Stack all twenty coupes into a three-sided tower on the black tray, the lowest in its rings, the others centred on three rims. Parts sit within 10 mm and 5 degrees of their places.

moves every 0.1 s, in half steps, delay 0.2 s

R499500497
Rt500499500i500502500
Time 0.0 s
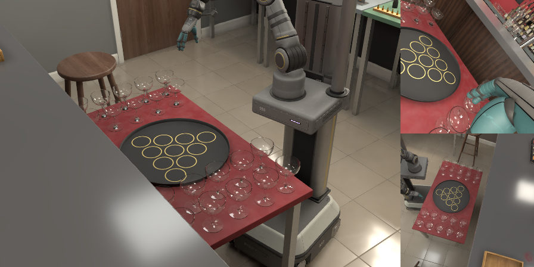C534 R482711730500600500433500426081t513490603i518589604m503590605e562652710

Rt500493497i500508496m500505498
Rt499487493i500515491m500512493
Rt500483489i500518488m500516490
Rt499485489i500516489m500516488
Rt499490491i500512490m500511491
Ri500509492
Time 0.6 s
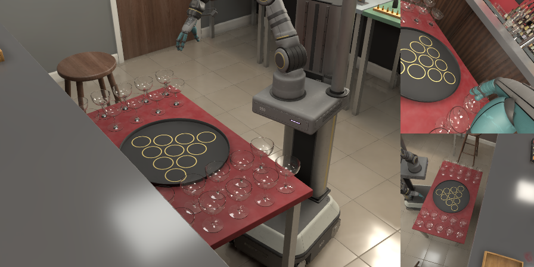C534 R482711730500600500433500426081t512478598i518599599m503599600e562652710

Ri500506494
Rt501499499i500504495
Rt502500500i500503496
Ri501503496
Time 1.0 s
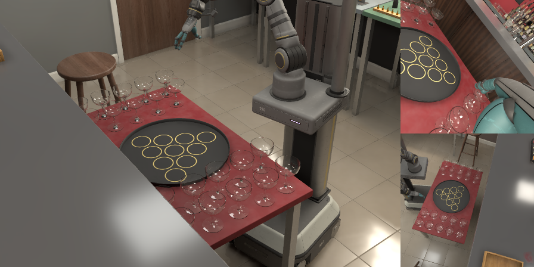C534 R482711730500600500433500426081t511469589i517610592m503610591e562652710

Ri501503496 B501506497
Ri501503496 B504519491
Ri500502497 B507535483
Ri500502497 B510548477
R503496495i500502497 B512555474
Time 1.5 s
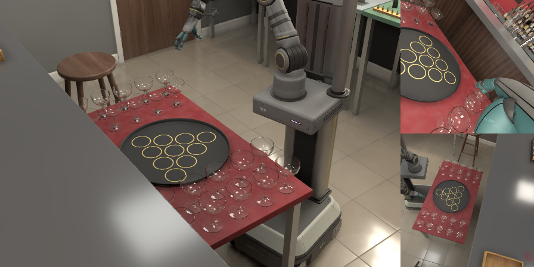C534 R483712730500600499432500427081t513469589i518610592m503610591e564652708

Ri500502497 B512557473
Ri500502497 B511553474
Ri500502497 B509544478
Ri500503496 B506531485
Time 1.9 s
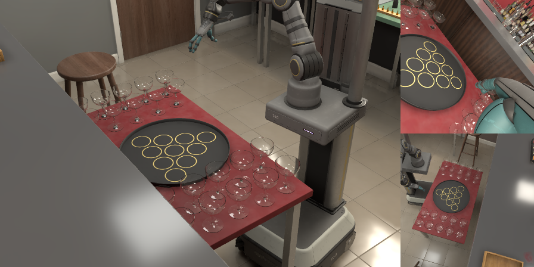C534 R500711718500600500427500432081t513469589i518610592m503610591e578652692

Ri500503496 B503515493
Ri500503496 B502510495
Ri500502497 B504518491
Ri500502497 B508534484
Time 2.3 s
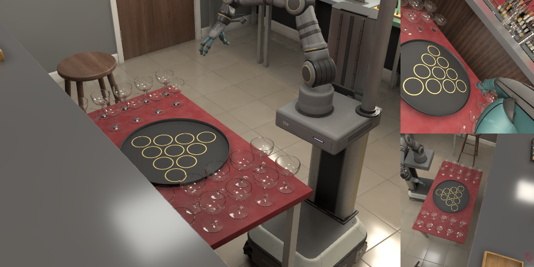C534 R510711711500600500424500435081t513469589i517610592m503610591e587652681

Ri501502497 B511547478
Ri501502497 B513555474
Ri501502497 B513557472
Ri500502497 B512553474
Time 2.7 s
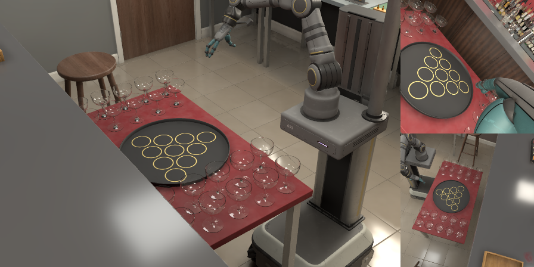C534 R517711704500600499421500438081t513469589i517610592m503610591e593652671

Ri500502497 B510545478
Ri500502496 B507532484
B504517492
hold
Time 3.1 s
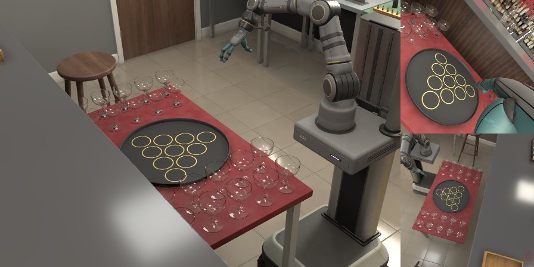C534 R532711691500600500417500444081t513469589i518610592m503610591e605652652

Ri500499500
Ri500499501
hold
hold
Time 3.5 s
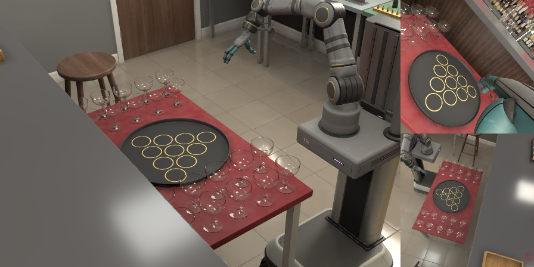C534 R534711689500600500416500446081t513469589i518612589m503610591e606652649

hold
hold
R498506499e500506500
R498520499e500520500
R499536497e500536500
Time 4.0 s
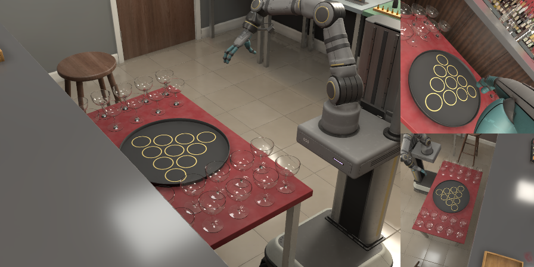C534 R534711688500600500416500446081t513469589i518610590m503610591e606652649

R499542497e500544500
R499536497e500538500
hold
R498508499
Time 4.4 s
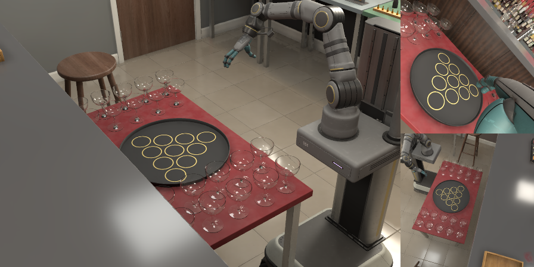C534 R534716688500600500416500446081t513469589i518610590m503610591e606657649

hold
hold
R494504484t500504504i500493505m500496504
R487508467t500509508i500488509m500490508
R474514437498502499500t500511509i500486510m500488509
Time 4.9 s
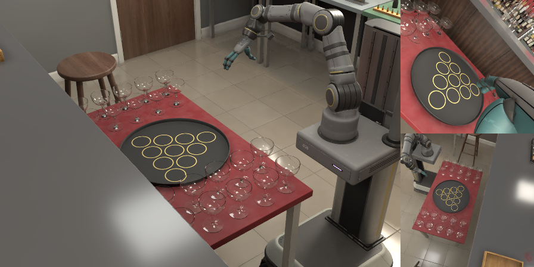C534 R534718688500600500416500446081t513469589i518610590m503610591e606659649

R462520411496502498500t500509506i500494504m500491506
R452526391492506494500t500506504i500495503m500495504
R447530378488508492500t500504502m500497502
R445532372485510491500t500497498i500495502m500498500
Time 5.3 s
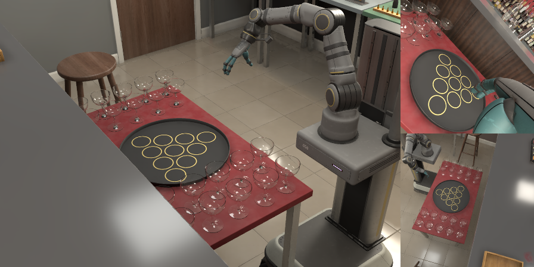C534 R531720681500600499416499446081t513479598i518598599m503600599e606657645

R446532371483510490500t500494496i500499501m500499501
R446532371483512490500t500499499
R444532370481512489500t500505502i500499500m500499500
R445532368480512491500t500511505i500493502m500496501
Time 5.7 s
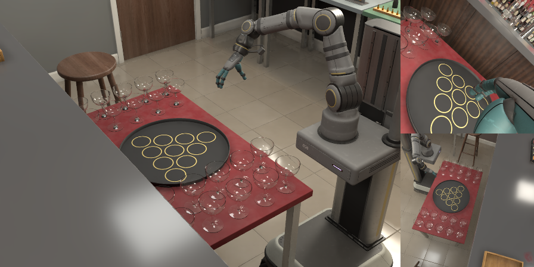C534 R523725662505600492413500450081t513479598i518594601m503597601e604655640

R445532368480512491500t500502502i500501500m500499500
R446532371480514491500t500501501i500499501m500499501
R446534371480514491500t500507502i500496502m500497501
R446534371479514492500t500499499i500502499m500501500
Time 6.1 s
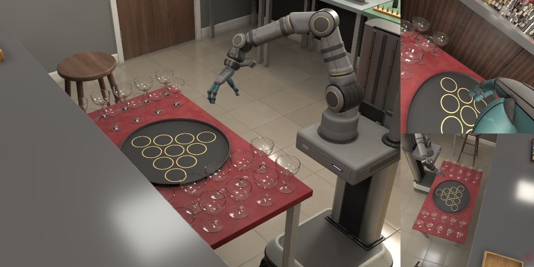C534 R514730641509598481410500456081t513485601i518592602m503594602e599656637

R447534369479512492500m500502499
R447532369479512492500
R447532369479512492500i500502499
R446534371478512494500
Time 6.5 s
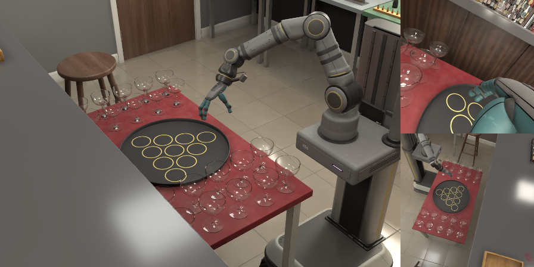C534 R506735620513594470407500463081t513486601i518594602m503595602e593658637

R446534371478514494500
R446536371478514494500
R446536371478514494500
R446538371480512495500
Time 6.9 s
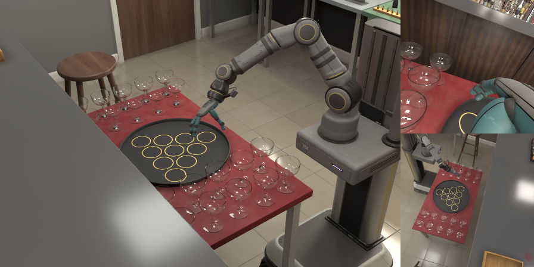C534 R497740600514590458405500469081t513483600i518596601m503596601e584662635

R448538371484510497500
R451540375487508499500
R455540384492506498500
R463536405
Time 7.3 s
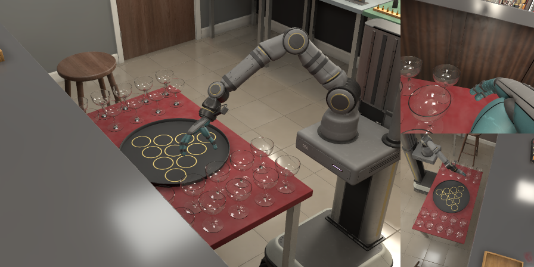C534 R489746579514584448403500475081t513483600i518596601m503596601e573670631

R472530429
R483518457
hold
hold
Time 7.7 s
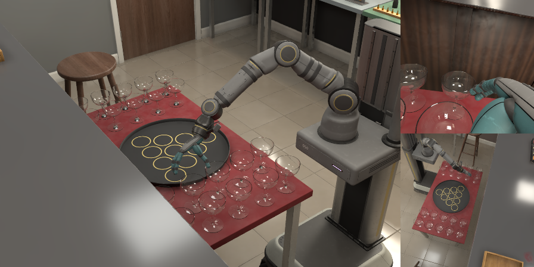C534 R482752563514582445403501477081t513483600i518596601m503596601e565677623

hold
hold
R504518497497500501500
R505534494
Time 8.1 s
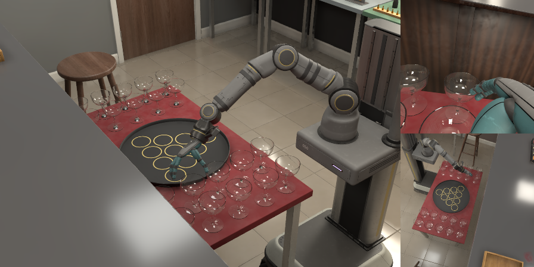C534 R481753560513582445403500477081t513483600i518596601m503596601e564678621

R507546490
R505546489
R505542489
R503534493
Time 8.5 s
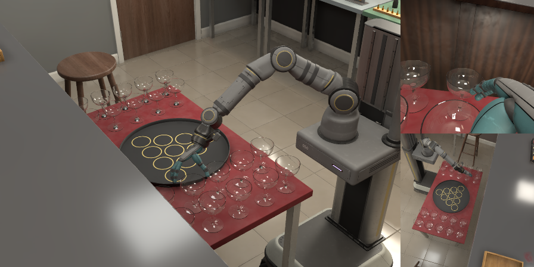C534 R482758559513582444403500477081t513483600i518596601m503596601e562681622

R503522495
hold
hold
hold
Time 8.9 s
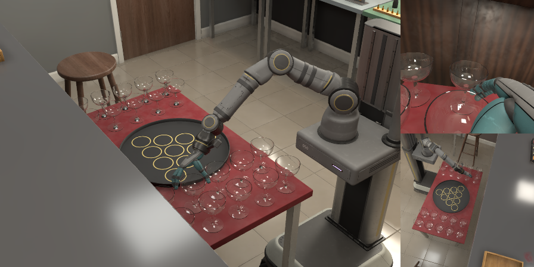C534 R483763558513582444403500477081t513483600i518596601m503596601e560684623

hold
R500500500t499504503i500494504m500495503
hold
Ri500494503
Rt500500499i500499501m500495502
Rm500495501
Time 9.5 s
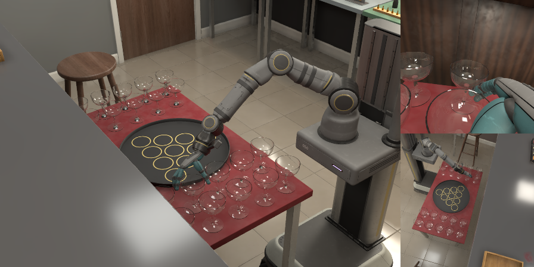C534 R483763558513582444403500477081t513484601i518593602m503593603e560685623

Rm500495501
Rm500495500
Rm500495500
Rt500499500m500495500
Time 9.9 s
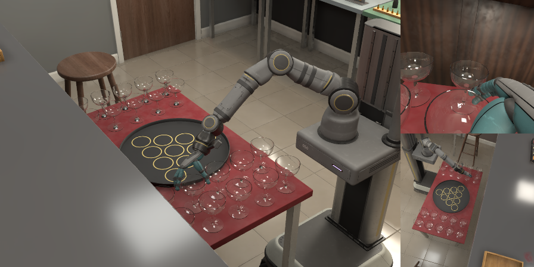C534 R483763558513582444403500477081t513484600i518594602m503588605e560685623

Rm500495500
Rm500495500
Rt500502501i499496502m500499500
Rt500510503i499491503m500498500
Rt500518504i499487504m500496500
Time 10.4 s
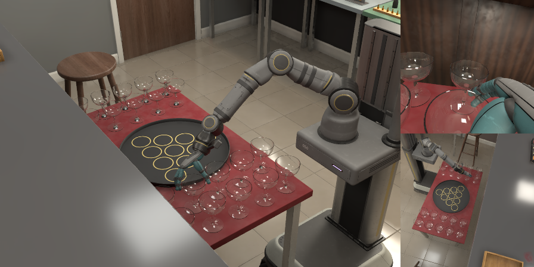C534 R483763558513582444403500477081t513483600i518593603m503582605e560685623

Rt500521504i499484504m500493500
Rm500492500
R499496497t498515503m500491500
R499482497t498514503
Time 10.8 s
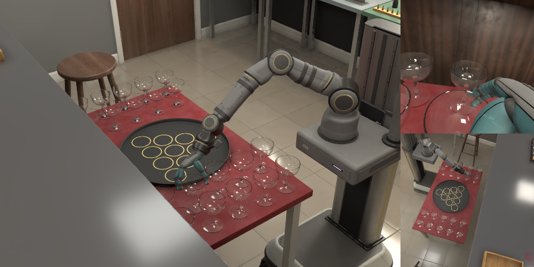C534 R483763558513582444403500477081t514490602i519591603m503581605e560685623

R501464498
R500440500
R500440500
R499456502
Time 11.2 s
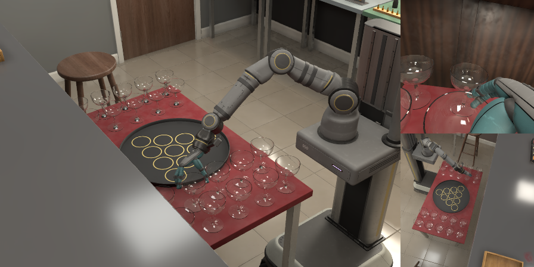C534 R483760557513582444403500477081t512489602i519590604m503580605e561683623

hold
R500490500
hold
hold
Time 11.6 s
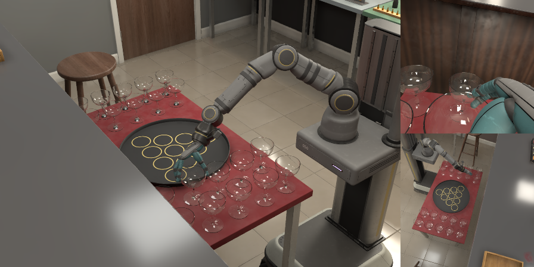C534 R483754558513582444403500477081t512488602i519590604m503580605e563679621

hold
R496496509
R491494520
R483490541500504500500
R475488557500508500500
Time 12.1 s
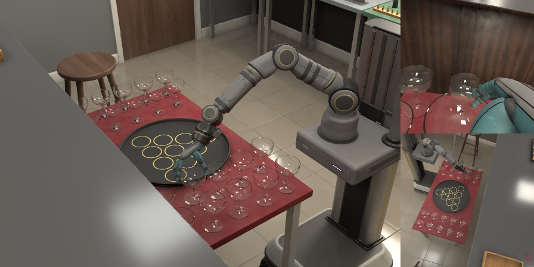C534 R482753558513582444403500477081t512488602i519590604m503580605e564678621

R468482578500514500500
R462480595500518500500
R457482610500522500500
R453486619500526500500
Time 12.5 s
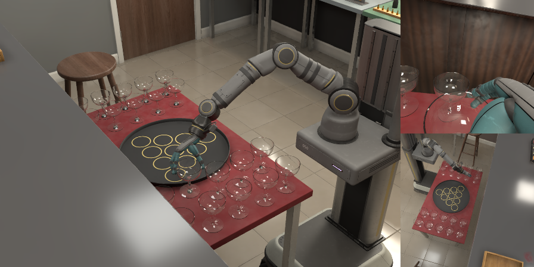C534 R478751567510582443402500482081t512488602i519590604m503580605e564678624

R452498621500526500500
R455510614498526499500
R460524598498520499500
R467534579500514500500
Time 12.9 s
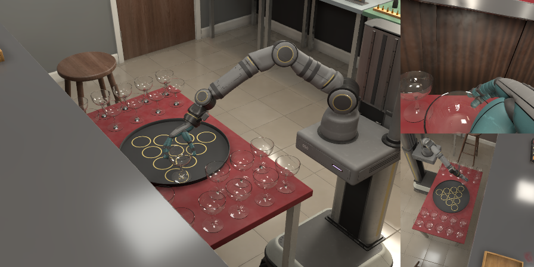C534 R471750585503581442400500495081t512488602i519591604m503581605e565678628

R475536557500508500500t500515502m501491500
R482534538
R490522522
R496512509t499512502i498483505m501489500
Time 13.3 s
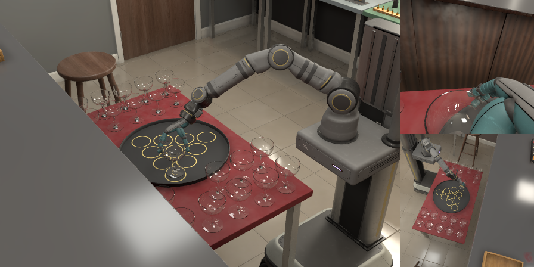C534 R466755597499581441400500503081t513489603i519592603m503583605e563683632

hold
hold
hold
R502506501502500501500t497512502m501488500
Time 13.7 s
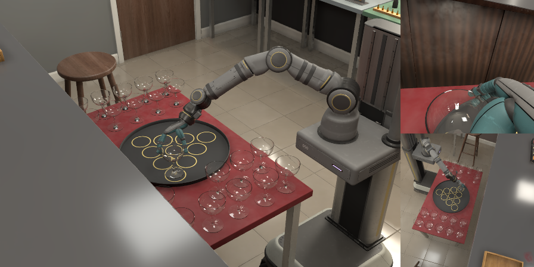C534 R465757599498581442400500503081t514490603i518593603m503583606e562686633

R505512504
R505518504
R505520504503500499500
R503516504
R504514502
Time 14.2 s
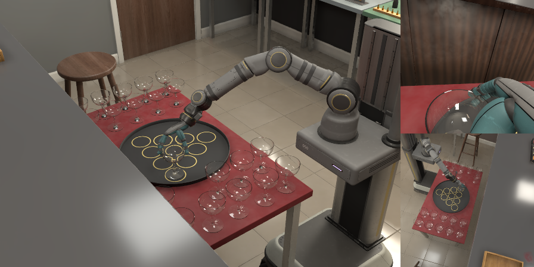C534 R465759600498582442400500503081t513489603i518592603m503583606e562686634

R502508501
Rt498511502i499482505
hold
hold
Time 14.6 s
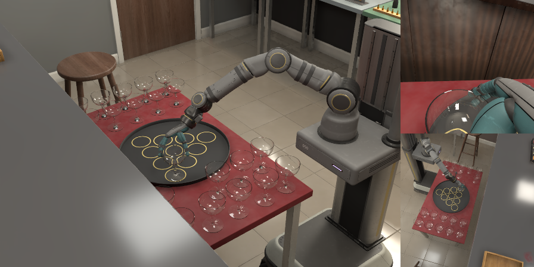C534 R466761600498582443400500503081t513489603i518592603m504583606e562687634

Rt499506501i499491503m500494500
Rt500501500i499500500m499500500
Rt500499500i500501499m500501500
Rt500498500i500501499m500501500
Rt500498500i500501499m500502500
Rt499500500i500502498m500503500
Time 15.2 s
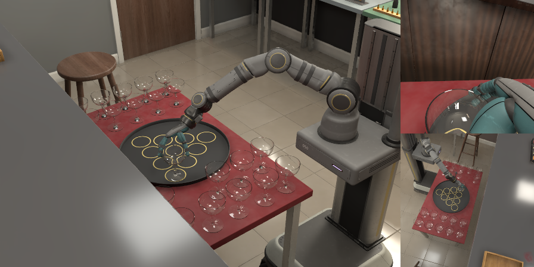C534 R466761600498582443400500503081t513488602i518594602m503584605e562687634

Rt499497498i499508494m500510497
Rt499495497i499512491m500510496
Rt500496497i499512490
Rt500500499i500503496m500504498
Rt500502500i500495502
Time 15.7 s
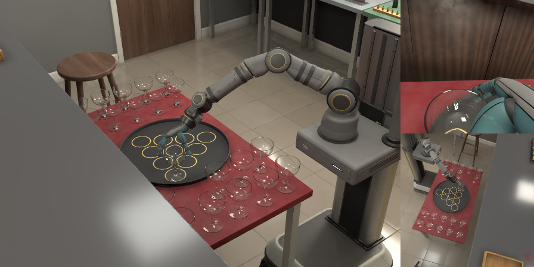C534 R466761600498582443400500503081t513482600i518600599m503592604e562687634

Rt500503501i500492506
Ri500493505
Rt501501501
Rt502501501
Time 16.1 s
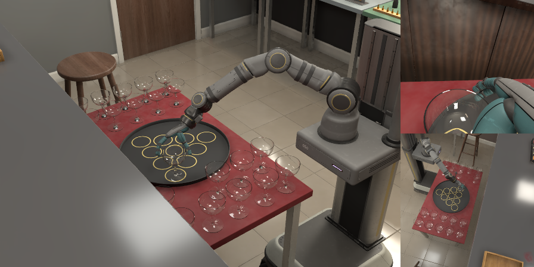C534 R466761600498582443400500503081t513481599i518600597m503596602e562687634

hold
R500492504t499500500
R500480513
R500462524
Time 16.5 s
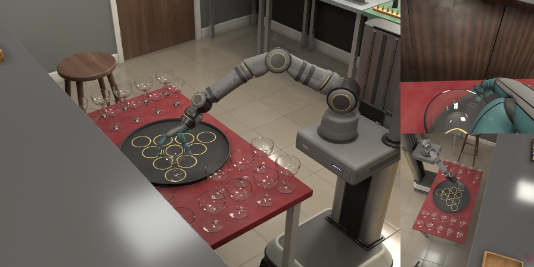C534 R466761600498582443400500503081t514483600i518596600m503596602e562687634

R502446534
R502436523
R504432497
R506438454500498500500
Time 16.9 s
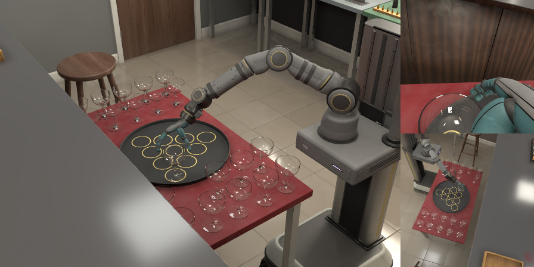C534 R466757603498582443400500503081t513483600i518596600m503596602e563685635

R506450412500496500500
R509464383500494500500
R511480364500494500500
R511492355500494500500
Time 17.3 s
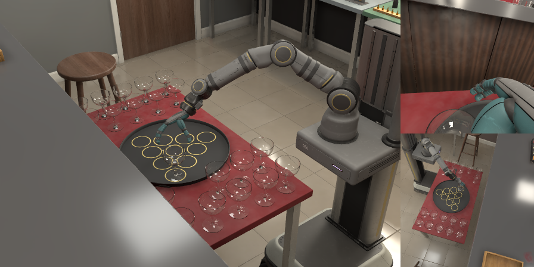C534 R467747599499582443400500502081t513483600i518596600m503596602e565679631

R512502353500494500500
R512508353499494502500
R512510353499494502500
R512514353499494502500
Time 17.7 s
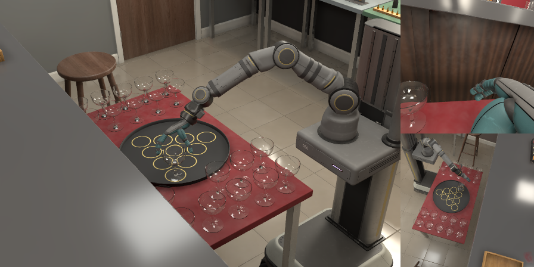C534 R468745578501582443400500499081t513483600i518596600m503596602e565677621

R511516355
R513516356500496500500
R513516356
R514518358
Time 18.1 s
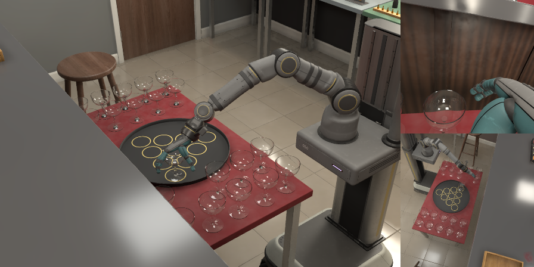C534 R470747555502582443400500496081t513483600i518596600m503596602e563679609

R512520362
R511520379
R509520405
R508516435
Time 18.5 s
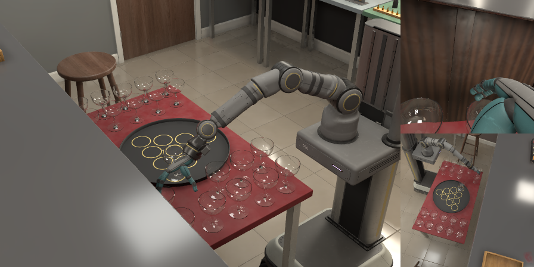C534 R472750532503582443400500495081t513483600i518596600m503596602e563685594

R505510465
hold
hold
hold
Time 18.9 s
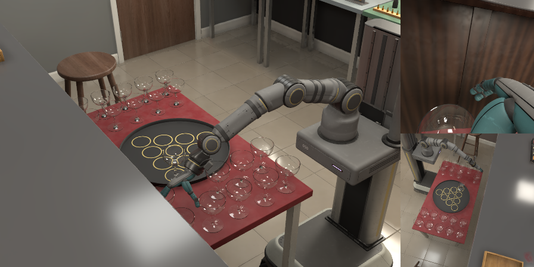C534 R473753520503582443400500495081t513483600i518596600m503596602e564692585

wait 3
R498498504
hold
hold
R499498502
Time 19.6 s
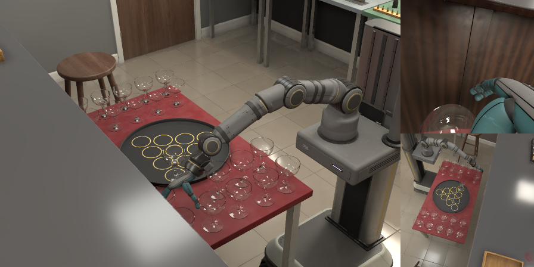C534 R473753519503582443400500495081t513483600i518596600m503596602e564692585

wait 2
R500516496
R501534489
R502546486498500499500
R502548486
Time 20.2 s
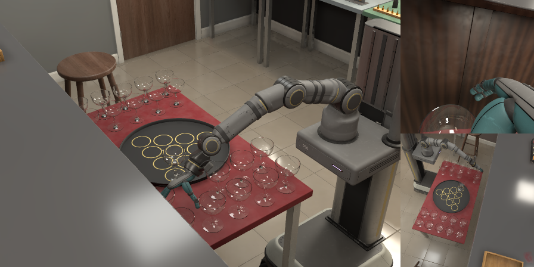C534 R473753519503582443400500495081t513483600i518596600m503596602e563692585

R501540487
R502534492
R501522494
hold
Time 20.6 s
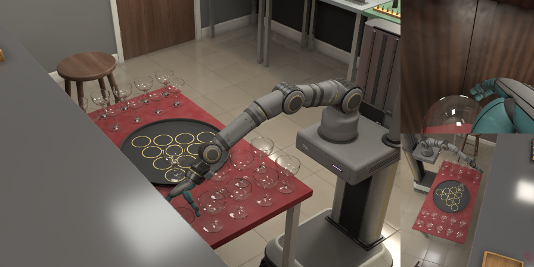C534 R473760517503582442400500495081t513483600i518596600m503596602e562697584

R500504500
hold
hold
Rt500505503i500496503m500495503
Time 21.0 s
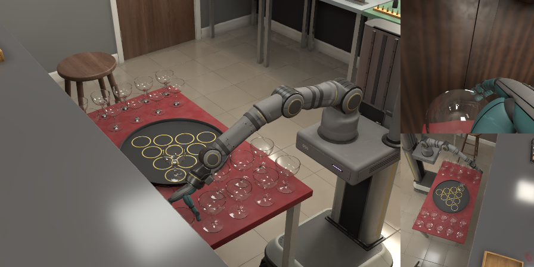C534 R473763516503582442400500495081t513483600i518596600m503596602e562700583

hold
Rt500506503i500494504m500495503
Rt500501500i500496502m500495502
Rm500495501
Rm500495500
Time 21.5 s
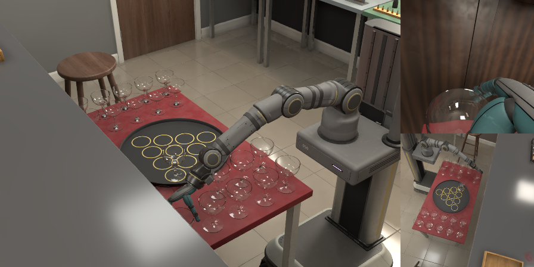C534 R473763516503582442400500495081t512485601i518595602m503592604e562700583

Rm500495500
Rm500495500
Rm500494500
Rm500495500
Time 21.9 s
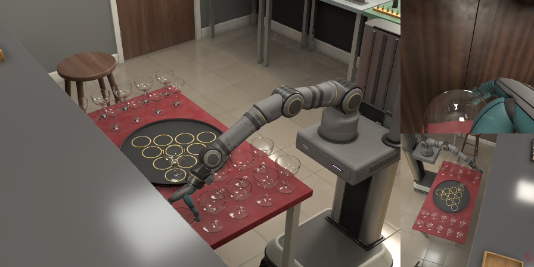C534 R473763516503582442400500495081t512485601i518593603m503586605e562700583

Rm500495500
Rt500503501i500496501m500499500
Rt500510503i500491503m500497500
Rt500518504i499487504m500495500
Rt500522504i499486504m500492500
Rm500491500
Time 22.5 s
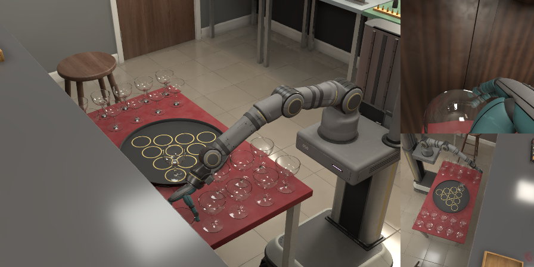C534 R473763516503582442400500495081t513486602i518590604m503581605e562700583

R500494500t500517503i499483504
R500482500i499484504
R500462500
R500440500
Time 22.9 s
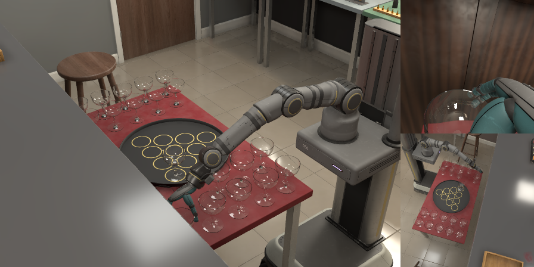C534 R473763516503582442400500495081t513491603i518590604m503581605e562699583

R500438500
R500454500
hold
hold
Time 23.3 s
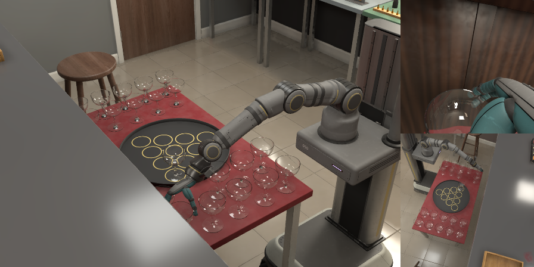C534 R473755516503582442400500495081t513491603i518591604m503582605e563696583

Rt499515502m501489500
hold
hold
R502486505
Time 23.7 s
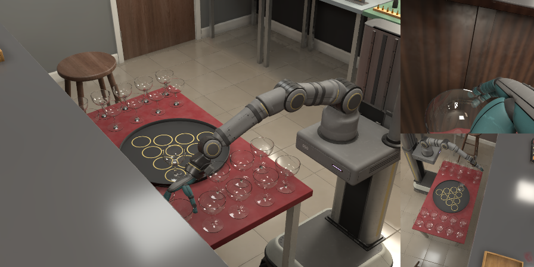C534 R473753516503582442400500495081t513491603i518591603m503582605e564694583

R502472510
R504448520
R506426529500502500500
R504402544500504500500
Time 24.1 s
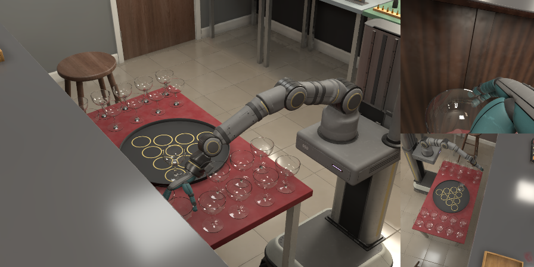C534 R473751517503582442400500495081t513492603i518591603m503582605e564693584

R502388561500508500500
R495386582500512500500
R486392600500514500500
R476408617500516500500
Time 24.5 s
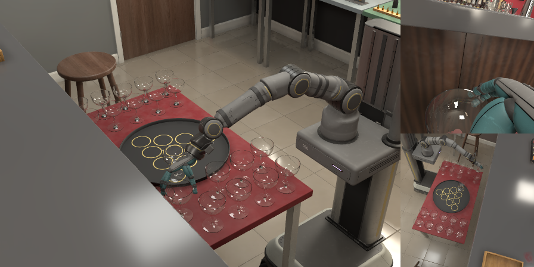C534 R474737524501582442400500498081t513492603i518591603m503582605e567683587

R466424628500516500500
R460442636502516501500t498513502i499483505m501488500
R454456640502516501500
R452468643502516501500
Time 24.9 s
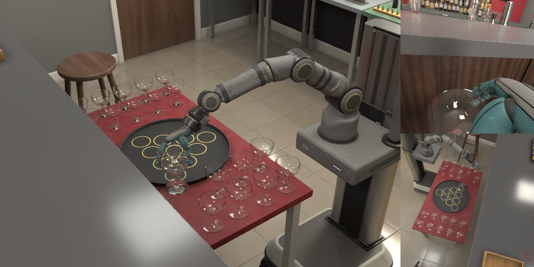C534 R470722541496581442400500506081t513492603i518591603m503582605e571673594

R450476644500518500500
R449484646500518500500
R449492646500518500500
R449500646500516500500
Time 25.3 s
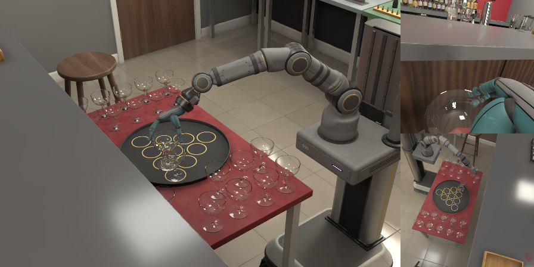C534 R462717564491582443401499515081t512491603i518592603m503582606e570671602

R449506646500518500500
R451516645500518500500
R454526644500518500500
R459542640501516503500
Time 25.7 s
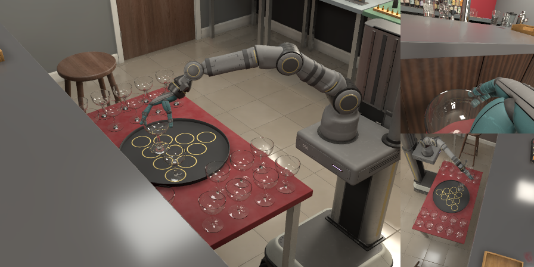C534 R454717587486582444403499524081t512491603i518592603m503582606e566675610

R466558634501516503500
R476578617499514502500
R487594598500512500500
R501612573500508500500t500513502i499481505
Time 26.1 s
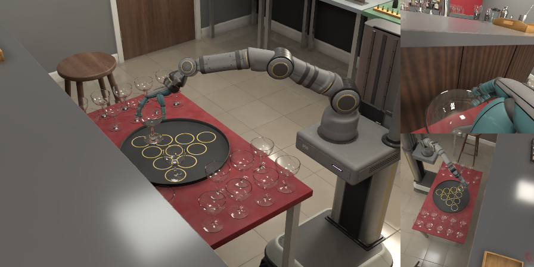C534 R448724609480582446406499533081t512491603i518592603m503582606e561683618

R515624553
R522622533
R525610516500502500500
R524586505
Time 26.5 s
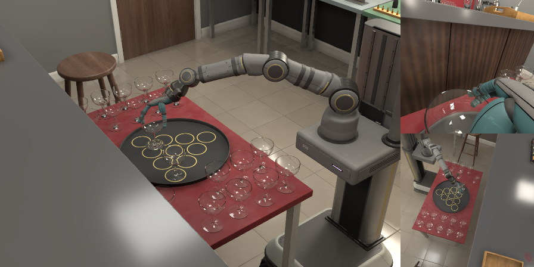C534 R447742620478582447407499537081t512491603i518592603m503582606e559688625

R520564500
R514538498
hold
hold
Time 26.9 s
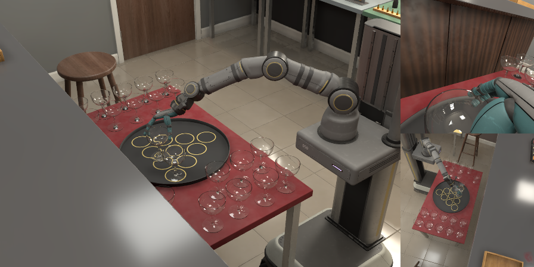C534 R451756622477582447407499537081t513491603i518592603m504582606e559690629

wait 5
R501498498
hold
hold
hold
R504506497
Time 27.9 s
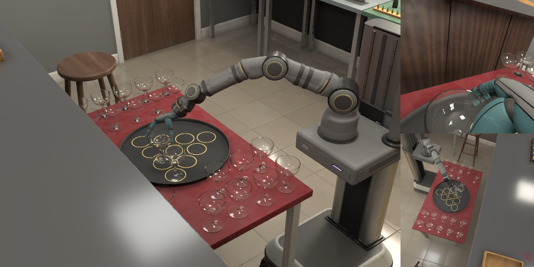C534 R452757621478582447407499537081t513491603i518592603m504582606e559690630

R506514492499500502500
R509518491t499512502i499480505
R510520489
R506516492
R504514495
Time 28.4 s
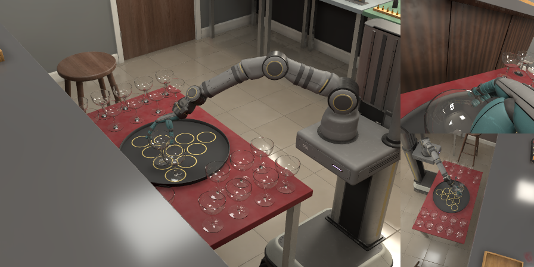C534 R452759621477581447407499537081t513491603i518592603m504582606e559690631

hold
hold
hold
hold
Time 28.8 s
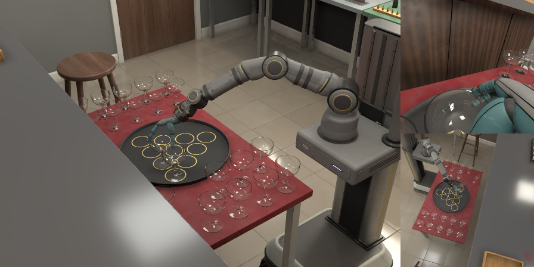C534 R453762620477581447407498537081t513491603i518591603m504582606e559691631

Rt499509502i499485504m500492500
Rt500503501i500495502m500497500
Rt500499500i500501500m500501500
Ri500502499
Rt500500501i500501499m500502500
Rt500501500i500502498m500503500
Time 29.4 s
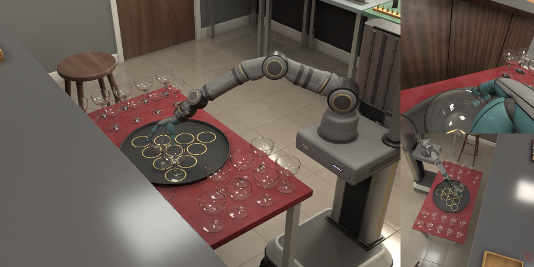C534 R453762620477581446407498537081t512487602i519593603m503583606e559691632

Rt501499499i500505496m500508499
Rt501497498i500511492m500512496
Rt501498498i499512490
Rt500498498i499511490
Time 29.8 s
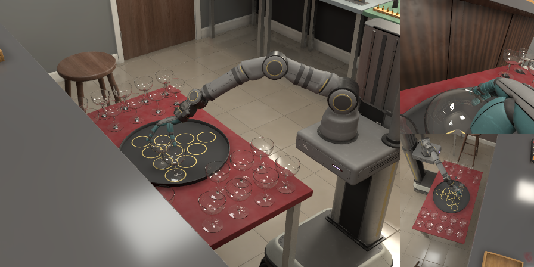C534 R453762620477581446407498537081t512482600i518596601m503588605e559691632

Rt500500499i500501498
Rt500501500i500494503
Rt501501501i500491507
Rt501501501i500492506
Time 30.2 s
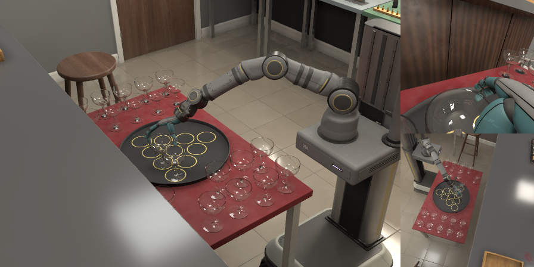C534 R453762620477581446407498537081t513481598i518606594m503596602e559691632

hold
hold
R500498500
R505486509i500499500
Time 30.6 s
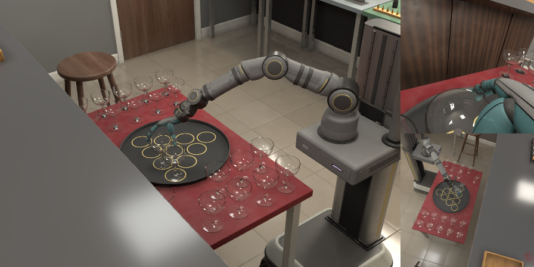C534 R453762620477581446407498537081t514482599i518597600m503596602e559691632

R509472518
R513452528t499501500
R517438530
R516432508t499500500
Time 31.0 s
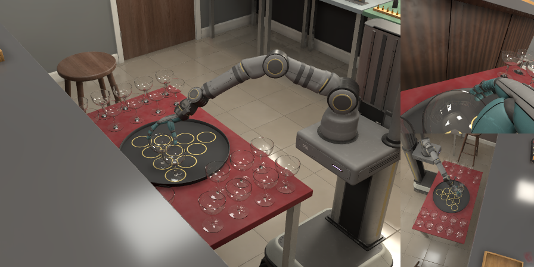C534 R454759621477581446407498537081t514482600i518596601m503596602e560690632

R515432474
R508442426500498500500
R505456390500496500500
R502472364501494498500
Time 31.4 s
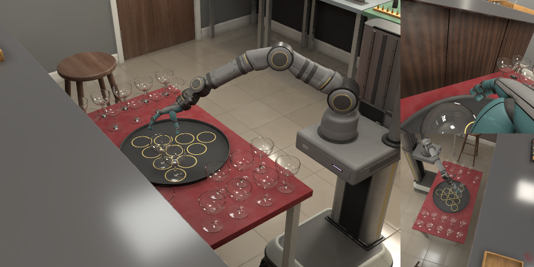C534 R456749622477581446407498537081t513483600i518596601m503596602e563683632

R498486353501490498500
R496498348501488498500
R496504348501488498500
R497508346501490498500
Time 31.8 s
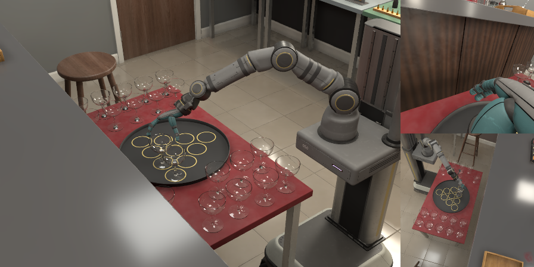C534 R457745601479582446406499534081t513483600i518596601m503596602e564678622

R499510347
R502514346
R503518349
R507524353
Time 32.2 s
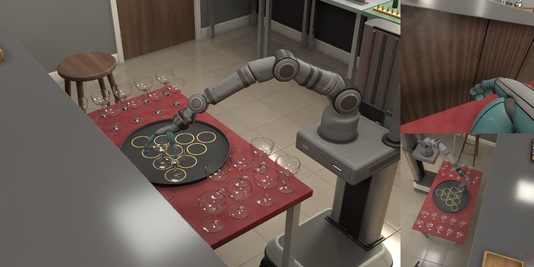C534 R456746577483582445404500529081t513483600i518596601m503596602e562680609

R511530364
R513532389
R511528417
R506518450
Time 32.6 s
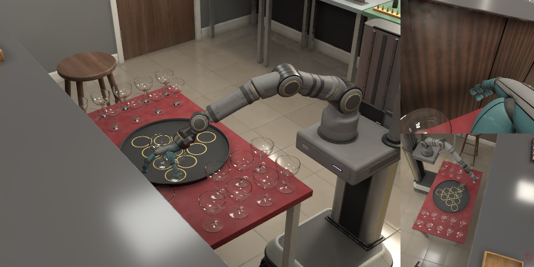C534 R457750555483582445404500529081t513483600i518596601m503596602e562686594

R503508475
hold
hold
hold
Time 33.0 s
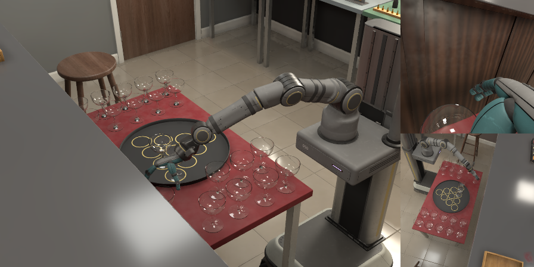C534 R458753546483582445404499529081t513483600i518596601m503596602e563691587

R499518497
R496534494498500499500
R496546489
R496546489
R496540489
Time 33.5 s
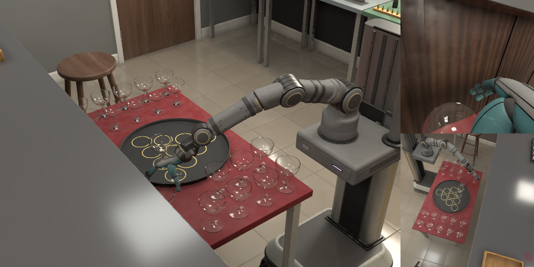C534 R458755546483582445404499529081t513483600i518596601m503596602e563692586

R497534492
R498520495
R499512497
hold
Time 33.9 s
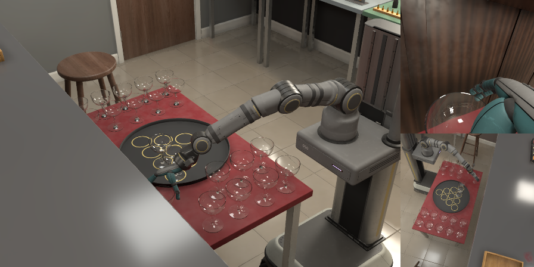C534 R457762544483582445404500529081t513483600i518596601m503596602e561698586

hold
hold
hold
Rt500505503i500495503m500495503
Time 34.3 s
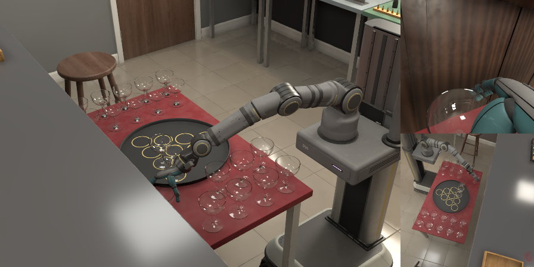C534 R457764544483582445404500529081t513483600i518596601m503596602e561699586

hold
Rt500503501i500494503m500495502
Rt500501500i500498501m500494502
Rm500495501
hold
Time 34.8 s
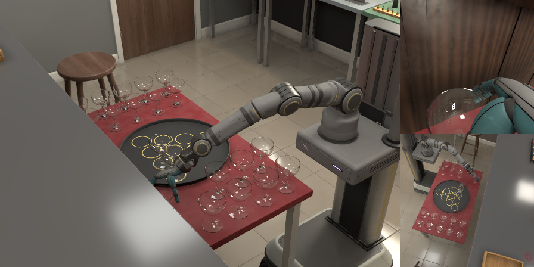C534 R457763544483582445404500529081t513484601i518594602m503591604e561699586

Rm500495500
Rm500495500
Rm500495500
Rm500495500
Rt500505502i499495502m500499500
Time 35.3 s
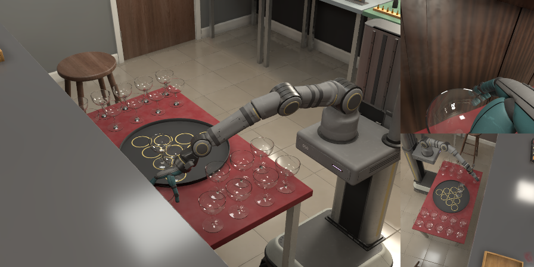C534 R457763544483582445404500529081t513484601i518594602m503584605e561699586

Rt500513503i499490503m500497500
Rt500521504i499485504m500494500
Rt500521504i499484504m500492500
R499494502t499516502m500490500
R499480502t499514502i499485504m500489500
R499460502
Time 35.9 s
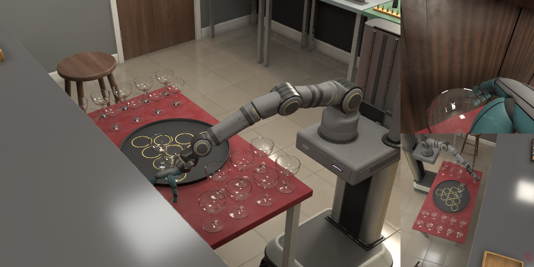C534 R457763544483582445404500529081t514492603i518591603m503584605e561699586

R500438500
R500438500
R500456500
Rt498513502i499485504m501488500
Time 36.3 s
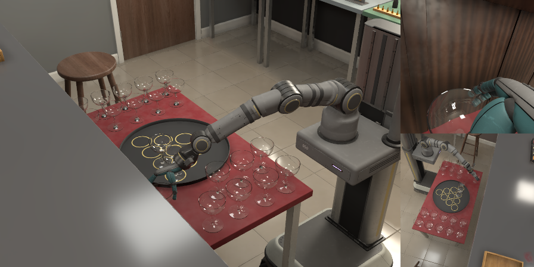C534 R457759544483582445404500529081t513493603i518592603m503584605e562696586

hold
hold
hold
hold
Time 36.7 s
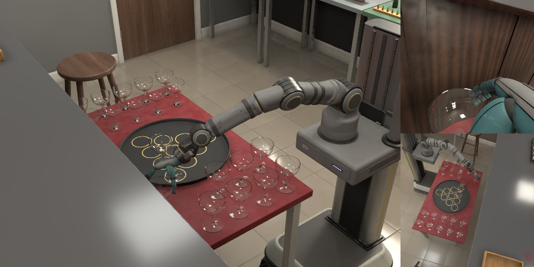C534 R457754544483582445404500529081t513492603i518593602m503585605e563694585

R503488508t497513502
R506476516
R510458531500504500500
R515444543501508498500
R523426559501516498500t499513502i499483505
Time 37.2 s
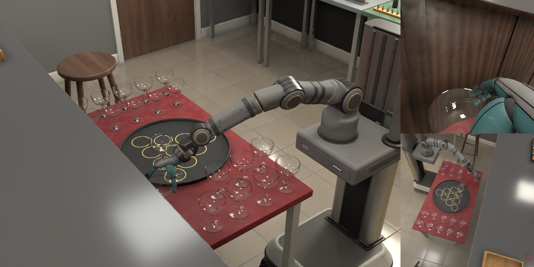C534 R457752544483582445404500529081t512491603i518592602m503585605e563692586

R529414574501524498500
R539408587500534500500
R549410594500542500500
R557420600500548500500
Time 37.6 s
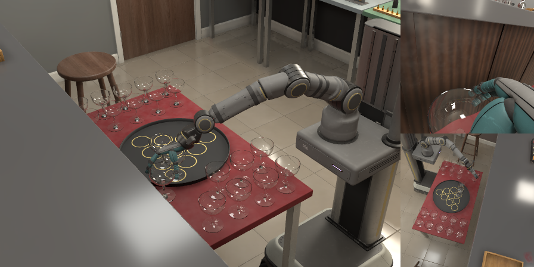C534 R460742552480582446407500536081t511491603i518593602m503585605e568681587

R563430605500550500500
R570444610500550500500
R575456613500550500500t500512502
R576468615502550501500e581478463
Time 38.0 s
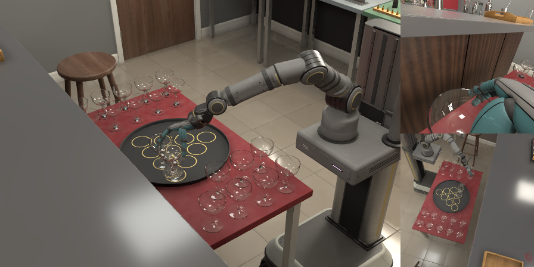C534 R468730567468582452417500556081t511491603i519593602m503585605e581669584

R576480615502550501500e574490460
R573496616502550501500
R566510617500550500500
R553530613500548500500
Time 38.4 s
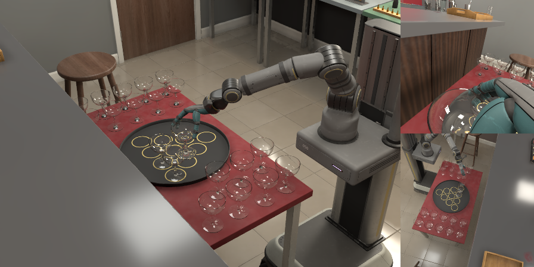C534 R479724585456582463435500576081t512491603i519593602m503585605e593664579

R536548606500546500500
R515570595503546499500
R495586586503546499500
R475602572503542499500
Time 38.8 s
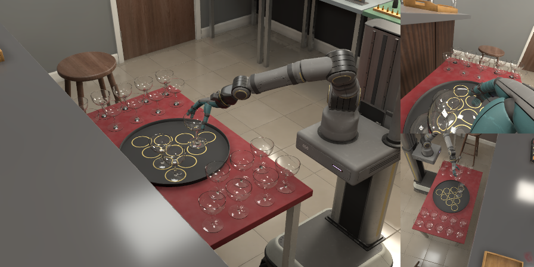C534 R488728603448581475457500590081t512491603i519593602m503585605e598666574

R458608560502536501500
R454604547500526500500t500511502i498481505
R454594536500518500500
R462572524
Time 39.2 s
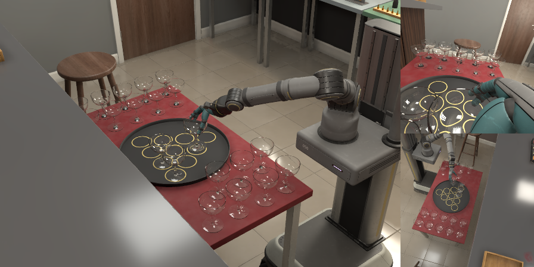C534 R486742616444582488478499598081t512491603i519593602m503585605e588679567

R471552515
R481530509
hold
hold
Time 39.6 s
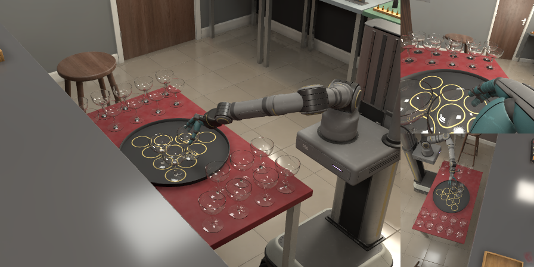C534 R479755621443582493486499599081t513491603i518592603m503584605e578690568

hold
hold
R496508498499500502500
R494516495
R492522494501500503500
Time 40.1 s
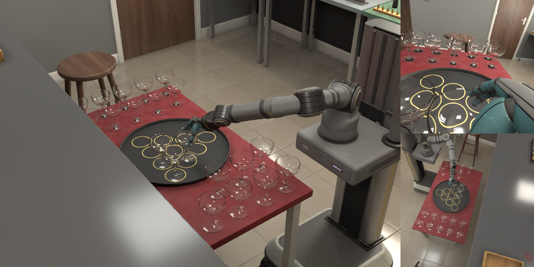C534 R478757621443582493486499599081t513491603i518592603m503584605e577692568

R492522494
R493518497
R496514498t498512502m502488501
hold
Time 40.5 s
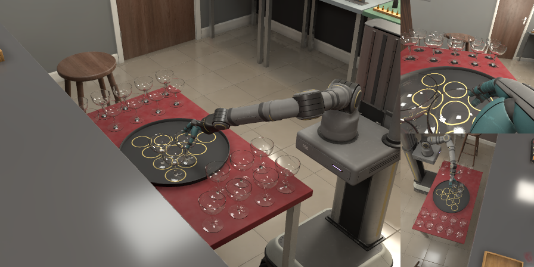C534 R477760620442581493486499599081t513491603i518592603m503584605e576695568

hold
hold
hold
hold
Rt499506501i499491503m500494500
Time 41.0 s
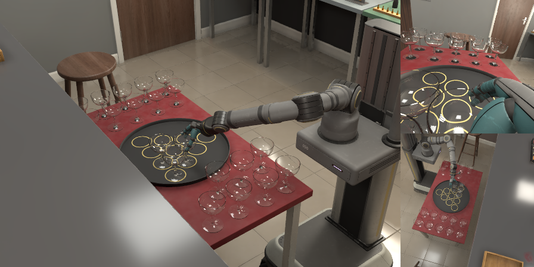C534 R477762620442581493486499599081t513491603i518592603m504584606e576696567

Rt499500500i500499500m500499500
Rt500499500i500501499m500501500
Rt500498499i500501499m500501500
Rt500498499i500501499m500501500
Rt500499500i500502499m500502500
Rt499492496i500507495m500509496
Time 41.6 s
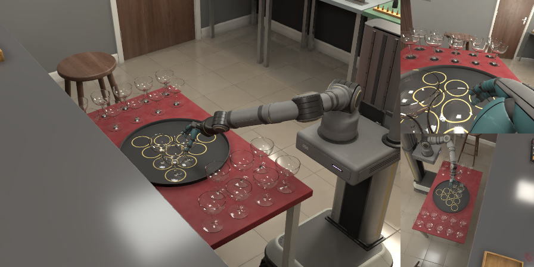C534 R477762620442581493486499599081t513488602i519594601m503586606e576696568

Ri499505497m500509496
Ri499502498
Ri499498501
Rt500502500i500496502
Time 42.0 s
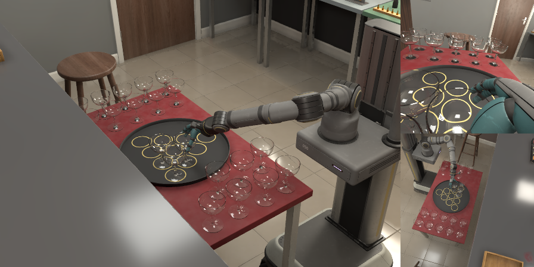C534 R477762620442581493486499599081t513481600i518599598m503593603e576696567

Rt500502500i500497502
hold
hold
R504494502
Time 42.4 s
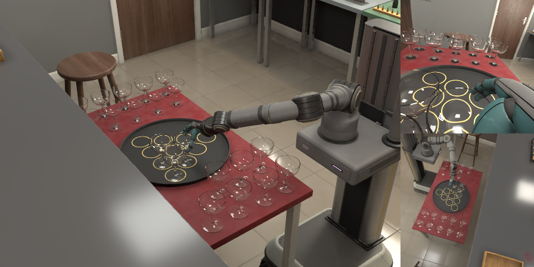C534 R477762620442581493486499599081t513482599i518596600m503596602e576696567

R513482501
R527462504
R541440502
R557432492
R568432468
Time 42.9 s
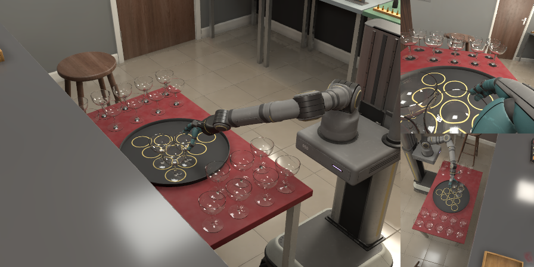C534 R478760620442581493486499599081t513483599i518596600m503596602e577694567

R576444438
R578460409
R576476390500496500500
R572488379500490500500
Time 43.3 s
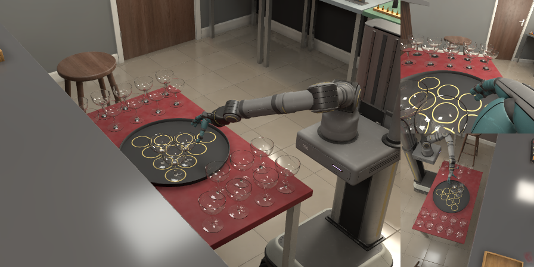C534 R488749616442581493486499599081t513483599i518596600m503596602e588686563

R570496376498480499500
R566502374499468497500
R566506374499460497500
R564508373499456497500
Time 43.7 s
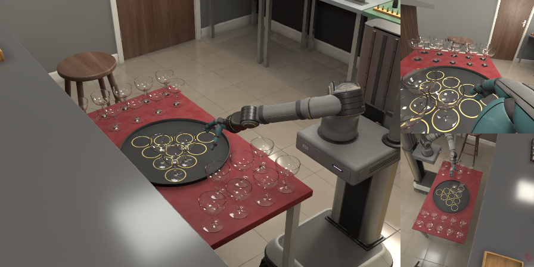C534 R499746598442581490482499598081t513483599i518596600m503596602e605686556

R564508373499454497500
R564512373499452497500
R562516377499456497500
R561522380499462497500
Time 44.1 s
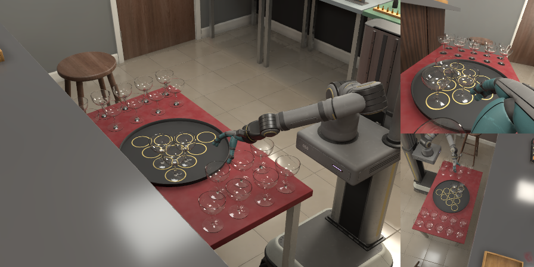C534 R510747578446581477460499592081t513483599i518596600m503596602e620683556

R553526397498472499500
R543526418500482500500
R527520447
R514512471
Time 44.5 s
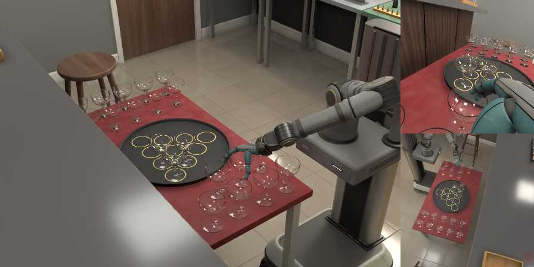C534 R520750558453582466442500581081t513483599i518596600m503596602e630681558

hold
hold
hold
hold
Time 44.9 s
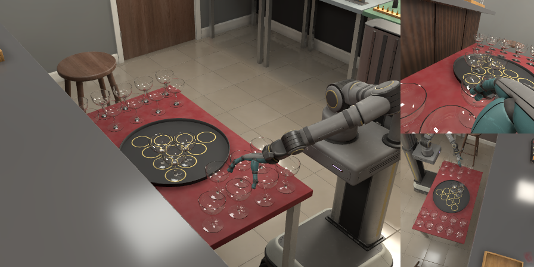C534 R523753552454582465438500579081t513483599i518596600m503596602e634685557

R499500502
hold
hold
R496500503
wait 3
R495518497
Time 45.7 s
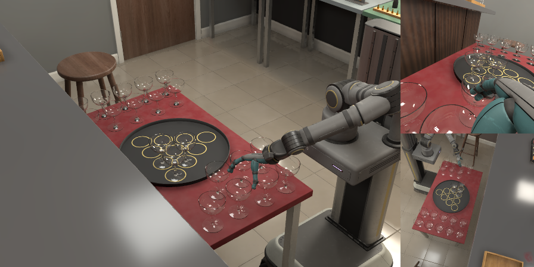C534 R523753552454582465438500579081t513483599i518596600m503596602e634685557

R492536494499500497500
R489548490
R488548492
R490540493
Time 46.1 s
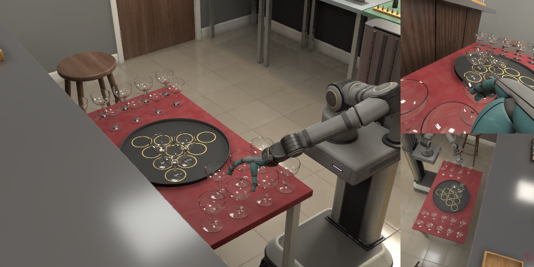C534 R523756551455582464438500579081t513483599i518596600m503596602e633685557

R491534496
R495522497
hold
hold
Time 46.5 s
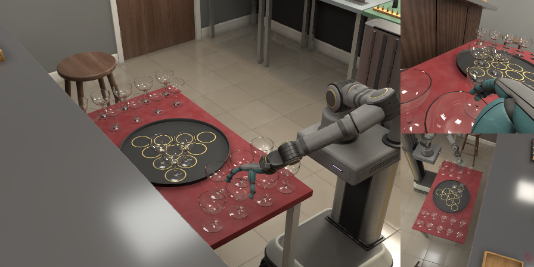C534 R521762550455582464438501579081t513483599i518596600m503596602e630689554

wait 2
Rt500504503i500496503m500495503
hold
Ri500495503m500495502
Rt500501500i500497501m500494501
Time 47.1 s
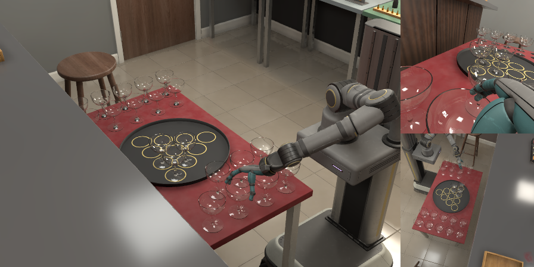C534 R521763549455582464438501579081t512483600i518596601m503595602e629690554

Rm500495501
hold
Rm500494500
Rm500495500
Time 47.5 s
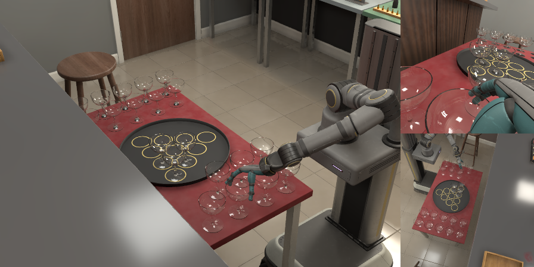C534 R521763549455582464438501579081t512484601i518593602m503588605e629690554

Rm500495500
Rm500495500
Rt500501500m500499500
Rt500509503i500495502m500498501
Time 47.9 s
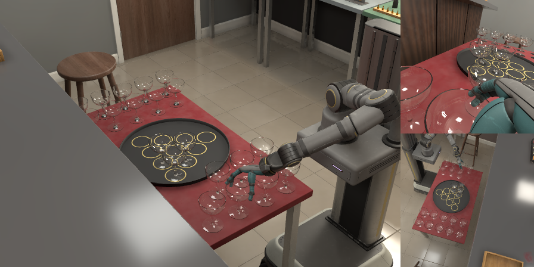C534 R521763549455582464438501579081t512485601i518592603m503583605e629690554

Rt500517504i500490503m500495500
Rt501522504i500487503m500492500
R497494501m500491500
R497480501t500516503i499488503m500490500
R497460501
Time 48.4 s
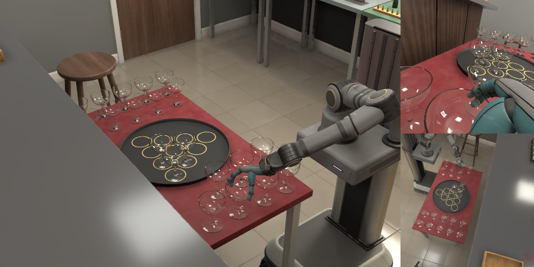C534 R521763549455582464438501579081t513491603i518589604m503582605e629690554

R499440502t500513502
R499440502
R499458502
hold
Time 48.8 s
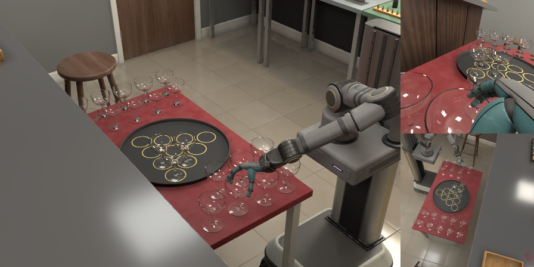C534 R521759549455582464438501579081t513492603i517589604m503582605e630687555

hold
hold
hold
R496486503t498512502i500486504m501488500
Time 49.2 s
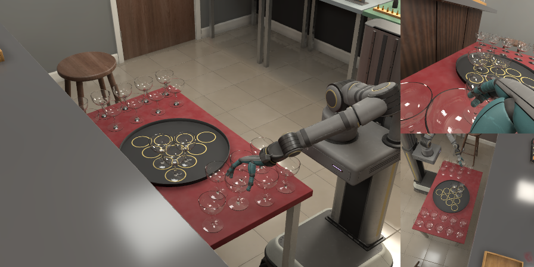C534 R521754550455582464438501579081t513493603i517590603m503583606e631685556

R493472506
R488450507
R481430511
R473408516
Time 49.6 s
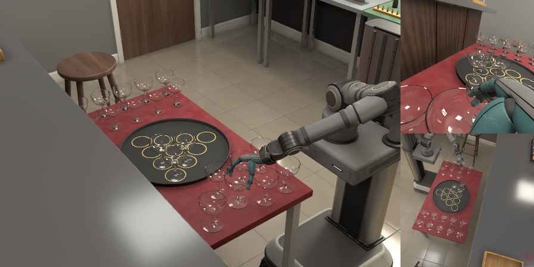C534 R521751550455582464438501579081t512492603i518592603m503583606e631684557

R465388519
R455376525500498500500
R448370531499496502500
R436374538499492502500
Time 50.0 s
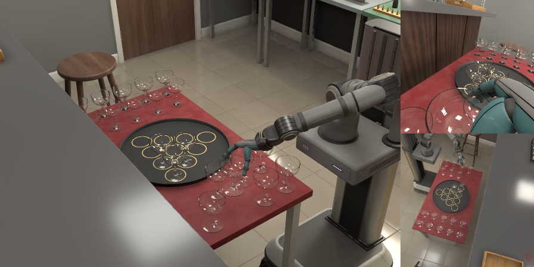C534 R517737552456582464438501579081t512492603i518592603m504584606e630679560

R425382542499488502500
R410396550500486500500
R397414560500486500500
R389434571502484501500
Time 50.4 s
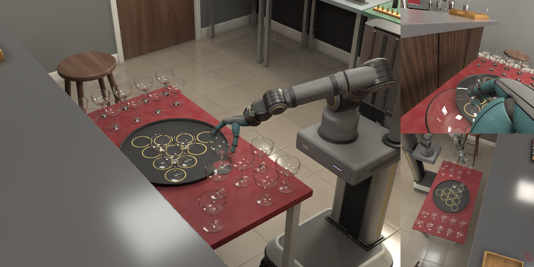C534 R507718557457582462435501576081t512492603i518592603m504584606e624669566

R386452583499484502500t500512502i499484504
R392466597499484502500
R401480608499484502500
R414490621499484502500
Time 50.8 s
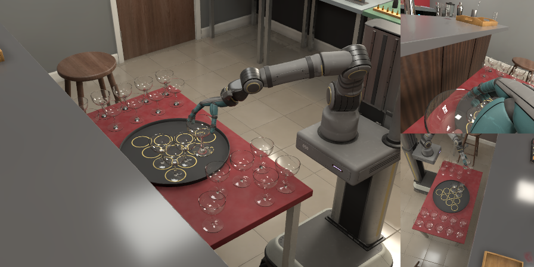C534 R490708568461582459428501570081t512492603i518590603m504583606e609662575

R428496630499482502500
R441502638499482502500
R453506642499484502500
R463510644499484502500
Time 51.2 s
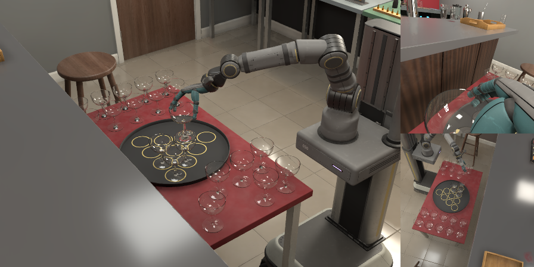C534 R477707586465582456422501563081t512492603i518590603m504583606e594659587

R471514646499484502500
R477522646499484502500
R480530645499484502500
R484542643499484502500
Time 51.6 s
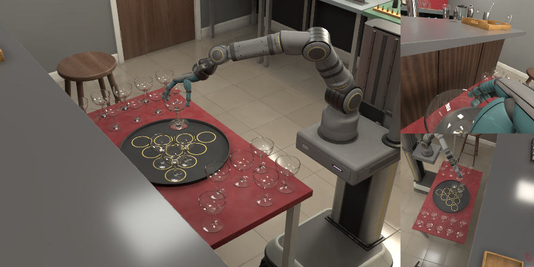C534 R471708608468582452417501556081t512492603i518590603m504583606e586659601

R485554639501484503500
R487572626501484503500e442548568
R486590610502484501500t500511502i499483504
R485610588500484500500
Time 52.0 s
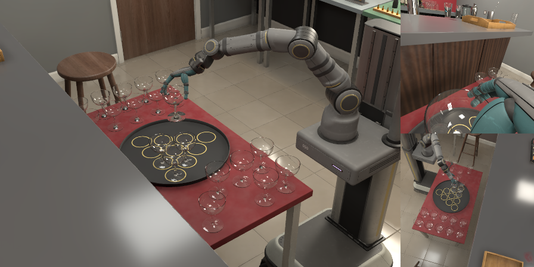C534 R468715630472582449412500548081t512492603i518590603m503583606e578662613

R485622566500486500500
R486632540499488502500
R485632517
R487622500500494500500
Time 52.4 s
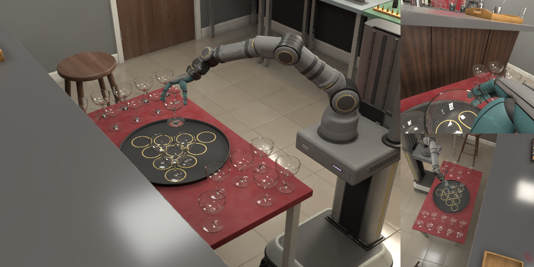C534 R466732644477582447409500541081t512491603i518590604m503582606e569672623

R489606490
R491582487
R493560488
R495536491
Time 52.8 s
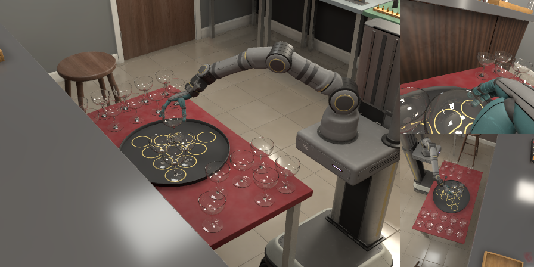C534 R464751645478582446407500537081t512491603i518589604m503582606e563682628

hold
hold
hold
hold
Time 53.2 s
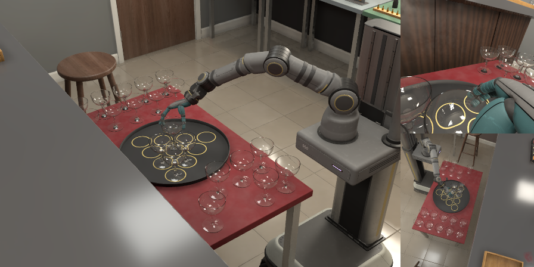C534 R463757643478582446407500537081t512491603i518589604m503582606e561686629

hold
hold
R501496498
R502496496
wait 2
Rt501512502
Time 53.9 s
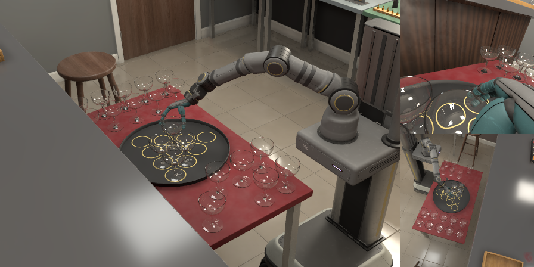C534 R463757643478582447407500537081t512491603i518589604m503582606e561685629

hold
hold
R500508496498500504500
R500516491497500505500
R499520488496500505500
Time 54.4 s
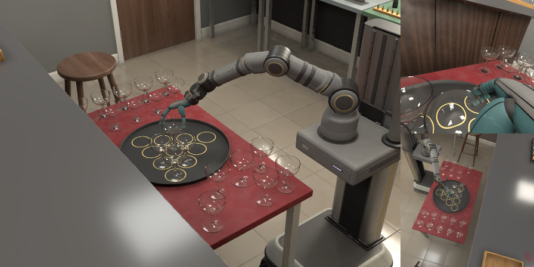C534 R463757643478582447407500537081t513492603i518589604m503582606e561685628

R500520491496500505500
R499516493
R500514496
hold
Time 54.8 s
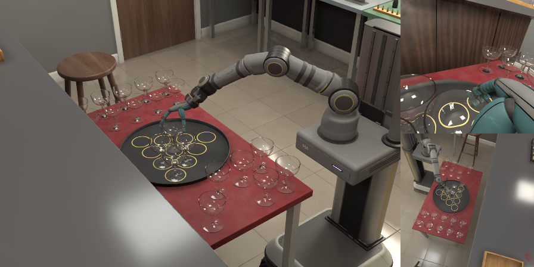C534 R463760641477580445407498537081t513492603i518589604m503582606e561686629

R501504498
hold
hold
hold
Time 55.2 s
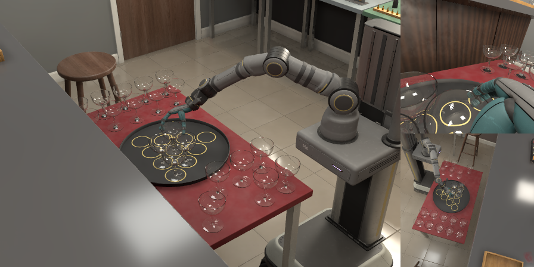C534 R463762641476580445407498537081t513492603i518589604m504582606e561687630

Rt499509502i499488503m500492500
Rt499503500i500496501m500497500
Rt500499500i500501500m500501500
Rt500499500i500501499m500501500
Rt500498500i500501499m500502500
Rt500499500i500501499m500503500
Rt500497499i500506496m500508498
Rt499491496i500511493m500512496
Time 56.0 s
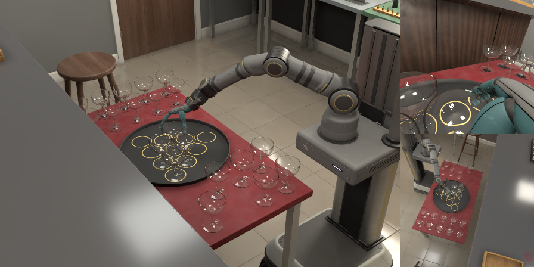C534 R463762641476580445407498537081t514488602i518592603m503584606e561687630

Rt499493496m500510496
Rt499497497i500504497
Rt500501500i500499501
Ri500496503
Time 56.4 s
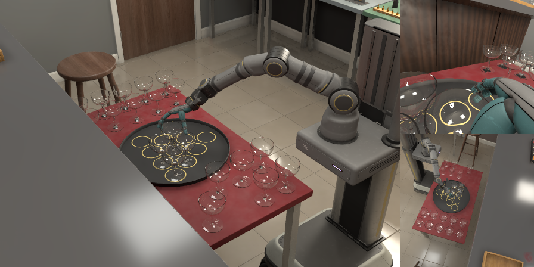C534 R463762641476580445407498537081t513481600i518601597m503595603e561687630

R500498500t500501500i500495503
R503486508i500496503
R509470519
R516450532
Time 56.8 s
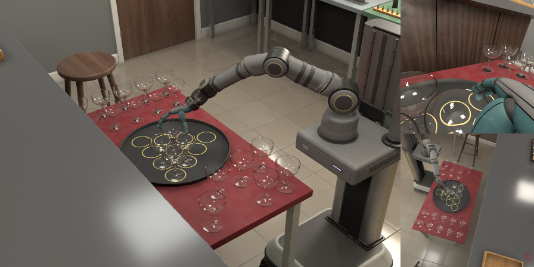C534 R463762641476580444407498537081t513482600i518599598m503597602e561687630

R524436538
R544432523500498500500
R565436498501492498500
R587448461501482498500e551418476
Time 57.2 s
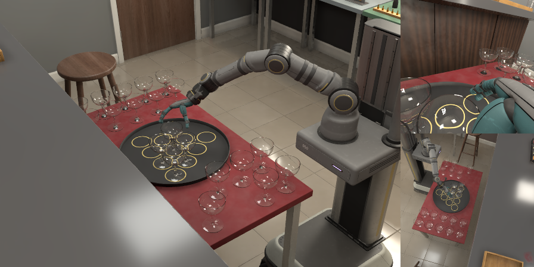C534 R465756645476580444407498537081t513483600i518596600m503597602e563684631

R600464432501474498500e556420471
R606480411502466496500
R608492398504462497500
R607500391504458497500
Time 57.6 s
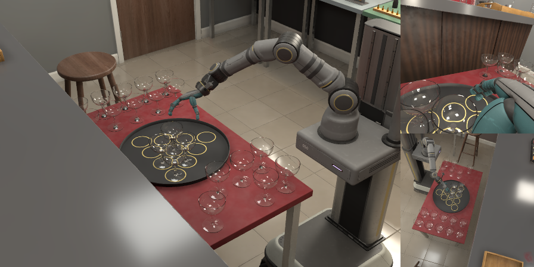C534 R477747642480580443405498531081t513482599i518596600m503597602e570672628

R606506388504458497500
R604510388502458496500
R604512388502458496500
R604516388502458496500
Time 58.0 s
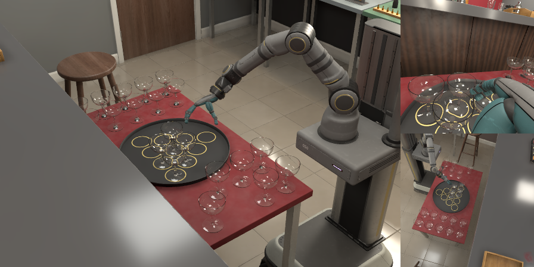C534 R494746626492581442401498511081t513482599i518596600m503597602e579662624

R604518388501460498500
R601520393501466498500
R594522399501474498500
R579524418501484498500
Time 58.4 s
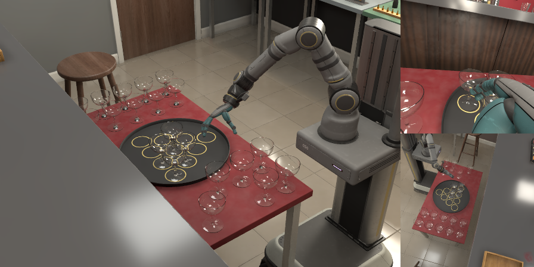C534 R510748609505582443401499490081t513482599i518596600m503597602e586657620

R560522438
R537516464
hold
hold
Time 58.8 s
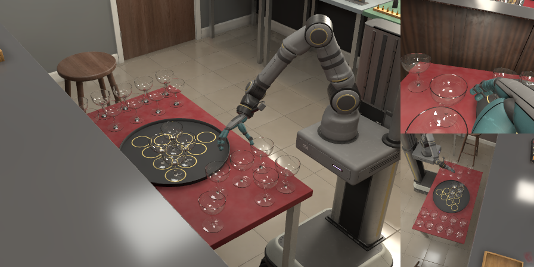C534 R524752595512582444402500479081t513482599i518596600m503597602e591654617

hold
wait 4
R497500501
hold
hold
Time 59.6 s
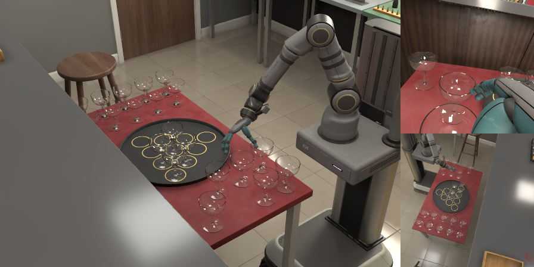C534 R526753592513582444402500478081t513482599i518596600m503597602e592654617

R498500499
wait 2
R501518494500498500500
R503534488
R504546486
R504546486
R503540488
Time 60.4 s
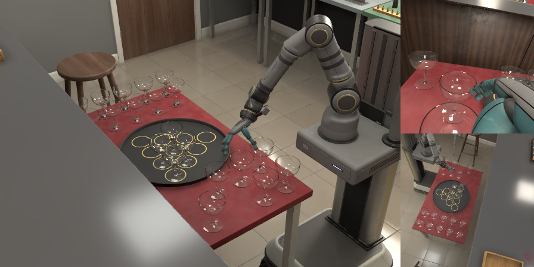C534 R526755592513582444403500478081t513482599i518596600m503597602e590655617

R502534490
R501522494
hold
hold
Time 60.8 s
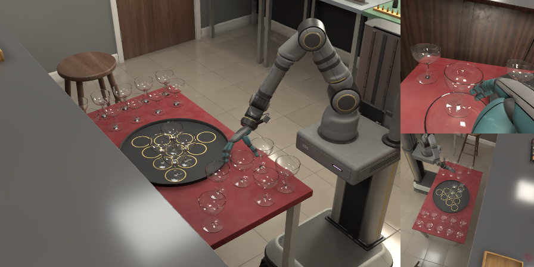C534 R527762590513582444403500477081t513482599i518596600m503597602e585658617

hold
hold
Rt500503502i500494504m500494503
hold
Rt500504502i500493504m500494503
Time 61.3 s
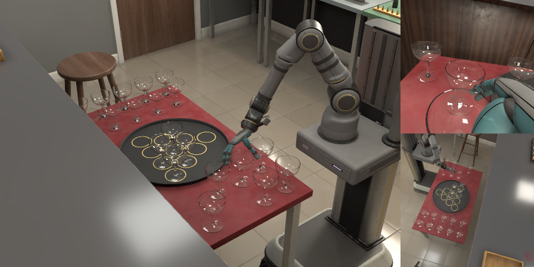C534 R527763589513582444403500477081t513482599i518596600m503597602e584658617

Rt500501500i500499500m500495501
Rm500495501
Ri499499500m500495500
Rm500494500
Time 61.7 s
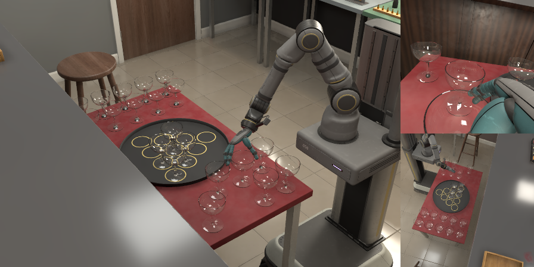C534 R527763589513582444403500477081t513483600i519593603m503589605e584658617

Rm500495500
Rm500494500
Rm500494500
Rm500495500
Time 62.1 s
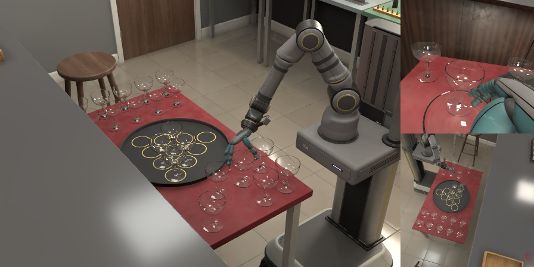C534 R527763589513582444403500477081t513484600i518592603m503583605e584658617

Rt500504501i499495502m500499500
Rt500512503i499490503m500497500
Rt500519505i499486504m500494500
R500494500t499520504i499485504m500492500
R498482499m500491500
R498464499t499516503
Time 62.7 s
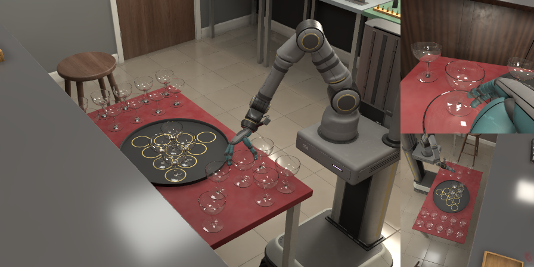C534 R527763589513582444403500477081t514488601i518588604m503580605e584658617

R498442499
R500440500
R500456500
hold
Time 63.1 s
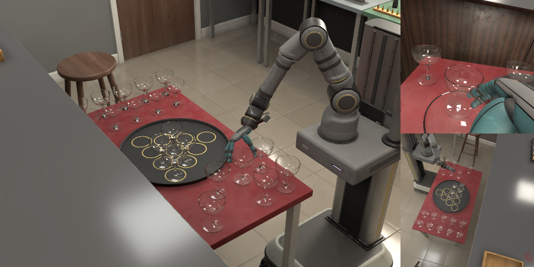C534 R527759589513582445403500477081t513490602i518589604m503581605e587656617

hold
hold
hold
R493498510
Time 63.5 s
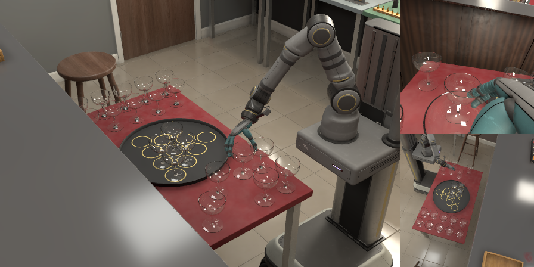C534 R527753589513582445403500477081t513490602i518589604m503581605e592654616

R486496520
R474492541498506499500
R466490557500512500500
R459488573500526500500
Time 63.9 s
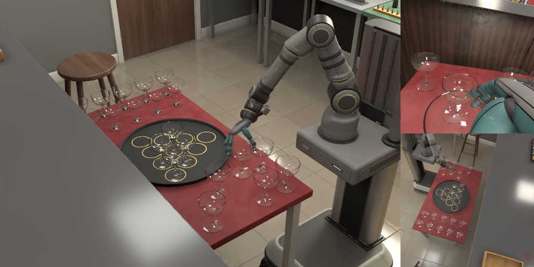C534 R526753591513582444403500477081t513490602i518589604m503581605e592654617

R453488582500536500500t499514503m501490500
R451486585500544500500
R450486587500546500500
R448488586500548500500
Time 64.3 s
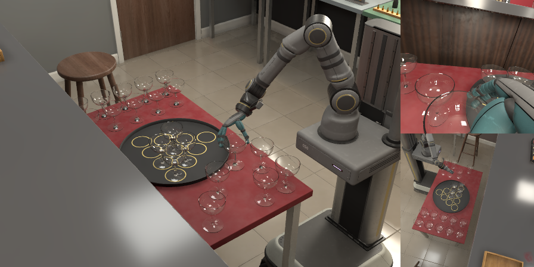C534 R519751602506582443400500491081t513490602i518589604m503581605e590655618

R448490586500548500500
R447492584500548500500
R447494584500548500500
R446500583500548500500
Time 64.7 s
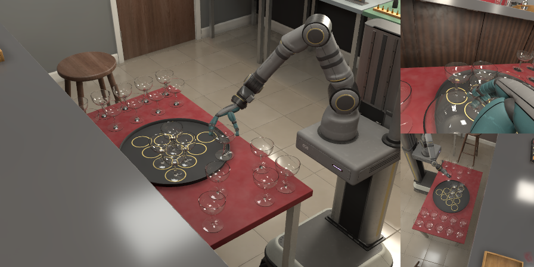C534 R511750616491582443401500516081t513489602i518589604m503581606e590655620

R443508579499548502500
R440518576499548502500
R435526571502546501500
R435530567502538501500
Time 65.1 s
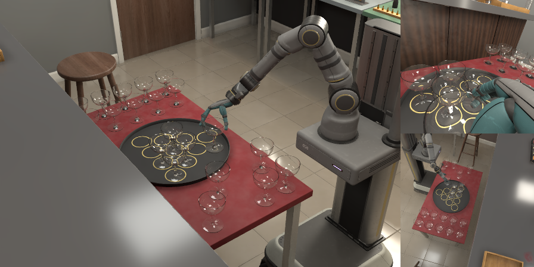C534 R502750629476581447409501541081t513489602i519589604m503581606e587656621

R437532559500526500500
R447528548500516500500
R459522536
R475514521
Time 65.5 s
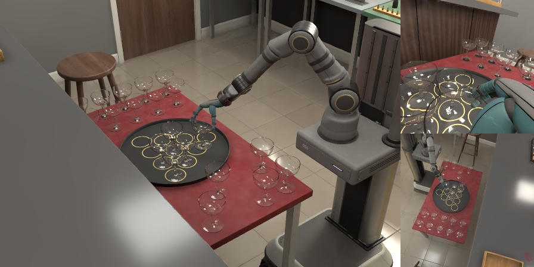C534 R492755639467581452418500558081t513489602i519590604m503581606e580661622

Rt498514502i498485504m502489499
hold
hold
hold
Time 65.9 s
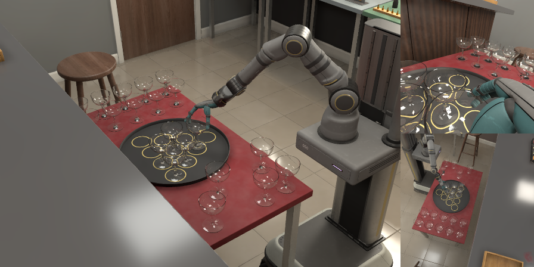C534 R488757643465581453420501560081t513489603i519591603m503582606e575665624

R499506497503500499500
R498514495505500498500
R496518494506500496500t498511502i498482505m501486500
R496520494
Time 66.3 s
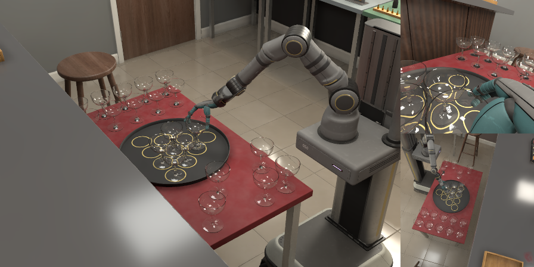C534 R488758643466582454420500560081t513490603i519592603m503583605e575666624

R498516495
R499514497503500499500
hold
hold
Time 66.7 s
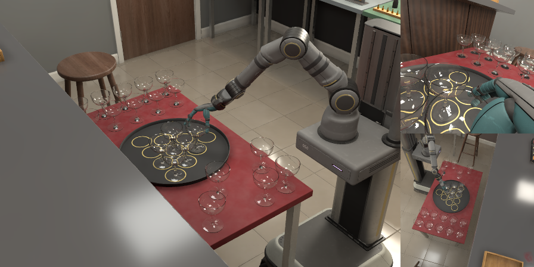C534 R487761642467583456420500560081t513489603i518592603m503583606e573667623

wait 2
Rt499506501i499491503m501494500
Rt499500500i500499500m500500501
Rt500499500i500501500m500501500
Rt500498500i500501499m500502500
Rt500499500i500502499m500502500
Rt500501500i500503498m500503500
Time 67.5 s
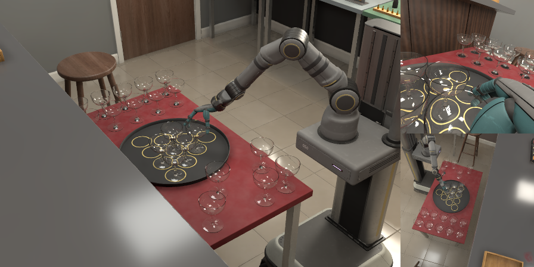C534 R487761642467584456420500560081t513485601i519593603m503584606e573667623

Rt499498498i499509494m500510497
Rt499496497i499512491m500511496
Rt499497497i499512490m500509496
Rt500500499i499503496
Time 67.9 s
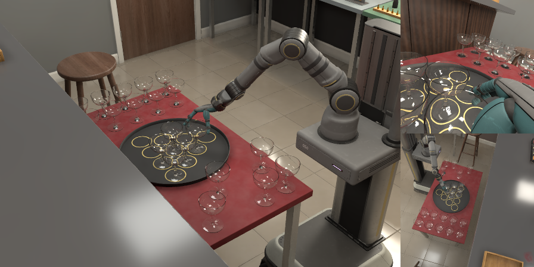C534 R487761642467584456420500560081t513482600i519597601m503590605e573667623

R503492504t500502501i500496502
R506480510t500502501i500492505
R516462518i500493505
R522444524
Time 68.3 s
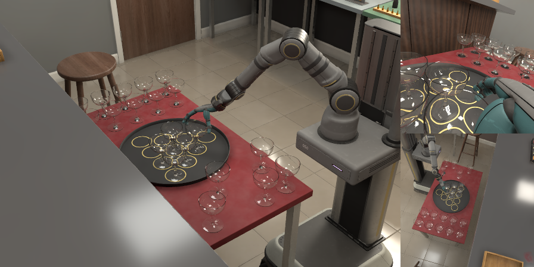C534 R487761642467584456420500560081t513481599i518602596m503596602e573667623

R529432514500496500500t501501501
R536430488500492500500
R540438453498482499500
R538452419498470499500t499500500
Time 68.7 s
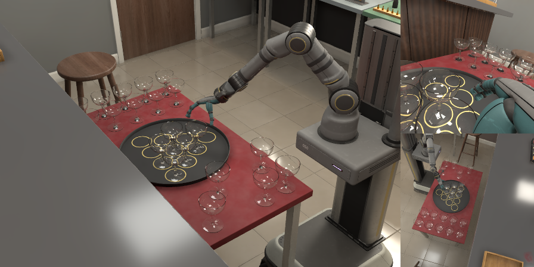C534 R491753645467584456419499559081t513482600i518596600m503596602e578663624

R532470394498460499500
R528484380497454501500
R521496375497452501500
R519504374497452501500
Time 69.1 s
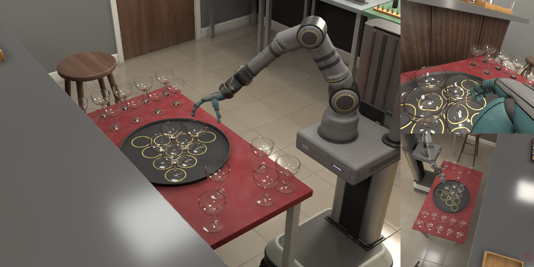C534 R497745633474583451411500546081t513483600i518596600m503596602e586657622

R516510373498450499500
R516514373498450499500
R514514372498450499500
R514516372498452499500
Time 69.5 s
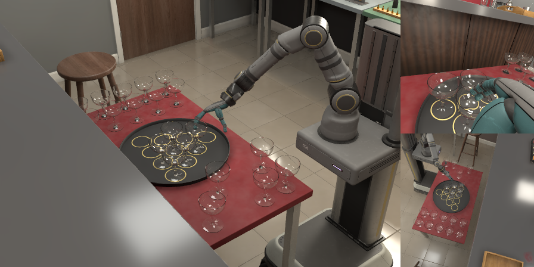C534 R500746613488583445402500521081t513483600i518596600m503596602e588656619

R513520374497456501500
R513526374497462501500
R512528386498472499500e476516486
R509526407498482499500
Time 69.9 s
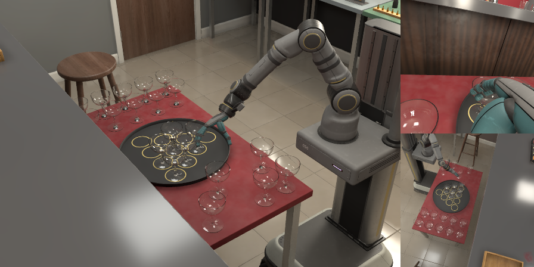C534 R503749593502582443400500496081t513483600i518596600m503596602e585658616

R506520436
hold
hold
hold
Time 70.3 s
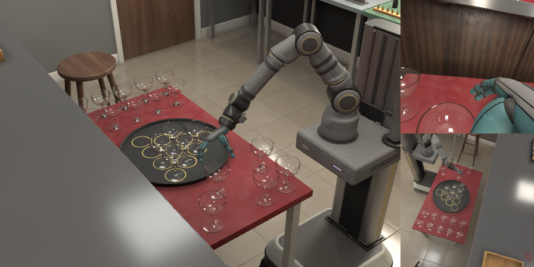C534 R504753579508582443401500486081t513483600i518596600m503596602e581660614

hold
hold
R498518495
R499534488
R500546487
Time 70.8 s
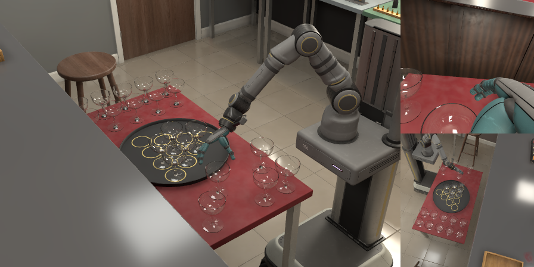C534 R504753578508582443401500486081t513483600i518596600m503596602e581660614

R501546485502500501500
R501540487
R501534489
R501522494
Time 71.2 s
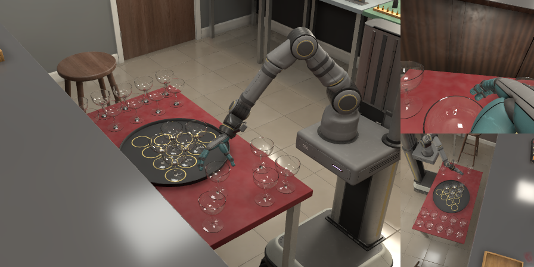C534 R504760575508582443401500486081t513483600i518596600m503596602e577663613

hold
R500504500
hold
hold
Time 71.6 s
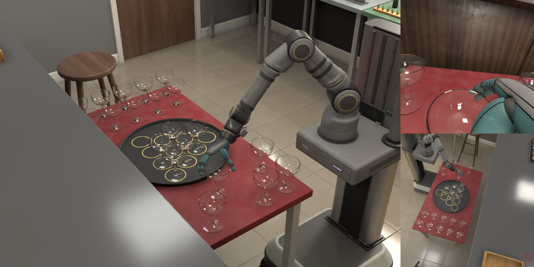C534 R505763574508582444401500486081t513483600i518596600m503596602e575665613

Rt500505503i500495503m500495503
hold
Rt500507503i500495503m500495503
Rt500503501i500499500m500494501
Rm500494501
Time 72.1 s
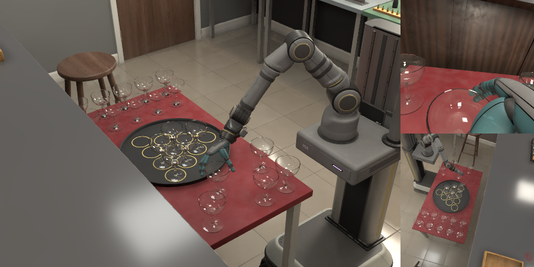C534 R505763574508582444401500486081t512485601i518594602m503593604e575665613

hold
Rm500494500
Ri500501500m500495500
Rm501500500
Rt500509503i500495502m500499501
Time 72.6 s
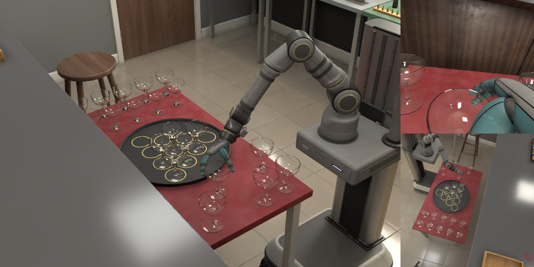C534 R505763574508582444401500486081t513487602i518594601m503585605e575665613

Rt501517504i500490503m500496501
Rt501523504i499486504m500492501
R498494499m500491500
R498480499t500518503m500490500
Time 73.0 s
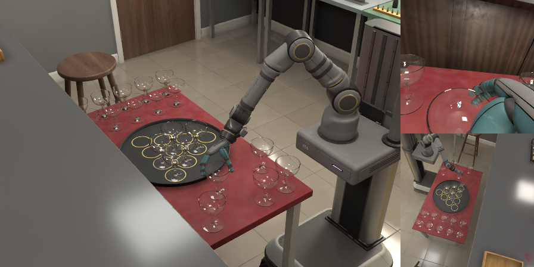C534 R505763574508582444401500486081t513490603i518592602m504586606e575665613

R498460499i500488503
R500440500
R500440500
R499458502
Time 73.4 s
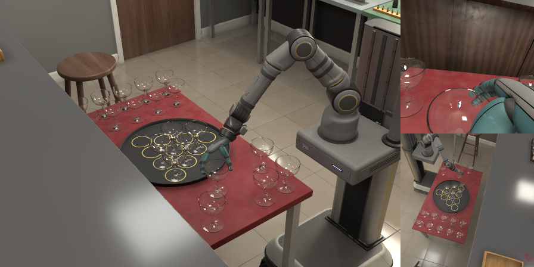C534 R504760574508582444401500486081t513492604i518591602m503585606e576664613

R499478502
hold
hold
R500498500
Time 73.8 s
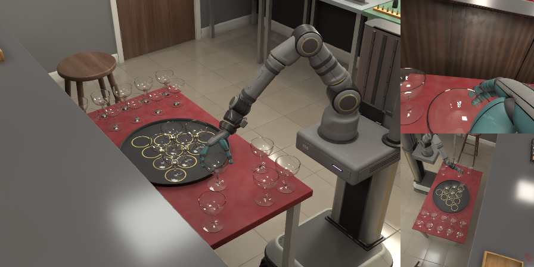C534 R505753574508582444401500486081t513492604i518591602m503585605e580660613

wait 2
R499492511
R498484523500502500500
R495470544
R493458561500506500500t499517502
R490446582500510500500
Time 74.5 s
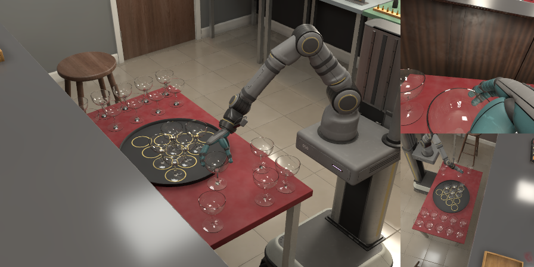C534 R504752576508582444401500486081t513492604i518591602m503585605e581660613

R488436600498516499500
R486428615498520499500
R483426625500524500500
R481426630500526500500
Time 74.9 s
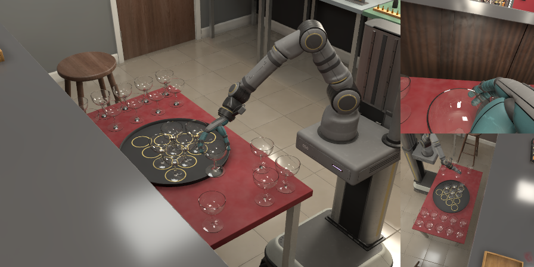C534 R503745587505582443400500490081t512494604i518591602m503585605e586657615

R477430633500526500500
R474436634500526500500t501515502m500489500
R469442636500528500500
R465452636500528500500
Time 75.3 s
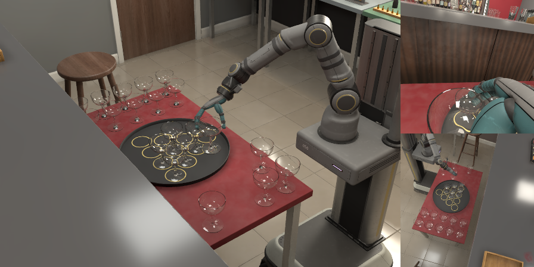C534 R500734607498582442400500504081t512494604i518591602m503585605e591654618

R459460638500528500500
R455470638500528500500
R450480638500526500500
R448492639500526500500
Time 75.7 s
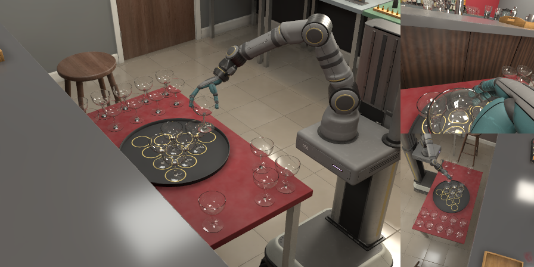C534 R495725628489582443402500518081t512494604i518591602m503585605e590655622

R445506635500524500500
R446526625500520500500
R448544606
R454564582499508502500
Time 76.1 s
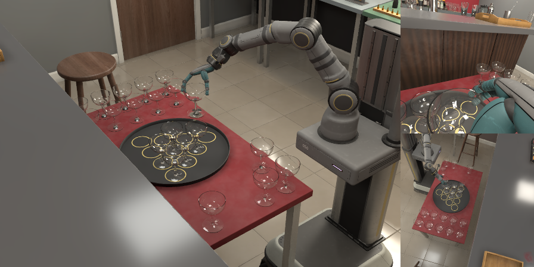C534 R487723650482582445405500532081t512494604i518591602m503585605e582661628

R459582558
R468604531
R474618508t500514503m501489501
R480616491
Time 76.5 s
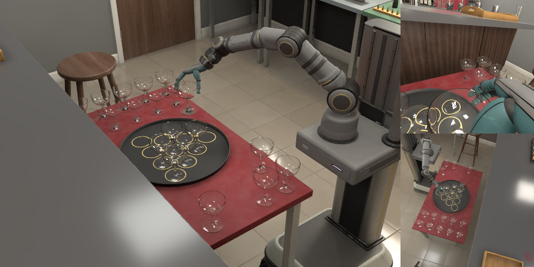C534 R479732665479581446407501537081t512494604i518591602m503585605e572672636

R487604481
R491582478
R496560480
R498536486
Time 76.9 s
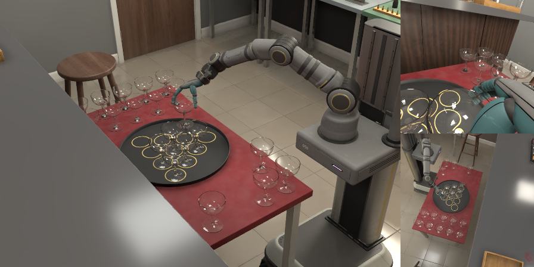C534 R475750666478581446407500538081t512491603i518590602m503585606e567681640

hold
hold
hold
hold
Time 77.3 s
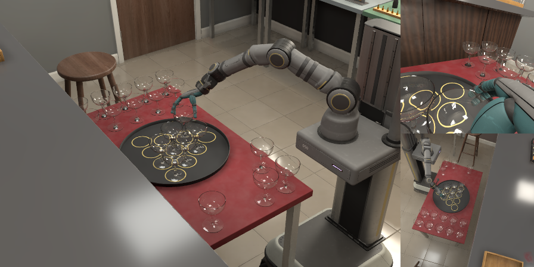C534 R475758663478581446407500538081t512491604i518590602m504585606e566684640

Rt502517503i499490503m500490500
hold
hold
hold
hold
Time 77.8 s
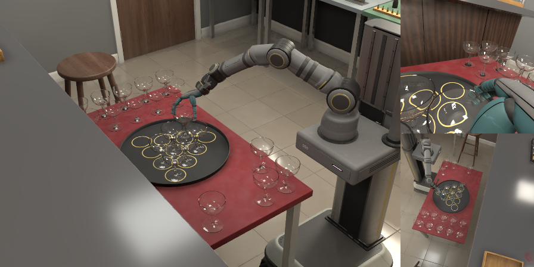C534 R475758663478581446407500538081t513492604i518591602m503585606e566684640

R501504494
R501512489
R501516487t500515502
R501518489
R500514491
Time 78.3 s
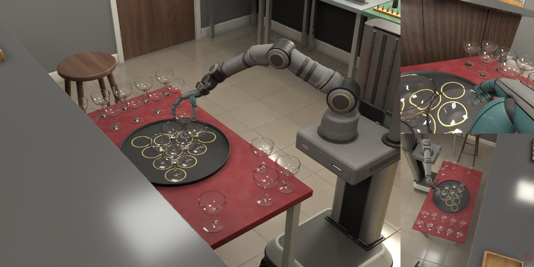C534 R475758663478581446407500538081t513492604i517591602m503585606e566684640

R500512496
R499506497502500501500
Rt499514502i500489503
hold
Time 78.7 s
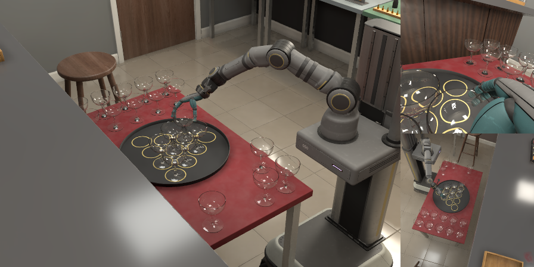C534 R475761661478581446407500538081t513493604i517591602m503585606e566685640

hold
R501500498t499510502i500492502m501492500
Rt500503501i500497501m500497500
Rt500499500i500501500m500501500
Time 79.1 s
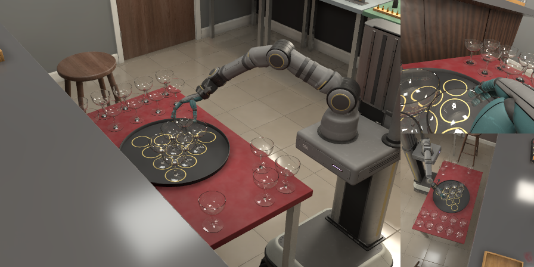C534 R475762661478581446407499538081t513493604i518591602m503585606e566685640

Ri500501499m500501500
Rt501500500i500502499m500502500
Rt501500500m500502500
Rt501496499i500506496m500506498
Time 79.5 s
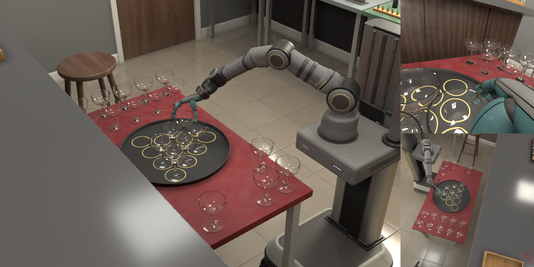C534 R475762661478581446407499538081t512490603i518593601m503587606e566685640

Rt501490495i500511493m500509496
Rt500491495
Rt500496497i500505497
R500496500i500499501
R505484509t500501501i500496503
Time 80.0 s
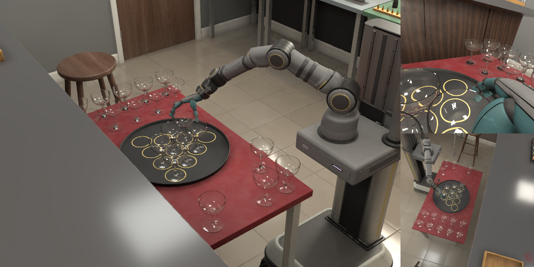C534 R475762661478581446407499538081t513483600i518602596m503595602e566685640

R509468519i500495504
R514448531i500495503
R517432530i500495503
R522422501500498500500
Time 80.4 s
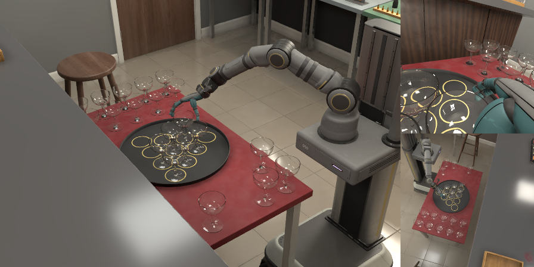C534 R475760662478581446407499538081t513482599i518601597m503597602e566684640

R526420464500494500500
R528432418501488498500
R528446385501482498500
R525466362501476498500
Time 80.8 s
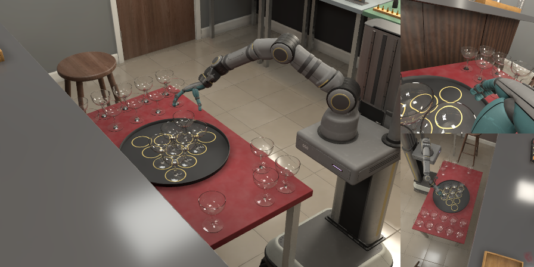C534 R478749664478581446407499537081t513482600i518596600m503597602e570678639

R523480352498472499500
R521494348498470499500
R520502346498468499500e513476453
R518506345500466500500
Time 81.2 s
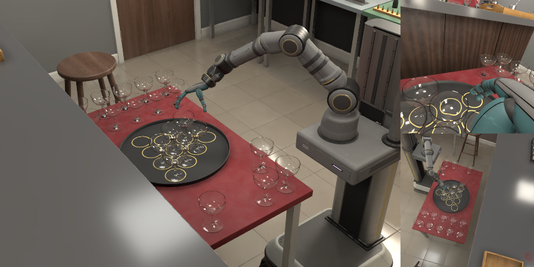C534 R482742644484582445404499527081t513482600i518596600m503597602e575668631

R520510346501466498500
R519512347501468498500
R519514347501468498500
R517514347500468500500
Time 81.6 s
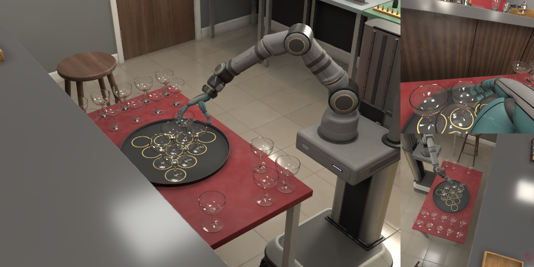C534 R486743620494582443400500510081t513482600i518596600m503597602e577664624

R518514345500468500500
R519516347500468500500
R520516346500468500500
R519516347500468500500
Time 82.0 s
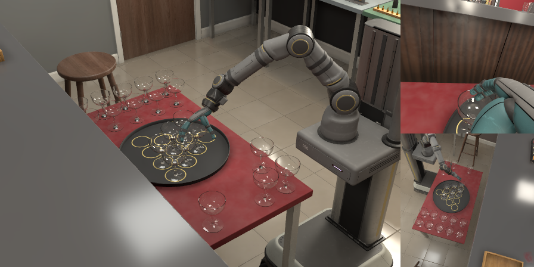C534 R489745596505582443400500492081t513482600i518596600m503597602e576664619

R520516346500468500500
R521516347500470500500
R521516347500472500500
R521518353498478499500
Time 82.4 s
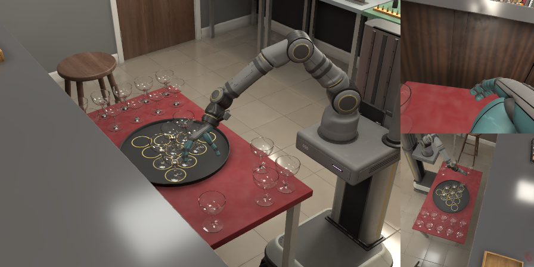C534 R492748572515582445403500475081t513482600i518596600m503597602e574666612

R522520360498484499500
R519518385
R517516413
R510510447
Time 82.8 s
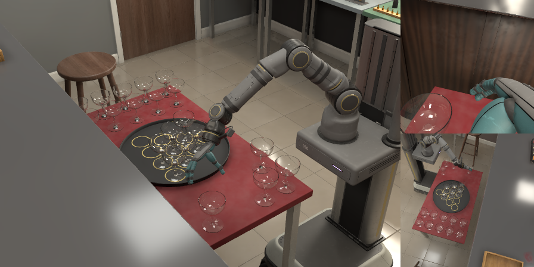C534 R495751549522582447407501462081t513482600i518596600m503597602e571670605

hold
hold
hold
hold
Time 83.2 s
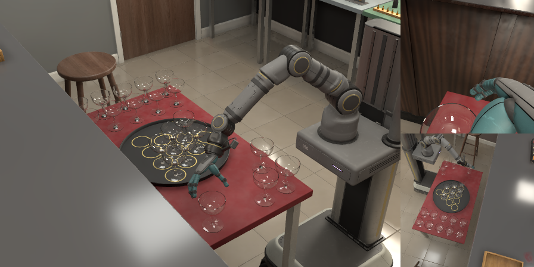C534 R498753537523582447408501461081t513482600i518596600m503597602e570672600

hold
hold
R499500502
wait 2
R501518498502500501500
R503534495501500503500
R502546490
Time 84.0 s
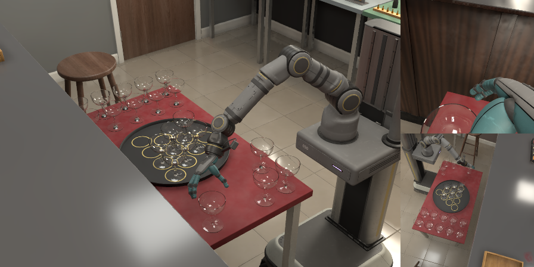C534 R497753537523582447408500461081t513482600i518596600m503597602e569672600

R503548488
R502542490
R504534491
R503522495
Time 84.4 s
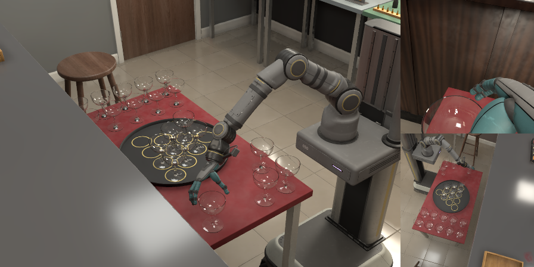C534 R498760536522582447408500461081t513482600i518596600m503597602e567675601

hold
hold
hold
hold
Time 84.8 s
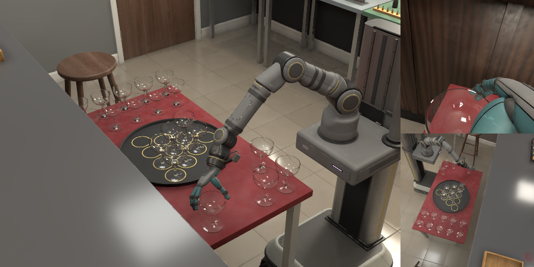C534 R498763535522582447408500461081t513482600i518596600m503597602e565678601

Rt500507503i500497502m500495503
hold
Rt500506503i500496503m500494503
Rt499500500i500495503m500494502
Rt500498499i500499500m500494501
Ri500499500m500495500
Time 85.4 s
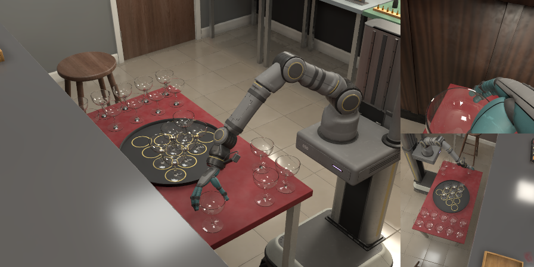C534 R498763535522582447408500461081t513487602i518594602m503592604e565678601

Rm500495500
Rm500495500
Rm500495500
Rm500495500
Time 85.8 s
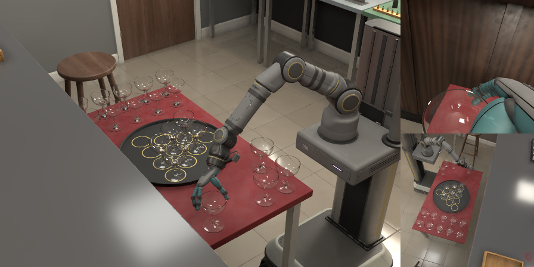C534 R498763535522582447408499461081t513485601i518593603m503586605e565678601

Rm500495500
Rm500495500
Rt500508502i499492503m500498500
Rt500516504i499487504m500496500
Rt500523504i499484504m500493500
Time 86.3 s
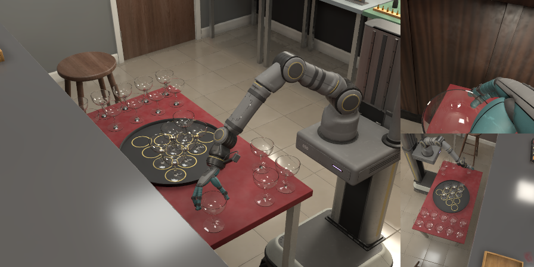C534 R498763535522582447408499461081t513485601i518592603m503580605e565678601

Rt500519504m500492500
R500494500m500491500
R500482500
R500462500t500517503
R500440500
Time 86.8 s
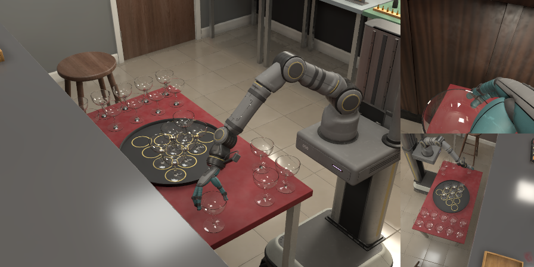C534 R498763535522582447408499461081t513490603i518587605m503580605e565678601

R500438500
R500454500
hold
hold
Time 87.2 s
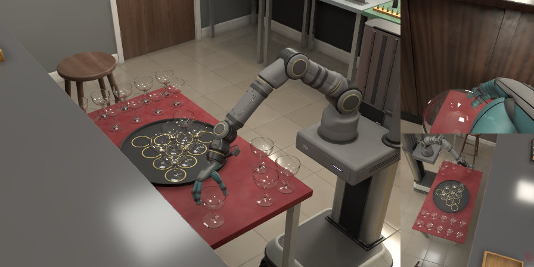C534 R498756535522582447408500461081t513491603i518588604m503581605e568674600

Rt498515502i500486504m501489500
hold
hold
R500498513
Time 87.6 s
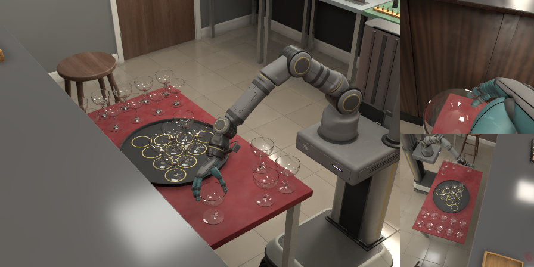C534 R498753535522582447408500461081t513492603i518590604m503582605e570672600

R502496528
R505492551500502500500
R506490571500506500500t499514502
R509486597500512500500e525464536
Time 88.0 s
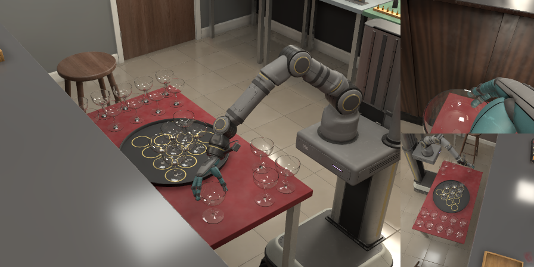C534 R499753536522582447408500461081t513492603i519592603m503582606e570672601

R512484616500518500500e535458543
R515482633500526500500
R515482642500534500500
R518482645501538498500
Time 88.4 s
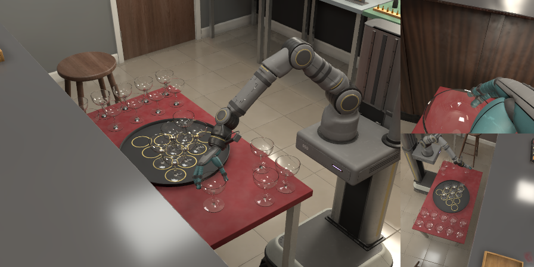C534 R500751549519582446406499466081t513491603i519592603m503582606e573667606

R517484647501540498500
R519484646501540498500
R519486646500540500500
R519486646500540500500
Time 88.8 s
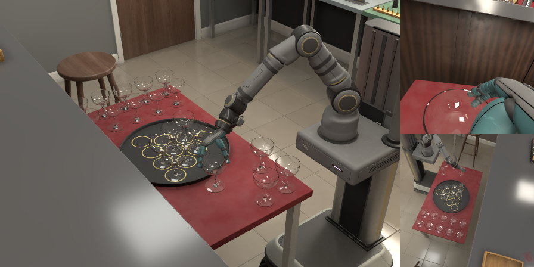C534 R502749572509582444401499484081t513491603i519592603m503582606e581660614

R519488646500542500500
R519490648500542500500
R517492647500542500500t499513502i498483505
R517492647500540500500
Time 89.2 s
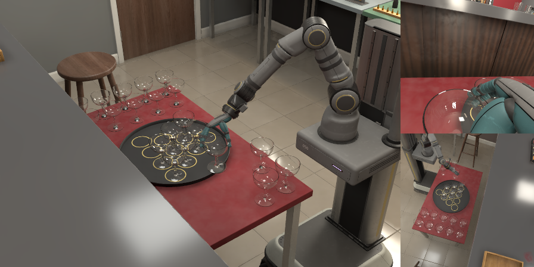C534 R505747595496582443400499506081t513491603i519592603m503582606e589656618

R516494645500540500500
R513496646500540500500
R509500646500542500500
R504506646500542500500
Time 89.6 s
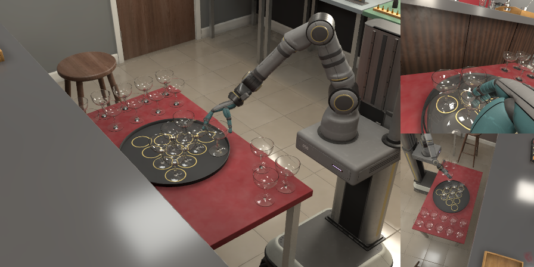C534 R507745618483582445404499528081t513491603i518591603m503582606e593654621

R498512645500540500500
R486522637500534500500
R476536626500526500500
R466546605501518498500
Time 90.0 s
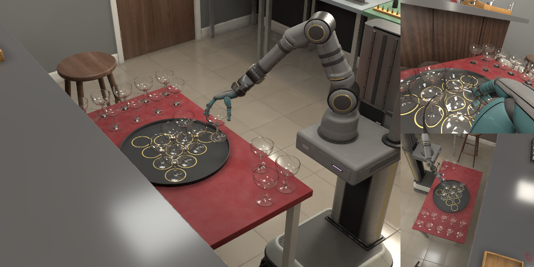C534 R508746641471581450413499549081t513491603i518591603m503582606e593655625

R463550584500512500500
R467546560
R475536539502504501500
R483524521
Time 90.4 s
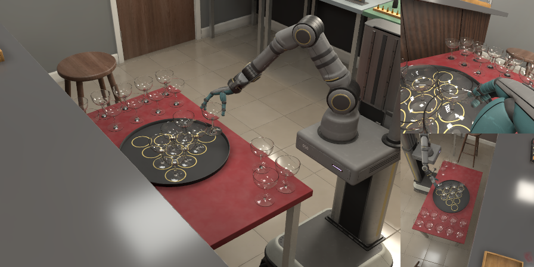C534 R503752659466582453419500559081t513491603i518591603m503582606e584661631

hold
Rt499512502i499482505
hold
hold
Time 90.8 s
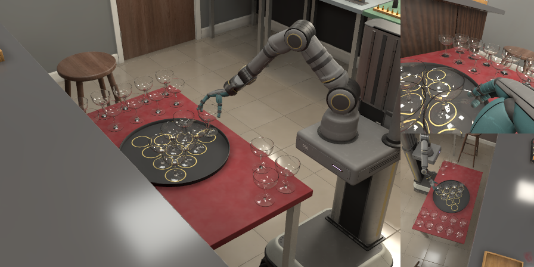C534 R500757664465582454420499560081t513491603i518591603m503582606e580665635

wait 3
R499498497
hold
hold
R495506496499500502500
R492514494
R489520490498500504500
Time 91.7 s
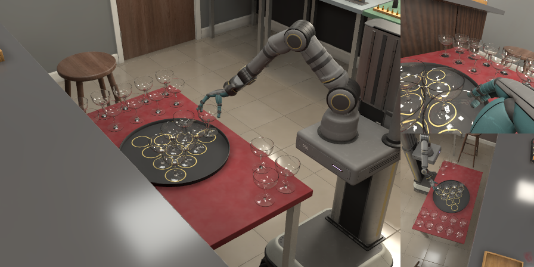C534 R500757664465582455420499560081t512490603i518591604m503581606e579665635

R490520493
R492516494
R495512496
hold
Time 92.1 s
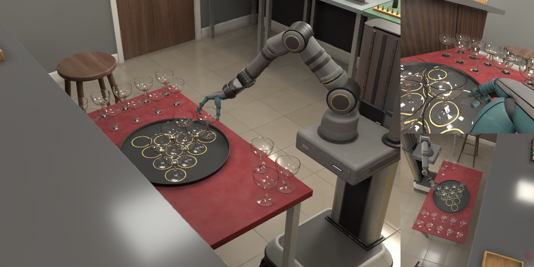C534 R498760663464581454420499560081t512490603i518591604m503581606e578667635

hold
hold
hold
R500500500t499506501i499491503m501495500
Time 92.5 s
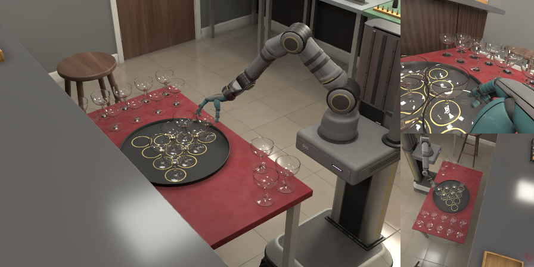C534 R498761663463581454420498560081t512490603i518591604m503581606e577668635

Rt499500500i500501500m500499500
Rt500499500m500501500
Rt500498500i500501499m500501500
Rt500499500i500501499m500502500
Rt501500500i500502498m500503500
Rt500496497i500510493m500511497
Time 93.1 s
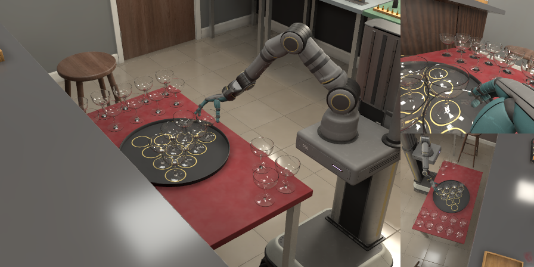C534 R498762663463581454420498560081t512485602i518593603m503583606e577668635

Rt500495497i500510492m501512496
Rt500496497i500511490
Rt500499499i500502496
Rt500501500i500498501m500502499
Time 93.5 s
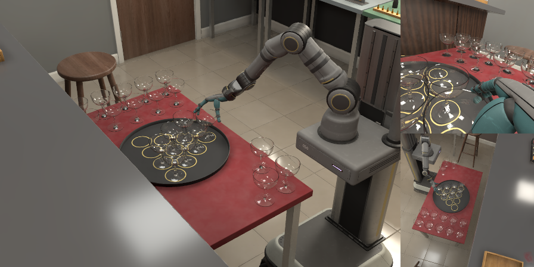C534 R498761663463581454420498560081t513480599i518601598m503593603e577668635

Rt500502501i500494505
R501494503t500502501i500494505
R506482510
R515466520
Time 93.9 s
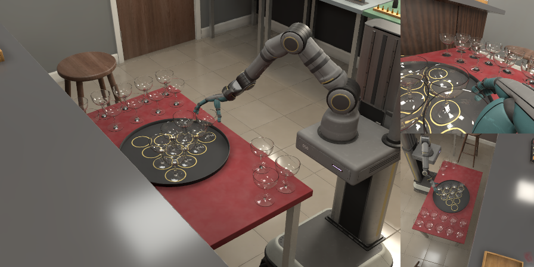C534 R498762663463581454420498560081t513481599i518599598m503596602e577668635

R524446529t500501500
R529440533
R526442530
R518458522
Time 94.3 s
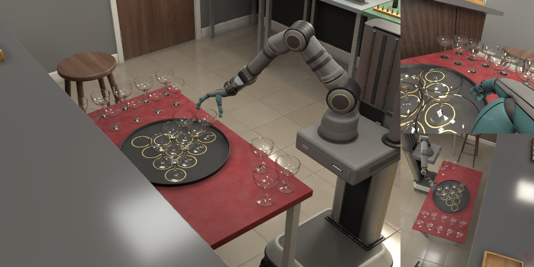C534 R500756666463581454420498561081t513483600i518596600m503596602e579666635

R511476514
hold
hold
hold
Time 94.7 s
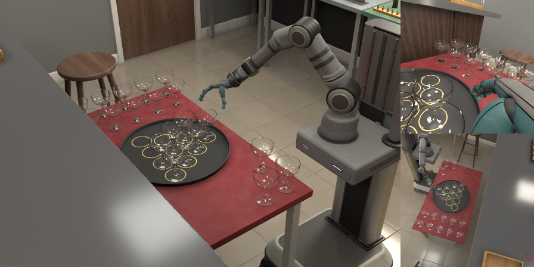C534 R503750670463581454420498560081t513483600i518596600m503596602e583662635

R498498499
hold
B500498500
B499492500
B499484500
B498475499
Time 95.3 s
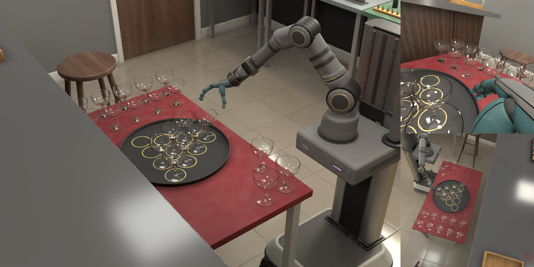C534 R503749670463581454420498560081t513483600i518596600m503596602e583662635

B498467499
B497459499
B497452500
B496446499
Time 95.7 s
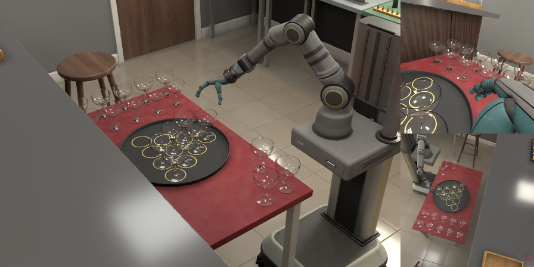C534 R499749678463581454420498561081t513483600i518596600m503596602e579662643

B495441499
B495436499
B495432499
B495429499
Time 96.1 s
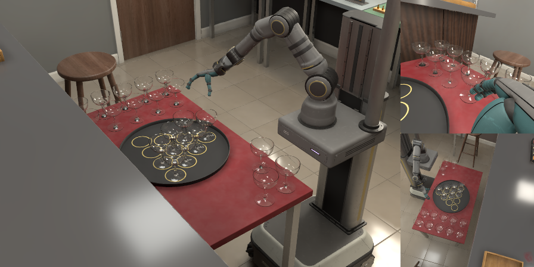C534 R488749698463581454421498561081t513483600i518596600m503596602e568662663

B495427499
B495427499
B494427499
B494429499
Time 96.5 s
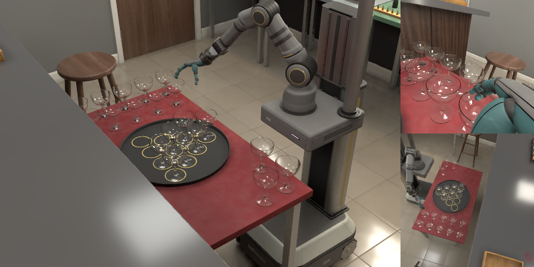C534 R474749724463581454421498561081t513483600i518596600m503596602e554662689

B495431499
B496435499
B496440499
B496445499
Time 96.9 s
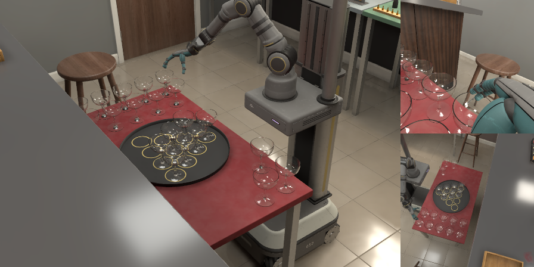C534 R460749752463581454421498561081t513483600i518596600m503596602e540662715

B496451499
B497458499
B497466499
B498473499
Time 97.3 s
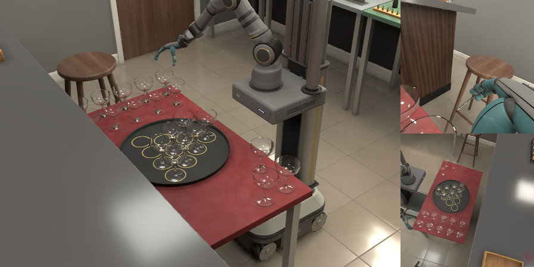C534 R449749773463581454421498561081t513483600i518596600m503596602e529662736

B499482500
B499491500
hold
R502498496
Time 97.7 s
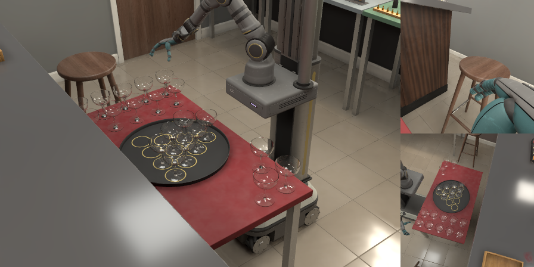C534 R443750784463581454421498562081t513483600i518596600m503596602e523662747

hold
hold
hold
R500500496
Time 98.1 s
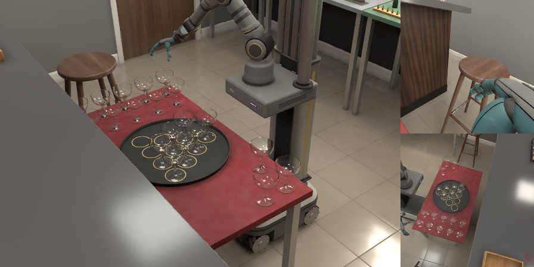C534 R443749784463581454421498562081t513483600i518596600m503596602e523662747

R500498482
R498498462500496500500
R497496428500486500500
R494496400501474498500
R494494378501464498500
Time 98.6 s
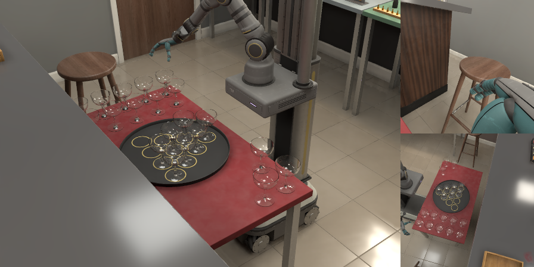C534 R443749782463581454421498561081t513483600i518596600m503596602e524662747

R495494369501456498500
R493496364501452498500
R493498364501448498500
R493502364501448498500
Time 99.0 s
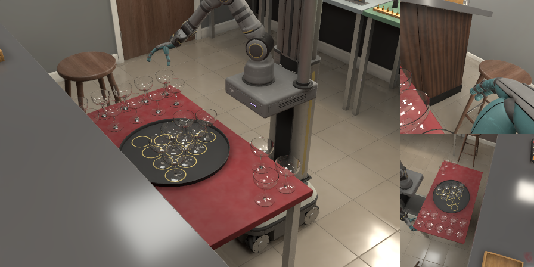C534 R443748765471581449412498548081t513483600i518596600m503596602e525659742

R495504365501450498500
R495512365501454498500
R495518369501460498500
R497522388501472498500
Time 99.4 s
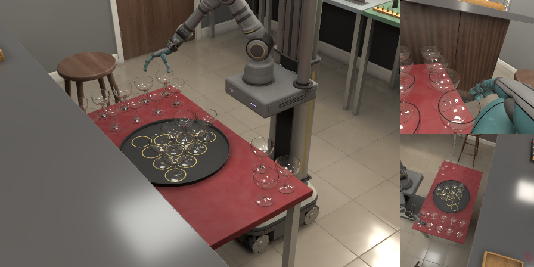C534 R442749743487582444402499522081t513483600i518596600m503596602e525659739

R498522415
R501516447
hold
hold
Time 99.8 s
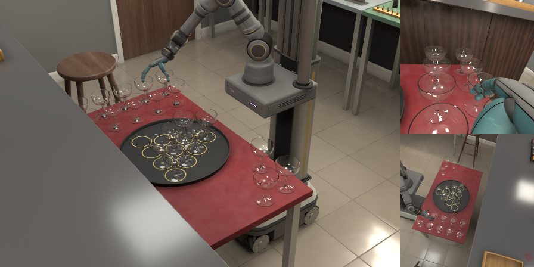C534 R442752725497582443400500504081t513483600i518596600m503596602e522660735

hold
hold
hold
R498518495498500499500
R498534490
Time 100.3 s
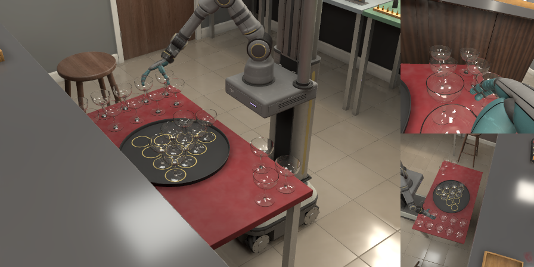C534 R442753722498582443400500504081t513483600i518596600m503596602e522660735

R498546486
R500546487
R499540488
R500534491
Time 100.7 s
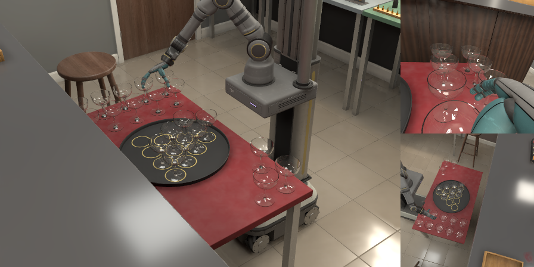C534 R442757721498582442400500504081t513483600i518596600m503596602e519662735

R499522493
R500512496
hold
hold
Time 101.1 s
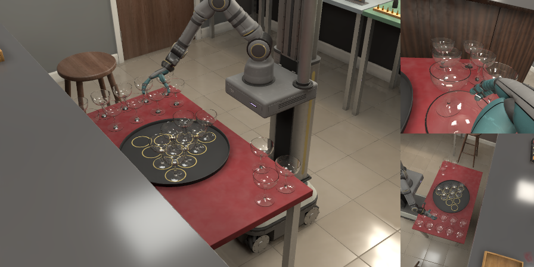C534 R442763719498582442400500504081t513483600i518596600m503596602e516664736

hold
Rt500502501i500497502m500497502
Rt500504502i500495503m500495503
Ri500494503m500495503
Rt500503502i500494503m500494502
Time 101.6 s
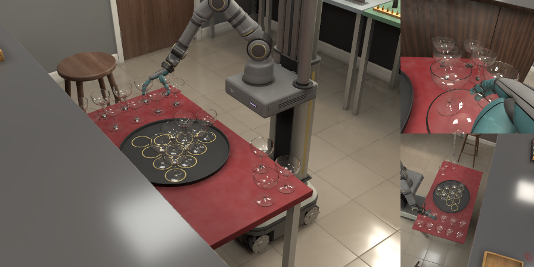C534 R442763719498582442400500504081t513483600i518596600m503596602e516664736

Rt500503502i500499501m500494501
Rt500499499m500495501
Rm500495500
Rm500495500
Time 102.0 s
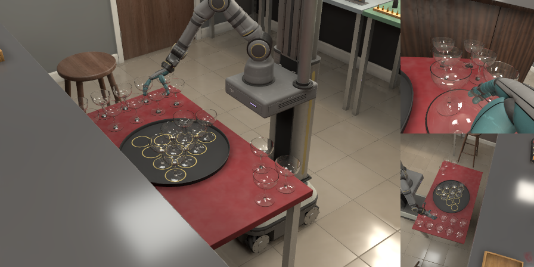C534 R442763719498582442400500504081t513485601i518593603m503589605e516664736

Rm500495500
Rt500499500m500495500
Rm500495500
Rm500495500
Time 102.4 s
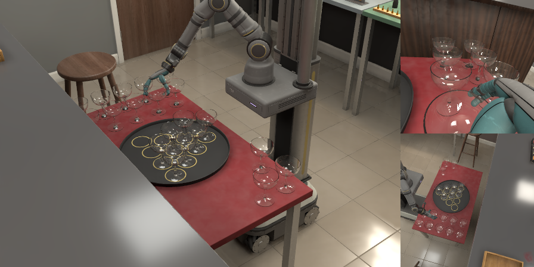C534 R442763719498582442400500504081t513484600i518592603m503582605e516664736

Rm500499500
Rt500509503i499493502m500498500
Rt500517505i499488504m500496500
Rt500523505i499485504m500492500
R500498500t500519504m500491500
R500488500t499516503i500485504
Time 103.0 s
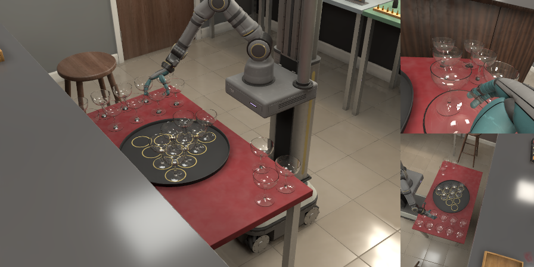C534 R442763719498582442400500504081t513487602i518588604m503580605e516664736

R498472499m500490500
R498450499
R500436500
R500448500
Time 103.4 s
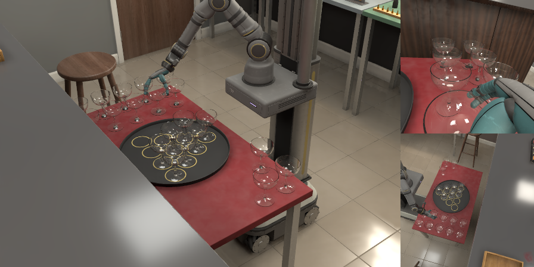C534 R442762719498582442400500504081t513490603i518590604m503580605e516664736

R500468500
hold
hold
hold
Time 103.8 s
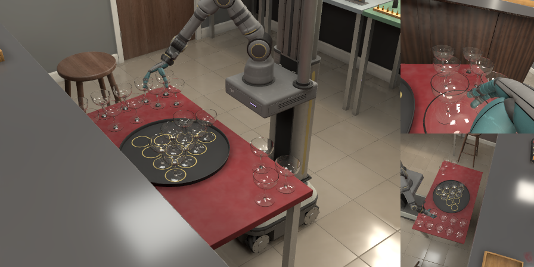C534 R442754719498582442400500504081t513490603i518590604m503580606e521660734

hold
R499494488
R499490473500498500500
R500484449499494502500t499514502i499484504
R501480428499488502500
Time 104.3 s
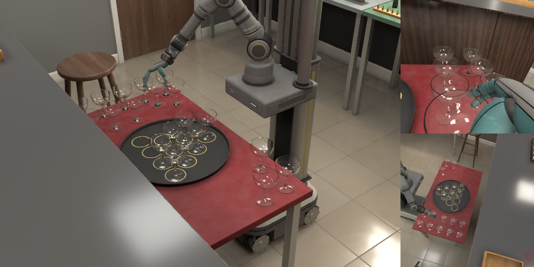C534 R442753719498582442400500504081t513490603i519591604m503581606e522660734

R500476401500478500500
R497476379500468500500
R494482362500460500500
R492490353498456499500t499513502i499482505m501489499
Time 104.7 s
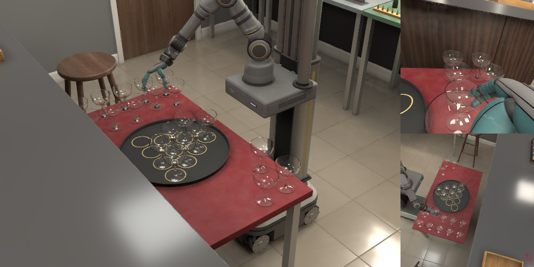C534 R442750709501582442400500498081t513490603i518592603m503581606e523659731

R489500349497454501500
R488508348497452501500
R486516347499452502500
R486520347500452500500
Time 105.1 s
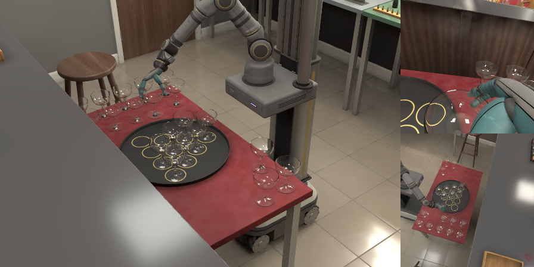C534 R441748687514581444403500476081t513490603i518591603m503581606e519661726

R487522350500454500500
R487524354500458500500t498512502i499482505
R486524370497468501500
R488526388497478501500
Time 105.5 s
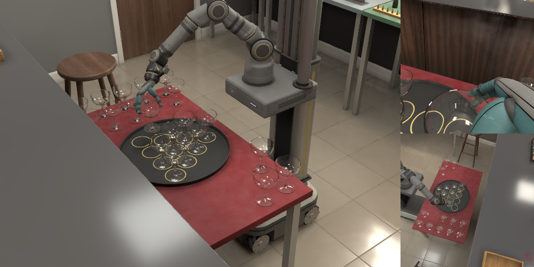C534 R440751663528581449413500451081t513490603i518591603m503581606e510670719

R492522414
R494518438
R496510463
R497506483500500500500
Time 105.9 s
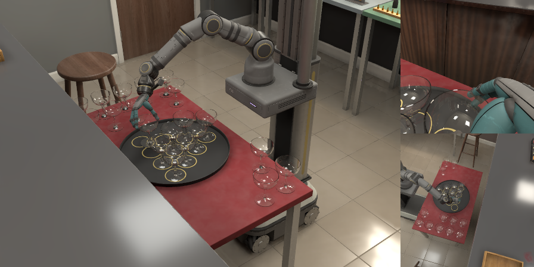C534 R438755644536581453421500439081t513490603i518591604m503581606e503681710

R498500495
hold
hold
hold
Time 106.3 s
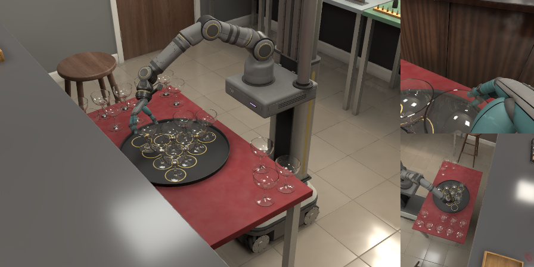C534 R437757639536581454422499438081t513490603i518591604m503581606e503684707

Rt498511501i498481504
hold
R501498503
Rt498509501i499483504m501487499
hold
R499498502
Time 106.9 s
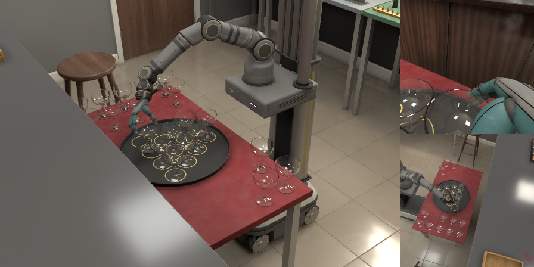C534 R437757639536581454421499438080t513492603i517589604m503581605e503684707

hold
hold
R504506502
R507514499502500501500
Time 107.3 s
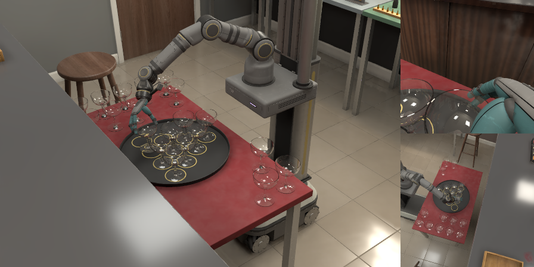C534 R437757640536581454421499438081t512491603i518590604m503581605e503684707

R509520500
R508522497
R505518498
R503514499
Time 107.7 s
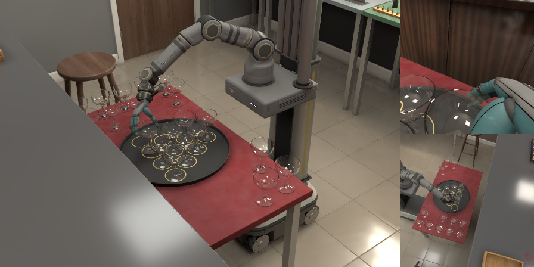C534 R438759639536581454421500438081t512491603i518590604m503581605e502684707

hold
hold
Ri500481504
hold
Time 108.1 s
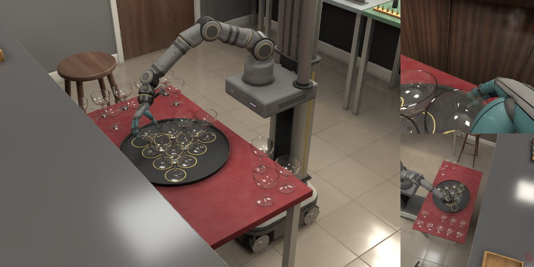C534 R439762639536581454421500438081t512491603i518590604m503581605e502685707

hold
Rt499505501i499492503m500494500
Rt500501500i499501500m499500500
Rt500499500i499501500m500501500
Rt500499500i500499500m500501500
Rt500498500i500500499m500502500
Rt500499500i500501499m500503500
Rt500495498i500508494m500511498
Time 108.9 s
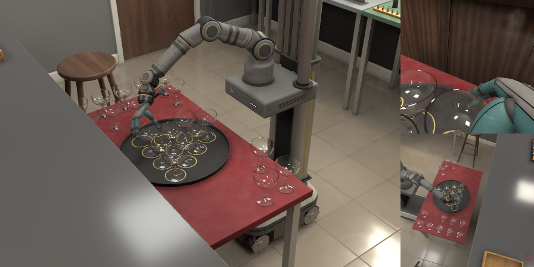C534 R439762639536581454421500438081t512488602i518593603m503583605e502685707

Rt500495496i500510491m500512496
Rt500497497i500511490
R500500500t500500499i500504497
Ri500499502
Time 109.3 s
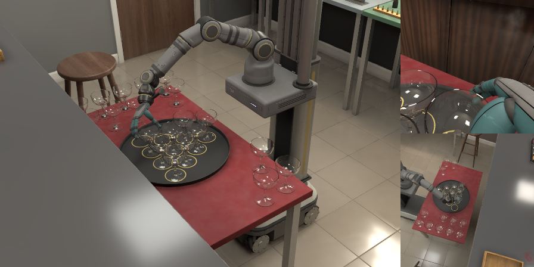C534 R439762639536581454421500438081t512481600i518598599m503592604e502685707

Rt500502501i500495505
Ri500494505
Ri500495504
Ri500496502
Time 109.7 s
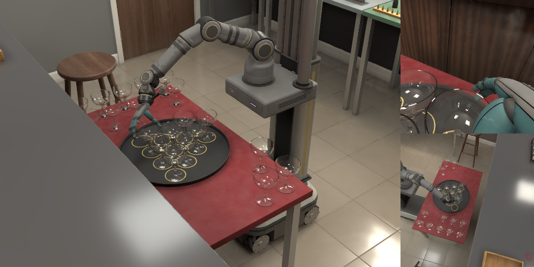C534 R439762639536581454421500438081t512481599i518601597m503596602e502685707

hold
R497492505
R491478514
R483458527
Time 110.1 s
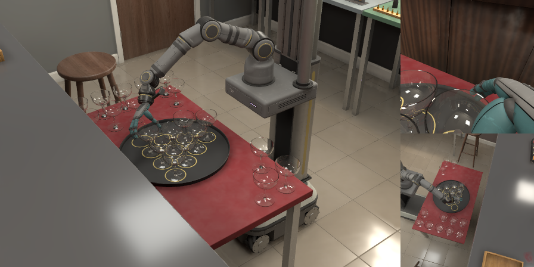C534 R439762639536581454421500438081t512483600i518596600m503596602e502685707

R474436541
R475428561
R486430591
R503446616
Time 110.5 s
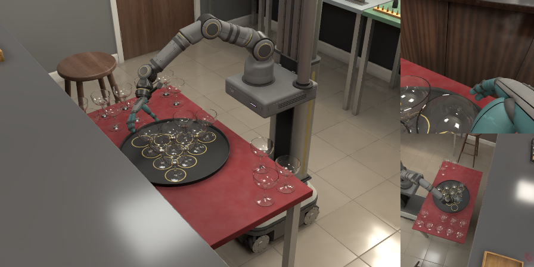C534 R436755643536581454421500438081t512483600i518596600m503596602e503683709

R518462635
R530480642
R537492646500502500500
R544500647500508500500
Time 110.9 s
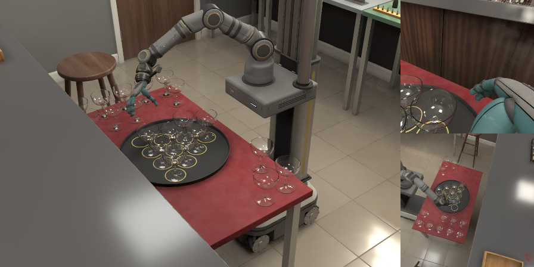C534 R436747661535582454421499438081t512483600i518596600m503596602e506675716

R548506647500518500500
R550510647501528498500
R551512646501536498500
R551514646501538498500
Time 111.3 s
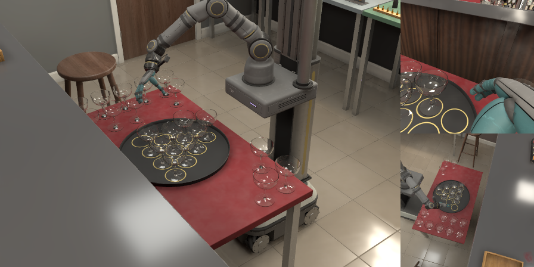C534 R443747684532582452418499443081t512483600i518596600m503596602e511667726

R553514646501540498500
R553514646501542498500
R553514646501542498500
R551516641501538498500
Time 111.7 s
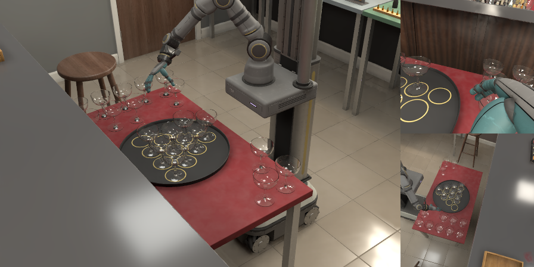C534 R451749707522581446408499462081t512483600i518596600m503596602e520661733

R549516636503532499500
R543516620502524501500
R534514596
R524512567500508500500
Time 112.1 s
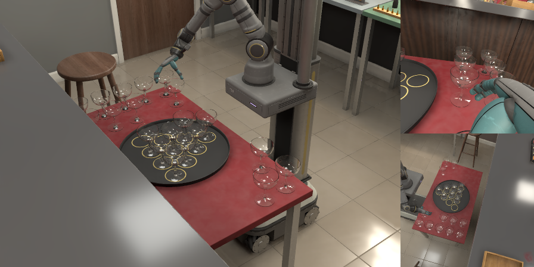C534 R458751729511582443402500481081t512483600i518596600m503596602e526658738

hold
hold
hold
hold
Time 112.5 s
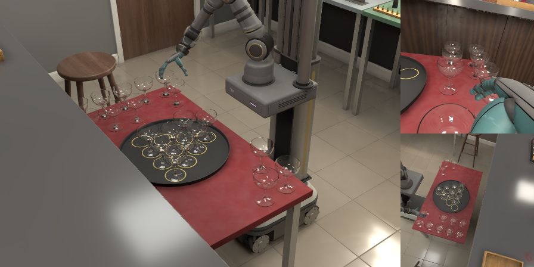C534 R462753739507582443401499486081t512483600i518596600m503596602e527658742

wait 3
R499500497
hold
hold
R499518493501498498500
R499534488
R501546485
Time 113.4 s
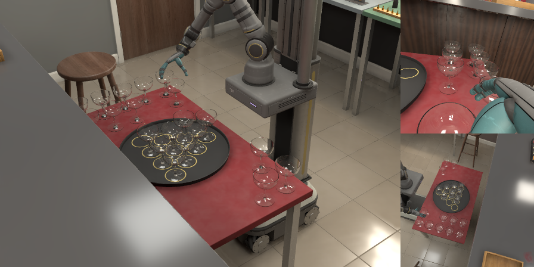C534 R462753739508582443401500486081t512483600i518596600m503596602e527658742

R501546485e472518502
R501540487
R501534489
R501522494
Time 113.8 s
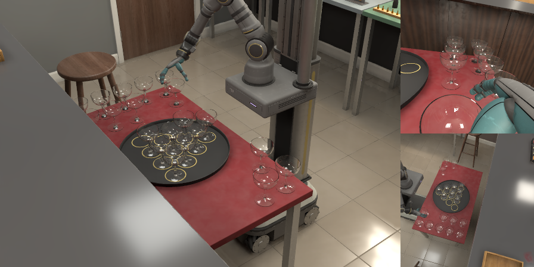C534 R462760737509582443401500485081t512483600i518596600m503596602e523661743

hold
hold
hold
hold
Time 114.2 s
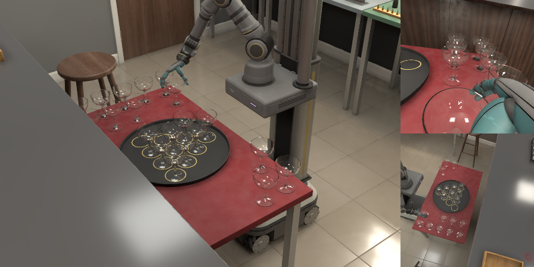C534 R463763736509582443401500485081t512483600i518596600m503596602e521662743

Rt500507504i500496503m500495503
hold
Rt500507503i500494503m500495503
Rt500501501i500496502m500495502
Ri500497501m500495501
Rm500495501
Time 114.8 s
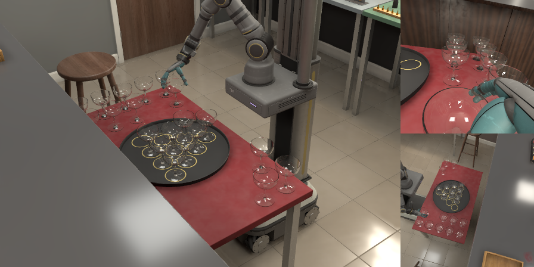C534 R463763736509582443401500485081t512486602i518594602m503592604e521662743

Rm500495500
Rm500495500
Rm500496500
Rm500495500
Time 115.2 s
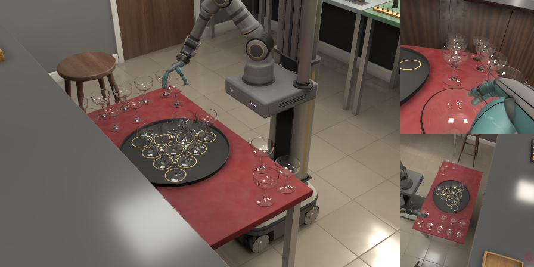C534 R463763736509582443401500485081t512484601i518593603m503586606e521662743

Rm500495500
Rm500495500
Rm500499500
Rt501512504i499492503m500498500
Rt501520505i499488504m500496500
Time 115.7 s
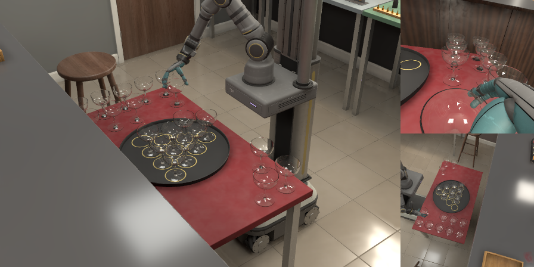C534 R463763736508582443401500485081t512485601i518591604m503580605e521662744

Rt501526506i499484505m500493500
R499494497m500492500
R499482497t500522504i499484504
R499462497i499485504
R498440499
R500440500
R498456499
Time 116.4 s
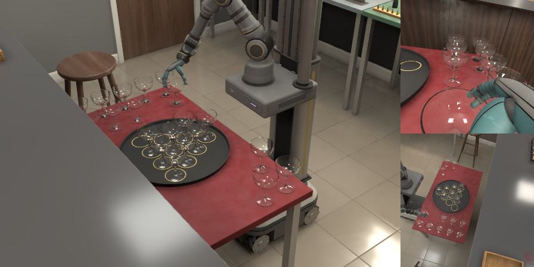C534 R463761736509582443401500485081t512489603i518590604m503580605e522661743

hold
hold
hold
hold
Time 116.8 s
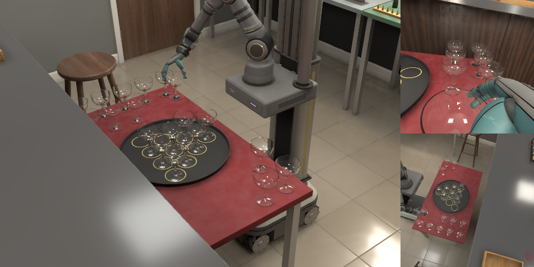C534 R463754736509582443401500485081t512489603i518590604m503580606e527658740

R496498489
R494498475
R491496454500496500500
R486494431500490500500
R482492407500480500500
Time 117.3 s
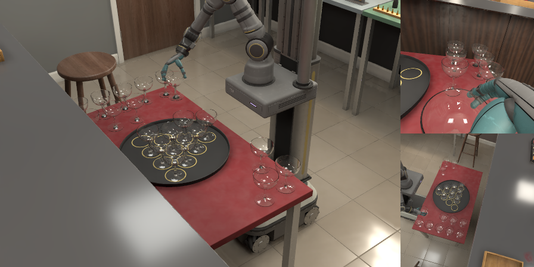C534 R462753735509582443401500485081t512489603i518590604m503580606e527658740

R476490387500472500500
R472490372500466500500
R470490362500462500500
R470492358498462499500
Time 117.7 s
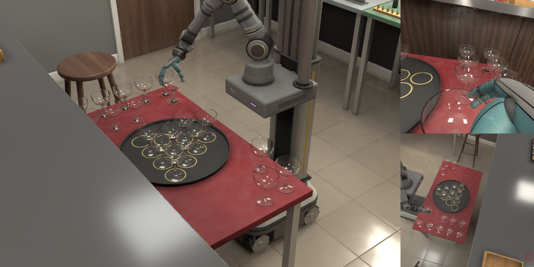C534 R460752722513582444403500477081t512489603i518590604m503580606e526657736

R471494356497462501500
R471500356497466501500
R471506356499470502500
R471514360500480500500t501519504m501491500
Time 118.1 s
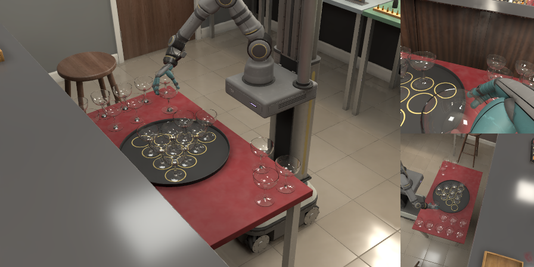C534 R455751701525582448409501458081t512489603i518590604m503580606e522659732

R475520366
R477524381
R482524398
R486522422
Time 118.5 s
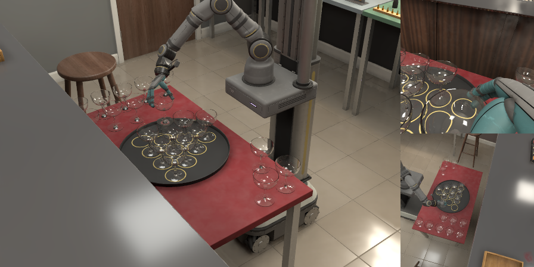C534 R451753679532582452416501446081t512488602i518590604m503579606e515664725

R489518444
R493512468
R496506485
hold
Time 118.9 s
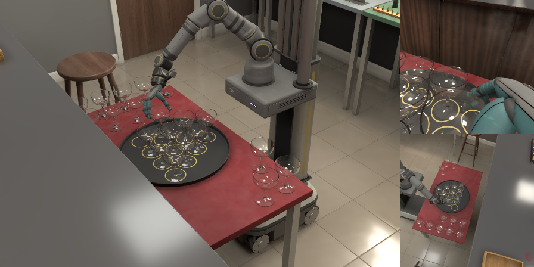C534 R448757665532582452416501445081t512487602i518589604m503579606e511669720

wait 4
R499498502
hold
hold
R504504497499506502500
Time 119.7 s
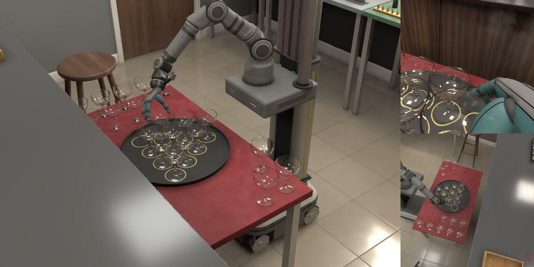C534 R448758663532582452416500446081t512487602i518589604m503579606e510670720

R505512494499510502500
R506518492498512499500
R506518492500510500500
R504516495
R504512497500504500500
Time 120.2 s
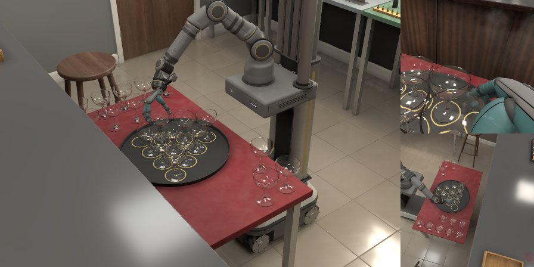C534 R448759662529581450414500449081t512487602i518589604m503579606e510669720

hold
hold
hold
Rt502521504i498487503m500493499
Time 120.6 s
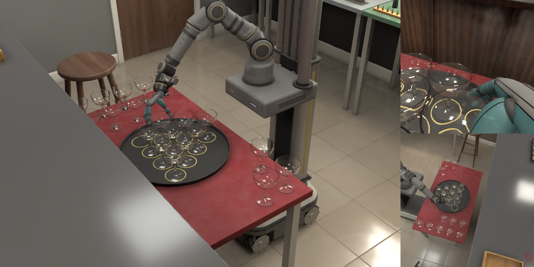C534 R449761661528581449413500452081t512487602i518589604m503579606e509670720

hold
hold
R500500500t501515504i499490503m501495500
Rt500504501i500496501m500498500
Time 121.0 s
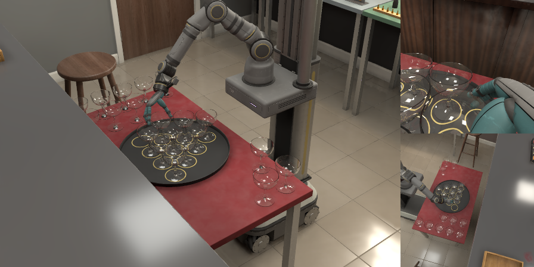C534 R449762661528581449412500452081t513488603i518590604m503579606e509670720

Rt499499500i501500500m500501500
Rt499500500i500501499m500501500
Rt500499500i500502499m500502500
Rt500501500i500503498m500503500
Rt501499500i500508496m500507500
Rt501498498i500511493m501513497
Rt501500499i500512491
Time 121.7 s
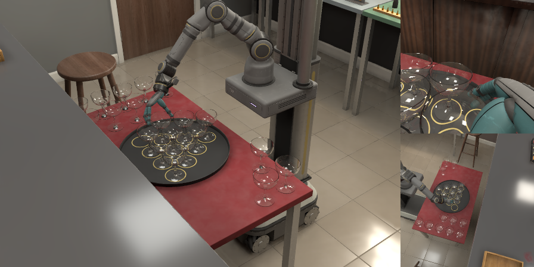C534 R449762661528581449412500452081t512482600i518592603m503581606e509670720

Rt501501499i500509493
Rt501503500i500499499
Rt500502500i500494503
R499496502t500502501i500492506
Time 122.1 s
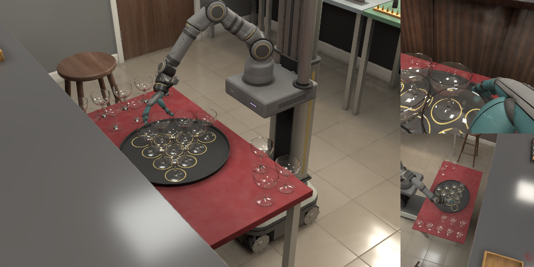C534 R449762661528581449412500452081t513480599i518602597m503593603e509670720

R493484510i500494504
R488468521
R477442540500502500500
R467424560500506500500
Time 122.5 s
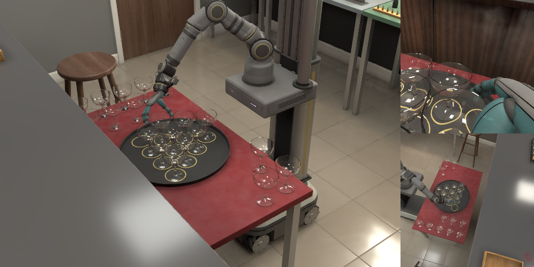C534 R449761661528581449412500452081t513483600i518596601m503594603e509670720

R454424578500518500500
R444438595501530498500
R436462603501542498500
R432484607500548500500
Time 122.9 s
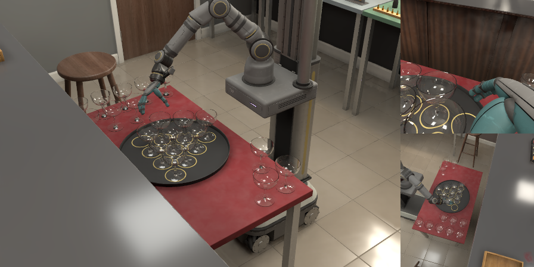C534 R444751669526581448411500454081t513484601i518594601m503594603e513666722

R432502607502550501500
R432512607502550501500
R430520606502548501500
R432526603500542500500
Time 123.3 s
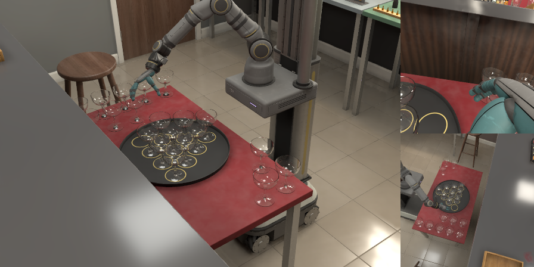C534 R434747685514581444403500477081t513484601i518594601m503594603e515664726

R441528587500530500500
R455526567500518500500
R471518542
hold
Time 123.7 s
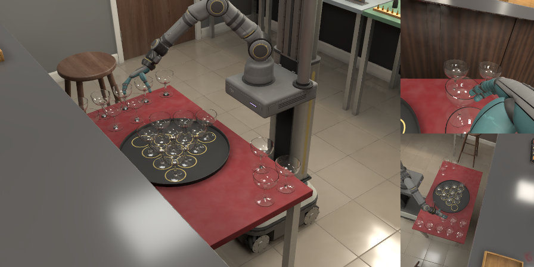C534 R423751701501582442400500500081t513484601i518594601m503594603e512667729

hold
hold
hold
R500500500
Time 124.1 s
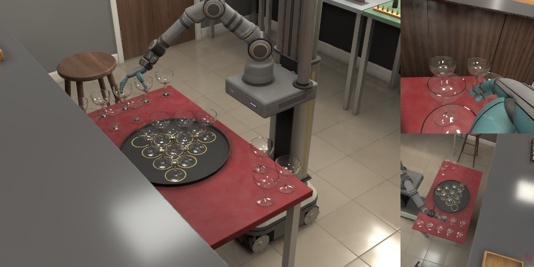C534 R419753706498582442400500503081t513484601i518594601m503594603e509670730

R500502500t500498499i500502499m500502499
R500518496
R500534491503500499500
R500544487
R500546487
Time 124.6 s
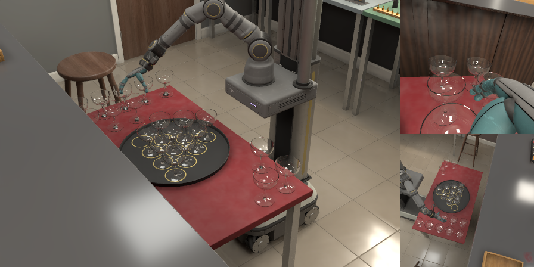C534 R419754706498582442400500503081t513483600i518596601m503596602e509670730

R500540487
R500534491
R499522493
hold
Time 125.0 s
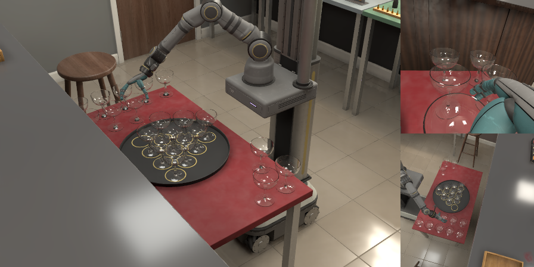C534 R419761704498582443400500503081t513483600i518596601m503596602e506673731

hold
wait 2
Rt500507504i500494504m500495503
hold
Ri500493503m500495503
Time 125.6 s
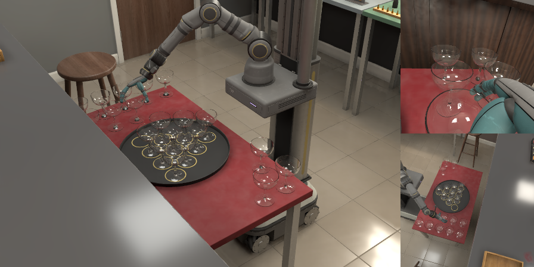C534 R419763704498582443400500503081t513483600i518596601m503596602e505675731

Rt500501500i500499500m500494501
Rm500494500
Rm500495500
Rm500494500
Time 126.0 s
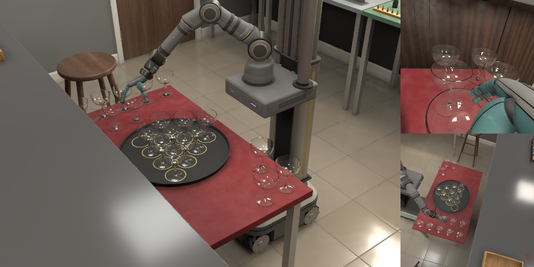C534 R419763704498582443400500503081t513486602i518592603m504590605e505675731

Rm500494500
Ri500501500m500494500
Rt500504501i500499500m500499500
Rt500512503i500494502m500497501
Rt500520504i500488503m500494501
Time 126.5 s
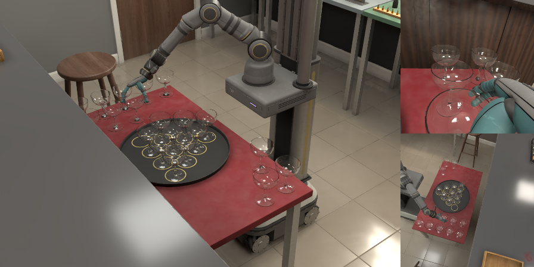C534 R419763704498582443400500503081t513486602i518593602m504583605e505675731

R500492500t500520503i500488503m500491500
R500480500
R500462500m500490500
R500440500t500515502
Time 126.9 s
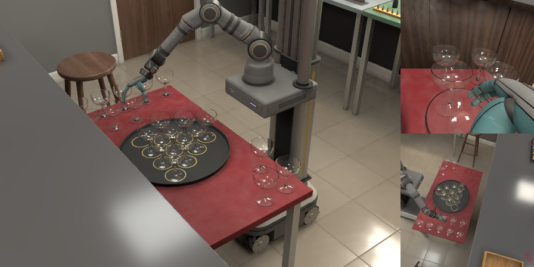C534 R419763704498582443400500503080t513493603i518588603m503583605e505675731

R500440500
R500456500
hold
hold
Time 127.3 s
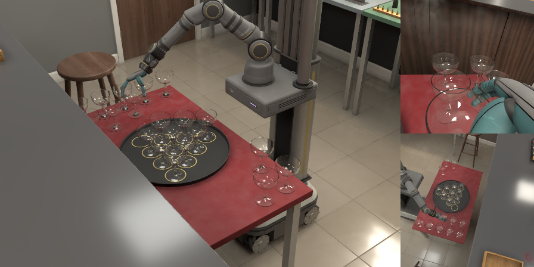C534 R419755704498582443400500503080t513494604i518589603m503583605e508671730

R500496500
Rt499513502i499488503m501488500
hold
R501498494
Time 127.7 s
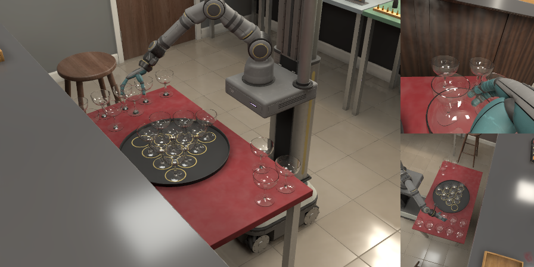C534 R419753704499582443400500503080t513494604i518590603m503584605e509670729

R503496484
R509492467499494502500
R513486449499484502500
R516484433499472502500
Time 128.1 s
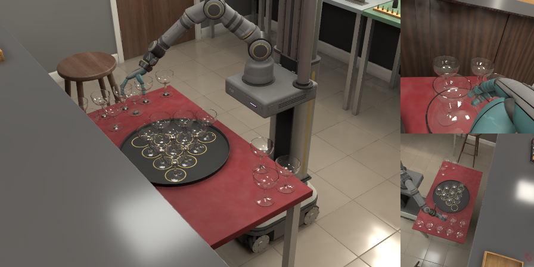C534 R419753702499582443400500503081t513493604i518589603m503584605e509670729

R516484424500464500500
R516486419498456499500
R513490420498454499500
R512498419497452501500
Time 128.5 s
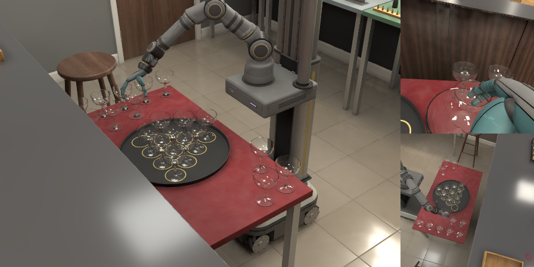C534 R422751692506582443401500489081t513493604i518589603m503584605e510669727

R508506418497452501500
R506514417499452502500
R503518418500452500500
R503524418500456500500
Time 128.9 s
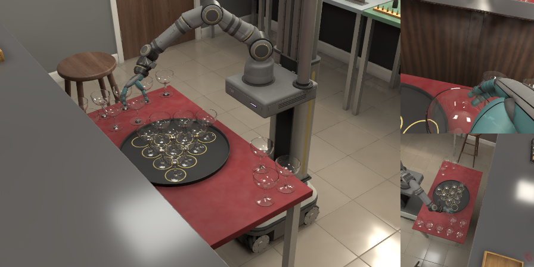C534 R424751679520582446407499464081t513493604i518589603m503584605e506674724

R501526419500462500500
R502526426498472499500
R502522439
R502516459
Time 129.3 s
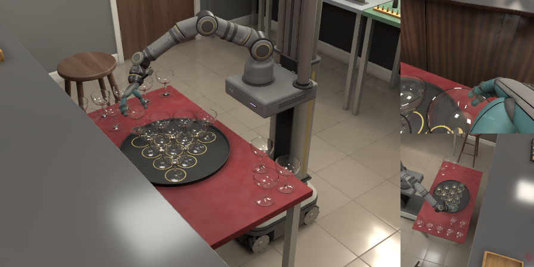C534 R425755667533582452418499443081t513493604i518589603m503584605e500683719

R500508476499498502500
hold
R499500497t499513502
hold
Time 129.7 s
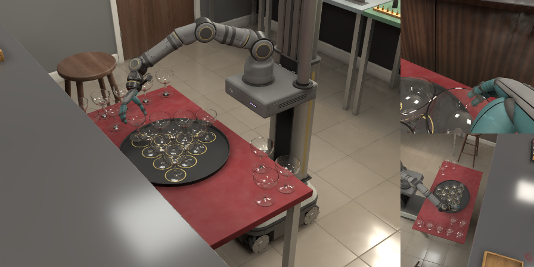C534 R425757660535581454421499439081t513493604i518589603m503584605e498689716

hold
R504508500
R510516498
R511520496
R510520498
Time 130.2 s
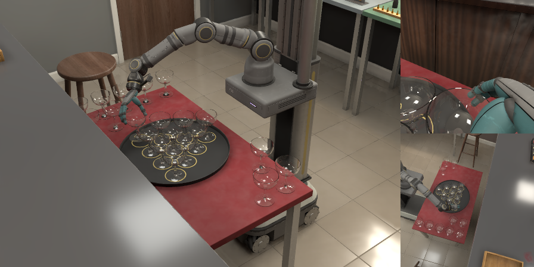C534 R425758660535582454421499439081t513493604i518589603m503584605e498689715

R507518499
R504514500
R503510499
R500504500
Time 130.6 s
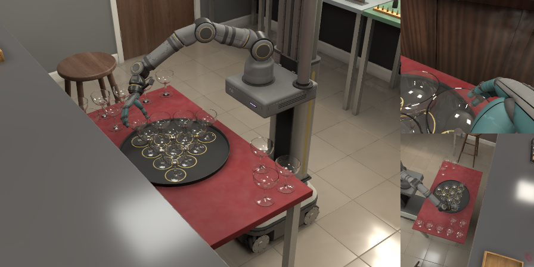C534 R427761659534582454421499439081t513493604i518589603m503584605e498689716

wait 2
R500502500t498509502i500491503m500492501
Rt499503501i500497501m500497500
Rt500499500i500501500m500501500
Ri500501499m500502500
Rt500500501i500502499m500502500
Ri500502498m500502500
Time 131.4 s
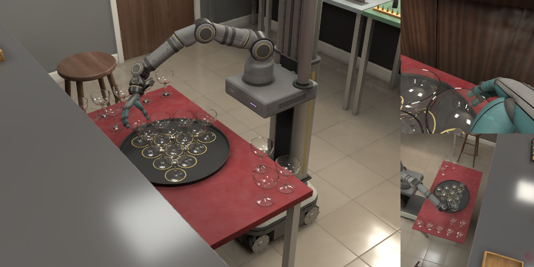C534 R427762659535582454421499439081t513489603i518591603m503585605e497690716

Rt500497499i499506496m500507498
Rt499491495i499512492m500510496
Ri500511494
Rt499495496i500505497
R499496502t501500500i500499501
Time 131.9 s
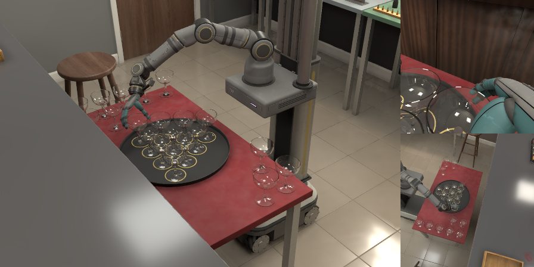C534 R427762659535582454421499439081t513486602i518597598m503591604e497690716

R494486508t502502501i500496503
R487470518t502502501i500496503
R476444533t501501500i500496503
R465424550500502500500t500501500i500496503
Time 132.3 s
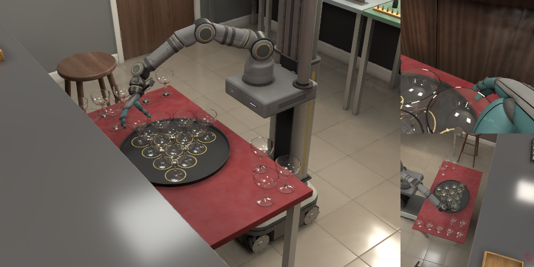C534 R427762659535582454421499439081t514481599i518602596m503596601e497690716

R458420575500510500500i500496502
R454428598501520498500
R456448616501532498500t499500500e511468534
R457470628501540498500
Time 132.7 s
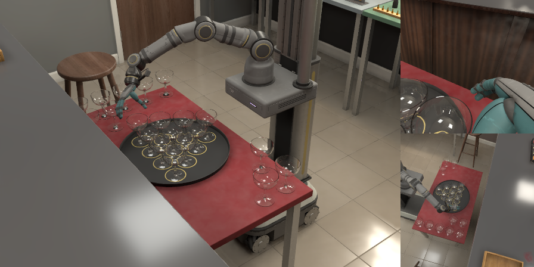C534 R422752666534582453420499440081t514483599i518597600m503596601e498688718

R461486634500546500500t499500500
R461498639500548500500
R463504640501548498500
R466508639501548498500
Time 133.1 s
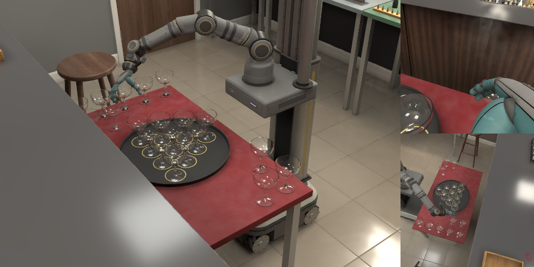C534 R415746685525582448410499456081t513483599i518595600m503596601e500683724

R467514639503550499500
R468518638503548499500
R470522634502542501500
R474528625500534500500
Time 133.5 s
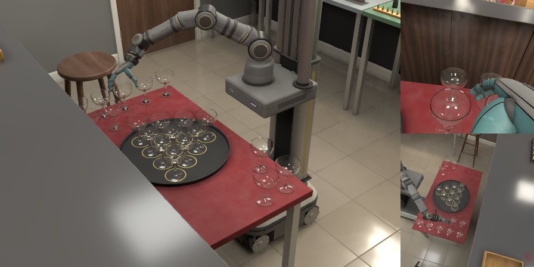C534 R409747706511582443402500481081t513483599i518595600m503596601e501681731

R480528603
R486526577
R491518547
hold
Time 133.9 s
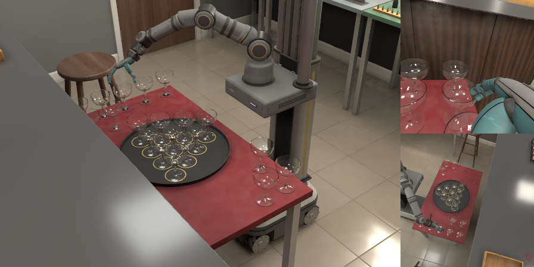C534 R404751726500582442400500501081t513483599i518595600m503596601e500683737

R498504508
hold
hold
hold
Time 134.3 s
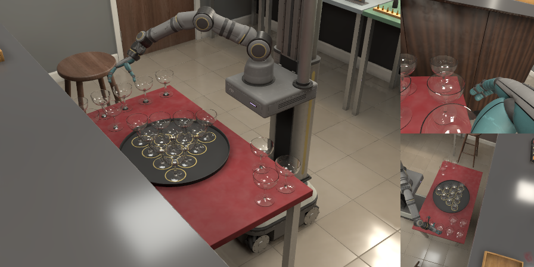C534 R403753732499582442400500503081t513483599i518595600m503596601e499687739

R501516494502502501500
R499532488
R501544485
R501546485
R500540487
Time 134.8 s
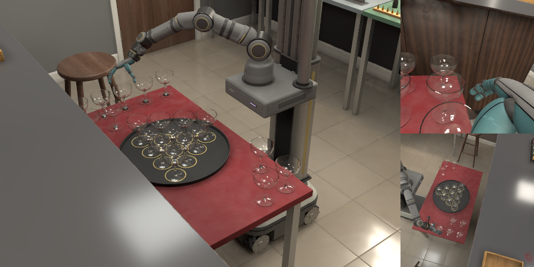C534 R403755732498582443400500503081t513483599i518595600m503596601e499687739

R501532489
R499522493
hold
hold
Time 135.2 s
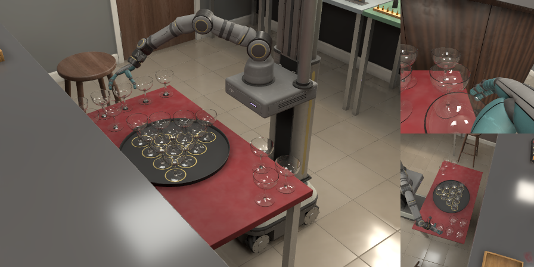C534 R403762730498582443400500504081t513483599i518595600m503596601e498690739

hold
hold
Rt500504503i500498502m500495503
hold
Ri500497502m500495503
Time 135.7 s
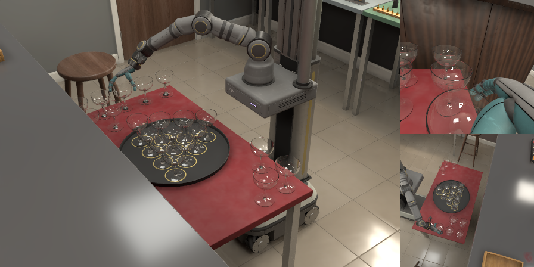C534 R403763729498582443400500504081t513483600i518595600m503596601e498690739

Ri500494503m500495502
Ri500499500m500495501
Ri500499500m500495500
Rm500495500
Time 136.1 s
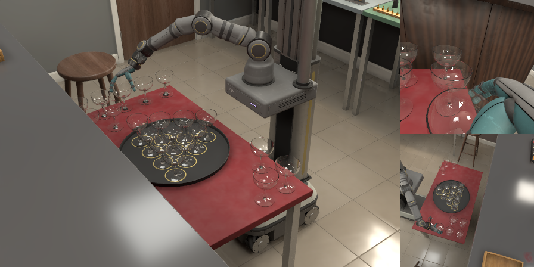C534 R403763729498582443400500504081t513485602i518593602m503590605e498690739

Rm500495500
Ri500501499m500494500
Rt500507502i500499500m500498500
Rt500515504i500494502m500496501
Rt500523505i500489504m500494501
R500492500t500521504i500488504m500491501
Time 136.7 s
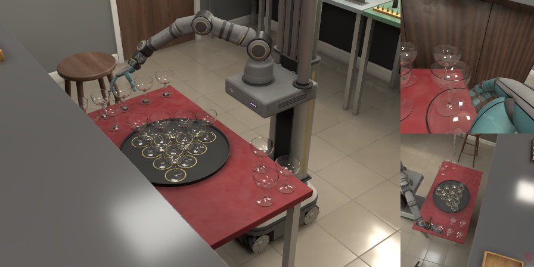C534 R403763729498582443400500504081t513486602i518593601m503584605e498690739

R500480500t500521504i499485505m500487500
R500462500m500486500
R500440500t500520503
R501440498m501488500
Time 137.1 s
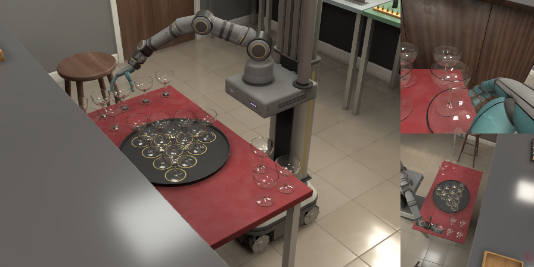C534 R403762729498582443400500504081t513492604i518592602m503585605e498690739

R501456498
hold
hold
hold
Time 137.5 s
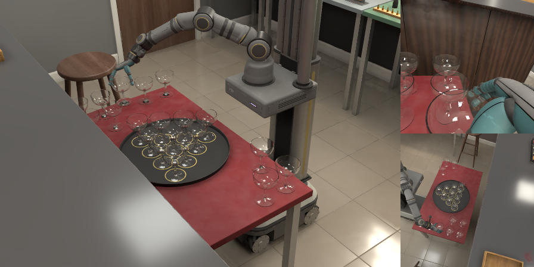C534 R403754729498582443400500504081t513492604i518592603m503584606e499686738

R500498500
hold
R503494495
R509490486
R519480474
R529468456e524450472
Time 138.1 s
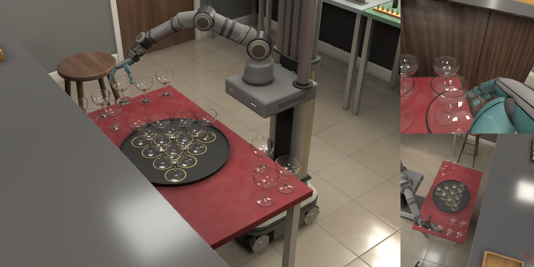C534 R403753729498582443400500504081t513492604i518592603m503584606e500685738

R542456438
R555446420
R566438407
R573434397
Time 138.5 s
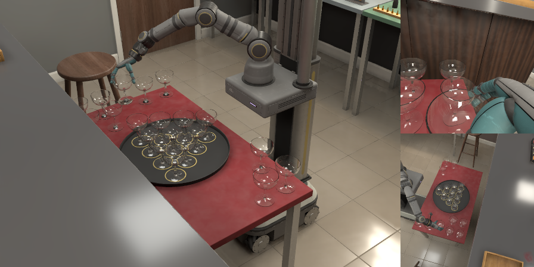C534 R407749723498582443400500504081t513492604i518592603m503584606e503679735

R575434392
R577436388
R580440387500496500500
R582444386498490499500
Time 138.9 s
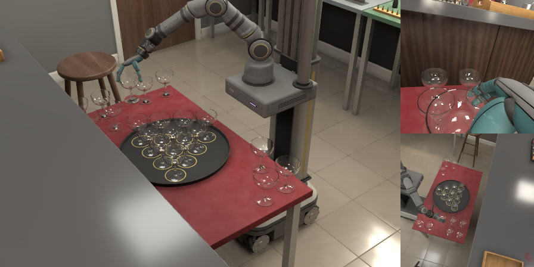C534 R417740708497582443400500504081t513492604i518592603m503584606e513666728

R582450386498480499500
R583458384498470499500
R583464384498464499500
R586472383498460499500
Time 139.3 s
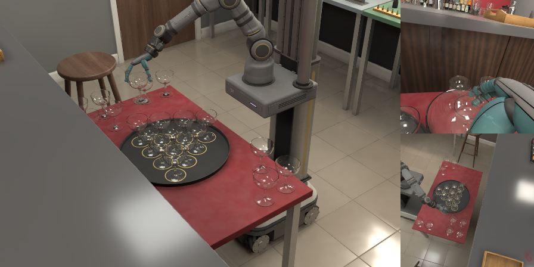C534 R430731690500582443400499500081t513492604i518592603m503584606e525657723

R589480385498460499500t499520503m502488500
R591486386498460499500
R592492384498460499500
R592498384498458499500
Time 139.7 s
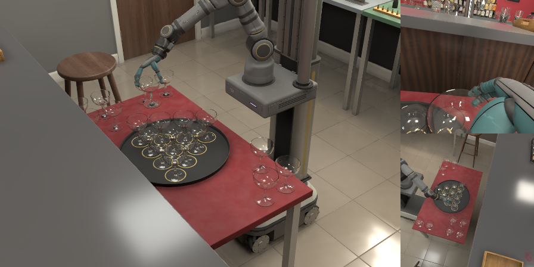C534 R444726672511581443402500480081t513492604i518592603m503584606e532654721

R591504386498460499500
R590510388498462499500
R584514396498468499500
R574518409498478499500
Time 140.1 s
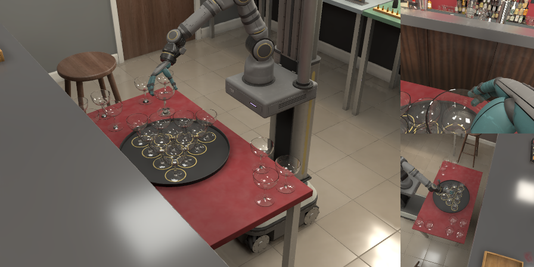C534 R459725654523581446409500459081t512492604i518592603m504584606e534653719

R561518427t501520504i498485504
R546518444500494500500
R530512464
R516508481
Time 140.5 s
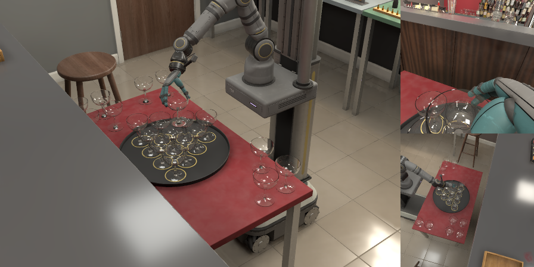C534 R471728638531581450415499447081t512491604i518591603m504584606e534653716

hold
hold
hold
hold
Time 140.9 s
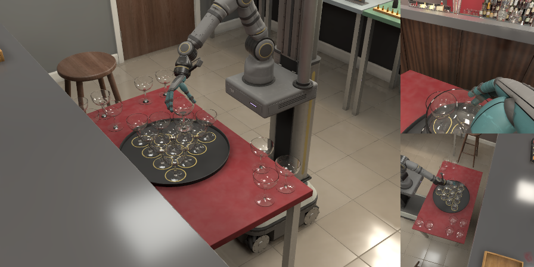C534 R475730634531581450416499446081t512489603i518592603m504584606e534654715

R498504504497500501500
R499510506
R499516506
R499516506t502523505i498486504m501489500
R498514504
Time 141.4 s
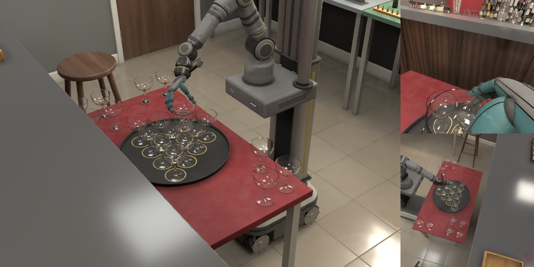C534 R475730634531581450416499446081t512489603i518592603m504584606e534654715

R498510504498500499500
hold
hold
hold
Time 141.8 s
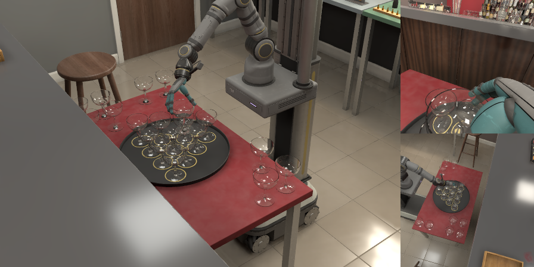C534 R475733635531580449416498446081t514489603i517593603m503584606e533654715

hold
R500500500t499517504i500489503m501491500
Rt500505502i500496501m500497500
Rt500499500i500501500m500501500
Rt500499499i500502499m500501500
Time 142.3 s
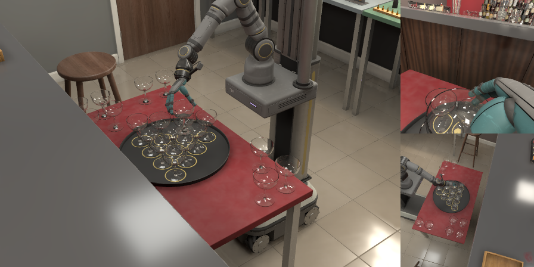C534 R475733635531580449416498446081t514489603i517592603m503584606e533654715

Rt500499500i500502499m500502500
Rt500499500i499500499m500502500
R499500502t501497498i499504497m500508498
Rt500497497i500506494m500509496
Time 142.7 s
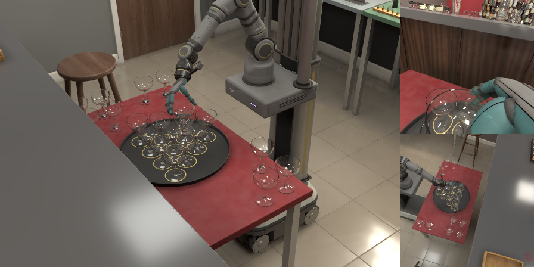C534 R475733635531580449416498446081t513484601i518596601m503586606e533654715

Rt500497496i501507493
Rt499499499i501503497
R499498502t501500500i501498501
R494486508t501501501i500495504
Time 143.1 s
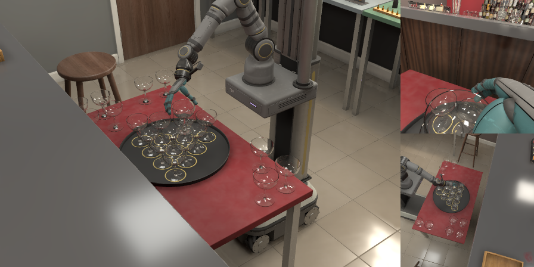C534 R475733635531580449416498446081t513481598i517600597m503595602e533654715

R489472519
R477450535t499501501
R468436554
R457438577500504500500
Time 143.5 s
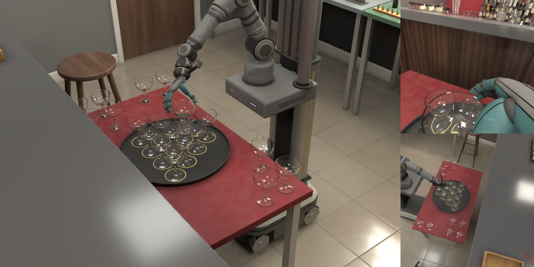C534 R474731636531580449416498446081t514482599i518596600m503596602e533654715

R449452598500508500500
R445478618502514501500
R442498627503520499500
R441514634503524499500
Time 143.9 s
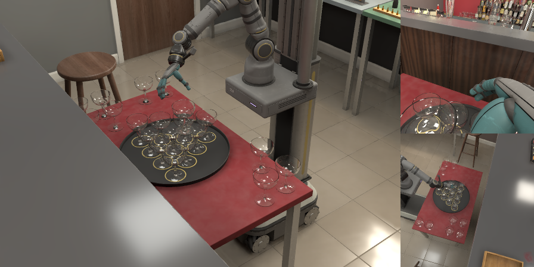C534 R468722648530580448415498448081t513483600i518596600m503596602e537652719

R441524634501528498500
R443532635500528500500
R444538633502530501500
R444540633502530501500
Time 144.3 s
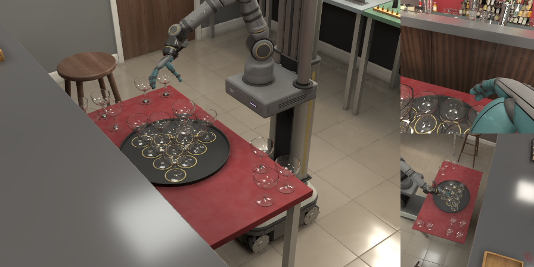C534 R459724669523580445409499460081t513483600i518596600m503596602e538651722

R447542632503530499500
R447544632503530499500
R447544632503532499500
R447546632503532499500
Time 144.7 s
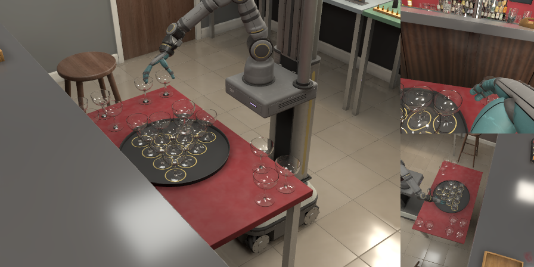C534 R450730689514581443403499475081t513483600i518596600m503596602e535653725

R448546630503532499500
R448548630503530499500
R448546630503530499500
R448548630502528501500
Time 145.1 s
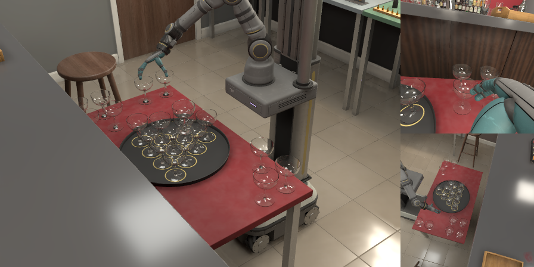C534 R441738710505581442400500492081t513483600i518596600m503596602e528655729

R448550628502526501500
R450550625502522501500
R454550616502516501500
R464542596
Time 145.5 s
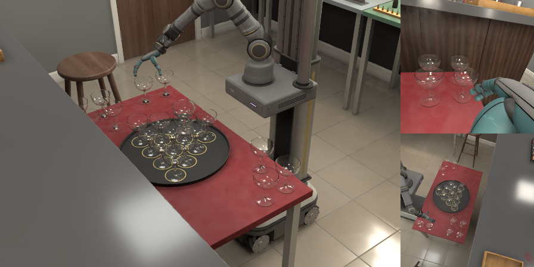C534 R433745730496582442400500506081t513483600i518596600m503596602e520661734

R472534573
R484520543
hold
hold
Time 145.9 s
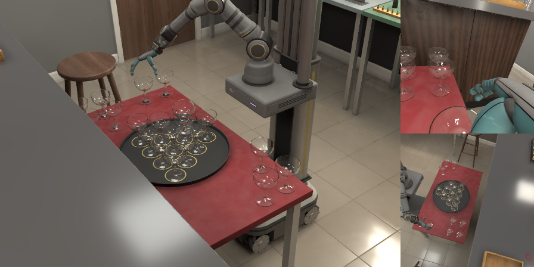C534 R427752745493582443401500511081t513483600i518596600m503596602e512668740

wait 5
R499500497
hold
hold
R499518493
R499536488499502497500
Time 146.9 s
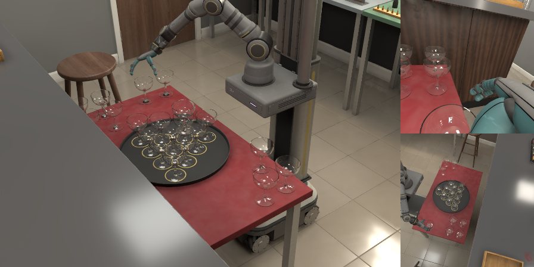C534 R426753747493582443401499512081t513483600i518596600m503596602e511670742

R498548486
R498548486
R497542488500500500500
R498534490
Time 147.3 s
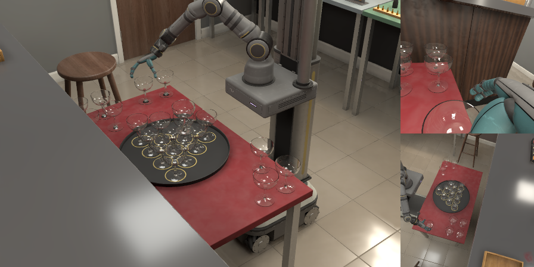C534 R426757746493582443401500512081t513483600i518596600m503596602e510672742

R499524493
hold
hold
hold
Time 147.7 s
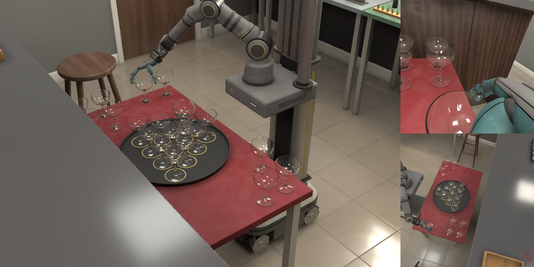C534 R426763744493582443401500512081t513483600i518596600m503596602e508674743

hold
Rt500504502i500498501m501497501
Rt500506503i500496503m501495503
Rt500506503
Rt500500499i500496502m500496502
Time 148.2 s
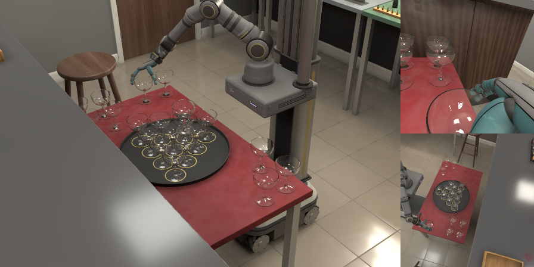C534 R426763744493582443401500512081t513484601i518595601m503595602e507675743

Rt500500499i500498500m500495501
Rm500495500
hold
Rt500499500m500494501
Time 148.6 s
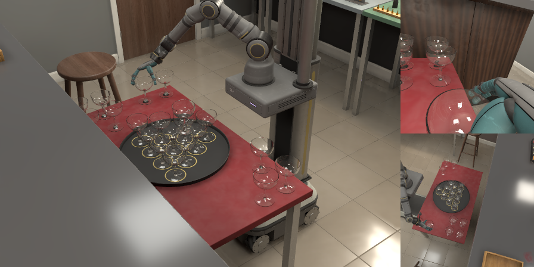C534 R426763744493582443401500512081t513485601i518593602m504589605e508675743

Ri500501500m500494501
Rm500494501
Rt500504501i500499500m500499500
Rt500513503i499493502m500498500
Rt500520504i499489503m500495500
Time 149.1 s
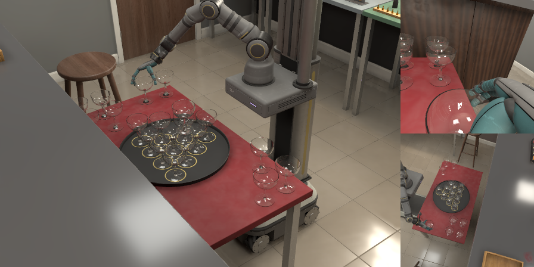C534 R426763744493582443401500512081t513484601i518594602m504583606e507675743

Rt500518504i499489503m500492500
R500498500i500490503m500490500
R498486499m500489500
R498472499
R498450499i500492502m500490500
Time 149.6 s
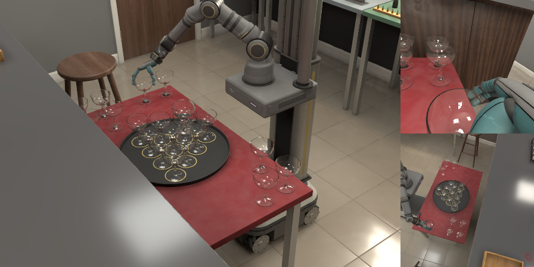C534 R426763744493582443401500512081t513492603i518589603m504584605e508675743

R501436498
R501446498
hold
hold
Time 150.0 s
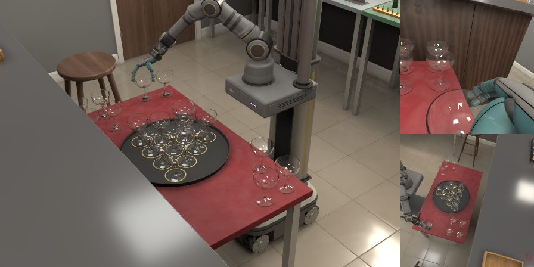C534 R426757744493582443401500512081t513491603i518588603m503583605e510672742

hold
hold
R501492489
R505484476
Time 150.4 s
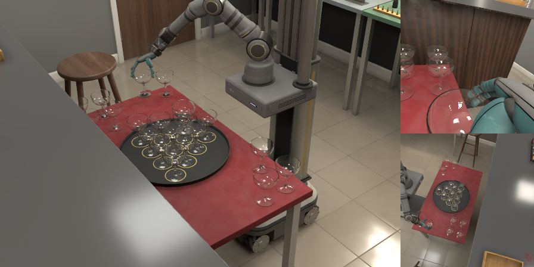C534 R426753744493582443401500512081t513492603i518589603m503584605e511670741

R507472452500496500500t499512502i499490503m501488500
R512460433500492500500
R514448409500482500500
R519438390500474500500
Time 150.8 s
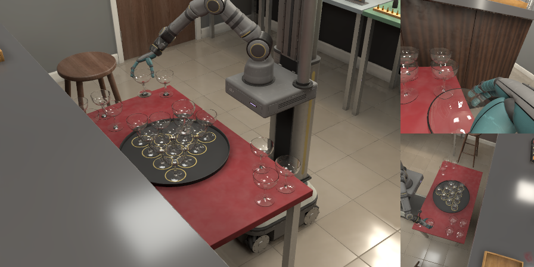C534 R427751739494582443401500511081t513492603i518591602m503585605e512668739

R521432375500466500500
R521430366500462500500
R523434363498460499500
R524438359498458499500
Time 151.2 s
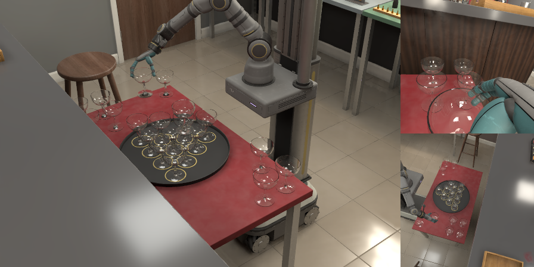C534 R430742723501582443400500498081t513492603i518591602m504585605e517663734

R528444356498458499500t498511501i499487503
R529450354498456499500
R531458353500458500500
R532466352498458499500
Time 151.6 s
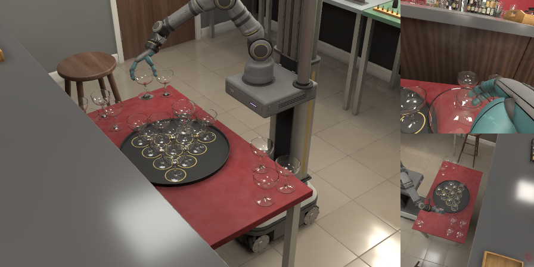C534 R434732700514582444403500476081t513493604i518591602m504585605e521660728

R535474351498458499500m501485500
R536482349498458499500
R536488349500462500500
R537494347500468500500
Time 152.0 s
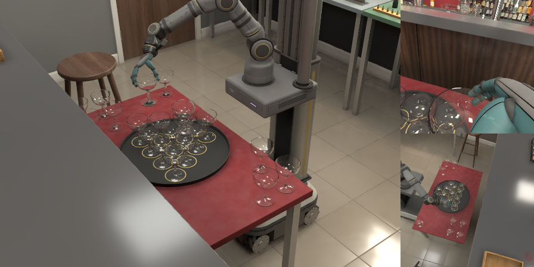C534 R439727677527581448411501454081t513494604i518591602m504586605e521660723

R536500349499478502500
R536506353497486501500
R531512369t497508501i499486504e496518447
R529518388
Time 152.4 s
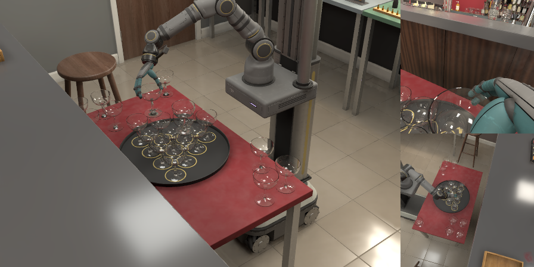C534 R445726653536581454420501440081t513494604i518591602m504586605e518662716

R521518413
R515518436
R509510462
R504506482
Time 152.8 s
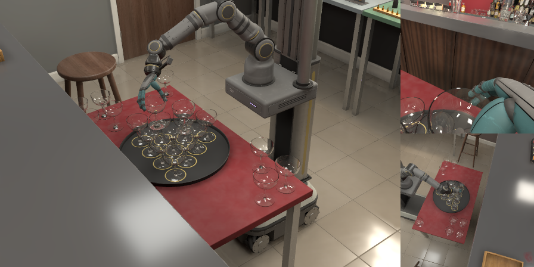C534 R449729636537581454422500438081t512493604i518591602m504585605e517665709

hold
hold
hold
Rt499509501
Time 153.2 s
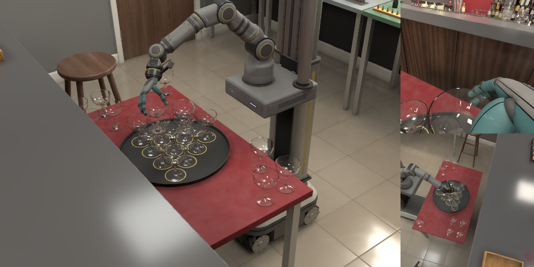C534 R450730632536581454421500438081t512493604i518591602m504585605e517666707

hold
R498498504
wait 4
R505504504
R511510505t500509501i499485503m500485500
R513514506
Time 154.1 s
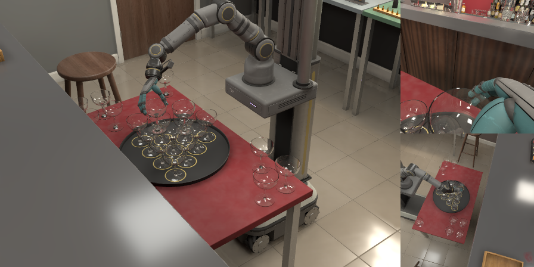C534 R450730633536581454421500438081t512493604i518591602m504585605e517666707

R513514506
R509514504
R505510504
hold
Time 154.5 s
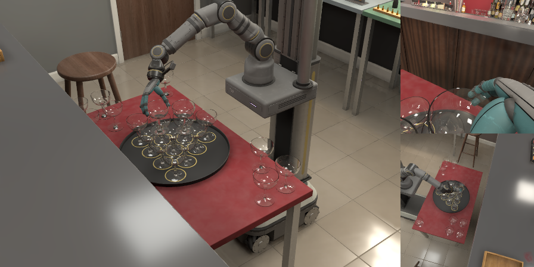C534 R452732633536581454421500438081t513493604i518590602m503585605e517666707

hold
R500500500
hold
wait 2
Rt498507501i500490503m501489501
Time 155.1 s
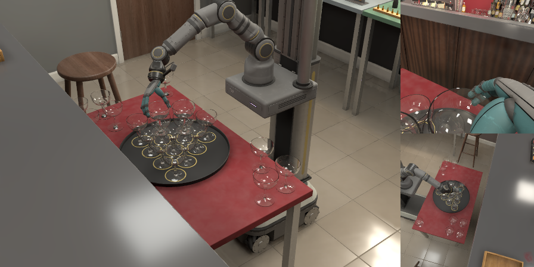C534 R452734634536581454421500438081t513493604i518590602m503585605e517666708

Rt499502500i500497501m500496500
Rt500499500i500501500m500501500
Rt500499500i500501499m500501500
Rt500498500i500501499m500502500
Rt500499500i500502498m500502500
Rt500496499i500506496m500507497
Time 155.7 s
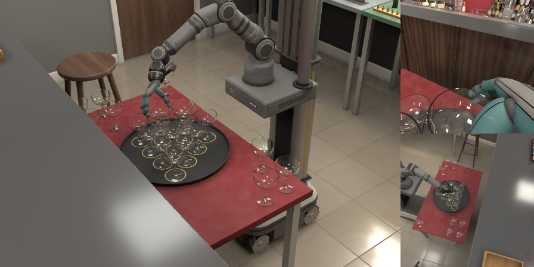C534 R452734633536581454421500438081t513490603i518592601m503587605e517666708

R499500502t500490496i500512493m500509496
Rt500492495m500507496
Rt500495497i500505497
R499498502t500500499i500500501
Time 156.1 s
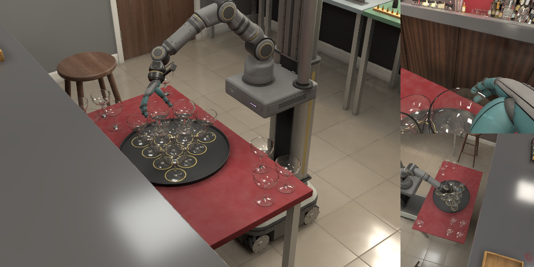C534 R452734634536581454421500438081t513484601i518600596m503595603e517666708

R494486508i500497503
R488472516t500502500i500496503
R477450531t500501500i500495503
R470434545i500495503
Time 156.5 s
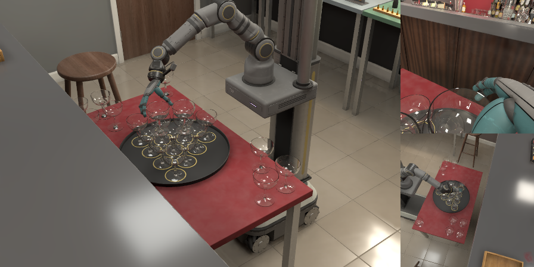C534 R452733634536581454421500438081t513482599i518602596m503597601e517666708

R469436570t501500500i500496503
R474450592
R483472616t500499500
R489492632t499500500
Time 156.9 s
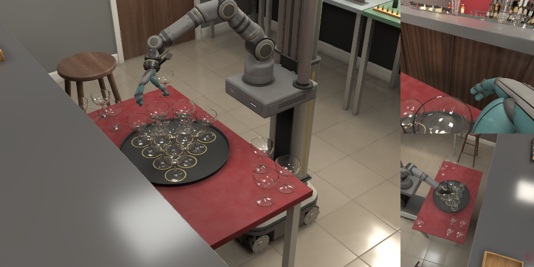C534 R448724642536581454421500438081t513483599i518597600m503597601e518664710

R495508641501504498500
R499520643501510498500
R502526645500518500500
R505532644500528500500
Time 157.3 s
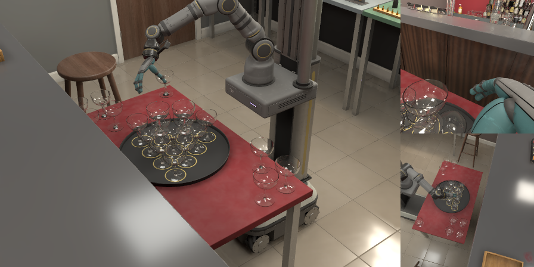C534 R446722662536581453421500439081t513483600i518596600m503597601e520661717

R507536645502534501500
R508538643503540499500
R508540643503542499500
R509540641503544499500
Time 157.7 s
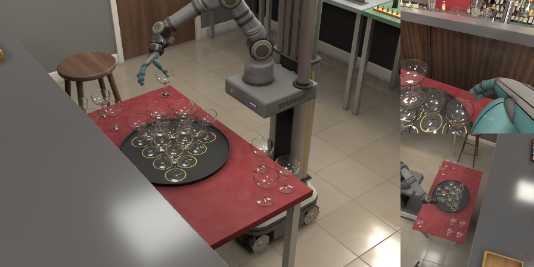C534 R447727684528581449413500451081t513483599i518596600m503597601e525657724

R508540643502544501500
R509540641502544501500
R507540640502542501500
R509540639501542498500
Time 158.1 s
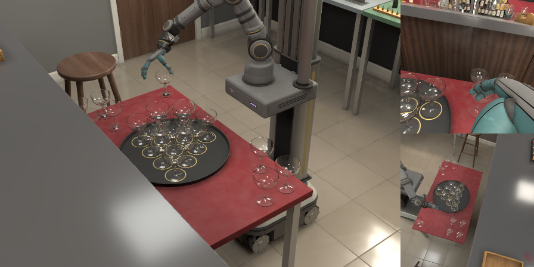C534 R448734707515581444404500473081t513483599i518596600m503597601e529655729

R509542639501542498500
R509544639501544498500
R509546639502542501500
R509546637502540501500
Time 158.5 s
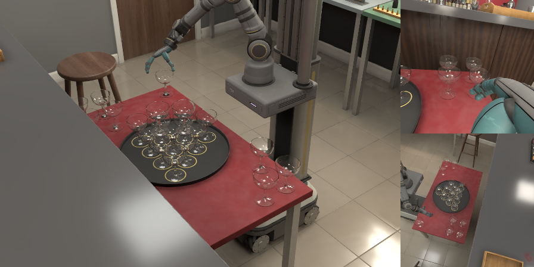C534 R449740729502582442400500496081t513483599i518596600m503597601e530655733

R508546632502532501500
R508546623503522499500
R508540601501514498500
R504532575
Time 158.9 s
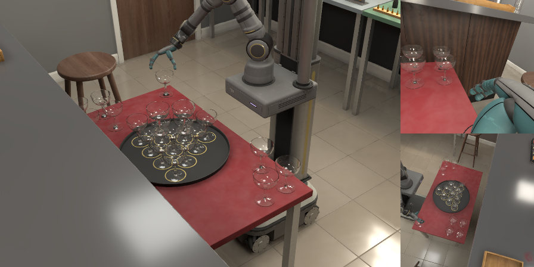C534 R450747750490582443401500517081t513483599i518596600m503597601e527657738

R503520546500502500500
hold
hold
hold
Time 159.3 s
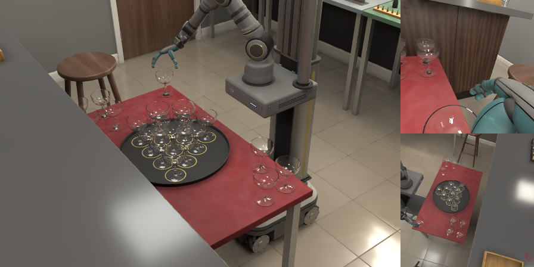C534 R450752762488582444402500521081t513483599i518596600m503597601e522662744

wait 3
R499498497
hold
hold
R499500497
hold
hold
R496518494
R494536488
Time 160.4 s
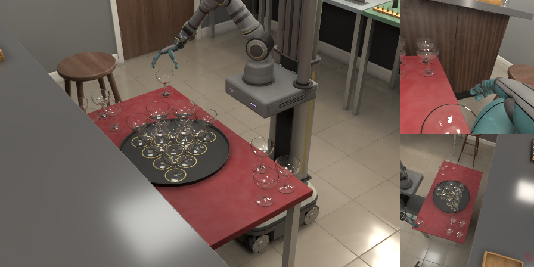C534 R450752762488582444402500521081t513483599i518596600m503597601e522662744

R493548486
R495550487
R497544488
R498536490
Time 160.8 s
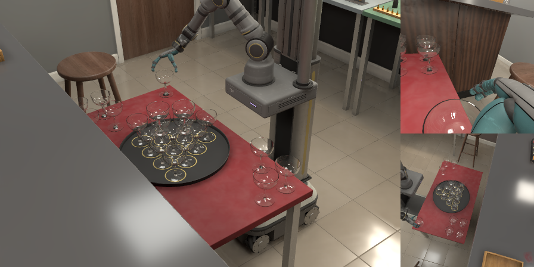C534 R450758761488582444402500520081t513483599i518596600m503597601e520664745

R497524492
hold
hold
hold
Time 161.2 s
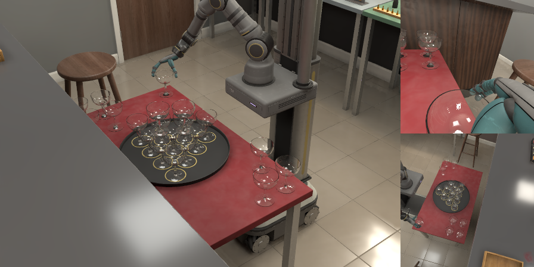C534 R449763759488582444402500521081t513483599i518596600m503597601e517667746

hold
Rt500504502i500494503m500496503
hold
Rt500504502i500495503m500495503
Rt500499500i500496502m500494502
Rt500497499i500501500m500494502
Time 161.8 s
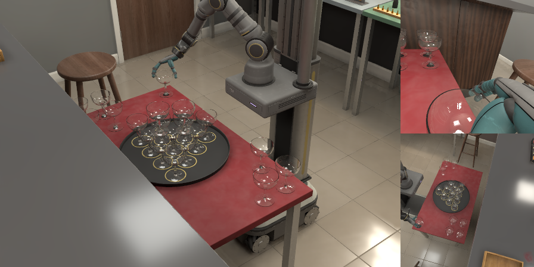C534 R449763759488582444402500521081t513485601i518592602m503594603e517667747

Rt500498499m500495501
Rm500495500
Rm500495500
Rm500495500
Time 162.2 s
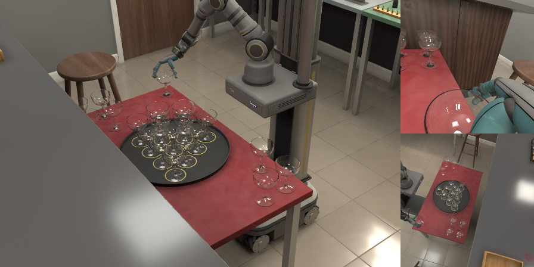C534 R449763759488582444402500521081t513482600i518593603m503588605e517667746

Ri500499500m500495500
Rm500495500
Rm500495500
Rt500503501i500499500m500499500
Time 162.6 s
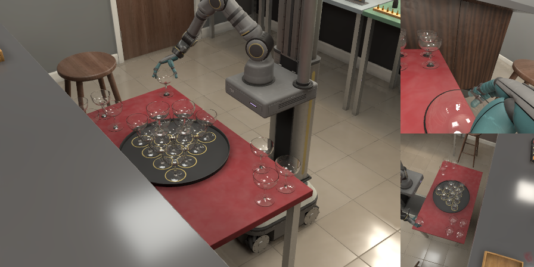C534 R449763759488582444402500521081t512482600i518592603m503581605e517667746

Rt500510503i499494502m500498500
Rt500518505i499489504m500496500
Rt500520505i499486504m500492500
R500492500m500490500
R500480500i500485503
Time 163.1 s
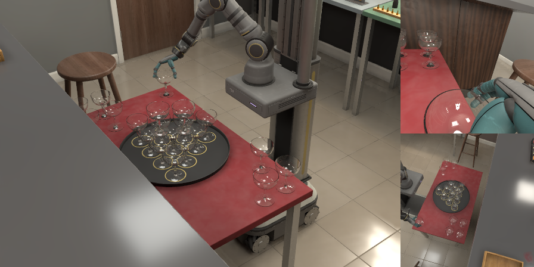C534 R449763759488582444402500521081t513488602i518589604m503581605e517667746

R500462500i500487503
R498440499m501490499
R500440500
R500456500
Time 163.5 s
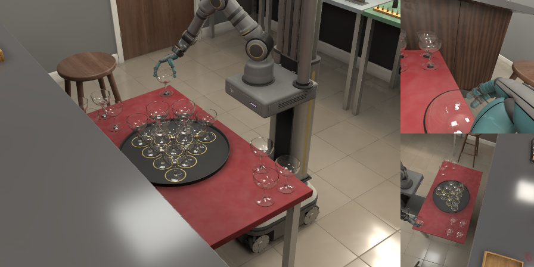C534 R449761759488582444402500521081t512489602i518587605m503580606e518666746

hold
hold
hold
hold
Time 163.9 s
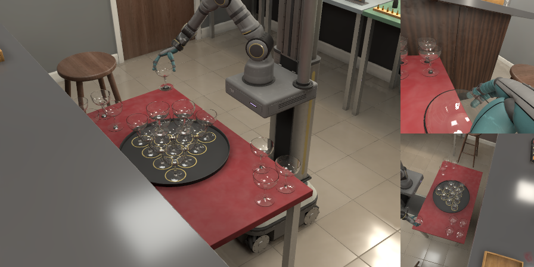C534 R450754759488582444402500521081t513490603i518588604m503581605e521662744

R499492488t499513502m501488499
R500486476
R503476457
R504466440
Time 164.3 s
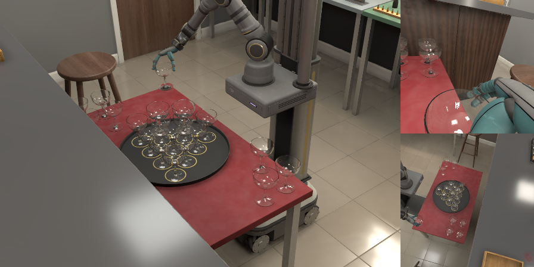C534 R449753759488582444402500521081t513491603i518590604m503582605e522662743

R505456418
R506448399
R509446383500498500500t498511502m500486500
R511448375500494500500
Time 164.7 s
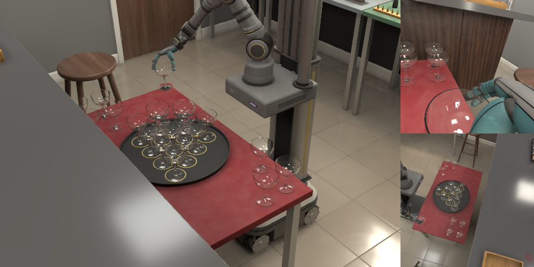C534 R450748749488582444402500521081t513491603i518591603m503582605e526658739

R514454367500484500500
R513458365500476500500
R514462363500470500500t498511502i499483504m501487500
R515466361498466499500
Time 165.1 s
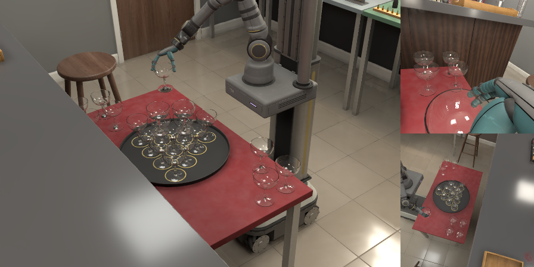C534 R452740729491582444401500516081t513490603i518590604m503582605e536652732

R515468361497464501500
R516468359497462501500
R517470360497462501500
R517472360500462500500
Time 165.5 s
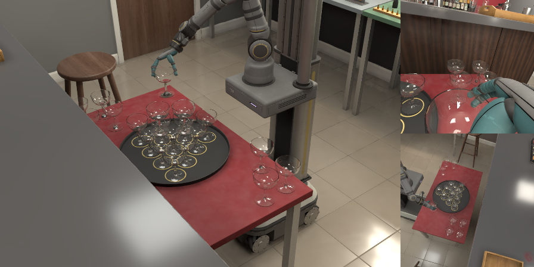C534 R454735708501582443400500499081t513490603i518590604m503582606e541651728

R517474360500462500500
R517478360500464500500
R516482362498466499500
R517488366498470499500
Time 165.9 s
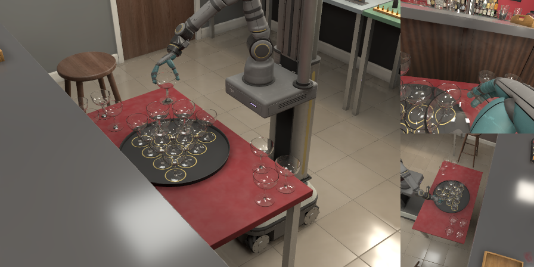C534 R457730686512582444402500478081t513490603i518590604m503582606e542650726

R515496379498478499500
R514502396498486499500
R511508421
R509508444499496502500
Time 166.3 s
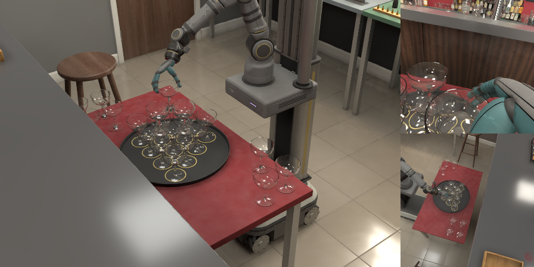C534 R460729665521582446407500463081t513490603i518590604m503582606e538652722

R505508467i499482504
hold
hold
hold
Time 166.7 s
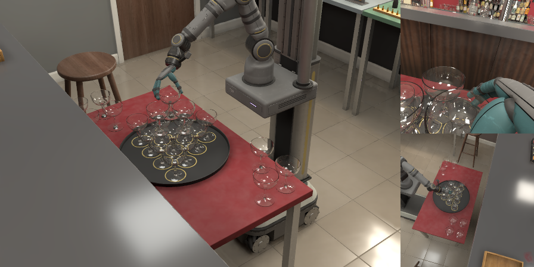C534 R461730656522582447408500461081t513490603i518589604m503582606e536653720

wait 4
R501500503
hold
hold
hold
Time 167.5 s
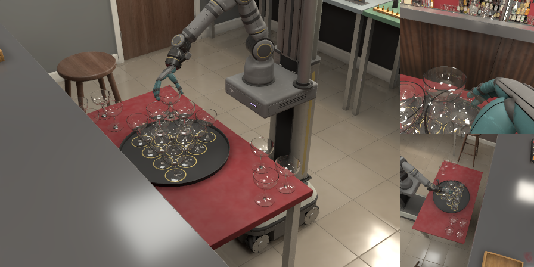C534 R462731656522582447408499461081t513490603i518589604m503582606e535653719

hold
R499504497
R501508494498500499500
R502512490
R502514492
R501512494
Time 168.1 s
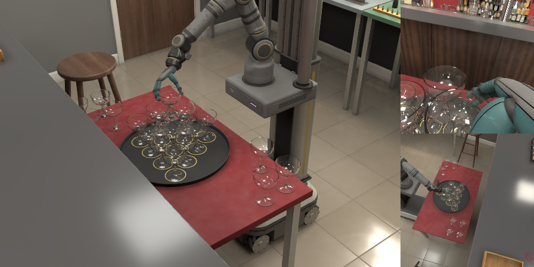C534 R462731655522581446408499461081t513490603i518589604m503582606e535653719

R499510497
hold
hold
hold
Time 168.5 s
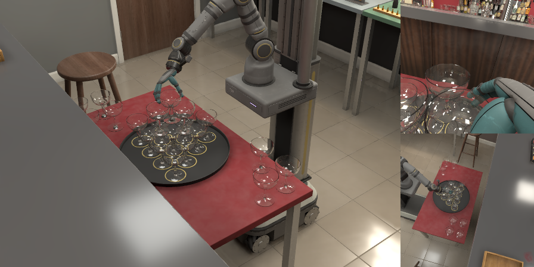C534 R462733654522581446408499461081t513490603i518589604m503582606e534653719

hold
Rt499506501i499491502m501494500
Rt499500500i500499500m500499500
Rt500499500i500501499m500501500
Rt500498499i500501499m500501500
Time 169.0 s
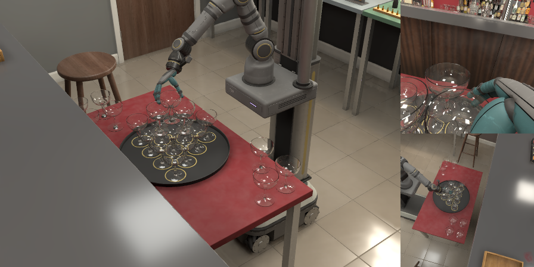C534 R462734654522581446408499461081t513490603i518589604m503582606e534653719

Rt500498500i500502499m500501500
Rt500499500i500503499m500502500
Rt500493497i500509495m500512497
Rt501492496i500509495m500515495
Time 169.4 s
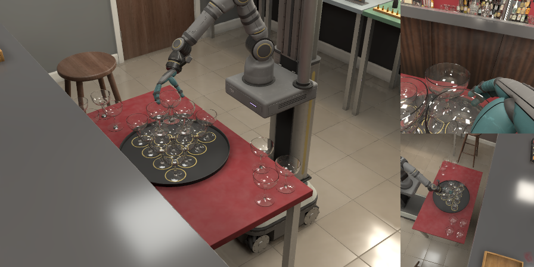C534 R462734654522581446408499461081t512486602i518592602m503585606e534653719

Rm500510496
Rt500499499i500502499m500503498
Rt500502501i500498501
Rt500503501i500496502
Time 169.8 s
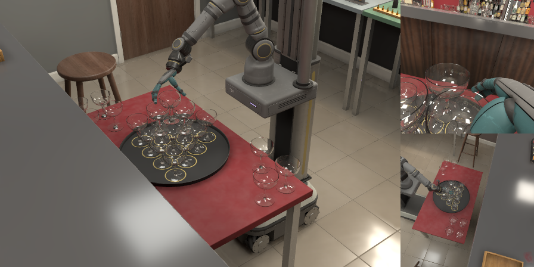C534 R462734654522581446408499461081t513478598i518601598m503597602e534653719

Rt500502501i500496503
Rt500502500i500497502
hold
hold
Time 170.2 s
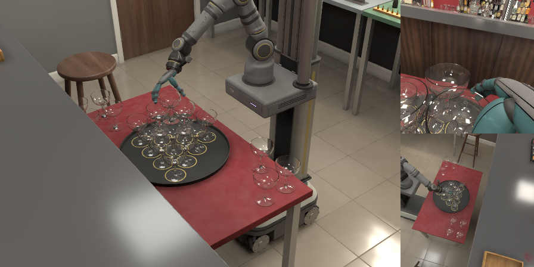C534 R462734654522581446408499461081t513482600i518597600m503597602e534653719

R497494505
R494482513
R489464524
R483446536
R471442548501502498500
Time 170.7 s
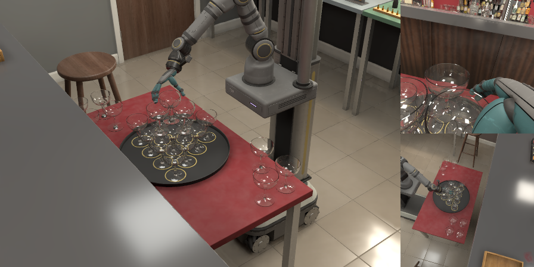C534 R462733655522581446408499461081t513483599i518596601m503597602e534653719

R451450557501504498500
R429472562501508498500
R408498565500516500500
R394524565500522500500
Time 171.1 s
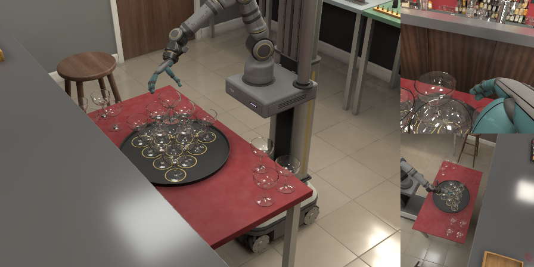C534 R458725661522581446408500462081t513483599i518596601m503597602e537652721

R388542564500526500500
R386554559500528500500
R387562557502528501500
R389566554502530501500
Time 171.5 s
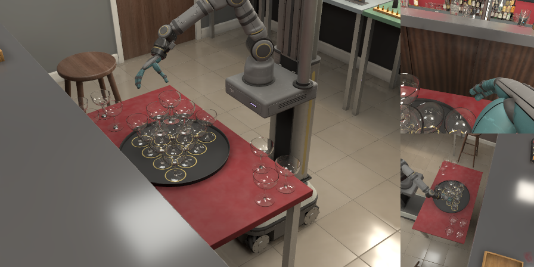C534 R443726671517581444404500471081t513483599i518596601m503597602e528656721

R389568552502530501500
R388568551502530501500
R388570551502530501500
R390568550502526501500
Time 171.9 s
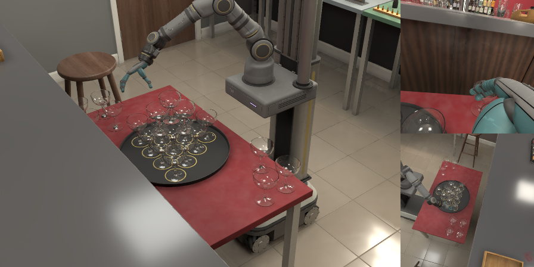C534 R425736680509581443401501486081t513483599i518596601m503597602e516664721

R396566548500522500500
R408558541
R427546532
R450530521501504503500
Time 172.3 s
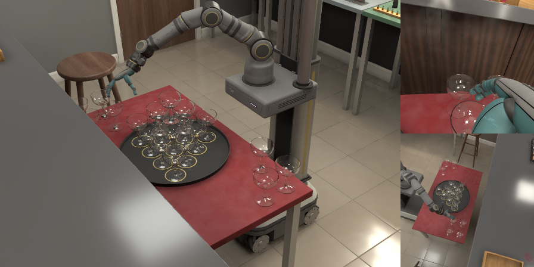C534 R407747688501582443400501500081t513483599i518596601m503597602e504676721

R473516511
hold
hold
hold
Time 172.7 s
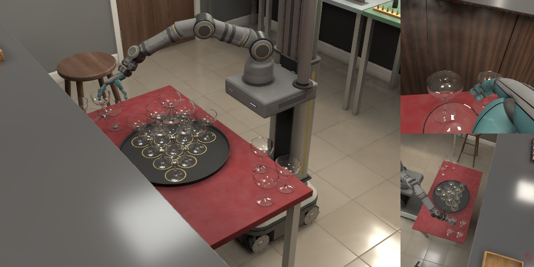C534 R398753692499582443400501503081t513483599i518596601m503597602e498687721

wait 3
R500498500
hold
hold
R500516496
R499532488
R498544486
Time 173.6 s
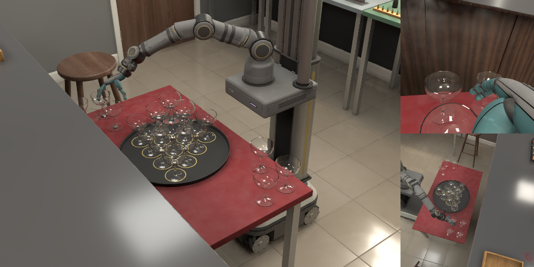C534 R397753692498582443400500503081t513483599i518596601m503597602e497688721

R498544486
R499540488
R500534491
R501522494
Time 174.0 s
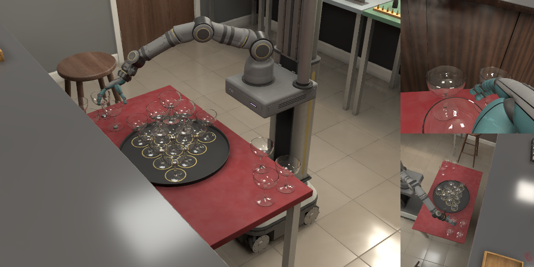C534 R397759690498582443400500503081t513483599i518596601m503597602e496691721

hold
hold
hold
hold
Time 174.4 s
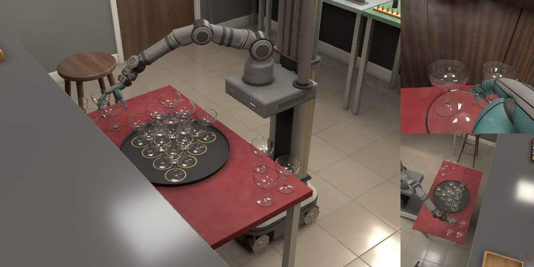C534 R397763689498582443400500503081t513483599i518596601m503597602e495694721

Rt500503502i500494503m500495503
hold
Rm500495503
Rt500503501i500498501m500494501
Rt500501501i500501500m500494501
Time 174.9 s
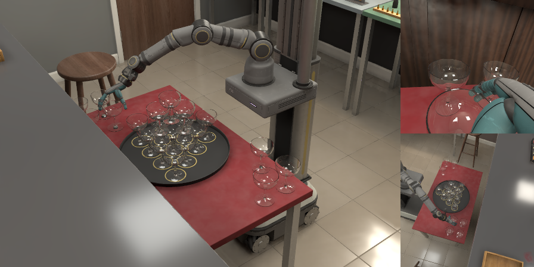C534 R397763689498582443400500503081t513484601i518592602m503593604e495694721

Rt500499500
Rm500494500
Rm500495500
Rt500501500i500499500m500495500
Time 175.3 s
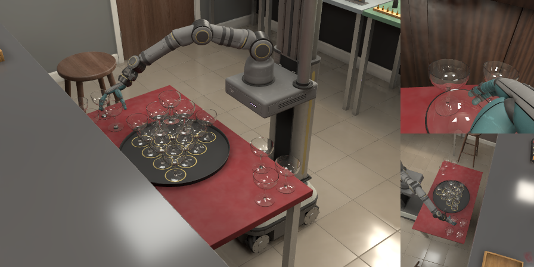C534 R397763689498582443400500503081t513484601i518593603m503587605e495694721

Rm500494500
hold
Rt500507502i500497501m500499500
Rt500515504i500492503m500497500
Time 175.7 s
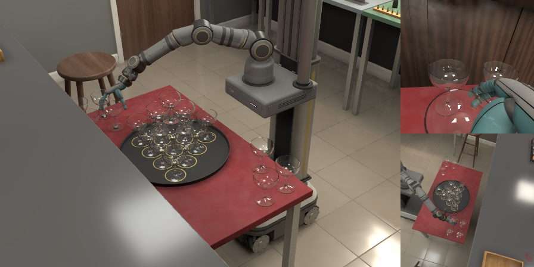C534 R397763689498582443400500503081t513484601i518592603m503581605e495694721

Rt500522505i499487504m500494501
R500492500t500520504i499487503m500491500
R500480500i499487503m500490500
R500460500
R500440500
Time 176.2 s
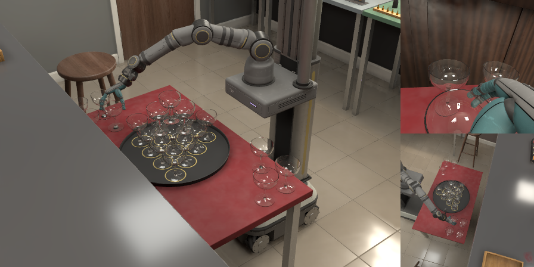C534 R397763689498582443400500503081t512491603i518589604m503582605e495693721

R500438500
R500456500
hold
hold
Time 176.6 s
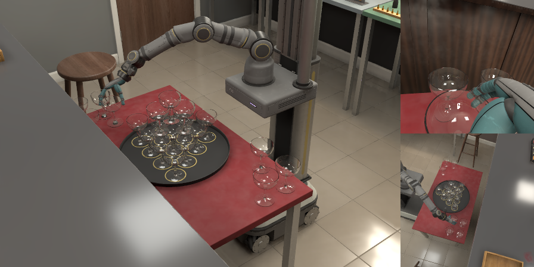C534 R397756689498582443400500503081t512490603i518588604m503582605e497690720

hold
hold
hold
R506490496
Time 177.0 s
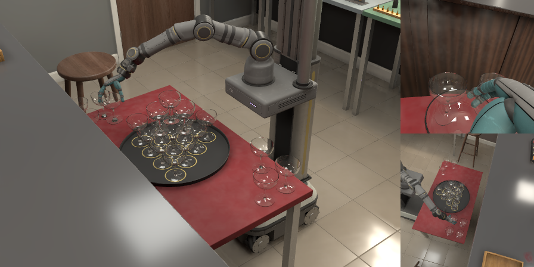C534 R397753689498582443400500503081t513490603i518589604m503582605e497688720

R512478493
R523460484498494499500
R530444479498488499500
R540428472498478499500
R547416465500468500500
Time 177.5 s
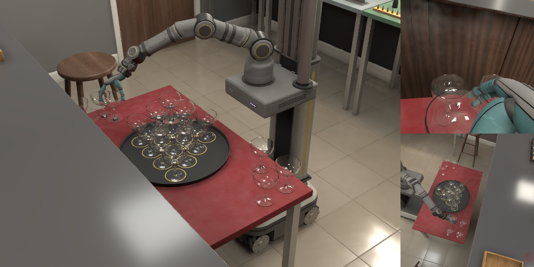C534 R398751688499582443400500503081t513490603i518589604m503582605e499686720

R555410459500460500500t500517503
R560410453499456502500e527462495
R567418447497454501500e526466492
R573428439497452501500e525468490
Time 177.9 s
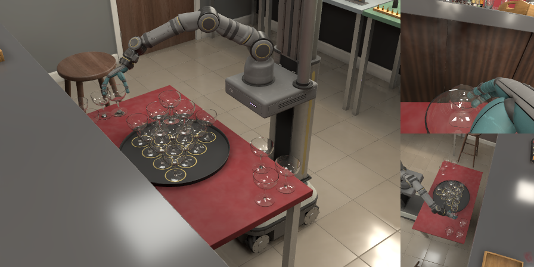C534 R405739683507582443401500488081t513490603i518589604m503582605e503679720

R577446430498452499500e522474491
R580466425500452500500
R580486419500454500500
R579502416500456500500
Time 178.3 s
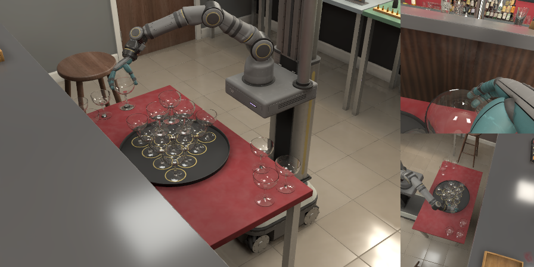C534 R417727674520581445407499464081t513490603i518589604m503582605e507673718

R572514421498466499500
R564520431498476499500
R550520446t499516503m501489500
R537516460
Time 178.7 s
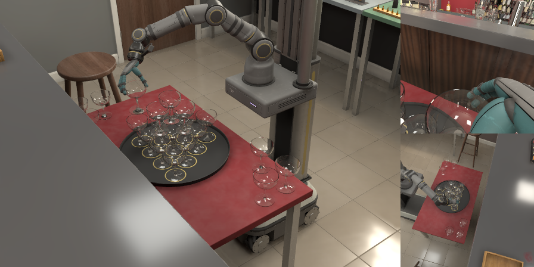C534 R429726661533581452418499443081t513490603i518589604m503582605e509671716

R522512477
R510506487
hold
hold
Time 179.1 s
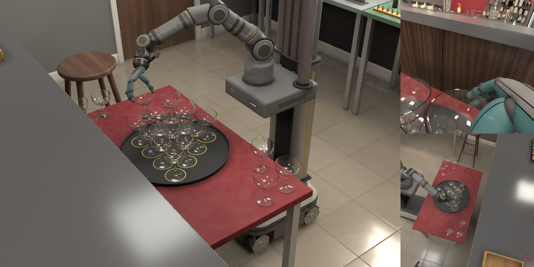C534 R436729654535581453421499439081t512490603i518589604m503582605e511670714

hold
R504506500
R507512499
R510516498
R508516497
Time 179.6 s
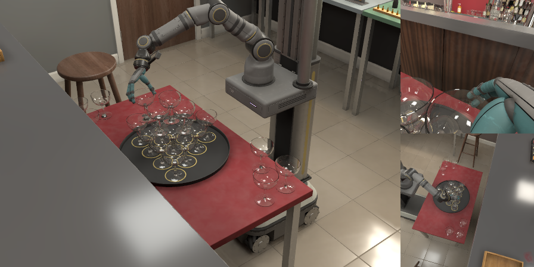C534 R437730653535581453421499439081t512490603i518589604m503582605e511670714

R505514498
R503512499
hold
hold
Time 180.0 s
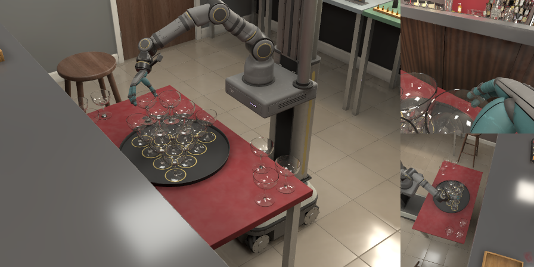C534 R438733653535581453421499439081t512490603i518589604m503582605e511669714

Rt500515503i500487503
R500500500
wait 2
R500500500t500508502i499494502m500495500
Rt500501500i499500500m499500500
Rt500499500i500501500m500501500
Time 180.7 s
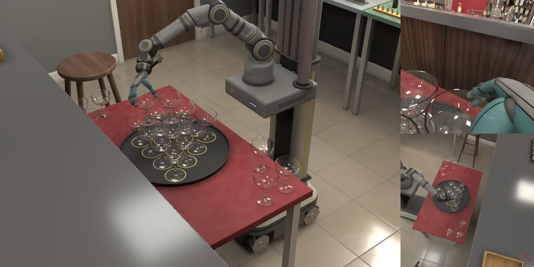C534 R438734652535581453421499439081t513489603i518589604m503582605e511670714

Rt500498500i500501499m500502500
Rt500498500i500501499m500502500
Rt500499500i500501499m500503500
Rt500495497i500509494m500512497
Rt500493496i500512492m501512496
Rt500495496i500510493m501509496
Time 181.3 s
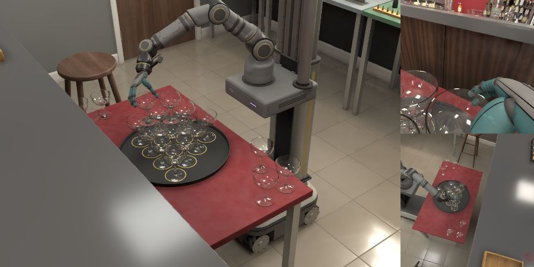C534 R438734652535581453421499439081t513485602i518592602m503585605e511670714

Rt500499499i500503498
Rt500502501i500498502
Ri500496504
R496492505t500502500i500495504
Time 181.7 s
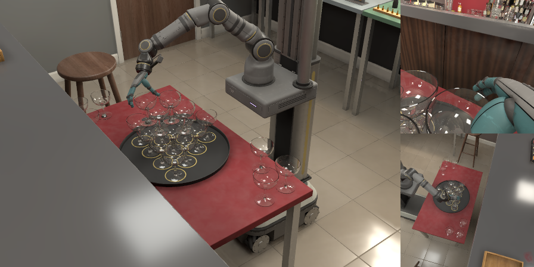C534 R438734652535581453421499439081t513479598i518603595m504596601e511670714

R492480512i500495503
R483462521
R479444530
R487432523
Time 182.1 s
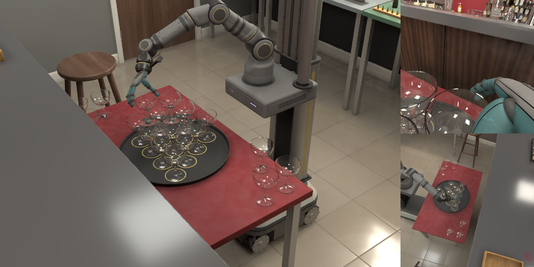C534 R438733653535581453421499439081t513482599i518598599m504597601e511670714

R508426506500498500500
R538430476500496500500
R569442446500492500500
R592460422500488500500
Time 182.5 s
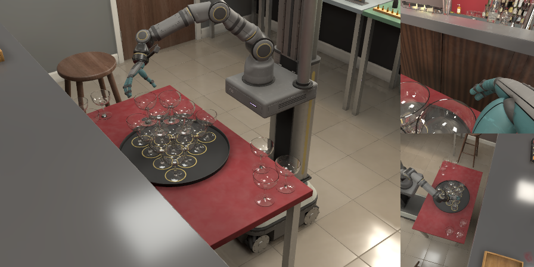C534 R436724656535581453421499439081t513483599i518596600m504597601e512668715

R604480410500484500500
R610498404502480501500
R610512402502480501500
R610520402502478501500
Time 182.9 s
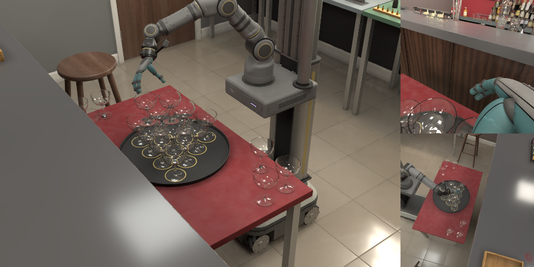C534 R448716646538581455424499435081t513483599i518596600m504597601e520662713

R610524402500478500500
R608528403500478500500
R608530403500478500500
R607534404500478500500
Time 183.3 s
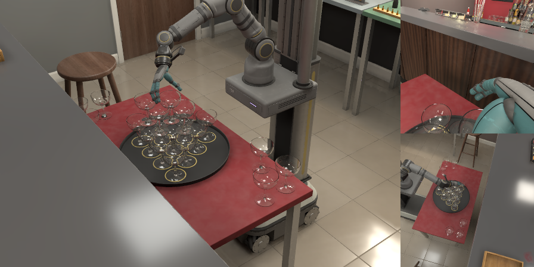C534 R466719631542582460432499426081t513483599i518596600m504597601e525659710

R607536404500480500500
R607538404500480500500
R607538404500480500500
R609540405500478500500e508524446
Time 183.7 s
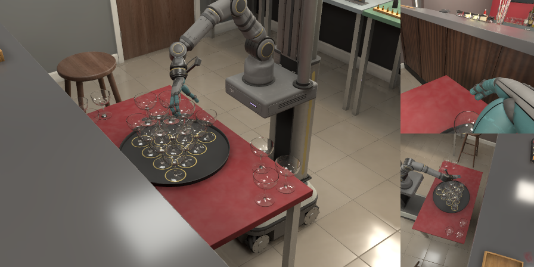C534 R483724616546582466441499419081t513483599i518596600m504597601e527660705

R609542405500478500500
R608546407500480500500
R607548409500480500500
R604550410500482500500
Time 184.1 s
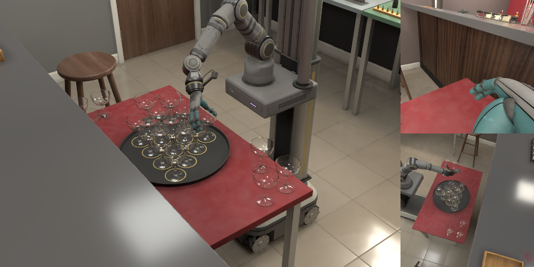C534 R500730601550582472451500413081t513483599i518596600m504597601e528663698

R606552411500486500500
R605556413500490500500
R605558413
R604558416
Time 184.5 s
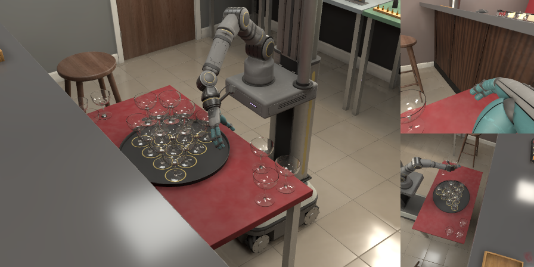C534 R517738586552582477460500408081t513483599i518596600m504597601e529670688

R600556419
R589550429
R568540444
R547526462
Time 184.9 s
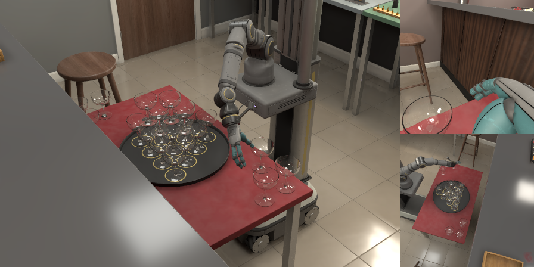C534 R533748573553582479463501407081t513483599i518596600m504597601e534678677

R525514481
hold
hold
hold
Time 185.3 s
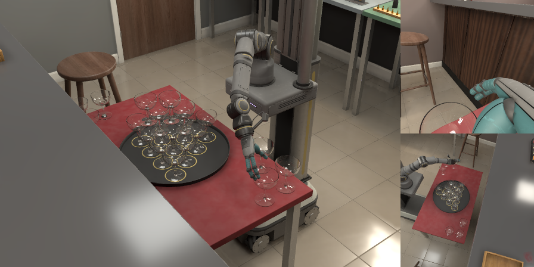C534 R542753565553582479463500407081t513483599i518596600m504597601e538685671

R500498500
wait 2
R503516499
R506532496
R509544495
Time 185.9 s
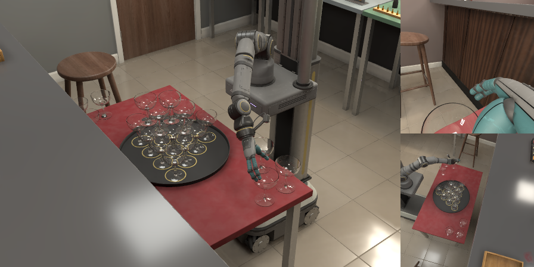C534 R543753564553582479463500407081t513483599i518596600m504597601e539685671

R511544496
R510538498
R510530498
R504520500
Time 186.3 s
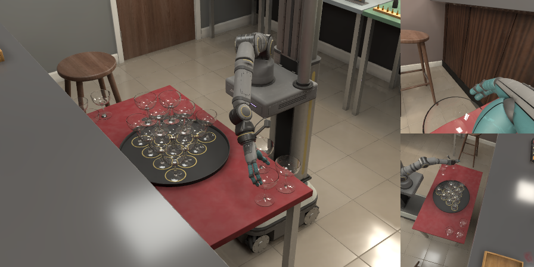C534 R544759564553582479463500407081t513483599i518596600m504597601e538689669

hold
hold
hold
hold
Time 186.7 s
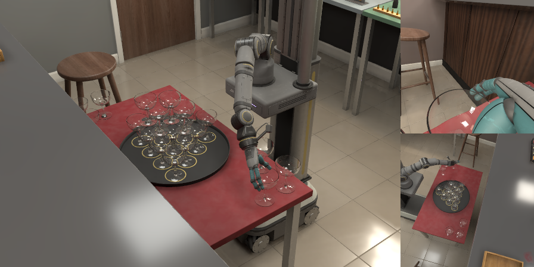C534 R545763563553582479462500407081t513483599i518596600m504597601e538691668

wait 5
Rt500502502i500496503m500496503
hold
Ri500495503m500495503
Rt500506502i500499500m500494502
R499500502t500504502m500494502
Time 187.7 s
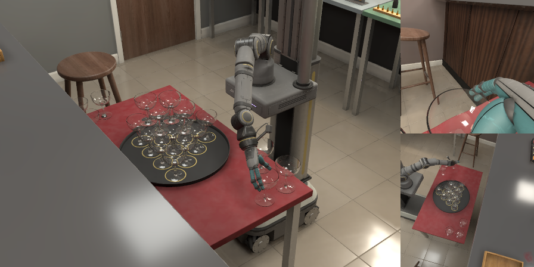C534 R545763563553582479462500407081t513483601i518595602m504594603e538691668

Rm500495501
Rm500495500
Rm500496500
Rm499500500
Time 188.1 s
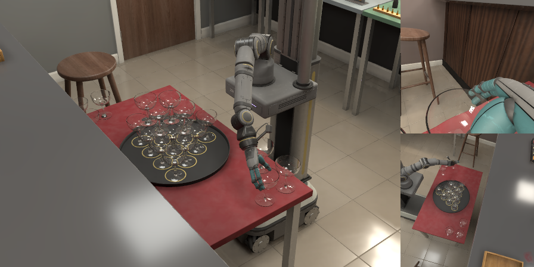C534 R545763563553582479463500407081t513486602i518594602m504588605e538691668

Rt500511503i499494502m500498500
Rt500519505i499489504m500495501
Rt500524505i499485505m500492501
R499492502m500491501
R499480502t499520503i500485504
R499460502t499519503
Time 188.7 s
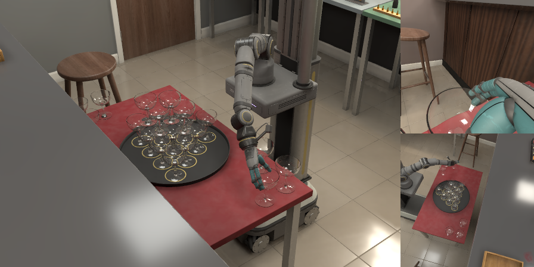C534 R545763563553582479462500407081t514491604i518594602m503586606e538691668

R499438502
R499438502
R499456502
hold
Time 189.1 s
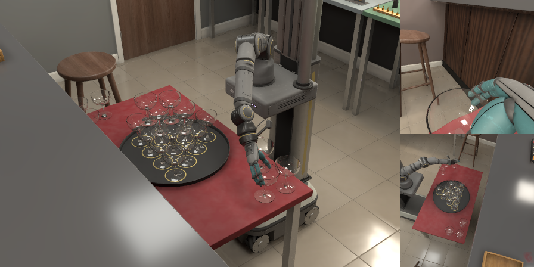C534 R545757563553582479463500407081t512492604i518591602m503586606e539688669

R497490501
hold
hold
hold
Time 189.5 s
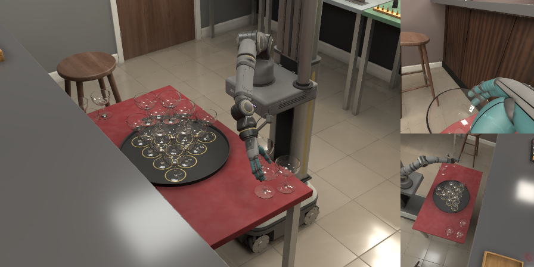C534 R545753563553582479462500407081t512492604i518591602m503586606e540686670

R490492506
R479484512
R459472521498504499500
R442460530498508499500t502518503i499488503m501491500
R420450542500520500500
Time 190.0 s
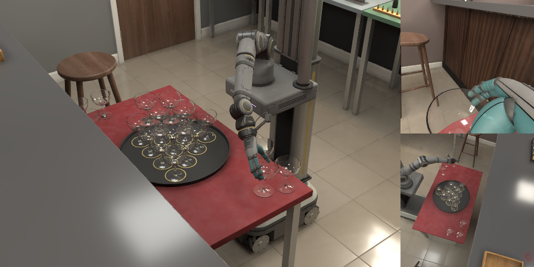C534 R544752564553582479463500407081t512492604i518591602m503586606e539685670

R405444552501530498500
R394442561501540498500
R391444566501544498500
R390448570500548500500
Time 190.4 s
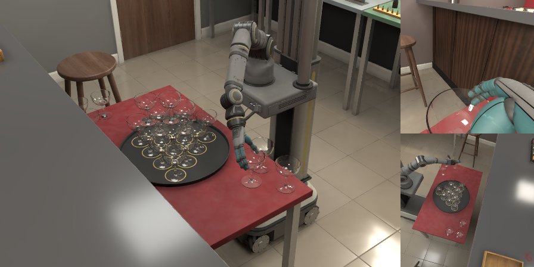C534 R532745570551582473453500412081t513492604i518591602m504585606e536678676

R389452571500548500500
R386454572500550500500
R385458574500550500500
R385460576500550500500
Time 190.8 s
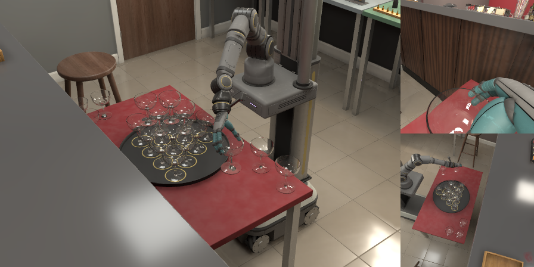C534 R514737580542582461432500427081t513492604i518591602m504586606e537668685

R387464575500548500500
R386468577500548500500
R385472576498548499500t500517503m500491501
R385478576498548499500
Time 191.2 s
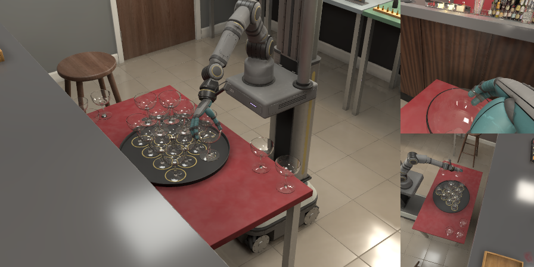C534 R496731592531581451415500448081t513492604i518591602m504586606e540662691

R385486574500542500500
R394496570500532500500e494502499
R405504561500522500500e479504501
R426510549
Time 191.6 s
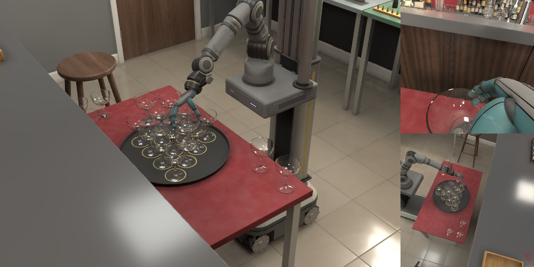C534 R478728603518581444405501470081t513492604i518591602m503585606e542660693

R446514534
R468510520
hold
hold
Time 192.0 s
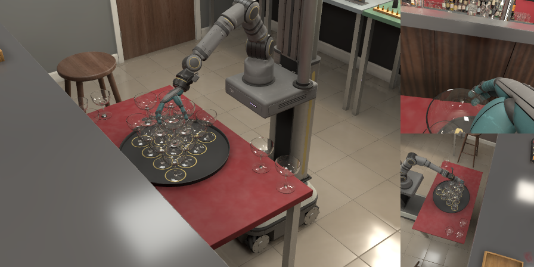C534 R466730610514581443403501477081t513492604i518591602m503585606e538661693

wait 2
R500504509
R501510516502500501500
R502514519
R500514518
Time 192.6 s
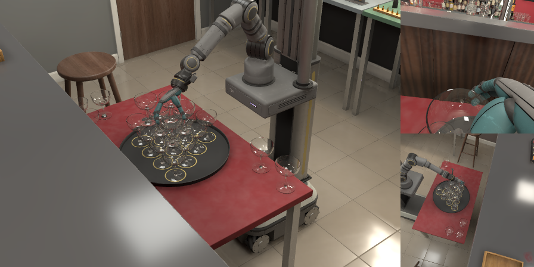C534 R465730611514581443403501477081t513492604i518591602m503585606e536661694

R500512513
R498510508
hold
Rt500516503
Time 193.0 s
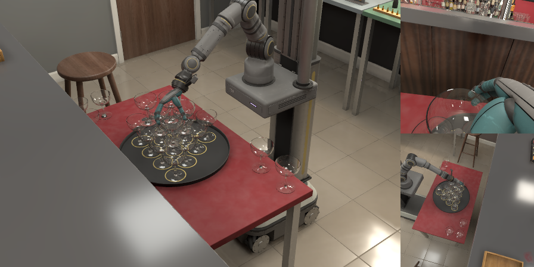C534 R465733614513581444403500477081t513492604i518591602m503585606e535660696

R499500502
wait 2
R499500502t500508502i500494502m500495500
Rt500501500i500500501m500501500
Rt500499500i500501499
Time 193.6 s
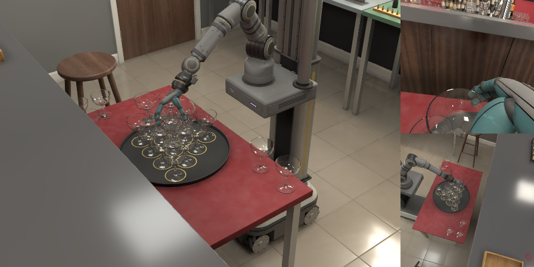C534 R465734614514582444403500477081t512491603i518591602m503585606e535660696

Rt500499500i500501499m500502500
Rt500499500i500501499m500502500
Rt501500500i500502498m500503499
Rt501493496i500509494m500508496
Rt500492495i500510493
Rt500494496i500507496m500506497
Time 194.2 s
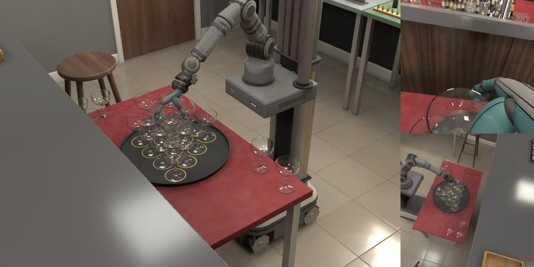C534 R465734614514582444403500477081t512487602i518594601m503588606e535660696

Rt500499499i500501500
Ri500497503
Ri500496503
Ri500496503
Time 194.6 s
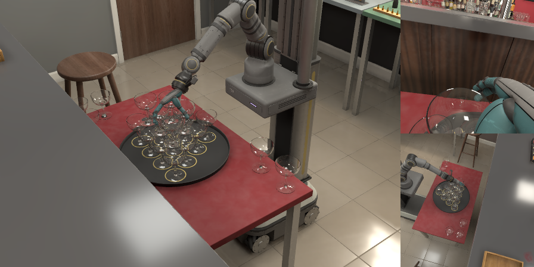C534 R465734614514582444403500477081t513481599i518602595m503596602e535660696

Ri500496503
Rt500501500
hold
hold
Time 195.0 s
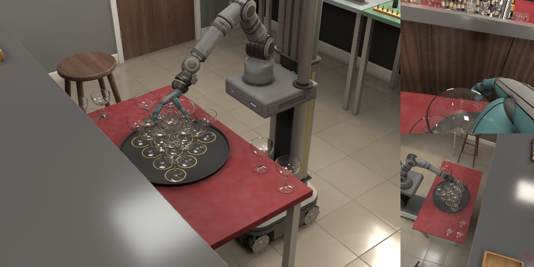C534 R465734614514582444403500477081t513482599i518598599m503596602e535660696

Re492500507
hold
Re484498515
R497486507
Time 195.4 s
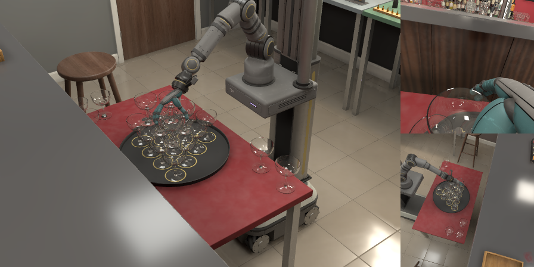C534 R465734614514582444403500477081t513483599i518596600m503596602e535660696

R496470514
R497450521
R500434524
R520430509
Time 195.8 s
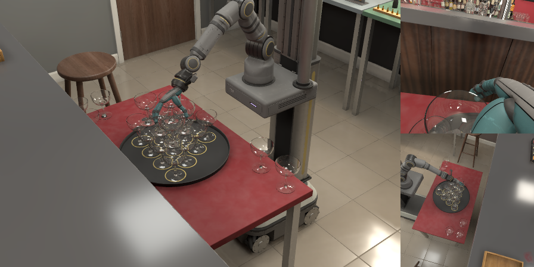C534 R465731615514581444403500477081t513483599i518596600m503596602e533660698

R547430489
R578446462500498500500
R601462439
R616484428
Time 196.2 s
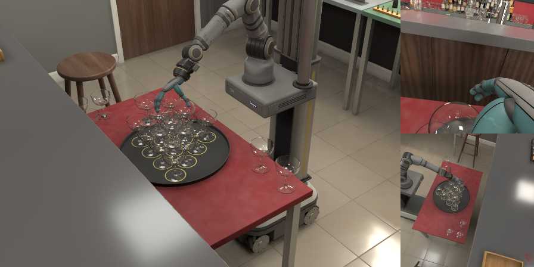C534 R469721616514581444403500477081t513483599i518596600m503596602e539656701

R623500423500496500500
R625512422
R625520422500496500500
R626526425500496500500
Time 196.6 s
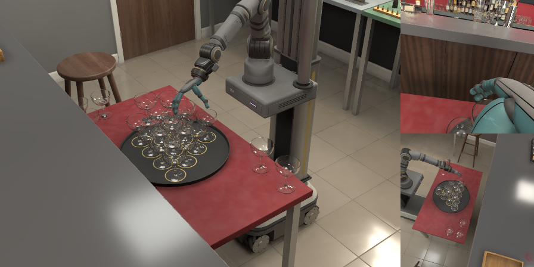C534 R487718605514582444403500475081t513483599i518596600m503596602e549655698

R629532428
R630538435500496500500
R632542441
R631548451500496500500
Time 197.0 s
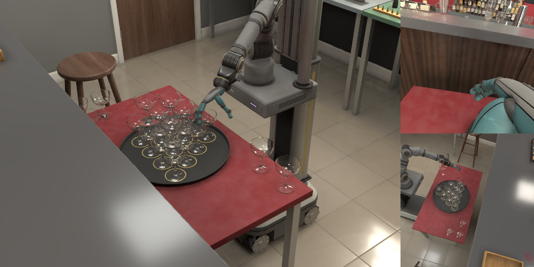C534 R506723593515582445404500474081t513483599i518596600m503596602e560658692

R632554458500496500500
R632560469500496500500
R630566477500496500500
R628570487500496500500
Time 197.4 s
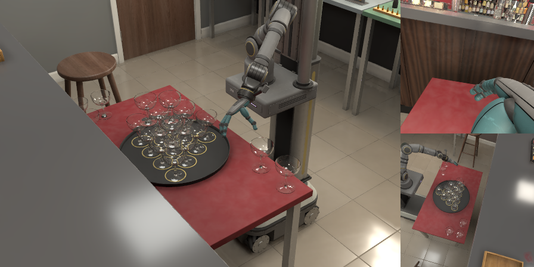C534 R527730585516582445404500472081t513483599i518596600m503596602e573664687

R627574493498496499500
R623574498
R617574500
R598562502500498500500
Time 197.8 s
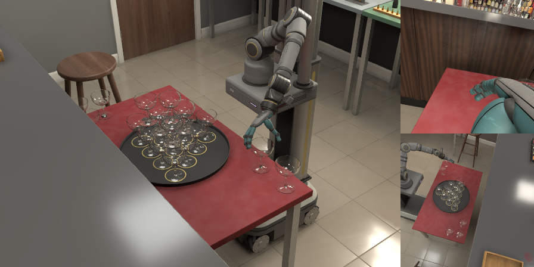C534 R548742582517582445405500470081t513483599i518596600m503596602e586672685

R576550503
R547532502
hold
hold
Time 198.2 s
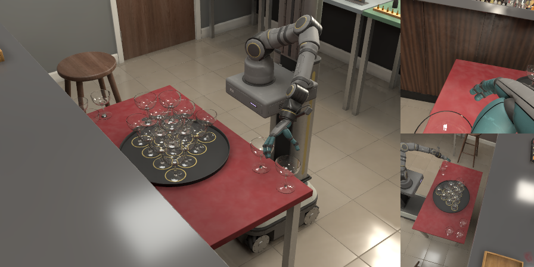C534 R563751582518582445405500469081t513483599i518596600m503596602e598681687

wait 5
R496498500
hold
hold
hold
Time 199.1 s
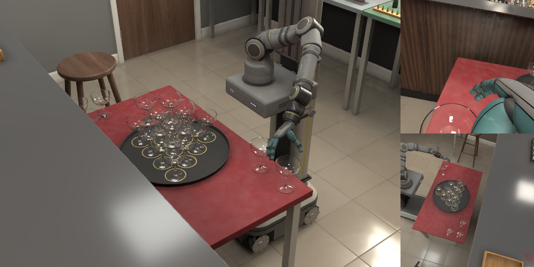C534 R565753582518582445405500469081t513483599i518596600m503596602e599683687

R500518496
R502536490
R503546488
R503546488
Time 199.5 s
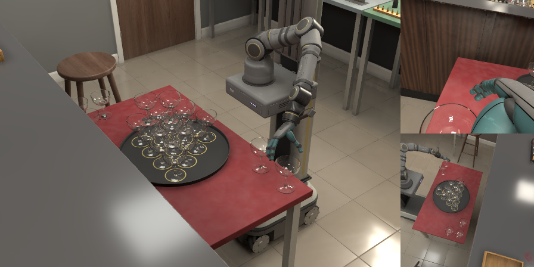C534 R565754582518582445405500469081t513483599i518596600m503596602e599683687

R501540489
R502534492
R501522494
R499512497
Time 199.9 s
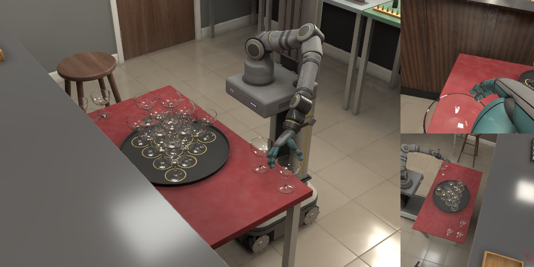C534 R566761580518582445405500469081t513483599i518596600m503596602e600688684

R498504499
hold
hold
Rt500501501i500496502m500497501
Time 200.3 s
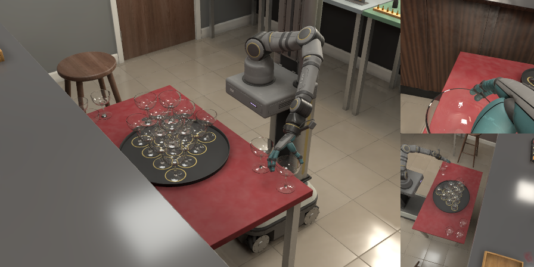C534 R566763579518582445405500469081t513483599i518596600m503596602e600690682

Rt500504503i500494504m500495503
Rm500495503
Ri500496502m500495502
Rt500501500i500499500m500495501
Rt500501500m500495501
Rm500495501
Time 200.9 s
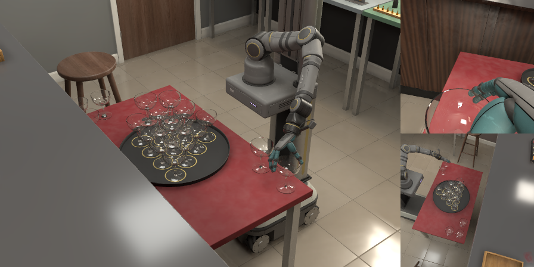C534 R566763579518582445405500469081t513484601i518593603m503591605e600690682

Rm500495500
Rm500496500
Rm500496500
Rm500495500
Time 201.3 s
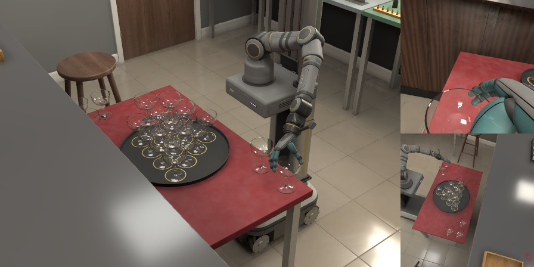C534 R566763579518582445405500469081t513484601i518592602m503584605e600690682

Rt500504502i500499501m500499500
Rt500512503i500494502m500498500
Rt500520505i499488503m500495500
R497496501t500522504i499486503m500493500
R497486501i499486503m500490500
R497470501m500489500
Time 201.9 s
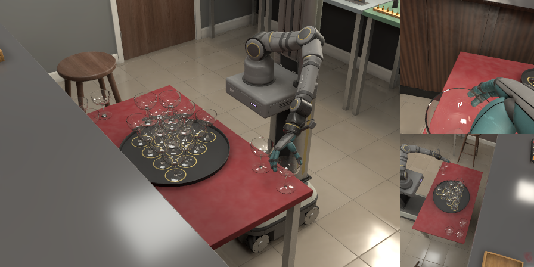C534 R566763579518582445405500469081t513490603i518590603m503583605e600690682

R498448499t500515503
R499436502
R499446502
hold
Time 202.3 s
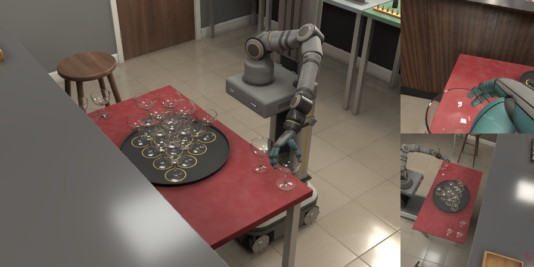C534 R566759579518582445405500469081t513492603i518589603m503583605e600688683

R497486501
hold
hold
Rt499516502m501489500
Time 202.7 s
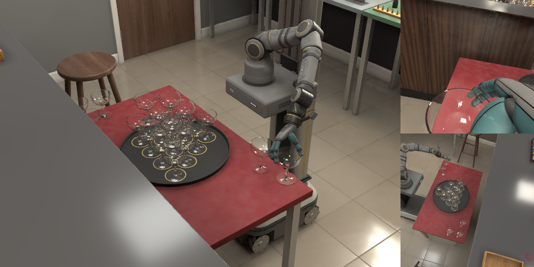C534 R566753579518582445405500469081t513490603i518589603m503584605e599685685

hold
Re495496497
Re486488496
Rt498512502m501487500e478480494
Re475478493
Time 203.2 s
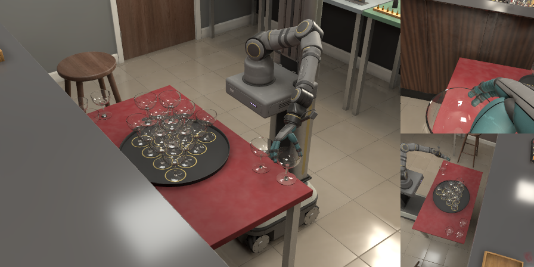C534 R566753579518582445405500469081t514493604i518591603m503584605e599684685

Re470476493
R497494501t497513502i500485504e472476493
R494482504e476474500
R488466507500502500500e481470509
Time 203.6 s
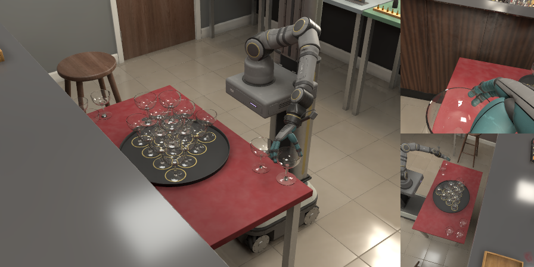C534 R566753579518582445405500469081t513492603i518591603m503584605e595681684

R481446513500504500500e481464517
R471424519500508500500e478454527
R460402528500516500500t500513502e478446536
R449392542500524500500e474442545
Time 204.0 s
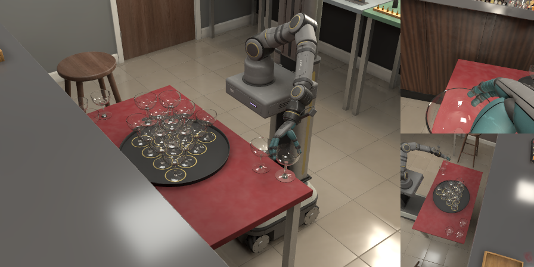C534 R565750580517582445405500470081t512491603i518590603m503584605e592677685

R435392558500534500500e467438551
R424404572500540500500e461438555
R412422584500544500500e463444555
R405442594500544500500e469452556
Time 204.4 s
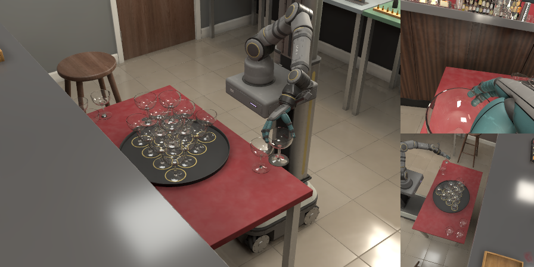C534 R558734585511582444402500480081t512492603i518590603m503584605e588668691

R402460604500544500500e474460554
R400476610500546500500e478466552
R399486611502546501500t500511502i498485504e478472547
R399496611502546501500e479476541
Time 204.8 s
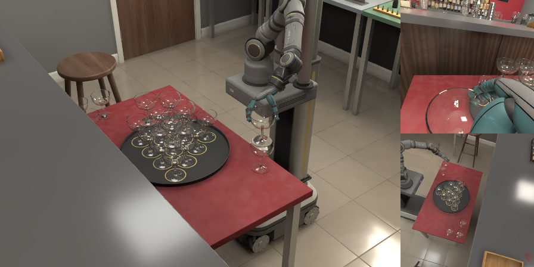C534 R544723599498582442400500503081t512492603i518590603m503584605e583659700

R401502612501546503500e478480536
R401506612499546502500e480482533
R400508614499546502500
R400510614500546500500
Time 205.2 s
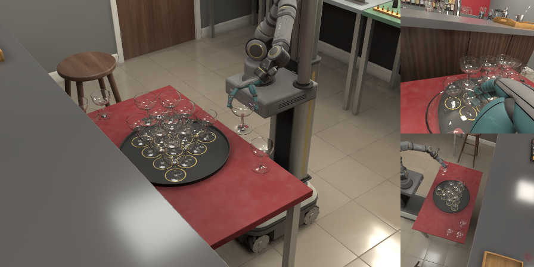C534 R528722616484582445404500527081t513491603i517591603m503584606e579655708

R401510612500546500500
R401512611500544500500
R401516608502538501500
R402520600502530501500e489498499
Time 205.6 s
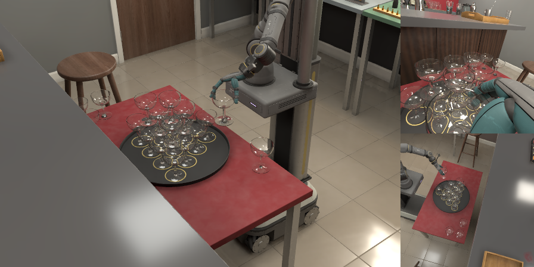C534 R512723634471581450413500550081t513491603i517591603m503584606e576653712

R410524584502520501500e484498492
R421526564500512500500t498512502i500484504e482498487
R438524546e485500484
R456520532e489500486
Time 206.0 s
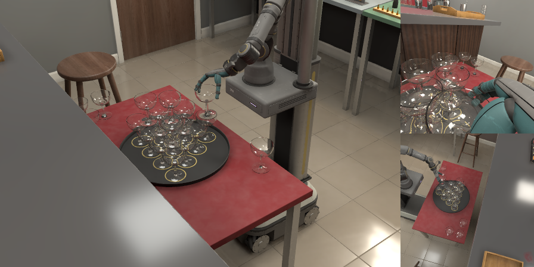C534 R497726650462582456424499565081t513491603i517591603m503584606e575652712

Re494502490
hold
hold
hold
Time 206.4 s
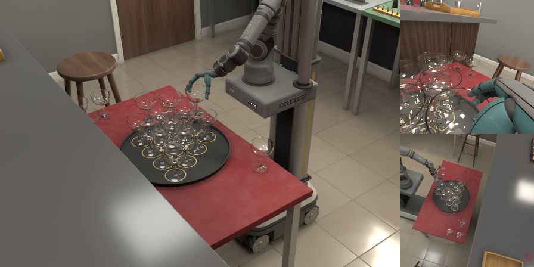C534 R489730656461581457425499567081t513491603i518591603m503584606e572652710

R495504497499502502500
R489512495
R488516492e514514467
R489518495499500502500
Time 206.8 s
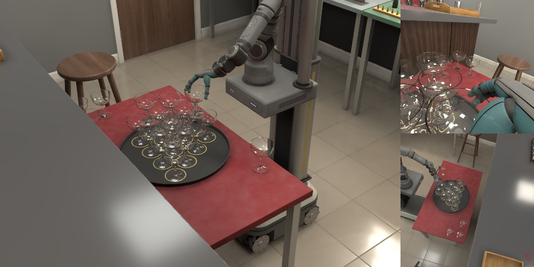C534 R488730656460581457426499567081t513491603i518591603m503584606e573652710

R493516497
R494514499
hold
hold
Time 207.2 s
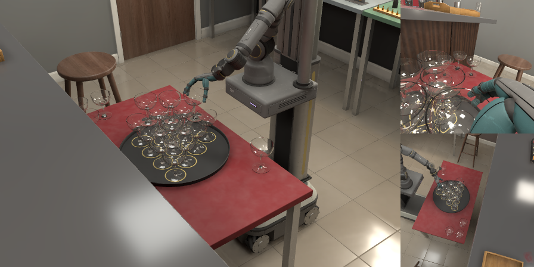C534 R487733655459581457426498567081t513491603i518591603m503584606e575654705

Rt498512502i499483504m501487500
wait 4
R500500500
hold
hold
hold
R497502501t499509501i499488503m501491500
Rt499503500i500496501m500497500
Rt500499500i500501500m500501500
Rt499497500i500501500m500501500
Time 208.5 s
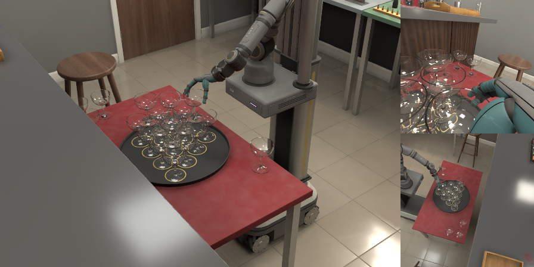C534 R487734655459581457426498567081t513491603i518590603m503584606e575655703

Ri500501499m500502500
Rt499500500i500501499m500502500
Rt499498499i500505496m500507498
Rt499493496i499510493m500510496
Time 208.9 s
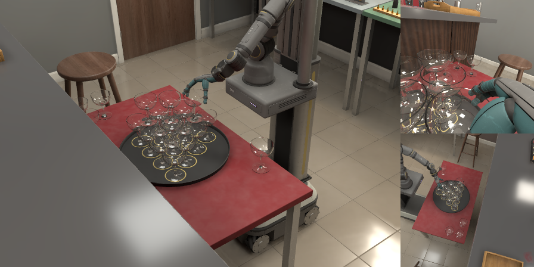C534 R487734655459581457426499567081t514486602i519594602m503586605e575655703

Rt500494496
Rt500497498i499504498
R499496502t500501500i500498502
R506484507t502502501i500496504
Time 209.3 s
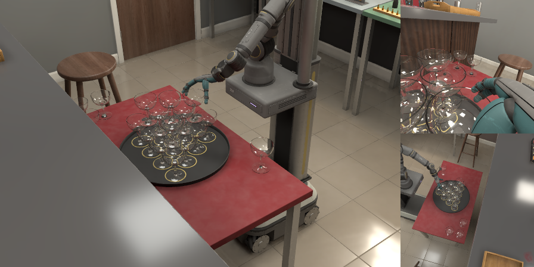C534 R487734655459581457426499567081t513481599i518601596m503595602e575655703

R513470515t501501500i500495503
R520456523t500501500i500495503
R520446527
R503448512
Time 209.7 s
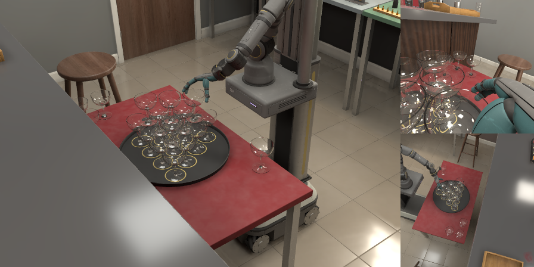C534 R487732656459581457426498567081t514482600i518599599m503596601e575654706

R473456496e476490518
R433468488500502500500e436486494
R400476492500506500500
R381484519500508500500
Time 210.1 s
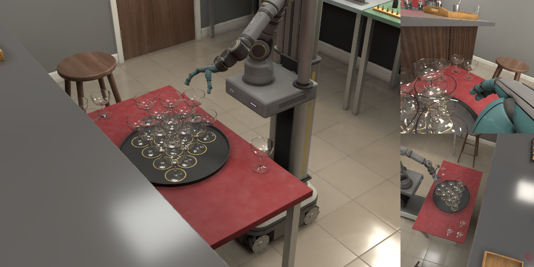C534 R489724658460581457426499567081t513483600i518596600m503596601e576653713

R374486547498510499500
R377492573498512499500
R383498589498514499500
R388504597500514500500
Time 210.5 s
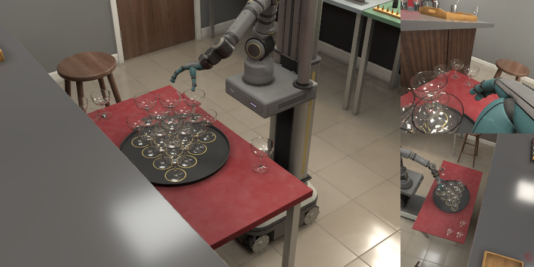C534 R473721660458581459428499570081t513483600i518596601m503596601e563651711

R391506604500514500500
R392510606500514500500
R394514607500516500500
R393520604500516500500
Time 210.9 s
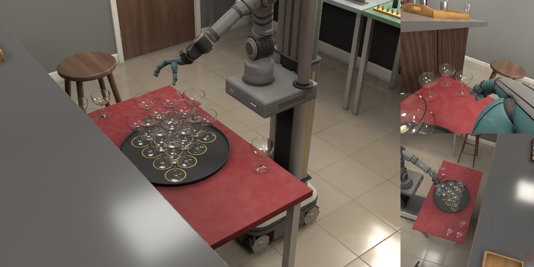C534 R455722674456581461433499574081t513483600i518596601m503596601e557651707

R392524602500516500500
R390532598500514500500
R386538592500514500500
R383546584500514500500
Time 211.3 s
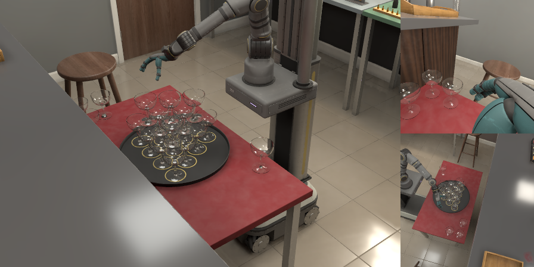C534 R438724690453581465439499580081t513483600i518596601m503596601e547654701

R381554574500514500500
R380562563499516497500
R378570553499514497500
R378574544498512499500
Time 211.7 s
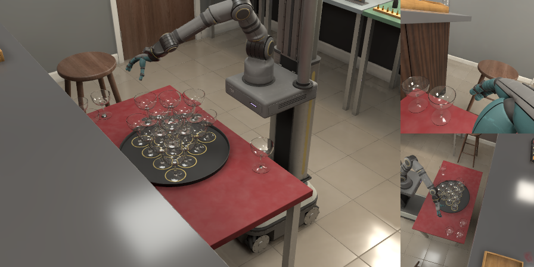C534 R420731703451582469445499584081t513483600i518596601m503596601e531661698

R377578540500510500500
R382576535
R390572532
R408558525499502502500
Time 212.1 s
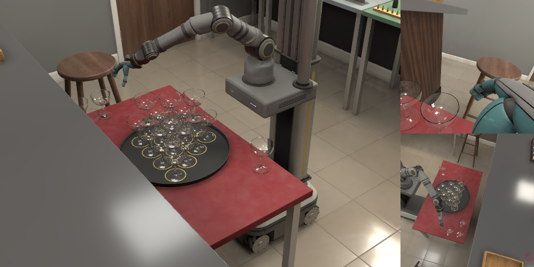C534 R401742710450582472451500587081t513483600i518596601m503596601e512675700

R431542520
R458524513
hold
hold
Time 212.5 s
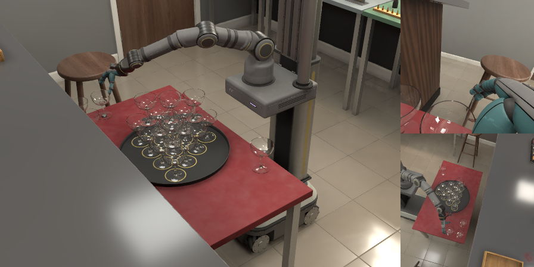C534 R386752715450582473453500588081t513483600i518596601m503596601e499692707

hold
hold
hold
hold
hold
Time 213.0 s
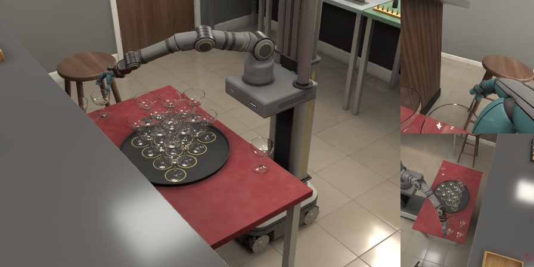C534 R383753716449582473453500588081t513483600i518596601m503596601e497696709

R501498498
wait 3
R496516500
R492534498
R490546498
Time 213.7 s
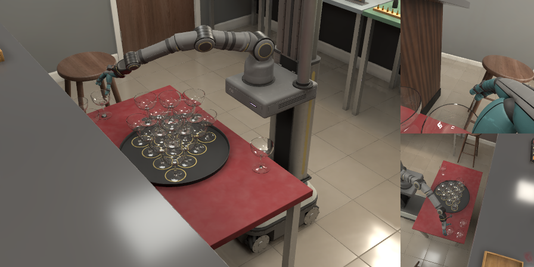C534 R383753715449582473453500588081t513483599i518596601m503596601e497696708

R489544495
R491538496
R492532494
R495522497
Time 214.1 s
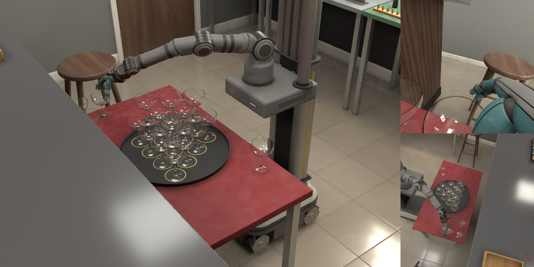C534 R382760715449582473453500588081t513483599i518596601m503596601e496701709

hold
hold
hold
hold
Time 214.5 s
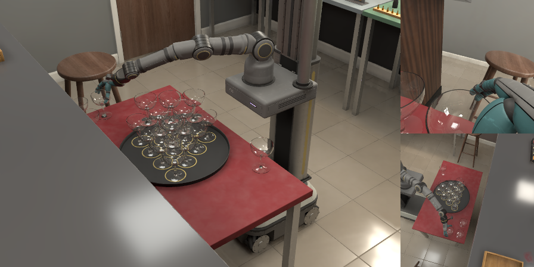C534 R381763714449582473453500588081t513483599i518596601m503596601e495706710

Rt500502502i500495503m500495503
hold
Rt500503502i500494503m500495503
Rt500506503i500494503m500495502
Rt500502500i500499500m500495501
R500500500m500495500
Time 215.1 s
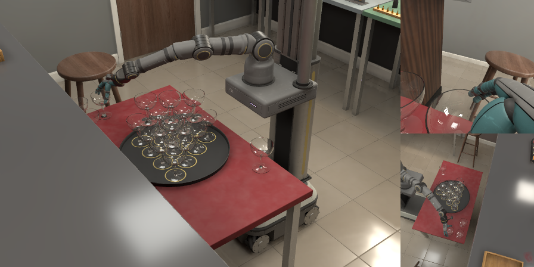C534 R381763714449582473453500588081t513484601i518592603m503592604e495706710

Rt500501500m500495500
Rm500495500
Rt500499500i500501500m500494501
Rm500494500
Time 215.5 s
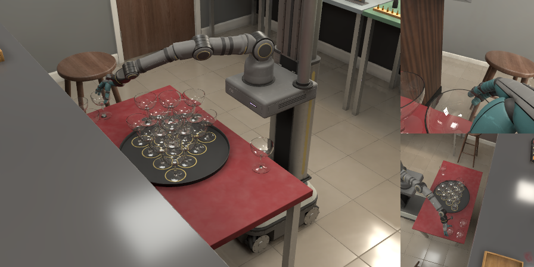C534 R381763714449582473453500588081t513486601i518591603m503586605e495706710

Rm500495500
Rt500508503i500495502m500499500
Rt500517504i500490503m500497500
Rt500524504i499486503m500495500
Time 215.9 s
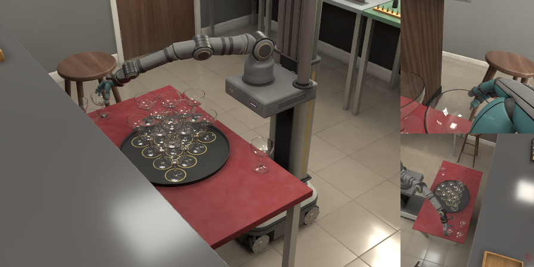C534 R381763714449582473453500588081t513484601i518592603m503581605e495706710

R500492500m500493500
R500480500t500518503i499487503m500490500
R500460500t500514502i500486504m500487500
R500440500i500485504
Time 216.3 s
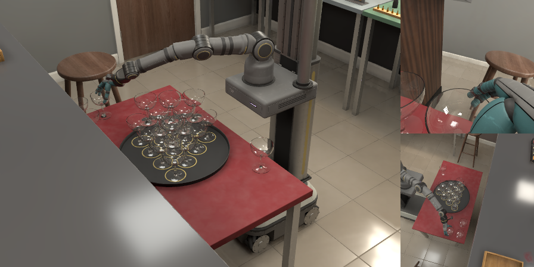C534 R381763714449582473453500588080t513494604i518590603m503583605e495706710

R500438500
hold
R500476500
R500490500t499515502m501488500
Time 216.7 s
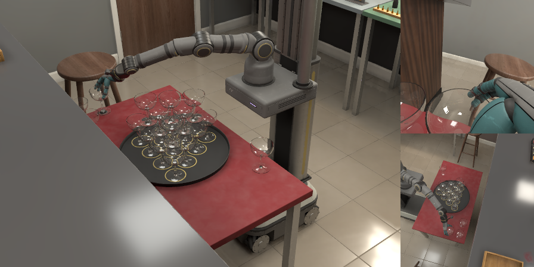C534 R381756714449582473453500588081t513493604i518590603m503583605e495702710

hold
hold
hold
R507490494t498514502
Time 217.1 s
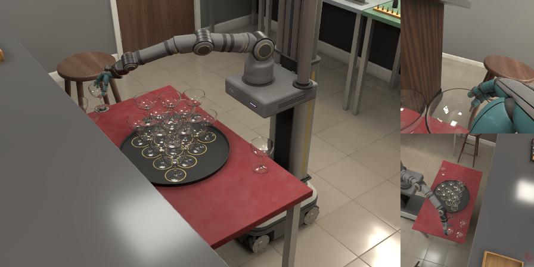C534 R381753714449582473453500588081t513493604i518590603m503583605e496700710

R516480485
R527462471
R537446458
R551428444
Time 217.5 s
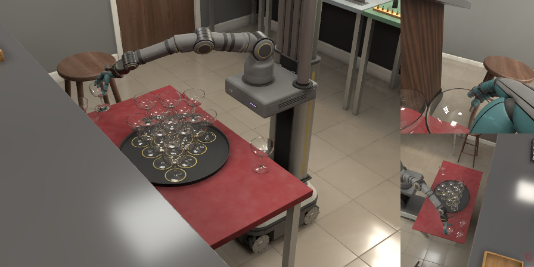C534 R382752713449582473453500588081t513492604i518590603m503583605e496698709

R563414432
R571404425
R575400420501496498500e571412472
R576398419501486498500
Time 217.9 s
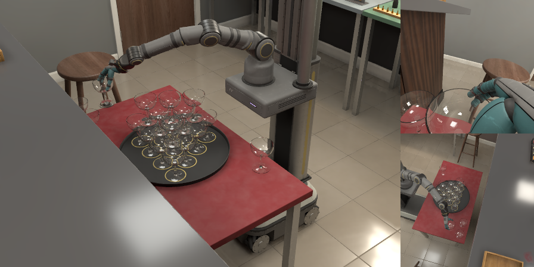C534 R390741704449582473453500588081t512492603i518590603m503583605e503687702

R576398419501476498500
R576398419500466500500
R578398419500458500500
R579400418498452499500
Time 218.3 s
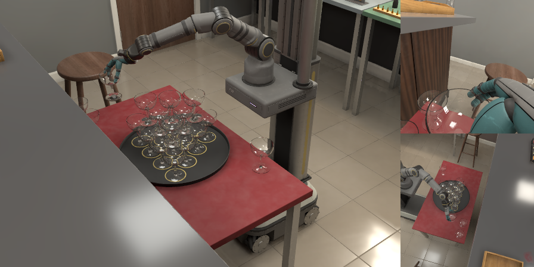C534 R401725691452582469446500584081t512492603i518590603m503583605e514673699

R581402417498450499500
R582406415500450500500
R586414412500450500500
R592428408500450500500
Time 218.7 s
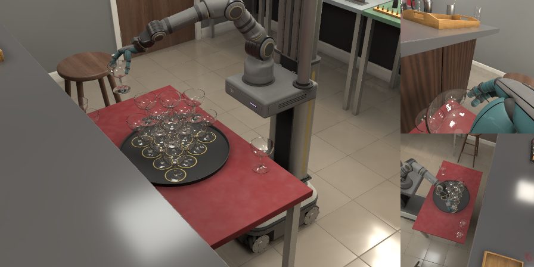C534 R414710678461582458427500568081t512492603i518590603m503583605e526661703

R596442404500448500500t499513502i499484504
R601460399500448500500
R604474396500450500500
R605488395498450499500
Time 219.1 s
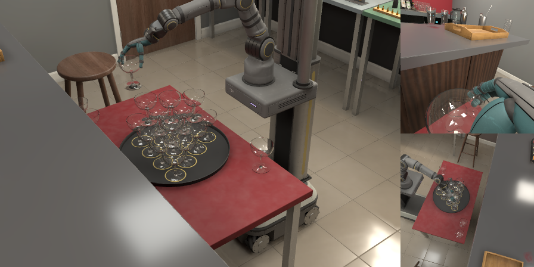C534 R429699663473582449411500546081t512492603i518590603m503583605e535655710

R605498395499450497500
R602506396499454497500
R599514398500460500500
R591518410500472500500
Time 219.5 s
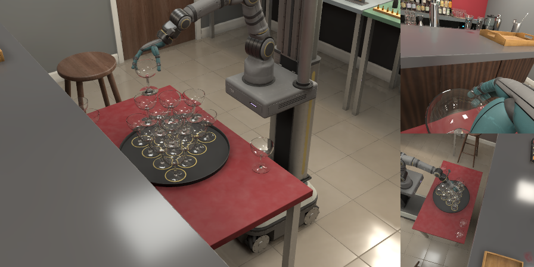C534 R446697646488582444402500520081t512492603i518590603m503583605e541652713

R579522422500482500500
R561520440
R543518456
R525512474
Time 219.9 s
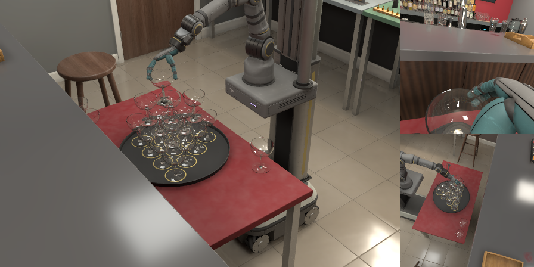C534 R460700632497582442400500505081t512492603i518590603m503583605e544651713

Rt500512502i499483504
R504502495
hold
hold
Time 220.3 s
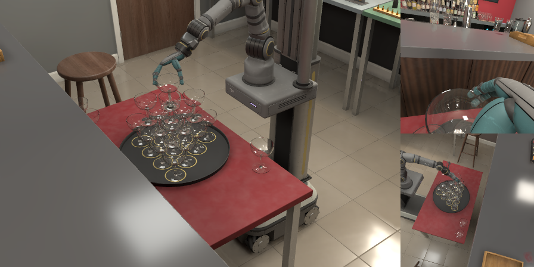C534 R464702627498582442400500504081t513492603i518590603m503583605e545651711

hold
hold
hold
R496498503
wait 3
R499506502
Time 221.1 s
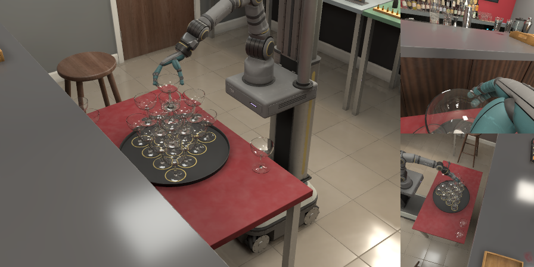C534 R464702627498582442400500504081t513492603i518590604m503583605e545651711

R499512502
R499518502
R499518502
R498516504
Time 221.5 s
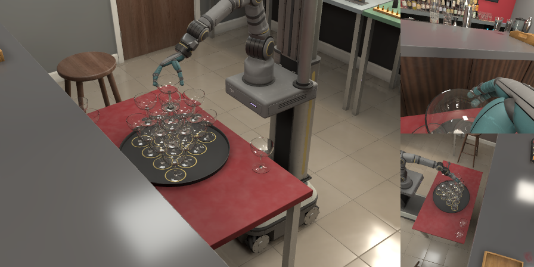C534 R464703627498582442400500504081t513492603i518590604m503583605e545651711

R499512502
R499506502
hold
hold
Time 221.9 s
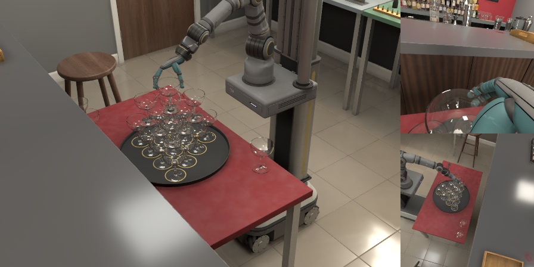C534 R464705627498582442400500504081t513492603i518590604m503583605e545652711

hold
Rt499506501i500492502m501494500
Rt499500500i500499500m500500501
Rt500499500i500501500m500501500
Rt500498500i500501499m500501500
Rt500498500i500501499m500501500
Rt500499500i500501499m500502500
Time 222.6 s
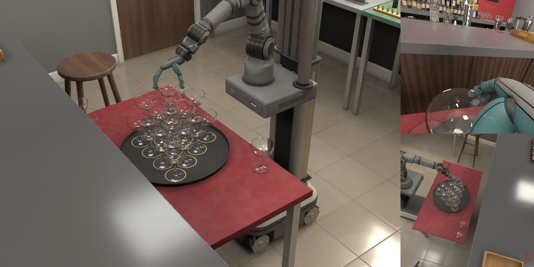C534 R464706627498582442400500504081t513489603i518593602m503585606e545652711

Rt500494497i500509494m500511496
Rt500493495i500511492m500513494
Ri500508495m500510496
Rt500499499i500502499m500503499
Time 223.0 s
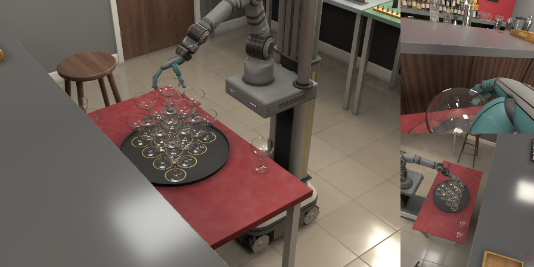C534 R464706627498582442400500504081t513484601i518597599m503591604e545652711

Rt500502501i500497502
Ri500495503
R499494506i500495503
R499484513t500501500i500496503
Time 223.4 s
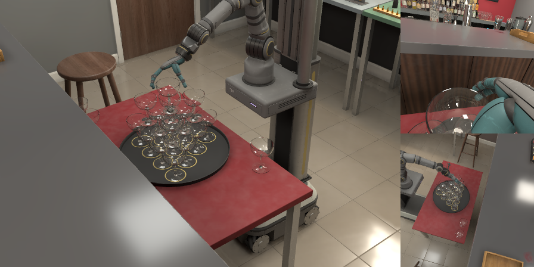C534 R464706627498582442400500504081t513482600i518601597m503597602e545652711

R499466526
R500446538
R501438545
R500442542
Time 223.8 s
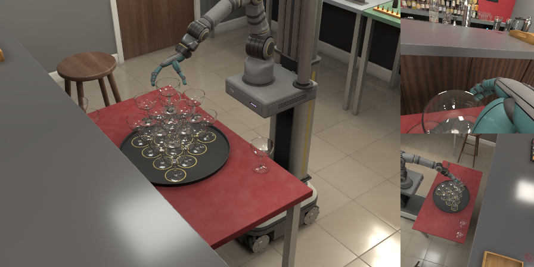C534 R464703630498582442400500504081t513483600i518596600m503597602e545651712

R501458531
R499474517
R498488508
hold
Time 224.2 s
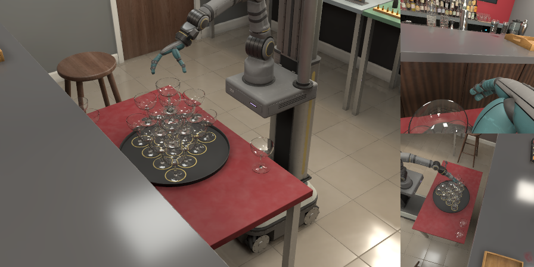C534 R465694636498582442400500504081t513483600i518596600m503597602e548650717

hold
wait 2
B501497500
B502488501
B504475501
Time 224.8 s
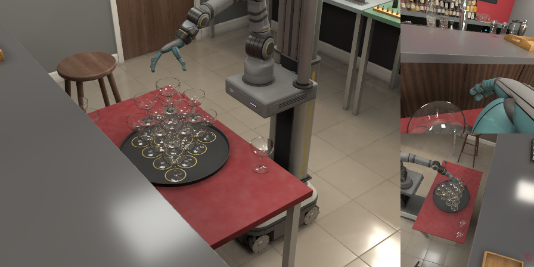C534 R465693636498582442400500504081t513483600i518596600m503597602e549650718

B506462502
B509451502
B510443502
B511438502
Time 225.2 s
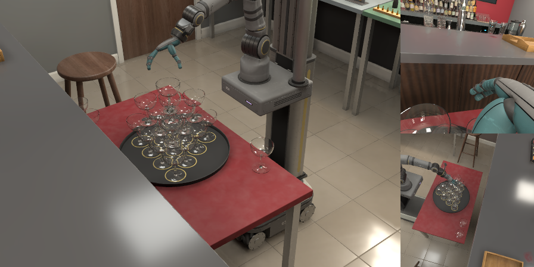C534 R459693643498582442400500504081t513483600i518596600m503597602e543650725

B511436503
B511437503
B510442503
B509449502
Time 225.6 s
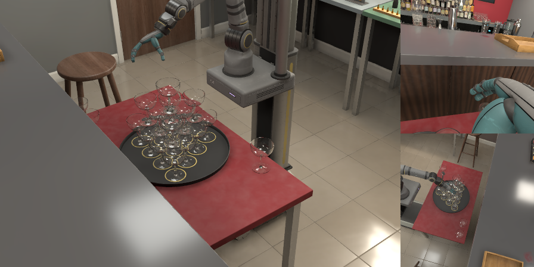C534 R442693661498582442400500503081t513483600i518596600m503597602e526650743

B507459502
B505470502
B503484501
hold
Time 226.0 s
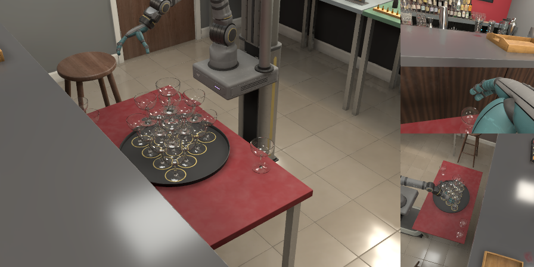C534 R427693677499582442400500502081t513483600i518596600m503597602e511650760

hold
hold
hold
hold
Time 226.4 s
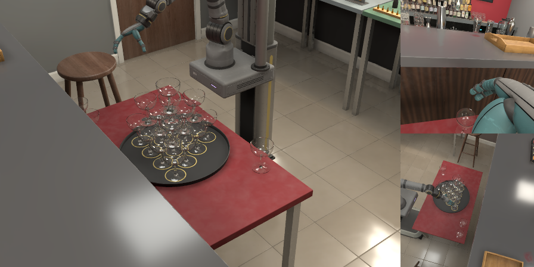C534 R425693679499582442400500502081t513483600i518596600m503597602e508650763

R487512500
R471526500
R445550500500498500500
R425572500500494500500
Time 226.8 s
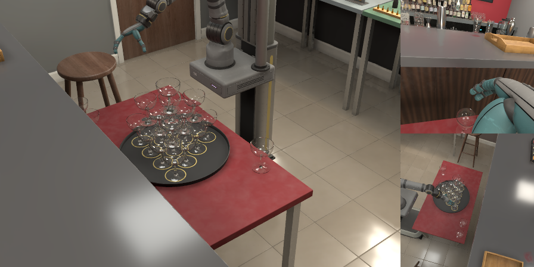C534 R425694679499582442400500502081t513483600i518596600m503597602e508650762

R408590499500492500500
R397602498500490500500
R393606498500488500500
R393610498500488500500
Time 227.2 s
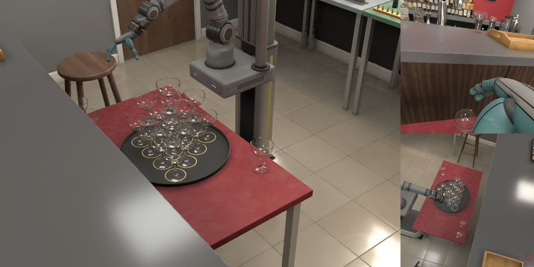C534 R415703679500582443400500500081t513483600i518596600m503597602e501652757

R393612496499488502500
R396614495497488501500
R399616494497488501500
R403618494498490499500
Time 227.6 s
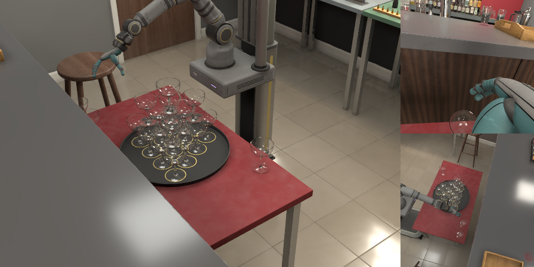C534 R399720678504582443400501493081t513483600i518596600m503597602e484660752

R412618494500492500500
R421614494
R435596496499498502500
R451574497
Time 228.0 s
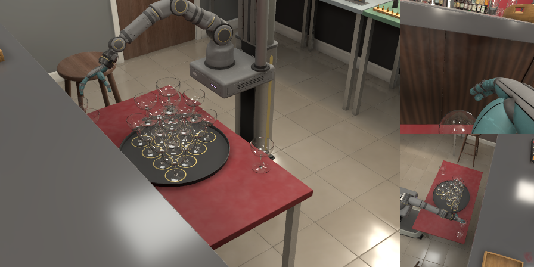C534 R384739677508582443401501487081t513483600i518596600m503597602e467676750

R470546497
hold
hold
hold
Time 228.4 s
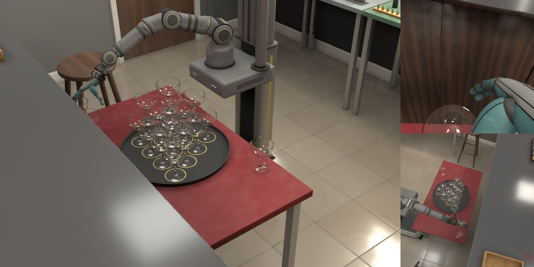C534 R375752677508582443401500486081t513483600i518596600m503597602e460690748

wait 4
R500498500
hold
hold
R503516495
R502534490
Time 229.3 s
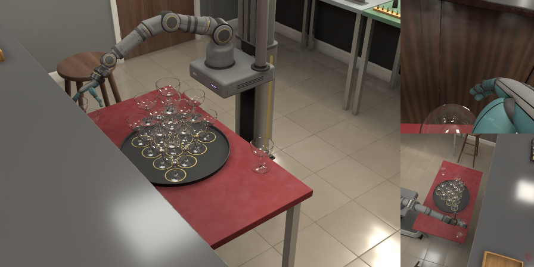C534 R374753676508582443401500486081t513483600i518596600m503597602e459691748

R504546486
R504544486
R503540488
R502532492
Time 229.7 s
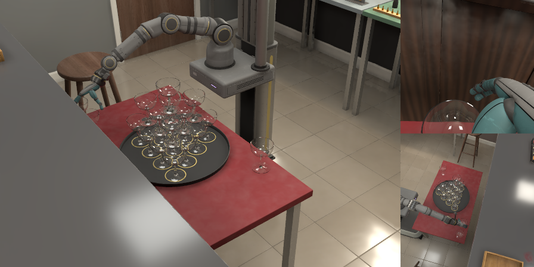C534 R375757675508582443401500486081t513483600i518596600m503597602e459693747

R500522496
hold
hold
hold
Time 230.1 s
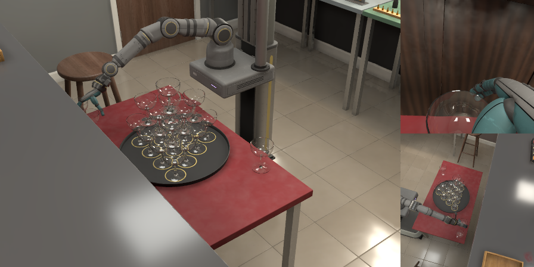C534 R375763673508582443401500486081t513483600i518596600m503597602e458697746

hold
Rt500503502i500496503m500494503
hold
Ri500494504
Rt500503502i500496502m500495502
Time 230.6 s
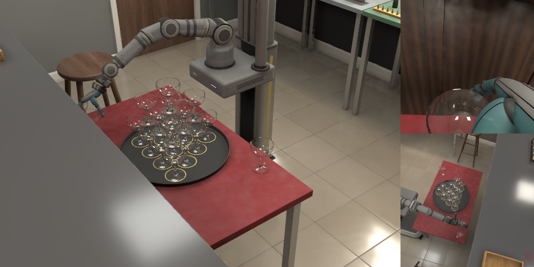C534 R375763673508582443401500486081t513484600i518595601m503594603e458698746

Rt500501500m500495501
R500500500
Rt500501500m500495500
Rm500495500
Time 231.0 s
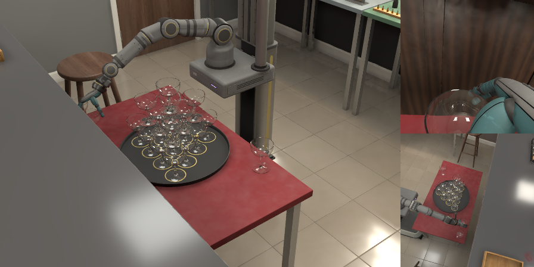C534 R375763673508582443401500486081t513485601i518593603m503588605e458698746

Rm500495500
Rm500495500
Rm500495500
Rm500495500
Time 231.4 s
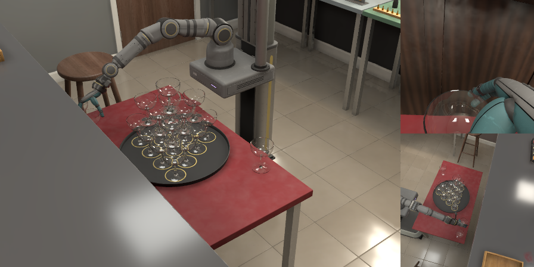C534 R375763673508582443401500486081t513485601i518592603m503582605e458698746

Rt500505502i499495502m500499500
Rt500513503i499490503m500497500
Rt500521504i499486504m500494500
Rt500522504i499485504m500492500
R500494500t499517503i500484504m500490500
R500480500t498515502
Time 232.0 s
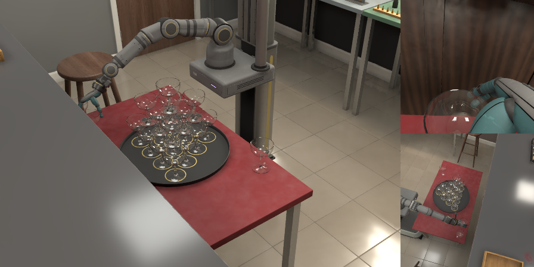C534 R375763673508582443401500486081t514491603i518591604m503581605e458698746

R500460500
R500438500
R499438502
R499456502t500518503i499481503m501484498
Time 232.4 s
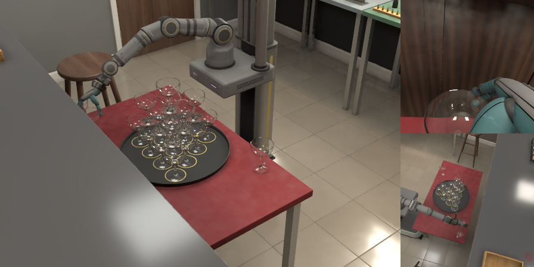C534 R375760673508582443401500486079t513493604i518588604m503581606e458696746

hold
hold
Rt500522504i499486502m501487499
hold
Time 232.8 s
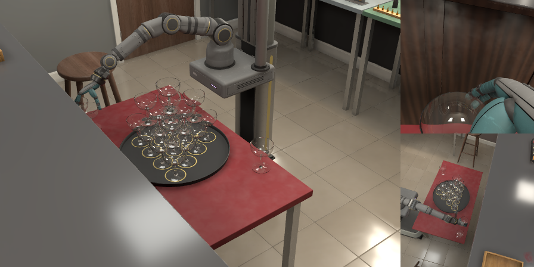C534 R375753673508582443401500486079t513490603i519584605m503579605e460692746

Ri499489502
R504492500
R510482498
R521464497
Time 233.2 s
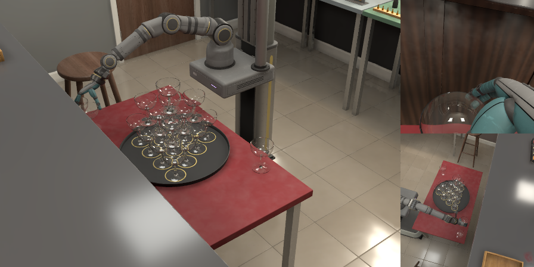C534 R375753673508582443401500486079t512490603i518585605m503579606e460692746

R533444496
R547422494i499486503
R560400491
R570386487
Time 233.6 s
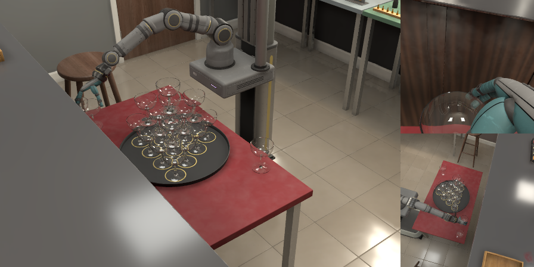C534 R378748672508582443401500486079t512490603i518585605m503579606e462687746

R580378485
R585376485
R589376485
R594378483
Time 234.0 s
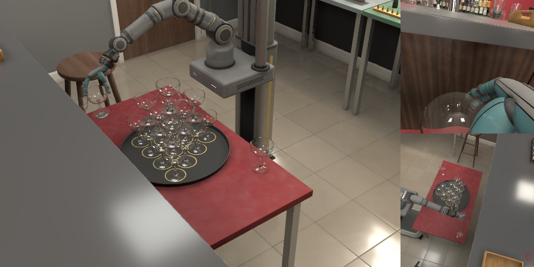C534 R389730670508582443401500486080t512490603i519586605m502579606e471673747

R597382482t501521504i498485502m502487499
R604388481500498500500
R611398480498496499500
R621412478
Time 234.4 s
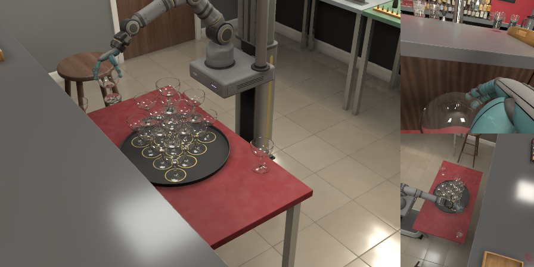C534 R404712667508582443401500486080t512490603i518585605m503579606e485662748

R629428475498494499500
R636444474496494498500
R642462472496492498500
R646478472496492500500
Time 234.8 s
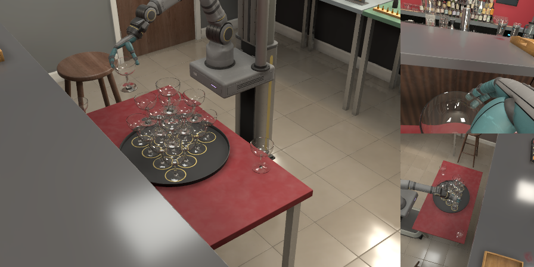C534 R423698663509581442401499484080t513489603i518584605m503579606e498654752

R648490472497492501500
R647500470497494501500
R643510468496494498500
R633518466496494498500
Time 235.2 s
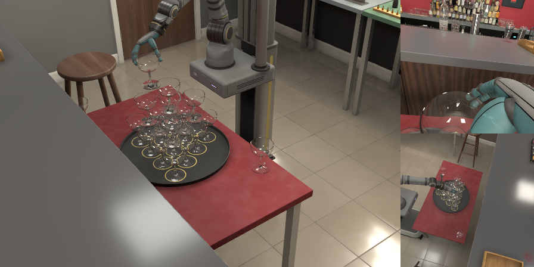C534 R446695658511580441402499480080t513489603i518584605m503579606e508650758

R617524467
R593526471
R570524478
R544518486
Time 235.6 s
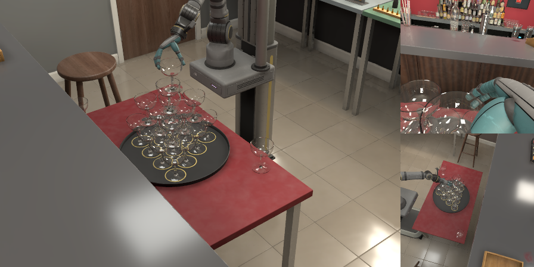C534 R467697653513579440403499478080t513489603i518584605m503579606e512649762

R524510491
hold
hold
hold
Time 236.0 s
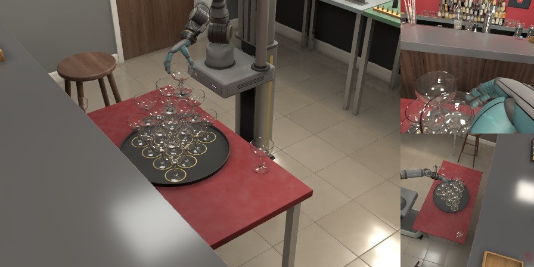C534 R474700650513579440403499477080t513489603i518584605m503579606e513649761

hold
Ri499488502
hold
R496498503
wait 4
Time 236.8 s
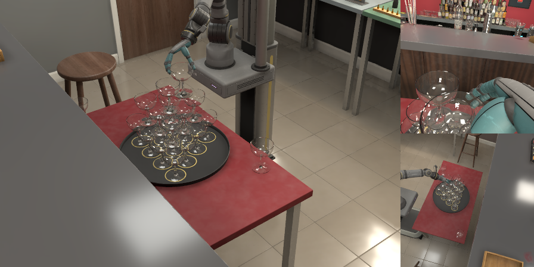C534 R475700650513579440403499477080t513490603i518585605m503580606e513649761

R496506500497500501500
R494514499496500503500
R493520497495500502500t500520504m501486499
R493520497
R495516497
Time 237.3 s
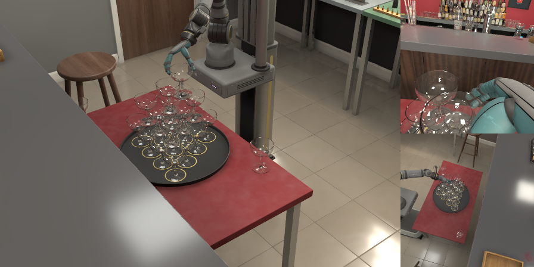C534 R474702650512579439403498477080t513490603i518585605m503580606e513649760

R496512500
R497508501
hold
hold
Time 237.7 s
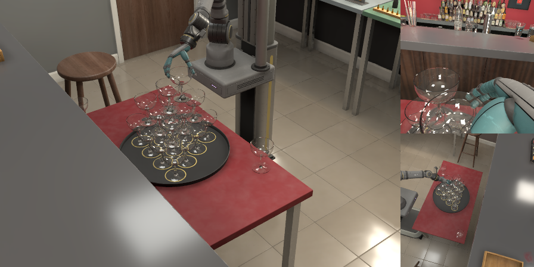C534 R474704649512578438403497477080t513489603i518585605m503579606e513650759

hold
Rt500515504i499491502m501490500
Rt500505502i500497501m500497500
Rt500499500i500501500m500501500
Ri500501500m500501500
Rt500499499i500501500m500502500
Rt500498499i500501500m500502500
Rt499495497i500505498m500507500
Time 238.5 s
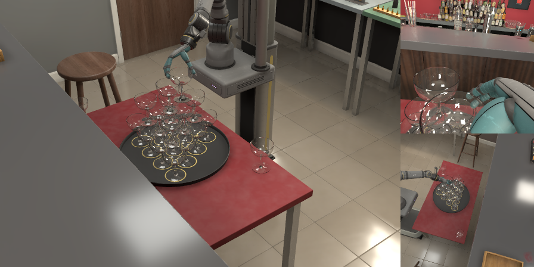C534 R474705649512578438403497477081t513486602i518587605m503581606e513650759

Rt501491494i499509495m500514496
Rt498494496i499507496
Rt500498499
R496498503t501503502i500503498
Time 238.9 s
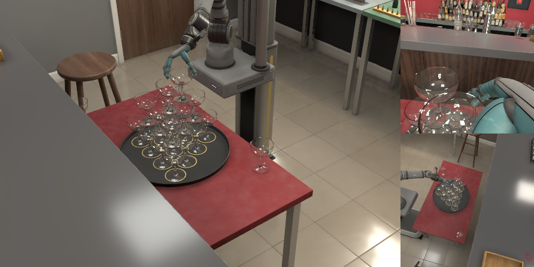C534 R474705649512578438403497477081t513482600i518591604m503588606e513650759

R495486511t501504502i501503498
R494472522t501503501m501501499
R488454539t499501500
R480442552i500503498
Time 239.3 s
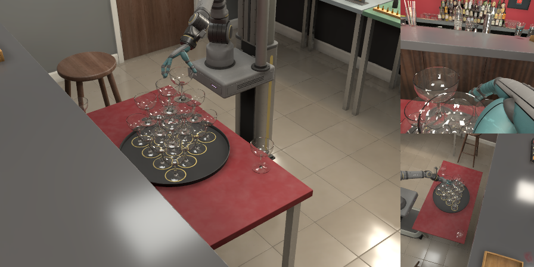C534 R473704650512578438403497477081t514481599i517593603m503596602e513650760

R456448561500502500500i500503498
R430464564502504501500i500503498
R404488563503506499500i500503498
R383506560503510499500i500503498
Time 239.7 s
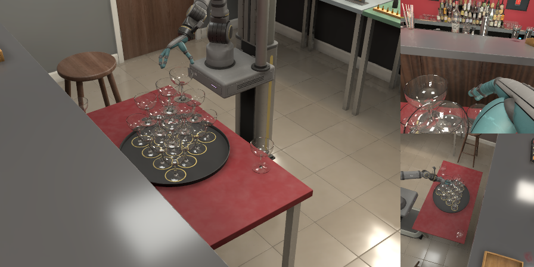C534 R471697656512578438403497478081t513483599i518593603m504596601e515649767

R372518557503514499500i500503498
R369528553504516500500
R366536550504516500500i500503497
R367542548504516500500
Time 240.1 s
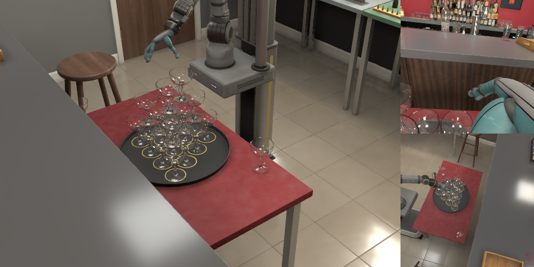C534 R455696666510578439402498482081t513483599i518592603m504596601e514649769

R367546543504516500500
R367550543504516500500
R366552541504516500500
R369556540504516500500
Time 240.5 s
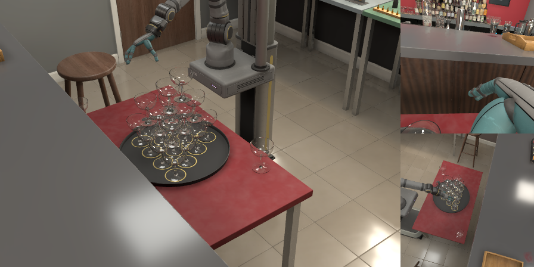C534 R434702673505580440400499490081t513483599i517592603m504596601e509649763

R369560538504516500500
R371562539503514499500
R373564540
R375568540i500503498
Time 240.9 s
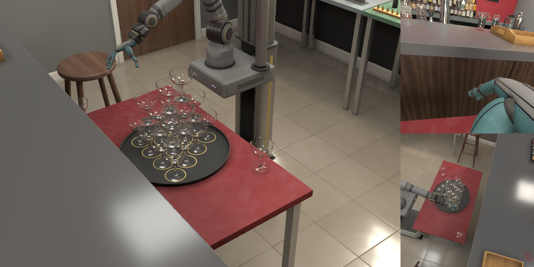C534 R413711680500581442400499499081t513483599i517593603m504596601e500653754

R377572541500504500500i500503498
R380576543500502500500i500503498
R386580546
R391584548i500503497
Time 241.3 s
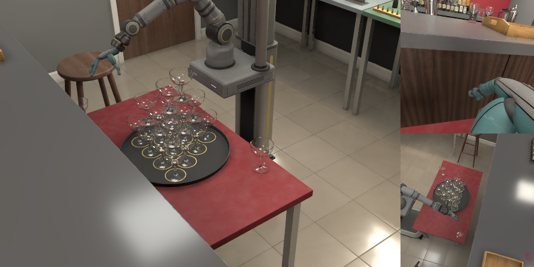C534 R394721685499582443400500502081t513483599i517592603m504596601e485660751

R395588550
R398592552
R404592550
R412588547
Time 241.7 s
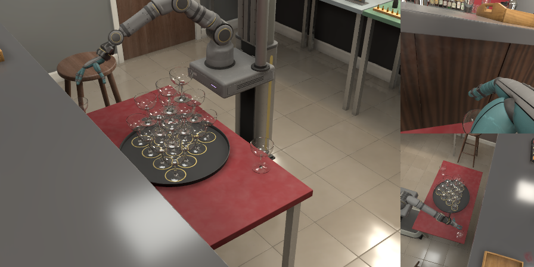C534 R376734693499582443400500503081t513483599i517592603m504596601e470671752

R428572539
R445556532
R466532520
hold
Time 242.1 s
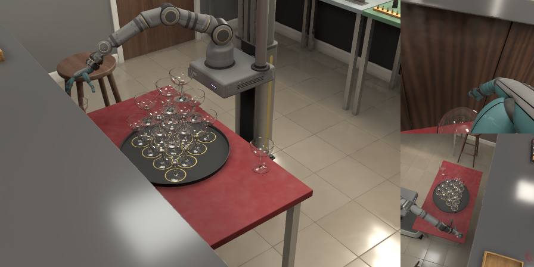C534 R362748700499582443400500503081t513483599i517592603m504596601e459687755

Ri501503498
R500502500i501503498
Ri501503498
Ri500503497
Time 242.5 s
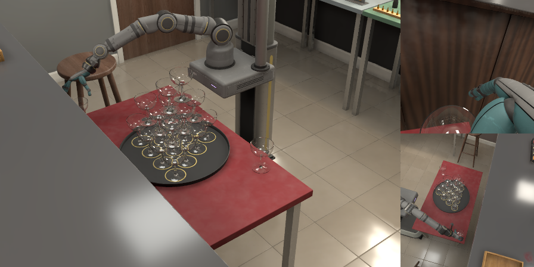C534 R358753702498582443400500503081t513483599i517593603m504596601e456694756

hold
hold
hold
R501498498
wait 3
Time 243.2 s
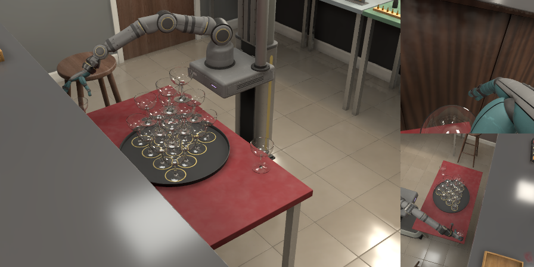C534 R358753702498582443400500503081t513483599i517592603m504596601e456694755

hold
R501518498i500503498
R503536495i500503498
R502548492i500503498
R502548490
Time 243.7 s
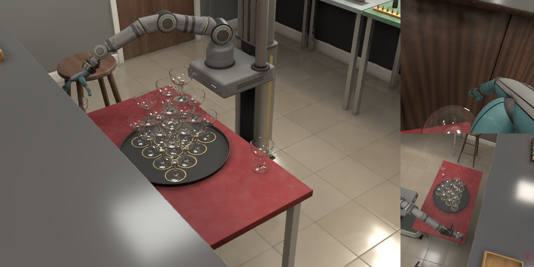C534 R358753702498582443400500503081t513483599i517593603m504596601e456694755

R501542489i501503497
R500534491
R501522494
R501512498i500502499
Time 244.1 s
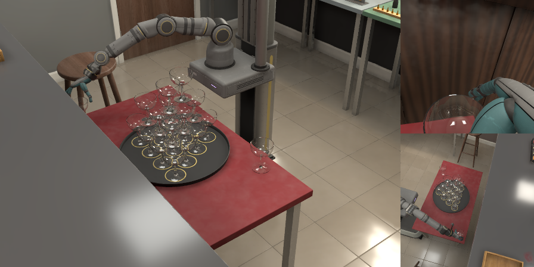C534 R358760700498582443400500503081t513483599i517593602m504596601e455698755

hold
hold
hold
Rt500503502i500497502m500497502
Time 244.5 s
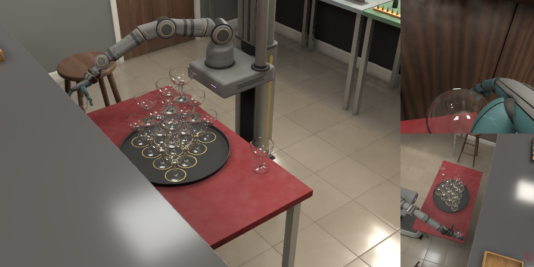C534 R358763700498582443400500503081t513483599i518596600m504596601e454700754

Rt500505503i500495503m500495503
Ri500494503
Rt500506502i500493503m500495502
Rt500501500i500499500m500495501
Rm500495501
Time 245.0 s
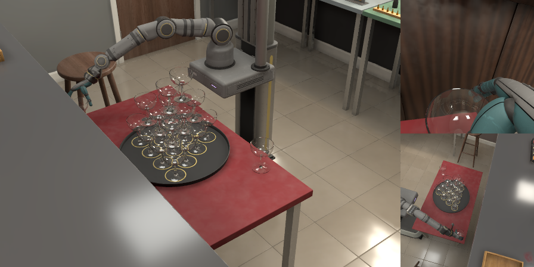C534 R358763700498582443400500503081t513485601i518593603m504593604e454700754

hold
Rm500494500
hold
Ri500501500m500495500
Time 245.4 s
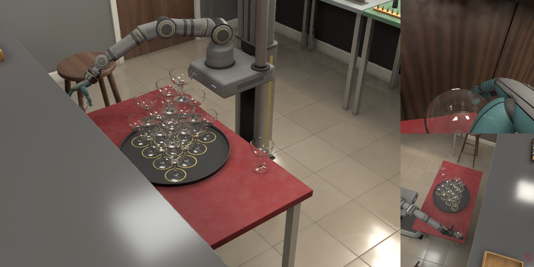C534 R358763700498582443400500503081t512486601i518592603m504587605e454700754

Rm500494500
hold
Rt500505501i500496501m500499500
Rt500513503i499491502m500497500
Rt500521504i499487503m500494500
Ri499489503m500492501
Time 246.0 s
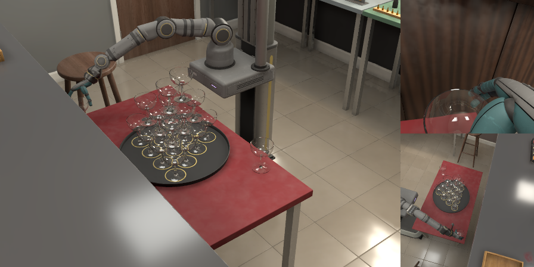C534 R358763700498582443400500503081t513486601i518592603m504581605e454700754

R500498500t500519504i500488504m500488500
R500486500
R500472500t500519504
R500450500i499485504m500490499
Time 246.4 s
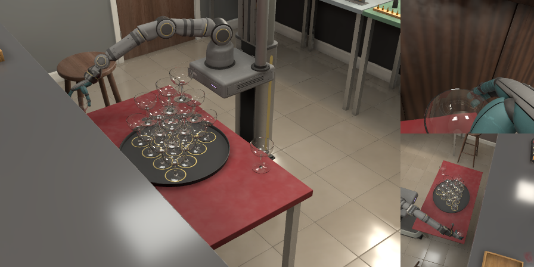C534 R358763700498582443400500503080t513491603i518588604m504581606e454700754

R500436500
R502446501
R502466501
hold
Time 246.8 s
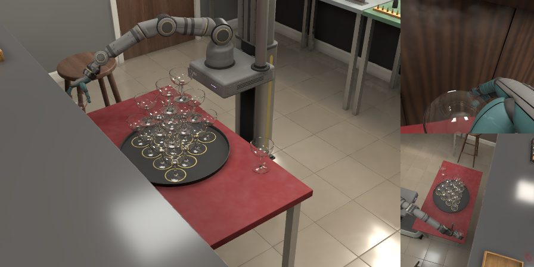C534 R358757700498582443400500503081t512488602i518590604m503580606e455697754

hold
hold
hold
R506490496
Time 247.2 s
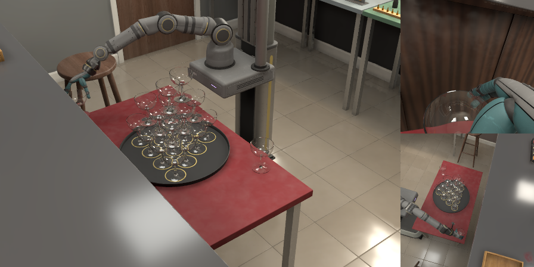C534 R358753700498582443400500503081t512488602i518590604m503580606e456694754

R516480490
R532466480
R545454470
R561436460
R576422452
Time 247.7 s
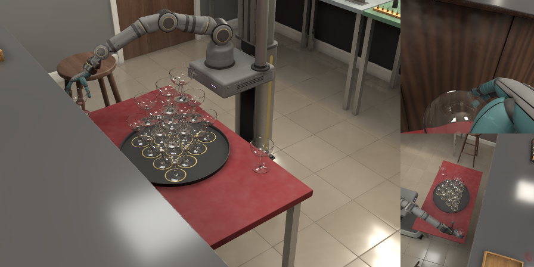C534 R360751698498582443400500503081t512488602i518590604m503580606e457691753

R586412445
R591408443
R594406441t502523505m501491500
R596404441500496500500
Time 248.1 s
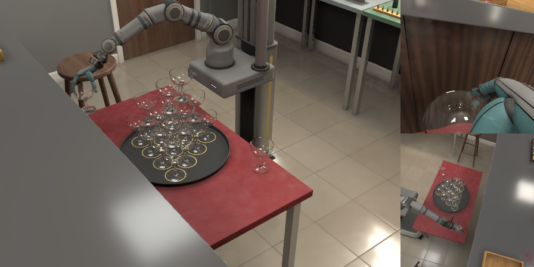C534 R371740691498582443400500503081t512488602i518590604m503580606e465678751

R596404441500488500500
R595404443500478500500
R593406442498468499500
R596410441498460499500
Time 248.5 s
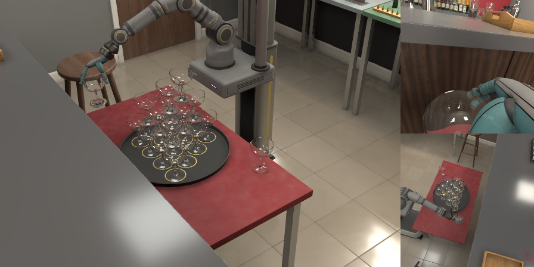C534 R386726682499582443400499501081t512486602i518590604m503581606e478666747

R601414439498456499500
R604420439498456499500
R609426438498456499500
R612434436498456499500
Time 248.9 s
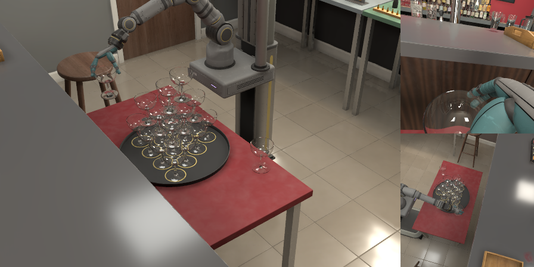C534 R401712672509582443402499483081t512486602i518590604m503581606e485660750

R617446436498456499500
R620458433498456499500
R622476434498458499500
R620492437498462499500
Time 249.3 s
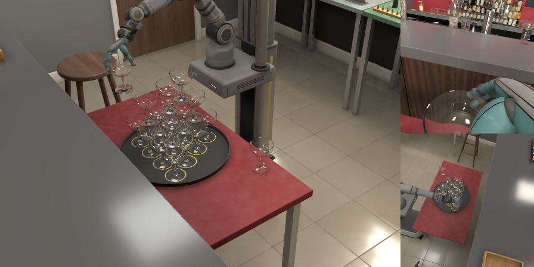C534 R419701662523581446408499460081t512486602i518590604m503581606e489657752

R608506445498472499500
R593514453500482500500
R570518464
R552516474
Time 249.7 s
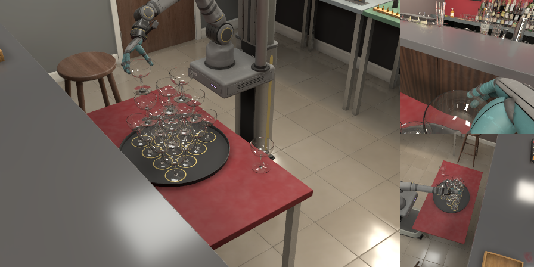C534 R438699652534581452419499442081t512486602i518590604m503581606e493656752

R531510486498498499500
R514504493
hold
Rt501524505i498485504
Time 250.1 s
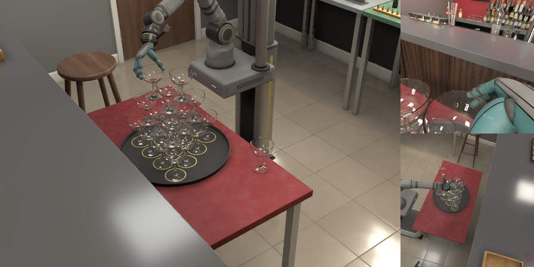C534 R448701647535581453421499439081t512486602i518590604m503581606e495655751

hold
hold
hold
hold
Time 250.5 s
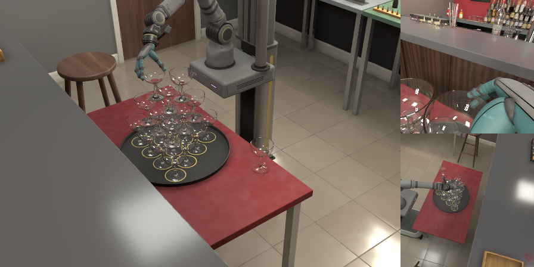C534 R449702646536580453421499438081t513487602i517590604m503581606e495655751

hold
R496498503
hold
Rt500524505m501491499
hold
R499500502
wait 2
R504504502
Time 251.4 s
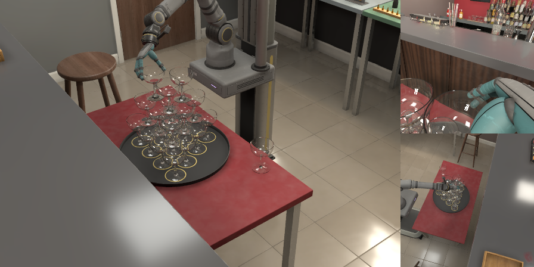C534 R448702647536580453421499439081t512486602i517590604m503581606e495655751

R508510502
R511514501498500499500
R510516502t499524505
R506514501
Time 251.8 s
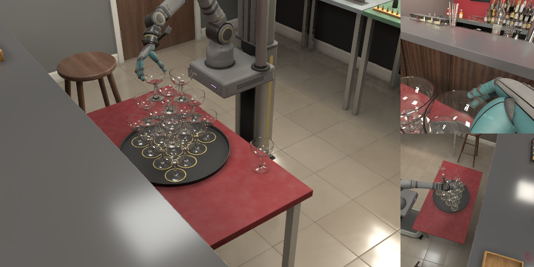C534 R449703647536580453421499439081t512486602i517590604m503581606e495655751

R504510502
hold
hold
hold
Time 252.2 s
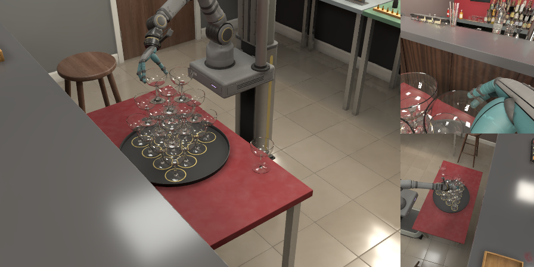C534 R450705647536580452421499439081t511487602i517590604m503581606e495655751

R499500502t501518504i499488503m501493499
Rt500506502i500496501m500498500
Rt500499500i500501500m500501500
Rt500499499m500502500
Rt500500499i500502499m500503500
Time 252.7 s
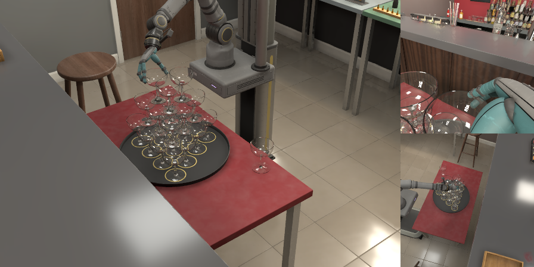C534 R450705647536580452421499439081t511485601i518591604m503580606e495655751

Rt500499499i500502498m500503500
Rt500496497i500509495m500508500
Rt500495497i500512493m500513496
Rt499498499i500508494
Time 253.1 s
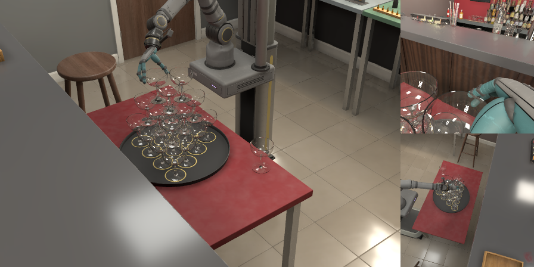C534 R450705647536580452421499439081t511483600i518591603m503584606e495655751

Rt499501500i500502498
Rt501503502i500497501
hold
R497496501
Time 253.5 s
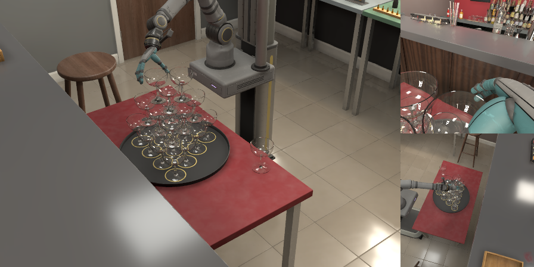C534 R450705647536580452421499439081t510481598i518598599m503596602e495655751

R492486507t502501500
R486472516
R480452528
R480438533
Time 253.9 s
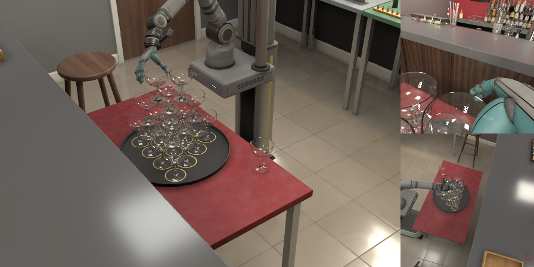C534 R450704647536580452421499439081t512483600i517596600m503596602e495655751

R497426521
R523426498
R560434471
R588448449500502500500
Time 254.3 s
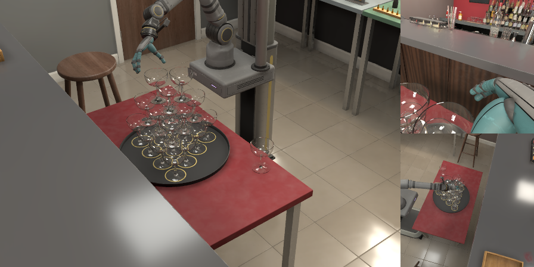C534 R448695651536580452421499439081t513483600i517596601m503596602e497654754

R608468436
R618488427500504500500
R619508426
R622522425500504500500
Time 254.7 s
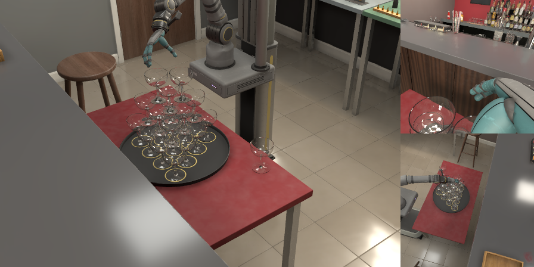C534 R461688643536580452421499439081t513483600i517596601m503596602e501653753

R621534427
R619544430500504500500
R617554436
R613564443501504498500
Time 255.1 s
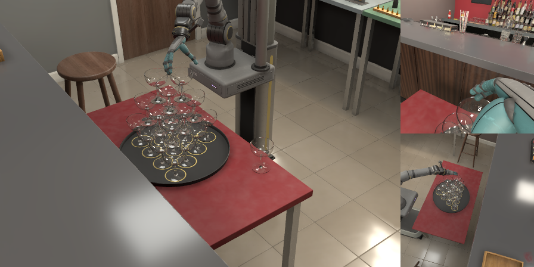C534 R480691631535580452420499441081t513483600i517596601m503596602e505654748

R610576450
R606588459502504501500
R602596466
R599602474
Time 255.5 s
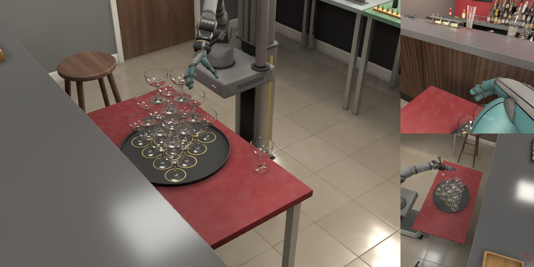C534 R498702622534581452418500442081t513483600i517596601m503596602e510656740

R597604477500502500500
R595604481501504498500
R597606482
R596606483
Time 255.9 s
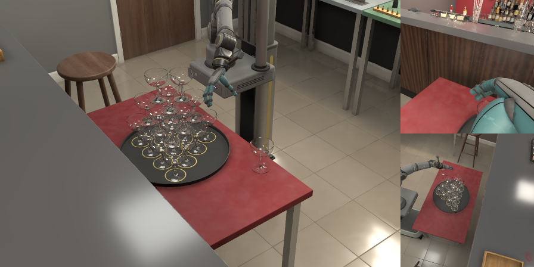C534 R514718617533581452418499443081t513483600i517596601m503596602e518660733

R596606483500502500500
R596604483500502500500
R594600484
R587594484500502500500
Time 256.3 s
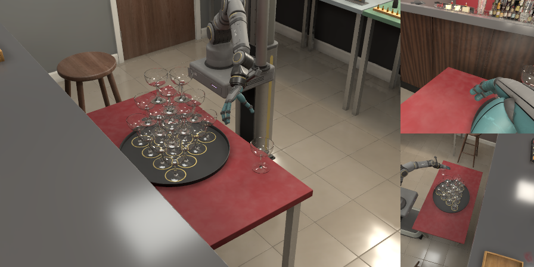C534 R529735614532581452417500445081t513483600i517596601m503596602e528667727

R572578488
R553560492
R531536495
R514518498500500500500
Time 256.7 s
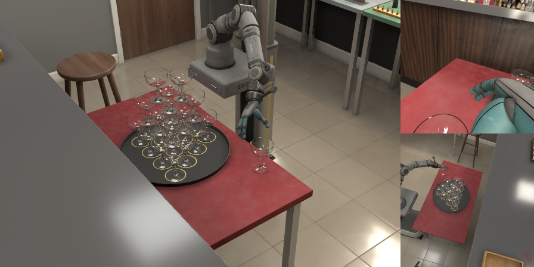C534 R543749611532582452416500445081t513483600i517596601m503596602e539678721

hold
hold
R499498502
hold
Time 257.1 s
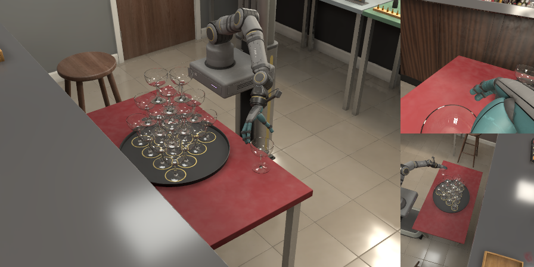C534 R546753611531582452416500446081t513483600i517596601m503596602e542682720

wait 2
R501518498
R503536495
R506548492
R505546489
R504540491
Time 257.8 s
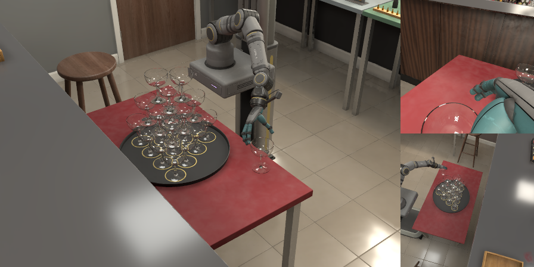C534 R546755611532582452416500446081t513483600i517596601m503596602e542683719

R503532493
R502522496
hold
hold
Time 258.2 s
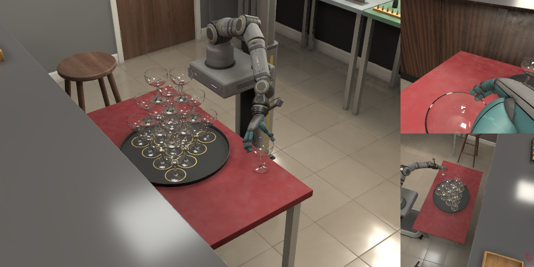C534 R547762609532582452416500446081t513483600i517596601m503596602e543689717

R497500501
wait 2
Rt500504503i500493504m500495503
hold
Ri500492504m500495503
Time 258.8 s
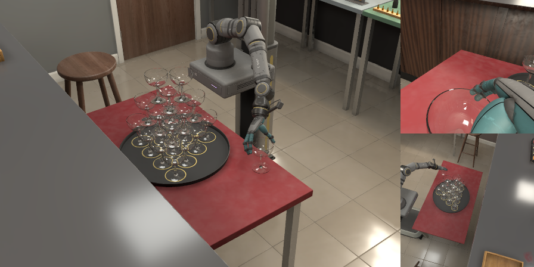C534 R547763609532582452416500446081t513483600i517596601m503596602e544690717

Ri500499500m500494501
Ri500499500m500494501
hold
Rm500494500
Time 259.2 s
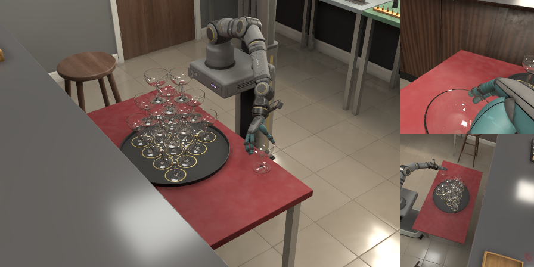C534 R547763609531582452416500446081t513483601i518593603m503590605e544690717

hold
Rm500495500
Rm500495500
Rm500495500
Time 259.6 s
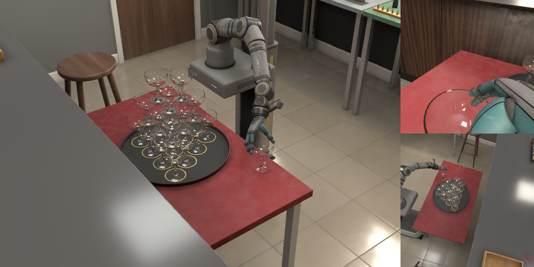C534 R547763609531582452416500446081t513483601i518593603m503583605e544690717

Rt500509503i499494502m500499500
Rt500518505i499489504m500497500
Rt500525506i499484504m500494500
R499492502t500526505i499484504m500492500
R498480499
R498460499t501522504m500491500
R498438499500500500500m501490500
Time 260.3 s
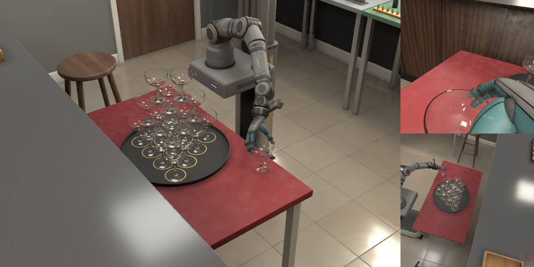C534 R548763609531582452416500446081t512488602i518589604m503581605e544690717

R497438501
R497454501
hold
hold
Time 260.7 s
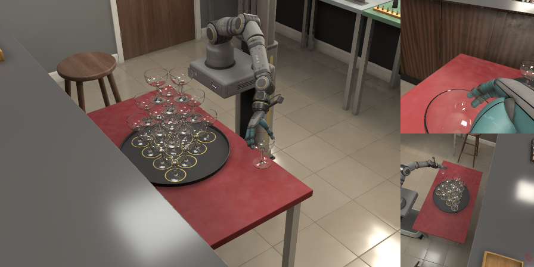C534 R548756609531582452416500445081t513489603i518589604m503582605e542686718

hold
hold
R491488505t499520504i500486504
R484474506
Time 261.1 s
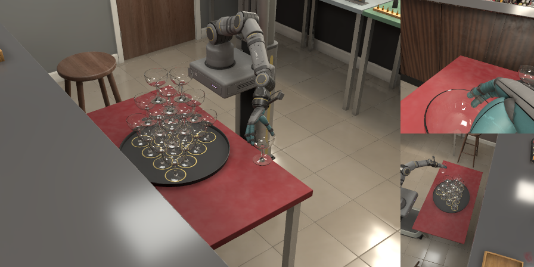C534 R547753609531582452416500446081t513489603i518589604m503582605e541684718

R469452510
R456434513
R441410517
R431394520500502500500t502523505m500492500
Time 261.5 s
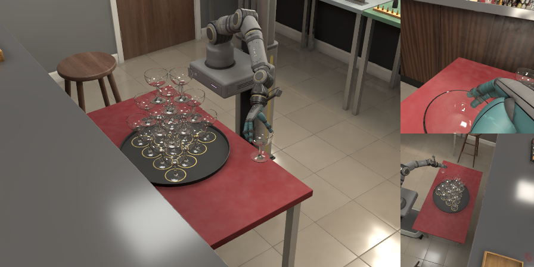C534 R545749609531582452416500446081t512487602i519590604m503580605e540682719

R423380523
R417374525500504500500
R417370525
R415368526500504500500
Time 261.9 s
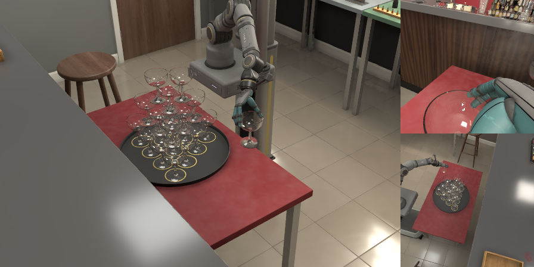C534 R535733612531582451416500446081t512487602i519590604m503580606e534672724

R415368526
R415370526502504501500
R413370525
R412372527500504500500
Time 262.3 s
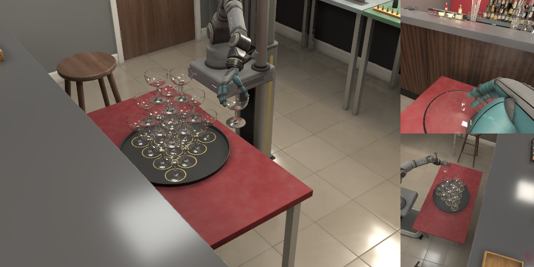C534 R521713616530582451415500448081t512487602i519590604m503580606e525663731

R409374530500504500500
R405378533500504500500
R400384535500504500500
R394390538t502522505i498486504m501492500
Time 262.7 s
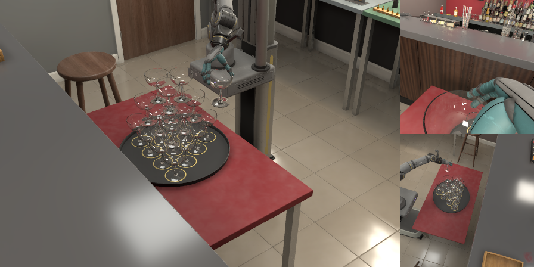C534 R508693620529582450414500450081t512487602i519590604m503580606e518658737

R386404546500504500500
R380418552
R373442559499504502500
R371466563
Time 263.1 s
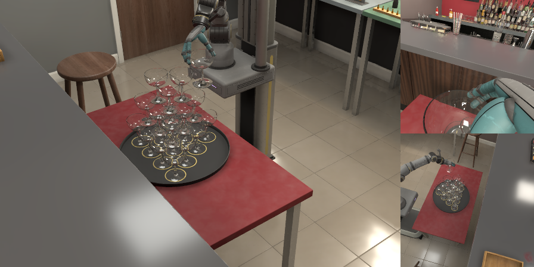C534 R491676626528582450413500451081t513486602i518590604m503580606e513657740

R381490561
R396506557500502500500
R421516547
R442516534
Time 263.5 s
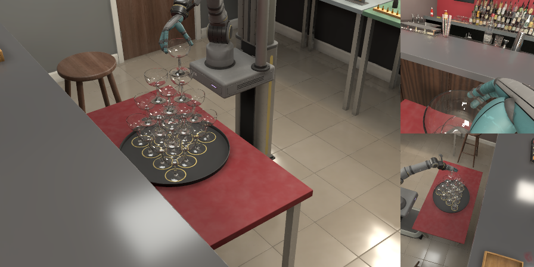C534 R472671635527582449412499453081t513486602i518590604m503580606e508655744

R466512521t500523505
R481506511
hold
hold
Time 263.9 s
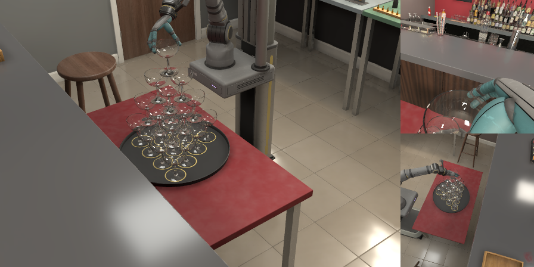C534 R463674640527582449412499453081t513486602i518590604m503580606e506654748

hold
R499504502498500499500
R499510502t499522505
R499514502496500498500
R497512501
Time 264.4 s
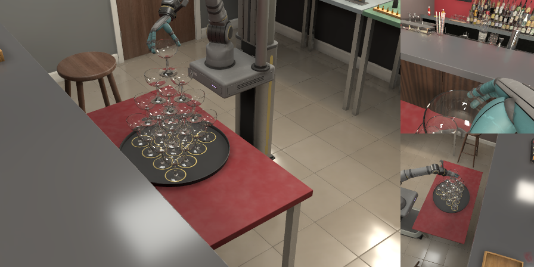C534 R463674641527582449412500453081t513486602i518590604m503580606e506654748

R496512503
R496508503
hold
R499502502
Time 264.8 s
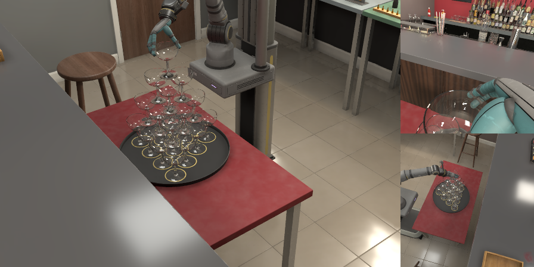C534 R463676641527581448412499453081t512486602i518590604m503580606e506653749

hold
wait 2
Rt500511503i500493502m500496500
Rt500501500i500501500m500500501
Rt500499500m500501500
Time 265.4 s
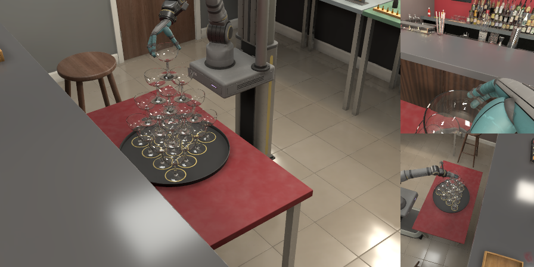C534 R463677641527581448412499453081t512485601i518591604m503580606e506653749

Rt500498499i500502499m500502500
Ri500502499m500503500
Rt500497498i500503498m500503500
Rt501494496i500509494m500511497
Rt500495496i500511493m500513496
Rt501498498i500509494
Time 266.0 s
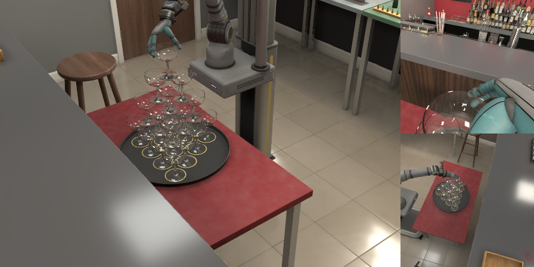C534 R463677641527581448412499453081t512482600i518592603m503584606e506653749

Rt501501500i500502498
Rt505504503i500499500m501502499
Rt502503502i500499500
Rt499503502
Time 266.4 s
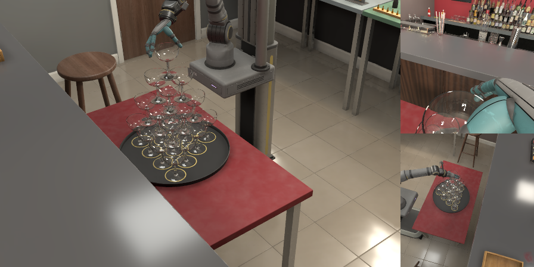C534 R463677641527581448412499453081t512478597i518598600m503596602e506653749

Rt495502500i500502498
Rt498501500
hold
R495492506
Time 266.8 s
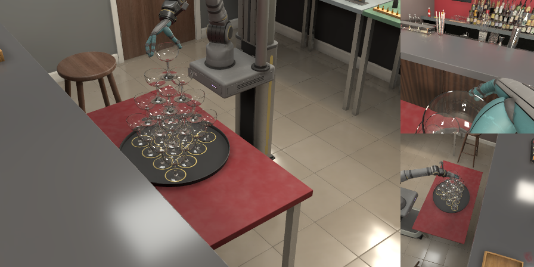C534 R463677641527581448412499453081t513482600i517594602m504597602e506653749

R491480514
R485460528
R480438543
R479430563
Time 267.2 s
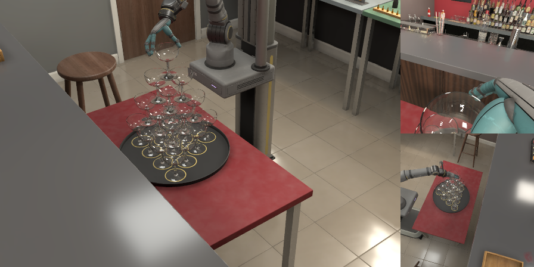C534 R462676642527581448412499453081t512483600i517594602m504597602e506653750

R482434589
R492448611
R500466631
R506480638
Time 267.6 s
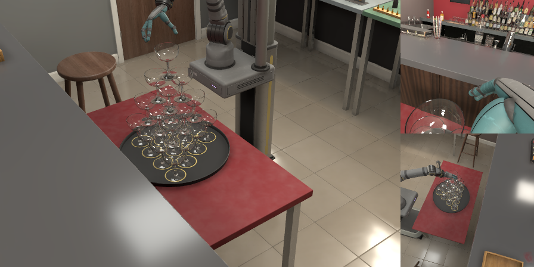C534 R459666652527581448412499453081t512483600i517594602m504597602e507651754

R509490639
R509494621
R509498597
R506500567
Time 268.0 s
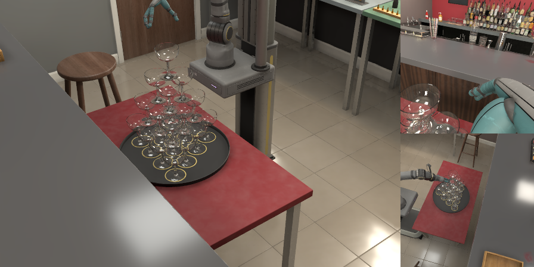C534 R460662673527581447412499453081t512483600i517594602m504597602e514648770

hold
R499500517
hold
hold
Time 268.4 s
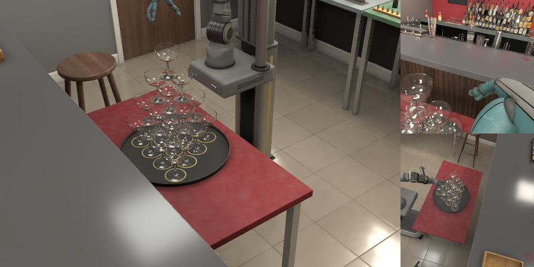C534 R462662683527581448412499453081t512483600i517594602m504597602e520649779

hold
hold
hold
hold
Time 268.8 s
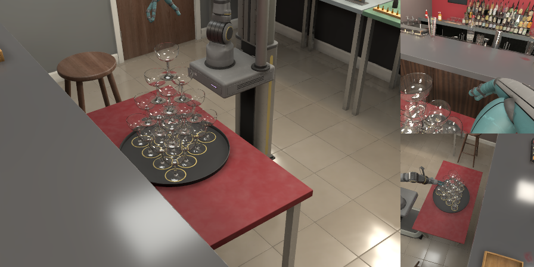C534 R462662684527581448412499453081t512483600i517594602m504597602e520649779

hold
hold
hold
hold
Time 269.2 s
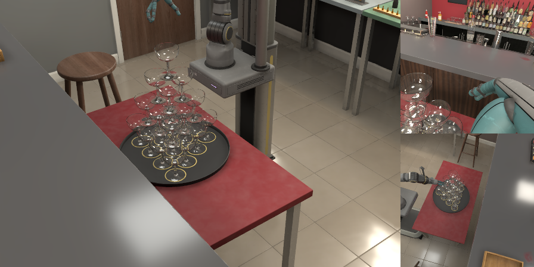C534 R462662684527581448412499453081t512483600i517594602m504597602e520649779

done
